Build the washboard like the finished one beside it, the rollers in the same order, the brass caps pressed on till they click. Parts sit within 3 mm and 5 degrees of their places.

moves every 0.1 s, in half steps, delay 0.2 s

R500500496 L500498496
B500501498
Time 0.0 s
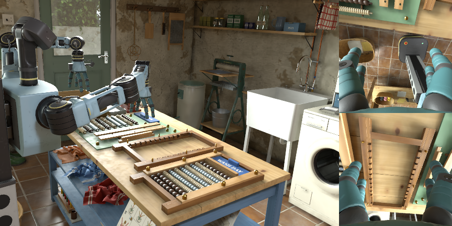C516 R470610620500600500432500574112t519434631i519566631m481566631r481434631e461565544 L387587643500600500568500426112t519566631i519434631m481434631r481566631e312536628

B499503492
R498498496 B498506483
B498509474
B498512466
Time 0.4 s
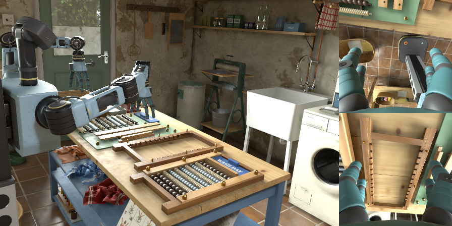C516 R471610618500600500433500575112t519434631i519566631m481566631r481434631e461565544 L388586643500600500567500425112t519566631i519434631m481434631r481566631e312536629

B497515458
R500500498 B496518450
B496521443
B495523437
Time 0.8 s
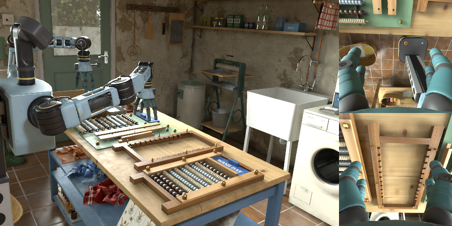C516 R476610610500600500442500581112t519434631i519566631m481566631r481434631e458565537 L396586643500600500558500419112t519566631i519434631m481434631r481566631e318536636

B495525432
B495527427
B495529422
B495530419
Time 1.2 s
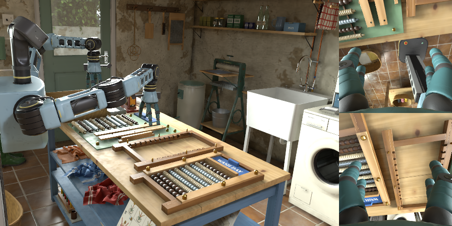C516 R481610593500600500458500591112t519434631i519566631m481566631r481434631e451565526 L409586641500600500542500409112t519566631i519434631m481434631r481566631e331536648

B495530416
B495531415
B494531414
B494532414
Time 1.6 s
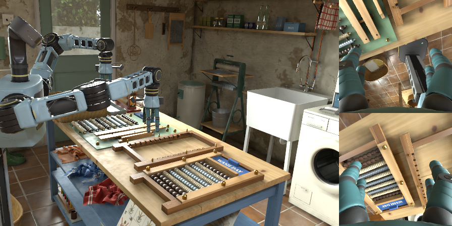C516 R484610575500600500478500597112t519434631i519566631m481566631r481434631e439565513 L423586636500600500523500403112t519566631i519434631m481434631r481566631e350536660

B495531415
B495530417
B495529420
B495528423
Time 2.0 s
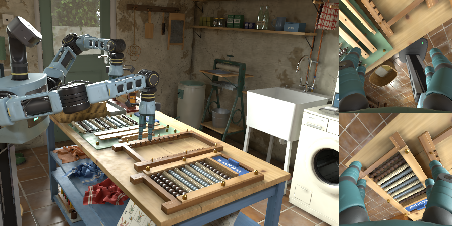C516 R482609551500600500503500600112t519434631i519566631m481566631r481434631e423565504 L438586626500600500498500400112t519566631i519434631m481434631r481566631e374536668

B495527428
B495524433
B496522439
B496520446
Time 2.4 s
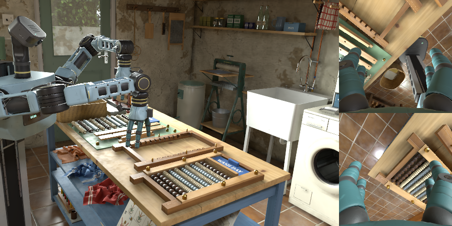C516 R475610530500600500527500596112t519434631i519566631m481566631r481434631e407565498 L450586613500600500473500404112t519566631i519434631m481434631r481566631e396536669

B496517453
B497514460
L496498500 B498511468
B498509477
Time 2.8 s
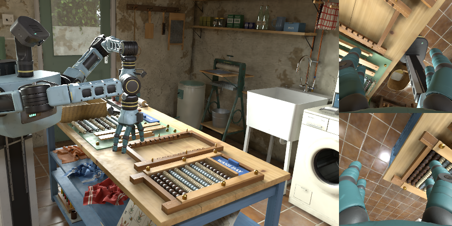C516 R467610518500600500542500591112t519434631i519566631m481566631r481434631e395565497 L456587603500600500459500409112t519566631i519434631m481434631r481566631e412536667

B499505486
B499503492
B496503487
B491508472
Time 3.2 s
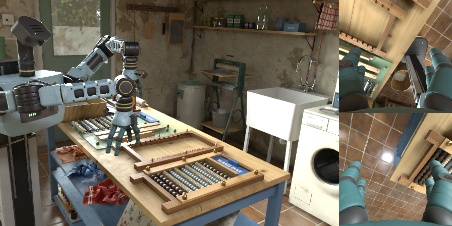C516 R464610513500600500547500588112t519434631i519566631m481566631r481434631e390565497 L458586600500600500453500412112t519566631i519434631m481434631r481566631e419536665

B487512457
B485514451
B486512457
B491508473
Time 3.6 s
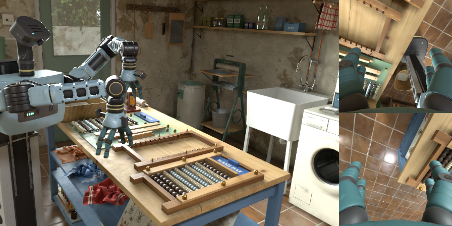C516 R455610507500600500555500584112t519434631i519566631m481566631r481434631e382565497 L457586593500600500445500416112t519566631i519434631m481434631r481566631e423536664

hold
B500500498
B500500498
B499501496
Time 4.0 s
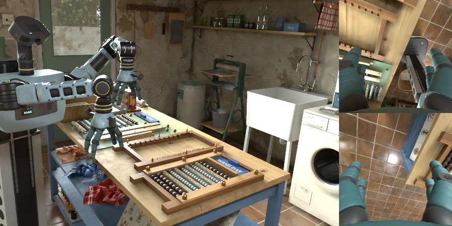C516 R448609504500600500560500580112t519434631i519566631m481566631r481434631e372565499 L456586590500600500440500420112t519566631i519434631m481434631r481566631e428536661

B498502494
B497502492
B497503491
B497503490
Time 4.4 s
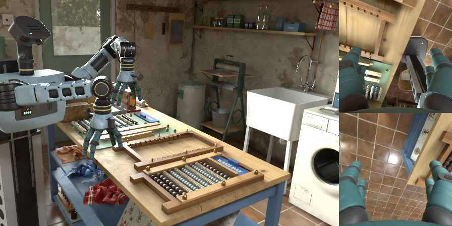C516 R447610503500600500561500579112t519434631i519566631m481566631r481434631e371565499 L456586589500600500439500421112t519566631i519434631m481434631r481566631e429536661

B496503488
B496503487
B496504486
B495505485
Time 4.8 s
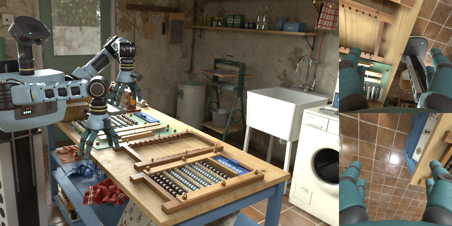C516 R444610501500600500564500577112t519434631i519566631m481566631r481434631e368565500 L456587587500600500436500423112t519566631i519434631m481434631r481566631e430536660

B495505484
B495505483
B495504483
B494505482
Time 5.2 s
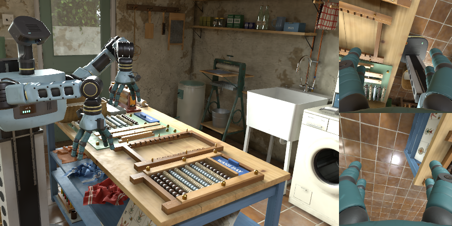C516 R439610499500600500567500574112t519434631i519566631m481566631r481434631e364565501 L455586585500600500433500426112t519566631i519434631m481434631r481566631e433536658

B494505482
B494505481
B494505482
B494505482
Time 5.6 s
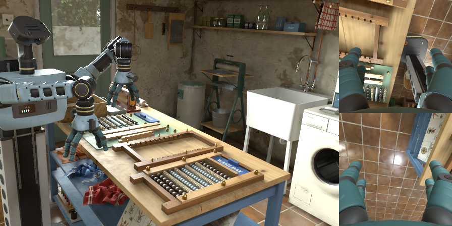C516 R434610497500600500570500571112t519434631i519566631m481566631r481434631e358565503 L453586582500600500430500429112t519566631i519434631m481434631r481566631e435536656

B495505482
B495505482
B495505483
B494504483
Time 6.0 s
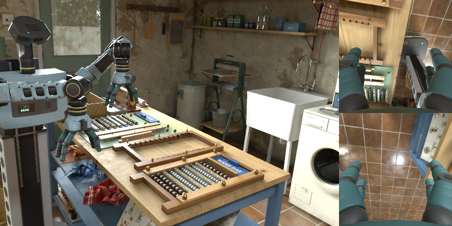C516 R428610495500600500575500567112t519434631i519566631m481566631r481434631e353565505 L452586578500600500426500433112t519566631i519434631m481434631r481566631e438536654

B495504484
B495504485
B496504486
B496504487
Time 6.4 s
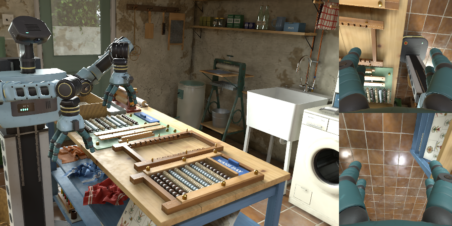C516 R422610494500600500578500563112t519434631i519566631m481566631r481434631e348565507 L450586576500600500422500437112t519566631i519434631m481434631r481566631e440536652

B496503488
B497503490
B497502491
B498502493
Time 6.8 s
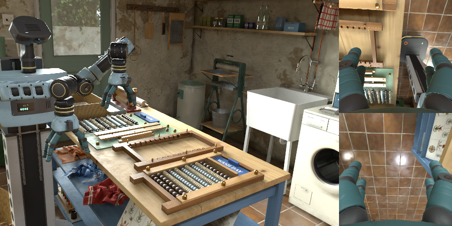C516 R418610493500600500580500560112t519434631i519566631m481566631r481434631e344565509 L450587574500600500420500440112t519566631i519434631m481434631r481566631e442536650

B498502494
B499501496
B499501497
hold
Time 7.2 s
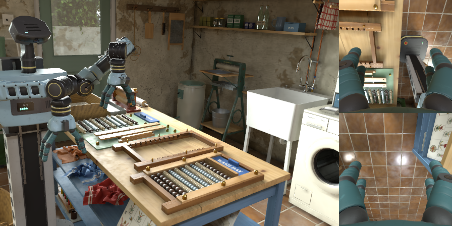C516 R416610492500600500581500559112t519434631i519566631m481566631r481434631e342565511 L449586573500600500419500441112t519566631i519434631m481434631r481566631e443536649

hold
hold
hold
hold
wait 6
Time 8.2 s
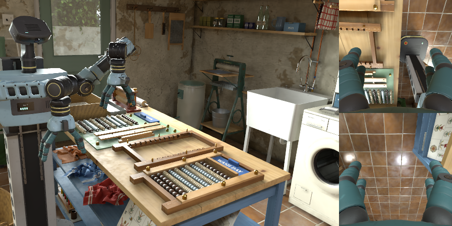C516 R416610492500600500581500558112t519434631i519566631m481566631r481434631e342565511 L449586572500600500419500442112t519566631i519434631m481434631r481566631e443536649

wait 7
R496496502 L496494500
R496482502e504486502 L496482500e500482496
R496464502e504468502 L496464502e500466496
R496448500e504452504 L498448502e500450498
R496442502e504446504 L496442502e500444496
R496446502e504448502 L496446502e502444496
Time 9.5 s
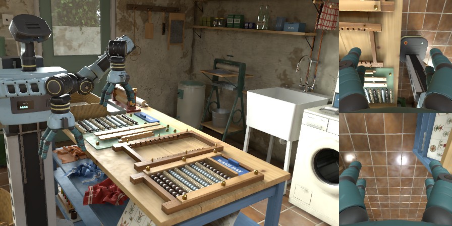C516 R416607492500600500581500558112t519434631i519566631m481566631r481434631e342563511 L449584572500600500419500442112t519566631i519434631m481434631r481566631e443534649

R496462500e502462502 L496462500e502458496
R496480500
hold
hold
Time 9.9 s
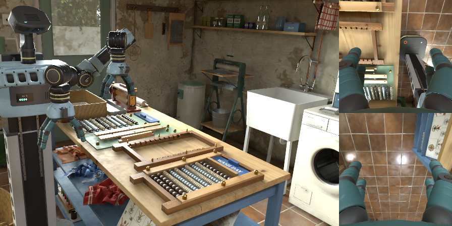C516 R416599492500600500581500558112t519434631i519566631m481566631r481434631e342555511 L449575572500600500419500442112t519566631i519434631m481434631r481566631e443525649

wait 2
L498496502
L504492502498498498500
L514484503492494498500
L526472503486488495500
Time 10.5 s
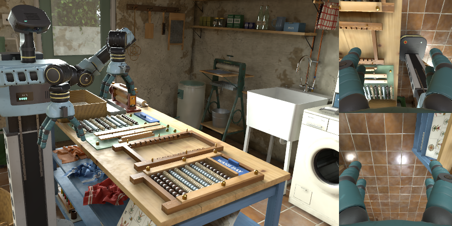C516 R416598492500600500581500558112t519434631i519566631m481566631r481434631e342554511 L449575572500600500419500442112t519566631i519434631m481434631r481566631e443524649

L540460506480482493500
L552448510474476491500e506526534
L565436517470472489500e510536542
L579426526464466488500e512546549
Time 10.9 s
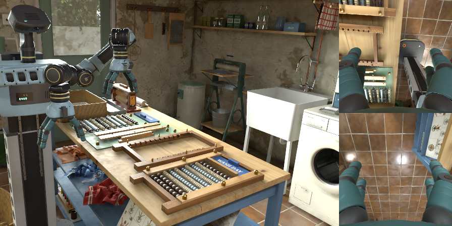C516 R416598492500600500581500558112t519434631i519566631m481566631r481434631e342554511 L453572573502600494422498438112t519566631i519434631m481434631r481566631e443526652

L590418536458460488500e512554553
L600414547452454490500e514564555
L609412559446448494500e516576553
L617416571442442497500e518586545
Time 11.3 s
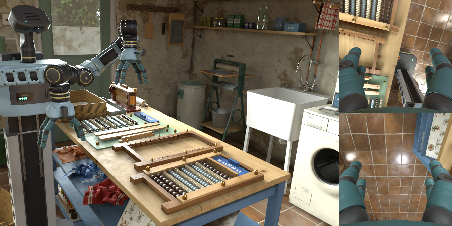C516 R416598492500600500581500558112t519434631i519566631m481566631r481434631e342554511 L463562575508597479431490428112t519566631i519434631m481434631r481566631e445533659

L620422584438440503500
L622432590433438511500
L618440589429440519500
L610446585423442527500
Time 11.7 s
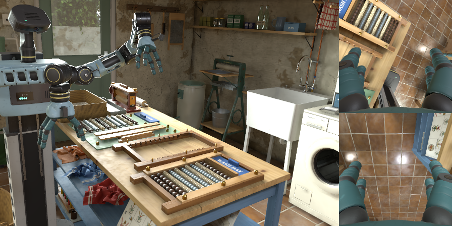C516 R416598492500600500581500558112t519434631i519566631m481566631r481434631e342554511 L484547585522585453457465417112t519566631i519434631m481434631r481566631e448546668

L599448577414450536500
L585446570404458544500e541612436
L571444565393470553500e538610414
L561446563383482563500e539598388
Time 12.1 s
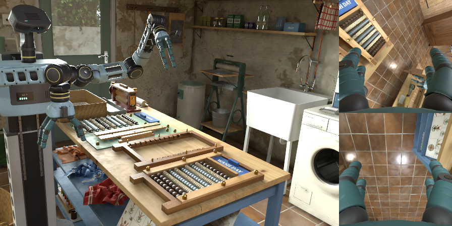C516 R416598492500600500581500558112t519434631i519566631m481566631r481434631e342554511 L502537599530564429489428431112t519566631i519434631m481434631r481566631e453565667

L556456557377496573500e532584369
L556476545372510582500e525568349
L555500519372528590500e516550331
L555518484374546596500e502528314
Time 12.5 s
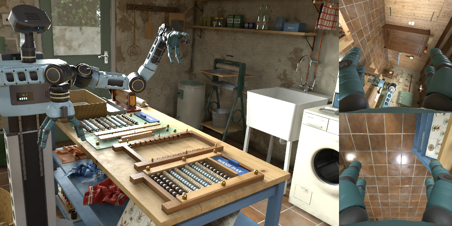C516 R416598492500600500581500558112t519434631i519566631m481566631r481434631e342554511 L513528609527521406523404486112t519566631i519434631m481434631r481566631e459581652

L548522452376562594500e489498303
L542504450370564578500e473466303
L538480502366536552500e466430322
L540476592362488534500e461400354
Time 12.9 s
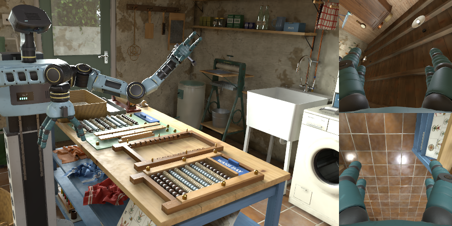C516 R416598492500600500581500558112t519434631i519566631m481566631r481434631e341554511 L521527611514469406564430533112t519566631i519434631m481434631r481566631e460587624

Re506502504 L542504680362440534500e461372390
L540554716360418552500e454352414
L534592682361430570500e439328431
L525602603360460578500e417316442
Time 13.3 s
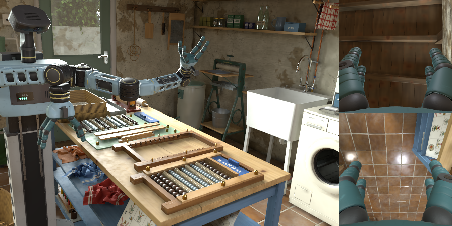C516 R416598492500600500581500558112t519434631i519566631m481566631r481434631e341554510 L530523620522412457580491559112t519566631i519434631m481434631r481566631e455574599

L513590515364492576500e392308457
L503570444371514572500e369310478
L495558388386526581500e352320501
L493552348414536596500e349344521
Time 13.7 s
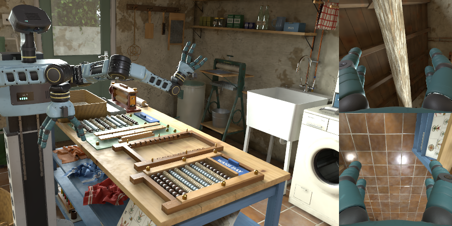C516 R416598492500600500581500558112t519434631i519566631m481566631r481434631e342554511 L536537644557425534550565557112t519566631i519434631m481434631r481566631e444547589

L493554334447546610500e367382530
L497558346477558609500e402420532
L503564384491562600500e445454526
L509572436492560588500e487480519
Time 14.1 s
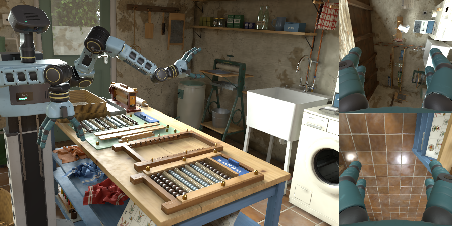C516 R415598492500600500581500558112t519434631i519566631m481566631r481434631e342554511 L536549625586485549513599507112t519566631i519434631m481434631r481566631e421521590

L512578495484548577500e521500513
L508582548477532569500e548514510
L496580592471516565500e564526505
L481572617469502563500e572536503
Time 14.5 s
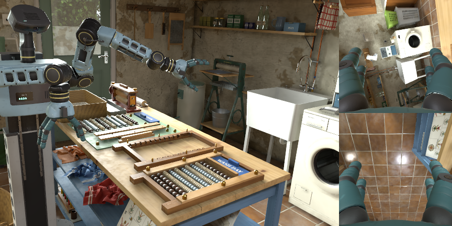C516 R415598492500600500581500558112t519434631i519566631m481566631r481434631e342554511 L538559610593529523469595505112t519566631i519434631m481434631r481566631e415515593

L462560626469490561500e572542501
L444546626471482559500e570544503
L433530615472478555500e564544503
L425516599474474553500e560544505
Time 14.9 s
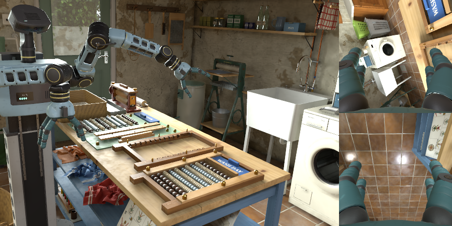C516 R416598492500600500581500558112t519434631i519566631m481566631r481434631e342554511 L536573625575566506434575494112t519566631i519434631m481434631r481566631e425519595

L426502577472472549500e554542506
L432492551472470545500e548540508
L445484520468470539500e542536510
L465478480462470534500e535530514
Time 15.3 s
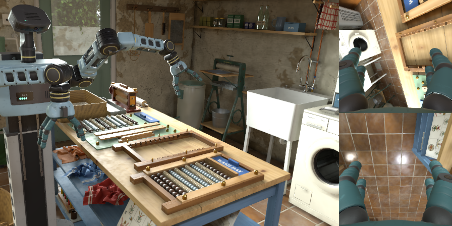C516 R416598492500600500581500558112t519434631i519566631m481566631r481434631e341554511 L525578642552585502418551474112t519566631i519434631m481434631r481566631e434525596

L491476442455472528500e529522515
L510476412453476520500e521514513
L523478399455482514500
L527480397459488510500
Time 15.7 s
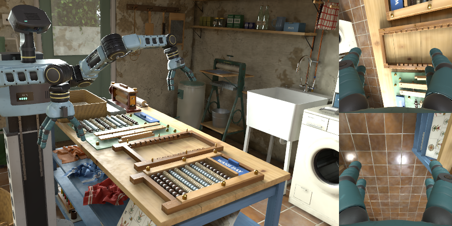C516 R416598492500600500581500558112t519434631i519566631m481566631r481434631e342554511 L519575641535593492416527453112t519566631i519434631m481434631r481566631e440530598

L524480403464492506500
L520482415468494505500
L513484431474496503500
L508486450482498503500
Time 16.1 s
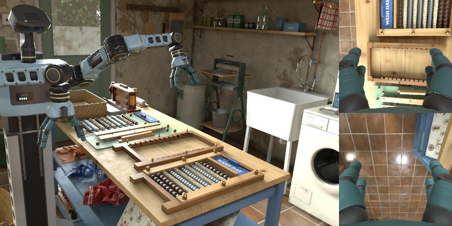C516 R416598492500600500581500558112t519434631i519566631m481566631r481434631e342554511 L523572625529592474419509442112t519566631i519434631m481434631r481566631e442531599

L503490470488498501500
hold
hold
hold
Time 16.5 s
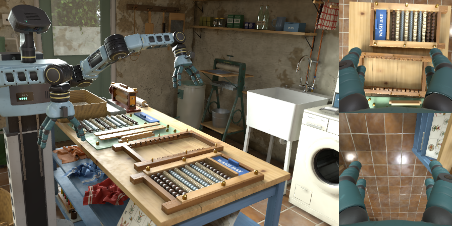C516 R416598492500600500581500558112t519434631i519566631m481566631r481434631e342554511 L525570616528589464420500440112t519566631i519434631m481434631r481566631e442530600

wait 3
L494496500
hold
hold
L494498502
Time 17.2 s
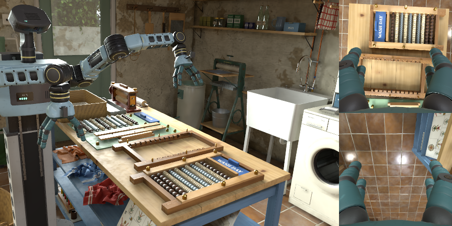C516 R416598492500600500581500558112t519434631i519566631m481566631r481434631e342554511 L525570615528588463421500439112t519566631i519434631m481434631r481566631e442530600

hold
L496498502
hold
R496502502 L496500500
R496512502e506514504 L496510500e500510502
R496526502e506530504 L496526500e500526502
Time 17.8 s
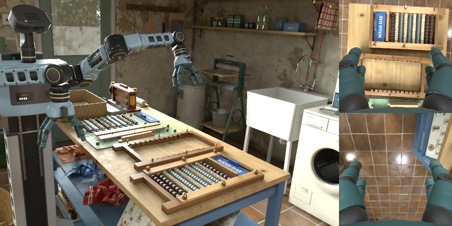C516 R416598492500600500581500558112t519434631i519566631m481566631r481434631e342554511 L525569615528588463421500439112t519566631i519434631m481434631r481566631e442530600

R496544500e506546504 L496544500e502544502
R496560500e504558502 L496560500e504558498
R496568500e502564500 L498566500e504564498
R496568502e502566500 L496566500e504564498
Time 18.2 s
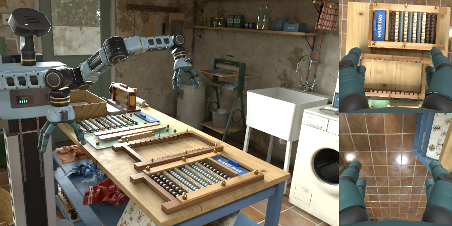C516 R416603492500600500581500558112t519434631i519566631m481566631r481434631e342557511 L525574615528588463421500439112t519566631i519434631m481434631r481566631e442533600

R496560502e504562502 L496558500e502562500
R496556502e504560504 L496556502e502560500
R496554502e504558504 L496552502e502560502
R496558502e504562502 L496556502e504562500
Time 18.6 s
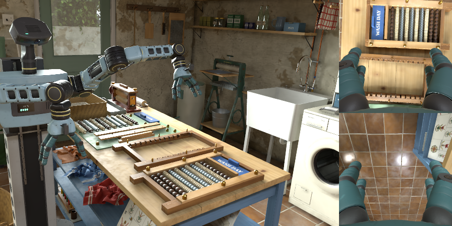C516 R416614492500600500581500558112t519434631i519566631m481566631r481434631e341567510 L525585615528588463421500439112t519566631i519434631m481434631r481566631e442543600

R496556502e504560504 L496554500e502560500
R496548500e506556506 L496546500e502558504
R496530500e506540506 L498530500e502542504
hold
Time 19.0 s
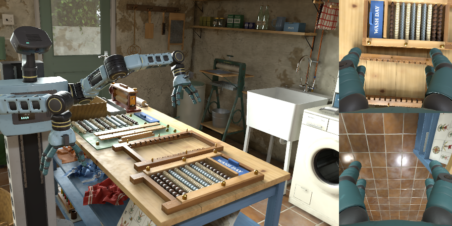C516 R416623492500600500581500558112t519434631i519566631m481566631r481434631e341576510 L525594615528588463421500439112t519566631i519434631m481434631r481566631e442552600

hold
hold
hold
hold
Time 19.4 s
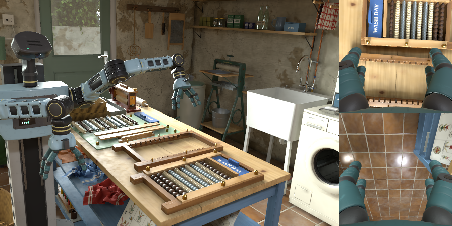C516 R416625492500600500581500558112t519434631i519566631m481566631r481434631e342581511 L525597615528588463421500439112t519566631i519434631m481434631r481566631e442557600

L485498515502502502500
L472498535506502504500
L457496562508502506500
L444496582512500509500
L434496597514500511500e497486514
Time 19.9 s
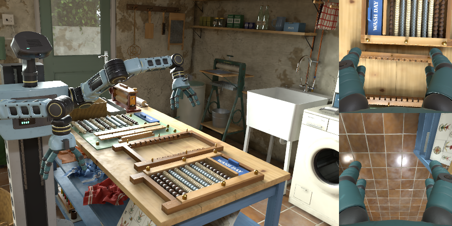C516 R416626492500600500581500558112t519434631i519566631m481566631r481434631e342581511 L523597618527589464420500440112t519566631i519434631m481434631r481566631e442557600

L427496607516500511500e497486518
L423494613517502513500e499486522
L421496615517502513500e505490524
L421496615517502515500e507492526
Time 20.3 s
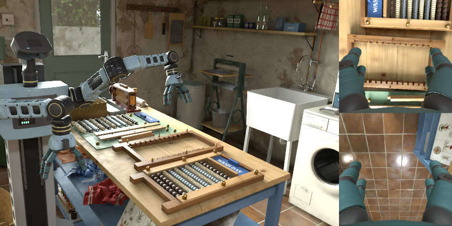C516 R416626492500600500581500558112t519434631i519566631m481566631r481434631e342581511 L513597633522593470420500440112t519566631i519434631m481434631r481566631e441555602

L421496615517502513500e509492528
L423496615517502513500e511494533
L421496615517502513500e510494535
L421496615517502515500e512496537
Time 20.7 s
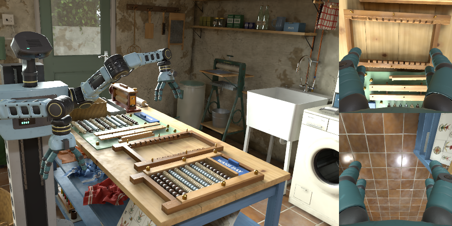C516 R416626492500600500581500558112t519434631i519566631m481566631r481434631e342581511 L501596651516596478419500441112t519566631i519434631m481434631r481566631e441553606

L421496615519502515500e512496541
L421496617519500513500
L423496615519500513500
L425496609517502513500
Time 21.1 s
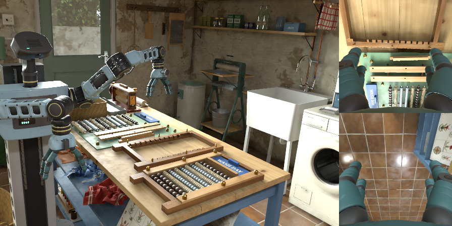C516 R416626492500600500581500558112t519434631i519566631m481566631r481434631e342581511 L490596667510599486419500442112t519566631i519434631m481434631r481566631e443551612

L431498601515502513500
L442498585514502511500e508498540
L453498568512500509500
L470498543
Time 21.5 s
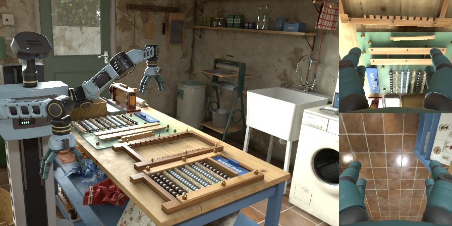C516 R416626492500600500581500558112t519434631i519566631m481566631r481434631e342581511 L477595687503600496418500442112t519566631i519434631m481434631r481566631e445551619

L483498521
hold
L496498502
hold
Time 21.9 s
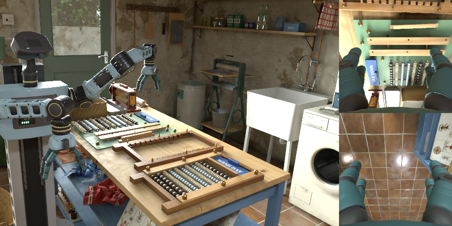C516 R416626492500600500581500558112t519434631i519566631m481566631r481434631e342581511 L473595694500600500418500442112t519566631i519434631m481434631r481566631e445551624

hold
L480508503t500488500i500512500m500512500r500488500
L460520502
L434536503t500489500i500511500m500511500r500489500
L414548504t500489499i500510499m500510499r500490499
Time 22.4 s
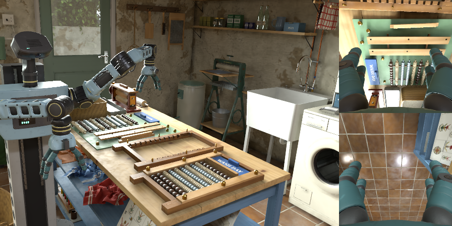C516 R416626492500600500581500558112t519434631i519566631m481566631r481434631e342581511 L473596694500600500418500442112t519564631i519436631m481436631r481564631e445551624

L396560505t500489500i500511500m500511500r500489500
L386566505t500489500i500511500m500511500r500489500e489492485
L382570505t500488500i500512500m500512500r500488500
L378570506t500488500i500511500m500511500r500489500
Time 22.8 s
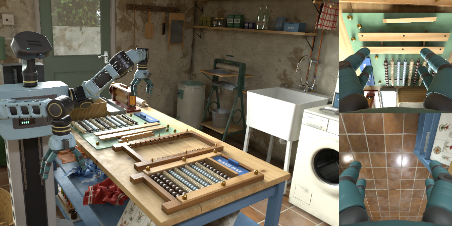C516 R416626492500600500581500558112t519434631i519566631m481566631r481434631e342581511 L463601694500600500418500442085t519550631i519449631m481449631r481551631e444550620

L378570506t500488500i500511500m500511500r500489500
L378572506t500488500i500512500m500512500r500488500
L378572504t500488500i500512500m500512500r500488500
L378572504t500489500i500512500m500512500r500488500e490484542
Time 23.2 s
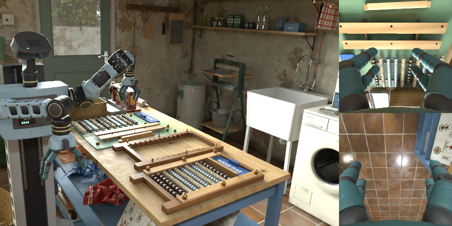C516 R416626492500600500581500558112t519434631i519566631m481566631r481434631e342581511 L445612695501600500418500442058t519535631i519462631m481462631r481538631e442549620

L378572504t500494500i500511500m500511500r500489500
L378572506t500496500i500506500m500506500r500494500
L378572506i500502499m500502499r500498499
L378572504t500494499i500507498m500507498r500493498e504512590
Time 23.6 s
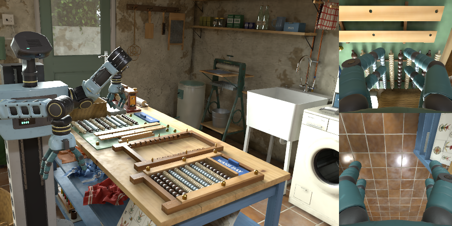C516 R416626492500600500581500558112t519434631i519566631m481566631r481434631e342581511 L424625696501600500418500442028t519521631i519476631m481476631r481524631e441546627

L378572504t500499500i500502500m500502500r500498500e519538603
L380572505t500501500e533564616
L384568507e531582622
L392562507e525594621
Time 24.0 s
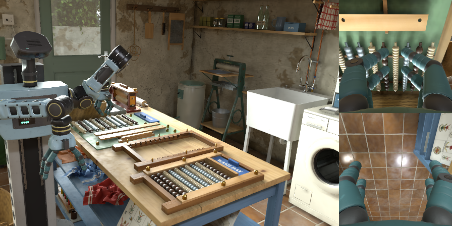C516 R415626492500600500581500558112t519434631i519566631m481566631r481434631e342581511 L405637697501600499418500442018t519516631i519482630m481482630r481518630e440546641

L408552506e519596603
L428540505e514590581
L454526504e508564550
Le505536524
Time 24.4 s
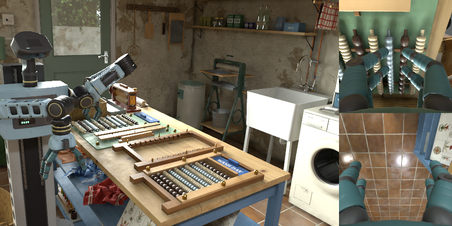C516 R416626492500600500581500558112t519434631i519566631m481566631r481434631e342581511 L388647698501600499419500442022t519519631i519481631m481481631r481519631e444559660

hold
L494500502
hold
hold
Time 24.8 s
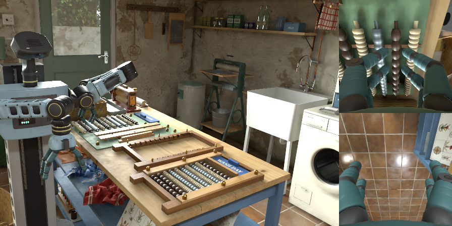C516 R416626492500600500581500558112t519434631i519566631m481566631r481434631e342581511 L382650698500600500418500442022t519519631i519481631m481481631r481519631e445568667

L485506517e501536522
L472516533500498498500e506592546
L458530554e505688564
L453544564500500500500e487746563
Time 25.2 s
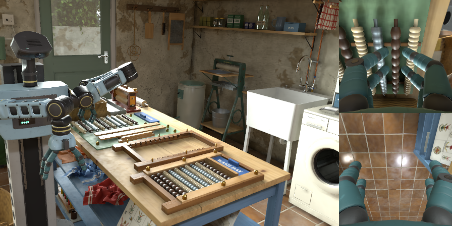C516 R416626492500600500581500558112t519434631i519566631m481566631r481434631e342581511 L381651699500600500418500442022t519519631i519481631m481481631r481519631e446569667

L460554552e476710543
L471556531e475632521
L481542511e484554509
L490524504
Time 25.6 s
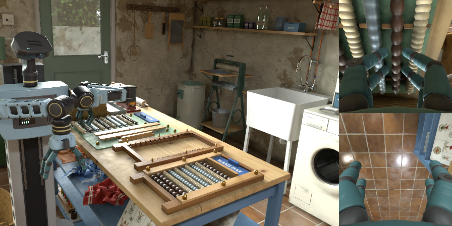C516 R416626493500600500581500558112t519434631i519566631m481566631r481434631e342581511 L376656708499600499419499442022t519519631i519481631m481481631r481519631e445600677

hold
hold
hold
hold
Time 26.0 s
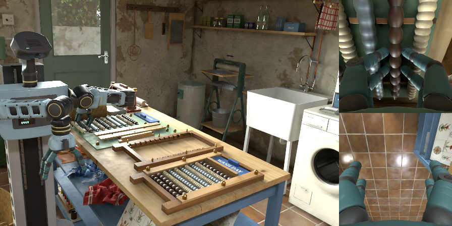C516 R415626492500600500581500558112t519434631i519566631m481566631r481434631e342581511 L374661709500600500419500442021t519518631i519481631m481481631r481518631e443607678

Lt500494498i500509497m500509497r500491497
Lt500488496i500519493m500519493r500481493
Lt500483493i500526488m500526488r500474488
hold
L498490500
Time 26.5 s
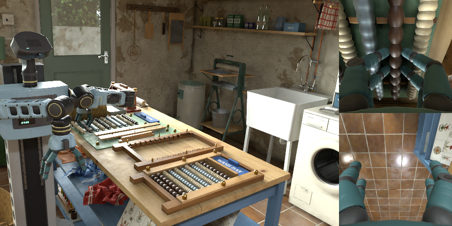C516 R416626492500600500581500558112t519434631i519566631m481566631r481434631e342581511 L374661709500600500419500442018t519517630i519483631m481483631r481517631e443607678

L498470502
L506440496e512452497
L521414489e523412483
L549416476498500502500e542356450
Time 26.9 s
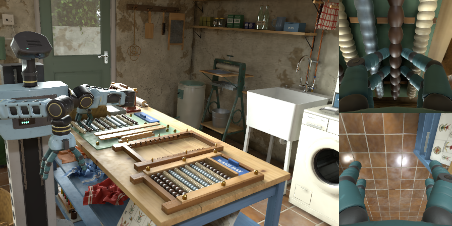C516 R416626492500600500581500558112t519434631i519566631m481566631r481434631e342581511 L374660709500600500419500442017t519516630i519484631m481484631r481516631e443607678

L582438460494500506500e550318404
L611466447492502510500e550316362
L627484438491504512500
L633492436491504512500
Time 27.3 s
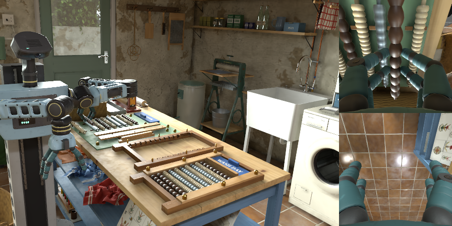C516 R415626492500600500581500558112t519434631i519566631m481566631r481434631e342582511 L378649707500600500419500441017t519516630i519484631m481484631r481516631e448588673

L633496434491504512500
L629498430491502512500
L627500426492502510500
L622500417492502510500
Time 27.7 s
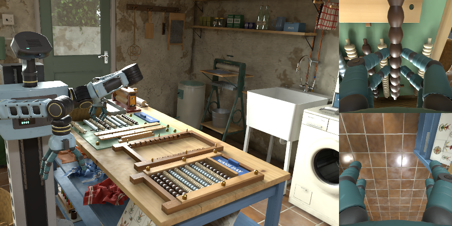C516 R416626492500600500581500558112t519434631i519566631m481566631r481434631e342581511 L401646696493600495419492442017t519516630i519484631m481484631r481516631e454567647

L616500409492502510500
L609498401492502510500
L603498395492500510500
L597498388492500508500
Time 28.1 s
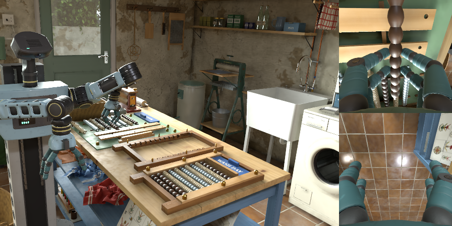C516 R416626492500600500581500558112t519434631i519566631m481566631r481434631e342581511 L421647684487599492419484444017t519516630i519484631m481484631r481516631e454563623

L591500384492500508500
L587500382492500508500
L586500380490500510500e446506411
L584500378490500510500e447506426
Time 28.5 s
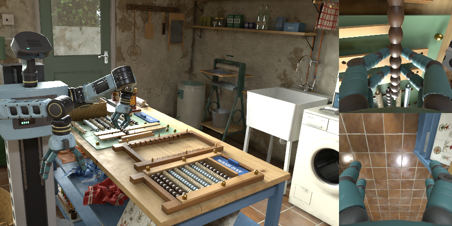C516 R416626492500600500581500558112t519434631i519566631m481566631r481434631e342581511 L435646669482598489420478444017t519516630i519484631m481484631r481516631e448565602

L584498376490500510500e451506436
L582498376492500508500e456510446
L582500376492500508500
L582504376492500508500
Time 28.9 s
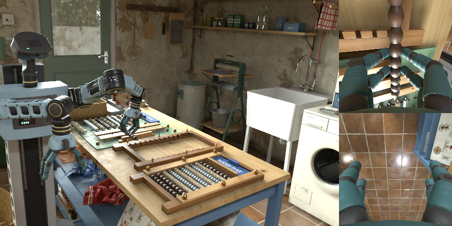C516 R416626492500600500581500558112t519434631i519566631m481566631r481434631e342581511 L449647650476596485421472446017t519516630i519484631m481484631r481516631e440566589

L582506376490500508500
L582508378490500508500
L577510383492500508500e502508498
L569510397492500508500e508504504
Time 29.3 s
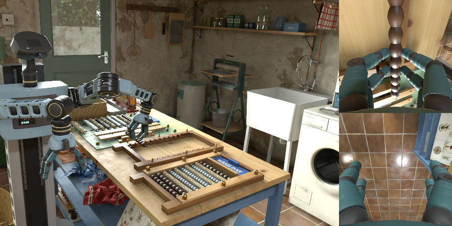C516 R416626492500600500581500558112t519434631i519566631m481566631r481434631e342581511 L464647628470594481423465447017t519516630i519484631m481484631r481516631e435569583

L556508414494500506500e510504506
L539506440
L522502465
hold
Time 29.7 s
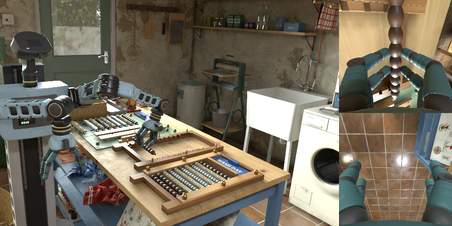C516 R416626492500600500581500558112t519434631i519566631m481566631r481434631e342581511 L475649611465591478424459449017t519516630i519483631m481484631r481516631e436571582

hold
hold
L498498500498500500500
hold
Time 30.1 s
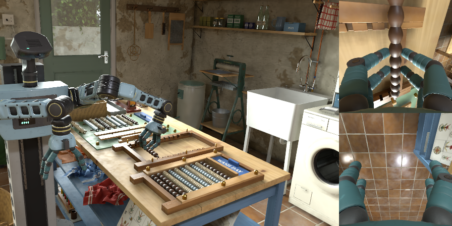C516 R416626492500600500581500558112t519434631i519566631m481566631r481434631e342581511 L478650607465591477425458449017t519516630i519483631m481484631r481516631e436571582

hold
L485498517
L474500535498500498500
L464502552496500498500
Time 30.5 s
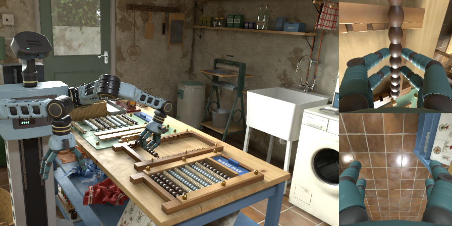C516 R416626492500600500581500558112t519434631i519566631m481566631r481434631e342581511 L478650607465591477425458450017t519516630i519483631m481484631r481516631e437571583

L459506558496500496500
L462514552494500496500
L470520539
L479526525496500498500e514502511
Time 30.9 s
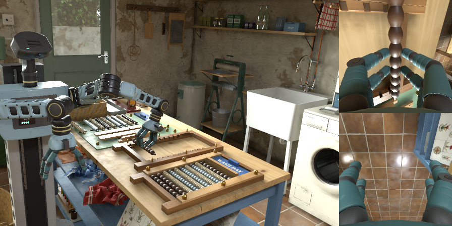C516 R416626492500600500581500558112t519434631i519566631m481566631r481434631e342581511 L473650614466591475424458450017t519516630i519483631m481484631r481516631e437570584

L487530513
L494530506498500498500
L496526502498500498500
L498520502498500498500
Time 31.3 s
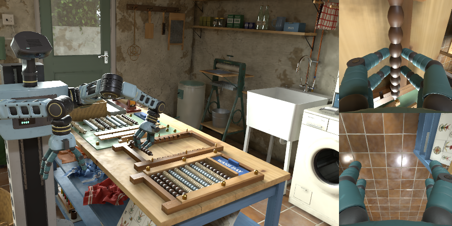C516 R416626492500600500581500558112t519434631i519566631m481566631r481434631e342581511 L470655618467590473424458451017t519516630i519483631m481484631r481516631e439571585

L496514502
L496508504
L496504504502500500500
L496504504504500502500
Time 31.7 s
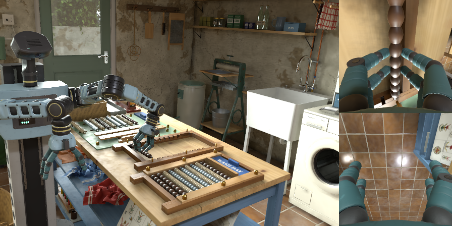C516 R416626492500600500581500558112t519434631i519566631m481566631r481434631e342581511 L470658618468590472423458452017t519516630i519483631m481484631r481516631e441572586

L498508502508500504500
L498510500508500504500
L498512498508500504500
hold
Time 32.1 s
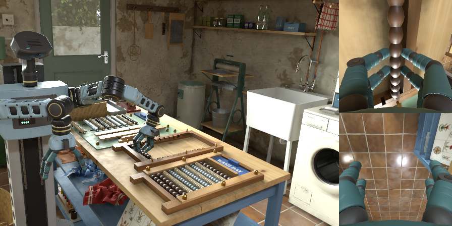C516 R416626492500600500581500558112t519434631i519566631m481566631r481434631e342581511 L470660619467591474424458451017t519516630i519483631m481484631r481516631e441573586

L498504500
hold
Lt500486494
hold
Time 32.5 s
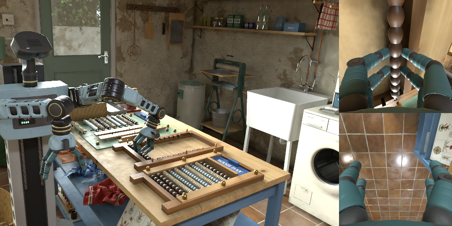C516 R416626492500600500581500558112t519434631i519566631m481566631r481434631e342581511 L470661619465591476425458450017t519516630i519484631m481484631r481516631e441575585

hold
Lt500493498i500513495m500513495r500487495
Lt500500501i500499500m500501500r500501500
Lt500502500i500498500m500498500r500502500
Li500498500m500498500r500502500
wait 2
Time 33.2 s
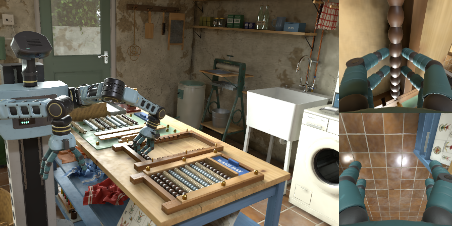C516 R416626492500600500581500558112t519434631i519566631m481566631r481434631e342581511 L470661619465591476425458450020t519518631i519482631m481482631r481518631e441575585

L502490502
L510472508
L511448515m500499500
L503420518t500501500i500499500r500502500
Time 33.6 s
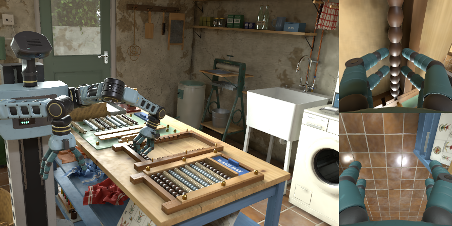C516 R416626492500600500581500558112t519434631i519566631m481566631r481434631e342581511 L470661619465591476425458450022t519518630i519481631m481481631r481518631e441575585

L484416535502500496500t500502501e482458507
L457434562504500494500m500499500e484460507
L436462589506500490500i500499500e491468514
L423482607508500490500e503478518
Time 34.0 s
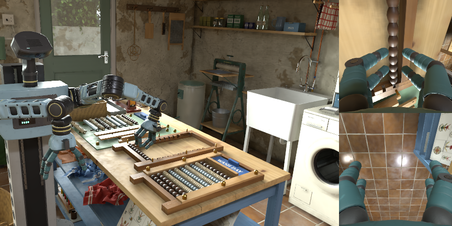C516 R416626492500600500581500558112t519434631i519566631m481566631r481434631e342581511 L471651622466591477424459449023t519519630i519480631m481480631r481520631e439571585

L417494612509500488500
L415496614511498488500
L415498614511498488500
L415498616511498488500
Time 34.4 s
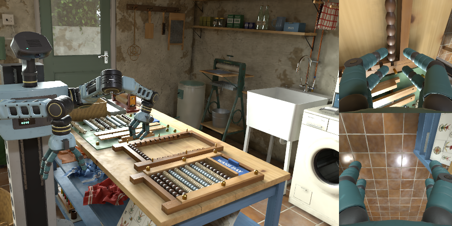C516 R416626492500600500581500558112t519434631i519566631m481566631r481434631e342581511 L461646637471594480422465448025t519520631i519480631m481480631r481521631e439566588

L413500616511500488500e535488560
L413500616511500488500e539486572
L413500614510500490500e538486582
L415500614510500490500
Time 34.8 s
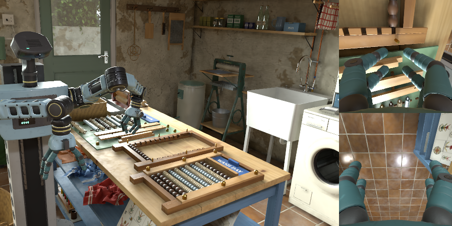C516 R416626492500600500581500558112t519434631i519566631m481566631r481434631e342581511 L450646653478596483421472446025t519520631i519479631m481480631r481521631e444564596

L415500614510500490500
L415500616511500488500
L413500616513500489500
L413502616513498489500
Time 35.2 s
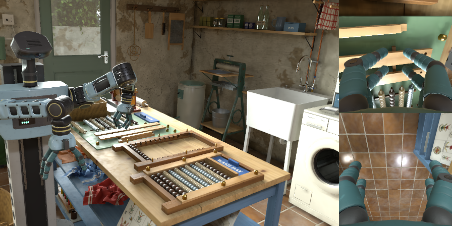C516 R416626492500600500581500558112t519434631i519566631m481566631r481434631e342581511 L437646671484598487420480444025t519520631i519479631m481480631r481521631e450561611

L413506616513498489500
L413510616511498488500
L415514612510500490500
L419518606510500490500
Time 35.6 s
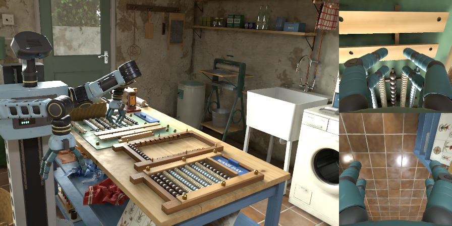C516 R416626492500600500581500558112t519434631i519566631m481566631r481434631e342581511 L423647691492599493419489443025t519520631i519479631m481480631r481521631e454562631

L430518593510500492500
L443516575508500494500
L460510554506500496500
L475506531
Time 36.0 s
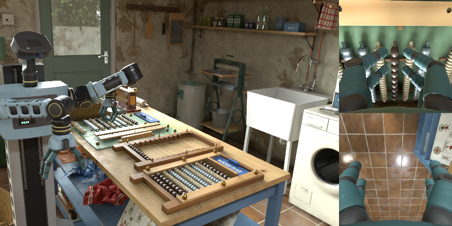C516 R416626492500600500581500558112t519434631i519566631m481566631r481434631e342581511 L412649707498600496419496442025t519520631i519479631m481480631r481521631e453568652

hold
hold
hold
hold
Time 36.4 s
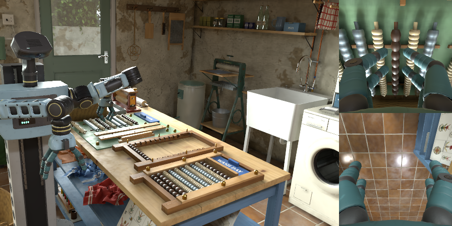C516 R416626492500600500581500558112t519434631i519566631m481566631r481434631e342581511 L406650715500600499419499442025t519520631i519479631m481480631r481521631e452573659

L485506517t500498499i500503499m500503499r500498499
L472514535t500493498i500510497m500510497r500491497
L457530556t500497499i500504499m500504499r500497499
L451544564502502498500t500493498i500510497m500510497r500490497
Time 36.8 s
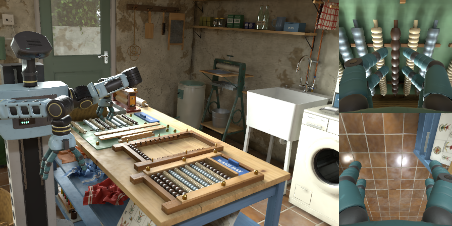C516 R416626492500600500581500558112t519434631i519566631m481566631r481434631e342581511 L405651716500600499419499442023t519519631i519481631m481481631r481520630e452573660

L460554552t500503501i500496502m500496502r500503502
L472554533
L485540515502500500500
L494522506t500502501
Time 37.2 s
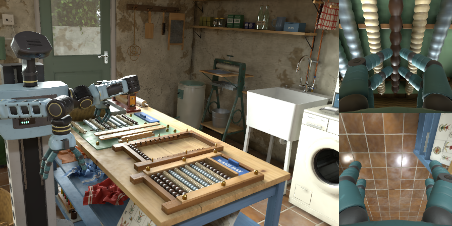C516 R416625493500600500581500558112t519434631i519566631m481566631r481434631e342581511 L399658725500600499418500442014t519516630i519486629m481486630r481514629e450585670

hold
Lm500499500
hold
Li500499500
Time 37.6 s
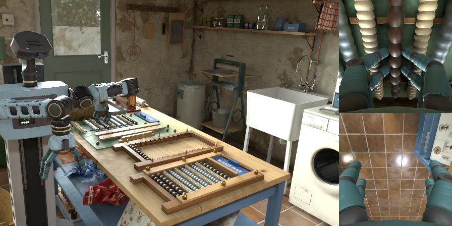C516 R415626492500600500581500558112t519434631i519566631m481566631r481434631e342581511 L398661726500600500419500442021t519519631i519482631m481482631r481519631e449589672

Lt500494498i500509497m500509497r500491497
Lt500488496i500518493m500518493r500482493
Lt500483493i500526488m500526488r500474488
Li500524489m500524489
L498490500
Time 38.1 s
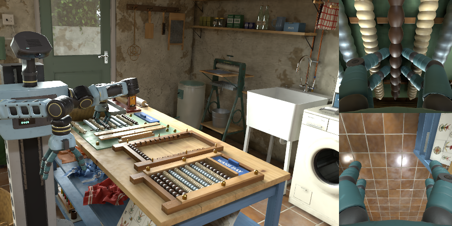C516 R416626492500600500581500558112t519434631i519566631m481566631r481434631e342581511 L398661726500600500419500442018t519517631i519483630m481484630r481518630e449589672

L498470500
L502442494
L511416482
L528416459498500504500e521432445
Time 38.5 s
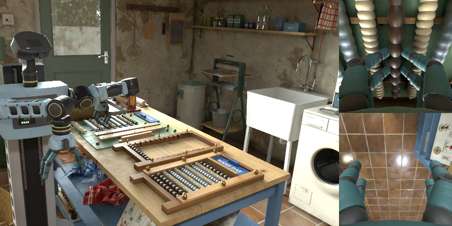C516 R416626492500600500581500558112t519434631i519566631m481566631r481434631e342581511 L398660726500600500419500442017t519517630i519484630m481484630r481517630e449589672

L551438430496500506500e528414413
L570464407492500510500e529408387
L581484392492502510500
L583494386490502510500
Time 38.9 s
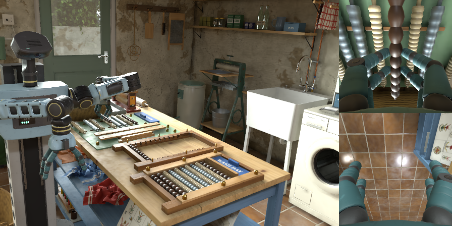C516 R415626492500600500581500558112t519434631i519566631m481566631r481434631e342581511 L401649723499600500419500442017t519517630i519484630m481484630r481517630e452579665

L583498384492502510500
L585500384489502512500
L585500384489502512500
L585500384489502512500
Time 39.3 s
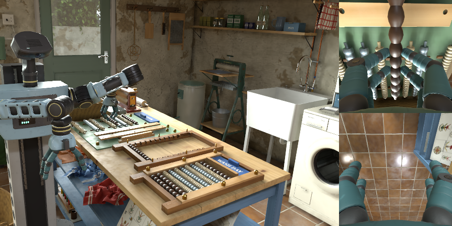C516 R416626492500600500581500558112t519434631i519566631m481566631r481434631e342581511 L415646704494600496419493442017t519517630i519484630m481484630r481517630e455567644

L583500384492500510500
L583500384492500510500
L583500384492500510500
L583500384490502510500
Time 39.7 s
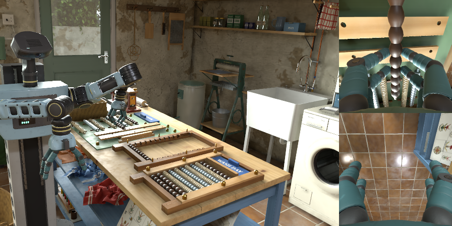C516 R416626492500600500581500558112t519434631i519566631m481566631r481434631e342581511 L427646688488599493419486443017t519517630i519484630m481484630r481517630e454564622

L585500384490502510500
L585498384490500510500e456506412
L585498384492500510500e455506424
L585498384492500510500
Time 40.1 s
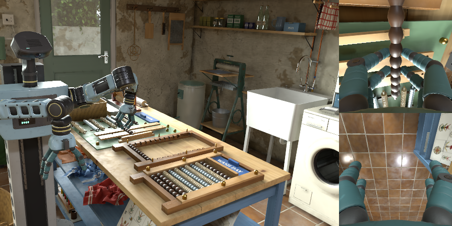C516 R416626492500600500581500558112t519434631i519566631m481566631r481434631e342581511 L441647669482598489420479444017t519517630i519484630m481484630r481517630e449565603

L585500382492500510500
L585500382490500510500
L585502382490500510500
L585504384490500508500
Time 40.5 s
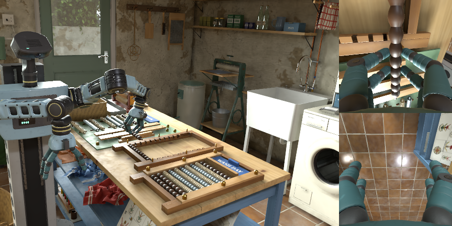C516 R416626492500600500581500558112t519434631i519566631m481566631r481434631e342581511 L456646649476596485421471446017t519517630i519484630m481484630r481517630e442567591

L583508384492502508500e495518484
L581512386492502508500e502518492
L579516389492500508500e510520498
L568516403492500508500
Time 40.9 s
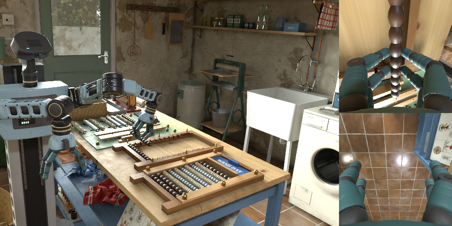C516 R416626492500600500581500558112t519434631i519566631m481566631r481434631e342581511 L470647631470594481422465448017t519517630i519484630m481484630r481517630e440570586

L556514422
L539510444494500504500
hold
hold
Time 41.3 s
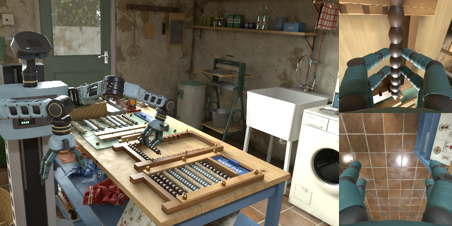C516 R416626492500600500581500558112t519434631i519566631m481566631r481434631e342581511 L482650615465591478424459449017t519517630i519484630m481484630r481517630e441573586

L502498496
hold
hold
L489500514498498498500
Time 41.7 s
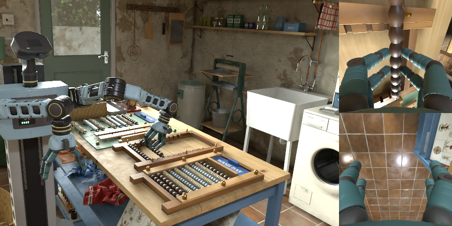C516 R416626492500600500581500558112t519434631i519566631m481566631r481434631e342581511 L485651611464591477424458450017t519517630i519484630m481484630r481517630e442574586

L479502531
L466506551496498496500
L457510560496500496500
L461518556494500496500e511494517
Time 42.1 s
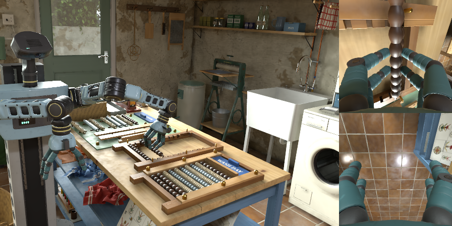C516 R416626492500600500581500558112t519434631i519566631m481566631r481434631e342581511 L483651613465591476425458450017t519517630i519484630m481484630r481517630e442574587

L468526545494500496500
L479530529
L487530515496500498500
L494524508498500498500
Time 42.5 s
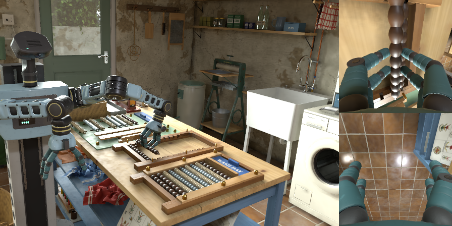C516 R416626492500600500581500558112t519434631i519566631m481566631r481434631e342581511 L478654621468591473424458451017t519517630i519484630m481484630r481517630e444573589

L496516504
L496508504
L494504504502500500500
L496504504506500502500
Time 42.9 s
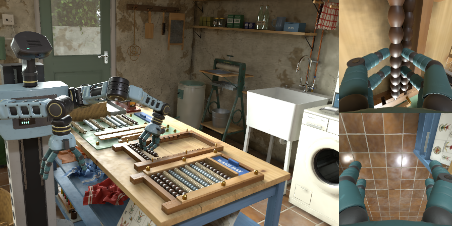C516 R416626492500600500581500558112t519434631i519566631m481566631r481434631e342581511 L477658623468591472423458452017t519517630i519484630m481484630r481517630e445575590

L496508502508500504500
L498510500508500504500
L498512498506500504500
hold
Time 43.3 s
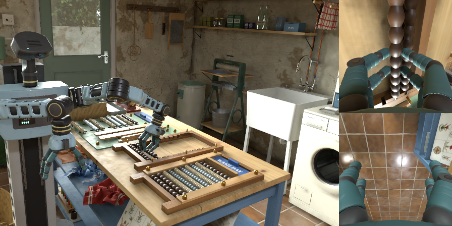C516 R416626492500600500581500558112t519434631i519566631m481566631r481434631e342581511 L477659623468591474424458451017t519517630i519484630m481484630r481517630e445576590

L498504500502500502500
hold
hold
hold
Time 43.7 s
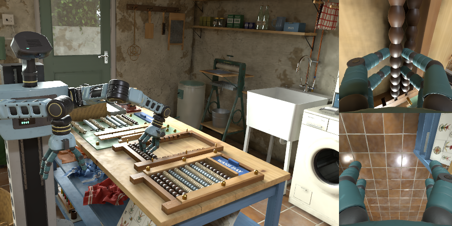C516 R416626492500600500581500558112t519434631i519566631m481566631r481434631e342581511 L476661623466591476425458450017t519517630i519484630m481484630r481517630e446577589

hold
hold
hold
L500498500
hold
hold
hold
Lt500492497i500512495m500513495r500487495
Lt500499500i500499500m500499500r500499500
Lt500502500i500498500m500498500r500502500
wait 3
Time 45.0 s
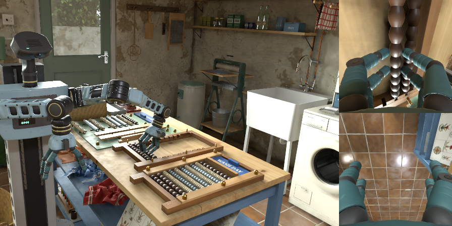C516 R416626492500600500581500558112t519434631i519566631m481566631r481434631e342581511 L477661623465591476425458450019t518518631i519483631m481483631r481518631e446578589

Li500499500m500499500
Lt500501500i500498500m500498500r500501500
Lr500502500
Lt500502501
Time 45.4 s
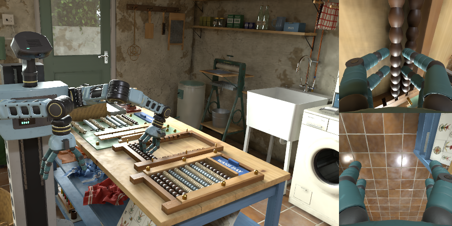C516 R416626492500600500581500558112t519434631i519566631m481566631r481434631e342581511 L477661623465591476425458449022t519519630i519481630m481481631r481519630e446578589

L502488504i500499501
L510472510r500501501
L509446516m500499500
L501418520502500498500
L476416535502500496500e480454501
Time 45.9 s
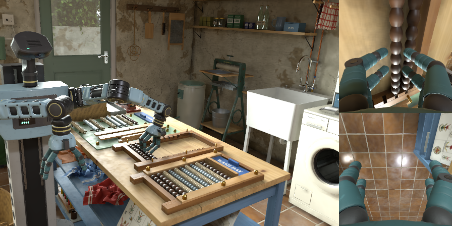C516 R416626492500600500581500558112t519434631i519566631m481566631r481434631e342581511 L478659624465591476425458449026t519521631i519480631m481480631r481521631e446577589

L445436560504500494500e478456499
L418464582506500492500e484466501
L404484596506498490500e492476506
L397494601508500490500e499482512
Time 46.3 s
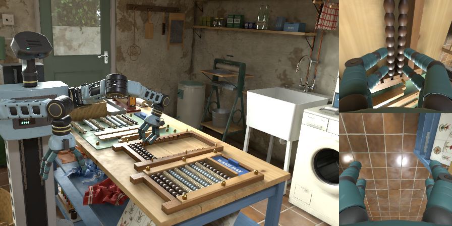C516 R416626492500600500581500558112t519434631i519566631m481566631r481434631e342581511 L474647630468592477424461449026t519521631i519479631m481479631r481521631e443571590

L395498603508500490500
L393498603508500490500
L393498603508500490500
L393498603510500490500
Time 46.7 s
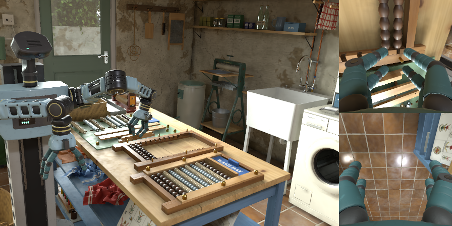C516 R416626492500600500581500558112t519434631i519566631m481566631r481434631e342581511 L461646644473594480422466447026t519521631i519480631m481479631r481521631e443567592

L393500603510500490500e529488561
L393500603510498490500e533486574
L393500603510500490500e534488588
L391500601510500492500e534492598
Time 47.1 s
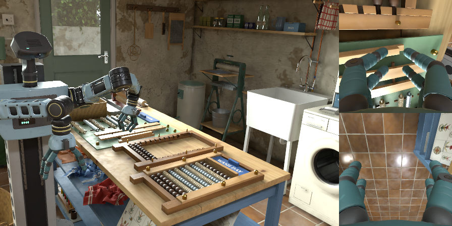C516 R416626492500600500581500558112t519434631i519566631m481566631r481434631e342581511 L445646660479596484420474446026t519521631i519480631m481479631r481521631e447565599

L390500597510500492500
L384500593510500492500
L378500587510498490500
L372500576510498490500
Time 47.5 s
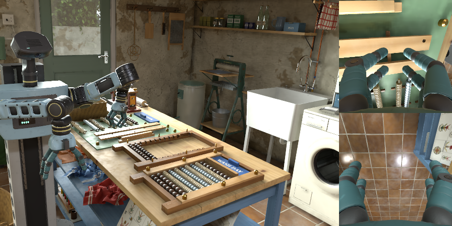C516 R416626492500600500581500558112t519434631i519566631m481566631r481434631e342581511 L427646678486598488419482444026t519521631i519480631m481479631r481521631e452563615

L367502564510498490500
L360506550510500490500
L354510533510500490500
L355514517510500492500
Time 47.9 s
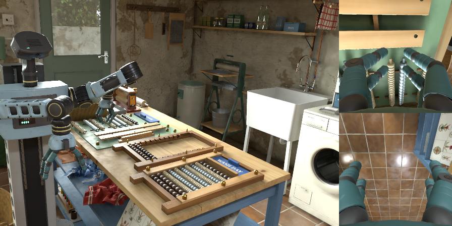C516 R416626492500600500581500558112t519434631i519566631m481566631r481434631e342581511 L407646690492599493419490442026t519521631i519480631m481479631r481521631e454563636

L362518504508500492500
L378518495508500494500
L398514493506500494500e475626607
L428510495e477616575
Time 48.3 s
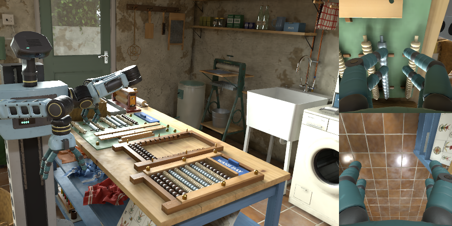C516 R415626492500600500581500558112t519434631i519566631m481566631r481434631e342581511 L386649693499600497419497441026t519521631i519480631m481479631r481521631e452571659

L458504498
L480502499
L490500500502500500500
L494500500
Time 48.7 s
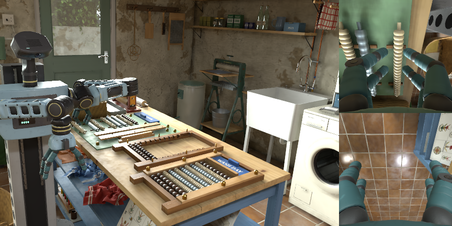C516 R416626492500600500581500558112t519434631i519566631m481566631r481434631e342581511 L375650692501600499419500441026t519521631i519480631m481479631r481521631e448589673

hold
hold
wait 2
L485506515t500498500i500504499m500502500r500496499
L472516533t500493498i500511497m500509498r500489497
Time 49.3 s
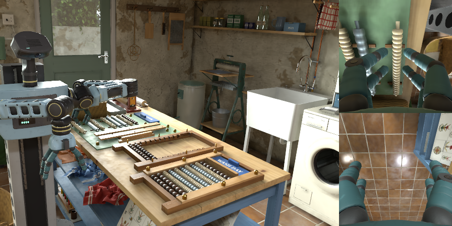C516 R416626492500600500581500558112t519434631i519566631m481566631r481434631e342581511 L375650692501600500419501441026t519521631i519480631m481479631r481521631e448591674

L456530554500502500500t500497499i500505498m500503499r500495498
L449544562t500500501i500498500m500500501r500501500e450606542
L456554550t500502501
L471556531m500498501
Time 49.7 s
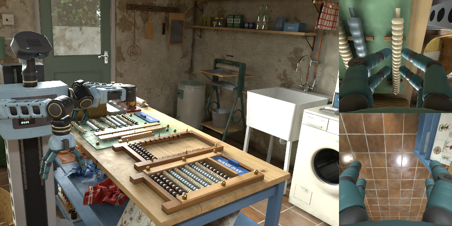C516 R416626492500600500581500558112t519434631i519566631m481566631r481434631e342581511 L372652696501600500419500441014t519517630i519486630m481484630r481514630e445599678

L483542513i500498501r500502501
hold
hold
hold
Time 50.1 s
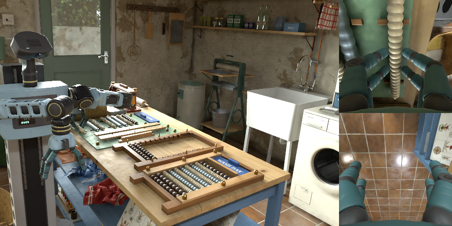C516 R415626492500600500581500558112t519434631i519566631m481566631r481434631e342581511 L366661703501600500418500442022t519519631i519481631m481481631r481519631e439610682

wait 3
Lt500495500i500505500m500505500r500495500
hold
Lt500499500i500501500m500501500r500497500
Lt500494497i500510496m500510496r500490496
Lt500487494i500520491m500519491r500481491
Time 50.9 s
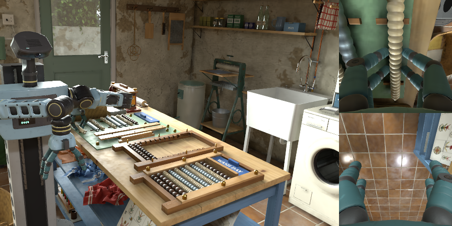C516 R416626492500600500581500558112t519434631i519566631m481566631r481434631e342581511 L366662703500600500418501442020t518517632i519482632m481482632r481518632e438611682

Lt500483492i500526487m500526487r500475487
L498496500
L498478500
L500454500
L512428499500500502500
L530412491498500502500
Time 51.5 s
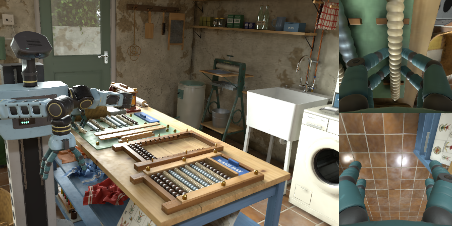C516 R416626492500600500581500558112t519434631i519566631m481566631r481434631e342581511 L366661703501600500418501442017t519516630i519483631m481483631r481516631e439611682

L567426483496500506500
L599452474494500506500
L624476468492500508500
L634488464492502510500
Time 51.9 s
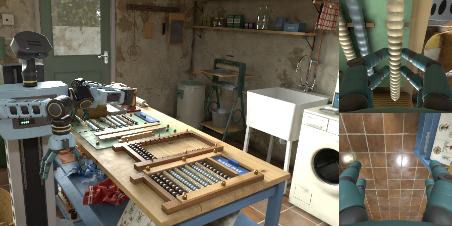C516 R415626493500600500581500558112t519434631i519566631m481566631r481434631e342581511 L371649702499600500419499442017t519516630i519483631m481483631r481516631e443602679

L638492462494502510500
L638496460494504510500
L636498454494502510500
L635498446492502510500
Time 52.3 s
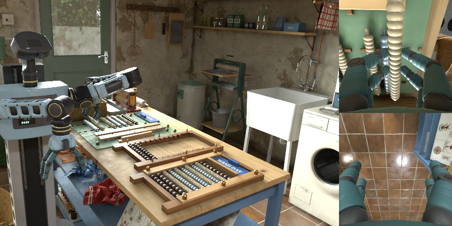C516 R416626492500600500581500558112t519434631i519566631m481566631r481434631e342581511 L391647696494600496419493442017t519516630i519483631m481483631r481516631e453571656

L629500436492502510500
L623500425492502510500
L616500413492502508500
L610498407492500508500
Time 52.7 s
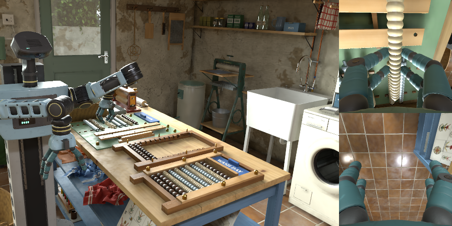C516 R416626492500600500581500558112t519434631i519566631m481566631r481434631e342581511 L412646688488599492419486443017t519516630i519483631m481483631r481516631e455564632

L607498401492500508500
L605500401492500508500
L603500399492502508500
L603500397492502508500
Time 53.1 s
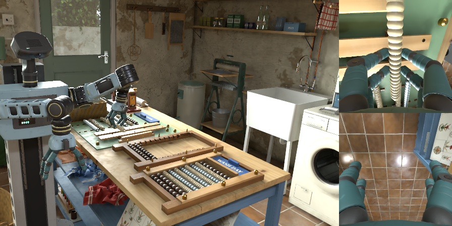C516 R416626492500600500581500558112t519434631i519566631m481566631r481434631e342581511 L431646674483598489420479444017t519516630i519483631m481483631r481516631e452564611

L603500397492500508500
L603500397492500508500
L603500397492500508500
L603500397492500508500e480510465
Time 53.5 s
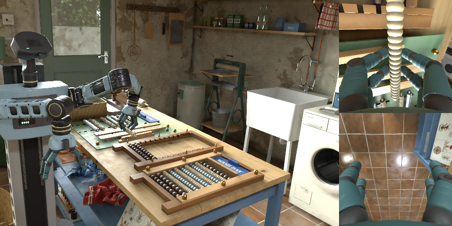C516 R416626492500600500581500558112t519434631i519566631m481566631r481434631e342581511 L447646658477596486420473446017t519516630i519483631m481483631r481516631e446566596

L603502397492500506500
L603504395492500506500
L603508395492500506500t500486494r500477489
L603512397492500508500
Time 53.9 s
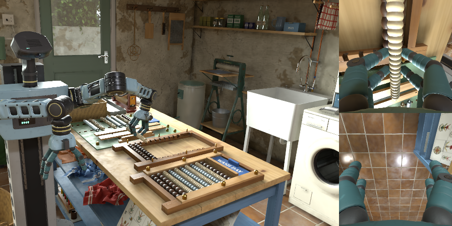C516 R416626492500600500581500558112t519434631i519566631m481566631r481434631e342581511 L461647644473595483422468446017t519516630i519483631m481483631r481516631e442569590

L599516400492500508500e522526511
L590516408492500506500
L576514423492500504500
L559510439494500502500
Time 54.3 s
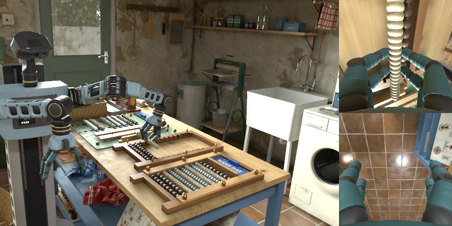C516 R416626492500600500581500558112t519434631i519566631m481566631r481434631e342581511 L480648626467592480424462448017t519516630i519483631m481483631r481516631e444573589

L536506462
L517502479496500500500
hold
L500498498
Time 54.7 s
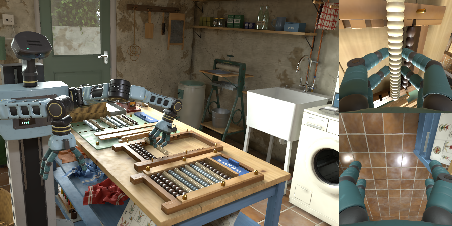C516 R416626492500600500581500558112t519434631i519566631m481566631r481434631e342581511 L490651615465591478424458449017t519516630i519483631m481483631r481516631e447577591

hold
hold
L487500515
L477502531498498498500
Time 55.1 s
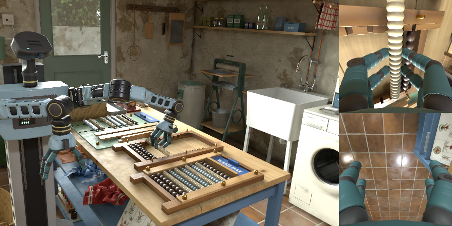C516 R416626492500600500581500558112t519434631i519566631m481566631r481434631e342581511 L491651614465591477424458450017t519516630i519483631m481483631r481516631e447577591

L464506550496498498500
L457510560496500496500e505490512
L459520556494500496500
L466526545494500496500
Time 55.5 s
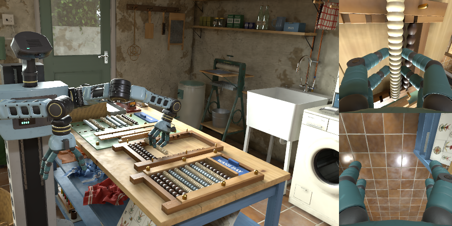C516 R416626492500600500581500558112t519434631i519566631m481566631r481434631e342581511 L488652619466591475424458450017t519516630i519483631m481483631r481516631e447577592

L477530529494500496500
L487530515
L494524508
L496516504
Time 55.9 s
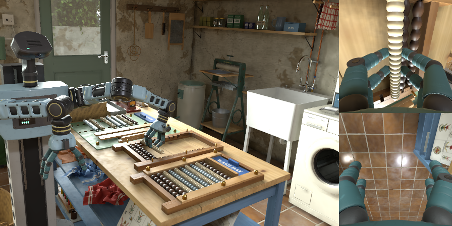C516 R416626492500600500581500558112t519434631i519566631m481566631r481434631e342581511 L483656626468590472423458451017t519516630i519483631m481483631r481516631e449576594

L496508504
L494504504502500500500
L496504502504500502500
L496506502506500504500
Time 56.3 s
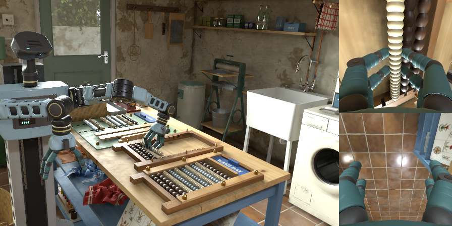C516 R416626492500600500581500558112t519434631i519566631m481566631r481434631e342581511 L483659627468591472423458452017t519516630i519483631m481483631r481516631e450577595

L498510500508500504500
L498512500508500504500
hold
L498504500
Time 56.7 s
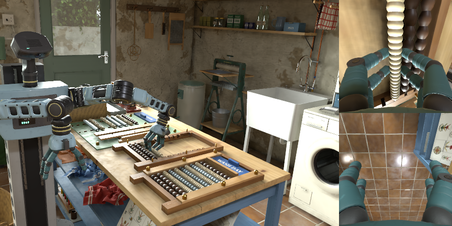C516 R416626492500600500581500558112t519434631i519566631m481566631r481434631e342581511 L483660627467591474424458450017t519516630i519483631m481483631r481516631e450579594

hold
hold
hold
L498498500t500489496i500519491m500520491r500482492
Lt500496499i500507498m500507498r500494498
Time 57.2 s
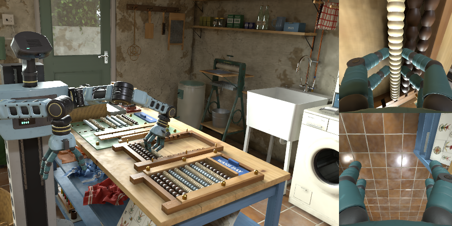C516 R416626492500600500581500558112t519434631i519566631m481566631r481434631e342581511 L483662627465591476425458450017t518516630i519484631m481483631r481516631e450580593

Lt500501500i500499500m500499500r500501500
Lt500502500i500497500m500497500r500502500
hold
Lt500501500
L498496502
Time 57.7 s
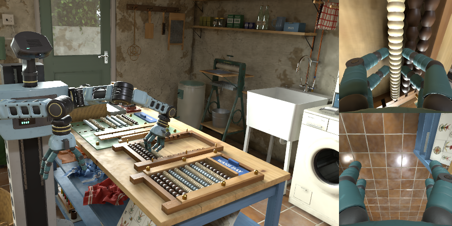C516 R416626492500600500581500558112t519434631i519566631m481566631r481434631e342581511 L483662627465591476425458449021t518518630i519481631m481481631r481518631e450580593

L506480506t500501500r500502500
L511458513
L507430516t500501500m500499500
L489410524502500498500i500499500r500501500e486456503
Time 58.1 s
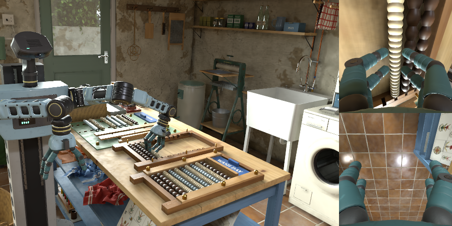C516 R416626492500600500581500558112t519434631i519566631m481566631r481434631e342581511 L483660627466591476425458449023t518519630i519480631m481480631r481519631e450580594

L456422544504500496500t500501500
L423448567506500492500
L402474586506500490500
L392490593507498488500
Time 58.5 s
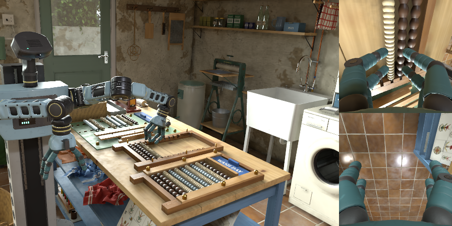C516 R416626492500600500581500558112t519434631i519566631m481566631r481434631e342581511 L481648632467592477424460449024t518520630i519480631m481480631r481520631e448574594

L388496597509498488500e496478508
L386498597508500490500e501480516
L386498597510500490500e507482524
L386498597510500490500e515486533
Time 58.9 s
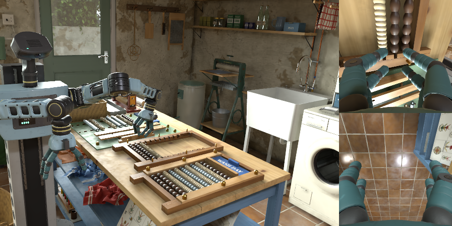C516 R416626492500600500581500558112t519434631i519566631m481566631r481434631e342581511 L465646647474594480422467447025t518520630i519479631m481479631r481520631e446570594

L386500597511500488500e520486545
L386500597511500488500e525488557
L384500597510500490500e527488569
L384500597510498490500
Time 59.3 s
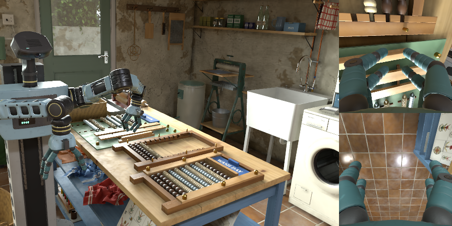C516 R416626492500600500581500558112t519434631i519566631m481566631r481434631e342581511 L448646662480597485420475445025t518520630i519479631m481479631r481520631e448566599

L382500595510498490500
L382500595510498490500
L380500591510500490500
L378502589510500490500
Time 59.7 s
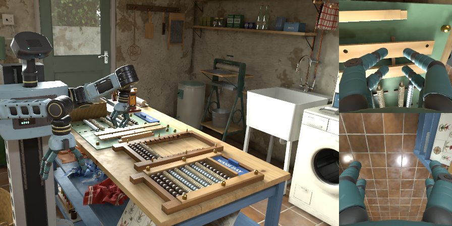C516 R416626492500600500581500558112t519434631i519566631m481566631r481434631e342581511 L431646677487599489419483443025t518520630i519479631m481479631r481520631e452564613

L374508584511500488500
L372512580512500491500
L375516574512500491500
L381518565510500492500
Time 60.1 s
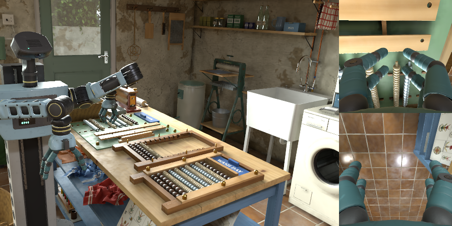C516 R416626492500600500581500558112t519434631i519566631m481566631r481434631e342581511 L412647691494600493419491442025t518520630i519479631m481479631r481520631e455564633

L397518553508500494500
L418514540508500496500
L447508526506500498500
L471504513
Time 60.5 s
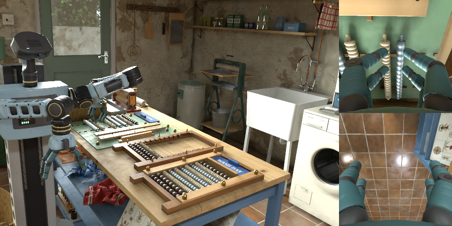C516 R416626492500600500581500558112t519434631i519566631m481566631r481434631e342581511 L397649701499600497419498442025t518520630i519479631m481479631r481520631e453572656

hold
hold
L496500502
hold
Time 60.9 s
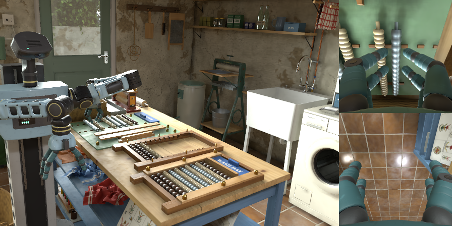C516 R416626492500600500581500558112t519434631i519566631m481566631r481434631e342582511 L391650704500600500419500442025t518520630i519479631m481479631r481520631e452577663

L490504510t500499500i500503499m500503499r500498499
L479510525t500494499i500511497m500511497r500489497
L464522544t500498500i500504499m500504499r500496499
L453536562t500492497i500512496m500512496r500488496
L453548560t500502501i500496502m500496502r500505502
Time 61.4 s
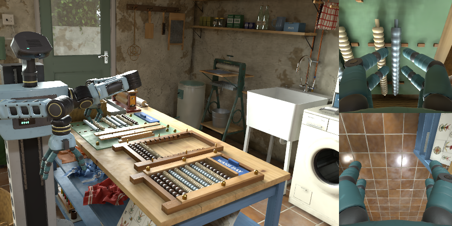C516 R416626492500600500581500558112t519434631i519566631m481566631r481434631e342581511 L390651705500600500419500442021t518519630i519482630m481482630r481518630e451579665

L466556543i500495502m500495502
L479550521
L490532508
hold
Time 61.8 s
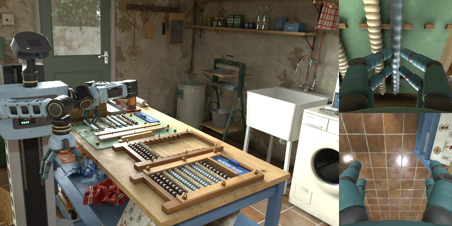C516 R416625493500600500581500558112t519434631i519566631m481566631r481434631e342581511 L383658714500600499419499441015t518517630i519485630m481485630r481515630e447594675

hold
hold
Lm500499500
hold
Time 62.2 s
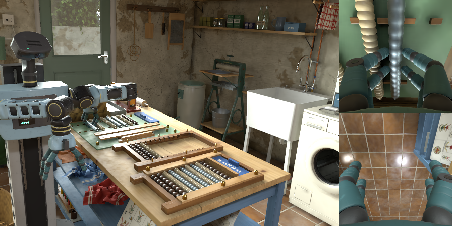C516 R415626492500600500581500558112t519434631i519566631m481566631r481434631e342582511 L382661715500600500419500442021t518519631i519482631m481482631r481519631e446596676

Lr500495500
hold
Lt500499500i500501500m500501500r500499500
Lt500493498i500510497m500510497r500490496
Lt500487495i500519492m500519492r500481491
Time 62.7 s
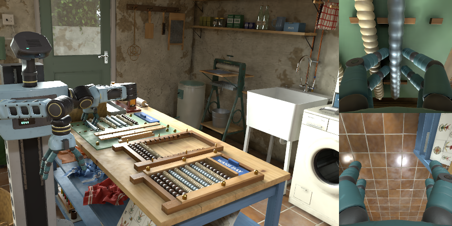C516 R415626492500600500581500558112t519434631i519566631m481566631r481434631e342581511 L382661715500600500419500442021t518519631i519482631m481482631r481518631e446596676

Lt500483493i500525489m500525489r500474488
L498496500m500524489r500476488
L498478500t500485494i500524489
L500454500
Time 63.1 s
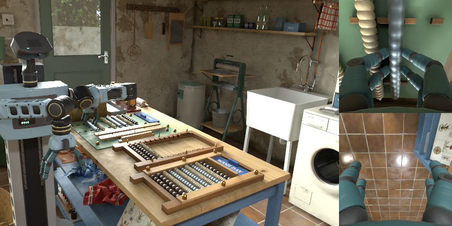C516 R416626492500600500581500558112t519434631i519566631m481566631r481434631e342582511 L382662715500600500419500442017t518517630i519483630m481483630r481517631e446596676

L510426490500502500500
L529410479498502502500
L558424457496500504500
L585452436494500508500
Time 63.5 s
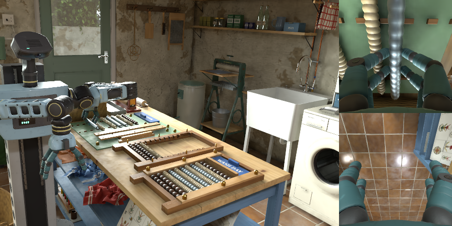C516 R416626492500600500581500558112t519434631i519566631m481566631r481434631e342582511 L383656714500600500419500442017t518517630i519484630m481484630r481517630e447594675

L606478419492502508500
L616490413492502510500
L618496411492502510500
L618498411491502512500
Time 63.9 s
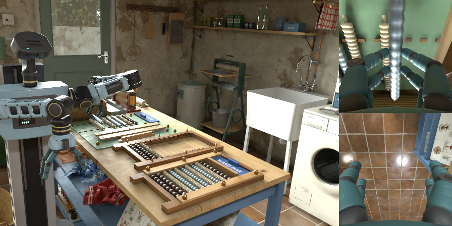C516 R416626492500600500581500558112t519434631i519566631m481566631r481434631e342582511 L394647706497600498419496442017t518517630i519484630m481484630r481516630e453575660

L618500409491502512500
L616500407492502510500
L614500405492502510500
L612500403490500510500
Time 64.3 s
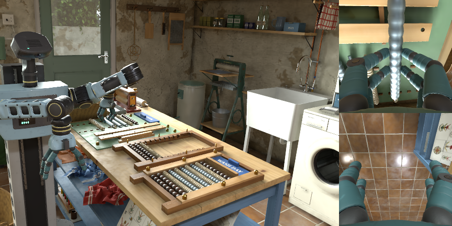C516 R416626492500600500581500558112t519434631i519566631m481566631r481434631e342581511 L411646694492600495419490443017t518517630i519484630m481484630r481516630e455565635

L612498403490500510500
L612498403492500510500
L611500401492500508500
L611500401492500508500
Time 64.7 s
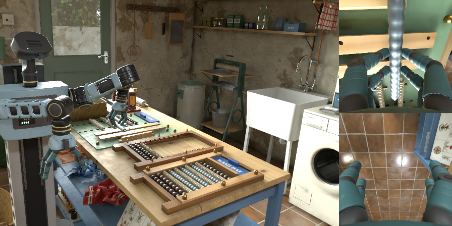C516 R416626492500600500581500558112t519434631i519566631m481566631r481434631e342581511 L432646677485598490419482444017t518517630i519484630m481484630r481516630e452564613

L611500399492500508500e471512439
L613500401492502510500e476510453
L613500401492502510500
L611498401490500508500
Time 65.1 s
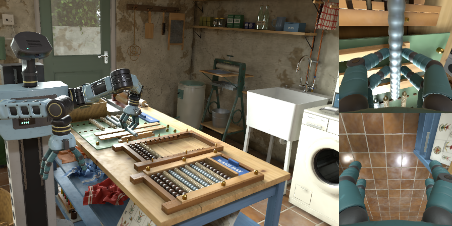C516 R416626492500600500581500558112t519434631i519566631m481566631r481434631e342581511 L447646663480597487420476445017t518517630i519484630m481484630r481516630e447567599

L611500399490500508500i500524488r500477489
L611502399490500508500
L613506399492500508500
L611510401492500508500e520526509
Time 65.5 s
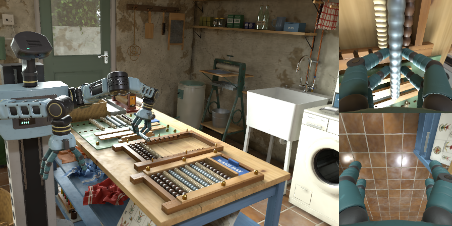C516 R416626492500600500581500558112t519434631i519566631m481566631r481434631e342581511 L465646648474595484421469446017t518517630i519484630m481484630r481516630e445569593

L606514405492500508500e525530517
L600516410492500508500e531534525
L584516424492500506500e527532525
L563512441494500504500e525528523
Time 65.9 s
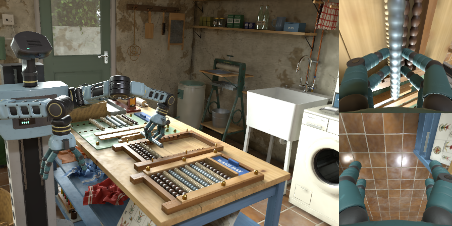C516 R416626492500600500581500558112t519434631i519566631m481566631r481434631e342581511 L485648630468593480423462448017t518517630i519484630m481484630r481516630e448574594

L538508462
L519502481
hold
hold
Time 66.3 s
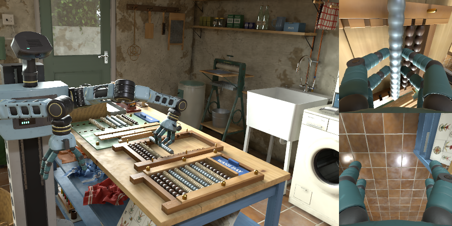C516 R416626492500600500581500558112t519434631i519566631m481566631r481434631e341581511 L496650621464591478424458450017t518517630i519484630m481484630r481516630e451578597

hold
L489500514498498498500
L479502531
L466506551496498498500
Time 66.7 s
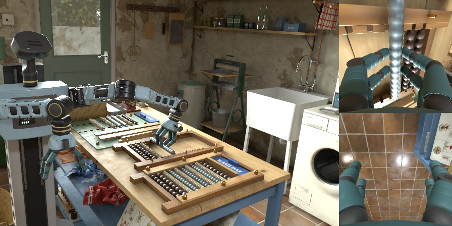C516 R416626492500600500581500558112t519434631i519566631m481566631r481434631e342581511 L498651619465591477424458450017t518517630i519484630m481484630r481516630e452579597

L459510560494498498500
L461518556494498496500m500524488r500478490e507494516
L468526545494498496500
L479530527494500496500
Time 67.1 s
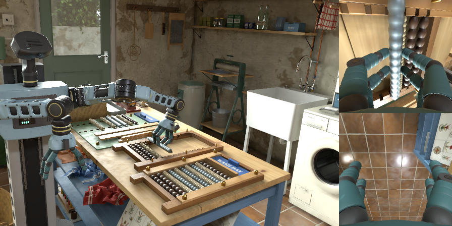C516 R416626492500600500581500558112t519434631i519566631m481566631r481434631e342581511 L493652626466591474425458450017t518517630i519484630m481484630r481516630e452578598

L487528515
L494522508
L496516504
L496508504
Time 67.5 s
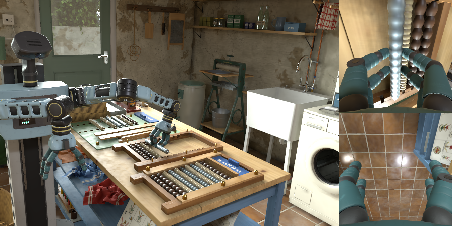C516 R416626492500600500581500558112t519434631i519566631m481566631r481434631e342581511 L490657631468590471424458451017t518517630i519484630m481484630r481516630e453578600

L494504504502500500500
L496504504504500502500
L496506502508500504500
L498510500508500504500
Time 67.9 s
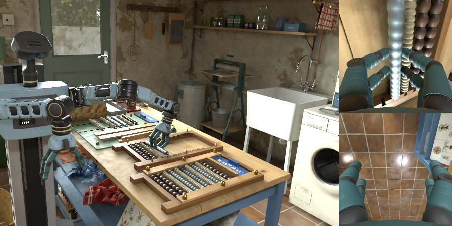C516 R416626492500600500581500558112t519434631i519566631m481566631r481434631e342581511 L490659631468590471424458451017t518517630i519484630m481484630r481516630e454579601

L498512498508500504500
hold
hold
hold
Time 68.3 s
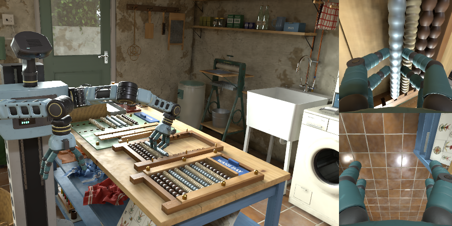C516 R416626492500600500581500558112t519434631i519566631m481566631r481434631e342581511 L490660632466591475425458449017t518517630i519484630m481484630r481516630e454581600

hold
L498484500
L500464498
L507440486502500502500
L515428473504500502500
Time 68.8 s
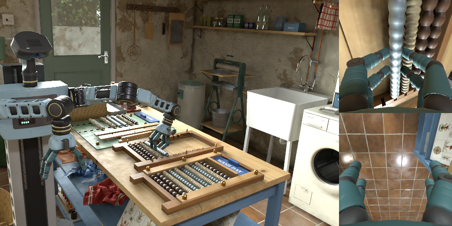C516 R416626492500600500581500558112t519434631i519566631m481566631r481434631e342581511 L490660632466591475425458449017t518517630i519484630m481484630r481517631e454581600

L528438453504502502500e490482492
L537460440506502504500e494496494
L537486440
L530504449504500502500
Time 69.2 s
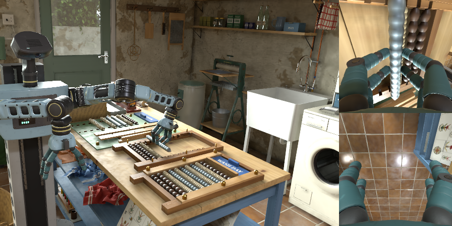C516 R415626492500600500581500558112t519434631i519566631m481566631r481434631e342581511 L493650627465591477425458448017t518517630i519484630m481484630r481517631e452578598

L517508469
L507506484
hold
hold
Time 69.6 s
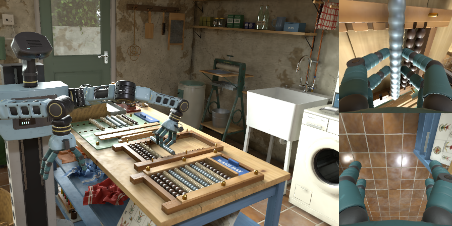C516 R416626492500600500581500558112t519434631i519566631m481566631r481434631e342581511 L498651619463591480426458448017t518517630i519484630m481484630r481517631e452579597

hold
L487500515498500500500
L477504531496500498500
L464508550494500498500
L455512560492502496500
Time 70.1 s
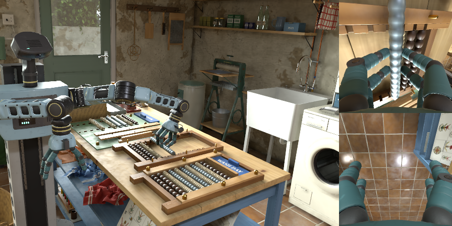C516 R416626492500600500581500558112t519434631i519566631m481566631r481434631e342581511 L498651619463591479426458448017t518517630i519484630m481484630r481517631e452580597

L457520558492502496500
L466528547492500494500e507498514
L477530529494500496500e509502514
L487530515496500496500
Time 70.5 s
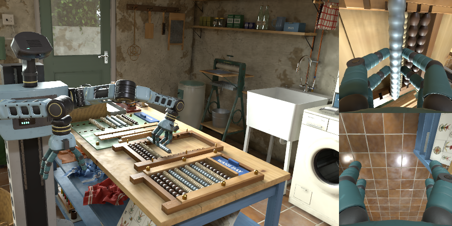C516 R416626492500600500581500558112t519434631i519566631m481566631r481434631e342581511 L492653627465590476425457450017t518517630i519484630m481484630r481517631e452579598

L492522508
L496516504
L496508504500500500500
L496504504502500502500
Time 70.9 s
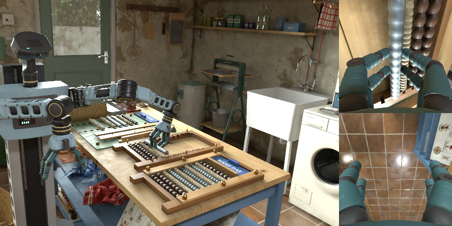C516 R416626492500600500581500558112t519434631i519566631m481566631r481434631e342581511 L489658631467590473424458451017t518517630i519484630m481484630r481517631e453579600

L496504504504500502500
L496506502508500504500
L498510500508500504500
L498512498508500504500
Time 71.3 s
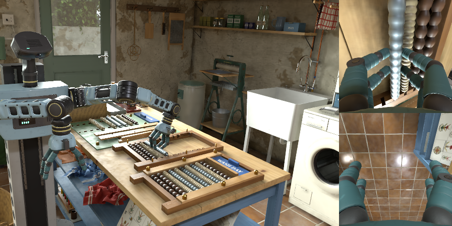C516 R416626492500600500581500558112t519434631i519566631m481566631r481434631e342581511 L489660632466590474424457451017t518517630i519484630m481484630r481517631e454580600

hold
hold
hold
hold
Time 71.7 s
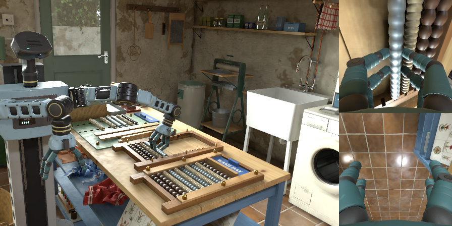C516 R416626492500600500581500558112t519434631i519566631m481566631r481434631e342581511 L489662632464591477425458449017t518517630i519484630m481484630r481517631e454582599

hold
Lt500489496i500518492m500519491r500483494
Lt500496499i500506498m500507498r500494499
Lt500501500i500499500m500499500r500501500
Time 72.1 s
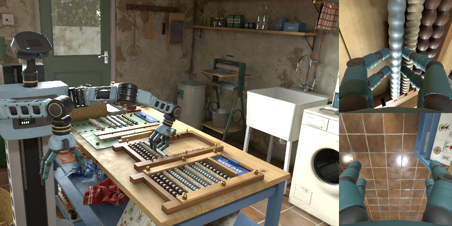C516 R416626492500600500581500558112t519434631i519566631m481566631r481434631e342581511 L489662632464591478425458449017t518517630i519484630m481484630r481517631e454582599

Lt500502500i500498500m500498500r500502500
hold
hold
Lr500501500
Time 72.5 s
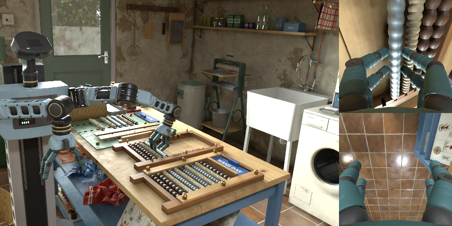C516 R416626492500600500581500558112t519434631i519566631m481566631r481434631e342581511 L489662632464591478425458449021t518518630i519481630m481481631r481518631e454582599

Li500501499
Li500502499
Li500501500
L498496502t500502500i500501500r500502500
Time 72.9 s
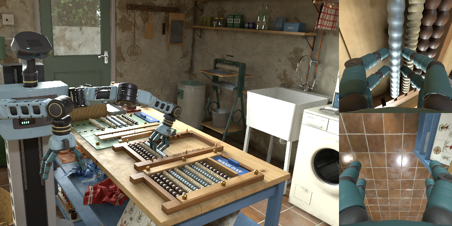C516 R416626492500600500581500558112t519434631i519566631m481566631r481434631e342581511 L489662632464591478425458449021t518518630i519481630m481481630r481518631e454582599

L506480506
L512460511
L507430516
L491410522500500498500i500499500m500499500e488456501
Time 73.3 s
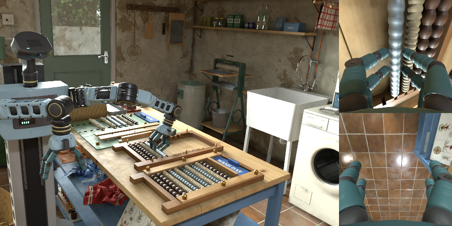C516 R416626492500600500581500558112t519434631i519566631m481566631r481434631e342581511 L489661632464591478425458449022t518519630i519482630m481481630r481519631e454582599

L456420542502500494500t500500501i500498501e478450491
L423446563504500492500m500498501e475454485
L398472579506498490500i500498501r500501501e477466483
L388488589509500488500t500501500e482474489
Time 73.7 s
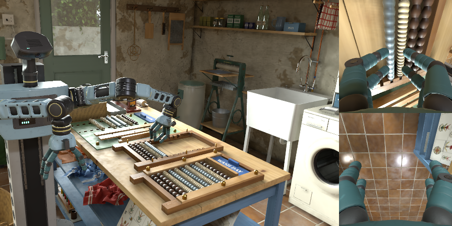C516 R416626492500600500581500558112t519434631i519566631m481566631r481434631e342581511 L488648636466591478424460449023t518520631i519481630m481481630r481520631e452576600

L384496591509500488500e488478495
L384498593511500488500e494480506
L382498593511500488500
L382498593510500490500
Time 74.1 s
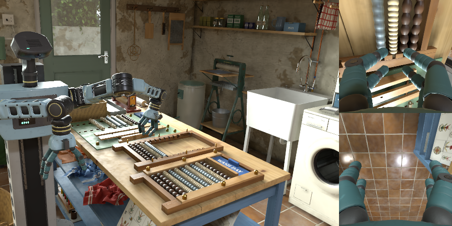C516 R416626492500600500581500558112t519434631i519566631m481566631r481434631e342581511 L473646648472594481422466447025t518521631i519480631m481479631r481521631e449571598

L380500591508500490500
L382500591508500490500
L382500593509498488500
L382500593511500488500
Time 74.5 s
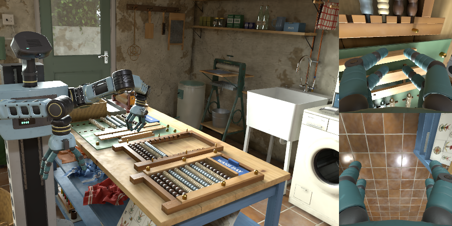C516 R416626492500600500581500558112t519434631i519566631m481566631r481434631e342581511 L453646665479597485420475445026t518521631i519480631m481479631r481521632e450568602

L382500593511500488500
L382500593511500488500e520488597
L380500593510498490500
L380502593510498490500
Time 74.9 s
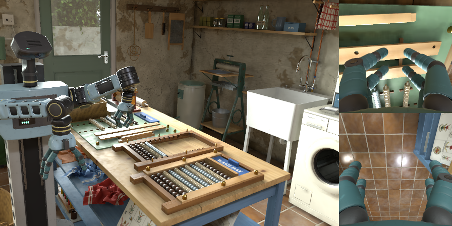C516 R416626492500600500581500558112t519434631i519566631m481566631r481434631e342581511 L436646679487599489419483444026t518521631i519480631m481479631r481521632e453566613

L380508593510498490500
L382512591510500490500
L386516587510500490500
L394518581510500490500
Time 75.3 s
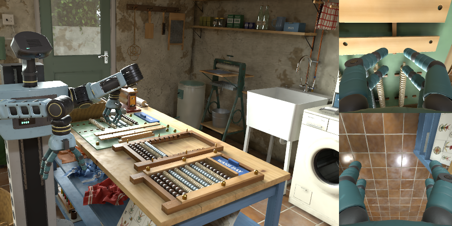C516 R416626492500600500581500558112t519434631i519566631m481566631r481434631e342581511 L418647694494600494419491442026t518521631i519480631m481479631r481521632e456565632

L409516570508500492500
L427514555506500494500
L452508534
hold
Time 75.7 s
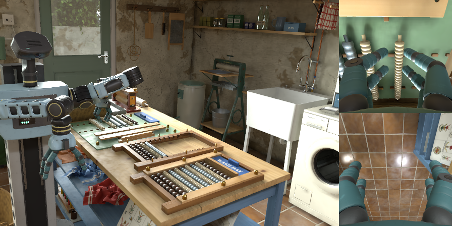C516 R416626492500600500581500558112t519434631i519566631m481566631r481434631e342581511 L402650706499600498419498442026t518521631i519480631m481479631r481521632e454572654

L490500508
hold
L496500502502500500500
hold
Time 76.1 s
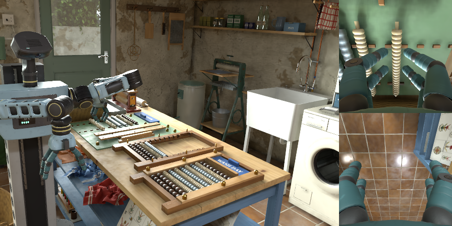C516 R416626492500600500581500558112t519434631i519566631m481566631r481434631e342581511 L398650709500600499419500442026t518521631i519480631m481479631r481521632e453577661

hold
hold
L485508515t500498500i500503499m500504499r500495499
L472516533t500493498i500511496m500512496r500487496
L458530554t500498500i500505499m500505499r500494499
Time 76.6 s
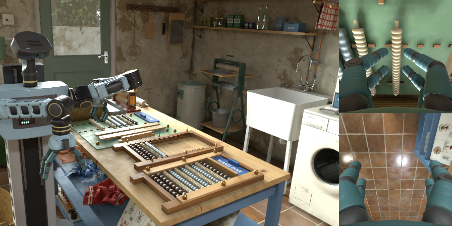C516 R416626492500600500581500558112t519434631i519566631m481566631r481434631e342581511 L398650710500600500419500442026t518521631i519480631m481479631r481521632e453577661

L449542564t500493498i500512497m500511497r500489496
L458554552t500502501i500495502m500495502r500506502
L470556533
L485542513r500508502
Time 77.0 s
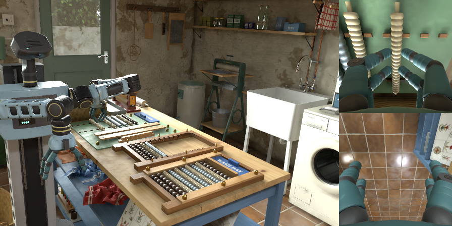C516 R416626492500600500581500558112t519434631i519566631m481566631r481434631e342581511 L393654716500600499419500442014t518517630i519487629m481487629r481512629e450585669

hold
Lr500501500
Lm500499500
hold
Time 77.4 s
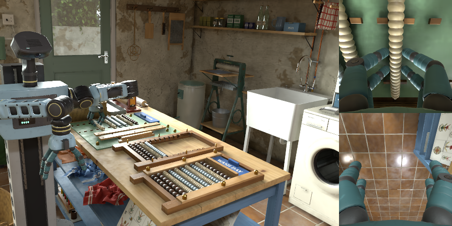C516 R415626492500600500581500558112t519434631i519566631m481566631r481434631e342581511 L390661720500600499419500442022t518519631i519481631m481481631r481519631e448593674

hold
Lt500495500i500505500m500505500r500495500
hold
Lt500501500i500501500m500502500r500495500
Lt500495497i500510496m500510496r500491496
Lt500488495i500520492m500519492r500482492
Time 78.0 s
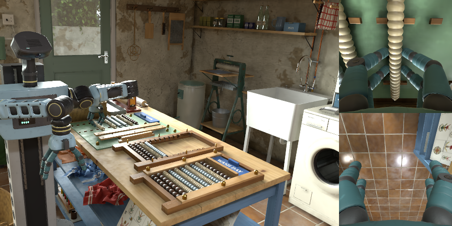C516 R416626492500600500581500558112t519434631i519566631m481566631r481434631e342581511 L390662720500600500419500442020t518517632i519482632m481482632r481518632e448593674

Lt500483492i500526487m500526487r500475487
L498488500t500484494i500525488
L498466500
L504440494t500485494
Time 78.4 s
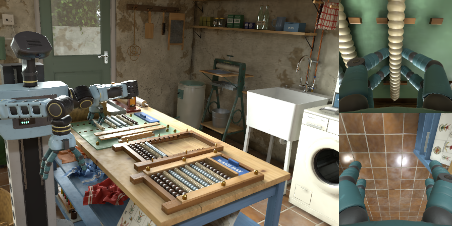C516 R416626492500600500581500558112t519434631i519566631m481566631r481434631e342581511 L390662720500600500419500442017t518516630i519483631m481483631r481516631e448593674

L517414485500500502500
L540416466498502504500
L569438441496502506500
L592466420492502508500
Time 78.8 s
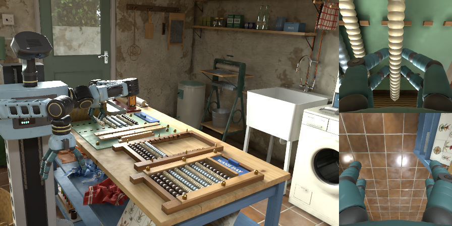C516 R416626492500600500581500558112t519434631i519566631m481566631r481434631e342581511 L392652719500600500419500442017t518516630i519484631m481483631r481516631e449589672

L606486409492500510500
L610494405491502512500
L612498403491502512500
L612498403492502510500
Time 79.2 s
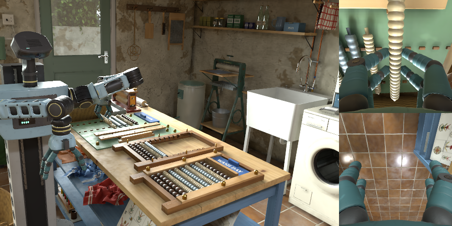C516 R416626492500600500581500558112t519434631i519566631m481566631r481434631e342581511 L406647707495600497419495442017t518516630i519484631m481483631r481516631e454573655

L612500403492500510500
L612500403490500510500
L610500403490500510500
L610500403490502510500
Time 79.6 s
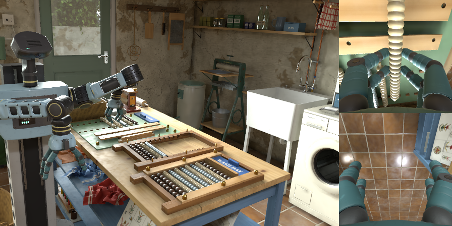C516 R416626492500600500581500558112t519434631i519566631m481566631r481434631e342581511 L424646692489599494419488443017t518516630i519484631m481483631r481516631e456566632

L610500403492502510500
L613500401492500510500
L613500401492500510500e473508425
L613500401492500508500e477508439
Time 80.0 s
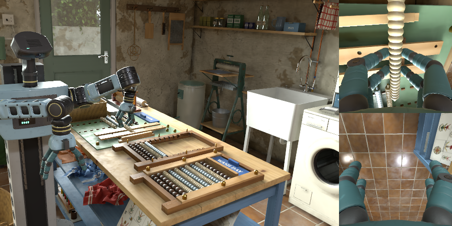C516 R416626492500600500581500558112t519434631i519566631m481566631r481434631e342581511 L442646677483598489419480444017t518516630i519484631m481483631r481516631e453566613

L612498403492500508500e480508451
L612498403492500508500
L613500401492500510500
L613500401490500510500
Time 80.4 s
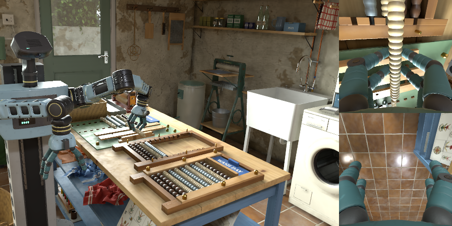C516 R416626492500600500581500558112t519434631i519566631m481566631r481434631e342581511 L460646661478596486421474445017t518516630i519484631m481483631r481516631e450568602

L615502401490502508500
L612506403490500508500e512522505
L612510403492500508500e519528513
L610514405492500508500e525534521
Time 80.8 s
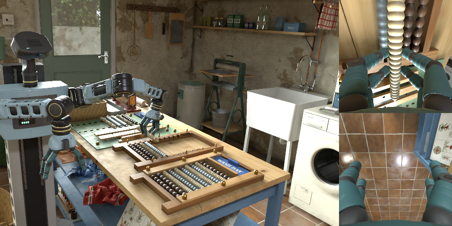C516 R416626492500600500581500558112t519434631i519566631m481566631r481434631e342581511 L476647648472595483422467447017t518516630i519484631m481483631r481516631e449571598

L606516407492500508500e529538529
L592518418492500506500
L575516433494500504500
L550510454494500502500
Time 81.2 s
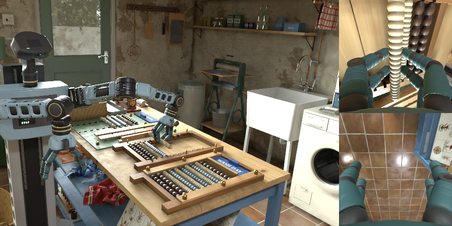C516 R416626492500600500581500558112t519434631i519566631m481566631r481434631e342581511 L496649631466592479424460449017t518516630i519484631m481483631r481516631e453576600

L527504473
hold
hold
hold
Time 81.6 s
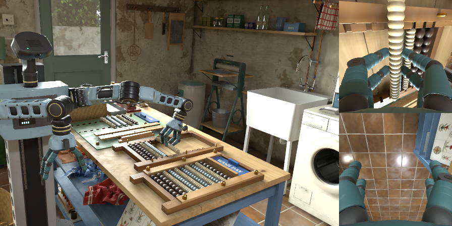C516 R416626492500600500581500558112t519434631i519566631m481566631r481434631e342581511 L504651623464591477425458450017t518516630i519484631m481483631r481516631e456581604

hold
L489500516
L477502531498498498500
L464506550
L457510560496498496500e500486508
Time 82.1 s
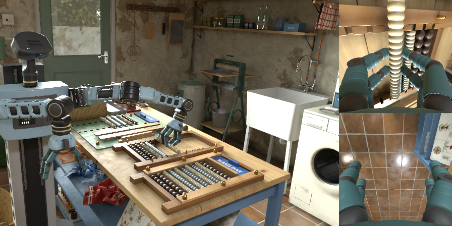C516 R416626492500600500581500558112t519434631i519566631m481566631r481434631e342581511 L504651623465591476424458450017t518516630i519484631m481483631r481516631e456581605

L459518556496498496500
L466526547494498496500
L479530529
L487530515496500498500
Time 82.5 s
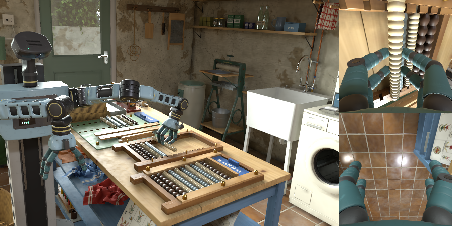C516 R416626492500600500581500558112t519434631i519566631m481566631r481434631e342581511 L498653632467591474424458450017t518516630i519484631m481483631r481516631e456579605

L494524506
L494516504
hold
L494502504502500500500
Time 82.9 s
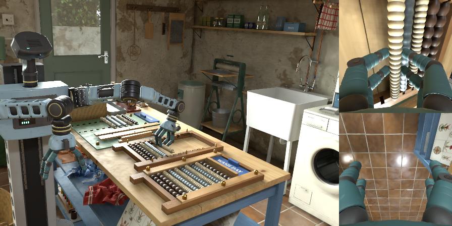C516 R416626492500600500581500558112t519434631i519566631m481566631r481434631e342581511 L496658635468590472424458451017t518516630i519484631m481483631r481516631e457581607

L496504504504500502500
L498508502508500504500
L498510500508500504500
L498512498508500504500
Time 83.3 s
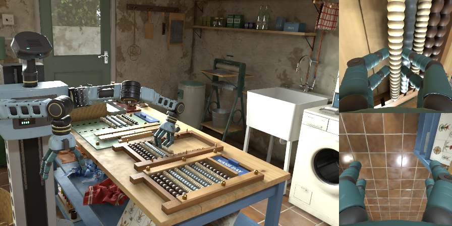C516 R416626492500600500581500558112t519434631i519566631m481566631r481434631e342581511 L496659636468591472424458450017t518516630i519484631m481483631r481516631e457581607

hold
L498504500
hold
hold
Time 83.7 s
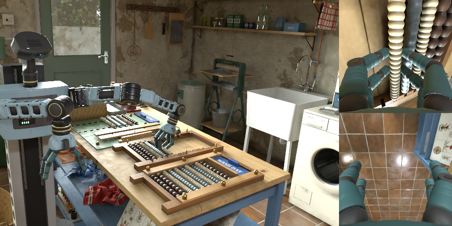C516 R416626492500600500581500558112t519434631i519566631m481566631r481434631e342581511 L496661636465591476425458449017t518516630i519484631m481483631r481516631e457584606

Lt500486495
hold
Lt500493498i500513495m500513495r500487495
Lt500499500i500499500m500499500r500499500
Lt500502500i500498500m500498500r500502500
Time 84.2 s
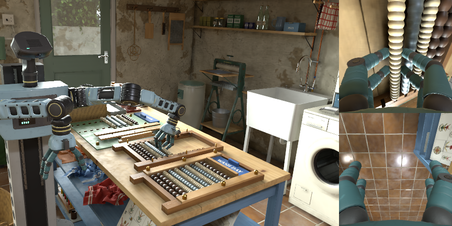C516 R416626492500600500581500558112t519434631i519566631m481566631r481434631e342581511 L496662636465591476425458449017t518516630i519484631m481483631r481516631e457584606

Li500498500m500498500r500502500
hold
hold
L502488504
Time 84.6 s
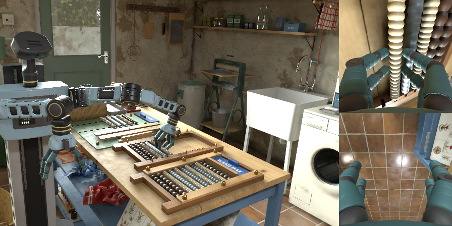C516 R416626492500600500581500558112t519434631i519566631m481566631r481434631e342581511 L496662636465591476425458449022t518519630i519481631m481481631r481518631e457584606

L510472508r500501500
L509446514i500499500m500499500r500502500
L503418518t500501500
L480414533502500496500e488454499
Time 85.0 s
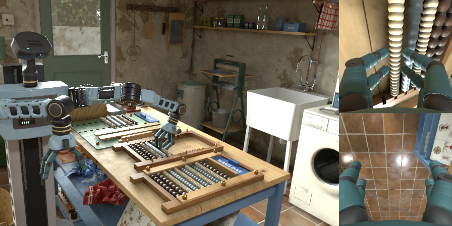C516 R416626492500600500581500558112t519434631i519566631m481566631r481434631e342581511 L497659636465591476425458449022t518519630i519481631m481481631r481519631e457584607

L451432558504500494500t500502501i500499500r500501500e484452495
L424460583506500490500
L411482600509500488500
L405492606509500488500
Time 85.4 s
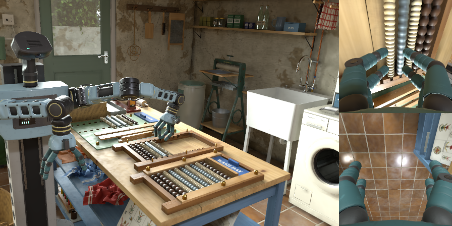C516 R416626492500600500581500558112t519434631i519566631m481566631r481434631e342581511 L494648643468592477424460448024t518520631i519480631m481480631r481520631e456577607

L405496608509498488500e499482516
L403498608509498488500e503486522
L403498608511500488500e505486530
L401498608510500490500e508490536
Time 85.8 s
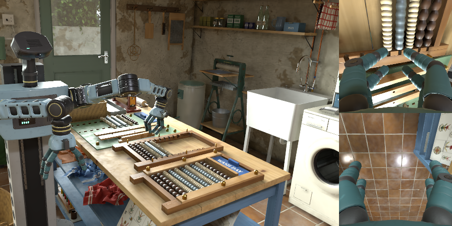C516 R416626492500600500581500558112t519434631i519566631m481566631r481434631e342581511 L480646659474595481422468446025t518521631i519479631m481480631r481520631e455573607

L401500610510500490500e510492546
L403500610510500490500e512494555
L403500610511500488500
L403498608511500488500
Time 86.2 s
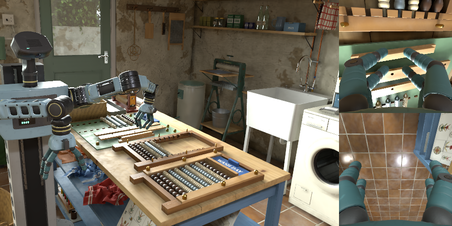C516 R416626492500600500581500558112t519434631i519566631m481566631r481434631e342581511 L465646676481597485421476444025t518521631i519479631m481480631r481520631e456571613

L403498608511500488500
L403500608511500488500
L401502610511500488500
L401506610511498488500
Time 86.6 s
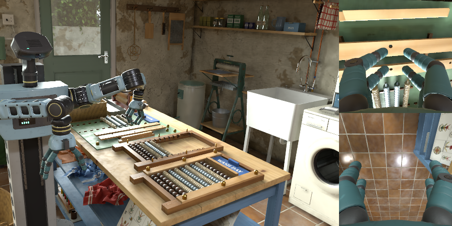C516 R416626492500600500581500558112t519434631i519566631m481566631r481434631e342581511 L451646693488599490419484443025t518521631i519479631m481480631r481520631e457570624

L401510608511498488500
L405514606512500491500
L409518600510500490500
L420518588510500490500
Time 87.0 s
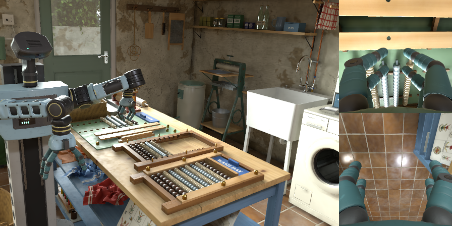C516 R416626492500600500581500558112t519434631i519566631m481566631r481434631e342581511 L438647708494600493419491442026t518521631i519479631m481480631r481520631e458572641

L435516571508500492500
L452512550
L471506529
L485502513
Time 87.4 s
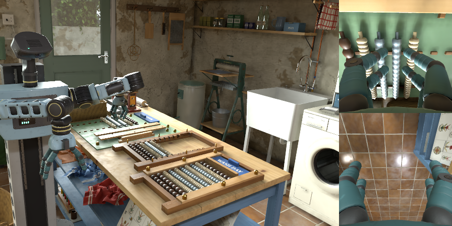C516 R416626492500600500581500558112t519434631i519566631m481566631r481434631e342582511 L424650724499600498419499441026t518521631i519479631m481480631r481520631e456578656

hold
hold
hold
L485506517t500497499i500504499m500504499r500497499
L472516535500500498500t500493498i500510497m500510497r500491497
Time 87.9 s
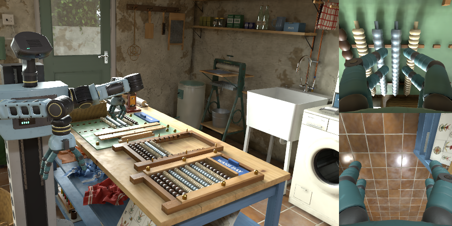C516 R416626492500600500581500558112t519434631i519566631m481566631r481434631e342582511 L422651726500600500419500442026t518521631i519479631m481480631r481520631e455581660

L458530554t500497499i500504499m500504499r500496499
L451542564t500494498i500509497m500509497r500491497
L458552552t500503501i500496502m500496502r500504502
L470554535502502500500m500495502
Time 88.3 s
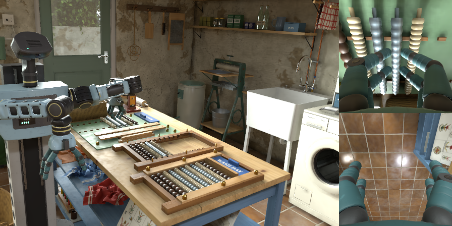C516 R416626492500600500581500558112t519434631i519566631m481566631r481434631e342582511 L418653732500600499419500441015t518516630i519485629m481486629r481515629e453585664

L485542515i500494502
Lr500503501
hold
hold
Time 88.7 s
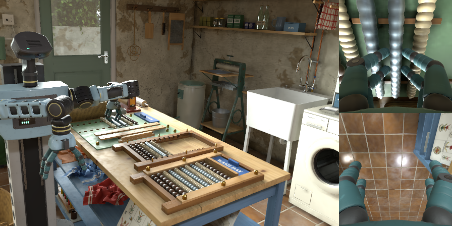C516 R415626492500600500581500558112t519434631i519566631m481566631r481434631e342582511 L414661737500600500418500442021t518519631i519482631m481482631r481519631e449592672

Li500499500
Lm500498500
Lt500494498i500508497m500508497r500491497
Lt500488496i500517494m500518493r500481493
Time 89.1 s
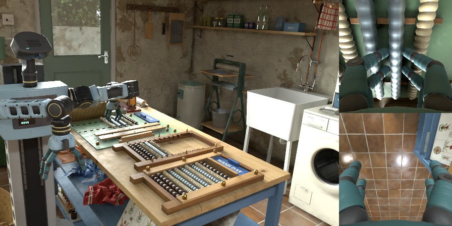C516 R415626492500600500581500558112t519434631i519566631m481566631r481434631e342582511 L414661737500600500418500442021t518519631i519482631m481483631r481519631e449592672

Lt500483493i500525489m500525489r500474488
hold
L498490500i500523489
L498470500
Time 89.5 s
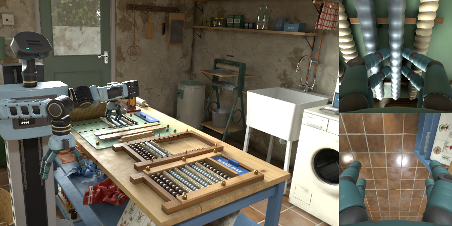C516 R416626492500600500581500558112t519434631i519566631m481566631r481434631e342582511 L414662737500600500418500442017t518517630i519485630m481485630r481518631e449592672

L502440494
L513414485
L532414461498500504500
L557436435496500506500
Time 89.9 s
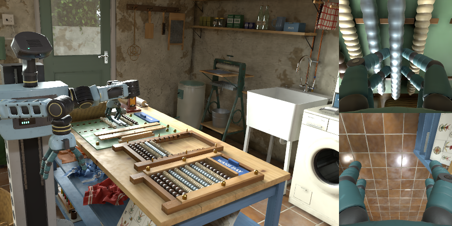C516 R416626493500600500581500558112t519434631i519566631m481566631r481434631e342582511 L414656737500600500418500442017t518517630i519485630m481485630r481518630e450592671

L578464409492500508500
L591484398492500510500e531422389
L595494392492500510500
L595498390491502512500
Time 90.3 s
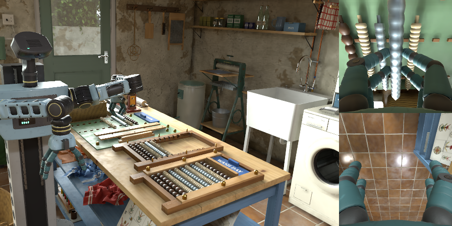C516 R416626492500600500581500558112t519434631i519566631m481566631r481434631e342582511 L424647727497600499419497442017t518517630i519485630m481485630r481518630e454583661

L595498390491502512500
L595498388489502512500
L595498388490500510500
L595500390490500510500
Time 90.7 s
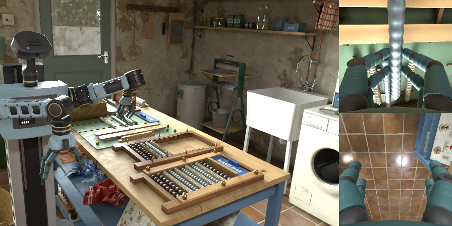C516 R416626492500600500581500558112t519434631i519566631m481566631r481434631e342581511 L439646710491599495419490443017t518517630i519485630m481485630r481518630e458573643

L595500390492500510500
L595500390492502510500
L595500388492502510500e488498421
L595500388492502510500e485500431
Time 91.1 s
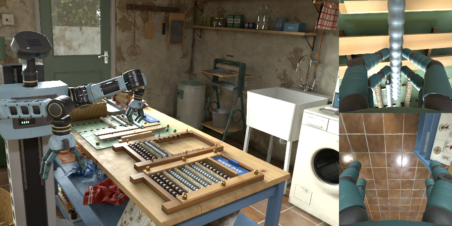C516 R416626492500600500581500558112t519434631i519566631m481566631r481434631e342581511 L454646692485598490419483443017t518517630i519485630m481485630r481518630e458571626

L595498388492500510500e487502441
L597498390492500510500
L597498390492500510500
L597500388492500510500
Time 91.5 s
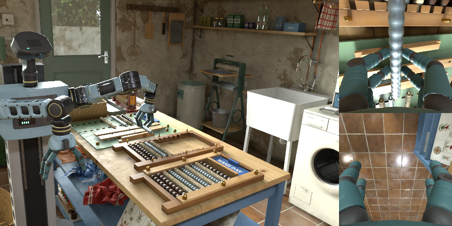C516 R416626492500600500581500558112t519434631i519566631m481566631r481434631e342581511 L469646675479597487420476445017t518517630i519485630m481485630r481518630e456571614

L595500388492500508500
L595502388492500508500e501516486
L595504390492500508500
L595508390492500510500
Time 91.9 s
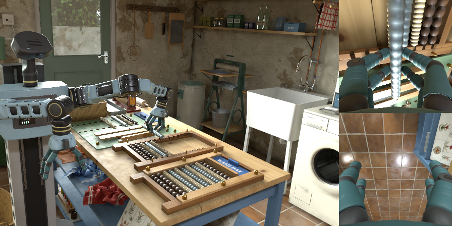C516 R416626492500600500581500558112t519434631i519566631m481566631r481434631e342581511 L483646660474595484422470446017t518517630i519485630m481485630r481518630e455574608

L593512392492500508500
L589516396492500508500
L578516407492500506500
L561512425492500506500e520538537
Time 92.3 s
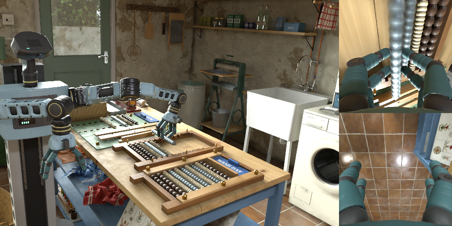C516 R416626492500600500581500558112t519434631i519566631m481566631r481434631e342581511 L500648640468593480424463448017t518517630i519485630m481485630r481518630e456578608

L542508448e515526533
hold
L509498486
hold
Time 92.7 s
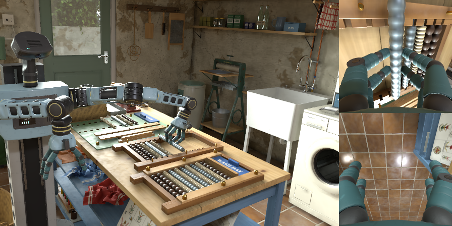C516 R416626492500600500581500558112t519434631i519566631m481566631r481434631e341581511 L510651629465591478425458449017t518517630i519485630m481485630r481518630e459584612

hold
hold
L489500516498500498500
L479504531
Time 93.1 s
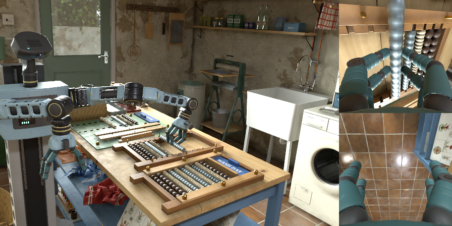C516 R416626492500600500581500558112t519434631i519566631m481566631r481434631e341581511 L511651628465591477425458449017t518517630i519485630m481485630r481518630e460584613

L464508550496502498500
L457512560494502498500
L459518556494502496500
L468526545492502496500
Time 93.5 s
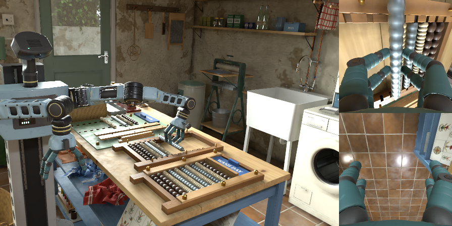C516 R416626492500600500581500558112t519434631i519566631m481566631r481434631e342581511 L509651631466591476424458450017t518517630i519485630m481485630r481518630e460584613

L479530529494500496500
L487530517e503506512
L492522508498500498500
L494514504
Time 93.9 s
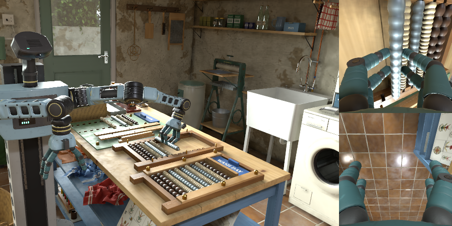C516 R416626492500600500581500558112t519434631i519566631m481566631r481434631e342581511 L503655639468591472423458452017t518517630i519485630m481485630r481518630e460583614

L494506504500500500500
L494504504502500500500
L496504504504500502500
L498508502508500504500
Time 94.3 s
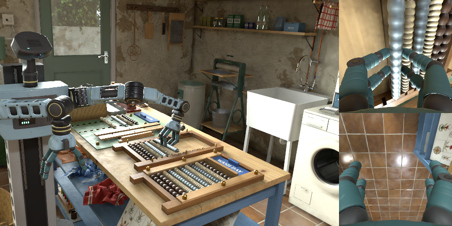C516 R416626492500600500581500558112t519434631i519566631m481566631r481434631e342581511 L503659640468590472423458452017t518517630i519485630m481485630r481518630e460584615

L498510500508500504500
L498512498508500504500
hold
hold
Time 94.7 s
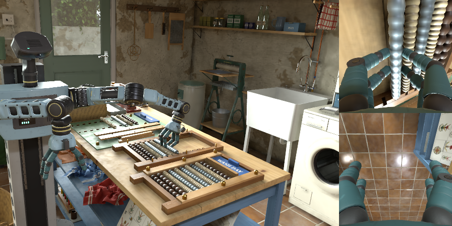C516 R416626492500600500581500558112t519434631i519566631m481566631r481434631e342581511 L502660641467591474424458451017t518517630i519485630m481485630r481518630e460585614

hold
hold
Lt500492497i500512495m500512495r500487495
Lt500499500i500499500m500499500r500499500
Lt500502500i500498500m500498500r500502500
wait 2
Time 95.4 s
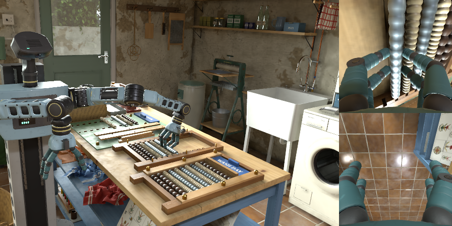C516 R416626492500600500581500558112t519434631i519566631m481566631r481434631e342581511 L502661640466591476424458450018t518518630i519484630m481484630r481518631e460586614

hold
L502488504i500499500m500498500
L510472508i500498500r500501500
L509446514t500501501i500497501m500497501
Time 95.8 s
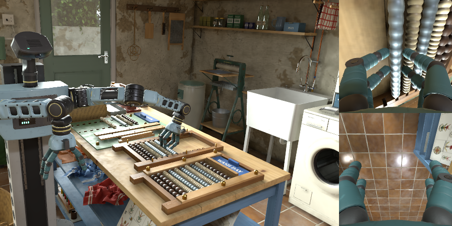C516 R416626492500600500581500558112t519434631i519566631m481566631r481434631e342581511 L503661640465591476424458450021t518519630i519482630m481482630r481519631e460586614

L499418518
L472416533502500496500
L439434555504500494500e481446479
L411462574506500490500
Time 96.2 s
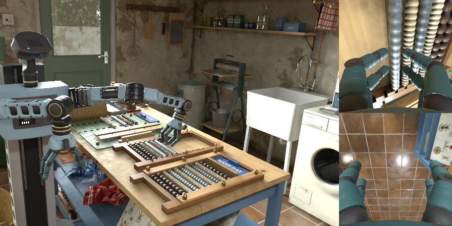C516 R416626492500600500581500558112t519434631i519566631m481566631r481434631e342581511 L504656642466591476424458450023t518520631i519481630m481480631r481520631e460584615

L394482587508500490500
L388492593509498488500
L386496595509498488500e488474491
L384498595509498488500e492476502
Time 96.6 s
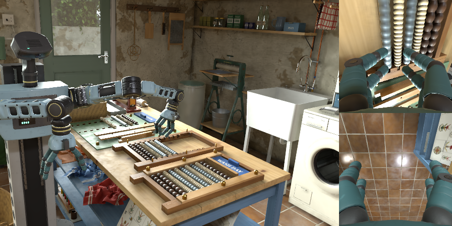C516 R416626492500600500581500558112t519434631i519566631m481566631r481434631e342581511 L494647652470593479422463449025t518520631i519480631m481479631r481520631e457576612

L384498595510500490500e495480512
L384498595510500490500
L384498595510500490500
L386500595511500488500
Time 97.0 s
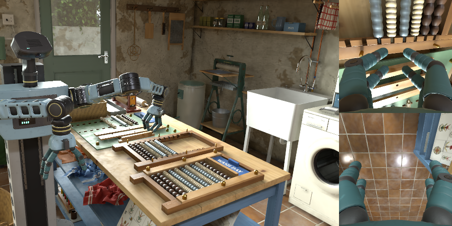C516 R416626492500600500581500558112t519434631i519566631m481566631r481434631e342581511 L476646667477596482421471446025t518520631i519480631m481479631r481520631e456572612

L384500595511500488500
L386500595511498488500
L384500595510498490500
L384500595510498490500e506496580
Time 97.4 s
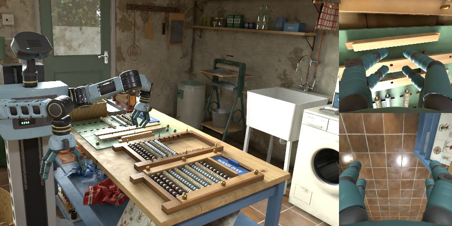C516 R416626492500600500581500558112t519434631i519566631m481566631r481434631e342581511 L459646682484598487419479445025t518520631i519480631m481479631r481520631e456570617

L384502595510500490500
L384506595511500488500
L386510595511500488500
L388514593510498490500
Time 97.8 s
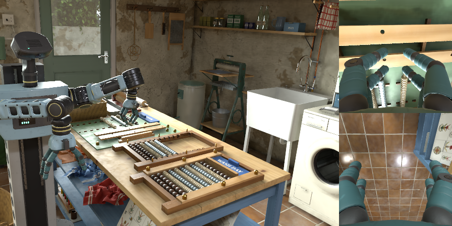C516 R416626492500600500581500558112t519434631i519566631m481566631r481434631e342581511 L442646697490599492419487443025t518520631i519480631m481479631r481520631e458569630

L392516589510498490500
L404518578508500492500
L421516563508500494500
L444512544506500496500
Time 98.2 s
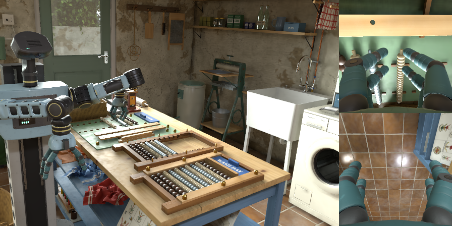C516 R416626492500600500581500558112t519434631i519566631m481566631r481434631e342581511 L425648712497600496419495442025t518520631i519480631m481479631r481520631e457573648

L467506525
L483502511
hold
hold
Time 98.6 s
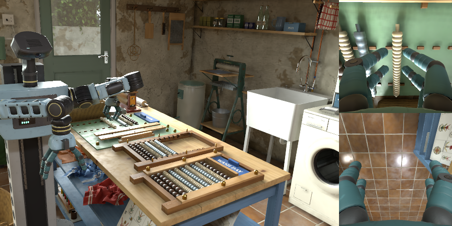C516 R416626492500600500581500558112t519434631i519566631m481566631r481434631e342581511 L415650720500600499419499442025t518520631i519480631m481479631r481520631e455579658

hold
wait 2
L485506515t500498500i500503500m500504499r500498500
L472514533t500494498i500509497m500510497r500491498
L456530554t500498499i500503499m500505498r500497499
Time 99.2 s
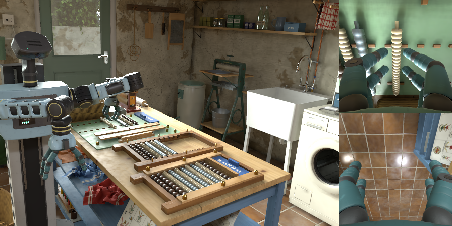C516 R416626492500600500581500558112t519434631i519566631m481566631r481434631e342581511 L414651721500600500419500442025t518520631i519480631m481479631r481520631e455579659

L449542564t500501500i500499500m500499500r500501500
L458552552t500502501r500503501
L471554531
L485540513m500498501r500501501
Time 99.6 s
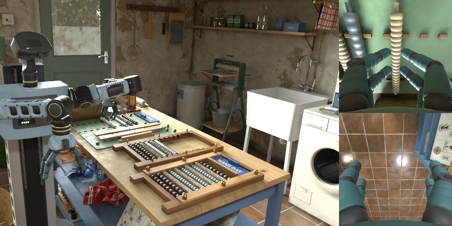C516 R416626492500600500581500558112t519434631i519566631m481566631r481434631e342581511 L409654728500600499419499442018t518517630i519484630m481485630r481516630e452586667

Li500499501
L496510502
hold
hold
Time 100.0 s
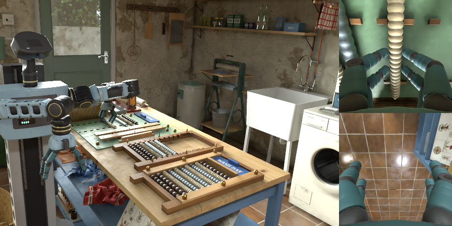C516 R416626492500600500581500558112t519434631i519566631m481566631r481434631e342581511 L406661731500600499419500442022t518519631i519481631m481481631r481519631e450591671

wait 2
L498498500t500495500i500506500m500505500r500495500
hold
Lt501500500i500502500m500501500r500499500
Lt500494497i500511495m500510496r500490496
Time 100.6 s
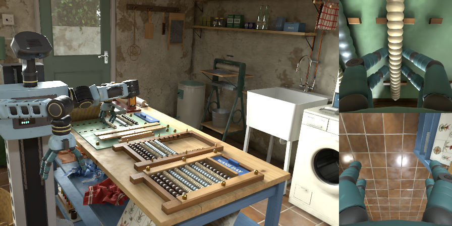C516 R416626492500600500581500558112t519434631i519566631m481566631r481434631e342581511 L406662731500600500419500442020t518517631i519482632m481482631r481518631e450591672

Lt500488494i500521490m500520491r500480491
Lt500483492i500526486m500526487r500474487
L498496500t500484493i500525488
L498478500m500524488
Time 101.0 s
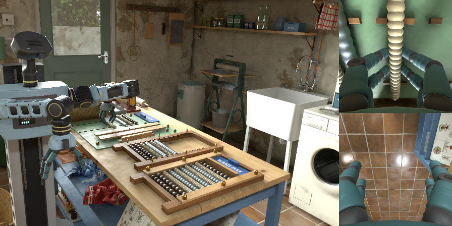C516 R416626492500600500581500558112t519434631i519566631m481566631r481434631e342581511 L406662731500600500419500442017t518517630i519483631m481483631r481517631e450591671

L500454500t500485494
L510426490
L525410477500500502500
L552424450498500504500
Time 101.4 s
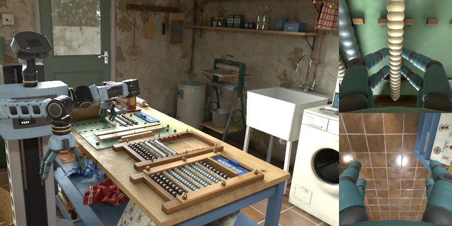C516 R416626492500600500581500558112t519434631i519566631m481566631r481434631e342581511 L406658731500600500419500442017t519516630i519484631m481484631r481516631e450591671

L577450427494500506500
L596476410492502508500
L606490405492502508500
L609496401492502510500
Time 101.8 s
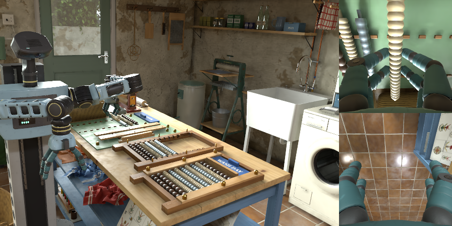C516 R416626492500600500581500558112t519434631i519566631m481566631r481434631e342581511 L415647724498600499419498442017t519516630i519484631m481484631r481516631e454582662

L609500401492502510500
L609500401492502510500
L609500401494500508500
L611500399494500508500
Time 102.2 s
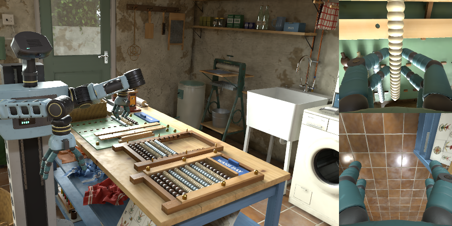C516 R416626492500600500581500558112t519434631i519566631m481566631r481434631e342581511 L432646708493600495418491443017t519516630i519484631m481484631r481516631e458572643

L611500399492500508500e490488403
L611500399492502508500
L609498399492502508500
L609498401492502508500
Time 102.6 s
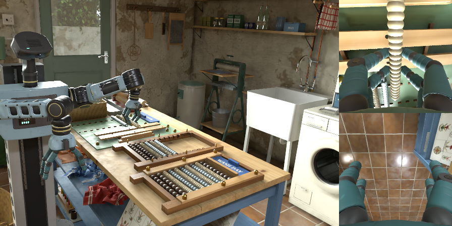C516 R416626492500600500581500558112t519434631i519566631m481566631r481434631e342581511 L450646692488599492419485443017t519516630i519484631m481484631r481516631e458570626

L609498399492500508500
L611500401492500508500
L611500399494500508500e494512462
L611500399494500508500e497512474
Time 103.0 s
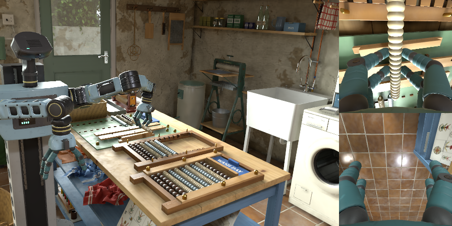C516 R416626492500600500581500558112t519434631i519566631m481566631r481434631e342581511 L467646677483598489419479445017t519516630i519484631m481484631r481516631e456570614

L611500399492502508500
L611500399492500508500
L611502399492502508500
L609506399492500508500
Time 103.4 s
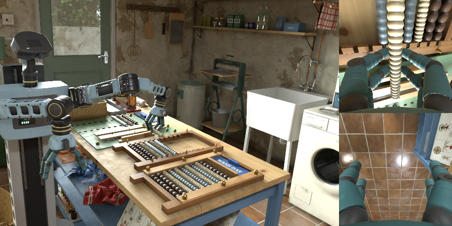C516 R416626492500600500581500558112t519434631i519566631m481566631r481434631e342581511 L483646663478597486420474446017t519516630i519484631m481484631r481516631e455573608

L609510401492500508500e519536527
L604512405492500506500e522540539
L598514410494500506500e526548551
L582512424494500504500
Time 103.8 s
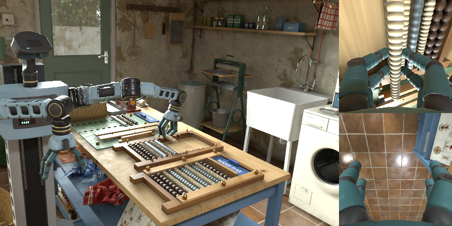C516 R416626492500600500581500558112t519434631i519566631m481566631r481434631e342581511 L502648645472594483422467447017t519516630i519484631m481484631r481516631e457578609

L563510441
L538504464496500500500
hold
hold
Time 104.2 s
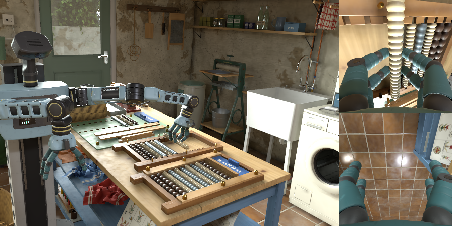C516 R416626492500600500581500558112t519434631i519566631m481566631r481434631e341581511 L515650633468593481423463448017t519516630i519484631m481484631r481516631e461585617

hold
hold
hold
L485500517498498498500
L472500535
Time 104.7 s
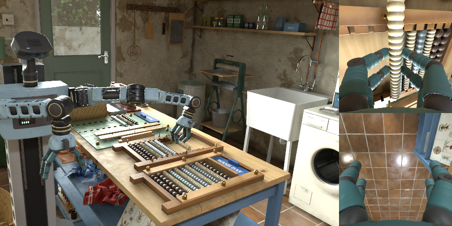C516 R416626492500600500581500558112t519434631i519566631m481566631r481434631e341581511 L517650632469593480423463449017t519516630i519484631m481484631r481516631e462587620

L460502552496500498500
L455506560496500498500
L460512554496500498500e498486504
L468520543496500498500e502496508
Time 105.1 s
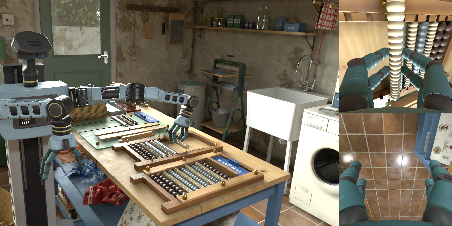C516 R416626492500600500581500558112t519434631i519566631m481566631r481434631e341581511 L513650637470593478422463449017t519516630i519484631m481484631r481516631e461586618

L479526525496500498500
L487530515496500498500
L494530506
L496526504498500498500
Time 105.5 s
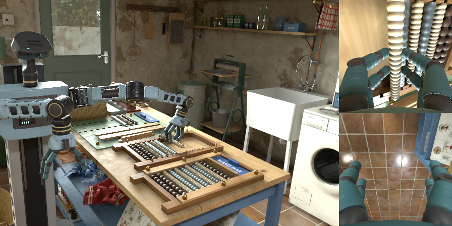C516 R416626492500600500581500558112t519434631i519566631m481566631r481434631e342581511 L509654643471593476422463450017t519516630i519484631m481484631r481516631e461584618

L496520502
L496512502
L494506504
L494504504502500500500
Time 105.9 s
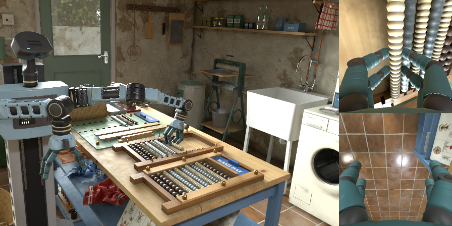C516 R416626492500600500581500558112t519434631i519566631m481566631r481434631e342581511 L509658644472593475422463450017t519516630i519484631m481484631r481516631e461586619

L496504502504500502500
L498506500506500504500
L498508500508500504500
L498510500508500504500
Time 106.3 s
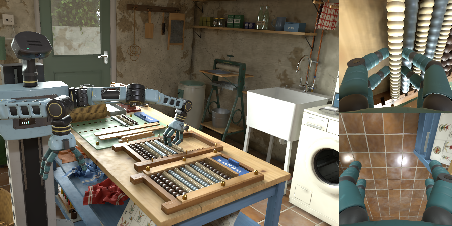C516 R416626492500600500581500558112t519434631i519566631m481566631r481434631e342581511 L508660644471593476422463450017t519516630i519484631m481484631r481516631e461587619

hold
hold
hold
hold
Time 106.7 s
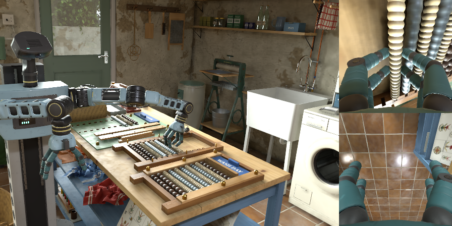C516 R416626492500600500581500558112t519434631i519566631m481566631r481434631e342581511 L508661644469593479423463449017t519516630i519484631m481484631r481516631e462589619

hold
Lt500489496i501519492m501519492r501481492
Lt500496499i500507498m500507498r500493498
Lt500501500i500499500m500499500r500501500
Lt500502500i500498500m500498500r500502500
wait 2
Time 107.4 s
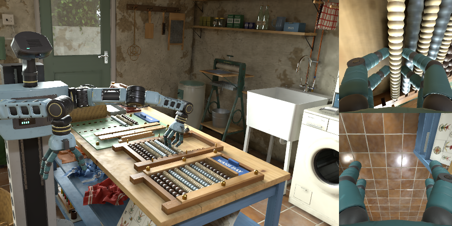C516 R416626492500600500581500558112t519434631i519566631m481566631r481434631e342581511 L508661644469593479423463448018t519517630i519483631m481483631r481517631e462589619

L498496500r500501500
L504480504
L510460510t500501500r500501500
L505430516t500500499i500499500m500499500r500501500
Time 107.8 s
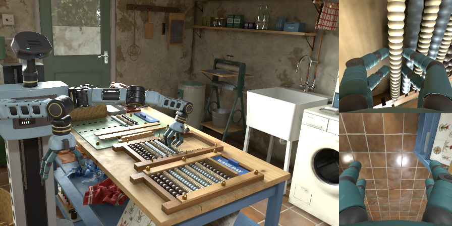C516 R416626492500600500581500558112t519434631i519566631m481566631r481434631e342581511 L509661644469593479423463448022t519519630i519481631m481481631r481518631e462589619

L491412524t500501500e492456506
L460424546502500496500t500501501i500498500r500502500e488446489
L433448571504500492500m500499500e485448479
L412474590506498490500t500501501m500499500e485458477
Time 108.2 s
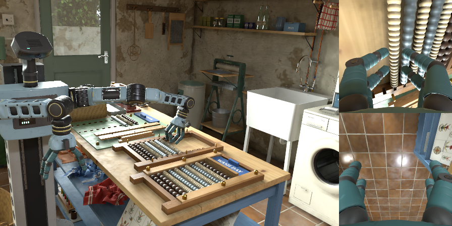C516 R416626492500600500581500558112t519434631i519566631m481566631r481434631e342581511 L510655646469593479423463448022t519519630i519481631m481481631r481519631e461586620

L401488600508498490500e489468485
L399496604508500490500e492476496
L397498605508500490500e494480504
L397498603508500490500e497484514
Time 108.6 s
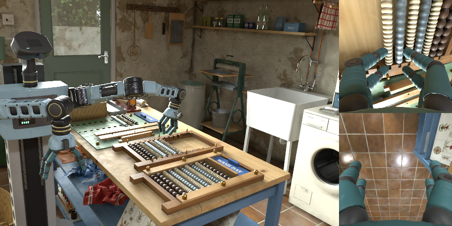C516 R416626492500600500581500558112t519434631i519566631m481566631r481434631e342581511 L501647657474595481422468447025t519520631i519479631m481480631r481521631e459578617

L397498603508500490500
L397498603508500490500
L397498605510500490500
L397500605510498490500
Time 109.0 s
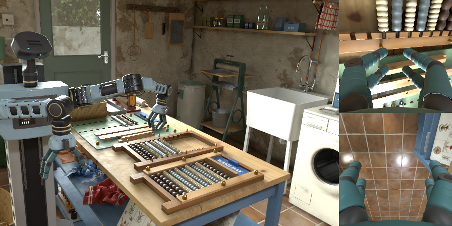C516 R416626492500600500581500558112t519434631i519566631m481566631r481434631e342581511 L485646673479597484420474445025t519521631i519479631m481479631r481521631e458574619

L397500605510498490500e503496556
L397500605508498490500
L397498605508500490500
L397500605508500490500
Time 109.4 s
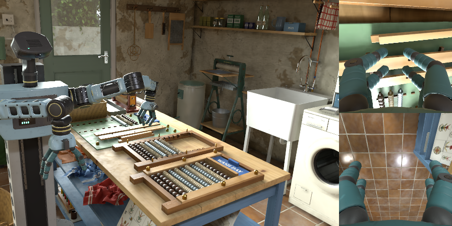C516 R416626492500600500581500558112t519434631i519566631m481566631r481434631e342581511 L470646690485598489419481444025t519521631i519479631m481479631r481521631e459573626

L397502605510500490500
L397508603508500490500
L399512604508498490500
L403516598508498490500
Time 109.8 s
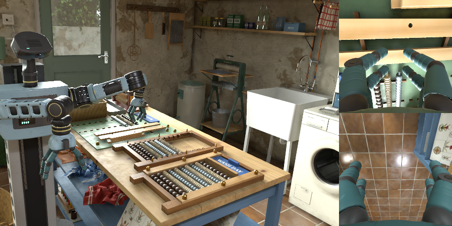C516 R416626492500600500581500558112t519434631i519566631m481566631r481434631e342581511 L452646709492599493419489443025t519521631i519479631m481479631r481521631e459574639

L410518592508500490500
L422516577508500492500
L439512559506500494500
L462508536
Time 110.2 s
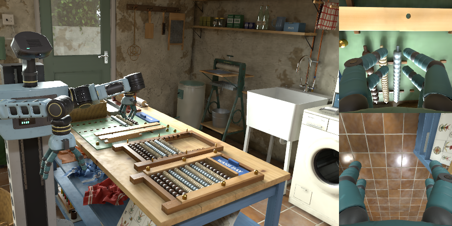C516 R416626492500600500581500558112t519434631i519566631m481566631r481434631e342581511 L437649724498600496419496442026t519521631i519479631m481479631r481521631e457579654

L481504519504500498500
hold
hold
hold
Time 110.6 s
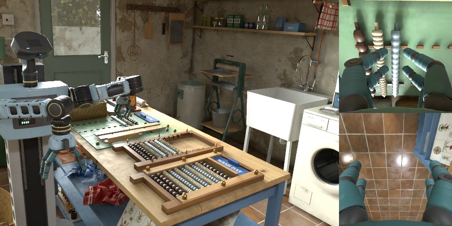C516 R416626492500600500581500558112t519434631i519566631m481566631r481434631e342581511 L430651732500600499419499442026t519521631i519479631m481479631r481521631e455584661

L485506517t500499500i500501500
L472514535t500496498i500507498m500506498r500494498
L458530554t500498500i500502500m500502500r500498500
L449542562t500495499i500507498m500507498r500493498
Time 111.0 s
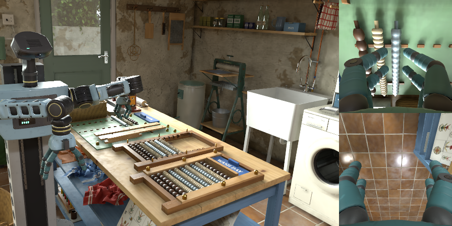C516 R416626492500600500581500558112t519434631i519566631m481566631r481434631e342581511 L430651733500600500419500442025t519520631i519479631m481479631r481521631e454584662

L458552552t500492498i500512496m500513496r500488496
L472554533t500501501i500498501m500498501r500501501
L485540515t500504501m500495502
hold
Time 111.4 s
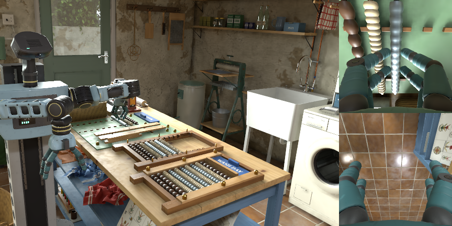C516 R416626493500600500581500558112t519434631i519566631m481566631r481434631e342581511 L423656741500600499419499442013t519515630i519486629m481486629r481514629e450592671

Lt500503501i500495502m500495502r500505502
L498506502
Lt500501500i500498500
Lt500499500r500499500
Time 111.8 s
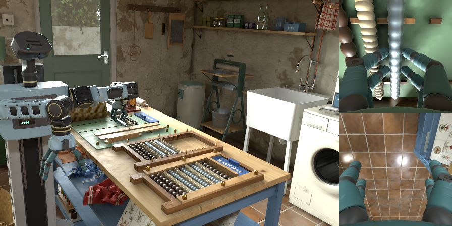C516 R415626492500600500581500558112t519434631i519566631m481566631r481434631e342581511 L422661743500600500419500442021t519519631i519481631m481482631r481518631e448594673

hold
Lt500494500i500504500m500504500r500494500
Lt500496500m500501500
Lt500498499i500501500m500502499r500498499
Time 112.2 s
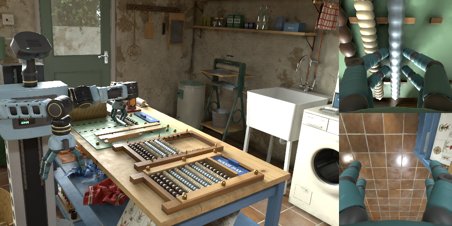C516 R415626492500600500581500558112t519434631i519566631m481566631r481434631e342581511 L422661743500600500419500442022t519520631i519482631m481482631r481520632e448594673

Lt500493497i500510497m500511496r500489496
Lt500486494i500519492m500521491r500480491
Lt500482492i500525487m500526487r500473487
L498490500
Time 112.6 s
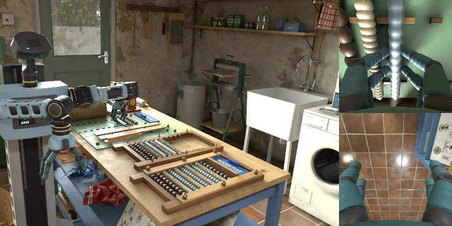C516 R416626492500600500581500558112t519434631i519566631m481566631r481434631e342581511 L422662743500600500419500442019t519518631i519483631m481483631r481518632e448594673

L498474500i500524488r500475488
L498452500t500484493
L498434500
L498426500
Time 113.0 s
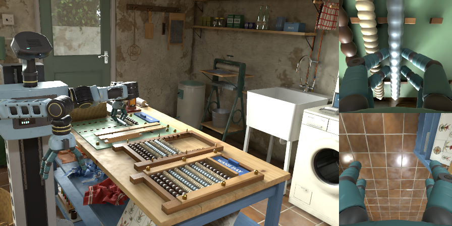C516 R416626492500600500581500558112t519434631i519566631m481566631r481434631e342581511 L422661743500600500419500442017t519516630i519484631m481484631r481517631e449594673

L498430500
L498448500
L498470500
hold
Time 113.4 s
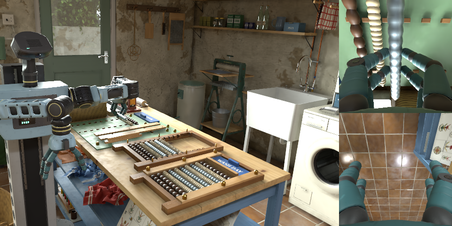C516 R416626492500600500581500558112t519434631i519566631m481566631r481434631e342581511 L422650743500600500419500442017t519516630i519484631m481484631r481517631e449593672

hold
hold
B501500500
B509500499
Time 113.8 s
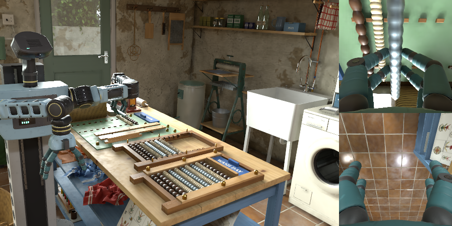C516 R416626492500600500581500558112t519434631i519566631m481566631r481434631e342581511 L422646743500600500419500442017t519516630i519484631m481484631r481517631e449593672

L498498500 B522500498
L500496496 B534500497
B538500497
B531500497
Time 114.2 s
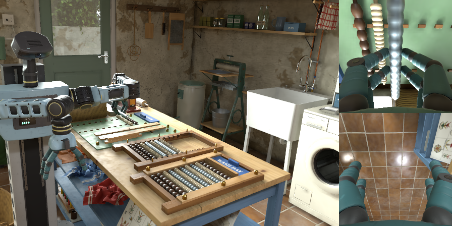C516 R418625489500600499582500558112t519434631i519566631m481566631r481434631e344581508 L425647739500600499419500442017t519516630i519484631m481484631r481517631e452593669

B516500499
hold
hold
hold
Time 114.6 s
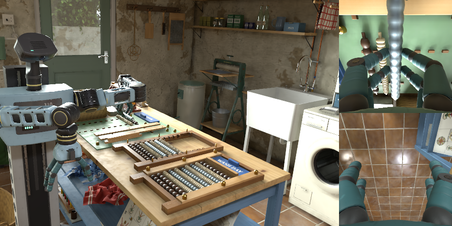C516 R425627477499600501582500557112t519434631i519566631m481566631r481434631e350581497 L434646728500600500418500443017t519516630i519484631m481484631r481517631e459593658

hold
hold
hold
hold
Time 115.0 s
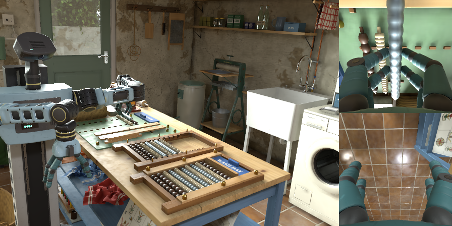C516 R424626479500600500582500557112t519434631i519566631m481566631r481434631e350581498 L432646730500600500418500442017t519516630i519484631m481484631r481517631e459593658

hold
hold
hold
L513498485500500502500
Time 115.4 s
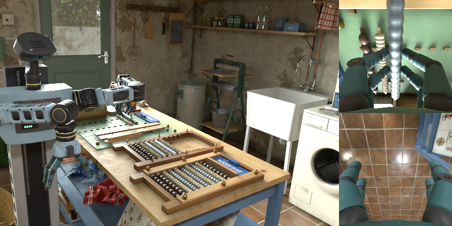C516 R424625479500600500582500557112t519434631i519566631m481566631r481434631e350581498 L432646730500600500418500442017t519516630i519484631m481484631r481517631e459593658

L527498469498500502500t500485494i500525487
L550498446496500504500
L567498429496500506500
L582498414494502510500
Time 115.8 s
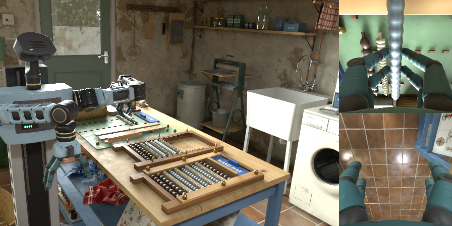C516 R424626479500600500582500557112t519434631i519566631m481566631r481434631e350581498 L434646728500600500418499442017t519516630i519484631m481484631r481517631e460591656

L590498406494502510500
L595498402492502510500
L597498400492500510500
L597498400492500510500
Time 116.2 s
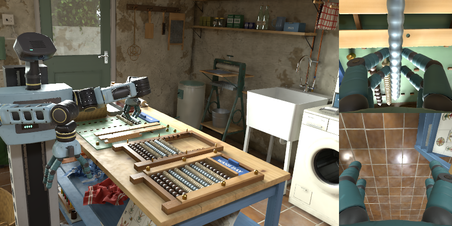C516 R424626479500600500582500557112t519434631i519566631m481566631r481434631e350581498 L446646715495600497418495443017t519516630i519484631m481484631r481517631e466582643

L597498400492500510500
L599498398492502510500
L597498398492502510500
L597498398492502510500
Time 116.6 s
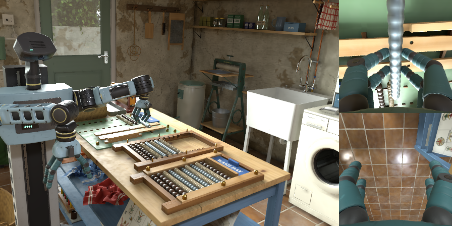C516 R424626479500600500582500557112t519434631i519566631m481566631r481434631e350581498 L463646697489599493419487443017t519516630i519484631m481484631r481517631e469577628

L597498400492500510500e499494438
L597498400492500510500
L597498400492500508500
L597498398492500508500
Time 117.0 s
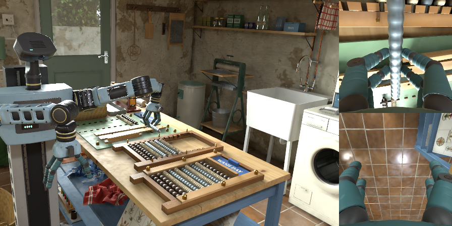C516 R424626479500600500582500557112t519434631i519566631m481566631r481434631e350581498 L479646681483598489419480445017t519516630i519484631m481484631r481517631e469576616

L597500398492500508500
L597502400492500510500
L597504400492500510500e502516492
L597506400492500508500
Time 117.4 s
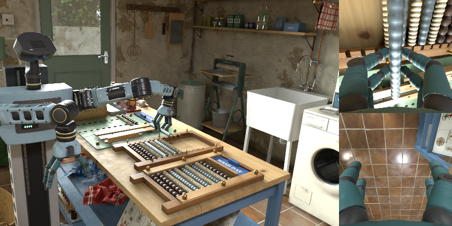C516 R424626479500600500582500557112t519434631i519566631m481566631r481434631e350581498 L495647665478596486420474446017t519516630i519484631m481484631r481517631e469577609

L597510402494500508500
L592512406494500508500
L584514412494500508500
L569512427494500506500
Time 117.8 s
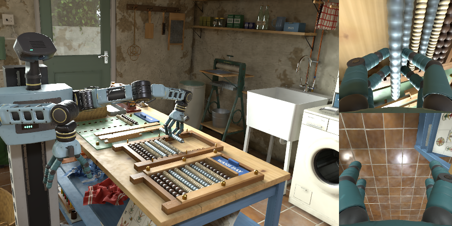C516 R424626479500600500582500557112t519434631i519566631m481566631r481434631e350581498 L511648649472594483422467447017t519516630i519484631m481484631r481517631e470580608

L553510444494500502500
L532504467
L515500485
hold
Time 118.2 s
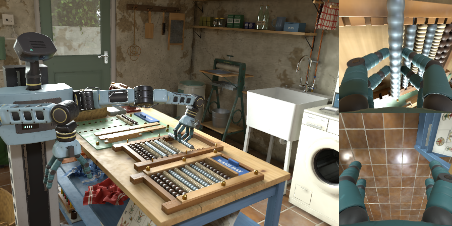C516 R424626479500600500582500557112t519434631i519566631m481566631r481434631e350581498 L521650638468593481423463448017t519516630i519484631m481484631r481517631e472587612

L498498500498500500500
hold
hold
hold
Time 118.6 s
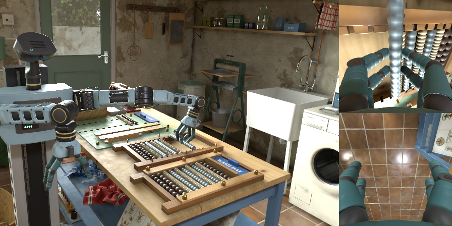C516 R424626479500600500582500557112t519434631i519566631m481566631r481434631e350581498 L523651636469593479423463449017t519516630i519484631m481484631r481517631e472588614

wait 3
L496496500
hold
hold
L485498515500500498500
L475502531498500498500e498488500
L462506550496500496500e500486502
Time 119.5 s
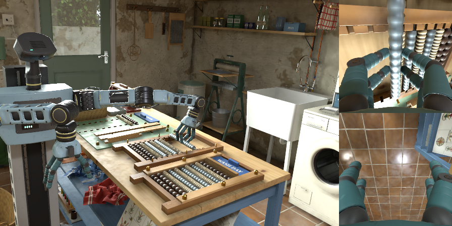C516 R424626479500600500582500557112t519434631i519566631m481566631r481434631e350581498 L523651636468593479423462449017t519516630i519484631m481484631r481517631e472588614

L455512560e498484508
L457518558494500496500e499494512
L466526547494500496500e501502516
L479530529494500496500
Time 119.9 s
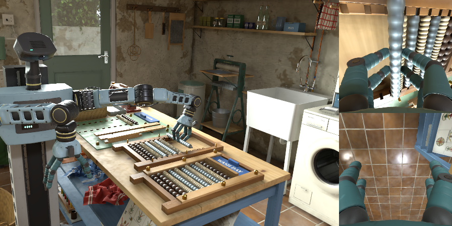C516 R424626479500600500582500557112t519434631i519566631m481566631r481434631e350581498 L518652644470593477422463449017t519516630i519484631m481484631r481517631e472586614

L487530515
L492522508t500486495i500526486
L494514504
L496508504
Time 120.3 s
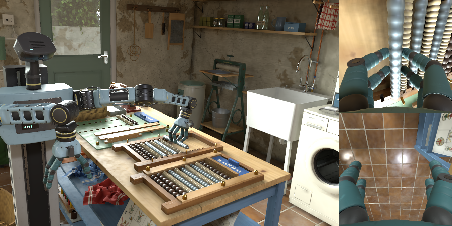C516 R424626479500600500582500557112t519434631i519566631m481566631r481434631e350581498 L515657648472593474422463450017t519516630i519484631m481484631r481517631e472586616

L496504504502500500500
L496504504504500502500
L496506502506500504500
L496508500508500504500
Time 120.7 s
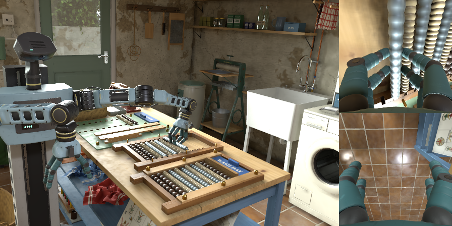C516 R424626479500600500582500557112t519434631i519566631m481566631r481434631e350581498 L515659649472593475422463450017t518517631i519484630m481484631r481517631e472588617

L498508498508500504500
L498506498
hold
hold
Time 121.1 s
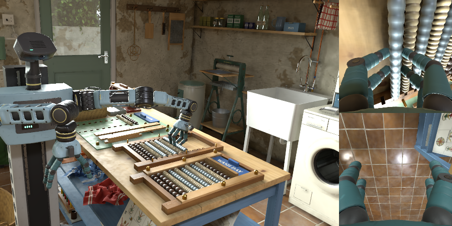C516 R424626479500600500582500557112t519434631i519566631m481566631r481434631e350581498 L515660649470593479423463449017t518517631i519484630m481484631r481517631e472589616

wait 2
Lt500492498i500514495m500513495r500487495
Lt500501500i500501500m500501500r500501500
Lt500502500i500498500m500498500r500502500
Lt500503500i500497500m500497500r500503500
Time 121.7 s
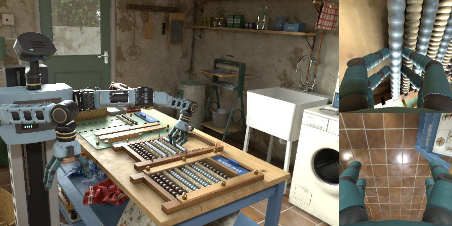C516 R424626479500600500582500557112t519434631i519566631m481566631r481434631e350581498 L515661649469593479423463448018t519517631i519484631m481484631r481517631e472590616

Lr500502500
hold
L500488502
L508472508t500502500r500502500
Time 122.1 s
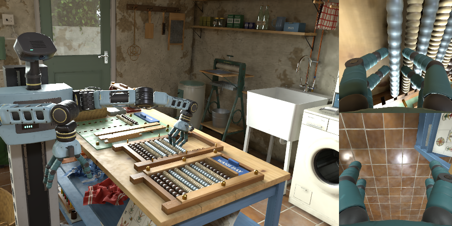C516 R424626479500600500582500557112t519434631i519566631m481566631r481434631e350581498 L515661649469593479423463448022t519519631i519480631m481481631r481519631e472590616

L507446514
L499420520m500499500
L476418535502500496500i500499500e494456498
L445436560504500494500e492452490
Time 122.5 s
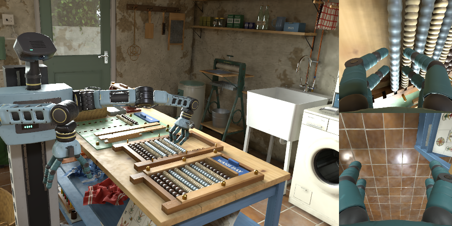C516 R424626479500600500582500557112t519434631i519566631m481566631r481434631e350581498 L516656650469593479423463449024t519521631i519480631m481480631r481520631e472589617

L420462582506500492500
L405482598506498490500
L401492604508498490500
L401498606508498490500
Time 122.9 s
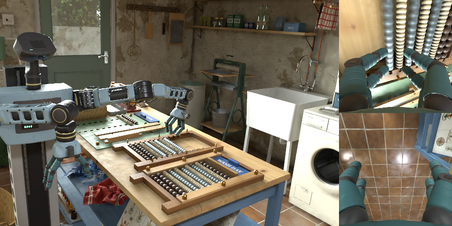C516 R424626479500600500582500557112t519434631i519566631m481566631r481434631e350581498 L508646660473594481422467448025t519521631i519480631m481480631r481521631e471582616

L399498606508500490500e497488526
L399498606508500490500
L399498606508500490500
L399498606508500490500
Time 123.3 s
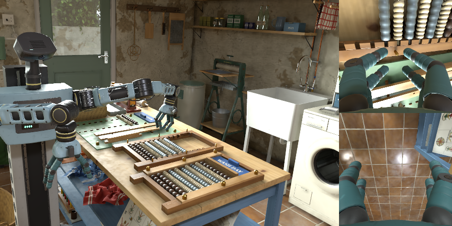C516 R424626479500600500582500557112t519434631i519566631m481566631r481434631e350581498 L494646676479596484420474446025t519521631i519479631m481480631r481521631e470579618

L399500606508500490500
L399500606510498490500
L399500606510498490500
L401498606510498490500
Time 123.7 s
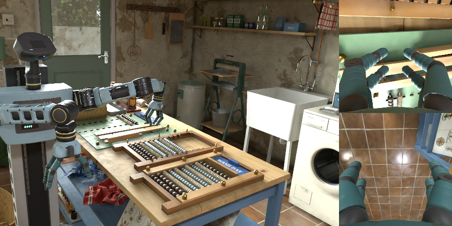C516 R424626479500600500582500557112t519434631i519566631m481566631r481434631e350581498 L478646693485598488419480445025t519521631i519479631m481479631r481521631e470579625

L401500606508500490500
L401500604508500490500
L401506604509500488500
L401508604509498488500
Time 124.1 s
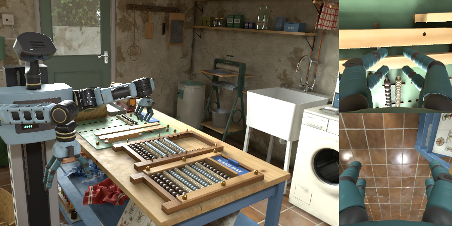C516 R424626479500600500582500557112t519434631i519566631m481566631r481434631e350581498 L463646710490599492419488443025t519521631i519479631m481479631r481521631e468582637

L403514602508498490500
L408516596508500490500
L418518584508500492500
L433514569508500492500
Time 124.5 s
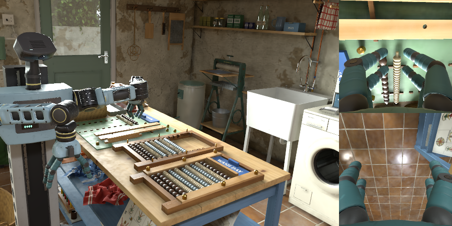C516 R424626479500600500582500557112t519434631i519566631m481566631r481434631e350581498 L450647724496600496419494442025t519521631i519479631m481479631r481521631e463589652

L454510548
L473506527
hold
hold
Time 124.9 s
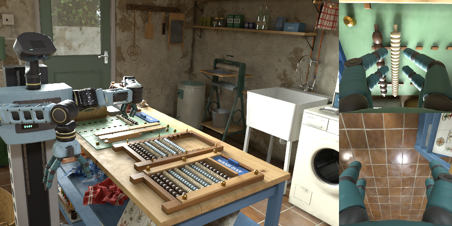C516 R424626479500600500582500557112t519434631i519566631m481566631r481434631e350581498 L438650737500600499419499442025t519521631i519479631m481479631r481521631e456596663

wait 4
L500500500
hold
hold
hold
L487506517
L474516535t500496499i500507498m500507498r500493498
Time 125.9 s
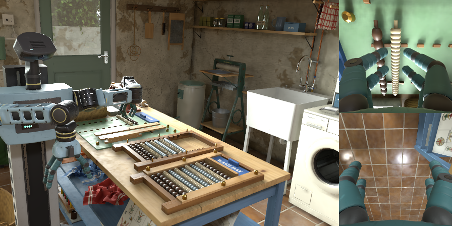C516 R424626479500600500582500557112t519434631i519566631m481566631r481434631e350581498 L438650738500600500419500442025t519521631i519479631m481479631r481521631e455597664

L460530554t500498500i500502500m500502500r500498500
L451544562t500495498i500509497m500509497r500491497
L458552550t500501501i500499501m500499501r500501501
L472554533t500501501i500498501m500498501r500502501
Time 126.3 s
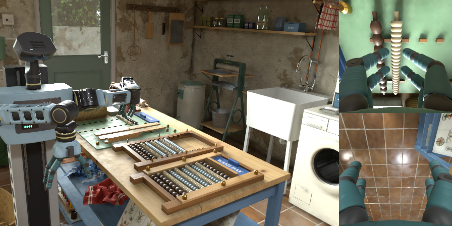C516 R424626479500600500582500557112t519434631i519566631m481566631r481434631e350581498 L436652741500600500419500442021t519519630i519482630m481482630r481518630e450600668

L485540513
hold
hold
L500504502m500499500
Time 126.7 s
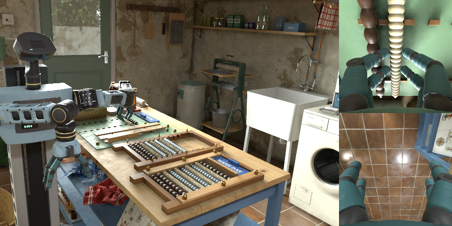C516 R424626479500600500582500557112t519434631i519566631m481566631r481434631e350581498 L430661749500600500419499442021t519519631i519482631m481482631r481518631e442605674

hold
Li500499500
Lt500499500
Lt500493498i500508498m500508498r500491497
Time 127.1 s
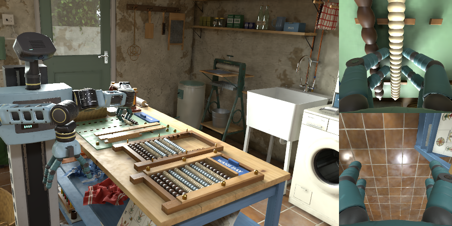C516 R424626479500600500582500557112t519434631i519566631m481566631r481434631e350581498 L430661749500600500419500442021t519519631i519482631m481482631r481519631e442605674

Lt500487495i500517493m500517493r500481492
Lt500482493i500525489m500525489r500474488
hold
L498490500
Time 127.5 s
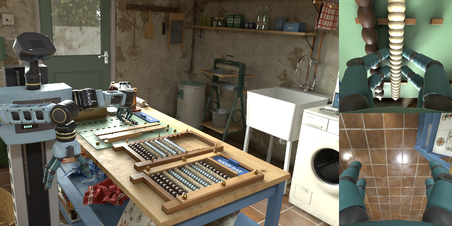C516 R424626479500600500582500557112t519434631i519566631m481566631r481434631e350581498 L430662749500600500419500442019t519518631i519483630m481483630r481518631e442605674

L498468500m500523489
L502440494t500485494
L513414483
L534414461498500502500
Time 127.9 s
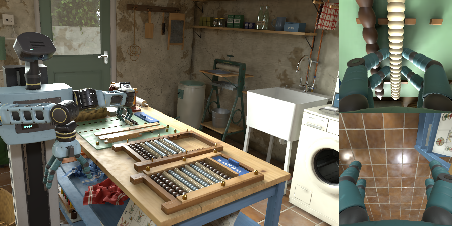C516 R424626479500600500582500557112t519434631i519566631m481566631r481434631e350581498 L430660749500600500419500442017t519517630i519484630m481484630r481517630e442605674

L559436435
L580464412496500506500
L593484396494500506500
L597494392494502508500
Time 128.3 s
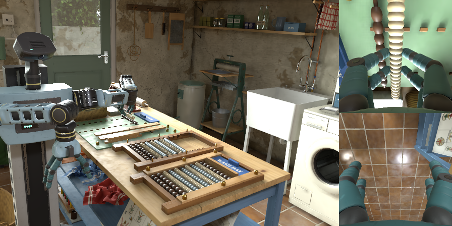C516 R423626479500600500582500557112t519434631i519566631m481566631r481434631e350581498 L434648744499600500419500442017t519517630i519484630m481484630r481517630e448600669

L597498390494502506500
L597498390494502506500
L597498390494500506500e539436400
L597498390494500508500
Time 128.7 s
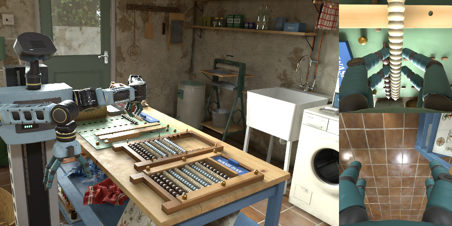C516 R424626479500600500582500557112t519434631i519566631m481566631r481434631e350581498 L450646728496600498418496442017t519517630i519484630m481484630r481517630e462590653

L599500390494502508500
L599498390494502508500
L599498392494502506500
L597498392494500506500
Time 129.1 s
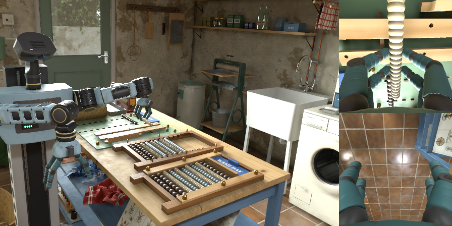C516 R424626479500600500582500557112t519434631i519566631m481566631r481434631e350581498 L465646710493600495418491443017t519517630i519484630m481484630r481517630e468581638

L597500392494500506500
L597500392494500506500
L597498392494502506500e501494442
L597498392496502506500e498494448
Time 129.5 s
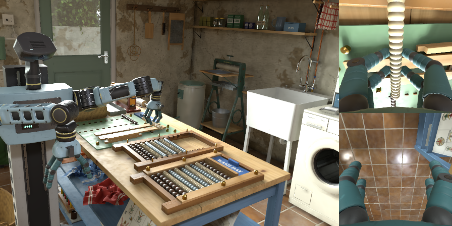C516 R424626479500600500582500557112t519434631i519566631m481566631r481434631e350581498 L479646695489599493418487443017t519517630i519484630m481484630r481517630e470578624

L597498392496502504500e498500452
L595498392496500504500e502508462
L595500392494500504500e503514472
L597504392494500506500e505522484
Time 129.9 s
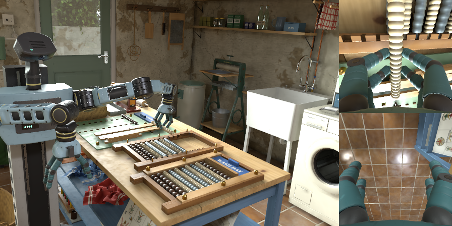C516 R424626479500600500582500557112t519434631i519566631m481566631r481434631e350581498 L495647678485599491419483444017t519517630i519484630m481484630r481517630e470577615

L597508394494500506500e506528496
L595512396e510530506
L589514400496502504500
L578514411496502502500
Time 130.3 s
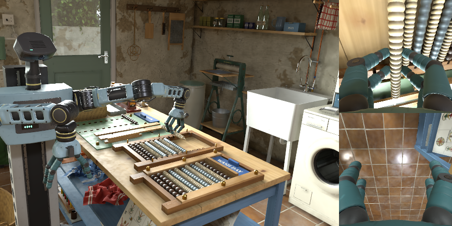C516 R424626479500600500582500557112t519434631i519566631m481566631r481434631e350581498 L513647659481598488419478445017t519517630i519484630m481484630r481517630e470580611

L563512429496500502500
L544508452
L523504475496500500500i500524488m500524488r500477490
hold
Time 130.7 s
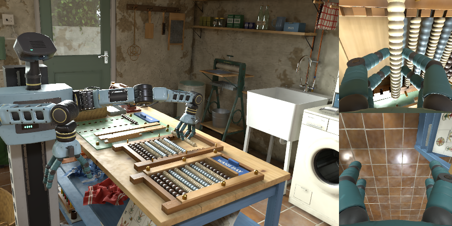C516 R424626479500600500582500557112t519434631i519566631m481566631r481434631e350581498 L526650644479597487419475446017t519517630i519484630m481484630r481517630e472586613

hold
hold
hold
hold
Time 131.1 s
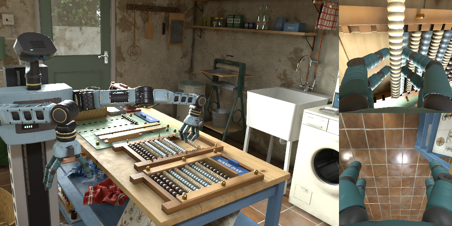C516 R424626479500600500582500557112t519434631i519566631m481566631r481434631e350581498 L530651640478597486420474447017t519517630i519484630m481484630r481517630e472589616

hold
L494496502
hold
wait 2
L485498515
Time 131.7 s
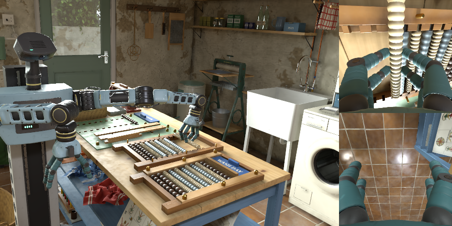C516 R424626479500600500582500557112t519434631i519566631m481566631r481434631e350581498 L530651640479597486419474447017t519517630i519484630m481484630r481517630e472588616

L475502531
L462506550498500498500
L455510560496500496500
L459518556494500496500e499492512
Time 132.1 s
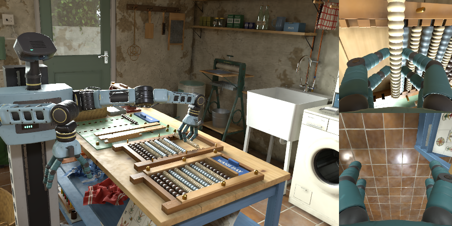C516 R424626479500600500582500557112t519434631i519566631m481566631r481434631e350581498 L528651643479597485419474447017t519517630i519484630m481484630r481517630e472588616

L466526545494500496500e499496514
L479530529
L485530515496500498500
L492522508
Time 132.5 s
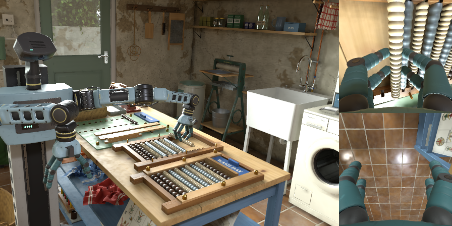C516 R424626479500600500582500557112t519434631i519566631m481566631r481434631e350581498 L522654651481597483419474447017t519517630i519484630m481484630r481517630e472586616

L494516504
L496508504
L496504504502500500500
L496502502504500502500
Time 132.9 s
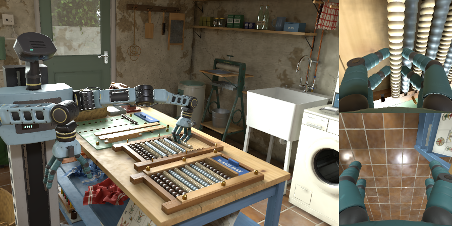C516 R424626479500600500582500557112t519434631i519566631m481566631r481434631e350581498 L521658653481596481419474448017t519517630i519484630m481484630r481517630e472587618

L496502502508500504500
L496504500508500504500
L498506500508500504500
hold
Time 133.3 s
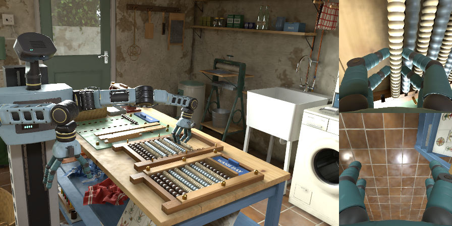C516 R424626479500600500582500557112t519434631i519566631m481566631r481434631e350581498 L521659653480597483419474447017t519517630i519484630m481484630r481517630e472588618

hold
hold
hold
Lt500492497i500513495m500513495r500488496
Lt500499500i500499500m500501500r500501500
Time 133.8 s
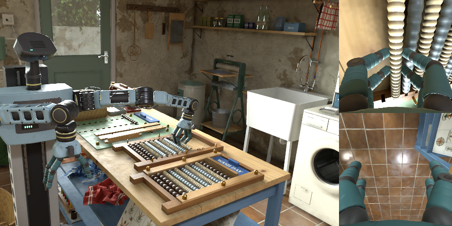C516 R424626479500600500582500557112t519434631i519566631m481566631r481434631e350581498 L521660653479597486420474446018t519517630i519484630m481484630r481518631e472590617

Lt500502500i500498500m500498500r500502500
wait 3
L496498500
hold
hold
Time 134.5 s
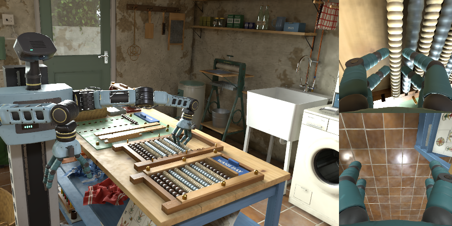C516 R424626479500600500582500557112t519434631i519566631m481566631r481434631e350581498 L521660653478597486420474446021t519519630i519482630m481482631r481519630e472590617

hold
L500488502
L504468504
L503444512
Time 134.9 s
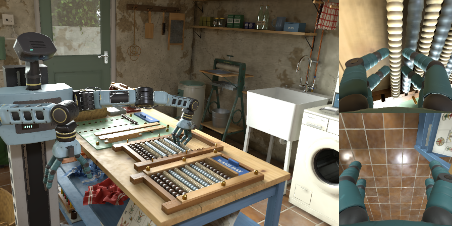C516 R424626479500600500582500557112t519434631i519566631m481566631r481434631e350581498 L521660653479597486420474446021t519519630i519482630m481482631r481519630e472590617

L493420520t500501500i500499500m500498500
L472422539502498498500i500498500r500501500e494460502
L445442564502498496500e492458498
L422468585504498494500t500501501i500498501e492464496
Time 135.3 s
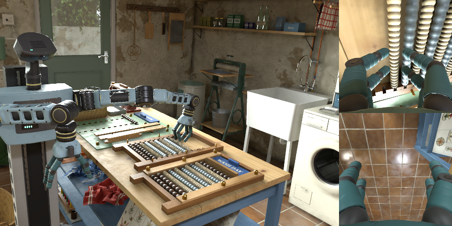C516 R424626479500600500582500557112t519434631i519566631m481566631r481434631e350581498 L522653655479597486419474447022t519519630i519482630m481482630r481519630e472587618

L409488600504498492500m500499501e494474504
L405496606506500492500r500501501e495482512
L403498608506500494500
L403498608506500494500
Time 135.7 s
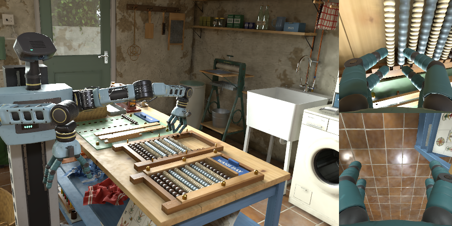C516 R424626479500600500582500557112t519434631i519566631m481566631r481434631e350581498 L512646666482598487419478445025t519521631i519479631m481480631r481520631e471581618

L403498608506498494500
L403498606506498492500
L403500606506498494500
L403500606506500494500e491504562
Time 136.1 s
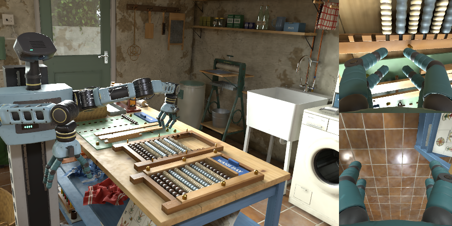C516 R424626479500600500582500557112t519434631i519566631m481566631r481434631e350581498 L500646681485598490419482444026t519521631i519479631m481479631r481521631e470579622

L403498608506500494500
L403498608506500492500
L403500606506498492500
L405500606506498492500
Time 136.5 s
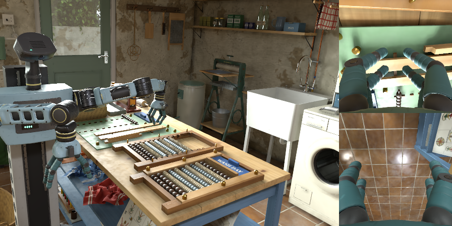C516 R424626479500600500582500557112t519434631i519566631m481566631r481434631e350581498 L483646700490599493419487443026t519521631i519479631m481479631r481521631e469580632

L405502606506498494500
L405506606506500494500
L405510606506500494500
L407514602506500492500
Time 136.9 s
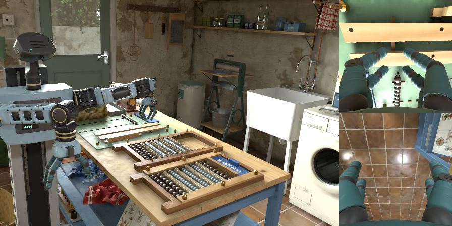C516 R424626479500600500582500557112t519434631i519566631m481566631r481434631e350581498 L468646717494600495419492442026t519521631i519479631m481479631r481521631e466584644

L411516598506500492500
L422516587506500494500
L437516569504498494500
L456510548504498496500
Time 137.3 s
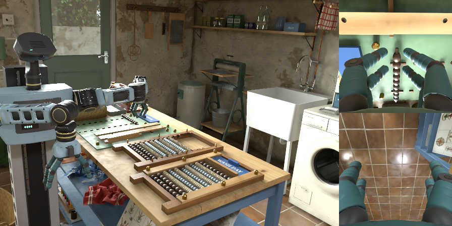C516 R424626479500600500582500557112t519434631i519566631m481566631r481434631e350582498 L454648734498600498419497442026t519521631i519479631m481479631r481521631e458594659

L475506527
L487502511502500498500
hold
hold
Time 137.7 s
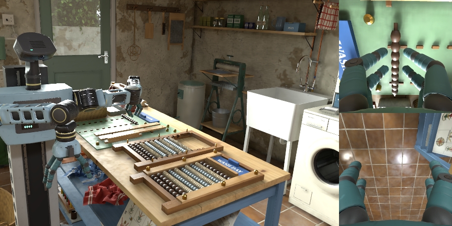C516 R424626479500600500582500557112t519434631i519566631m481566631r481434631e350582498 L446650743500600500419499441026t519521631i519479631m481479631r481521631e451600667

hold
hold
hold
L500500500
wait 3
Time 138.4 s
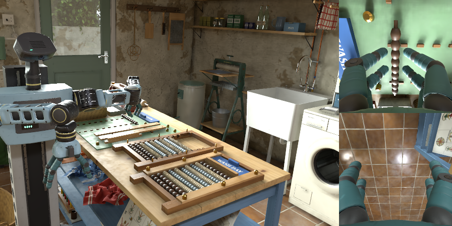C516 R424626479500600500582500557112t519434631i519566631m481566631r481434631e350582498 L446651744500600500419500441026t519521631i519479631m481479631r481521631e450600668

L487506517t500498499i500502499m500502499r500498499
L474514535t500495499i500507498m500507498r500493498
L460530554t500499500i500501500m500501500r500499500
L451542562t500497499i500505499m500505499r500495499
L458552550t500501501i500499501m500498501r500501501
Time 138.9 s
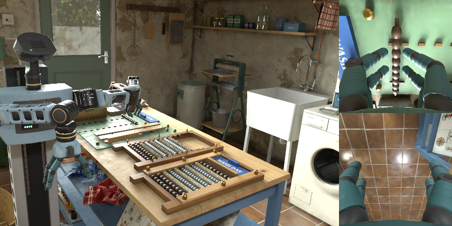C516 R424626479500600500582500557112t519434631i519566631m481566631r481434631e350582498 L445651745500600500419500442024t519520631i519480631m481480631r481520631e448601670

L470554533t500501500
L485540513i500498501
L494522506
Li500499500r500501500
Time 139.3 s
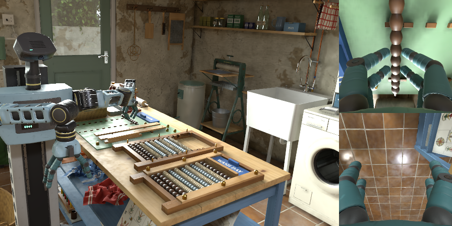C516 R423625479500600500582500557112t519434631i519566631m481566631r481434631e350582498 L438659754500600499419499442019t519518631i519483631m481482631r481517631e436605678

hold
hold
L498500500
Lt500497499i500505498m500505498r500494498
Lt500491497i500515495m500515495r500484495
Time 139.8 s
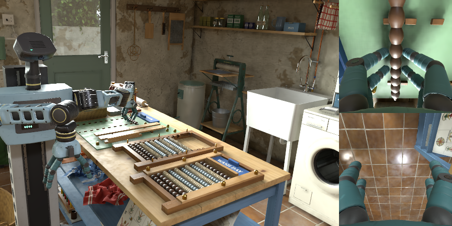C516 R424626479500600500582500557112t519434631i519566631m481566631r481434631e350582498 L438662755500600500419500441022t519519631i519481631m481481631r481520631e434606678

Lt500485494i500523490m500524490r500476490
Lt500484494i500524489m500525489r500474488
L498488500r500475488
L498466500t500485494m500523489
L502440494
L513414483
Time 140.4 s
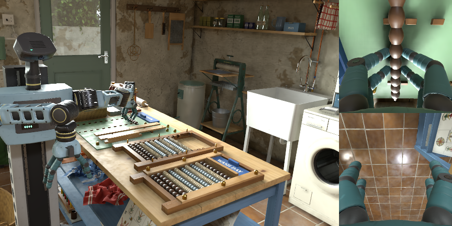C516 R424626479500600500582500557112t519434631i519566631m481566631r481434631e350582498 L438662755500600500419500441017t519517630i519484630m481484630r481517631e434606678

L534414459500502502500
L559436433
L578464409498502504500
L591484394496500504500
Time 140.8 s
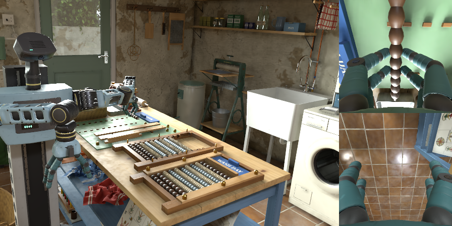C516 R424626479500600500582500557112t519434631i519566631m481566631r481434631e350582498 L440651752500600500419500442017t519517630i519484630m481484630r481517631e439603676

L593492388494500504500
L593496388494500504500
L593496388494502506500
L595498388
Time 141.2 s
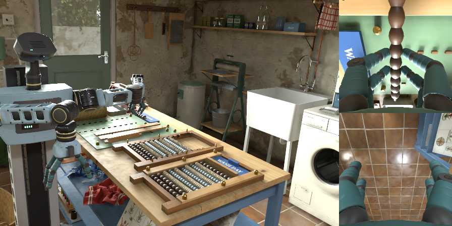C516 R424626479500600500582500557112t519434631i519566631m481566631r481434631e350582498 L452647740499600500418499442017t519517630i519484630m481484630r481517631e456596662

L597498388496502506500
L597500388496502506500
L597500388
L597498390496500504500
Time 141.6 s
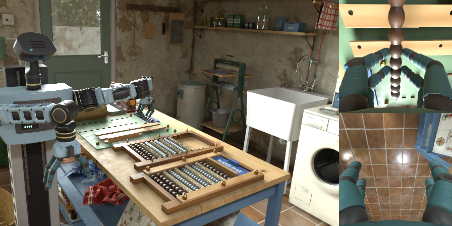C516 R424626479500600500582500557112t519434631i519566631m481566631r481434631e350581498 L467646722497600498418496443017t519517630i519484630m481484630r481517631e465584646

L597498390496500504500
L595498390496500504500
L595498390496502504500
L595498390496502504500e507494444
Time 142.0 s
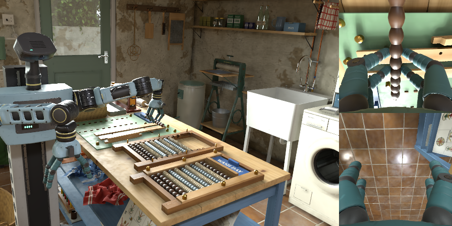C516 R424626479500600500582500557112t519434631i519566631m481566631r481434631e350581498 L484646703494600496418493443017t519517630i519484630m481484630r481517631e469580632

L595498390496502504500e504496450
L595498390496500504500
L593500390496500504500
L593500392
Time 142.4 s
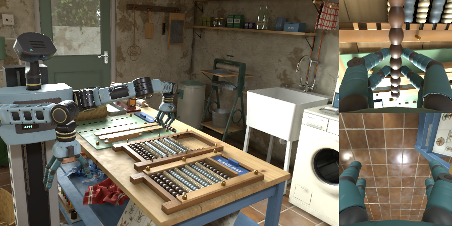C516 R424626479500600500582500557112t519434631i519566631m481566631r481434631e350581498 L498646687491599495418490444017t519517630i519484630m481484630r481517631e470578621

L595504392496502502500
L593508392496502502500
L593512394496502502500e508530510
L587516398496500502500
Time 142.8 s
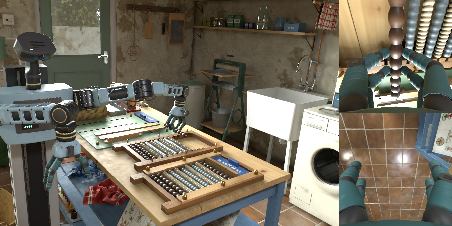C516 R424626479500600500582500557112t519434631i519566631m481566631r481434631e350581498 L515647668488599493418486444017t519517630i519484630m481484630r481517631e471581615

L578516411496500502500
L561512429
L542508452496500500500
L521502473
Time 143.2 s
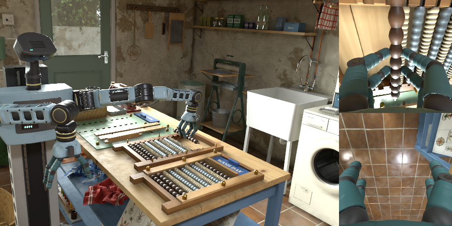C516 R424626479500600500582500557112t519434631i519566631m481566631r481434631e350581498 L529649653486599492418484445017t519517630i519484630m481484630r481517631e472586617

hold
hold
hold
L496498502
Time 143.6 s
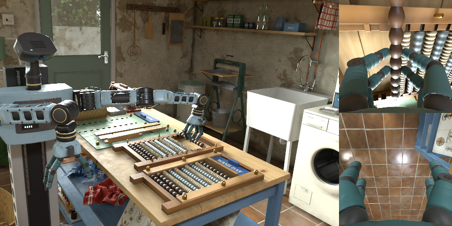C516 R424626479500600500582500557112t519434631i519566631m481566631r481434631e350581498 L536651645485598491418483445017t519517630i519484630m481484630r481517631e472591622

hold
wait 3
L494496500
L492496500
hold
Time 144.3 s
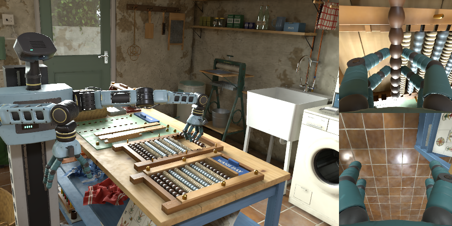C516 R424626479500600500582500557112t519434631i519566631m481566631r481434631e350581498 L536651645486598490418483445017t519517630i519484630m481484630r481517631e472591623

hold
hold
hold
L485500515
L475502531498500498500
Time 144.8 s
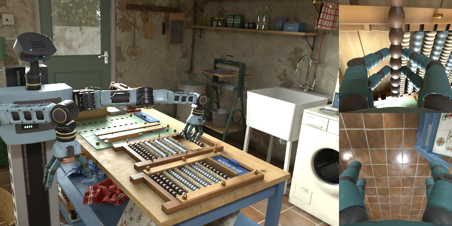C516 R424626479500600500582500557112t519434631i519566631m481566631r481434631e350581498 L536651645486598490418483445017t519517630i519484630m481484630r481517631e472591622

L464506550
L457512560496500498500
L459520556494500496500e498488506
L466528545494498496500
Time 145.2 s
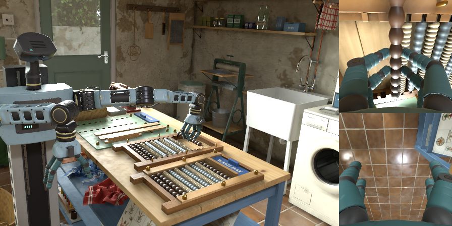C516 R424626479500600500582500557112t519434631i519566631m481566631r481434631e350581498 L532651650486599489418483445017t519517630i519484630m481484630r481517631e472589620

L477530529494500496500
L485530515496500498500
L492522508
L494516504
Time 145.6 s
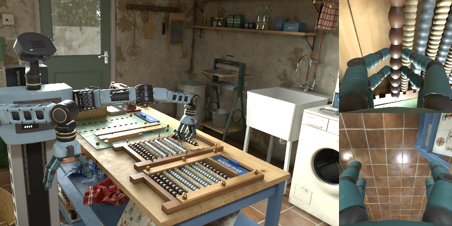C516 R424626479500600500582500557112t519434631i519566631m481566631r481434631e350581498 L528656656489598486418483446017t519517630i519484630m481484630r481517631e472588621

hold
L494502504502500500500
L496500502504500502500
L496502502508500504500
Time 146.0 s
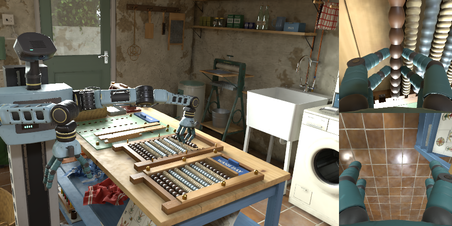C516 R424626479500600500582500557112t519434631i519566631m481566631r481434631e350581498 L527659657489598485418483446017t519517630i519484630m481484630r481517631e472589622

L496504500508500504500
L496504500508500504500
hold
hold
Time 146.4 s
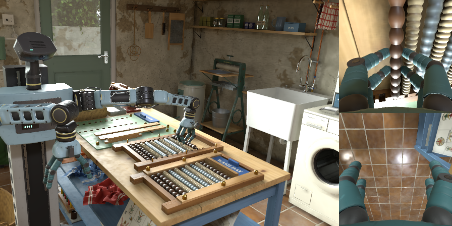C516 R424626479500600500582500557112t519434631i519566631m481566631r481434631e350581498 L527660657487598488418483445017t519517630i519484630m481484630r481517631e472590621

hold
hold
Lt500493498i500512495m500513495r500487495
Lt500501500i500501500m500501500r500501500
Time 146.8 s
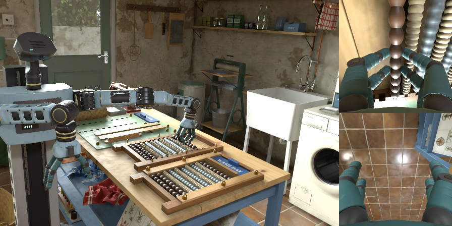C516 R424626479500600500582500557112t519434631i519566631m481566631r481434631e350581498 L527660657486599490418483445017t519517630i519484630m481484631r481517631e472591621

Lt500502500i500498500m500498500r500502500
hold
hold
hold
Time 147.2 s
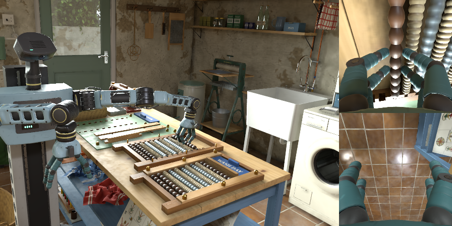C516 R424626479500600500582500557112t519434631i519566631m481566631r481434631e350581498 L527660657486599490418483445021t519519630i519482631m481482631r481518631e472591621

hold
hold
L500486502i500502499r500501500
L502468504m500502499r500502500
L500442510500496498500
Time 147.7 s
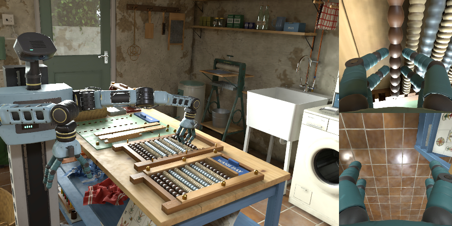C516 R424626479500600500582500557112t519434631i519566631m481566631r481434631e350581498 L527660657486599490418483445022t519519630i519481631m481481631r481518630e472591621

L489418520498492498500m500501500
L470420539496484494500i500499500m500498500
L447442566492472490500t500500501i500498501e490450506
L428468587493462488500t500501501i500497501e489456512
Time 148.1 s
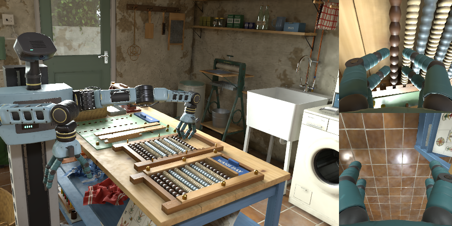C516 R424626479500600500582500557112t519434631i519566631m481566631r481434631e350581498 L527651659487599490420483443021t519519630i519483630m481482630r481520630e472588622

L417486598491456486500m500498501r500501501e489464522
L413494602493454484500e491472530
L411498602493454484500t500501500
L411498602495454484500
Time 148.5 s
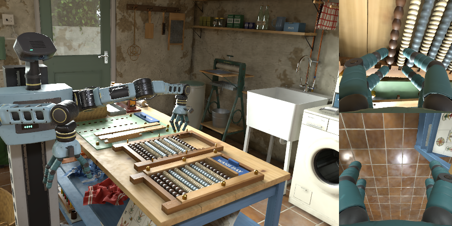C516 R424626479500600500582500557112t519434631i519566631m481566631r481434631e350581498 L517646672497599483431486429024t519520631i519480631m481480631r481520631e470580623

L413498602495454484500
L413498602497452482500
L413498602497452482500
L413498600499454482500
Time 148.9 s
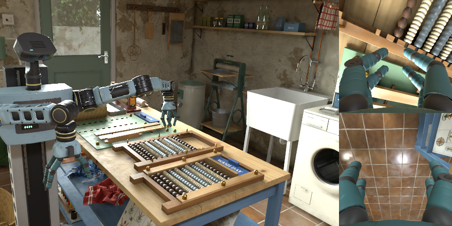C516 R424626479500600500582500557112t519434631i519566631m481566631r481434631e350581498 L504645689511597481450488414025t519521631i519480631m481479631r481521631e469578629

L413498600499454482500
L413496600501454482500e483516561
L413498600503454480500e481520561
L415498600505454480500
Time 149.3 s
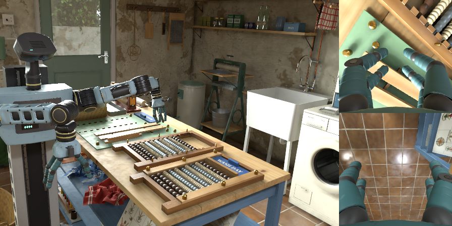C516 R424626479500600500582500557112t519434631i519566631m481566631r481434631e350582498 L491645705525595484473491404025t519521631i519480631m481479631r481521631e467579638

L413498600505454482500
L415498600505452482500
L415498600507452482500
L415498600509454482500
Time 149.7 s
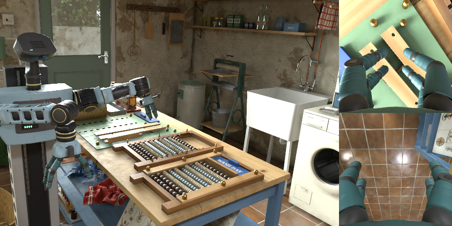C516 R424626479500600500582500557112t519434631i519566631m481566631r481434631e350582498 L478645721538592493498494400025t519521631i519480631m481479631r481521631e464583648

L415498600511454482500
L415498600511454482500
L415498600511452482500
L418498596513454485500
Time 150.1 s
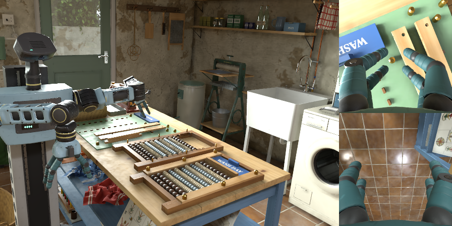C516 R424626479500600500582500557112t519434631i519566631m481566631r481434631e350582498 L465644737546588508523497403025t519521631i519480631m481479631r481521631e459592658

L420498592513456485500
L430498583513462487500
L443498567511468488500
L460498548506476492500
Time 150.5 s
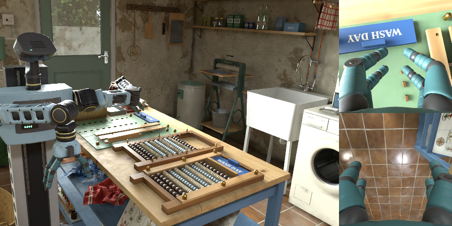C516 R424626479500600500582500557112t519434631i519566631m481566631r481434631e350582498 L453644753550583525546499411025t519521631i519480631m481479631r481521631e451601667

L477498527
hold
L496498504502498498500
hold
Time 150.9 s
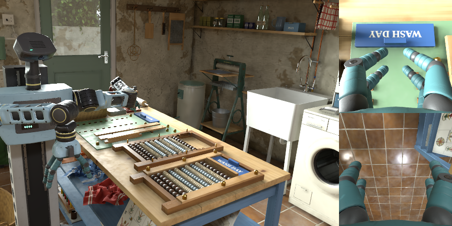C516 R424626479500600500582500557112t519434631i519566631m481566631r481434631e350582498 L447644760549580533556500417025t519521631i519480631m481479631r481521631e446605671

hold
L510504508t500506500i500493500m500494500r500506500
L523510517t500518500i500482500m500482500r500518500
L533514524t500523500i500477500m500477500r500523500
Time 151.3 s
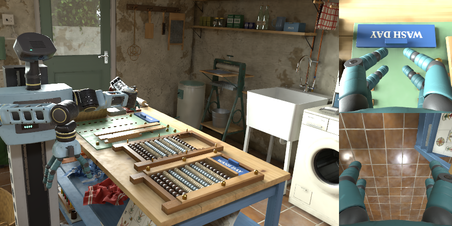C516 R424626479500600500582500557112t519434631i519566631m481566631r481434631e350582498 L447644761549580534557500418025t519521631i519480631m481479631r481521631e446605671

L537514528
L539514528i500489500
L539514528
L539514528
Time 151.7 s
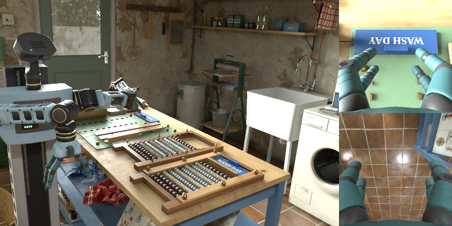C516 R424626479500600500582500557112t519434631i519566631m481566631r481434631e350582498 L452646765549580534557500418068t519543631i519459631m481458632r481542632e444606672

L539516526
L533524524
L527530519
L519538515
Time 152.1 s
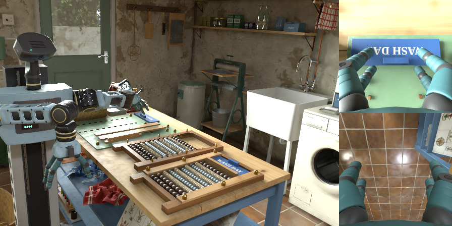C516 R424626479500600500582500557112t519434631i519566631m481566631r481434631e350582498 L459649769549580534557500418073t519545631i519456631m481456631r481544631e441607674

L510540508
L504530504
hold
L498506500
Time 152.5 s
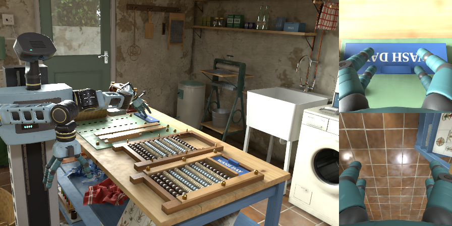C516 R424626479500600500582500557112t519434631i519566631m481566631r481434631e350582498 L462655771549580534557500418073t519545631i519456631m481456631r481544631e437609676

hold
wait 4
L500500500
hold
hold
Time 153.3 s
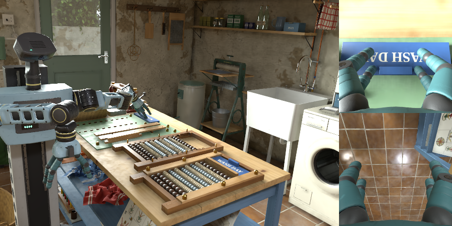C516 R424626479500600500582500557112t519434631i519566631m481566631r481434631e350582498 L462656771550580534557500418073t519545631i519456631m481456631r481544631e437610676

hold
Lt500494500i500506500m500505500r500495500
Lt500488500i500512500m500511500r500489500
Lt500488500
Lt500488500i500512500m500511500r500489500
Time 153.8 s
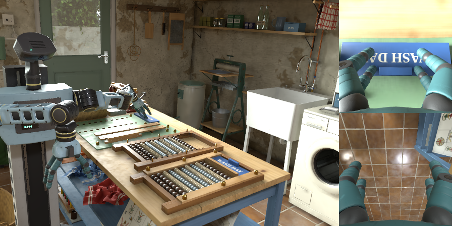C516 R424626479500600500582500557112t519434631i519566631m481566631r481434631e350582498 L462656771550580534557500418068t519542631i519458631m481457631r481543631e437610676

Lt500489500i500512500m500503500r500500499
Lt500495499i500510498m500511498r500489498
Lt500487496i500523493m500528493r500472493
Lt500479491i500534483m500543483r500456483
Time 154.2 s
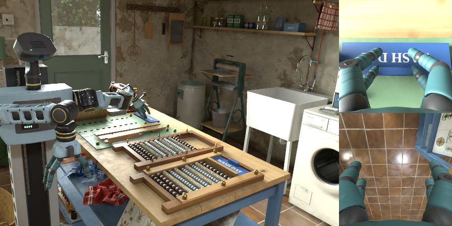C516 R424626479500600500582500557112t519434631i519566631m481566631r481434631e350582498 L462656771550580534557500418039t519527631i519472631m481464632r481537631e437610676

Lt500478490i500533482m500546480r500453480
Lt500487494i500520489m500546480
Lt500498500i500503500m500541484r500458484
Lt500505502i500493504m500532490r500467490
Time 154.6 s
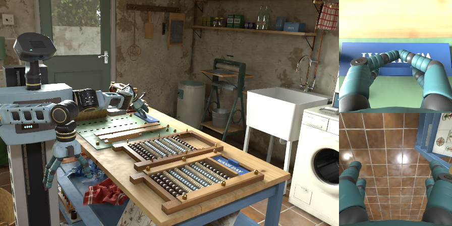C516 R424626479500600500582500557112t519434631i519566631m481566631r481434631e350582498 L462656771550580534557500418000t519510624i519499620m481466631r481535631e437610676

Lt500511504i500485507m500523495r500477495
Lt500516505i500478508m500512498r500488498
Lt500506502i500490503m500522495r500478495
Lt500492497i500510495m500535489r500465489
Lt500480492i500527486m500545482r500455482
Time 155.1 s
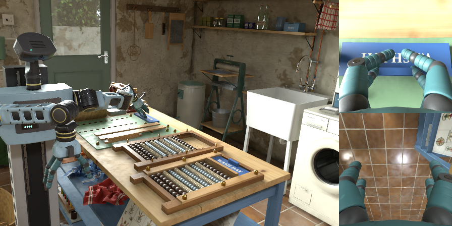C516 R424626479500600500582500557112t519434631i519566631m481566631r481434631e350582498 L462656771550580534557500418010t519517627i519491625m481465631r481535631e437610676

Lm500546480r500454481
Lt500492496i500513493
Lt500500501i500500501m500539486r500461486
Lt500506503i500492505m500530492r500470492
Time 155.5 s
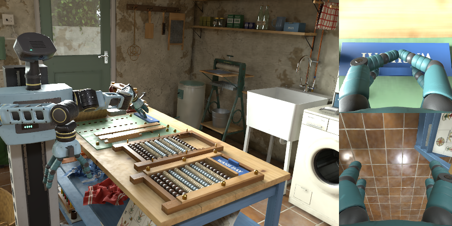C516 R424626479500600500582500557112t519434631i519566631m481566631r481434631e350582498 L462656771550580534557500418000t519510624i519499621m481466631r481535631e437610676

Lt500512504i500483507m500520496r500480496
Lt500517505i500476508m500509499r500491499
Lt500507502i500489503m500519496r500481497
Lt500493497i500510495m500532491r500468491
Lt500479491i500529484m500545481r500454481
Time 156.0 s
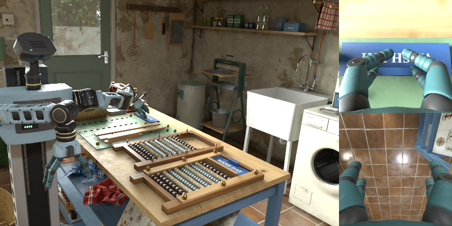C516 R424626479500600500582500557112t519434631i519566631m481566631r481434631e350582498 L462656771550580534557500418019t519521629i519486628m481465631r481536631e437610676

Lt500481492i500527485m500546480r500454480
Lt500489496i500515492
Lt500499500i500501500m500541484r500459484
Lt500505503i500493505m500532491r500468491
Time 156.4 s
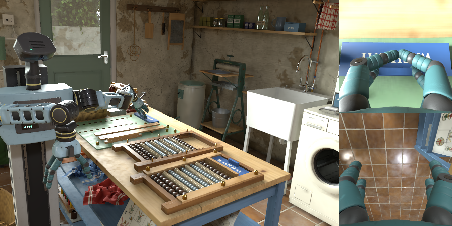C516 R424626479500600500582500557112t519434631i519566631m481566631r481434631e350582498 L462656771550580534557500418000t519510624i519499620m481465631r481535631e437610676

Lt500511504i500485507m500522495r500478495
Lt500516505i500477508m500512498r500489498
Lt500507502i500490504m500521496r500479496
Lt500493497i500509495m500533490r500467490
Lt500481492i500527486m500545482r500455482
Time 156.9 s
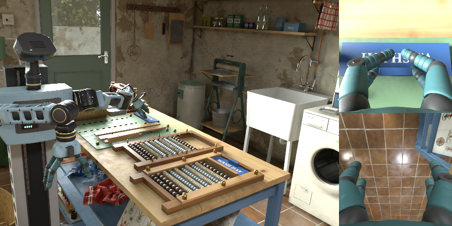C516 R424626479500600500582500557112t519434631i519566631m481566631r481434631e350582498 L462656771550580534557500418017t519520629i519487627m481465631r481535631e437610676

Lt500482493i500526486m500546481r500454481
Lt500491496i500514492m500545481
Lt500499500i500501500m500540485r500460485
Lt500506502i500492504m500531491r500469491
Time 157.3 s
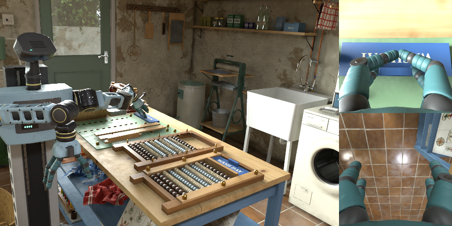C516 R424626479500600500582500557112t519434631i519566631m481566631r481434631e350582498 L462656771550580534557500418000t519510624i519499621m481465631r481535631e437610676

Lt500512505i500484507m500521496r500479496
Lt500516505i500476508m500510499r500490499
Lt500506502i500490504m500520496r500479496
Lt500491496i500511495m500535489r500465489
Lt500480491i500528485m500546481r500454481
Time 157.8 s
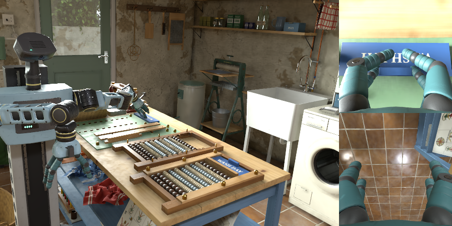C516 R424626479500600500582500557112t519434631i519566631m481566631r481434631e350582498 L462656771550580534557500418018t519521629i519487627m481465631r481535631e437610676

Lt500482492i500526485m500546480r500454480
Lt500491497i500514493r500455481
Lt500500501i500501501m500540485r500460485
Lt500506503i500492505m500531491r500469491
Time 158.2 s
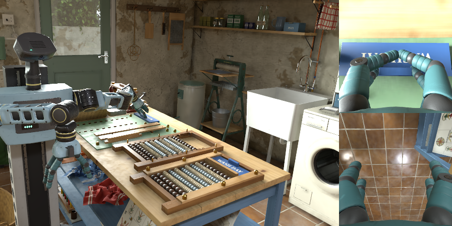C516 R424626479500600500582500557112t519434631i519566631m481566631r481434631e350582498 L462656771550580534557500418000t519510624i519499621m481465631r481535631e437610676

Lt500512504i500484506m500521495r500479495
Lt500516505i500477508m500510499r500490499
L498494500t500507502i500490503m500520496r500480496
L498480500t500492497i500511495m500534490r500466490
L498460500t500479491i500528484m500546481r500454481
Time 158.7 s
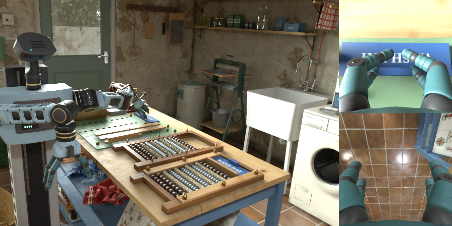C516 R424626479500600500582500557112t519434631i519566631m481566631r481434631e350582498 L462656771550580534557500418019t519521629i519486627m481465631r481535631e437610676

L496432498t500481492i500526486m500546480r500454480
L496412498t500491497i500514493r500455481
L498398498t500500501i500500501m500540485r500460485
L498396500t500506503i500492505m500531491r500469491
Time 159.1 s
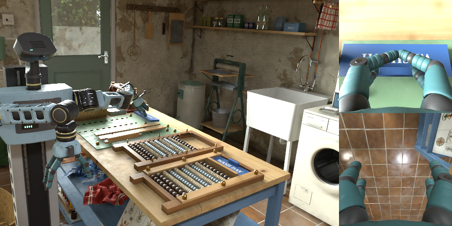C516 R424626479500600500582500557112t519434631i519566631m481566631r481434631e350582498 L462652771549580534557500418000t519510624i519499620m481465631r481535631e438608676

L498410500t500511504i500484507m500521496r500479496
L498428500t500516505i500477508m500510499r500490499
L498454500t500507502i500490503m500520496r500480496
Lt500493497i500509495m500533490r500467490
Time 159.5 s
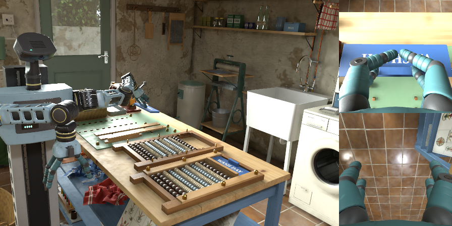C516 R424626479500600500582500557112t519434631i519566631m481566631r481434631e350582498 L462636771549580534557500418006t519515627i519493625m481465631r481535631e437603677

Lt500480491i500527485m500545481r500455481
Lt500481492i500526486m500546480r500454480
Lt500490496i500515493
Lt500500501i500501501m500541485r500459485
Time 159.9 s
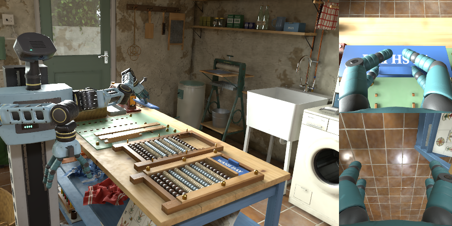C516 R424626479500600500582500557112t519434631i519566631m481566631r481434631e350582498 L462630771549580534557500418006t519515626i519493624m481465631r481535631e437601678

Lt500506503i500492505m500532491r500468491
Lt500511504i500484506m500522495r500478495 B501500500
Lt500516504i500477507m500511498r500489498 B503500500
Lt500507502i500490504m500520496r500480496 B505500500
Lt500492497i500510496m500533490r500467490 B507500499
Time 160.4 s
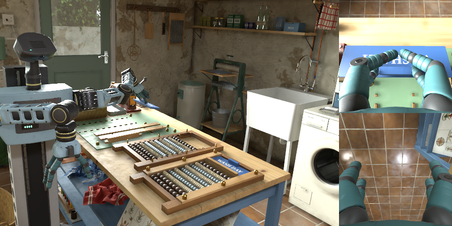C516 R424626479500600500582500557112t519434631i519566631m481566631r481434631e350582498 L462631771550580534557500418006t519515627i519494624m481465631r481535631e437601677

Lt500480492i500527486m500545481r500455482 B508500499
Lt500481492i500526485m500546480r500454480 B509500499
Lt500491496i500514492m500545481r500455481 B510500500
Lt500500501i500501500m500540485r500460485 B510500500
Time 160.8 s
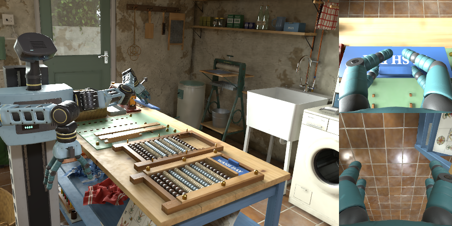C516 R425626477500600500582500557112t519434631i519566631m481566631r481434631e352582496 L464631769550580534557500418005t519514626i519493624m481465631r481535631e438601675

Lt500506503i500492504m500531491r500469491 B510500500
Lt500512505i500484507m500521496r500479496 B510500499
Lt500517505i500476508m500510499r500490499 B511500499
Lt500507502i500490504m500520496r500480496 B510500499
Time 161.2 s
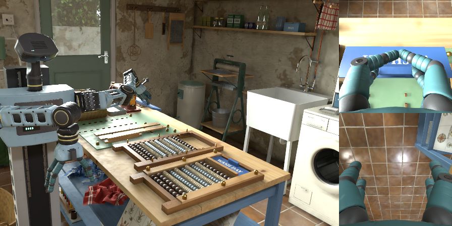C516 R427626473500600500582500557112t519434631i519566631m481566631r481434631e354582492 L467631765550580534557500418000t519512626i519498622m481465631r481535631e441601672

Lt500492496i500510495m500533490r500467490 B509500500
Lt500479491i500528485m500545481r500455481 B508500500
Lt500481492i500527486m500546480r500454480 B507500500
Lt500490496i500515492 B506500499
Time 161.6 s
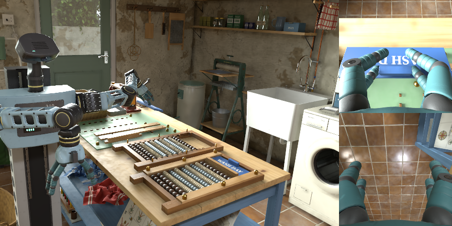C516 R430626469500600500582500557112t519434631i519566631m481566631r481434631e356582489 L470630762550580534556500417022t519522629i519484628m481465631r481535631e443601668

Lt500499500i500501500m500541484r500459484
Lt500505503i500493505m500532491r500468491 B502500500
Lt500511504i500484507m500522495r500478495 B502500500
Lt500516505i500477508m500512499r500489499 B504500500
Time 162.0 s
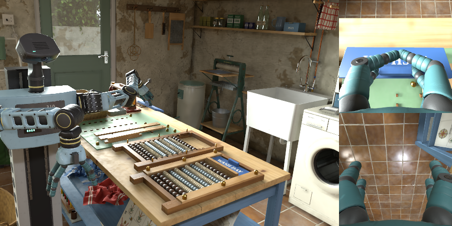C516 R431626467500600500582500557112t519434631i519566631m481566631r481434631e357582487 L471631760550580534556500417000t519510624i519499621m481465631r481535631e445601666

Lt500508503i500488504m500519497r500482497 B504500500
Lt500494498i500508496m500532491r500468491
Lt500480491i500528484m500546480r500454480
Lt500481491i500527485m500546480r500453480
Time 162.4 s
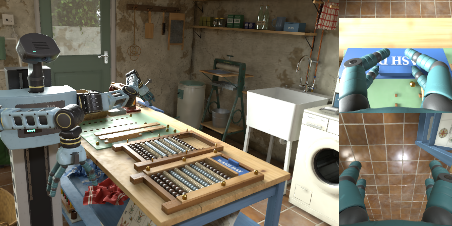C516 R431625467500600500582500557112t519434631i519566631m481566631r481434631e358582486 L472631759550580534556500417024t519523629i519483628m481464631r481536631e445601665

Lt500490496i500515492m500545481r500455481
Lt500500501i500500502m500539486r500460486
Lt500507503i500491505m500530491r500470491
Lt500512504i500483507m500520496r500480496
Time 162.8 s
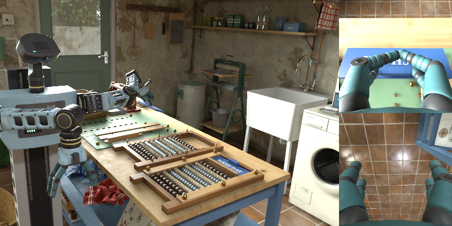C516 R431626466500600500582500557112t519434631i519566631m481566631r481434631e358582486 L472631759550580534556500417000t519510624i519499620m481466631r481535631e445601665

Lt500515504i500478507m500512498r500488498
Lt500504501i500494502m500524494r500476494
Lt500489496i500515493m500538487r500462487
Lt500480492i500528485m500546480r500454481
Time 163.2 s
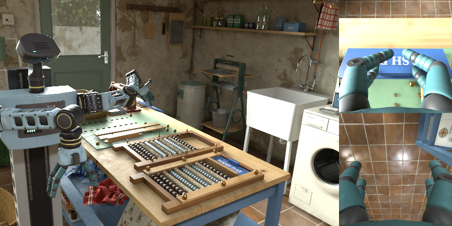C516 R432626466500600500582500557112t519434631i519566631m481566631r481434631e358582486 L472631758550580534556500417019t519521628i519486627m481465631r481536631e445601665

Li500523487m500546480r500454480
Lt500494498i500509496m500544482r500456482
Lt500501501i500498502m500538487r500462487
L500498494500506500500t500507503i500490505m500529492r500471492
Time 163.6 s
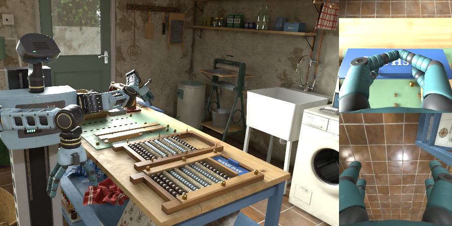C516 R432626466500600500582500557112t519434631i519566631m481566631r481434631e358582486 L472631758550580534556500417000t519510624i519499620m481466631r481535631e445601665

L505498486500512502500t500513504i500482507m500519496r500481496
L511498472498524506500t500516505i500477508m500510499r500490499
L518498463498534508500t500504501i500494502m500523495r500477495
L524496453495542512500t500488496i500516493m500537488r500463488
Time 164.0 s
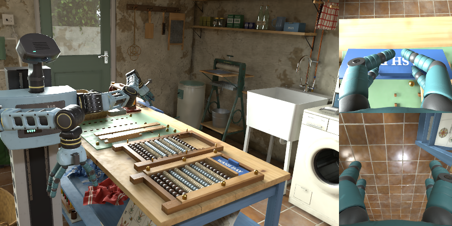C516 R431626466500600500582500557112t519434631i519566631m481566631r481434631e358582486 L473631757550580532553500415015t519519628i519488626m481465631r481535631e446601665

L528496449495546512500t500478491i500530484m500546481r500454481
L528496445495548512500i500525486m500546480r500454480
L528496445495550512500t500493497i500510494m500544481r500455481
L529496443495550512500t500501501i500498502m500538487r500462487
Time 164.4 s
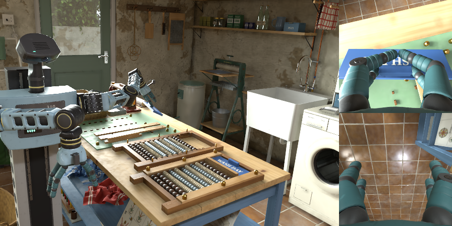C516 R431626466500600500582500557112t519434631i519566631m481566631r481434631e358582486 L477630750551584519533502406000t519510624i519499621m481465631r481535631e446601665

L529496443497550512500t500508503i500490505m500528492r500472492
L529496443497550512500t500513505i500482508m500518497r500482497
L531498443499550512500t500516505i500477508m500509499r500490499
L528498445501550512500t500504501i500493502m500522495r500478495
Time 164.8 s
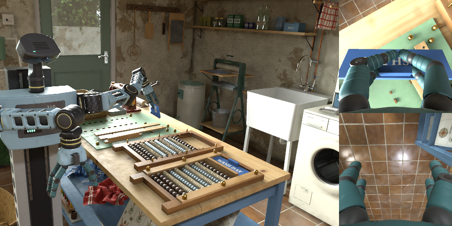C516 R431626466500600500582500557112t519434631i519566631m481566631r481434631e358582486 L482630741548588504506501400004t519514626i519495624m481465631r481535631e446599665

L528498445501550512500t500489495i500515492m500536488r500464488
L529498443503550512500t500478490i500530483m500546480r500454480
L531498441503550512500t500483493i500526486m500546480r500454480
L531498443503550512500t500493497i500511494m500545481r500455481
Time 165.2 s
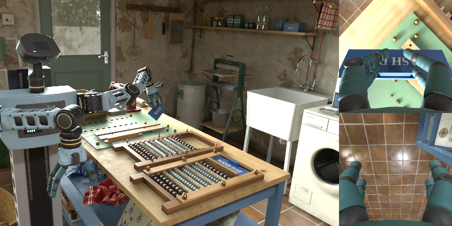C516 R432626466500600500582500557112t519434631i519566631m481566631r481434631e358582486 L486630733542590494482502402020t519520628i519485627m481465631r481535631e448598664

L531496443503550512500t500501501i500500501m500539485r500461486
L529496443503550512500t500506503i500491505m500530491r500470492
L531498443505550512500t500512505i500483507m500520496r500480496
L532498445508550510500t500515505i500478508m500512499r500488499
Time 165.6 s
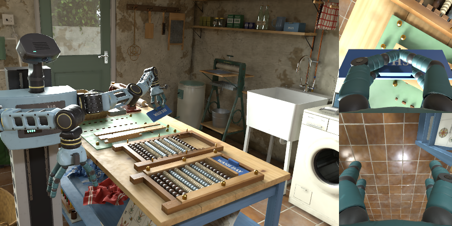C516 R432626466500600500582500557112t519434631i519566631m481566631r481434631e358582486 L492630724533593485456501410000t519511624i519499621m481465631r481535631e452597661

L532498445508550508500t500504501i500494502m500524494r500476494
L532496447510550508500t500489495i500515493m500538487r500462487
L532496447510550508500t500480491i500528484m500546480r500454480
L532496447510550508500t500484493i500523487m500546480r500454480
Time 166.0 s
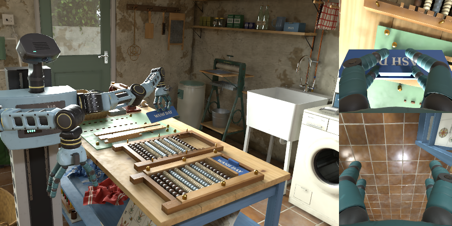C516 R432626466500600500582500557112t519434631i519566631m481566631r481434631e358582486 L497630715522596481433501426026t519524630i519482628m481465631r481536631e458596657

L532496447510550508500t500494498i500509496m500544482r500456482
L532496447512550507500t500501501i500499502m500538486r500462486
L532496449512550507500t500507503i500490505m500529492r500471492
L532496447512550505500t500512504i500483507m500519496r500481496
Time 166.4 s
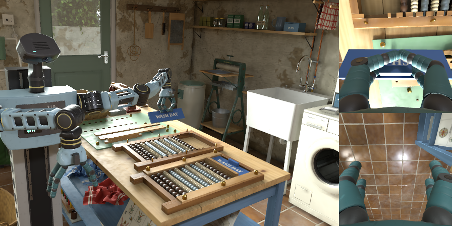C516 R432626466500600500582500557112t519434631i519566631m481566631r481434631e358582486 L503630706512598482413501450000t519510624i519499621m481465631r481535631e464594650

L532496447512550505500t500516505i500477508m500511499r500490499
L532496447514550505500t500503502i500494502m500524495r500477495
L532498447514550503500t500488496i500516492m500538487r500462487
L532498447514550503500t500478491i500530484m500546480r500454481
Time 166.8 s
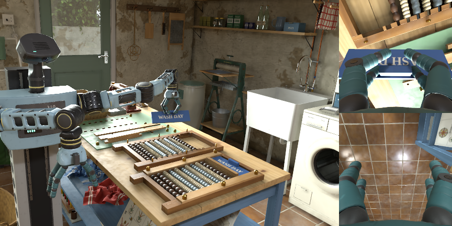C516 R432626466500600500582500557112t519434631i519566631m481566631r481434631e358582486 L509630698505599486403501476026t519524629i519482629m481465631r481536631e471588640

L534498447512550501500i500524487m500546480
L532498447512550501500t500495498i500509496m500544482r500456482
L532498449512550501500t500502501i500498502m500537487r500463487
L532500449514550499500t500508503i500489505m500527493r500472493
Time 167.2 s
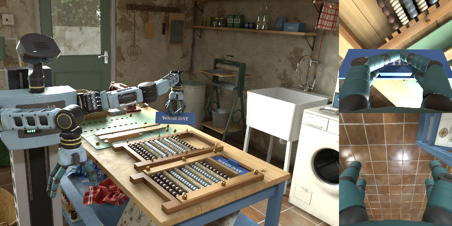C516 R432626466500600500582500557112t519434631i519566631m481566631r481434631e358582486 L515630690501600493400501504000t519510624i519499621m481466631r481535631e476586630

L532502449514550499500t500514504i500481507m500517497r500483497
L532504447512550497500t500516504i500476507m500508499r500491499
L532508447510550494500t500504501i500493502m500521495r500479495
L530512449510550492500t500488496i500515493m500536488r500464489
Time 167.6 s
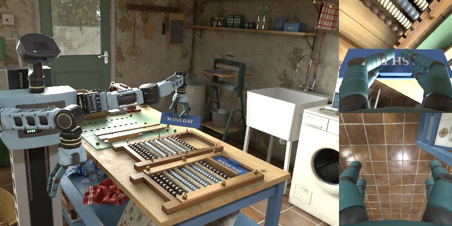C516 R432626466500600500582500557112t519434631i519566631m481566631r481434631e358581486 L520631682500600500405500531017t519520628i519488627m481465631r481536631e479585620

L530514451510550492500t500477491i500531484m500546480r500454480
L530516449510548492500t500482493i500526486m500546480r500454480
L532516449510548492500t500493497i500512494m500545481r500455481
L530516451510548492500t500501501i500500501m500539486r500461486
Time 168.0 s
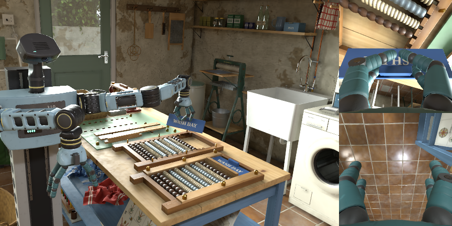C516 R432626466500600500582500557112t519434631i519566631m481566631r481434631e358581486 L526633674505600505417501556000t519510624i519498621m481466631r481535631e480586610

L530516453510546492500t500507503i500491505m500530492r500470492e498502452
L524512459508540492500t500512504i500483507m500520496r500480496
L520510467506532494500t500515505i500478508m500511499r500489499
L511504478504522496500t500504501i500494502m500523495r500477495
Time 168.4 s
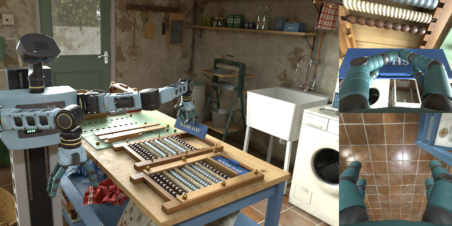C516 R432626466500600500582500557112t519434631i519566631m481566631r481434631e358581486 L531636666511599509435500576002t519514626i519495623m481465631r481535631e480587601

Lt500489496i500515493m500537488r500463488
Lt500480491i500528484m500546480r500454480
Li500524487m500546480r500454480
Lt500494497i500510495m500544481r500456481
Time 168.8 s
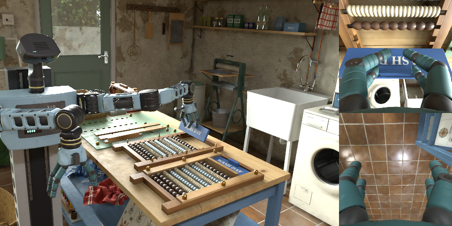C516 R432626466500600500582500557112t519434631i519566631m481566631r481434631e358581486 L534638663514599510445499583009t519516627i519491625m481465631r481535631e480587597

Lt500501502i500498502m500538487r500462487
Lt500507503i500490505m500529492r500472492
Lt500513504i500482507m500518496r500482496
Lt500516505i500477508m500510499r500490499
Lt500504501i500494502m500522495r500478495
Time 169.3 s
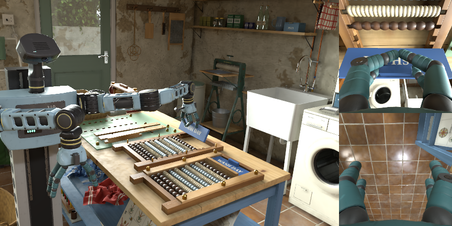C516 R432626466500600500582500557112t519434631i519566631m481566631r481434631e358581486 L534637663514599510445500583000t519512626i519497623m481465631r481535631e480587597

Lt500489496i500515493m500537488r500463488
Lt500478491i500530484m500546480r500454481
Li500525486m500546480r500454480
Lt500493497i500511494m500545481r500455481
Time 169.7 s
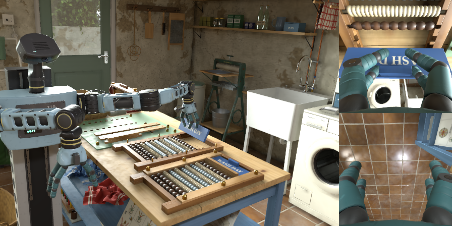C516 R432626466500600500582500557112t519434631i519566631m481566631r481434631e358581486 L534637663514599510445500583026t519523629i519482628m481465631r481535631e480587597

Lt500501501i500499501m500539486r500461486
L502496502t500507503i500491505m500529492r500471492
L514500507504500500500t500513504i500483507m500519496r500481496
L524508511506500502500t500516505i500477508m500511499r500489499
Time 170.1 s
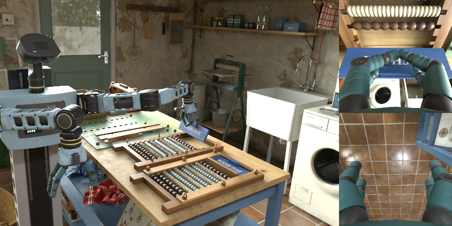C516 R432626466500600500582500557112t519434631i519566631m481566631r481434631e358581486 L534637663514599510445500583000t519511625i519499621m481465631r481535631e480587597

L525520513t500504501i500493502m500523495r500477495
L520530509t500488496i500514493m500537488r500463488
L510534504t500479491i500529484m500546480r500454480
L502532498t500483493i500525487m500546480r500454480
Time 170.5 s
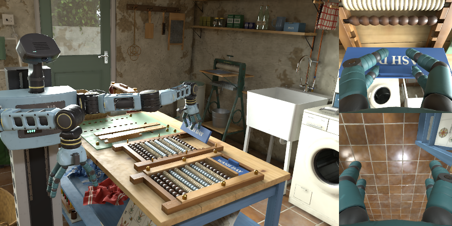C516 R432626466500600500582500557112t519434631i519566631m481566631r481434631e358581486 L537639664512599512445497583028t519525630i519481629m481465631r481536631e480589600

L498522496500498498500t500493497i500511495m500545481r500455481
L498514496498498496500t500501501i500499502m500539486r500462487
L498510498496500496500t500507503i500490505m500529492r500471492
L496510500494500496500t500513504i500482507m500519496r500481496
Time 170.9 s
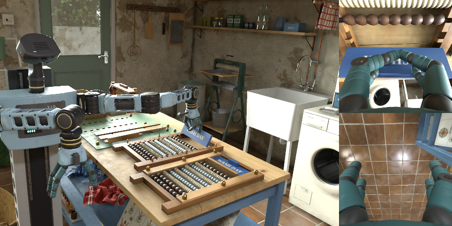C516 R432626466500600500582500557112t519434631i519566631m481566631r481434631e358581486 L539645664512598512444497583000t519510625i519499621m481465631r481535631e481591600

L494514502t500516505i500477508m500511499r500490499
L496518502t500504501i500494502m500523495r500477495
L504514506t500488496i500515493m500537488r500463488
L512508511t500479491i500529484m500546480r500453480
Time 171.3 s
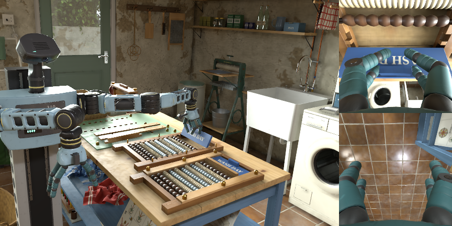C516 R432626466500600500582500557112t519434631i519566631m481566631r481434631e358581486 L539647664514598510444500583026t519524629i519482629m481465631r481536631e481591601

L519504517t500483493i500525486
L523506519t500493497i500510494m500544481r500455481
L523508519t500501502i500499502m500537487r500461487
L523510517t500507503i500490505m500528492r500471492
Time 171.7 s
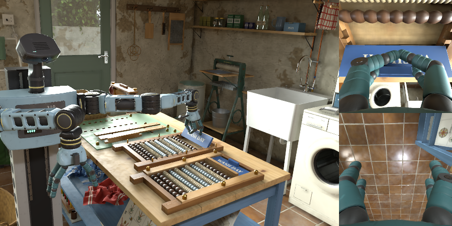C516 R432626466500600500582500557112t519434631i519566631m481566631r481434631e358581486 L541649666514599509444500583000t519510624i519499621m481466631r481535631e481593604

L521512517t500513504i500482507m500518496r500481496
L517514513t500516505i500477508m500509499r500490499
L504516504t500504501i500493502m500521495r500478495
L490516496t500489496i500514493m500536488r500464489
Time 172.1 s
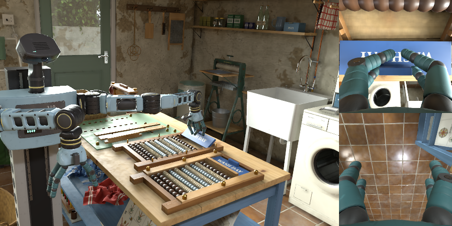C516 R432626466500600500582500557112t519434631i519566631m481566631r481434631e358581486 L544650668514599509444500583008t519516627i519492625m481465631r481536631e481594611

L488516493t500478491i500530484m500546481r500454481
L494518498i500525486m500546480r500454480
L500518502t500493497i500512494m500545481r500455481
L502518506t500501501i500499502m500538487r500461487
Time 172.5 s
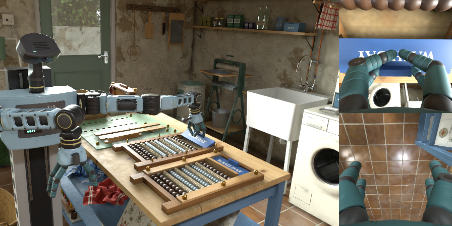C516 R432626466500600500582500557112t519434631i519566631m481566631r481434631e358581486 L545653669515598510444500583000t519510624i519498621m481466631r481535631e481595611

L502516506t500507503i500491505m500529492r500470492
L502514504t500513504i500483507m500519496r500481496
L502508504t500516505i500478508m500511499r500489499
Lt500504501i500493502m500523495r500477495
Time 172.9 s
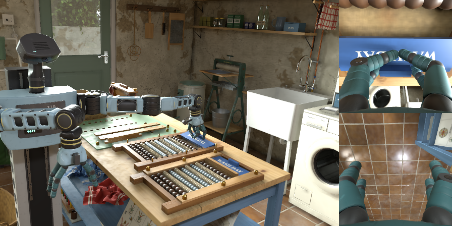C516 R432626466500600500582500557112t519434631i519566631m481566631r481434631e358581486 L546657669514599509444500583003t519514626i519495623m481465631r481535631e481597613

Lt500489496i500514493m500537488r500463488
L500500502t500481492i500529484m500546480r500453480
Li500525486m500546480
Lt500493497i500511494m500545481r500455481
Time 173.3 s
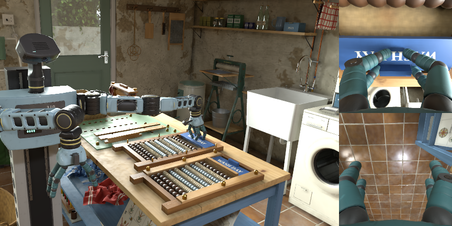C516 R431626466500600500582500557112t519434631i519566631m481566631r481434631e358581486 L546658669514599510444500583010t519516627i519490625m481465631r481535631e480598614

Lt500499500i500501501m500540485r500460485
Lt500503502i500496503m500535489r500465489
Li500496503m500533490r500466490
Lt500506502i500492504m500528492r500472492
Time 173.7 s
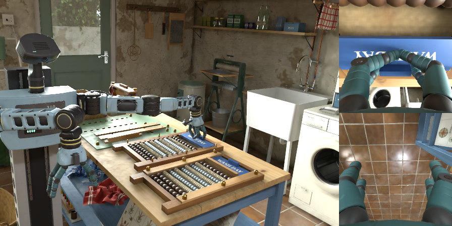C516 R432626466500600500582500557112t519434631i519566631m481566631r481434631e358581486 L546658669514599509444500583000t519511625i519498622m481466631r481535631e480598614

Lt500517504i500478507m500512498r500488498
Lt500526504i500466507m500496500r500503500
Lt500526503i500467505m500492500r500507500
Lt500524502i500474502m500491500r500507500
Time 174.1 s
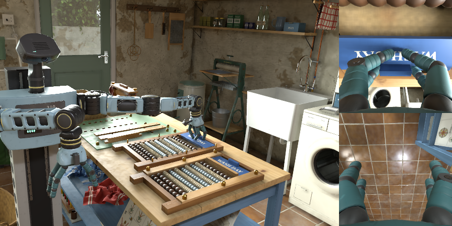C516 R432626466500600500582500557112t519434631i519566631m481566631r481434631e358581486 L546658669514599509444500583018t519520628i519486628m481465631r481536631e481598614

Lt500512500i500481500m500493500
Lt500502500i500485500m500497500r500503500
Lm500499500r500501500
L496484500i500501500m500503500r500497500
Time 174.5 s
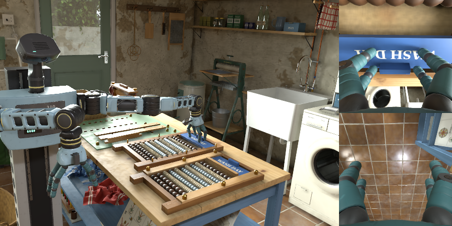C516 R432626466500600500582500557112t519434631i519566631m481566631r481434631e358581486 L546657670514599509444500583072t519546631i519458631m481457631r481543631e480598614

L496462500t500493501i500514500m500510500r500490500
L490436500500496498500t500489500i500523499m500517499r500483499e502466490
L484416499500490500500t500499500i500502500m500498500r500502500
L476426501500478500500t500503500
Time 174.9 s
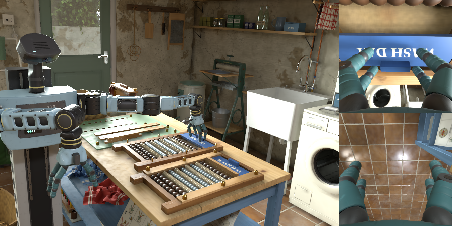C516 R432626466500600500582500557112t519434631i519566631m481566631r481434631e358581486 L546655670514599509444500583066t519541631i519459631m481461631r481538631e481597614

L468450505498464502500
L462478506498454502500m500495500
L460494506498450502500t500501500
L456500506498450502500
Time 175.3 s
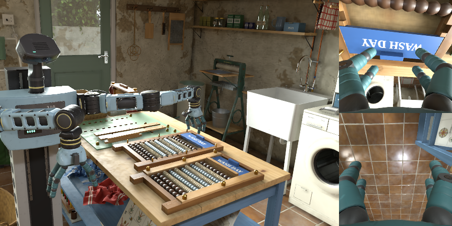C516 R431626466500600500582500557112t519434631i519566631m481566631r481434631e358582486 L543645670513599511436500577066t519541631i519460631m481459631r481540631e481591611

L456500506498450502500
L454500508498450502500
L456500508498450502500
L456500508498448502500
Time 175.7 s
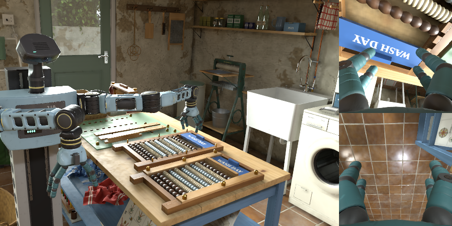C516 R432626466500600500582500557112t519434631i519566631m481566631r481434631e358582486 L536644671509599513416501554068t519542631i519458631m481458631r481542631e481592607

L456500508498448502500
L456502506498448502500
L456502506498450502500
L458502506496450500500
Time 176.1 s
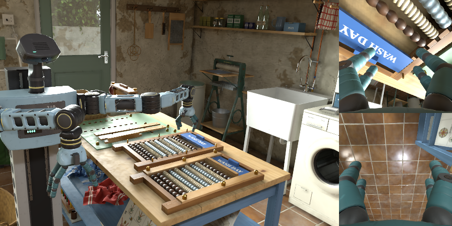C516 R432626466500600500582500557112t519434631i519566631m481566631r481434631e358582486 L529644672504599513404501528068t519542631i519458631m481458631r481542631e481592604

L458500508496450500500e498494494
L458500508496448500500e500498498
L456500506498448500500e500496494
L456500506498450500500e502502498
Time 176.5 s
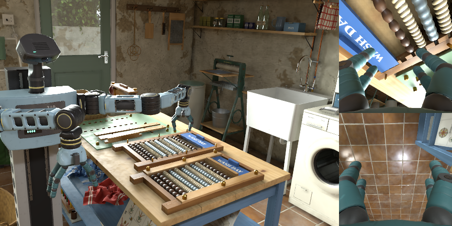C516 R432626466500600500582500557112t519434631i519566631m481566631r481434631e358582486 L523645673501599512400501500068t519542631i519458631m481458631r481542631e481593602

L456500506498450500500
L456500508496450500500
L456500508496450500500
L456502508498448500500
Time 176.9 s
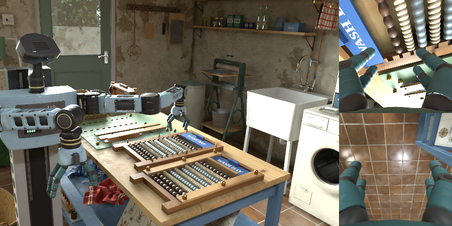C516 R432626466500600500582500557112t519434631i519566631m481566631r481434631e358581486 L517645674498599511403501476068t519542631i519458631m481458631r481542631e481593601

L456502508498448500500
L456500508498450500500
L456500508498450498500
L456500508498450498500
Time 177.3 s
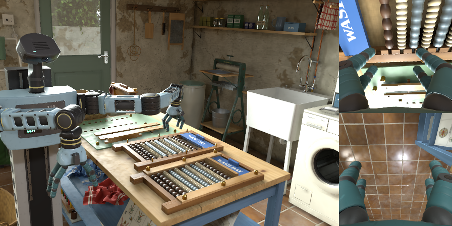C516 R432626466500600500582500557112t519434631i519566631m481566631r481434631e358581486 L510646675495600508416500446068t519542631i519458631m481458631r481542631e481593601

L456500508498448498500
L456500508498448498500
L456500508498448498500
L456500508498450498500
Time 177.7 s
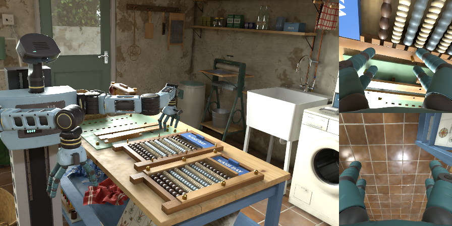C516 R432626466500600500582500557112t519434631i519566631m481566631r481434631e358581486 L503646676495600506434501425068t519542631i519458631m481458631r481542631e481593601

L456498508498450498500
L456498508498450498500
L458498506498450498500
L458498506498450498500
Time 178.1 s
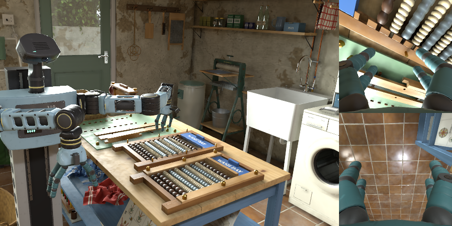C516 R432626466500600500582500557112t519434631i519566631m481566631r481434631e358581486 L496646678495600503457501410068t519542631i519458631m481458631r481542631e481594602

L456498506500450498500
L456500508500450498500
L456500508500448498500
L456502508500448498500
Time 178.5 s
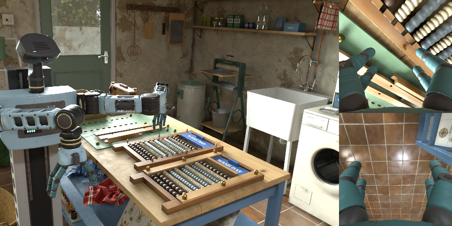C516 R432626466500600500582500557112t519434631i519566631m481566631r481434631e358581486 L491646678495600501480500402068t519542631i519458631m481458631r481542631e481594603

L456502508500448498500
L456502508500450498500
L456502506500450498500
L456504506500450498500
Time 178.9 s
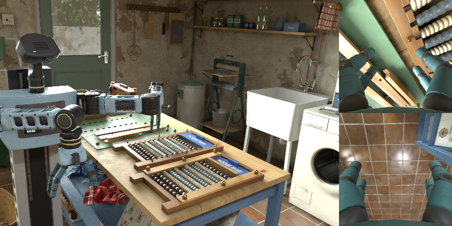C516 R432626466500600500582500557112t519434631i519566631m481566631r481434631e358581486 L483646680497600500513501401068t519542631i519458631m481458631r481542631e481594604

L456504506500450496500
L458504506500450496500
L458504506502452498500
L464502506502460498500
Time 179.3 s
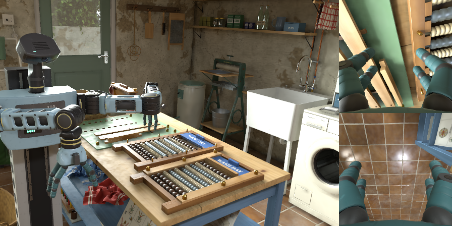C516 R432626466500600500582500557112t519434631i519566631m481566631r481434631e358581486 L476647681498600499539500408068t519542631i519458631m481458631r481542631e481594605

L470502505500468500500
L480500503500478500500
hold
hold
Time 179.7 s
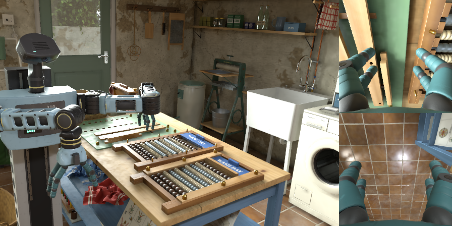C516 R432626466500600500582500557112t519434631i519566631m481566631r481434631e358581486 L472648682499600500557500418068t519542631i519458631m481458631r481542631e481594606

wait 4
L498500502
hold
hold
L498500500
hold
hold
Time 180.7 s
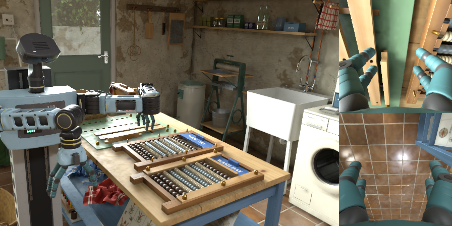C516 R432626466500600500582500557112t519434631i519566631m481566631r481434631e358581486 L470648682499600500562500421068t519542631i519458631m481458631r481542631e481594607

L482496495t500492500i500509500m500508500r500491500
L464494488t500488500i500512500m500512500r500488500
L441492481500500498500t500488500i500512500m500512500r500488500
L425494475t500488500i500512500m500512500r500488500
L415496470t500488500i500512500m500512500r500488500
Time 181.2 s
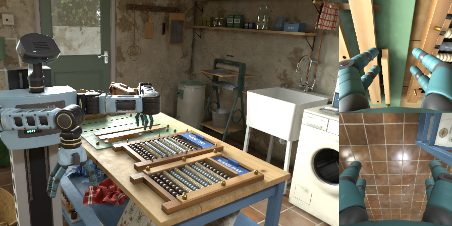C516 R432626466500600500582500557112t519434631i519566631m481566631r481434631e358581486 L468648681499600500561500421052t519534631i519466631m481465631r481534631e481594606

L413500470t500496499i500505499m500506499r500494499
L425502473t500487496i500520494m500521494r500480494
L439504479t500496499i500505499m500506499r500495499
L461502486t500487496i500519494m500519493r500482494
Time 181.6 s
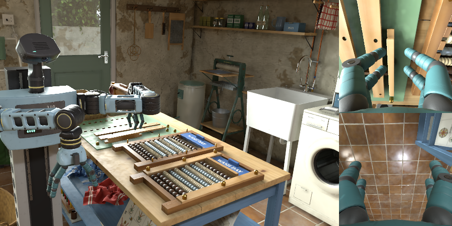C516 R432626466500600500582500557112t519434631i519566631m481566631r481434631e358581486 L455647676500600500561500421030t519523631i519477631m481476631r481523631e481594605

Lt500504502i500496502m500496502r500504502
Lt500504502i500494503m500494503r500506503
Lm500490504
hold
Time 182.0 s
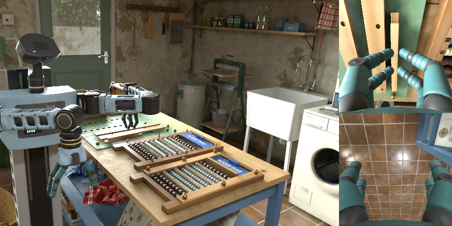C516 R432626466500600500582500557112t519434631i519566631m481566631r481434631e358581486 L449648674500600500561500421008t519514628i519490627m481490627r481511627e481594605

hold
L480506489r500501500
L463516474500502500500
L444530459
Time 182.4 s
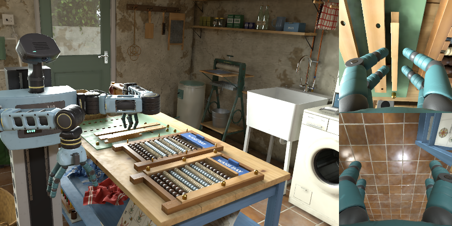C516 R432626466500600500582500557112t519434631i519566631m481566631r481434631e358582486 L449648674500600500561500421023t519520631i519480631m481480631r481520631e481594605

L436542451
L446552460
L465554474
L480540489
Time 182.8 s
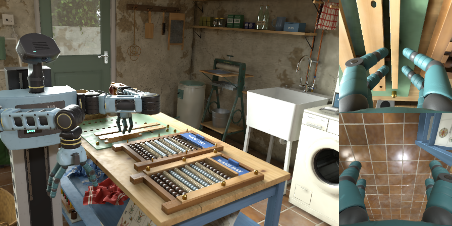C516 R432626466500600500582500557112t519434631i519566631m481566631r481434631e358581486 L441653668500600500561500421024t519520631i519480631m481480631r481520631e481594604

L492522496
hold
hold
hold
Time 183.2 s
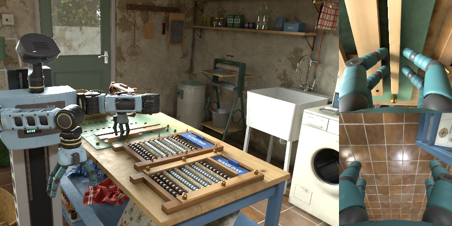C516 R432626466500600500582500557112t519434631i519566631m481566631r481434631e358581486 L438659666500600500561500421024t519520631i519480631m481480631r481520631e481593604

Lt500495500i500506500m500505500r500495500
hold
Lt500495500m500505500r500495500
Lt500495500i500506500m500505500r500495500
Lt500497500i500501500m500505500r500495500
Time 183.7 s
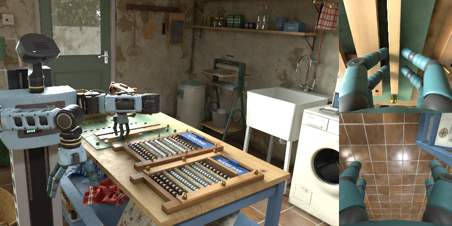C516 R432626466500600500582500557112t519434631i519566631m481566631r481434631e358581486 L438659665500600500561500421017t519516631i519483631m481483631r481517631e481593604

Lt500499500i500503499m500502500r500498500
Lt500492496i500515493m500513494r500487494
Lt500484492i500526486m500524487r500476487
L496496502t500479489i500532481m500531482r500469482
L496478500t500480490i500531482r500471483
L500456500t500481490
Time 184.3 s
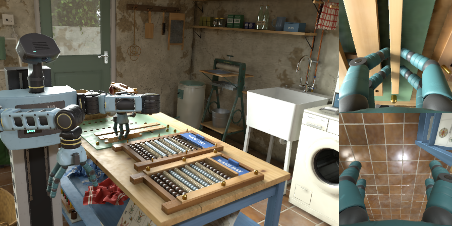C516 R432626466500600500582500557112t519434631i519566631m481566631r481434631e358582486 L438659665500600500561500421011t519513631i519486631m481487631r481513631e481593604

L518434499500508500500
L538424496500518500500
L564440491502532500500
L585464488502542500500
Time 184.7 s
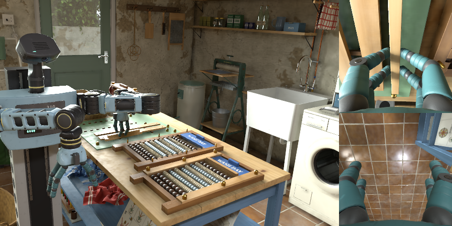C516 R432626466500600500582500557112t519434631i519566631m481566631r481434631e358581486 L439654665500600500560500420010t519512630i519487631m481487631r481513631e481593603

L599484486502548500500
L603494487502548500500
L605498485504550500500
L605498485504550500500
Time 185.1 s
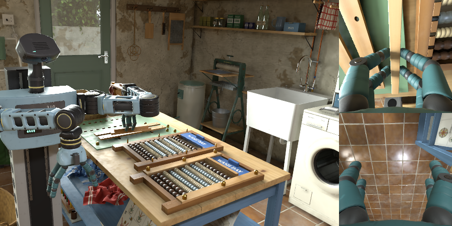C516 R432626466500600500582500557112t519434631i519566631m481566631r481434631e358582486 L451646664499600501543502410010t519512630i519487631m481487631r481513631e480593593

L605498485504550498500
L605498485504550498500
L605498485504550498500
L605498485504550498500
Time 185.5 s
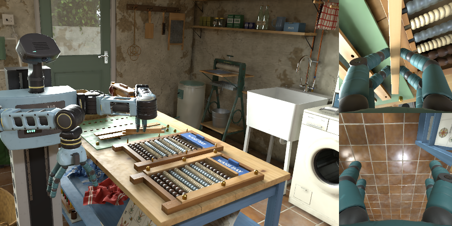C516 R432626466500600500582500557112t519434631i519566631m481566631r481434631e358581486 L466646662499600503520504402010t519512630i519487631m481487631r481513631e478593584

L603498487502550498500
L603498487502550498500
L603498487502550498500
L605496487504550496500
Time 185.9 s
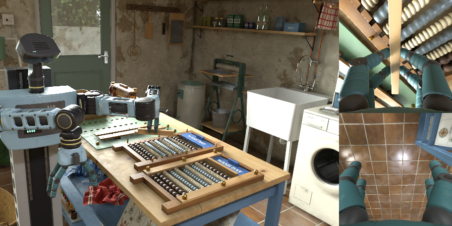C516 R432626466500600500582500557112t519434631i519566631m481566631r481434631e358581486 L485646659500600506489506401010t519512630i519487631m481487631r481513631e477594580

L605496487504550496500
L605496487504550496500
L603498487504548496500
L603498487502550496500
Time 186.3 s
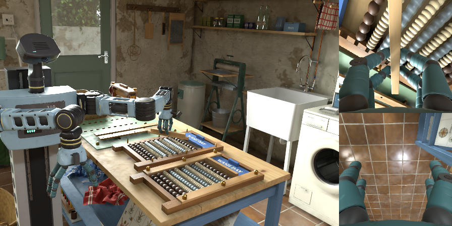C516 R432626466500600500582500557112t519434631i519566631m481566631r481434631e358581486 L502646657502600507463507408010t519512630i519487631m481487631r481513631e477594581

L603498487502550494500
L603496487502550494500
L599496488502548494500t500482491m500530482
L591496488502544496500
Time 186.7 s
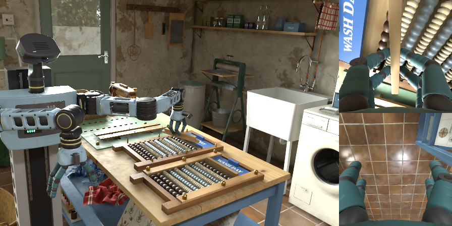C516 R432626466500600500582500557112t519434631i519566631m481566631r481434631e358581486 L519646655505600508439509421010t519512630i519487631m481487631r481513631e478594584

L576496491502536496500
L558496495502528496500
L536496498500518496500
hold
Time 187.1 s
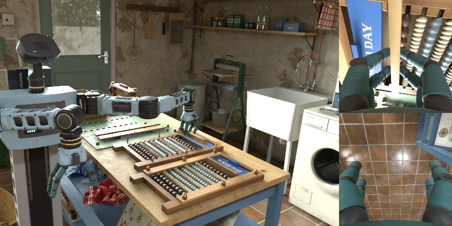C516 R432626466500600500582500557112t519434631i519566631m481566631r481434631e358581486 L534646652508599507422511439010t519512630i519487631m481487631r481513631e480594591

hold
hold
L496498502500500498500
hold
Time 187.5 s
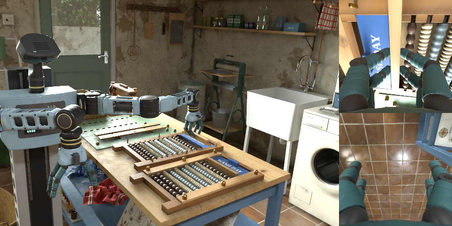C516 R432626466500600500582500557112t519434631i519566631m481566631r481434631e358581486 L539646652510599507417512445010t519512630i519487631m481487631r481513631e480594594

hold
hold
L487500515500500498500
L475502531502500494500
L460508550502500490500
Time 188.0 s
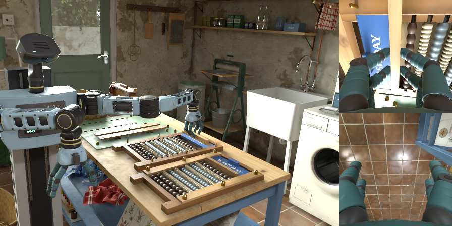C516 R432626466500600500582500557112t519434631i519566631m481566631r481434631e358581486 L539646652510599507417513445010t519512630i519487631m481487631r481513631e480594593

L453514560503500486500e502498504
L455522556503500488500
L466530545502500490500
L477530529
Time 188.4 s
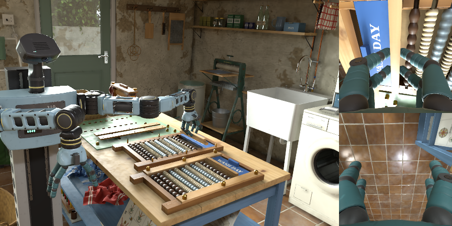C516 R432626466500600500582500557112t519434631i519566631m481566631r481434631e358581486 L535647658515599508418517445010t519512630i519487631m481487631r481513631e480594593

L487528515
L494520508
L496514504
L494508504
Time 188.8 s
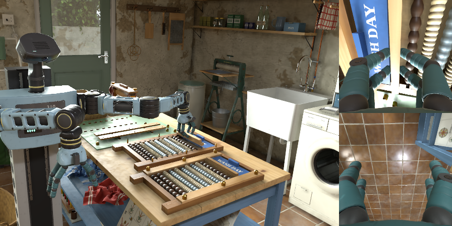C516 R432626466500600500582500557112t519434631i519566631m481566631r481434631e358581486 L531652664519598509419520446010t519512630i519487631m481487631r481513631e480595594

L494504504502500500500
L496504502504500502500
L496504500506500502500
L494502500504500504500
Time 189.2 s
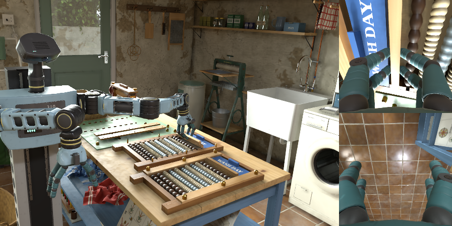C516 R432626466500600500582500557112t519434631i519566631m481566631r481434631e358581486 L531655665519598509419521446010t519512630i519487631m481487631r481513631e480596595

L494502498500500506500
L498502500491500516500
L502506504483498525500
L506512506481498527500
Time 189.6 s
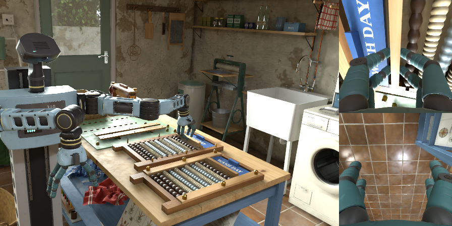C516 R432626466500600500582500557112t519434631i519566631m481566631r481434631e358581486 L530655664517598511418520446010t519512630i519487631m481487631r481513631e480597594

L506514506483498525500t500483492m500530481r500471483
L502510504489500516500
hold
hold
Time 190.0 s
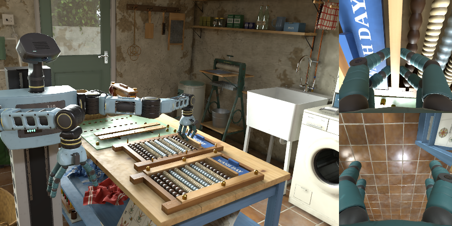C516 R432626466500600500582500557112t519434631i519566631m481566631r481434631e358581486 L531657665505600504417506445010t519512630i519487631m481487631r481513630e481598604

hold
hold
Lt500487494i500524488m500524487r500477488
Lt500495499i500509497m500508497r500492497
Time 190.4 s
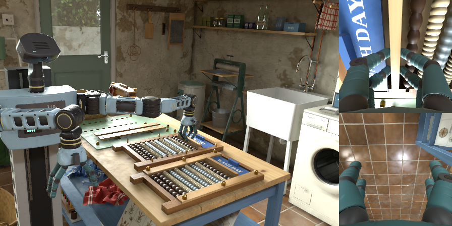C516 R432626466500600500582500557112t519434631i519566631m481566631r481434631e358581485 L532658665500600500417500445010t519513630i519487631m481487631r481513631e481598607

Lt500501500i500499500m500499500r500501500
Lt500503500i500497500m500497500r500503500
Li500497500m500497500r500503500
hold
hold
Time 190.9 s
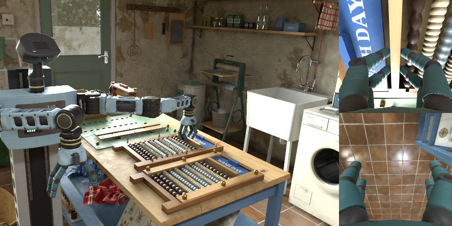C516 R432626466500600500582500557112t519434631i519566631m481566631r481434631e358581485 L531658665500600500417500445015t519515630i519484631m481484631r481515631e481598607

Lt500501500i500499500m500499500r500501500
L498496500t500502501i500499500m500499500r500501500
L498478500m500499500r500501500
L496456500i500499500m500499500r500501500
L488430503500494500500t500501500r500501500
L474416507500488500500
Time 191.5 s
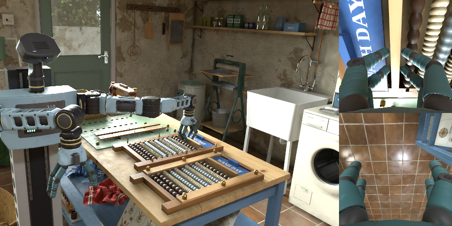C516 R432626466500600500582500557112t519434631i519566631m481566631r481434631e358581486 L531658665500600500417500445019t519517631i519482631m481483631r481517631e481598607

L453432514500474500500
L433460519500464500500e499484476
L419484524500454500500e499490474
L413498526498452502500
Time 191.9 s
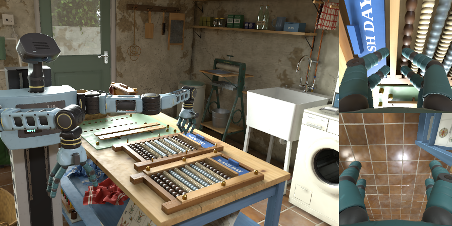C516 R432626466500600500582500557112t519434631i519566631m481566631r481434631e358581486 L529646666500600501420501440021t519518631i519482631m481482631r481518631e481594606

L411500526500450502500
L411502526500450502500
L411502526500450500500
L411502526500450500500
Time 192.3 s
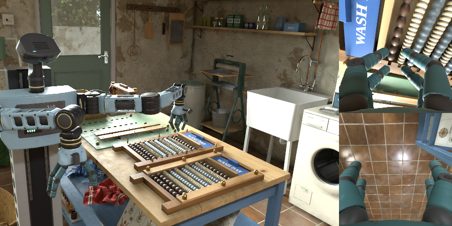C516 R432626466500600500582500557112t519434631i519566631m481566631r481434631e358581486 L516644670500600500437500422021t519518631i519482631m481482631r481518631e481593602

L411502528500450500500
L411502528500450502500
L411502528500450502500
L411504526500450502500
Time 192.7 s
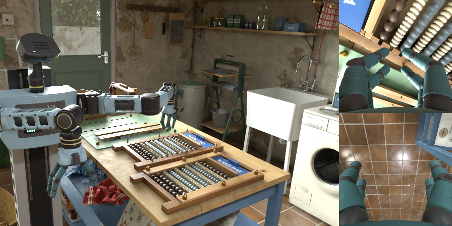C516 R432626466500600500582500557112t519434631i519566631m481566631r481434631e358581486 L502645674501600500461501408021t519518631i519482631m481482631r481518631e481593601

L411504526500450502500
L411502526500450500500
L413502526500450500500
L411502528500450500500
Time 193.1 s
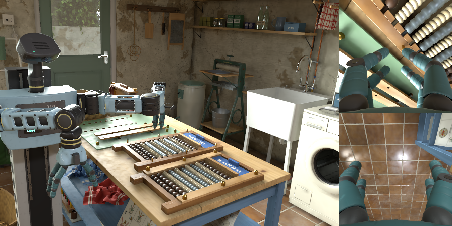C516 R432626466500600500582500557112t519434631i519566631m481566631r481434631e358581486 L488646678500600500488500401021t519518631i519482631m481482631r481518631e481594603

L413502528500450502500
L411502528500450502500
L413502526500450502500
L413502526500452500500
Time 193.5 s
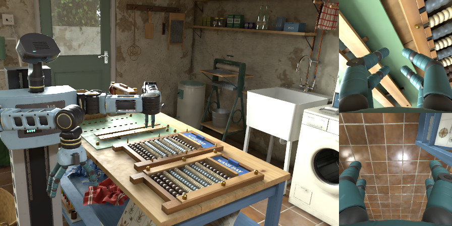C516 R432626466500600500582500557112t519434631i519566631m481566631r481434631e358581486 L475646683500600500516500401021t519518631i519482631m481482631r481518631e481594607

L415502524500454500500
L421502524500456500500
L433502521500462500500
L447502516500470500500
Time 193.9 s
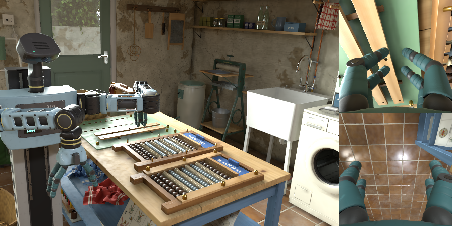C516 R432626466500600500582500557112t519434631i519566631m481566631r481434631e358581486 L461647687500600500541500409021t519518631i519482631m481482631r481518631e481594614

L466500508
hold
hold
hold
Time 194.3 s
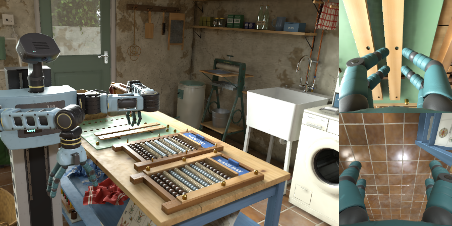C516 R432626466500600500582500557112t519434631i519566631m481566631r481434631e358581486 L452647690500600500557500418021t519518631i519482631m481482631r481518631e480594619

L498500502
hold
L498506502t500512500i500488500m500488500r500512500
L498518500t500513500i500487500m500487500r500513500
L498530500
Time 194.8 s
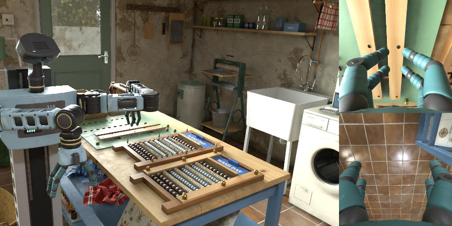C516 R432626466500600500582500557112t519434631i519566631m481566631r481434631e358581486 L451647690500600500558500419021t519518631i519482631m481482631r481518631e480594619

L498538500
L498542500t500501500
L498544500
L496542500
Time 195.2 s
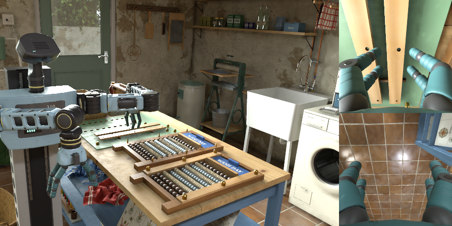C516 R432626466500600500582500557112t519434631i519566631m481566631r481434631e358581486 L451652690500600500558500419046t519531631i519469631m481469631r481531631e480594619

L496542500
L496532500
L498520500
hold
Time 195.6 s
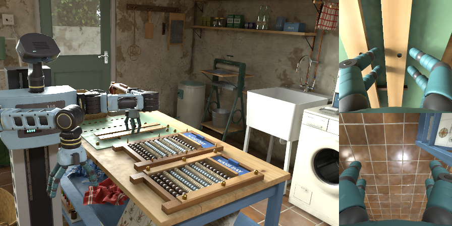C516 R432626466500600500582500557112t519434631i519566631m481566631r481434631e358581486 L451658690500600500558500419046t519531631i519469631m481469631r481531631e479595620

hold
hold
Lt500495500i500505500m500505500r500495500
hold
Lt500495500i500506500m500505500r500495500
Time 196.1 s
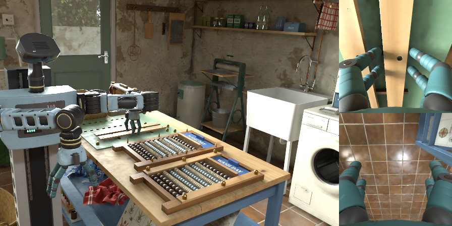C516 R432626466500600500582500557112t519434631i519566631m481566631r481434631e358581486 L451661690500600500558500419046t519531631i519469631m481469631r481531631e479595620

Lt500495500i500506500m500505500r500495500
Lt500501500i500501500m500501500r500495500
Lt500492498i500512496m500512497r500489497
Lt500484495i500525491m500524492r500477492
Lt500477492i500534485m500533486r500468486
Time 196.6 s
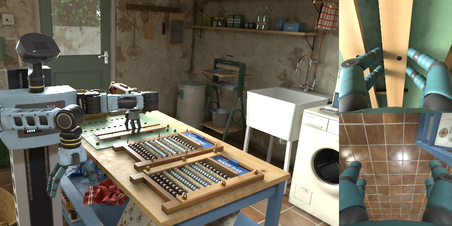C516 R432626466500600500582500557112t519434631i519566631m481566631r481434631e358581486 L451661690500600500558500419038t519526631i519473632m481473631r481526631e479595620

L498496500t500479492
L498478500
L498456498
L509430486
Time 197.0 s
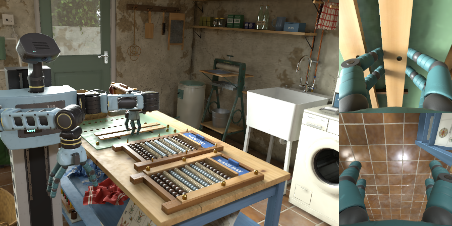C516 R432626466500600500582500557112t519434631i519566631m481566631r481434631e358581486 L451661690500600500558500419034t519524630i519475631m481475631r481525631e479595620

L523416469
L547430442
L566454417
L581478400498502500500
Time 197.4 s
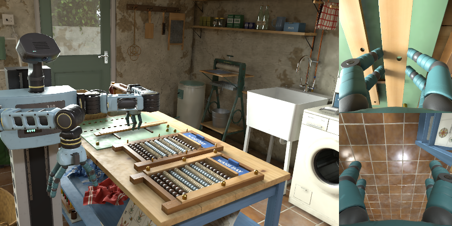C516 R432626466500600500582500557112t519434631i519566631m481566631r481434631e358581486 L454650687500600500558500418034t519524630i519475631m481475631r481525631e480594617

L587492390
L589496388
L589498386
L589500386
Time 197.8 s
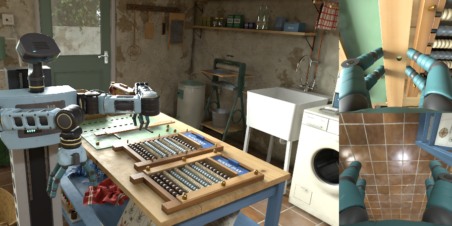C516 R432626466500600500582500557112t519434631i519566631m481566631r481434631e358581486 L465647674500600501557501418034t519524630i519475631m481475631r481525631e481594600

L589500386
L589500388
L589498388
L589498388500502500500
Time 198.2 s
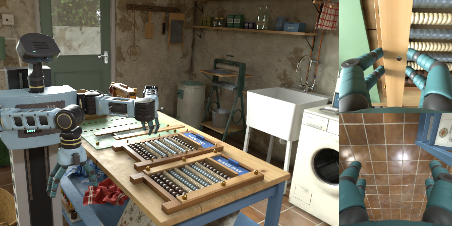C516 R432626466500600500582500557112t519434631i519566631m481566631r481434631e358581486 L479647656500600500557500418034t519524630i519475631m481475631r481525631e476594580

L589498388
L589498388
L587498388
L587500386
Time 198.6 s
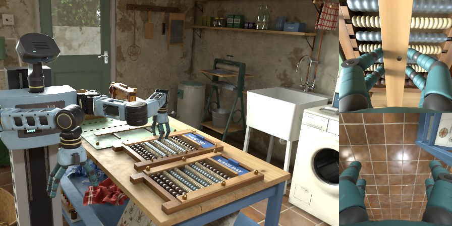C516 R432626466500600500582500557112t519434631i519566631m481566631r481434631e358581486 L494647638499600501557501418034t519524630i519475631m481475631r481525631e469595566

L587500388
L585502392498502498500
L579502399
L566502417
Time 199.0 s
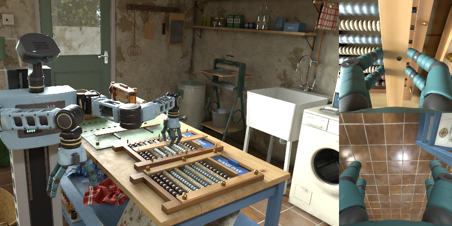C516 R432626466500600500582500557112t519434631i519566631m481566631r481434631e358581486 L510647618499600501557501418034t519524630i519475631m481475631r481525631e463596559

L551500434
L532500459
hold
hold
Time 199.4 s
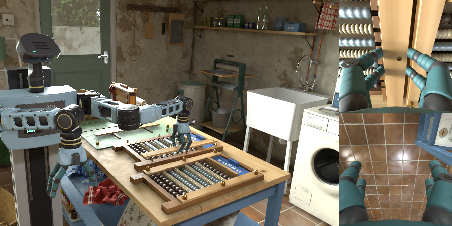C516 R432626466500600500582500557112t519434631i519566631m481566631r481434631e358581486 L521647605499600501556501417034t519524630i519475631m481475631r481525631e462596557

hold
hold
L499498512
L503498526500500498500
L508502546
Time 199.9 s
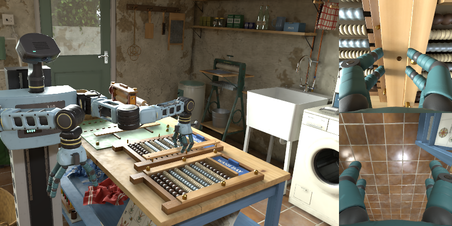C516 R432626466500600500582500557112t519434631i519566631m481566631r481434631e358581486 L522648603500600500556500417034t519524630i519475631m481475631r481525631e462596557

L513506563
L515514567
L513518563
L508520546
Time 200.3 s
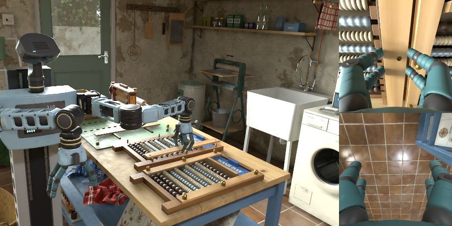C516 R432626466500600500582500557112t519434631i519566631m481566631r481434631e358581486 L523648608500600500556500417034t519524630i519475631m481475631r481525631e465597560

L503520530
L499518514
L498516506
L498512502e500498500
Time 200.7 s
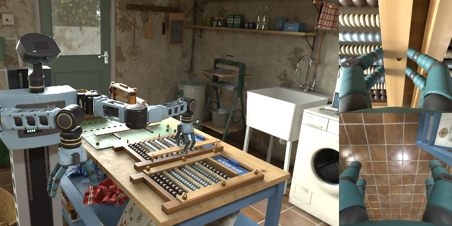C516 R432626466500600500582500557112t519434631i519566631m481566631r481434631e358581486 L526652617500600500556500417034t519524630i519475631m481475631r481525631e469598566

L498510502
L498510500
L498512500
L498514500
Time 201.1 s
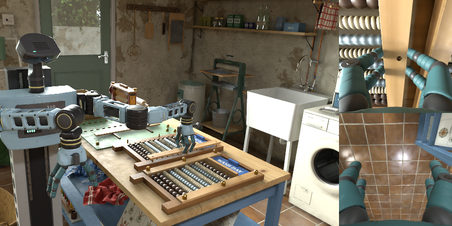C516 R432626466500600500582500557112t519434631i519566631m481566631r481434631e358581486 L526654618500600500556500417034t519524630i519475631m481475631r481524631e469599566

L498514500
L496512502
L496510502
hold
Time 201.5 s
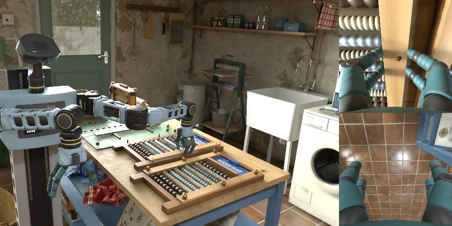C516 R432626466500600500582500557112t519434631i519566631m481566631r481434631e358581486 L526657618500600500556500417034t519524630i519475631m481475631r481524631e469599566

hold
hold
hold
Lt500490498i500517495m500517495r500484495
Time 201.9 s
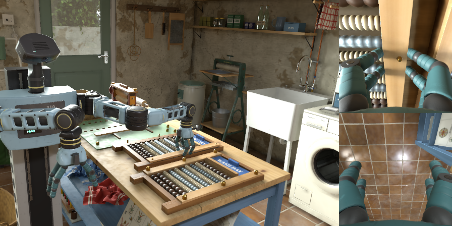C516 R431626466500600500582500557112t519434631i519566631m481566631r481434631e358581486 L526658618500600500556500417034t519524630i519475631m481475631r481524631e469600566

Lt500499500i500499500m500499500r500499500
Lt500502500i500498500m500498500r500502500
Lt500504500i500496500m500496500r500504500
L498500500i500497500m500497500
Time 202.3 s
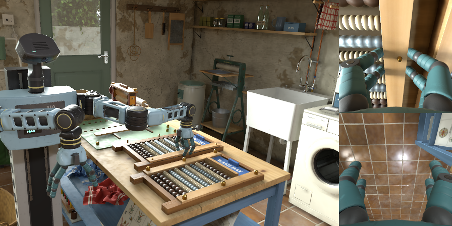C516 R431626466500600500582500557112t519434631i519566631m481566631r481434631e358581486 L526658618500600501556500417035t519526631i519474631m481474631r481525631e469600566

hold
Li500497500
Li500497500
L498488502i500497500
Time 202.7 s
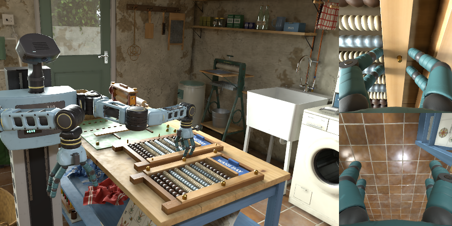C516 R432626466500600500582500557112t519434631i519566631m481566631r481434631e358581486 L526658618500600500556500417041t519529631i519472631m481471631r481529631e469600566

L498468502
L494442506m500499500r500501500
L483420515t500501500
L464422536
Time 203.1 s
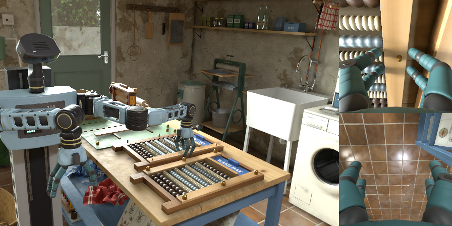C516 R432626466500600500582500557112t519434631i519566631m481566631r481434631e358581486 L526658618500600500556500417044t519529631i519469631m481470631r481529631e469600566

L439446563t500501500r500501500
L420472586t500501500
L407492600500498500500
L403498604e519496531
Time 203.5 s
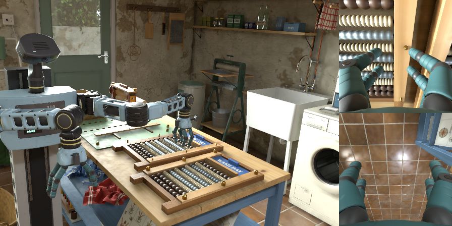C516 R432626466500600500582500557112t519434631i519566631m481566631r481434631e358581486 L522646623501600500556500417046t519530631i519469631m481469631r481530631e469595567

L401502606e522494539
L401502606
L401504606
L401504608
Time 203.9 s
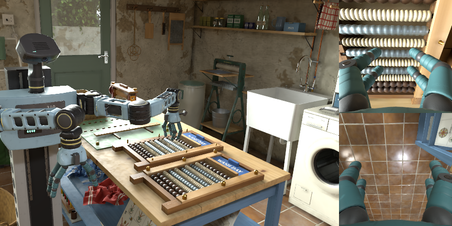C516 R432626466500600500582500557112t519434631i519566631m481566631r481434631e358581486 L507645639501600500557499418046t519531631i519469631m481469631r481530631e472594571

L401502606500498502500
L401502606
L401502606
L401502606
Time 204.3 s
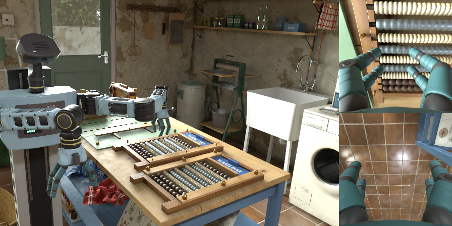C516 R432626466500600500582500557112t519434631i519566631m481566631r481434631e358581486 L494645653501600500557499418046t519531631i519469631m481469631r481530631e477594581

L401502606
L401502606
L403502606
L403502606502498500500
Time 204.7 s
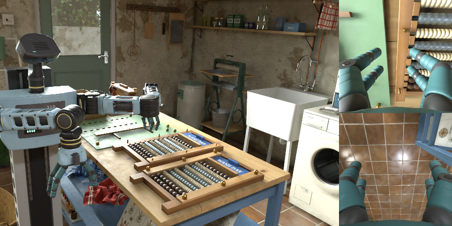C516 R432626466500600500582500557112t519434631i519566631m481566631r481434631e358581486 L477646672501600499557499418046t519531631i519469631m481469631r481531631e481594597

L401502606
L403502602
L407502598
L420502584
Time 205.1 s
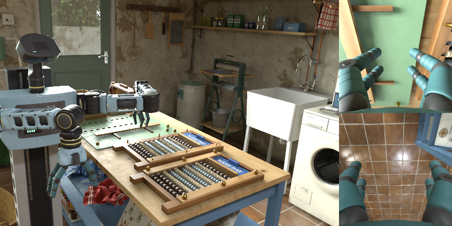C516 R432626466500600500582500557112t519434631i519566631m481566631r481434631e358582486 L462647689501600499558499418046t519531631i519469631m481469631r481531631e480594616

L435500569
L454500548
L473500529
hold
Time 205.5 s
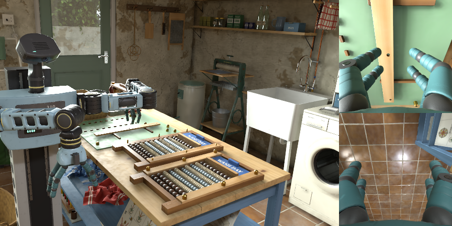C516 R431626466500600500582500557112t519434631i519566631m481566631r481434631e358582486 L450647702501600499558499419046t519531631i519469631m481469631r481531631e475595633

hold
hold
hold
L498514500
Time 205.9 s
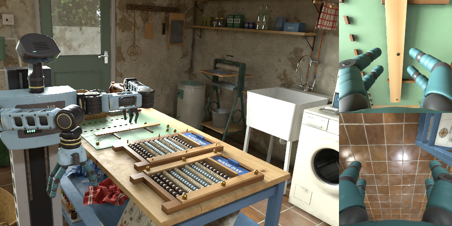C516 R432626466500600500582500557112t519434631i519566631m481566631r481434631e358582486 L445647707501600500558500419046t519531631i519469631m481469631r481531631e473595637

L498530498
L496550498
L496562498
L496562500
L496554500
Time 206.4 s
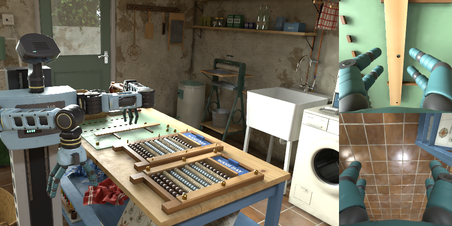C516 R432626466500600500582500557112t519434631i519566631m481566631r481434631e358582486 L445651707501600500558500419046t519531631i519469631m481469631r481531631e473595636

L496534500
hold
hold
hold
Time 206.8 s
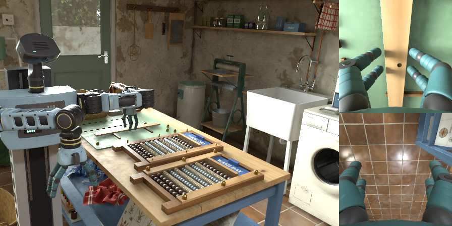C516 R432626466500600500582500557112t519434631i519566631m481566631r481434631e358582486 L445660707501600500558500419046t519531631i519469631m481469631r481531631e473595637

hold
Lt500496500i500510500m500505500r500495500
hold
Lt500496500i500505500m500505500
Lt500499500i500499500m500505500r500501500
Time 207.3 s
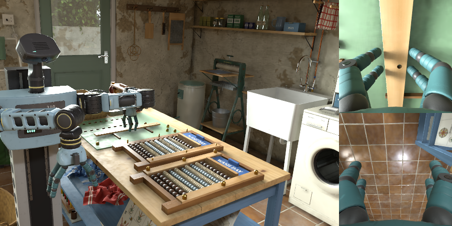C516 R432626466500600500582500557112t519434631i519566631m481566631r481434631e358582486 L445661707501600500558500419044t519530631i519470631m481470631r481530631e473595637

Lt500501500m500505500r500501500
Lt500496499i500509498m500507498r500493498
Lt500487497i500521494m500518494r500479494
Lt500479493i500531488m500528488r500468488
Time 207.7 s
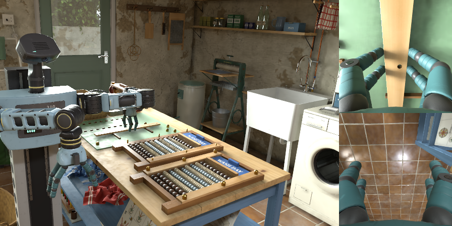C516 R432626466500600500582500557112t519434631i519566631m481566631r481434631e358582486 L445661707501600500558500419039t519528631i519473631m481474631r481529631e473595637

L498488500t500478493i500531487m500530487r500467487
L498468500i500531486
L500440500500504502500m500530487
L504416498500510502500
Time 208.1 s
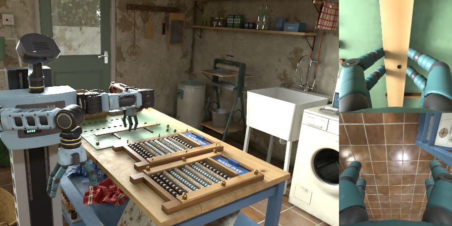C516 R432626466500600500582500557112t519434631i519566631m481566631r481434631e358582486 L445660707501600500558500419034t519526630i519476631m481476631r481526631e473595637

L510418494500522500500
L516442491500534500500
L520470491500544500500
L522488491500548500500
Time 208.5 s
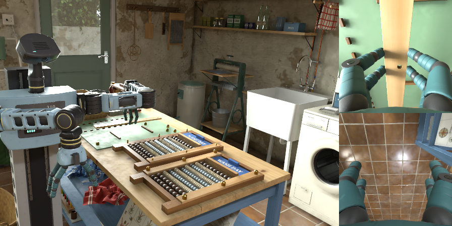C516 R432626466500600500582500557112t519434631i519566631m481566631r481434631e358582486 L446649706500600500552500415034t519526630i519476631m481476631r481526631e474595635

L525496489498550500500
L525498489498550498500
L525498487498550498500
L525498489500550498500
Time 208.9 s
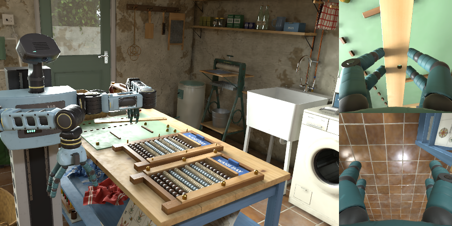C516 R432626466500600500582500557112t519434631i519566631m481566631r481434631e358582486 L450646705500600500532501405034t519526630i519476631m481476631r481526631e475595633

L525498489500550500500
L525500489500550500500
L525500489500550500500
L525498487500550500500
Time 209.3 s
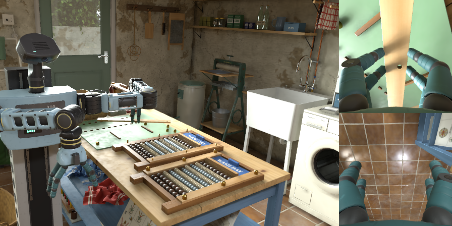C516 R432626466500600500582500557112t519434631i519566631m481566631r481434631e358582486 L455646703500600500501500400034t519526630i519476631m481476631r481526631e476594630

L525498489500550500500
L525498489500550500500
L525498489498550500500
L525498489498548500500
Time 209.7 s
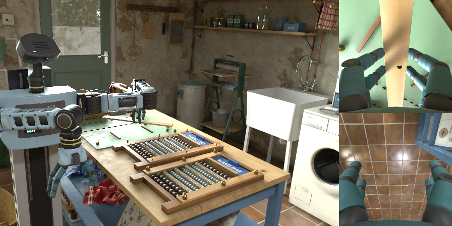C516 R432626466500600500582500557112t519434631i519566631m481566631r481434631e358582486 L459646701500600500473500404034t519526630i519476631m481476631r481526631e477594627

L525498489500548498500
L525498489500550498500
L525498489500550498500
L525498487500550500500
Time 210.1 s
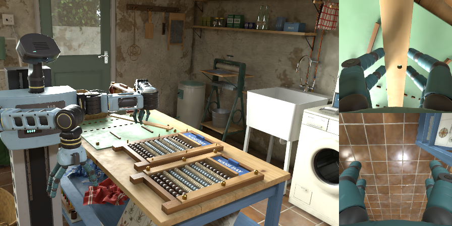C516 R432626466500600500582500557112t519434631i519566631m481566631r481434631e358582486 L463646699500600500451499413034t519526630i519476631m481476631r481526631e478594625

L525498487500550500500
L523498489500550500500
L523498489500550500500
L525498489500550500500
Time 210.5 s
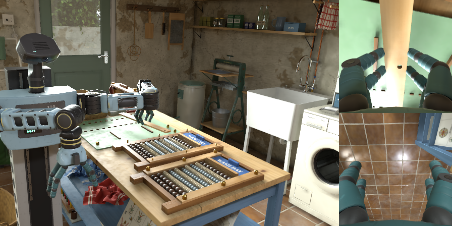C516 R432626466500600500582500557112t519434631i519566631m481566631r481434631e358582486 L468646697500600500427500432034t519526630i519476631m481476631r481526631e479593622

L525498489500550500500
L525498489500550500500
L525498489498550500500
L525498487498550500500
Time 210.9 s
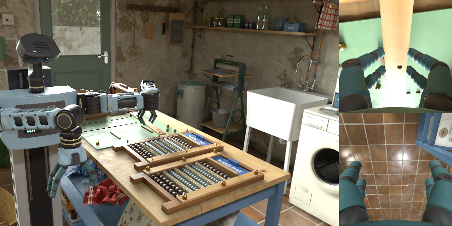C516 R432626466500600500582500557112t519434631i519566631m481566631r481434631e358582486 L472646695500600500411500455034t519526630i519476631m481476631r481526631e479593620

L525498487500550500500
L525498489500550498500
L525498489500550498500
L525498489500548500500
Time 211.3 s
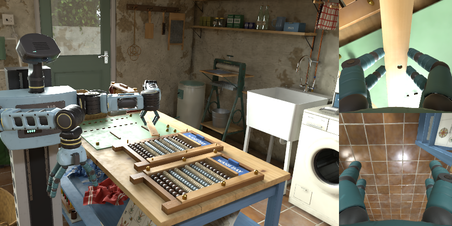C516 R432626466500600500582500557112t519434631i519566631m481566631r481434631e358582486 L476646693499600500402499481034t519526630i519476631m481476631r481526631e480593618

L525498489500548500500
L525498489500550500500
L525498487500550500500
L525498487500550500500
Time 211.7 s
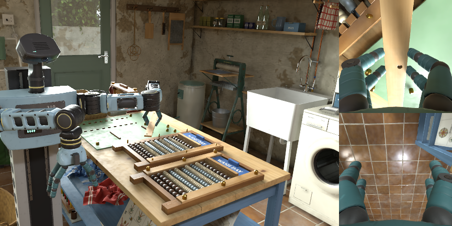C516 R432626466500600500582500557112t519434631i519566631m481566631r481434631e358582486 L480646692499600500400499505034t519526630i519476631m481476631r481526631e480593616

L525498487500550500500
L525500489500550500500
L525500489500550500500
L525500489500550500500
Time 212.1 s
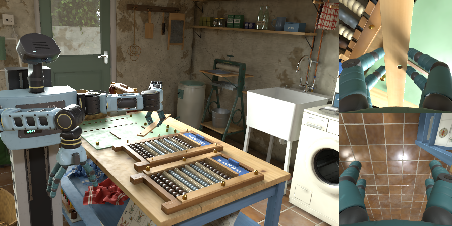C516 R432626466500600500582500557112t519434631i519566631m481566631r481434631e358582486 L485646689499600500407499536034t519526630i519476631m481476631r481526631e480592614

L523500489500550498500
L523500489500550498500
L523500489500548500500
L523498489500546500500
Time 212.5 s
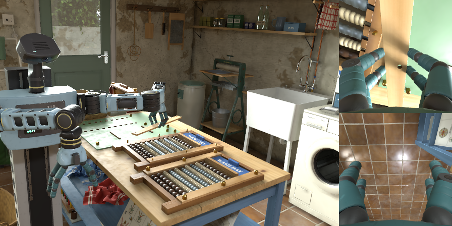C516 R432626466500600500582500557112t519434631i519566631m481566631r481434631e358582486 L489647687499600500420499560034t519526630i519476631m481476631r481526631e481592612

L520498491500540500500
L516498493500534500500
L510498494500524500500
hold
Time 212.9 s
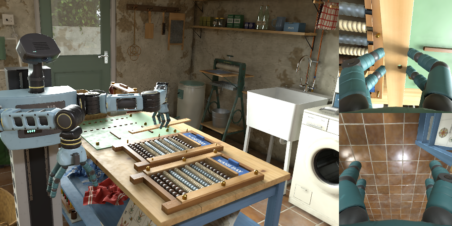C516 R432626466500600500582500557112t519434631i519566631m481566631r481434631e358582486 L493647686499600500437499578034t519526630i519476631m481476631r481526631e481592611

hold
hold
hold
L494500490
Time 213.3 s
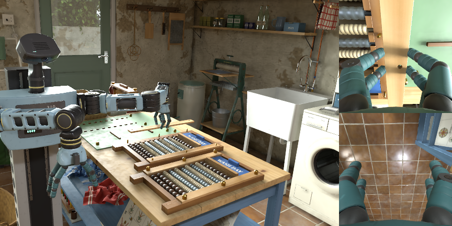C516 R432626466500600500582500557112t519434631i519566631m481566631r481434631e358582486 L494647685499600500444499583034t519526630i519476631m481476631r481526631e481592610

L491500476
L486504451498502498500
L481508435
L479514429
L481518437
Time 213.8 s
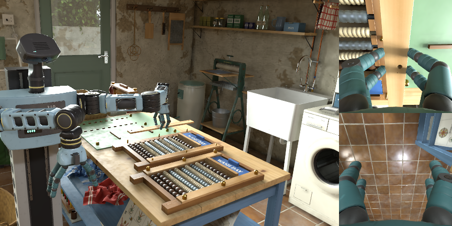C516 R432626466500600500582500557112t519434631i519566631m481566631r481434631e358582486 L494648682499600500444499583034t519526630i519476631m481476631r481526631e481592607

L486522455
L491522472
L495520486
L496516494
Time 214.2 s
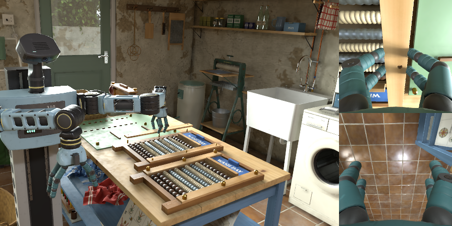C516 R432626466500600500582500557112t519434631i519566631m481566631r481434631e358582486 L491650672500600500445500583034t519526630i519476631m481476631r481526631e480592597

L496512498
L498510500
L498512500
L498512500
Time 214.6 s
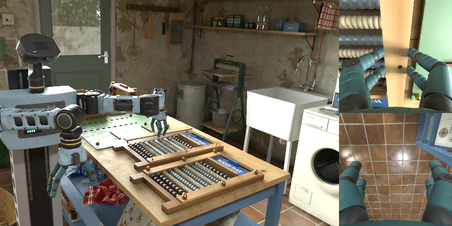C516 R432626466500600500582500557112t519434631i519566631m481566631r481434631e358581486 L491654670500600500445500583034t519526630i519476631m481476631r481526631e480593595

L498514502
L498512502
L498512502
L496510500
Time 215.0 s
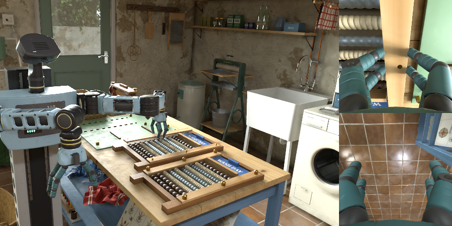C516 R432626466500600500582500557112t519434631i519566631m481566631r481434631e358581486 L491656670500600499445500583034t519526630i519476631m481476631r481526631e480593595

hold
hold
hold
Lt500485496i500525490m500524491r500475491
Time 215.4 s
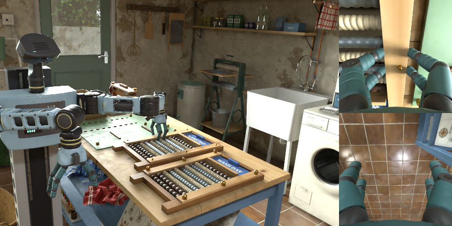C516 R432626466500600500582500557112t519434631i519566631m481566631r481434631e358582486 L491658670500600499445500583034t519526630i519476631m481476631r481526631e480594595

L498498500t500495499i500509498m500508498r500491498
Lt500501500i500499500m500499500r500501500
Lt500503500i500497500m500497500r500503500
Lt500503500i500497500m500497500r500503500
hold
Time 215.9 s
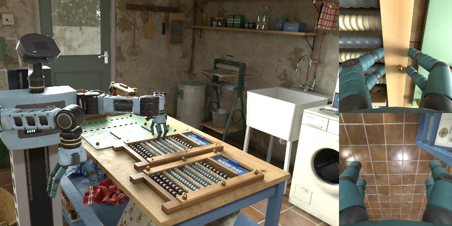C516 R432626466500600500582500557112t519434631i519566631m481566631r481434631e358581486 L491658670500600499445500583036t519527630i519475631m481475631r481527631e480594595

Li500498500
Li500497500m500497500r500501500
L498496502r500501500
L498476502t500501500
L498454504t500501501r500501500
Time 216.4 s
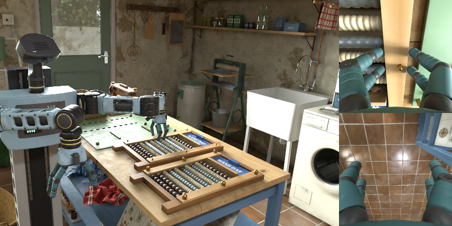C516 R432626466500600500582500557112t519434631i519566631m481566631r481434631e358582486 L491658670500600500445500583043t519530630i519471631m481471631r481530631e480594595

L493430518500502498500i500499500m500499500
L486420539502502498500
L475440577502504494500
L465470609504504492500
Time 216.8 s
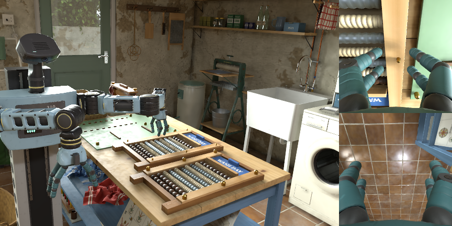C516 R432626466500600500582500557112t519434631i519566631m481566631r481434631e358581486 L490651671500600500445500583045t519531631i519470631m481470631r481530631e480593596

L458496632504506490500
L456506642506506490500
L453506644506506490500
L453506644508506490500
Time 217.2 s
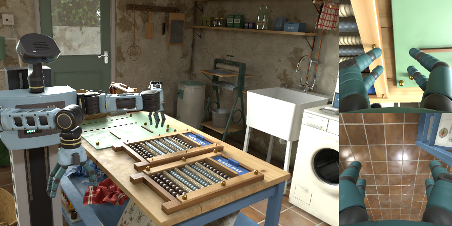C516 R432626466500600500582500557112t519434631i519566631m481566631r481434631e358581486 L486646688504600501447501585045t519531631i519469631m481469631r481531631e481591609

L453508644509506488500
L455514644509506488500
L456518640509506488500
L458522630506506490500
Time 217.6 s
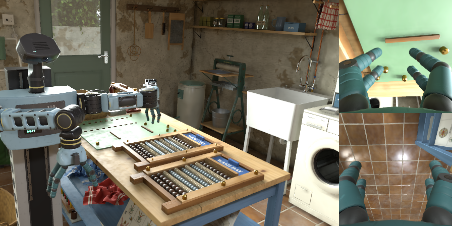C516 R432626466500600500582500557112t519434631i519566631m481566631r481434631e358582486 L479647711509600504450501587045t519531631i519469631m481469631r481531631e476593630

L465520609506506490500
L472518585
L484510551
L491504528
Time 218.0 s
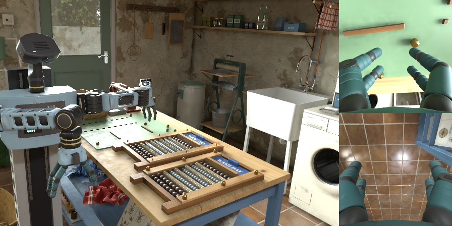C516 R432626466500600500582500557112t519434631i519566631m481566631r481434631e358582486 L474650729513599506453501588045t519531631i519469631m481469631r481531631e465597649

L496500510
L498500504502500498500
hold
hold
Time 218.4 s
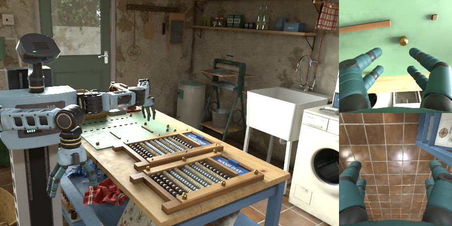C516 R431626466500600500582500557112t519434631i519566631m481566631r481434631e358582486 L472651735515599507454500589045t519531631i519469631m481469631r481531631e459598655

L491504514t500489500i500510500m500510500r500489500
L485512523500500498500t500494499i500508499m500508499r500492499
L483526525t500496500i500504500m500504500r500497500
L487538517t500496500i500504500m500505500r500496500
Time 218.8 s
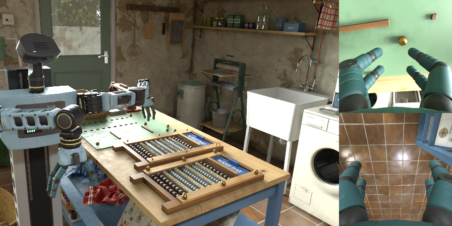C516 R432626466500600500582500557112t519434631i519566631m481566631r481434631e358582486 L472651736515599508454500589042t519529631i519471631m481471631r481529631e459598655

L494546510t500495499i500506499m500506499r500494499
L498548502t500487496i500519494m500519494r500481494
L498534500t500497499i500504499m500504499r500496499
Lt500491497i500512496m500512496r500488496
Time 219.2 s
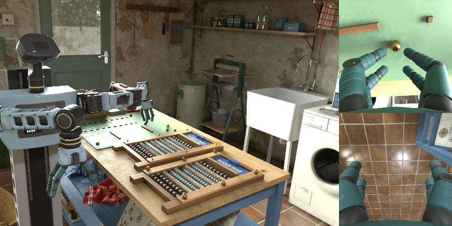C516 R431626466500600500582500557112t519434631i519566631m481566631r481434631e358582486 L470658739516598508454501589025t519520631i519479630m481480630r481520630e455600659

Lt500505502i500492503m500492503r500507503
L498504502t500505503i500492504r500507503
Lt500507503i500491504
Lt500503501i500496501
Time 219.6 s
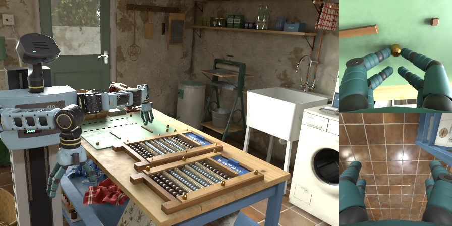C516 R431626466500600500582500557112t519434631i519566631m481566631r481434631e358582486 L470661739516598508454500589017t519517630i519484629m481487629r481513629e454601659

Lt500501500i500499500
Lt500494499i500507499m500504500r500496500
Li500506499
Li500506500r500495500
Lt500495500i500505500m500504500r500496500
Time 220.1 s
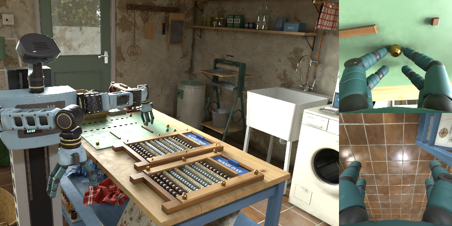C516 R432626466500600500582500557112t519434631i519566631m481566631r481434631e358582486 L470661739516598508454500589025t519520631i519479631m481481631r481519631e454601659

Lt500501500i500501500m500504500r500496500
Lt499500500i500501499m500502500r500499500
Lt500497498i500507497m500504498r500495498
Lt500492497i500512495m500508496r500491496
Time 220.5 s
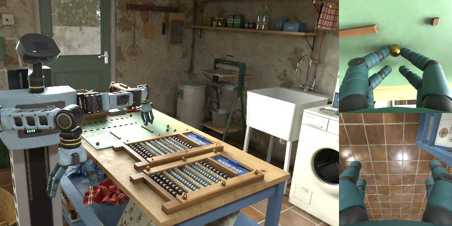C516 R431626466500600500582500557112t519434631i519566631m481566631r481434631e358582486 L470661739516598508454500589016t519515631i519484632m481486631r481514631e454601659

Lt500490496i500515494m500512495r500487494
Li500514495r500490496
L496488500t500491497
L496470500m500505498r500495498
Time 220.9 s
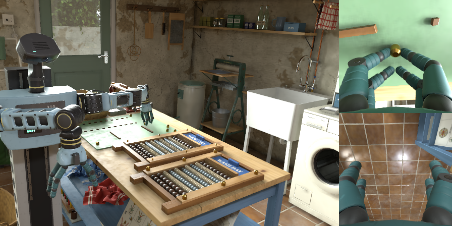C516 R432626466500600500582500557112t519434631i519566631m481566631r481434631e358582486 L470661739516598508454500589013t518515630i519485630m481491628r481508629e454601659

L498446494
L505422484
L514420463
L527434431
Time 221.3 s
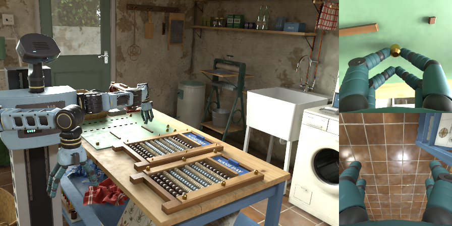C516 R432626466500600500582500557112t519434631i519566631m481566631r481434631e358582486 L470658739516598508454500589012t518514630i519486631m481493628r481506628e455600659

L536458402500500500500
L543478384
L544490374
L544494372
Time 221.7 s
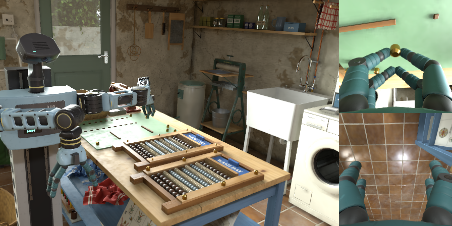C516 R431626466500600500582500557112t519434631i519566631m481566631r481434631e358582486 L473648733516598508454500589012t518514630i519486631m481493628r481506628e464596650

L544496372
L546496374e542488376
L546496374e532492375
L546496374e524500377
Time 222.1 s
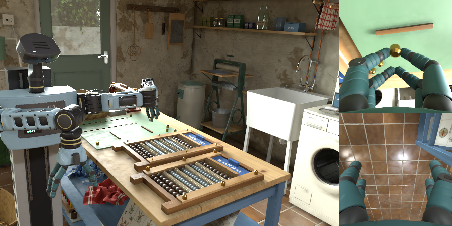C516 R432626466500600500582500557112t519434631i519566631m481566631r481434631e358582486 L481645711516598509453499588012t518514630i519486631m481493628r481506628e476593630

L544496378e514494376
L541496384e505496384
L537498398
L530496417
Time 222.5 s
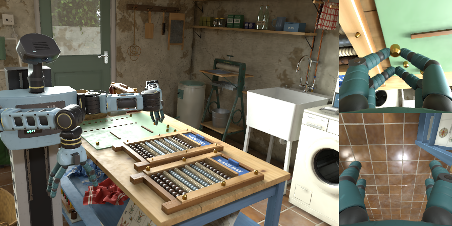C516 R432625466500600500582500557112t519434631i519566631m481566631r481434631e358581486 L489645691516598509453499589012t518514630i519486631m481493628r481506628e481592610

L521498443
hold
hold
hold
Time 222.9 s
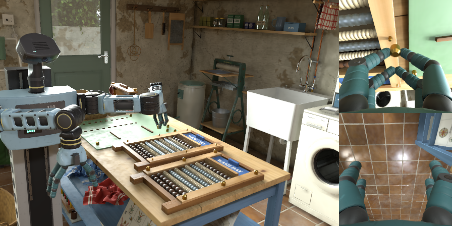C516 R432626466500600500582500557112t519434631i519566631m481566631r481434631e358581486 L494644678516598509453500589012t518514630i519485631m481493628r481506628e480591596

hold
L498510500
L500520498
L500530500
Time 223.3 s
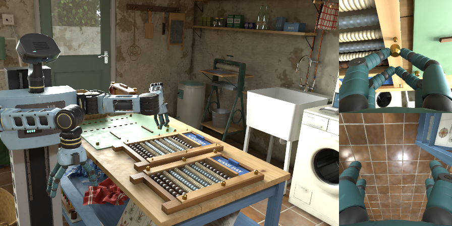C516 R432626466500600500582500557112t519434631i519566631m481566631r481434631e358581486 L495644675516598508454500589012t518514630i519486631m481493628r481506628e480591595

L498532500
L498528500
L496524500
L498518500
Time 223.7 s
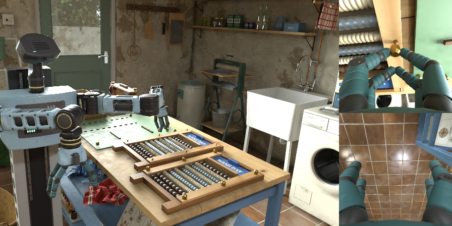C516 R432626466500600500582500557112t519434631i519566631m481566631r481434631e358581486 L496649675516598508454500589012t518514630i519486631m481493628r481506628e480592595

L498514500
L498512500
L498510500
L498510500i499514495
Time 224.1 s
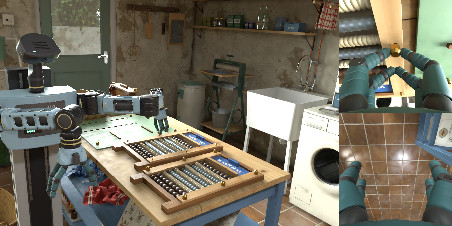C516 R432626466500600500582500557112t519434631i519566631m481566631r481434631e358581486 L496652675516598508454500589012t518514630i519486631m481493628r481506628e480593595

L498508500i499514495
Li499513495
Li499513495
Li499513495
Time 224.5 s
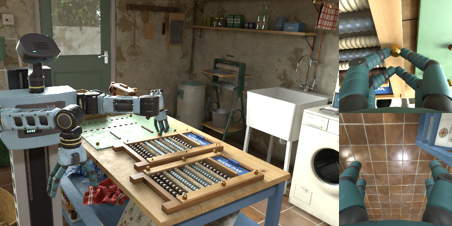C516 R432626466500600500582500557112t519434631i519566631m481566631r481434631e358581486 L496654675516598508454500589012t518514630i519486631m481493628r481506628e480593595

Li499513495
Li498513495
Li498513495
Lt500495499i499507498m500503499r500497499
Lt500499500i500499500m500499500r500499500
Lt500502500i500498500m500498500r500502500
Lt500504500i500496500m500496500r500504500
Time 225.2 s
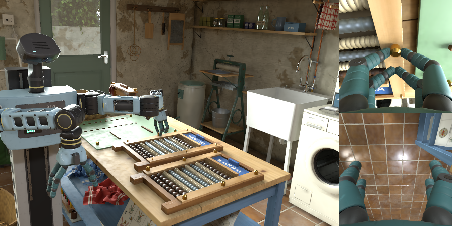C516 R432626466500600500582500557112t519434631i519566631m481566631r481434631e358581486 L495654675516598508454500589013t518514631i519486631m481493628r481506628e480593595

Li500496500m500496500r500505500
Li500497500
Lm500495502r500507502
Lt500501500m500494502r500507502
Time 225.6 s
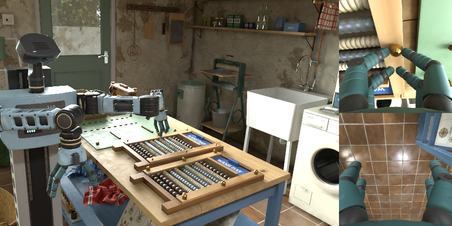C516 R432626466500600500582500557112t519434631i519566631m481566631r481434631e358581486 L496654675516598508454500589019t518517631i519483631m481490628r481508628e480593595

L498492502m500493502r500507502
L498482502r500505501
L496470504m500496501r500504501
L492464508
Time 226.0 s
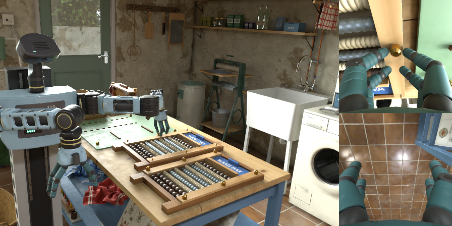C516 R432626466500600500582500557112t519434631i519566631m481566631r481434631e358581486 L496654675516598508454500589023t518519631i519481631m481485630r481515630e480593595

L487468515
L483480525
L483494525i500499500
L487506519
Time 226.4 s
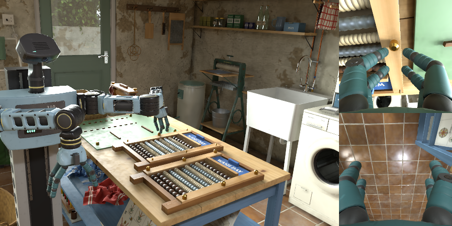C516 R432626466500600500582500557112t519434631i519566631m481566631r481434631e358581486 L495649676516598508454500589023t518520631i519481631m481481631r481519631e480593596

L494512510
L498516504
L502518500
L502520500
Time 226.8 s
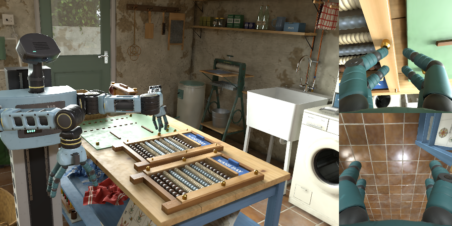C516 R432626466500600500582500557112t519434631i519566631m481566631r481434631e358581486 L493649679516598508454500589024t518520631i519480631m481480631r481520631e481593599

L504524502
L504528502
L504528504i500497503
Li500496504
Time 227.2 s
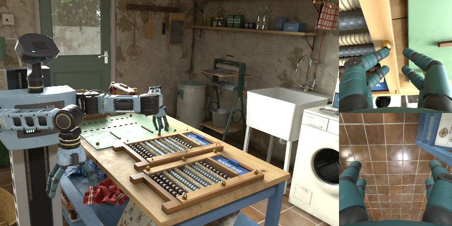C516 R431626466500600500582500557112t519434631i519566631m481566631r481434631e358581486 L493650679516598507454501589022t518520631i519482629m481480631r481520631e481593600

Li500495505
Li500494505
Li500493506
Li500492506
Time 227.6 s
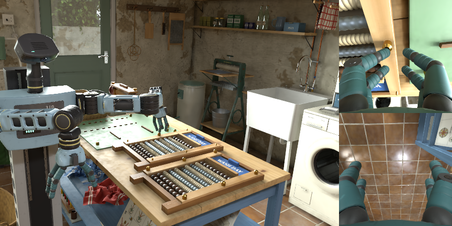C516 R431626466500600500582500557112t519434631i519566631m481566631r481434631e358581486 L494651679515599506453502588020t518520631i519483628m481480631r481520631e481593600

hold
Li500491506
L502522504i500491506
L498508504i500490507
L496490508504500498500
L503478528504490498500i500489506
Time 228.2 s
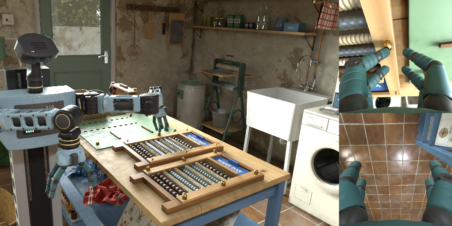C516 R431626466500600500582500557112t519434631i519566631m481566631r481434631e358581486 L493651679515599506453502588021t518520631i519483630m481480631r481520631e481593600

L512472551504480498500
L523476577504468498500i500495501
L528486595504460500500i500504497
L533500608502454500500i500507495
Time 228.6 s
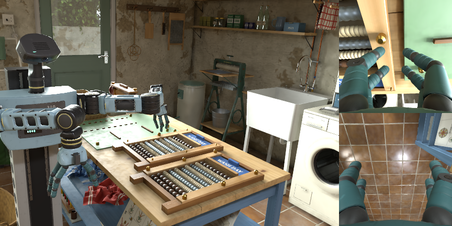C516 R432626466500600500582500557112t519434631i519566631m481566631r481434631e358582486 L494649682515599507450501586030t518520631i519474636m481480631r481520631e481593602

L535510612502452498500
L535518610502454498500
L531520602502458498500
L526518585502464498500
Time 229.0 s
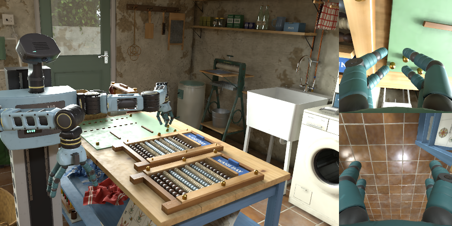C516 R431626466500600500582500557112t519434631i519566631m481566631r481434631e358581486 L499647698512599511431500573025t518520631i519479632m481480631r481520631e480594617

L519514565502472498500
L510508541
hold
hold
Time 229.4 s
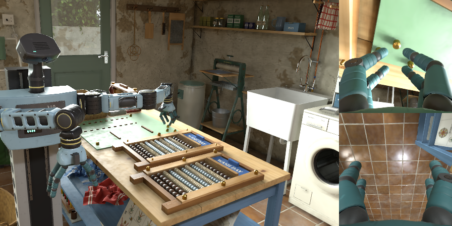C516 R432626466500600500582500557112t519434631i519566631m481566631r481434631e358581486 L504651713509599514418500557024t518520631i519480631m481480631r481520631e475596632

L498500502500498498500
hold
hold
hold
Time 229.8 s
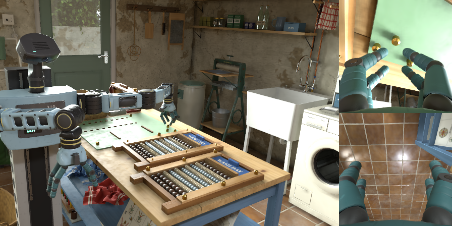C516 R432626466500600500582500557112t519434631i519566631m481566631r481434631e358582486 L505651715509598515416500554024t518520631i519480631m481480631r481520631e474596635

L498518500
L496538500
L496554502
L496556502
L498540500
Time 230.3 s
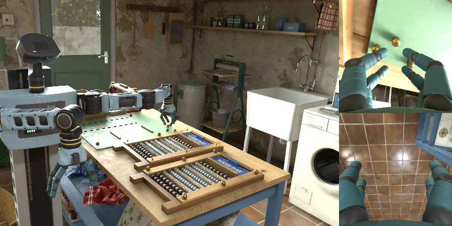C516 R432626466500600500582500557112t519434631i519566631m481566631r481434631e358582486 L505654715510598515415500553024t518520631i519480631m481480631r481520631e474596635

hold
hold
hold
hold
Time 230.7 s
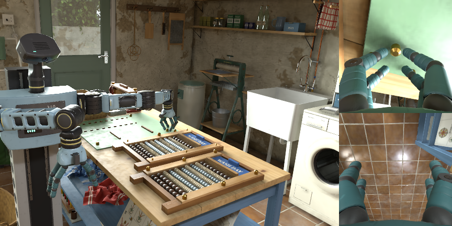C516 R432626466500600500582500557112t519434631i519566631m481566631r481434631e358582486 L505661715509598515415500553024t518520631i519480631m481480631r481520631e474597636

Lt500495500i500505500m500504500r500496500
hold
Lt500495500m500504500r500496500
Lt500495500i500505500m500504500r500496500
Lt500499500i500499500m500504500r500496500
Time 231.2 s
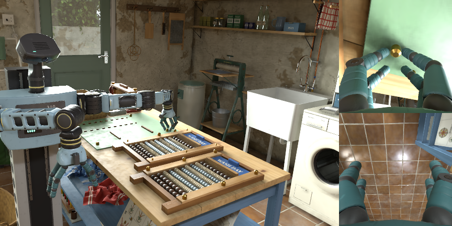C516 R432626466500600500582500557112t519434631i519566631m481566631r481434631e358582486 L505661715509598515415500553018t518517631i519483631m481483631r481517631e474597636

Lt500498499i500503499m500502499r500498499
Lt500495498i500509497m500506498r500494498
Lt500491496i500515494m500511495r500489495
Lt500491496i500516494m500511495r500489495
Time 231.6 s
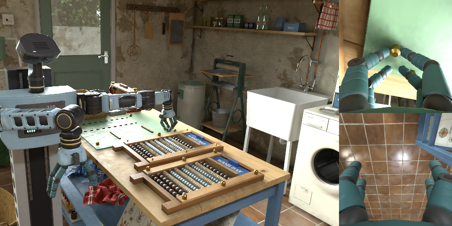C516 R432626466500600500582500557112t519434631i519566631m481566631r481434631e358582486 L505661715509598515416500553016t518515631i519483631m481487631r481513631e474597636

Re504502502 Lt500490496m500509496r500491496e498490502
Le496482506
Re504502502 Lt500491497e496474506
Lt500493498i500513495m500503499r500497499e494472508
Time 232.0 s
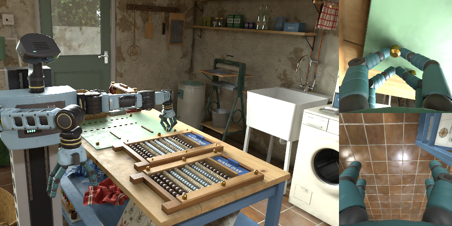C516 R432626466500600500582500557112t519434631i519566631m481566631r481434631e358582486 L505661715509598515415500553012t518513630i519485631m481494627r481506628e474597636

Lt500496499i500509497m500499501r500501501e494474508
Li500507498m500498501r500502501e492472508
Le492474510
Le489472512
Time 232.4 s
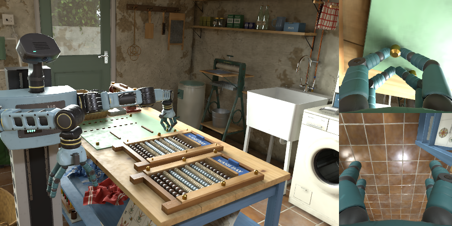C516 R432626466500600500582500557112t519434631i519566631m481566631r481434631e358582486 L505661715509598515416500553013t518513631i519485631m481494628r481506628e473593637

Le489474514
Le487472513
L496496500e487472513
L496478502
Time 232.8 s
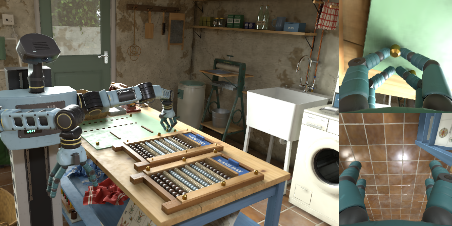C516 R432626466500600500582500557112t519434631i519566631m481566631r481434631e358582486 L505661715509598515416500553013t518514631i519484631m481492629r481508629e472588639

L496454498
L495426484500504500500
L494410460500510500500
L489424423500518500500
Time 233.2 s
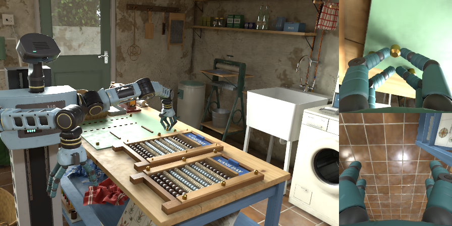C516 R432626466500600500582500557112t519434631i519566631m481566631r481434631e358582486 L505659715510598515416500553013t518514631i519484631m481492629r481508629e470583640

L485450389500526500500i500510497m500501500r500499500
L482476365500532500500t500494498i500511496m500503499r500497499
L481492353500536502500t500493497i500512495m500504498r500496498
L481498349498536502500t500492497i500514494m500505498r500495498
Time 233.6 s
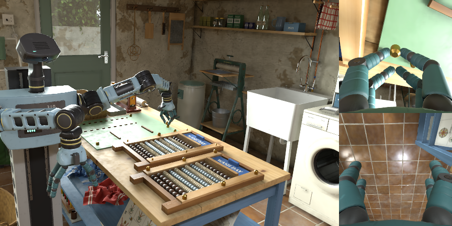C516 R432626466500600500582500557112t519434631i519566631m481566631r481434631e358582486 L504648708511598515419500558013t518514631i519484631m481492629r481508629e471571629

L479498349498536502500t500491497i500515494m500506498r500494498
L479498349498536502500m500506498r500494498
L479498351498536502500i500515494
L479498351498536502500m500506497r500494497
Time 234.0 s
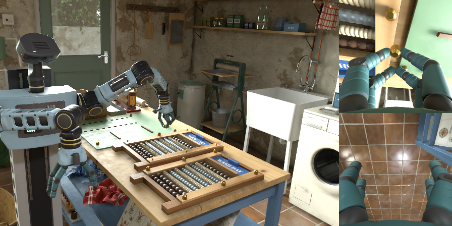C516 R432626466500600500582500557112t519434631i519566631m481566631r481434631e358582486 L502646683514598513433500574012t518513631i519485631m481494628r481506628e469558612

L481498351498536502500
L479498351498536502500e442462411
L479498351498536502500e436466415
L479498351498538502500e432472419
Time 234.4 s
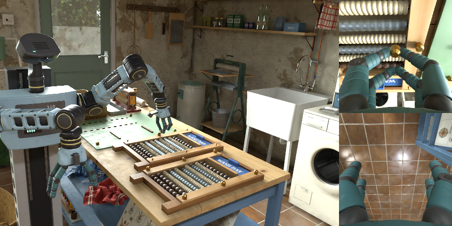C516 R432626466500600500582500557112t519434631i519566631m481566631r481434631e358582486 L499645659516598510448500585012t518513631i519485631m481494628r481506628e462550596

L479496351498536502500e430478419
L481498351498536502500e426484421
L481498353498536502500
L481498353498536502500
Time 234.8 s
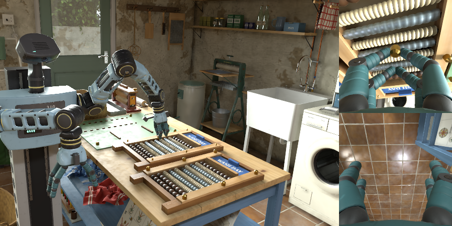C516 R432626466500600500582500557112t519434631i519566631m481566631r481434631e358582486 L496645636517598507466500594012t518513631i519485631m481494628r481506628e451545582

L479498353498536502500e419496440
L480498357498536502500e420496448
L480498367498534500500e426500457
L483498389498528500500e440504463
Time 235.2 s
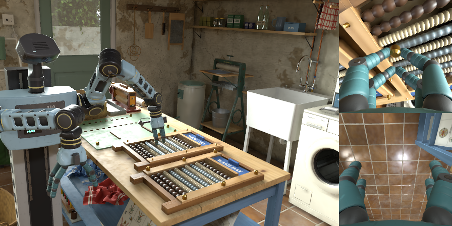C516 R432626466500600500582500557112t519434631i519566631m481566631r481434631e358582486 L494645612518598503484500599012t518513631i519485631m481494628r481506628e439544570

L486498413498522500500
L491498444
hold
Lt500492497i500513494m500503498r500497498
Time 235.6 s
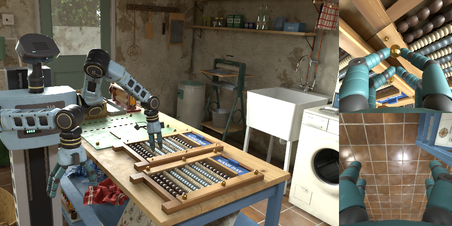C516 R431626466500600500582500557112t519434631i519566631m481566631r481434631e358582486 L491644593518598501501499600012t518513631i519485631m481494628r481506628e428544564

Lt500495499i500509497m500499500r500501500
L498500500t500496499i500507498m500498501r500502501
hold
L498506500
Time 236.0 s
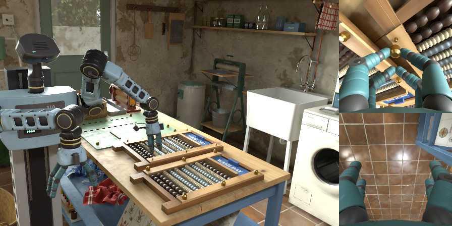C516 R432626466500600500582500557112t519434631i519566631m481566631r481434631e358582486 L491644590518598499504500600012t518514631i519485631m481493628r481507628e426544563

L500518502i500508497
L502528502
L502534502
L500532500
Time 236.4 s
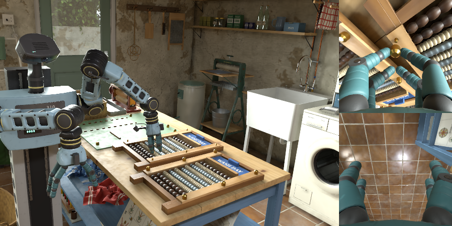C516 R431626466500600500582500557112t519434631i519566631m481566631r481434631e358582486 L491645589518598499504500600013t518514631i519485631m481492629r481508629e427544563

L498528500
L498520502
L496516502
L496512502
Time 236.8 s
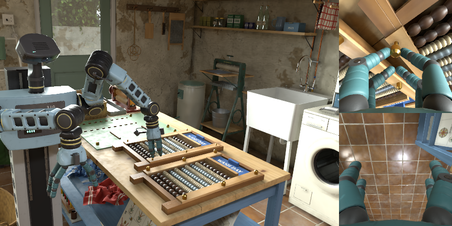C516 R432626466500600500582500557112t519434631i519566631m481566631r481434631e358582486 L492651590518598499504500600013t518514631i519485631m481492629r481508629e431545563

L498512500
L498510500
L498508500
L498506500
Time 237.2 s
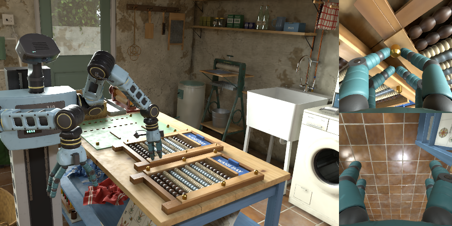C516 R432626466500600500582500557112t519434631i519566631m481566631r481434631e358582486 L491653590518598499504500600013t518514631i519485631m481492629r481508629e433546564

hold
hold
Lr500499499
Lt500494498i500509497m500502499r500498499
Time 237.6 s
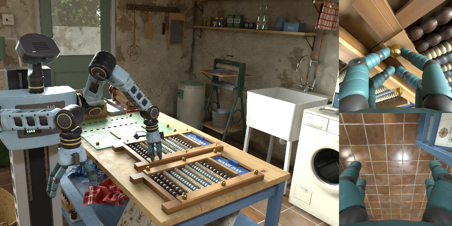C516 R431626466500600500582500557112t519434631i519566631m481566631r481434631e358582486 L491654590518598499504500600013t518514631i519485631m481492629r481508629e434546564

Lt500493497i500511496m500503498r500497498
Lt500494498i500509497
Lt500498499i500503499m500501500r500499500
Lt500501500i500499500m500498501r500502501
Lt500504500i500496500m500495501r500504501
Lt500505500i500495500m500494501r500506501
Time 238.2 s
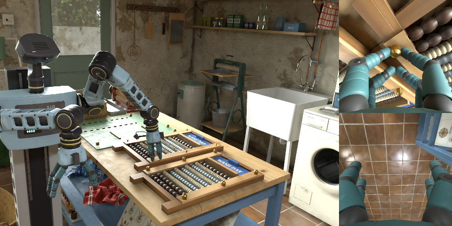C516 R431626466500600500582500557112t519434631i519566631m481566631r481434631e358582486 L491655590518598499504500600013t518514631i519485631m481493628r481507628e434546564

Lt500506500i500494500m500491501r500509501
Lt500505500i500498500m500492501r500509501
Lt500504500m500494501r500507501
L498496502m500496501r500504501
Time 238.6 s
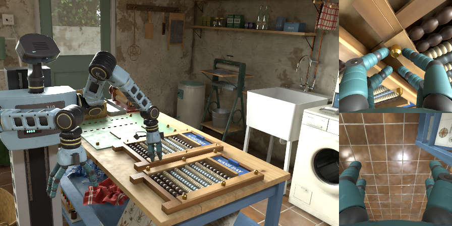C516 R432626466500600500582500557112t519434631i519566631m481566631r481434631e358582486 L492655589518598499504500600023t518519631i519480631m481486630r481514630e434546564

L498486502
L498476502t500500501r500502501
L498466506t500498500
L497462514
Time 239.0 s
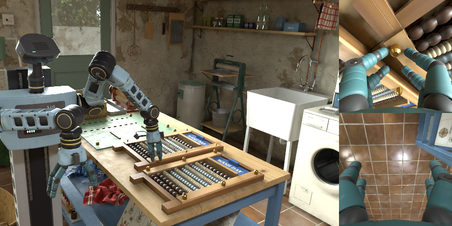C516 R432626466500600500582500557112t519434631i519566631m481566631r481434631e358582486 L492654590518598499504500600026t518522631i519480631m481481631r481519630e434546564

L497470526
L496484534
L497500528
L499510516
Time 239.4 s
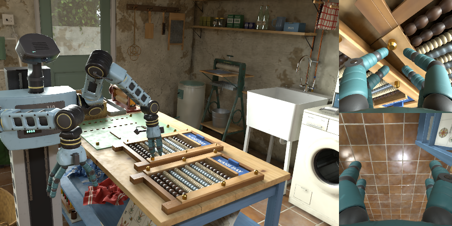C516 R431626466500600500582500557112t519434631i519566631m481566631r481434631e358582486 L492649591518598499504500600024t518520631i519480631m481481631r481520631e431545564

L500514506e518500509
L500516500
L502516498
L502520498i500499501
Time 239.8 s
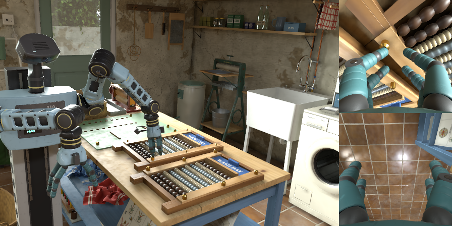C516 R432626466500600500582500557112t519434631i519566631m481566631r481434631e358582486 L492650595518598499504500600024t518520631i519480631m481481631r481520631e433544566

L504524500
L504526500i500496502
Li500494504
hold
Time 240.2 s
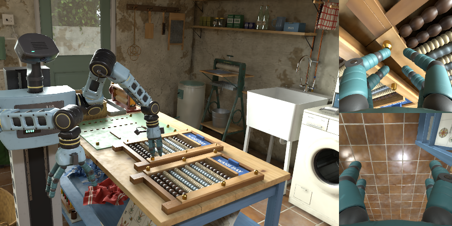C516 R431626466500600500582500557112t519434631i519566631m481566631r481434631e358582486 L492651594517598498504501600020t518520631i519484628m481481631r481520631e435544567

Li500492506
Li500491506
Li500490507
Li500489507
Li500487507
Li500486507
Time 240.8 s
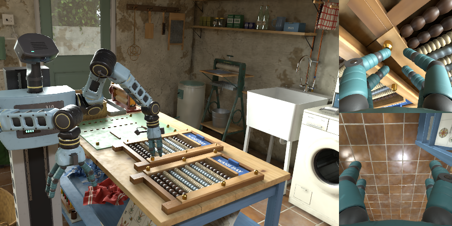C516 R431626466500600500582500557112t519434631i519566631m481566631r481434631e358582486 L492651594517599498503502600020t518520631i519485628m481481631r481520631e436544567

L502512506
L498492508i500485507
L499480526504500496500i500484507
L502474554502496492500
L506474588502492490500
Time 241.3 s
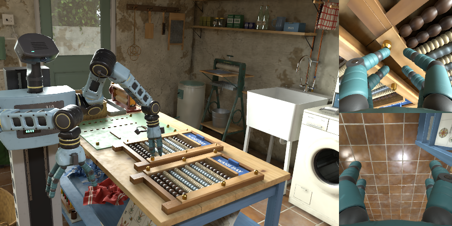C516 R431626466500600500582500557112t519434631i519566631m481566631r481434631e358582486 L492650594516599498503502600022t518520631i519482631m481481631r481520631e435544567

L507480616503486488500i500503497
L508490634503484488500i500509495e548474586
L510498643503484486500i500510495e552478598
L511500645503484486500e549482606
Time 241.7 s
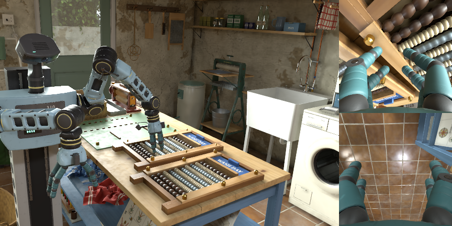C516 R432626466500600500582500557112t519434631i519566631m481566631r481434631e358582486 L493647605520598499500501600035t518520631i519470636m481481631r481520631e436541572

L511502645503484486500e543492606
L511500645503484488500e539498604
L509500645503484488500
L509500645505484488500
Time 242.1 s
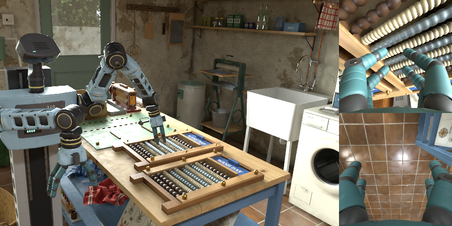C516 R432626466500600500582500557112t519434631i519566631m481566631r481434631e358582486 L495646628527596501492501600025t518520631i519479631m481481631r481520631e444538589

L509500645505484486500
L511500645505482486500
L511498647505482486500
L511498647505484488500
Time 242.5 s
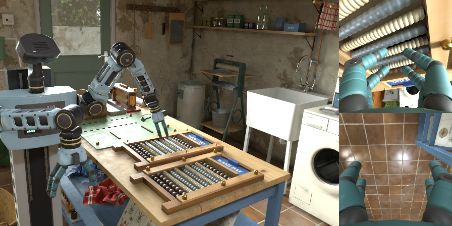C516 R432626466500600500582500557112t519434631i519566631m481566631r481434631e358582486 L498647650533594505484501599025t518520631i519479631m481481631r481520631e449539605

L511498647507484488500
L511498645507484488500
L513498645507482486500e531552569
L513498645505482486500e537562564
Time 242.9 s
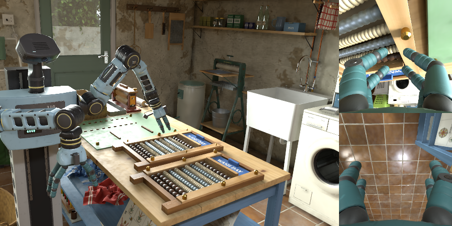C516 R432626466500600500582500557112t519434631i519566631m481566631r481434631e358582486 L500647673538592509475501597025t518520631i519479631m481481631r481520631e453543619

L513500645507482486500e541572560
L511502645507484486500e546586556
L511506645507484486500e550604552
L512508641509484486500e550620550
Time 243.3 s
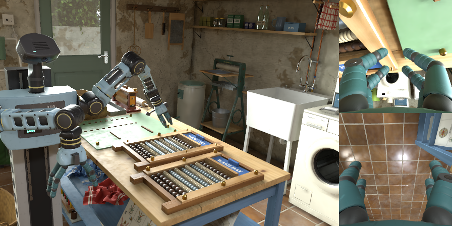C516 R432626466500600500582500557112t519434631i519566631m481566631r481434631e358582486 L502647696543589515466501594025t518520631i519479631m481481631r481520631e458552630

L514510635509486486500e542634550
L513510617507488488500e526630547
L510510595506490490500e514618543
L507508564
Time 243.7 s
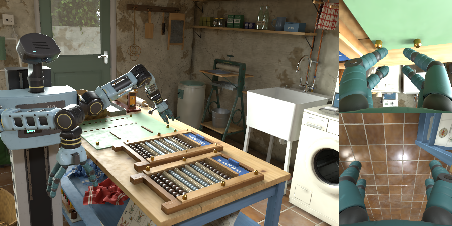C516 R432626466500600500582500557112t519434631i519566631m481566631r481434631e358582486 L504648716546586520459501591025t518520631i519479631m481481631r481520631e466570639

hold
L501500516502498496500
hold
hold
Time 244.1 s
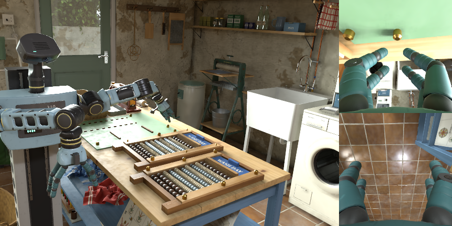C516 R432626466500600500582500557112t519434631i519566631m481566631r481434631e358582486 L506650732549584525454500589025t518520631i519479631m481481631r481520631e468586644

hold
L498518500
L496538500
L496554500e502536504
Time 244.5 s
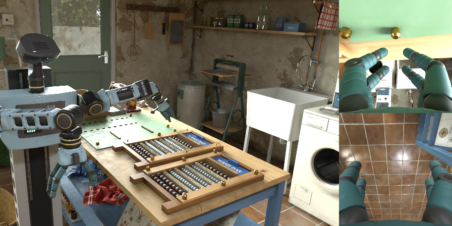C516 R432626466500600500582500557112t519434631i519566631m481566631r481434631e358582486 L506650732550583526454500589025t518520631i519479631m481481631r481520631e467586645

L496556502
L496540502
hold
L496506500
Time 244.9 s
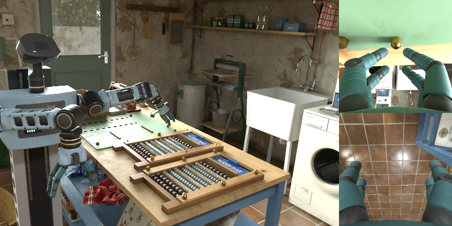C516 R432626466500600500582500557112t519434631i519566631m481566631r481434631e358582486 L506657732549583526454500589025t518520631i519479631m481481631r481520631e468590645

hold
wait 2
Lt500496500i500505500m500504500r500495500
hold
Lt500496500i500505500m500504500r500495500
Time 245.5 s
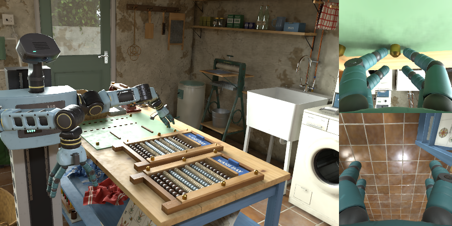C516 R432626466500600500582500557112t519434631i519566631m481566631r481434631e358582486 L506660732550583526454500589025t518520631i519479631m481481631r481520631e467592646

Lt500496500i500505500m500504500r500495500
Lt500496500i500505500m500504500r500496500
Lt500499499i500502499m500501499r500498499
Lt500496498i500508497m500506498r500494497
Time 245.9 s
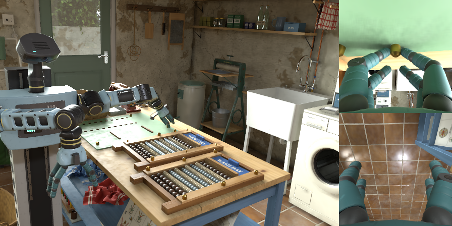C516 R432626466500600500582500557112t519434631i519566631m481566631r481434631e358582486 L506660732550583526454500589016t518516631i519484631m481485631r481515631e467592646

Lt500493497i500513494m500510496r500489495
L498488500t500496499i500508497m500505498r500495498
L498468500t500497499i500506498m500501500r500499500
L504444492i500505498r500502501
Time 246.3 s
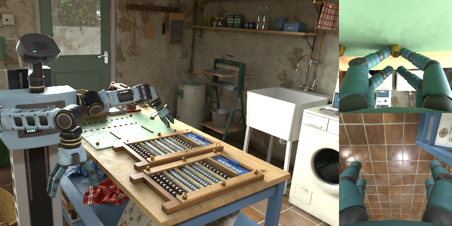C516 R432626466500600500582500557112t519434631i519566631m481566631r481434631e358582486 L506660732550583526454500589014t518515630i519485631m481489630r481511630e467592646

L515424477m500499500
L534424453
L555444426
L570468405t500496499i500507498m500501500r500499500
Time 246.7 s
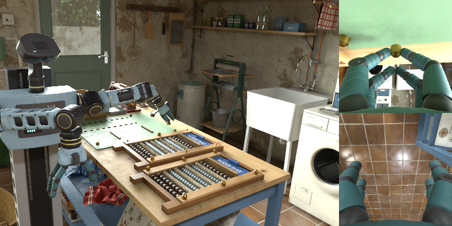C516 R432626466500600500582500557112t519434631i519566631m481566631r481434631e358582486 L507653731550583526454500589014t518515630i519485631m481491629r481508629e468588644

L581484394t500497499i500506498m500499500r500501500
L583492390t500496499i500507498m500501500r500499500
L585494388t500495498i500509497m500502499r500498499
L583494388t500494498i500510496m500504498r500496498e511468432
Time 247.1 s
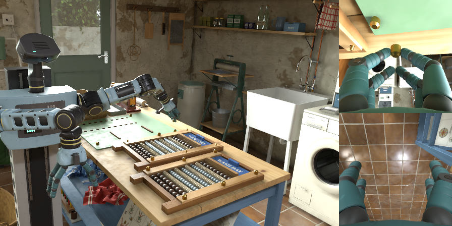C516 R432626466500600500582500557112t519434631i519566631m481566631r481434631e358582486 L515646721550583527453500588014t518515630i519485631m481491629r481508629e472577633

L583494388t500493498i500511496m500505498r500495498e509474434
L583492390i500513495m500505498r500494498
L583492390t500492497m500506497r500494497
L583494390t500491497i500515494m500507497r500493497
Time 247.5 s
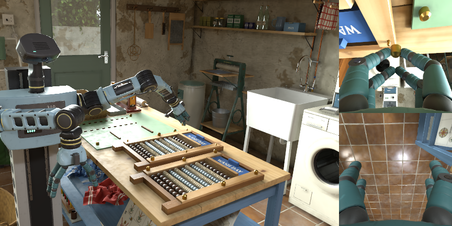C516 R432626466500600500582500557112t519434631i519566631m481566631r481434631e358582486 L529645703550583527453500588013t518515630i519486631m481493628r481507628e474571622

L583494390t500494498i500510496m500502499r500498499
L583494390t500497499i500506498m500499501r500502501
L583494390e513528441
L583494390t500496499e511532444
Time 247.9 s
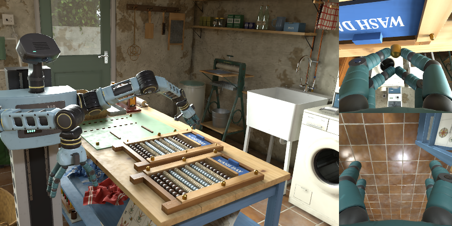C516 R432626466500600500582500557112t519434631i519566631m481566631r481434631e358582486 L545644683549583526453499588012t518514630i519486631m481493628r481506628e476571611

L583494390e510538450
L581494394
L577494397
L566494411
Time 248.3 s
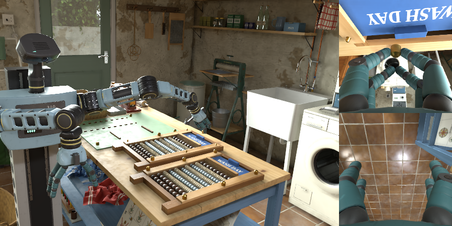C516 R432626466500600500582500557112t519434631i519566631m481566631r481434631e358582486 L559644666549583526453500588013t518515631i519486631m481492629r481507629e478575601

L551496426i500508498m500501500r500499500
L534496449t500494498i500509497m500502499r500497499
L517496471t500495499i500508498m500501500r500499500
L507496488t500496499i500507498m500499500
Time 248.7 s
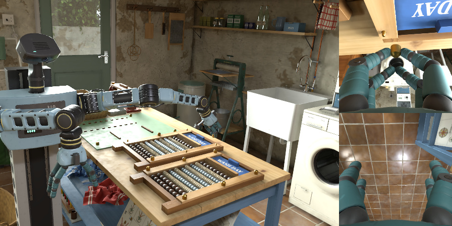C516 R432626466500600500582500557112t519434631i519566631m481566631r481434631e358582486 L570643650549583526453499589013t518515631i519485631m481492629r481507629e479583596

hold
Li500507497
Lm500501500
hold
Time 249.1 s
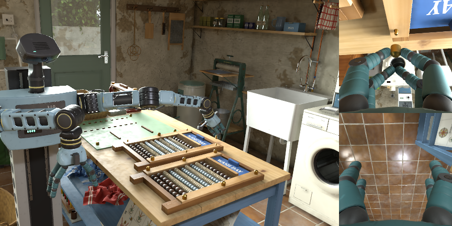C516 R432626466500600500582500557112t519434631i519566631m481566631r481434631e358582486 L573643647549583526454500589013t518515631i519485631m481491629r481507629e479585596

hold
hold
L496496502
hold
hold
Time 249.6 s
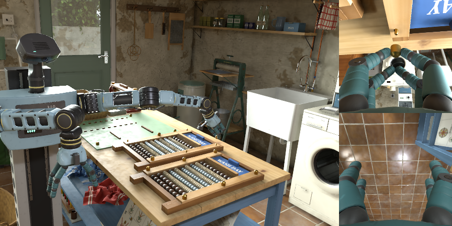C516 R432626466500600500582500557112t519434631i519566631m481566631r481434631e358582486 L573643647550583526454500589013t518515631i519485631m481492629r481507629e479585596

L494506500
L494518502
L494528500
L496532502
L496528500
L496522500
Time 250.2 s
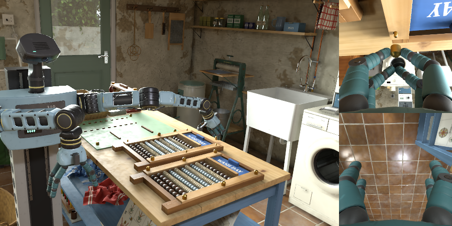C516 R432626466500600500582500557112t519434631i519566631m481566631r481434631e358582486 L573645647550583526454500589013t518515631i519485631m481492629r481507629e480585596

L496516500
L496512500
L496510500
L498510500
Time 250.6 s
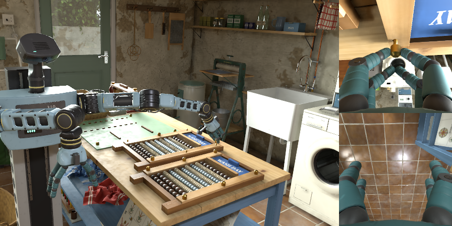C516 R432626466500600500582500557112t519434631i519566631m481566631r481434631e358582486 L573649647550583526454500589013t518515631i519485631m481492629r481507629e480588596

L498508500e500504506
L498506500
L496502500
hold
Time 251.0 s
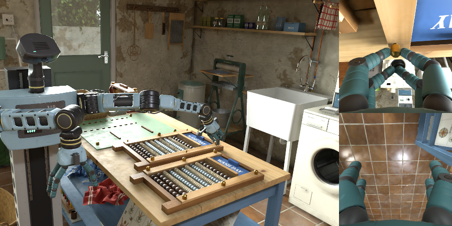C516 R432626466500600500582500557112t519434631i519566631m481566631r481434631e358582486 L573652647549583526454500589013t518515631i519485631m481492629r481507629e480589596

hold
hold
Lt500497499i500505499
Lt500499500i500502500
Lt500501500i500499500m500499500r500501500
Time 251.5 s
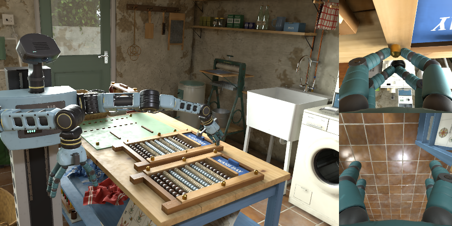C516 R432626466500600500582500557112t519434631i519566631m481566631r481434631e358582486 L573652647550583526454500589013t518515631i519485631m481492629r481507629e480588596

Lt500503500i500497499m500496500r500504500
Lt500505499i500495499m500494500r500506500
Lt500506500i500495500m500492501r500510501
Lt500503500i500498500m500492501r500509501
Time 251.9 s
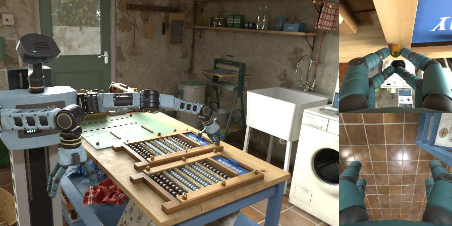C516 R432626466500600500582500557112t519434631i519566631m481566631r481434631e358582486 L573652647550583526454500589016t518516631i519484632m481491629r481507629e480588596

Lm500494501r500507501
L496496502m500496501r500504501
L496486502
L496474502m500498501
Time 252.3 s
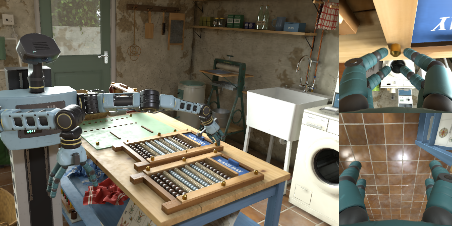C516 R432626466500600500582500557112t519434631i519566631m481566631r481434631e358582486 L573652647550583526454500589025t518521631i519480631m481483630r481517630e480588596

L494464506
L491462512
L485472521r500501500
L483486527
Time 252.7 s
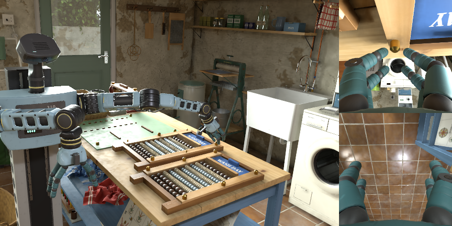C516 R432626466500600500582500557112t519434631i519566631m481566631r481434631e358582486 L573650647549583526454500589025t518521631i519480631m481480631r481519631e480587596

L483500525
L489508516
L496514508
L502518504
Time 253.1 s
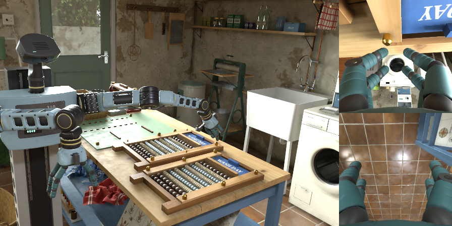C516 R432626466500600500582500557112t519434631i519566631m481566631r481434631e358582486 L571647651550583526454500589025t518521631i519480631m481480631r481520631e480584597

L504520502
L504522502
L506526504i500499501
L506530504i500497502
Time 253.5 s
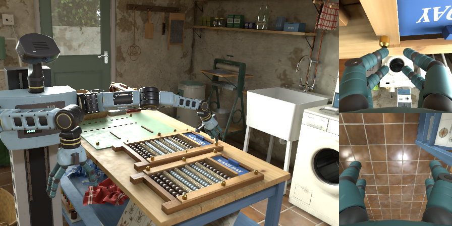C516 R431626466500600500582500557112t519434631i519566631m481566631r481434631e358582486 L571648651550583526454500589023t518521631i519481630m481480631r481520631e480586598

hold
Li500494504
L504526508
Li500492505
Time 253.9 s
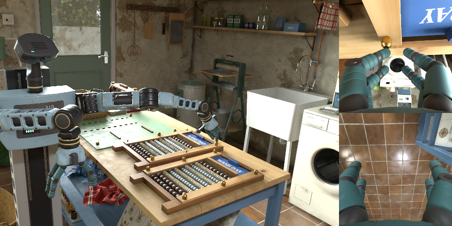C516 R431626466500600500582500557112t519434631i519566631m481566631r481434631e358582486 L571649651550583525454501589021t518521631i519484628m481480631r481520631e480588599

hold
Li500490506
Li500489506
Li500489506
L500516508i500488506
L494498508i500487506
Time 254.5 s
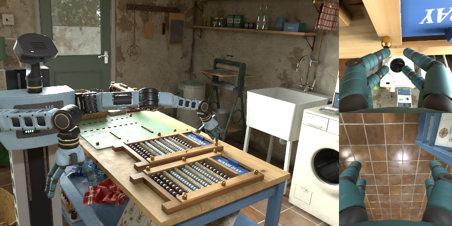C516 R430626466500600500582500557112t519434631i519566631m481566631r481434631e358582486 L571649651550583525454502589021t518521631i519484629m481480631r481520631e480588600

L484484505504492502500i500487506e493474474
L470474501504482500500
L452470496502470500500
L432474493502460498500i500498499
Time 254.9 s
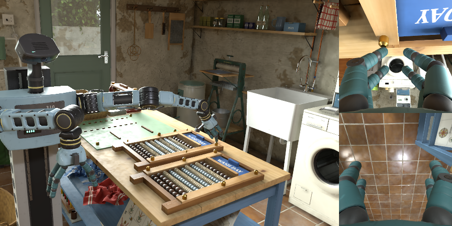C516 R432626466500600500582500557112t519434631i519566631m481566631r481434631e358582486 L570648652549583526452501588027t518521631i519478634m481480631r481520631e480586598

L420482492502454500500i500506496
L418494492502450500500i500508496
L420500494500448500500
L420502494500446500500
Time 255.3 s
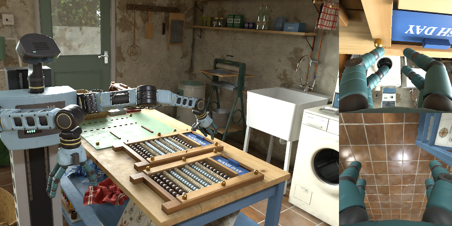C516 R431626466500600500582500557112t519434631i519566631m481566631r481434631e358582486 L562645651544583534438501578031t518521631i519473634m481480631r481520631e477581588

L420502494500448500500i500502499
L418500494500448502500
L418500494500448502500e480526453
L418502494500446502500e480526457
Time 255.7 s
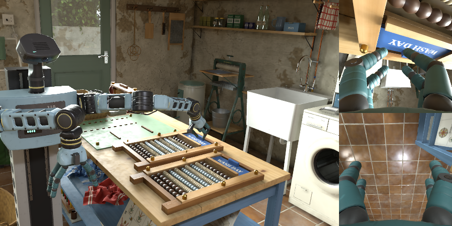C516 R432626466500600500582500557112t519434631i519566631m481566631r481434631e358582486 L548645650532583547417501555025t518520631i519479631m481480631r481520631e474584577

L420502494500446502500
L420502494500448500500
L420500494500448500500
L420500494500448500500
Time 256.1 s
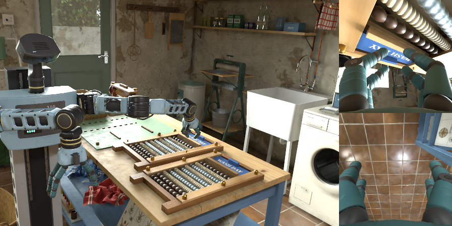C516 R432626466500600500582500557112t519434631i519566631m481566631r481434631e358582486 L537645650519583553406500533025t518520631i519480631m481480631r481520631e471588569

L420502496500448502500
L420502496500448502500
L420502496500446502500
L420500494500446502500
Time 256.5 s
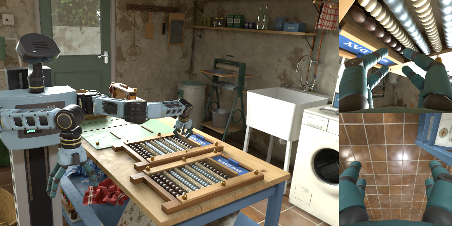C516 R432626466500600500582500557112t519434631i519566631m481566631r481434631e358582486 L523646649502583556400501502025t518520631i519480631m481480631r481520631e468592565

L420500494500448500500e492512490
L420498496500448500500e494510492
L420498496500448500500e494506494
L420498496500448502500e500508500
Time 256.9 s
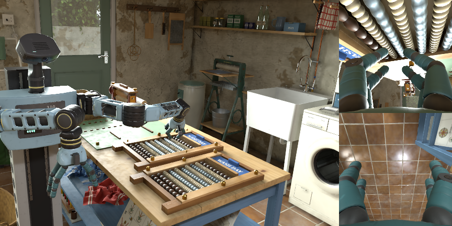C516 R432626466500600500582500557112t519434631i519566631m481566631r481434631e358582486 L510646648486583554403501474025t518520631i519480631m481480631r481520631e466595562

L420500496500448502500e500506500
L420500496500448502500
L420500498500448500500
L420498498500448500500
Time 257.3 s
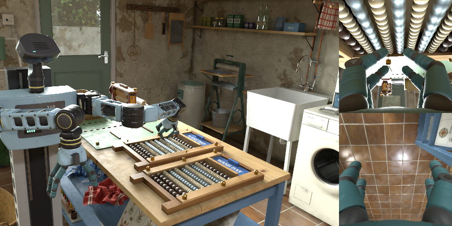C516 R432626466500600500582500557112t519434631i519566631m481566631r481434631e358582486 L497646647471583548415500448025t518520631i519480631m481480631r481520631e466596561

L422498498500448500500
L422498496500448500500
L420500496500450502500
L420498498500450502500
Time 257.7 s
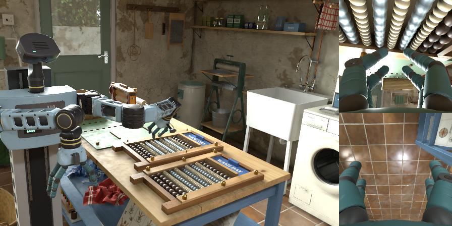C516 R432626466500600500582500557112t519434631i519566631m481566631r481434631e358582486 L485646647459583538433501426025t518520631i519480631m481480631r481520631e466596562

L420498498500450500500
L420498498500448500500e511496513
L420500498500448500500
L420500498498448500500
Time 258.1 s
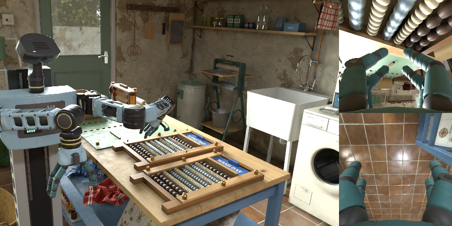C516 R432626466500600500582500557112t519434631i519566631m481566631r481434631e358582486 L472646646450583525456501410025t518520631i519480631m481480631r481520631e467597563

L420498496498448500500
L420498498500450500500
L420498498500450502500
L420498498500450502500
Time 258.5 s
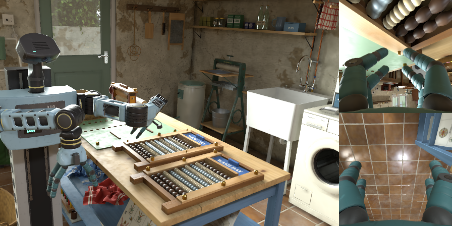C516 R432626466500600500582500557112t519434631i519566631m481566631r481434631e358582486 L460646645445583510483500401025t518520631i519480631m481480631r481520631e469597566

L420498498500448502500
L420500496500448500500
L418500498500450500500
L418500498500450500500
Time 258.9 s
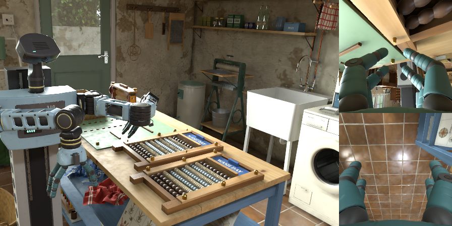C516 R432626466500600500582500557112t519434631i519566631m481566631r481434631e358582486 L447646644444583494511500401025t518520631i519480631m481480631r481520631e472597571

L418502498500450500500
L418504496500450500500
L418504496500450502500
L418506496500450502500
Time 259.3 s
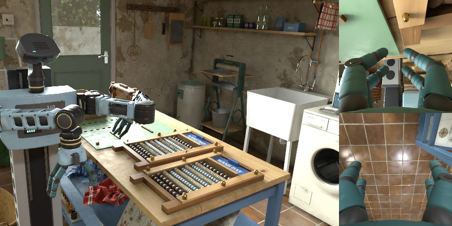C516 R432626466500600500582500557112t519434631i519566631m481566631r481434631e358582486 L435647644449583479538500408025t518520631i519480631m481480631r481520631e476597580

L418506498500450502500
L418508498500448500500
L420508498500450500500
L422508496500452500500
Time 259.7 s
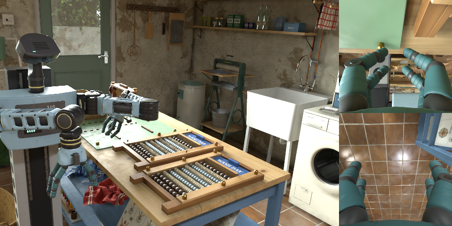C516 R432626466500600500582500557112t519434631i519566631m481566631r481434631e358582486 L424648643455583467559500420025t518520631i519480631m481480631r481520631e480597593

L430506497500460500500
L442506497500468500500
L460504498500478500500
L476502499500486502500
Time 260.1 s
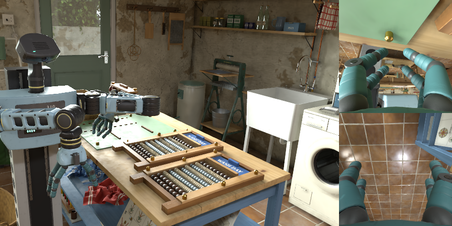C516 R432626466500600500582500557112t519434631i519566631m481566631r481434631e358582486 L412649642466583456579500438025t518520631i519480631m481480631r481520631e481598610

hold
hold
hold
hold
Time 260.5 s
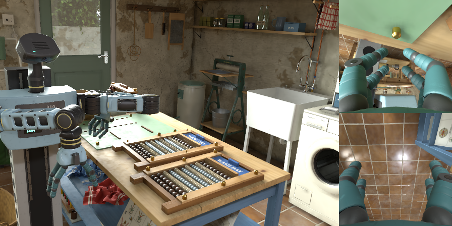C516 R432626466500600500582500557112t519434631i519566631m481566631r481434631e358582486 L407649642470583452585500447025t518520631i519480631m481480631r481520631e480598618

hold
hold
L498502502
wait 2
L498500500
hold
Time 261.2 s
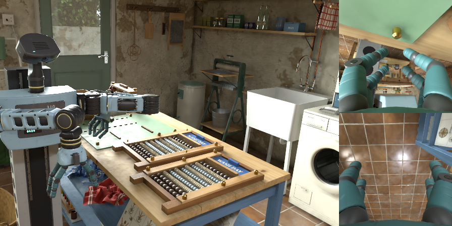C516 R432626466500600500582500557112t519434631i519566631m481566631r481434631e358582486 L407650642470583452585500447025t518520631i519480631m481480631r481520631e480598618

hold
L500518500
L500538500500502498500
L500554500
L500556498
L500540498502500498500
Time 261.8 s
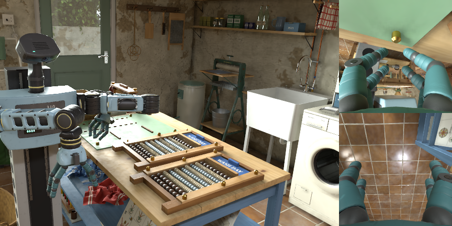C516 R432626466500600500582500557112t519434631i519566631m481566631r481434631e358582486 L407653642470583452585500447025t518520631i519480631m481480631r481520631e480598618

hold
hold
L498502500
hold
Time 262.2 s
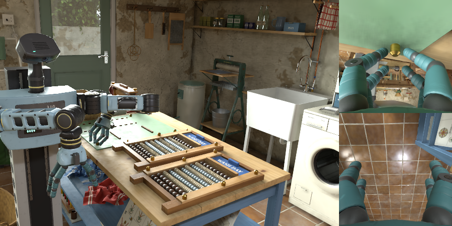C516 R432626466500600500582500557112t519434631i519566631m481566631r481434631e358582486 L408659642470583453585500447025t518520631i519480631m481480631r481520631e480597619

hold
Lt500495500i500505500m500505500r500496500
hold
Lm500505500r500496500
Lt500495500i500505500m500505500r500496500
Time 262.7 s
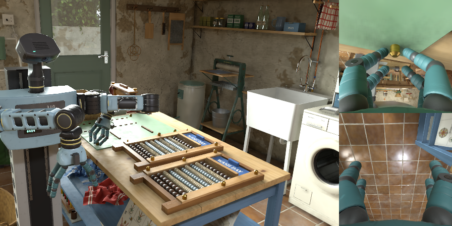C516 R432626466500600500582500557112t519434631i519566631m481566631r481434631e358582486 L408660642470583453585500447021t518518631i519482631m481482631r481519631e480597619

Lt500495500i500502500m500504500r500496500
Lt500501500i500500499r500496500
Lt500498499i500505498m500503499r500497499
Lt500494497i500511496m500508496r500493497
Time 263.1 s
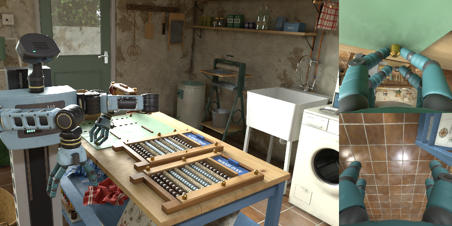C516 R432626466500600500582500557112t519434631i519566631m481566631r481434631e358582486 L408660642470583453585500447015t518515631i519484632m481487631r481515631e480597619

Lt500490496i500516494m500513494r500489495
Lt500493497i500510496m500507497r500494497
L498488502t500496499i500506498m500499500r500501500
L498470502m500498501r500502501
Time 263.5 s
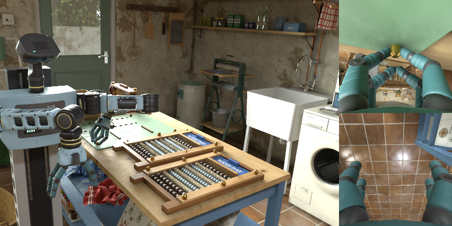C516 R432626466500600500582500557112t519434631i519566631m481566631r481434631e358582486 L408660642470583453585500447012t518514630i519486631m481495628r481507628e480597619

L506446500t500497499
L524424501
L554424502t500496499i500507498
L588440502t500494498i500509497m500502499r500498499
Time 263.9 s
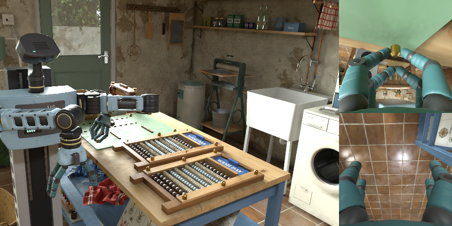C516 R432626466500600500582500557112t519434631i519566631m481566631r481434631e358582486 L408655642470583453585500447013t518514631i519485631m481493629r481509629e480597618

L614462503i500510497m500503499r500496499
L628476502t500493497i500512496m500505498r500495498e500472416
L630484502t500492497i500513495m500505498r500495498e495446428
L626486502t500491497i500514494m500506497r500494497e491428444
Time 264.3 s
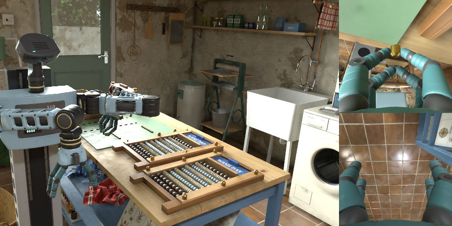C516 R432626466500600500582500557112t519434631i519566631m481566631r481434631e358582486 L422645642470583454584501446013t518514631i519485631m481494628r481508629e481597607

L612488503e488426463
L590488502e487432477
L564492503e491452488
Le494472492
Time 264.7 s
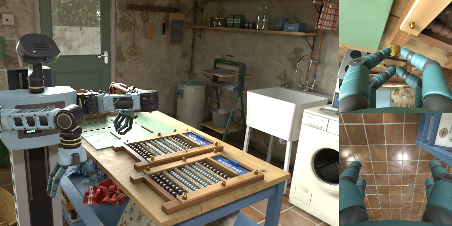C516 R432626466500600500582500557112t519434631i519566631m481566631r481434631e358582486 L440644642469583453584501446012t518514630i519486631m481495628r481507628e480588597

hold
Lt500494498i500510496m500501499r500499499
L500498500t500497499i500506498m500498501r500502501
Lm500498501
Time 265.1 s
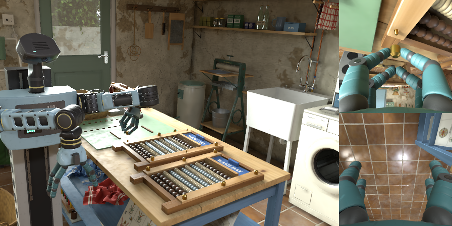C516 R432626466500600500582500557112t519434631i519566631m481566631r481434631e358582486 L448643643470583453584500446012t518514631i519486631m481495628r481507628e479582596

L498500500
L498510500
L498522498
L500530498
L500534498
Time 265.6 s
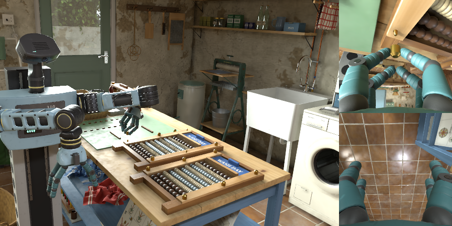C516 R432626466500600500582500557112t519434631i519566631m481566631r481434631e358582486 L448643643470583453584500447013t518514631i519485631m481493629r481509629e479582595

L498530500
L498524500
L498518502
L498514502
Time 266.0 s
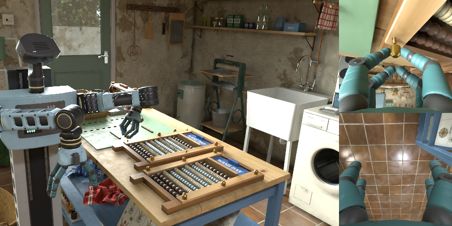C516 R432626466500600500582500557112t519434631i519566631m481566631r481434631e358582486 L448649642470583453585500447013t518514631i519485631m481493629r481509629e479583596

L498512502
L496512500
L498510500
L498508500
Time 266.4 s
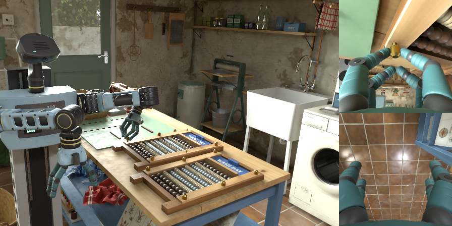C516 R432626466500600500582500557112t519434631i519566631m481566631r481434631e358582486 L448651642470583453585500447013t518514631i519485631m481493629r481509629e479584597

hold
hold
hold
hold
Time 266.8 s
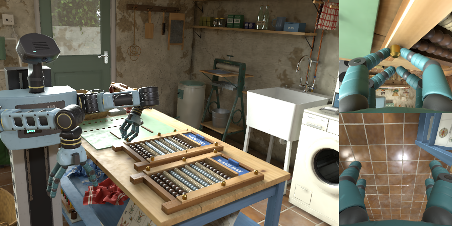C516 R432626466500600500582500557112t519434631i519566631m481566631r481434631e358582486 L448653642470583453585500447013t518514631i519485631m481493629r481509629e479584597

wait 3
L498498498
hold
hold
Li500508498
Lt500495498i500510496m500502499r500498499
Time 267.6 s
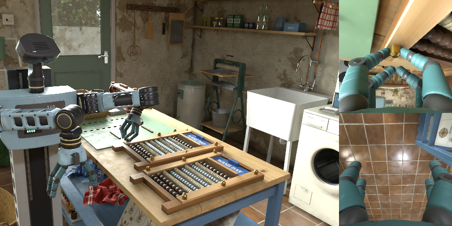C516 R432626466500600500582500557112t519434631i519566631m481566631r481434631e358582486 L448653642470583453585500447013t518514631i519485631m481493629r481509629e479584597

Lt500494498i500511496m500503499r500497499
Lt500497499i500506498m500502499r500498499
Lt500501500i500499500m500499500r500501500
Lt500503500i500498500m500497500r500503500
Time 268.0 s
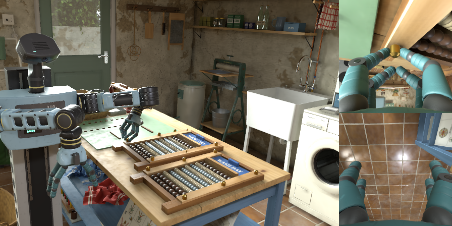C516 R432626466500600500582500557112t519434631i519566631m481566631r481434631e358582486 L448653642470583453585500447013t518514630i519485631m481494628r481508629e479584597

Lt500505500i500496500m500495501r500505501
Lt500505500i500496500m500494501r500506501
Lt500503500
Li500499500m500493501r500505501
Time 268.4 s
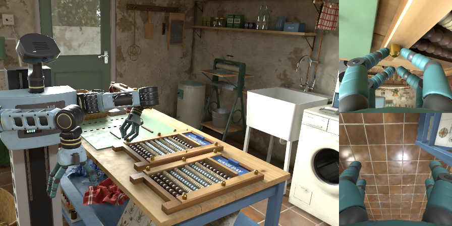C516 R432626466500600500582500557112t519434631i519566631m481566631r481434631e358582486 L448653642470583453585500447018t518516630i519482631m481492629r481510629e479584597

Lm500493501r500505501
L498494502t500501500m500494501
L498482500m500496501r500503501
L500470498r500502501
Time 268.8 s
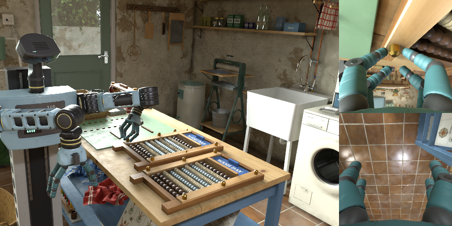C516 R432626466500600500582500557112t519434631i519566631m481566631r481434631e358582486 L448653642470583453585500447024t518519631i519480631m481485630r481516630e479584597

L504464496m500498501r500502501
L512468491
L521478485r500501500
L523492485
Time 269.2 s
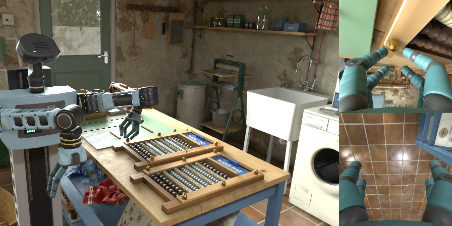C516 R432626466500600500582500557112t519434631i519566631m481566631r481434631e358582486 L449649642470583453584500447025t518520631i519480631m481481631r481519631e479583596

L517504489
L506514494
L498516498
L494518500
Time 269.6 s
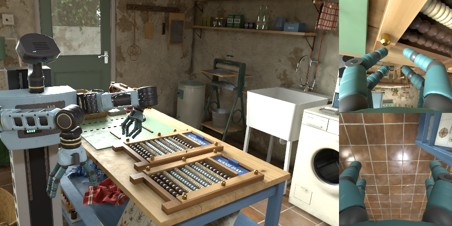C516 R432626466500600500582500557112t519434631i519566631m481566631r481434631e358582486 L452647640470583453584500446025t518520631i519480631m481480631r481520631e478583592

L494518502
L496520502
L498522500
L500522498i500496502
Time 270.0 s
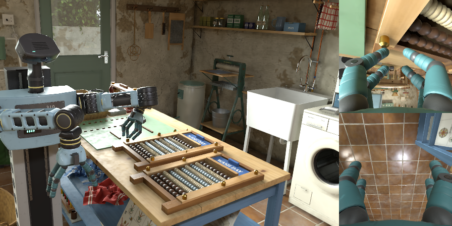C516 R431626466500600500582500557112t519434631i519566631m481566631r481434631e358582486 L452649639470583453585500447023t518520631i519482630m481480631r481520631e479583593

Li500495503
Li500493504
L502520500i500493505
Li500492506
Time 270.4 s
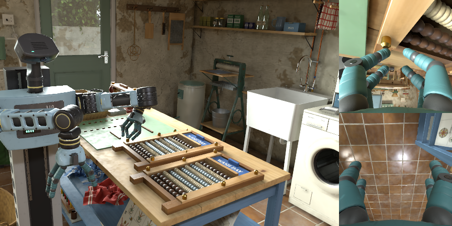C516 R431626466500600500582500557112t519434631i519566631m481566631r481434631e358582486 L451649639470584454585502447020t518520631i519484628m481480631r481520631e479583592

Li500491506
Li500490507
Li500489507
L502518498i500487507
L504506498i500486506
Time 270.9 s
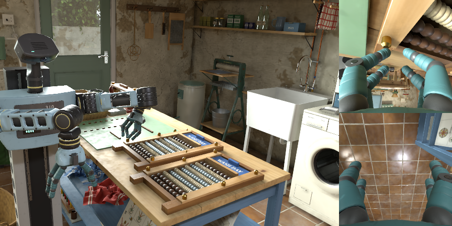C516 R431626466500600500582500557112t519434631i519566631m481566631r481434631e358582486 L451649640470584455585502447020t518520631i519484628m481480631r481520631e479583592

L506494498i500485506
L506480498i500485505
L502472500
L496472500
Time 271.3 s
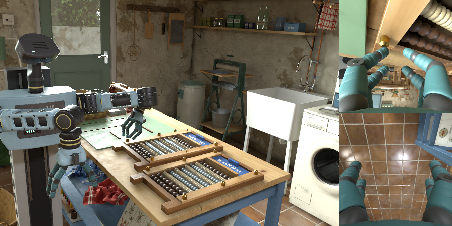C516 R431626466500600500582500557112t519434631i519566631m481566631r481434631e358582486 L453648639470584455584501447024t518520631i519480632m481480631r481520631e478583592

Li500505498
Li500509496
Li500509496
hold
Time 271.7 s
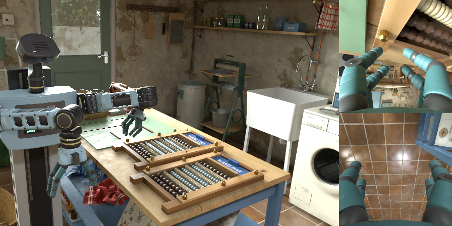C516 R431625466500600500582500557112t519434631i519566631m481566631r481434631e358582486 L453645639470583453585500447034t518520631i519471635m481480631r481520631e478582592

hold
hold
B497500500
B494501500
B492501500
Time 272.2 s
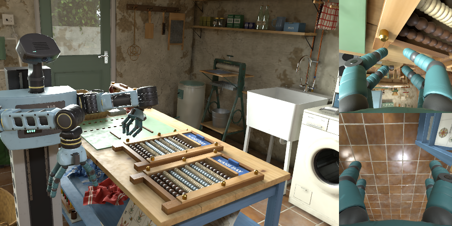C516 R432626466500600500582500557112t519434631i519566631m481566631r481434631e358582486 L453645639470583453585500447025t518520631i519480631m481480631r481520631e478582592

B491501500
B491501500
B493501500
B495500500
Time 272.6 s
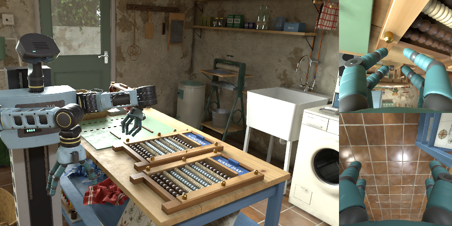C516 R430625469500600500582500557112t519434631i519566631m481566631r481434631e357582488 L451645642470583453585500447025t518520631i519480631m481480631r481520631e477582594

hold
hold
hold
hold
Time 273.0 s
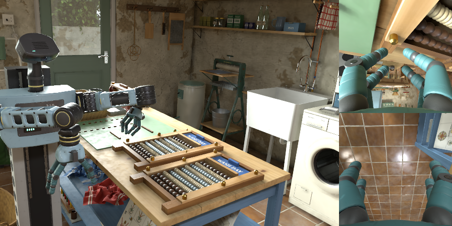C516 R429626471500600500582500557112t519434631i519566631m481566631r481434631e355582490 L450645644470583453585500447025t518520631i519480631m481480631r481520631e476582596

hold
hold
hold
hold
hold
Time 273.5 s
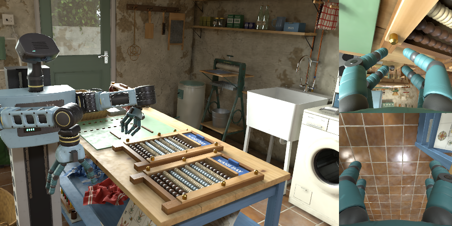C516 R429626471500600500582500557112t519434631i519566631m481566631r481434631e355582490 L450645644470583453585500447025t518520631i519480631m481480631r481520631e476582596

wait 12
B499500500
B491499500
B477496501
B467495501
B467495501
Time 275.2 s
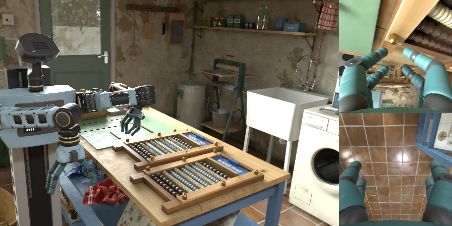C516 R429626471500600500582500557112t519434631i519566631m481566631r481434631e355582491 L450645644470583453585500447025t518520631i519480631m481480631r481520631e475582597

B479497501
hold
hold
hold
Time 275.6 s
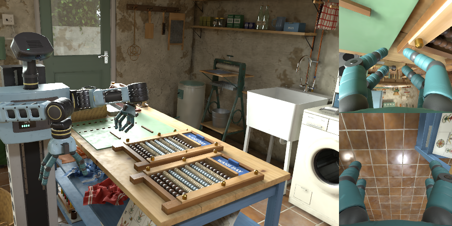C516 R419624482500600499582500557112t519434631i519566631m481566631r481434631e346582500 L439644655471583452585499447025t518520631i519480631m481480631r481520631e466582606

hold
hold
hold
hold
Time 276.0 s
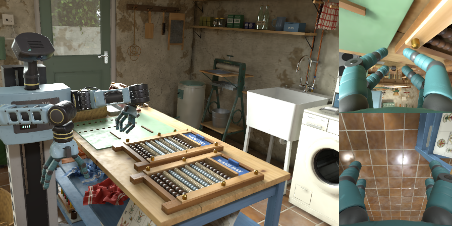C516 R421626480499600500582500557112t519434631i519566631m481566631r481434631e347582500 L442645653470583453585500447025t518520631i519480631m481480631r481520631e467582606

hold
hold
hold
L498498502
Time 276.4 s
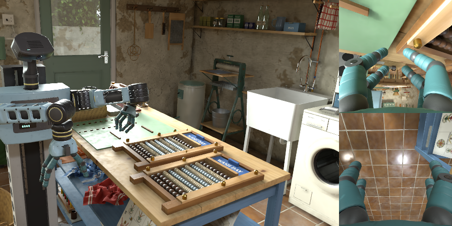C516 R420626481500600500582500557112t519434631i519566631m481566631r481434631e347582500 L441645654471583453585500447025t518520631i519480631m481480631r481520631e467582606

L506500506500508500500
L513500513500516498500
L525502521502528498500
L533502528502536496500
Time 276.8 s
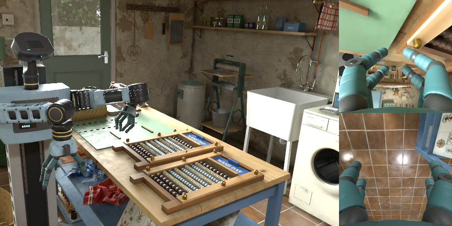C516 R420626481500600500582500557112t519434631i519566631m481566631r481434631e347582500 L441645654470583453584500446025t518520631i519480631m481480631r481520631e467582606

L543502534502544496500
L546502536502548496500
L548502538502550496500
L548502538502550496500
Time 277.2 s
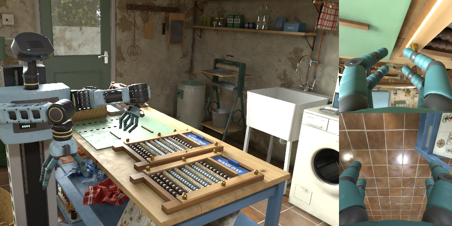C516 R420626481500600500582500557112t519434631i519566631m481566631r481434631e347582500 L445645657464584458576500435025t518520631i519480631m481480631r481520631e467583606

L548502538502550496500
L546502538502550496500
L546502538502550496500
L546502536502550494500
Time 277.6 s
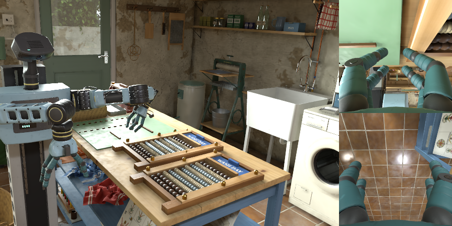C516 R420626481500600500582500557112t519434631i519566631m481566631r481434631e347582500 L454646664455585472552499415025t518520631i519480631m481480631r481520631e467584606

L548500538502550494500
L546500538502550494500e500498502
L546500538500550494500e500496506
L546500538500550494500e500494506
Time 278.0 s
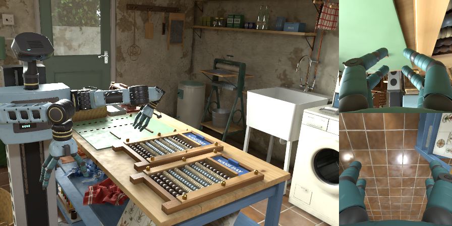C516 R420626481500600500582500557112t519434631i519566631m481566631r481434631e347582500 L462646670451586486527499404025t518520631i519480631m481480631r481520631e467585607

L546498538500550496500
L548498538500552496500
L548500538500552496500
L546500538500550494500
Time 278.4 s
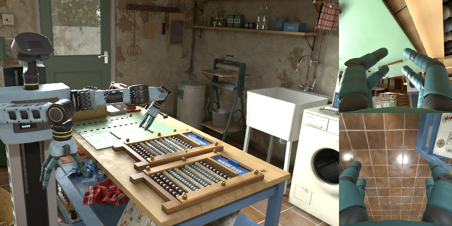C516 R420626481500600500582500557112t519434631i519566631m481566631r481434631e347582500 L470646677451587499499499400025t518520631i519480631m481480631r481520631e467584608

L546500538500550494500
L544498538500550494500
L544498538498552496500
L544498538498552496500
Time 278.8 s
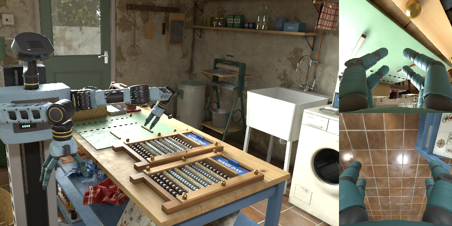C516 R420626480500600500582500557112t519434631i519566631m481566631r481434631e347582500 L477646682454588511475499403025t518520631i519480631m481480631r481520631e468585610

L546498538498552496500e501492518
L546498538498550496500e499490518
L546498538498550496500
L544500540498550496500
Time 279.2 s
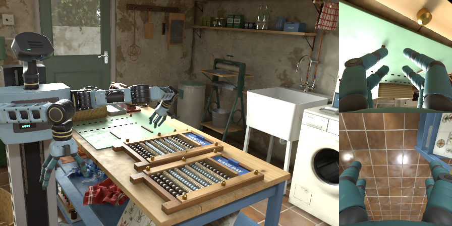C516 R420626480500600500582500557112t519434631i519566631m481566631r481434631e347582500 L484646689460589522449499414025t518520631i519480631m481480631r481520631e468585612

L544500540498550496500
L544502540498550496500
L544504540498552496500
L546506538496552496500
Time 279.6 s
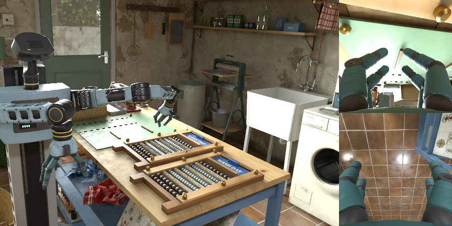C516 R420626480500600500582500557112t519434631i519566631m481566631r481434631e347582500 L493647696471590532425499434025t518520631i519480631m481480631r481520631e468583616

L544506538496552498500
L546506540496552498500e496494542
L544508540496550498500
L544508540496550496500
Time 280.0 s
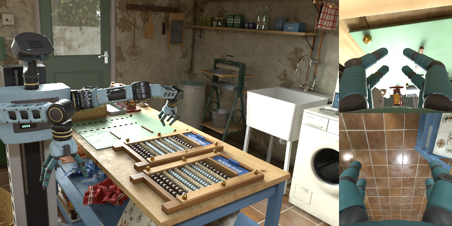C516 R420626480500600500582500557112t519434631i519566631m481566631r481434631e347582500 L501648702482591536409499458025t518520631i519480631m481480631r481520631e468583621

L542508538498548496500
L540508536498546498500
L533506530498538498500
L525504525498530498500
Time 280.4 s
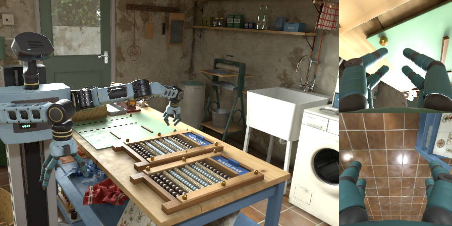C516 R420626481500600500582500557112t519434631i519566631m481566631r481434631e347582500 L509649709493592538401499484025t518520631i519480631m481480631r481520631e467583628

L513502517
L506500508500510498500
hold
hold
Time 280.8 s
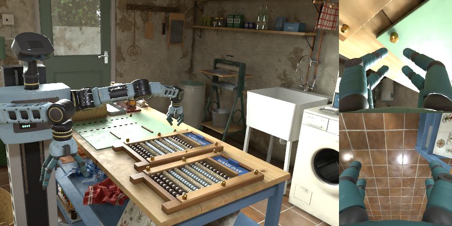C516 R420626481500600500582500557112t519434631i519566631m481566631r481434631e347582500 L514650713500593537400499502025t518520631i519480631m481480631r481520631e467584634

hold
hold
L498518500
L498538500
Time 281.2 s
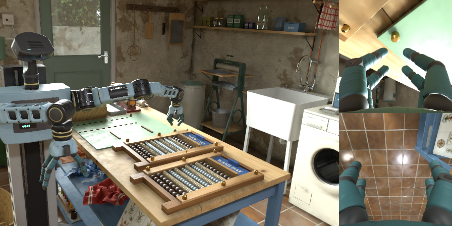C516 R420626480500600500582500557112t519434631i519566631m481566631r481434631e347582500 L515651713501593538400500504025t518520631i519480631m481480631r481520631e467584634

L498554500
L498554500
L496538502
L496520500
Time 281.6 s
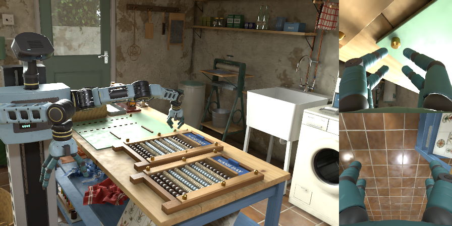C516 R420626481500600500582500557112t519434631i519566631m481566631r481434631e347582500 L515656713501593538400500504025t518520631i519480631m481480631r481520631e467586635

hold
L496500500
hold
hold
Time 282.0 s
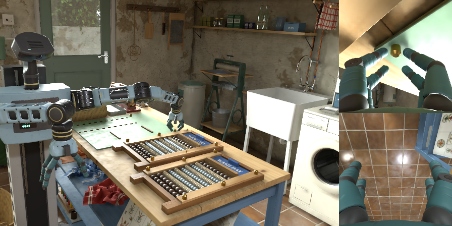C516 R420626480500600500582500557112t519434631i519566631m481566631r481434631e347582500 L515660713501593538400500504025t518520631i519480631m481480631r481520631e467588636

Lt500496501i500505500m500505500r500495500
hold
Lt500496500i500505500m500505500r500495500
Lt500494500i500505500m500505500r500495500
Lt500497500i500503500m500502500r500498500
Lt500496499i500506498m500506498r500495498
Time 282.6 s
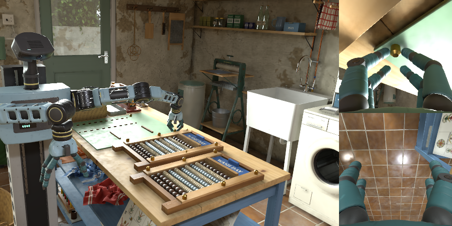C516 R420626480500600500582500557112t519434631i519566631m481566631r481434631e347582500 L515660713501593538400500504018t518517631i519483631m481484631r481516631e467588636

Lt500493497i500512495m500510496r500491496
Lt500491496i500516493m500513494r500487494
L498486500t500493497i500512495m500508497r500492497
L496466500t500497498i500507497m500499500r500501500e498482500
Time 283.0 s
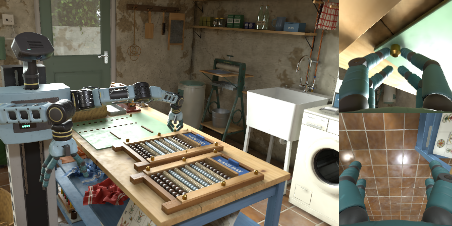C516 R420626481500600500582500557112t519434631i519566631m481566631r481434631e347582500 L515660713501593538400500504014t518514631i519485631m481490630r481511630e467588636

L499440488t500498499i500506498m500498501r500502501
L501418468
L507418434i500505498m500499500
L513440398t500495499i500507498m500501500r500499500
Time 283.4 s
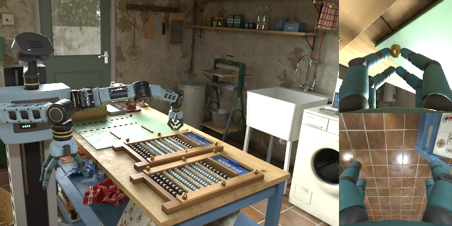C516 R420626481500600500582500557112t519434631i519566631m481566631r481434631e347582500 L515657713501593538400500504013t518515631i519485631m481493629r481508628e467586635

L518466373t500494498i500508497m500502499r500498499
L518484359i500510496m500504498r500496498e495476392
L519492353t500493497i500512495m500505497r500495497e489480393
L519494351t500492497i500513495m500506497r500494497
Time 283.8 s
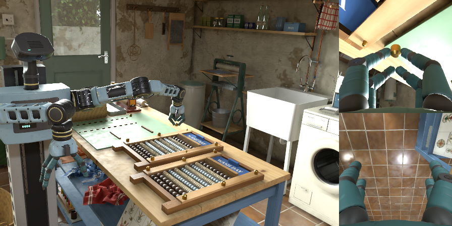C516 R420626480500600500582500557112t519434631i519566631m481566631r481434631e347582500 L517646700502593538400500504013t518515631i519485631m481493629r481508629e467579622

L519496351i500513495
L519496351
L519496351e474506413
L519496349e474508421
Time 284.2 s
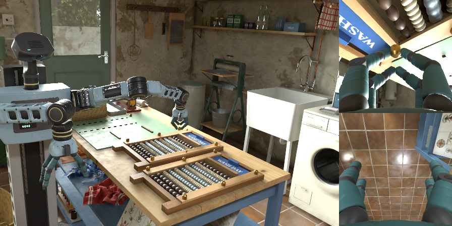C516 R420626480500600500582500557112t519434631i519566631m481566631r481434631e347582500 L520645677502592538400500504012t518514630i519486630m481494628r481507628e465576605

L519496351e471508429
L519496351
L519496355
L516496361
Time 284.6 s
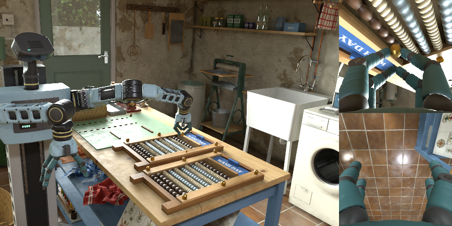C516 R420626480500600500582500557112t519434631i519566631m481566631r481434631e347582500 L524644653502592538400500504012t518514630i519486630m481494628r481507628e460577591

L516496377
L513496398
L507496430e495506488
L502496462e498500496
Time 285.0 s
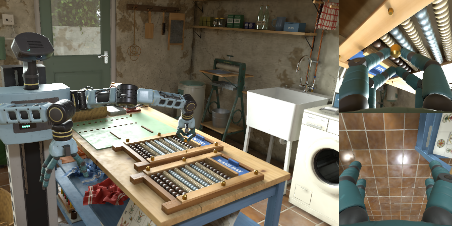C516 R420626480500600500582500557112t519434631i519566631m481566631r481434631e347582500 L527644630501592538400500504012t518514630i519486630m481494628r481507628e456580582

L499496484t500495499i500509497m500501500r500499500
L498498496498500500500t500498499i500505498m500497501r500502501
hold
Lt500497499
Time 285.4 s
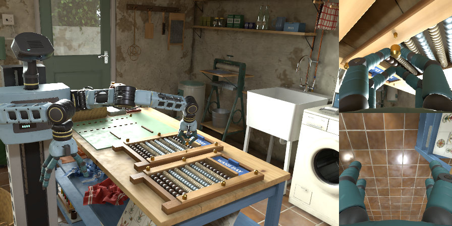C516 R420626480500600500582500557112t519434631i519566631m481566631r481434631e347582500 L529643622501592538400500504013t518514630i519486630m481494628r481507628e455580580

L496500500
L496508502
L496520502
L498530502
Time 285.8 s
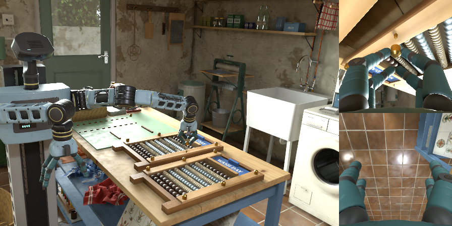C516 R420626480500600500582500557112t519434631i519566631m481566631r481434631e347582500 L529644621501593537400500504014t518515631i519485630m481491629r481508629e455580580

L498534502
L498530502
L496524502
L496516500
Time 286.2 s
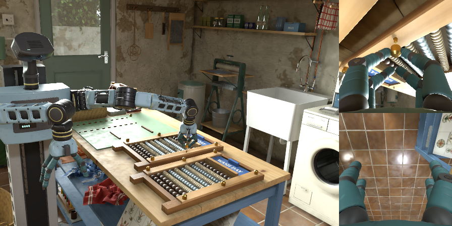C516 R420626480500600500582500557112t519434631i519566631m481566631r481434631e347582500 L529648622501593537400499504014t518515631i519485630m481491629r481508629e455583580

L496514500
L498512500
L498510502
L498508502
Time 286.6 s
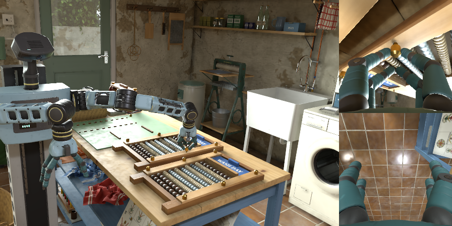C516 R420626480500600500582500557112t519434631i519566631m481566631r481434631e347582500 L529651622501593537400500504014t518515631i519485630m481491629r481508629e456585580

hold
L496502500
hold
hold
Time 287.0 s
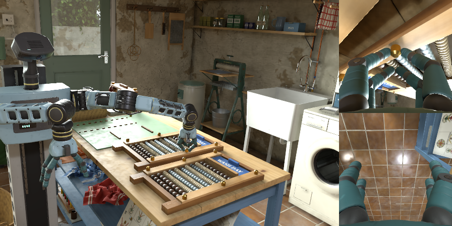C516 R420626480500600500582500557112t519434631i519566631m481566631r481434631e347582500 L529653622501593537400500504014t518515631i519485630m481491629r481508629e456586580

hold
hold
hold
hold
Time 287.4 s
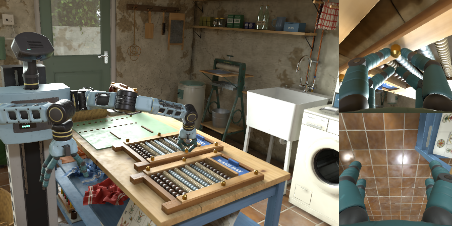C516 R420626480500600500582500557112t519434631i519566631m481566631r481434631e347582500 L529654622501593537400500504014t518515631i519485630m481491629r481508629e456586580

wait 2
Lt500498499i500503499
Lt500499500i500501500
Lt500502500i500498500m500498500r500502500
Lt500505500i500496500m500495500r500505500
Lt500504500
Lm500495501r500505501
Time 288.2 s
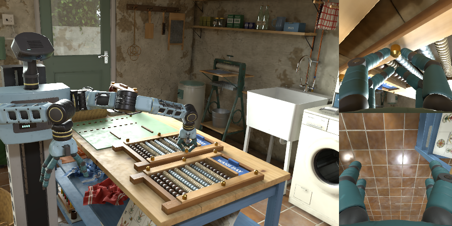C516 R420626480500600500582500557112t519434631i519566631m481566631r481434631e347582500 L529654622501593537400500504015t518516631i519484631m481491629r481509629e456586580

Lm500495501r500506501
L496496502i500499500m500495502r500506502
L496490502m500495501
L496480502m500496501r500504501
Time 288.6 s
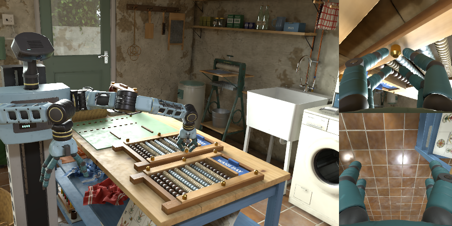C516 R420626480500600500582500557112t519434631i519566631m481566631r481434631e347582500 L529654622501593537400500504022t518519631i519481631m481485629r481515629e456586580

L494470500
L488462499
L478466501
L466476502e481476483
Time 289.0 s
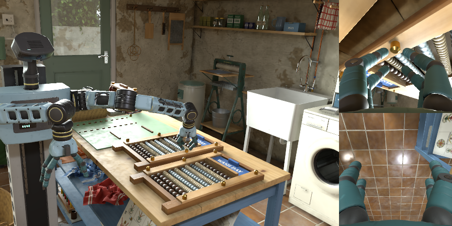C516 R420626480500600500582500557112t519434631i519566631m481566631r481434631e347582500 L528651622501593537400500504023t518519631i519481631m481481631r481519631e456585579

L466490502
L476502501
L488512501
L496518502
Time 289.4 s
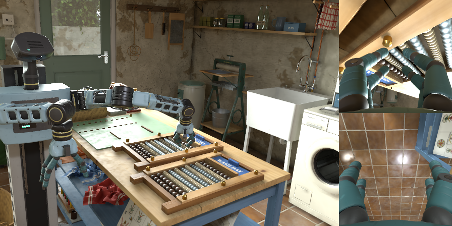C516 R420626480500600500582500557112t519434631i519566631m481566631r481434631e347582500 L524647622501593537400500504023t518519631i519481631m481480631r481520631e453581577

L500520504
L500520506
L500524506i500498501
L500528506
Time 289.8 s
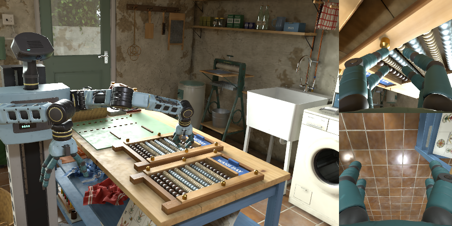C516 R420626480500600500582500557112t519434631i519566631m481566631r481434631e347582500 L524649622502593537400500504022t518519631i519482630m481480631r481520631e452581576

L500530506i500496503
Li500495504
hold
Li500494505
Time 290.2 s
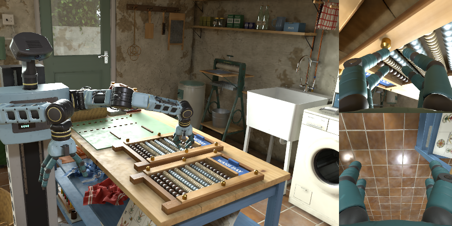C516 R420626480500600500582500557112t519434631i519566631m481566631r481434631e347582500 L524650622503593537400502504021t518519631i519483628m481480631r481520631e453582577

hold
Li500493506
Li500492506
Li500491506
L498524506i500491506
L496508502i500490506
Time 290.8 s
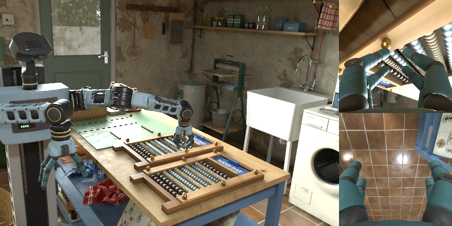C516 R419626480500600500582500557112t519434631i519566631m481566631r481434631e347582500 L524650622504593536400503504021t518519631i519483629m481480631r481520631e453582577

L492490504i500490506
L481478525504500506500i500490505e492482498
L468472555e490474500
L450474588506500502500e492464506
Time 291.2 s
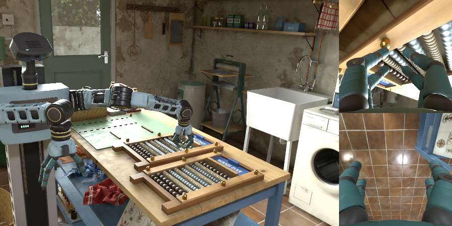C516 R420626480500600500582500557112t519434631i519566631m481566631r481434631e347582500 L523649622503593536400502504022t518519631i519481632m481480631r481520631e452581576

L435482609506500500500i500503497
L429492619506500500500i500506496
L428500625506500500500i500506496
L430502627506500500500e513476531
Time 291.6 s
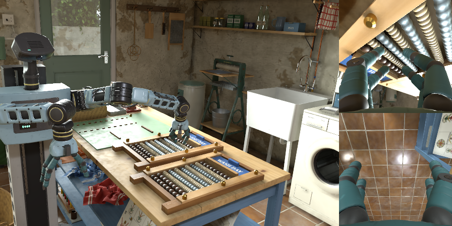C516 R420625481500600500582500557112t519434631i519566631m481566631r481434631e347582500 L518646633502592538400500504030t518519631i519473635m481480631r481520631e451576577

L430502627506500500500i500502499e516474539
L428500627506498500500e520472547
L426500627506498500500e522474553
L428500627506500500500e523474561
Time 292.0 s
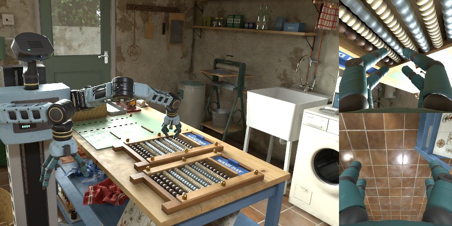C516 R421626480500600500582500557112t519434631i519566631m481566631r481434631e347582500 L507646653502591540400500505024t518519631i519479631m481480631r481520631e452571581

L428500627506500500500e523476569
L430500627506500500500e523476577
L428500627506500500500e520476583
L428500627506500500500e518478591
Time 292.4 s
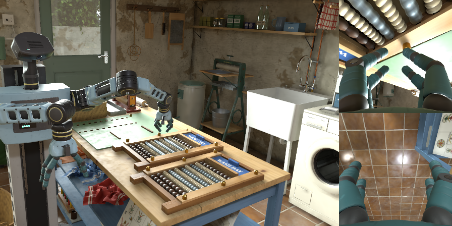C516 R420626480500600500582500557112t519434631i519566631m481566631r481434631e347582500 L497646671502591542400500504024t518519631i519480631m481480631r481520631e456566591

L428498627506500498500e514480595
L428498629506500498500e509484601
L428498629508500500500e503488604
L430500629
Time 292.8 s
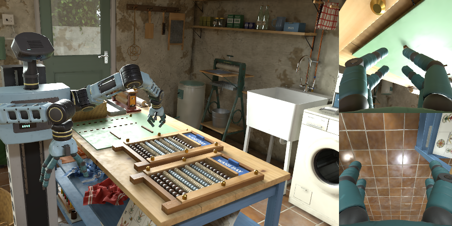C516 R420626481500600500582500557112t519434631i519566631m481566631r481434631e347582500 L487646691502589545400500504024t518519631i519480631m481480631r481520631e459562606

L430500627506500500500
L430500627506500498500
L428498627506500498500
L428498629508500498500
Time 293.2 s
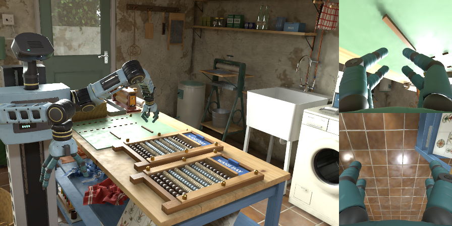C516 R420626481500600500582500557112t519434631i519566631m481566631r481434631e347582500 L474646714502588547400500504024t518519631i519480631m481480631r481520631e459560623

L428498629e500546592
L430500629508500500500e508570582
L430498629508500500500e510590581
L432498629e504608582
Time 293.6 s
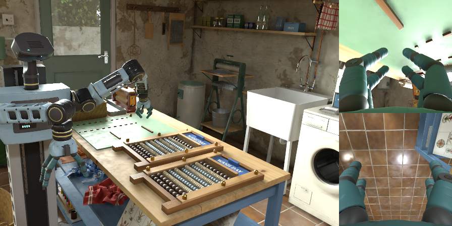C516 R420626481500600500582500557112t519434631i519566631m481566631r481434631e347582500 L463646734502587549400500504024t518519631i519480631m481480631r481520631e457563639

L432500629508500498500e494622586
L432502631508500498500e478640591
L434506629508502498500
L438510621
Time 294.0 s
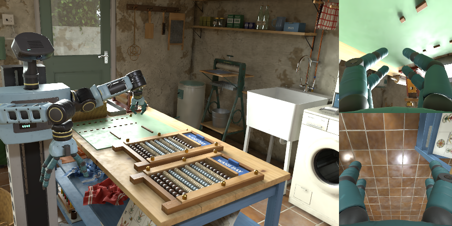C516 R420626481500600500582500557112t519434631i519566631m481566631r481434631e347582500 L452646754502586552400500503024t518519631i519480631m481480631r481520631e458579653

L443516612506504500500
L450516592
L457514572504502498500
L470508545
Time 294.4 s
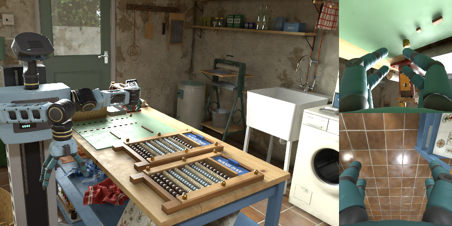C516 R420626481500600500582500557112t519434631i519566631m481566631r481434631e347582500 L443648774501584554400499503024t518520631i519480631m481480631r481520631e449603668

hold
hold
hold
hold
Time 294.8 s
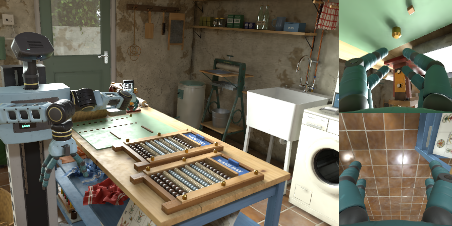C516 R420626481500600500582500557112t519434631i519566631m481566631r481434631e347582500 L437649783502583555400500504024t518520631i519480631m481480631r481520631e436610676

hold
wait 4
L496520498
L496540496
L496556494
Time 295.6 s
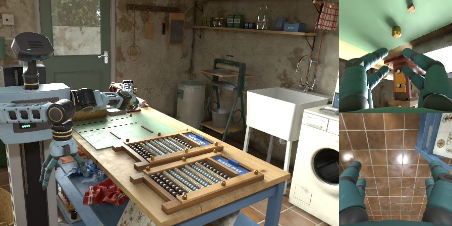C516 R420626481500600500582500557112t519434631i519566631m481566631r481434631e347582500 L437649783502583556400500504024t518520631i519480631m481480631r481520631e436610677

L496558494
L496542496
hold
hold
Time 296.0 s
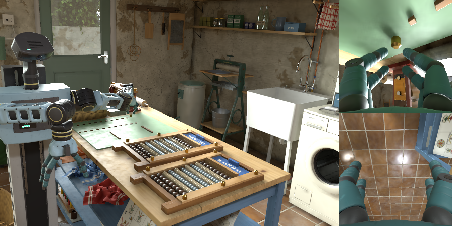C516 R420626481500600500582500557112t519434631i519566631m481566631r481434631e347582500 L437657783502583556400500504024t518520631i519480631m481480631r481520631e437612676

hold
hold
Lt500496500i500506499m500504500r500496500
Li500506499
Lt500495500i500505499
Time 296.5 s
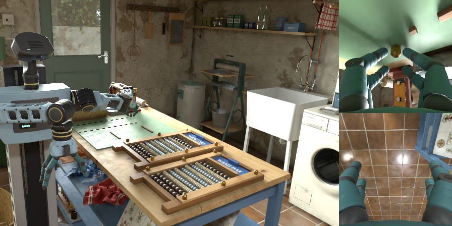C516 R420626481500600500582500557112t519434631i519566631m481566631r481434631e347582500 L437660782502583556400500504024t518519631i519480631m481480631r481520631e437613675

Lt500495500i500504500m500504500r500496500
Lt501500500i500499500m500504500
Lt500501500r500496500
Lt500498499i500503499m500501500r500499500
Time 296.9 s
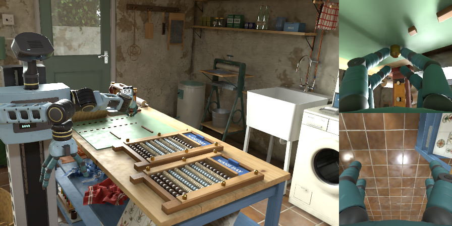C516 R420626481500600500582500557112t519434631i519566631m481566631r481434631e347582500 L437660782502583556400500504015t518515631i519484631m481485631r481515631e437613675

Lt500494498i500509497m500505498r500495498
Lt500493498i500510497m500506498r500495498
Lt500495499i500507498m500504499r500497499
L498488500m500501499
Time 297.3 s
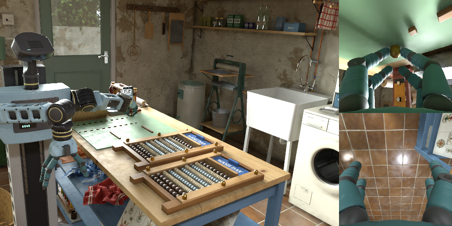C516 R420626481500600500582500557112t519434631i519566631m481566631r481434631e347582500 L437660782502583556400500504014t519514631i519485631m481489630r481512630e437613675

L498468500
L506444492
L525424479500502500500
L552426458500504500500
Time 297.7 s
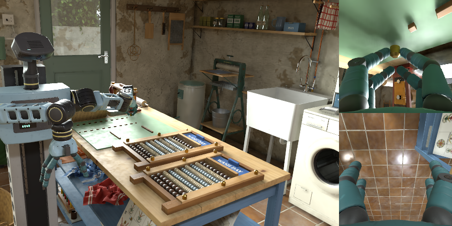C516 R420626481500600500582500557112t519434631i519566631m481566631r481434631e347582500 L437657783502583556400500504013t519514631i519484631m481491629r481510629e437612675

L579448435500506500500i500508497m500501500r500499499
L594470420500506500500t500494498i500509497m500502500r500497499
L602484411498506500500t500493497i500511496m500504499r500496498e580372418
L604488409498508500500t500492497i500512496m500505498r500495498e555368424
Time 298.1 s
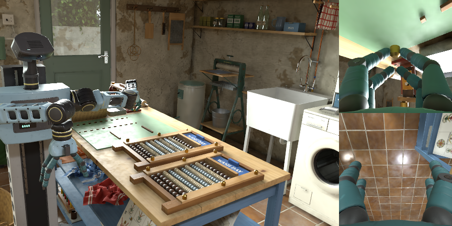C516 R420626481500600500582500557112t519434631i519566631m481566631r481434631e347582500 L446647776504583556400500507013t519514631i519485631m481491629r481509629e445606670

L608492405498510500500i500513495m500505498r500495498e537382428
L614496403498510500500t500491496i500515494m500506497r500494497
L616496403498510500500
L616494405498510500500r500495498
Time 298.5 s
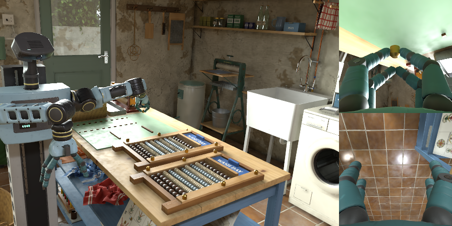C516 R420626481500600500582500557112t519434631i519566631m481566631r481434631e347582500 L462646762506582556401500510012t519513631i519485631m481494628r481507628e457586658

L614494407498510500500t500492497m500505498
L612494407498510500500
L612494407498510500500
L610496407498510500500t500495498i500511496m500501499r500499499
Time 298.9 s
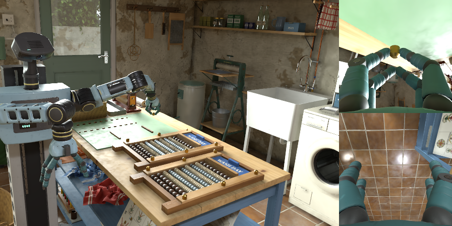C516 R420626481500600500582500557112t519434631i519566631m481566631r481434631e347582500 L481645747509583556401500515012t519513630i519485631m481494628r481507628e460576646

L610496407498510500500t500494498i500512496m500502499r500498499
L610496409498510500500t500493497i500514494m500504498r500496498e516510447
L610494409498510500500t500493498i500512496m500502499r500498499e514514451
L610494409498508500500t500496499i500507498m500498501r500502501e512520454
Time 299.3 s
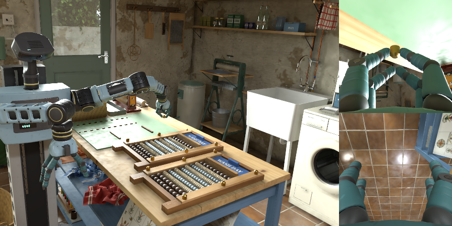C516 R420626480500600500582500557112t519434631i519566631m481566631r481434631e347582500 L499644732512583555402500521012t519513630i519485631m481493628r481507628e464576636

L608494409500508500500t500497499m500497501r500503501e514526459
L606494411500508498500
L602494415500510498500
L590496424
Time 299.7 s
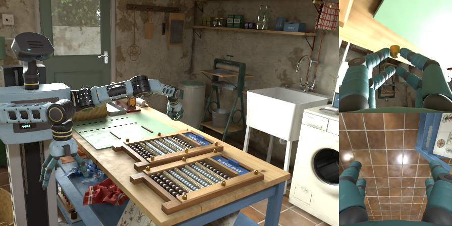C516 R420626480500600500582500557112t519434631i519566631m481566631r481434631e347582500 L517644717514583554403499525013t519514631i519485631m481492629r481509628e466578628

L573496439498508500500t500495498i500508497m500501500r500499500
L550498458t500494498i500510496m500503499r500497499
L525496477t500496499i500507498m500500501r500500501
Lm500499500r500501500
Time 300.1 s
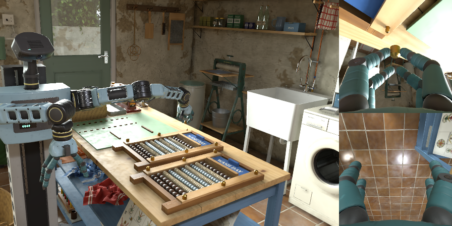C516 R420626480500600500582500557112t519434631i519566631m481566631r481434631e347582500 L532643706516583554404500529013t519514631i519485631m481491629r481509629e468584624

hold
hold
L498498500
hold
hold
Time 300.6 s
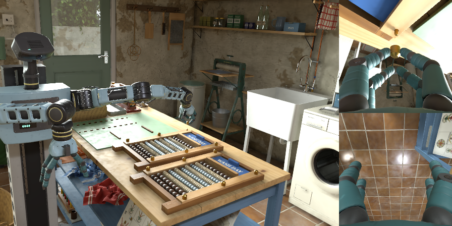C516 R420626480500600500582500557112t519434631i519566631m481566631r481434631e347582500 L534643704516583553405500530013t519514631i519485631m481491629r481509629e468585624

L494508500
L494518500
L494528500
L496532502
L496530502
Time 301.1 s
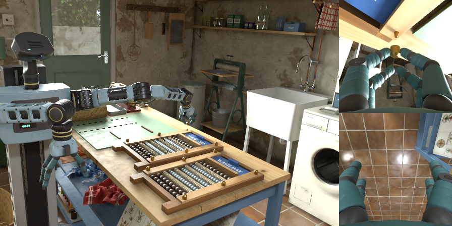C516 R420626481500600500582500557112t519434631i519566631m481566631r481434631e347582500 L534644704517583553405500530013t519514631i519485631m481491629r481510629e468585624

L496524500
L496516500
L496512500
L496510500
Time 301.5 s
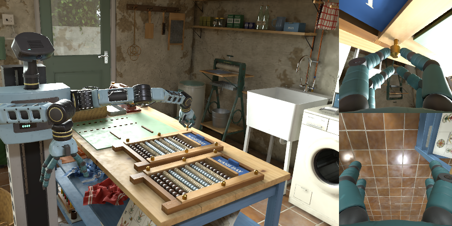C516 R420626481500600500582500557112t519434631i519566631m481566631r481434631e347582500 L534650704517583553405500530013t519514631i519485631m481491629r481510629e469588624

L496510500
L498510500
L498508500
hold
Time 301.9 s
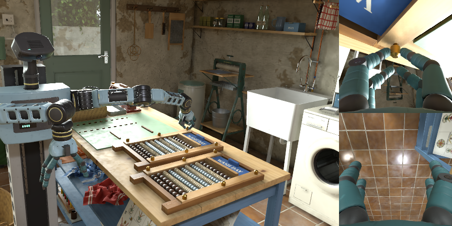C516 R420626480500600500582500557112t519434631i519566631m481566631r481434631e347582500 L534652704517583553405500530013t519514631i519485631m481491629r481510629e469589624

hold
hold
Lt500497499i500505498
Lt500499499i500502499
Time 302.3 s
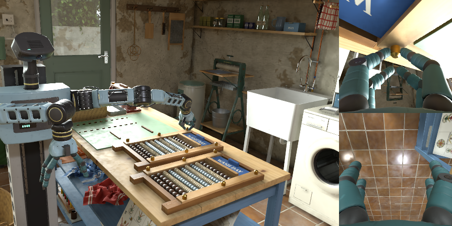C516 R420626480500600500582500557112t519434631i519566631m481566631r481434631e347582500 L534653704517583553405500530013t519514631i519485631m481491629r481510629e469590624

Lt500501500i500499500m500499500r500501500
Lt500503500i500497500m500496500r500504500
Lt500504500i500495500m500495500r500505500
Lt500504500
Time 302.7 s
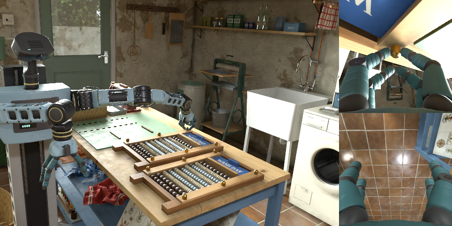C516 R420626480500600500582500557112t519434631i519566631m481566631r481434631e347582500 L534653704517583553405500530015t519516631i519484631m481490629r481510629e469590625

Lm500496501r500504501
Lm500495502r500504502
L496496500m500495502r500504502
L496486500r500504502
L496474502m500497501r500503501e496486500
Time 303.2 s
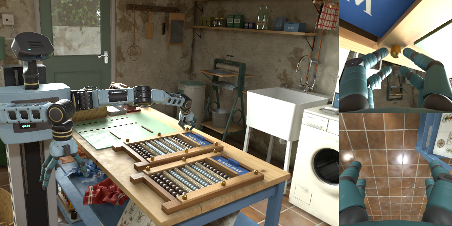C516 R420626480500600500582500557112t519434631i519566631m481566631r481434631e347582500 L534653704517583553405500530024t519520631i519480631m481484630r481516630e469590625

L492464504e496480498
L484462505e496474496
L474472509r500501500e496476490
L467486511e497480488
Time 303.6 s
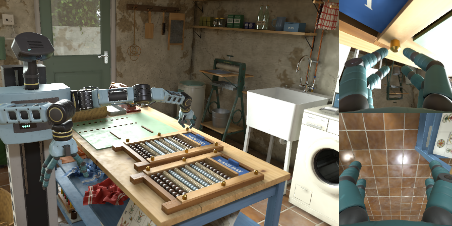C516 R420626480500600500582500557112t519434631i519566631m481566631r481434631e347582500 L533649704517583553405500530024t519520631i519480631m481481631r481519631e469588624

L472498509e498488492
L484508505
L494514504
L500518506
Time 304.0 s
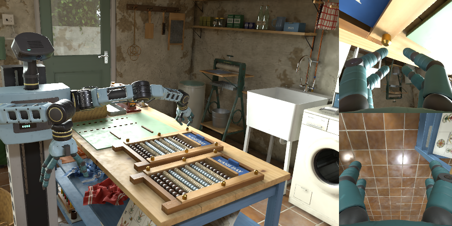C516 R420626480500600500582500557112t519434631i519566631m481566631r481434631e347582500 L529647705517583553405500530024t519520631i519480631m481481631r481520631e468584623

L502520506
L500524508
L500528510
L502530510i500498502
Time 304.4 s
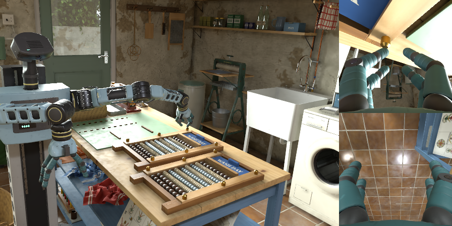C516 R420626480500600500582500557112t519434631i519566631m481566631r481434631e347582500 L530649705517583553405501530023t519520631i519481630m481481631r481520631e468585623

L500530510
Li500496504
Li500495504
Li500494505
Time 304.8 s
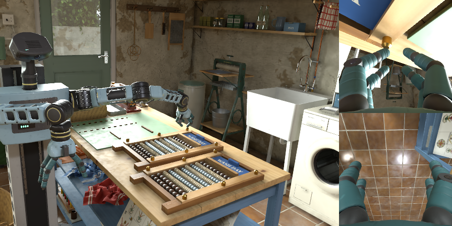C516 R419626480500600500582500557112t519434631i519566631m481566631r481434631e347582500 L530649706519583553405502530021t519520631i519483628m481481631r481520631e468586625

hold
Li500493506
Li500492506
hold
L498520508t500512500i500477504m500487500r500512500
L494502504t500524500i500461501m500476500r500524500
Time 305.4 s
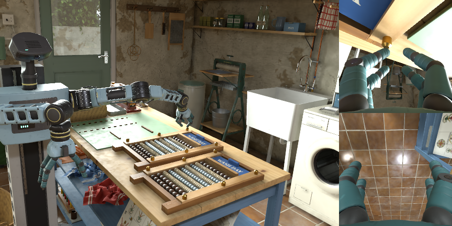C516 R419626480500600500582500557112t519434631i519566631m481566631r481434631e347582500 L530649705519583552405503530021t519520631i519483629m481481631r481520631e468586625

L494474502t500534500i500443496m500466500r500534500
L502438502t500528500i500438491m500471500r500529500
L498404492498500504500t500516499i500473495e490454492
L484388465486500505500t500506499i500502500r500509499
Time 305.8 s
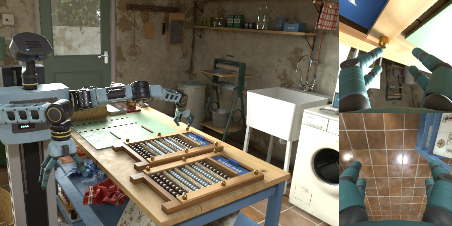C516 R420626481500600500582500557112t519434631i519566631m481566631r481434631e347582500 L529649706518584552405502530068t519542632i519458633m481461632r481539632e468585624

L473396441474500509500i500514504m500496499
L468418420463498512500i500512504
L466436410457498514500i500507502
L464444402453500514500
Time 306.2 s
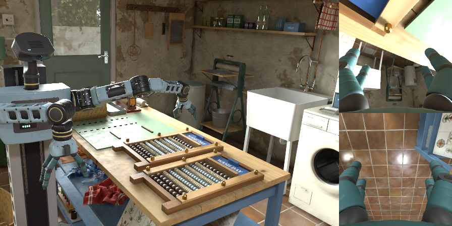C516 R420626480500600500582500557112t519434631i519566631m481566631r481434631e347582500 L528634702515587547405500530107t519558631i519435629m481443632r481557631e466576622

L462444400453500514500e476448497
L461444398453500516500e476452501
L461446398453500516500
L461448398451500516500
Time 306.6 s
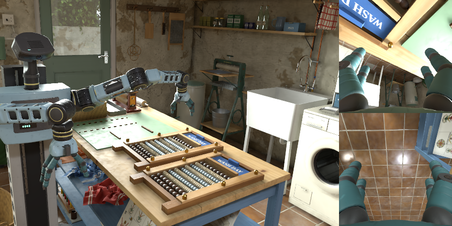C516 R421626481500600500582500557112t519434631i519566631m481566631r481434631e347582500 L523624686509596526405501530101t519558631i519441631m481442631r481558631e463567620

L463448398451500516500
L462448400451500516500
L462448402453500516500
L464452406455500514500e480472505
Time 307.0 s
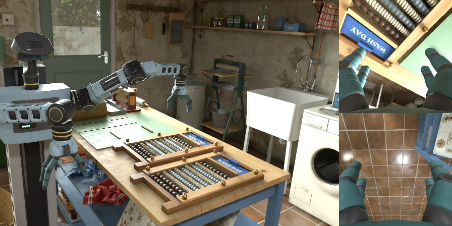C516 R420626480500600500582500557112t519434631i519566631m481566631r481434631e347582500 L517616670501600501405500530100t519558631i519442631m481442631r481558631e459560619

L468458416461500512500
L473466433467500511500
L480476453476500507500
L487486473
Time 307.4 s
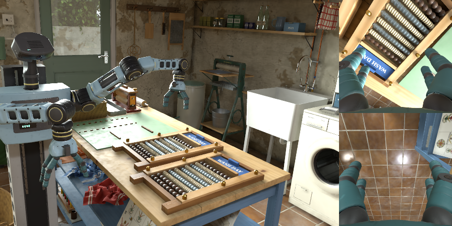C516 R420626480500600500582500557112t519434631i519566631m481566631r481434631e347582500 L513609656494598480404500530100t519558631i519442631m481442631r481558631e455555619

hold
hold
hold
hold
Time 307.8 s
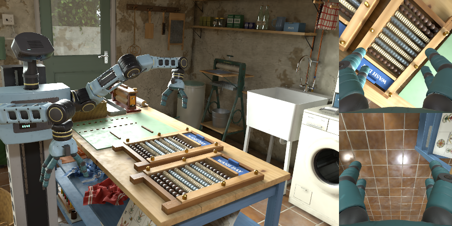C516 R420626481500600500582500557112t519434631i519566631m481566631r481434631e347582500 L510605648491594468404500529100t519558631i519442631m481442631r481558631e454553619

hold
hold
hold
hold
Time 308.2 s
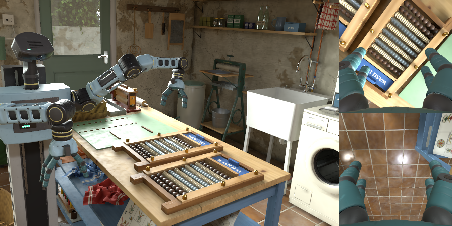C516 R420626481500600500582500557112t519434631i519566631m481566631r481434631e347582500 L510605648490594468404500529100t519558631i519442631m481442631r481558631e454553619

hold
hold
hold
hold
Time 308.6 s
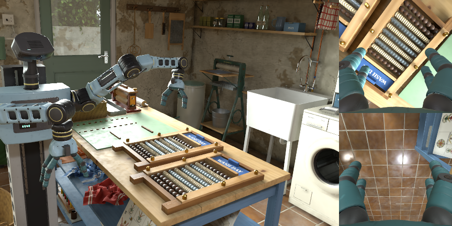C516 R420626480500600500582500557112t519434631i519566631m481566631r481434631e347582500 L510605648490594468404500529100t519558631i519442631m481442631r481558631e454553619

done
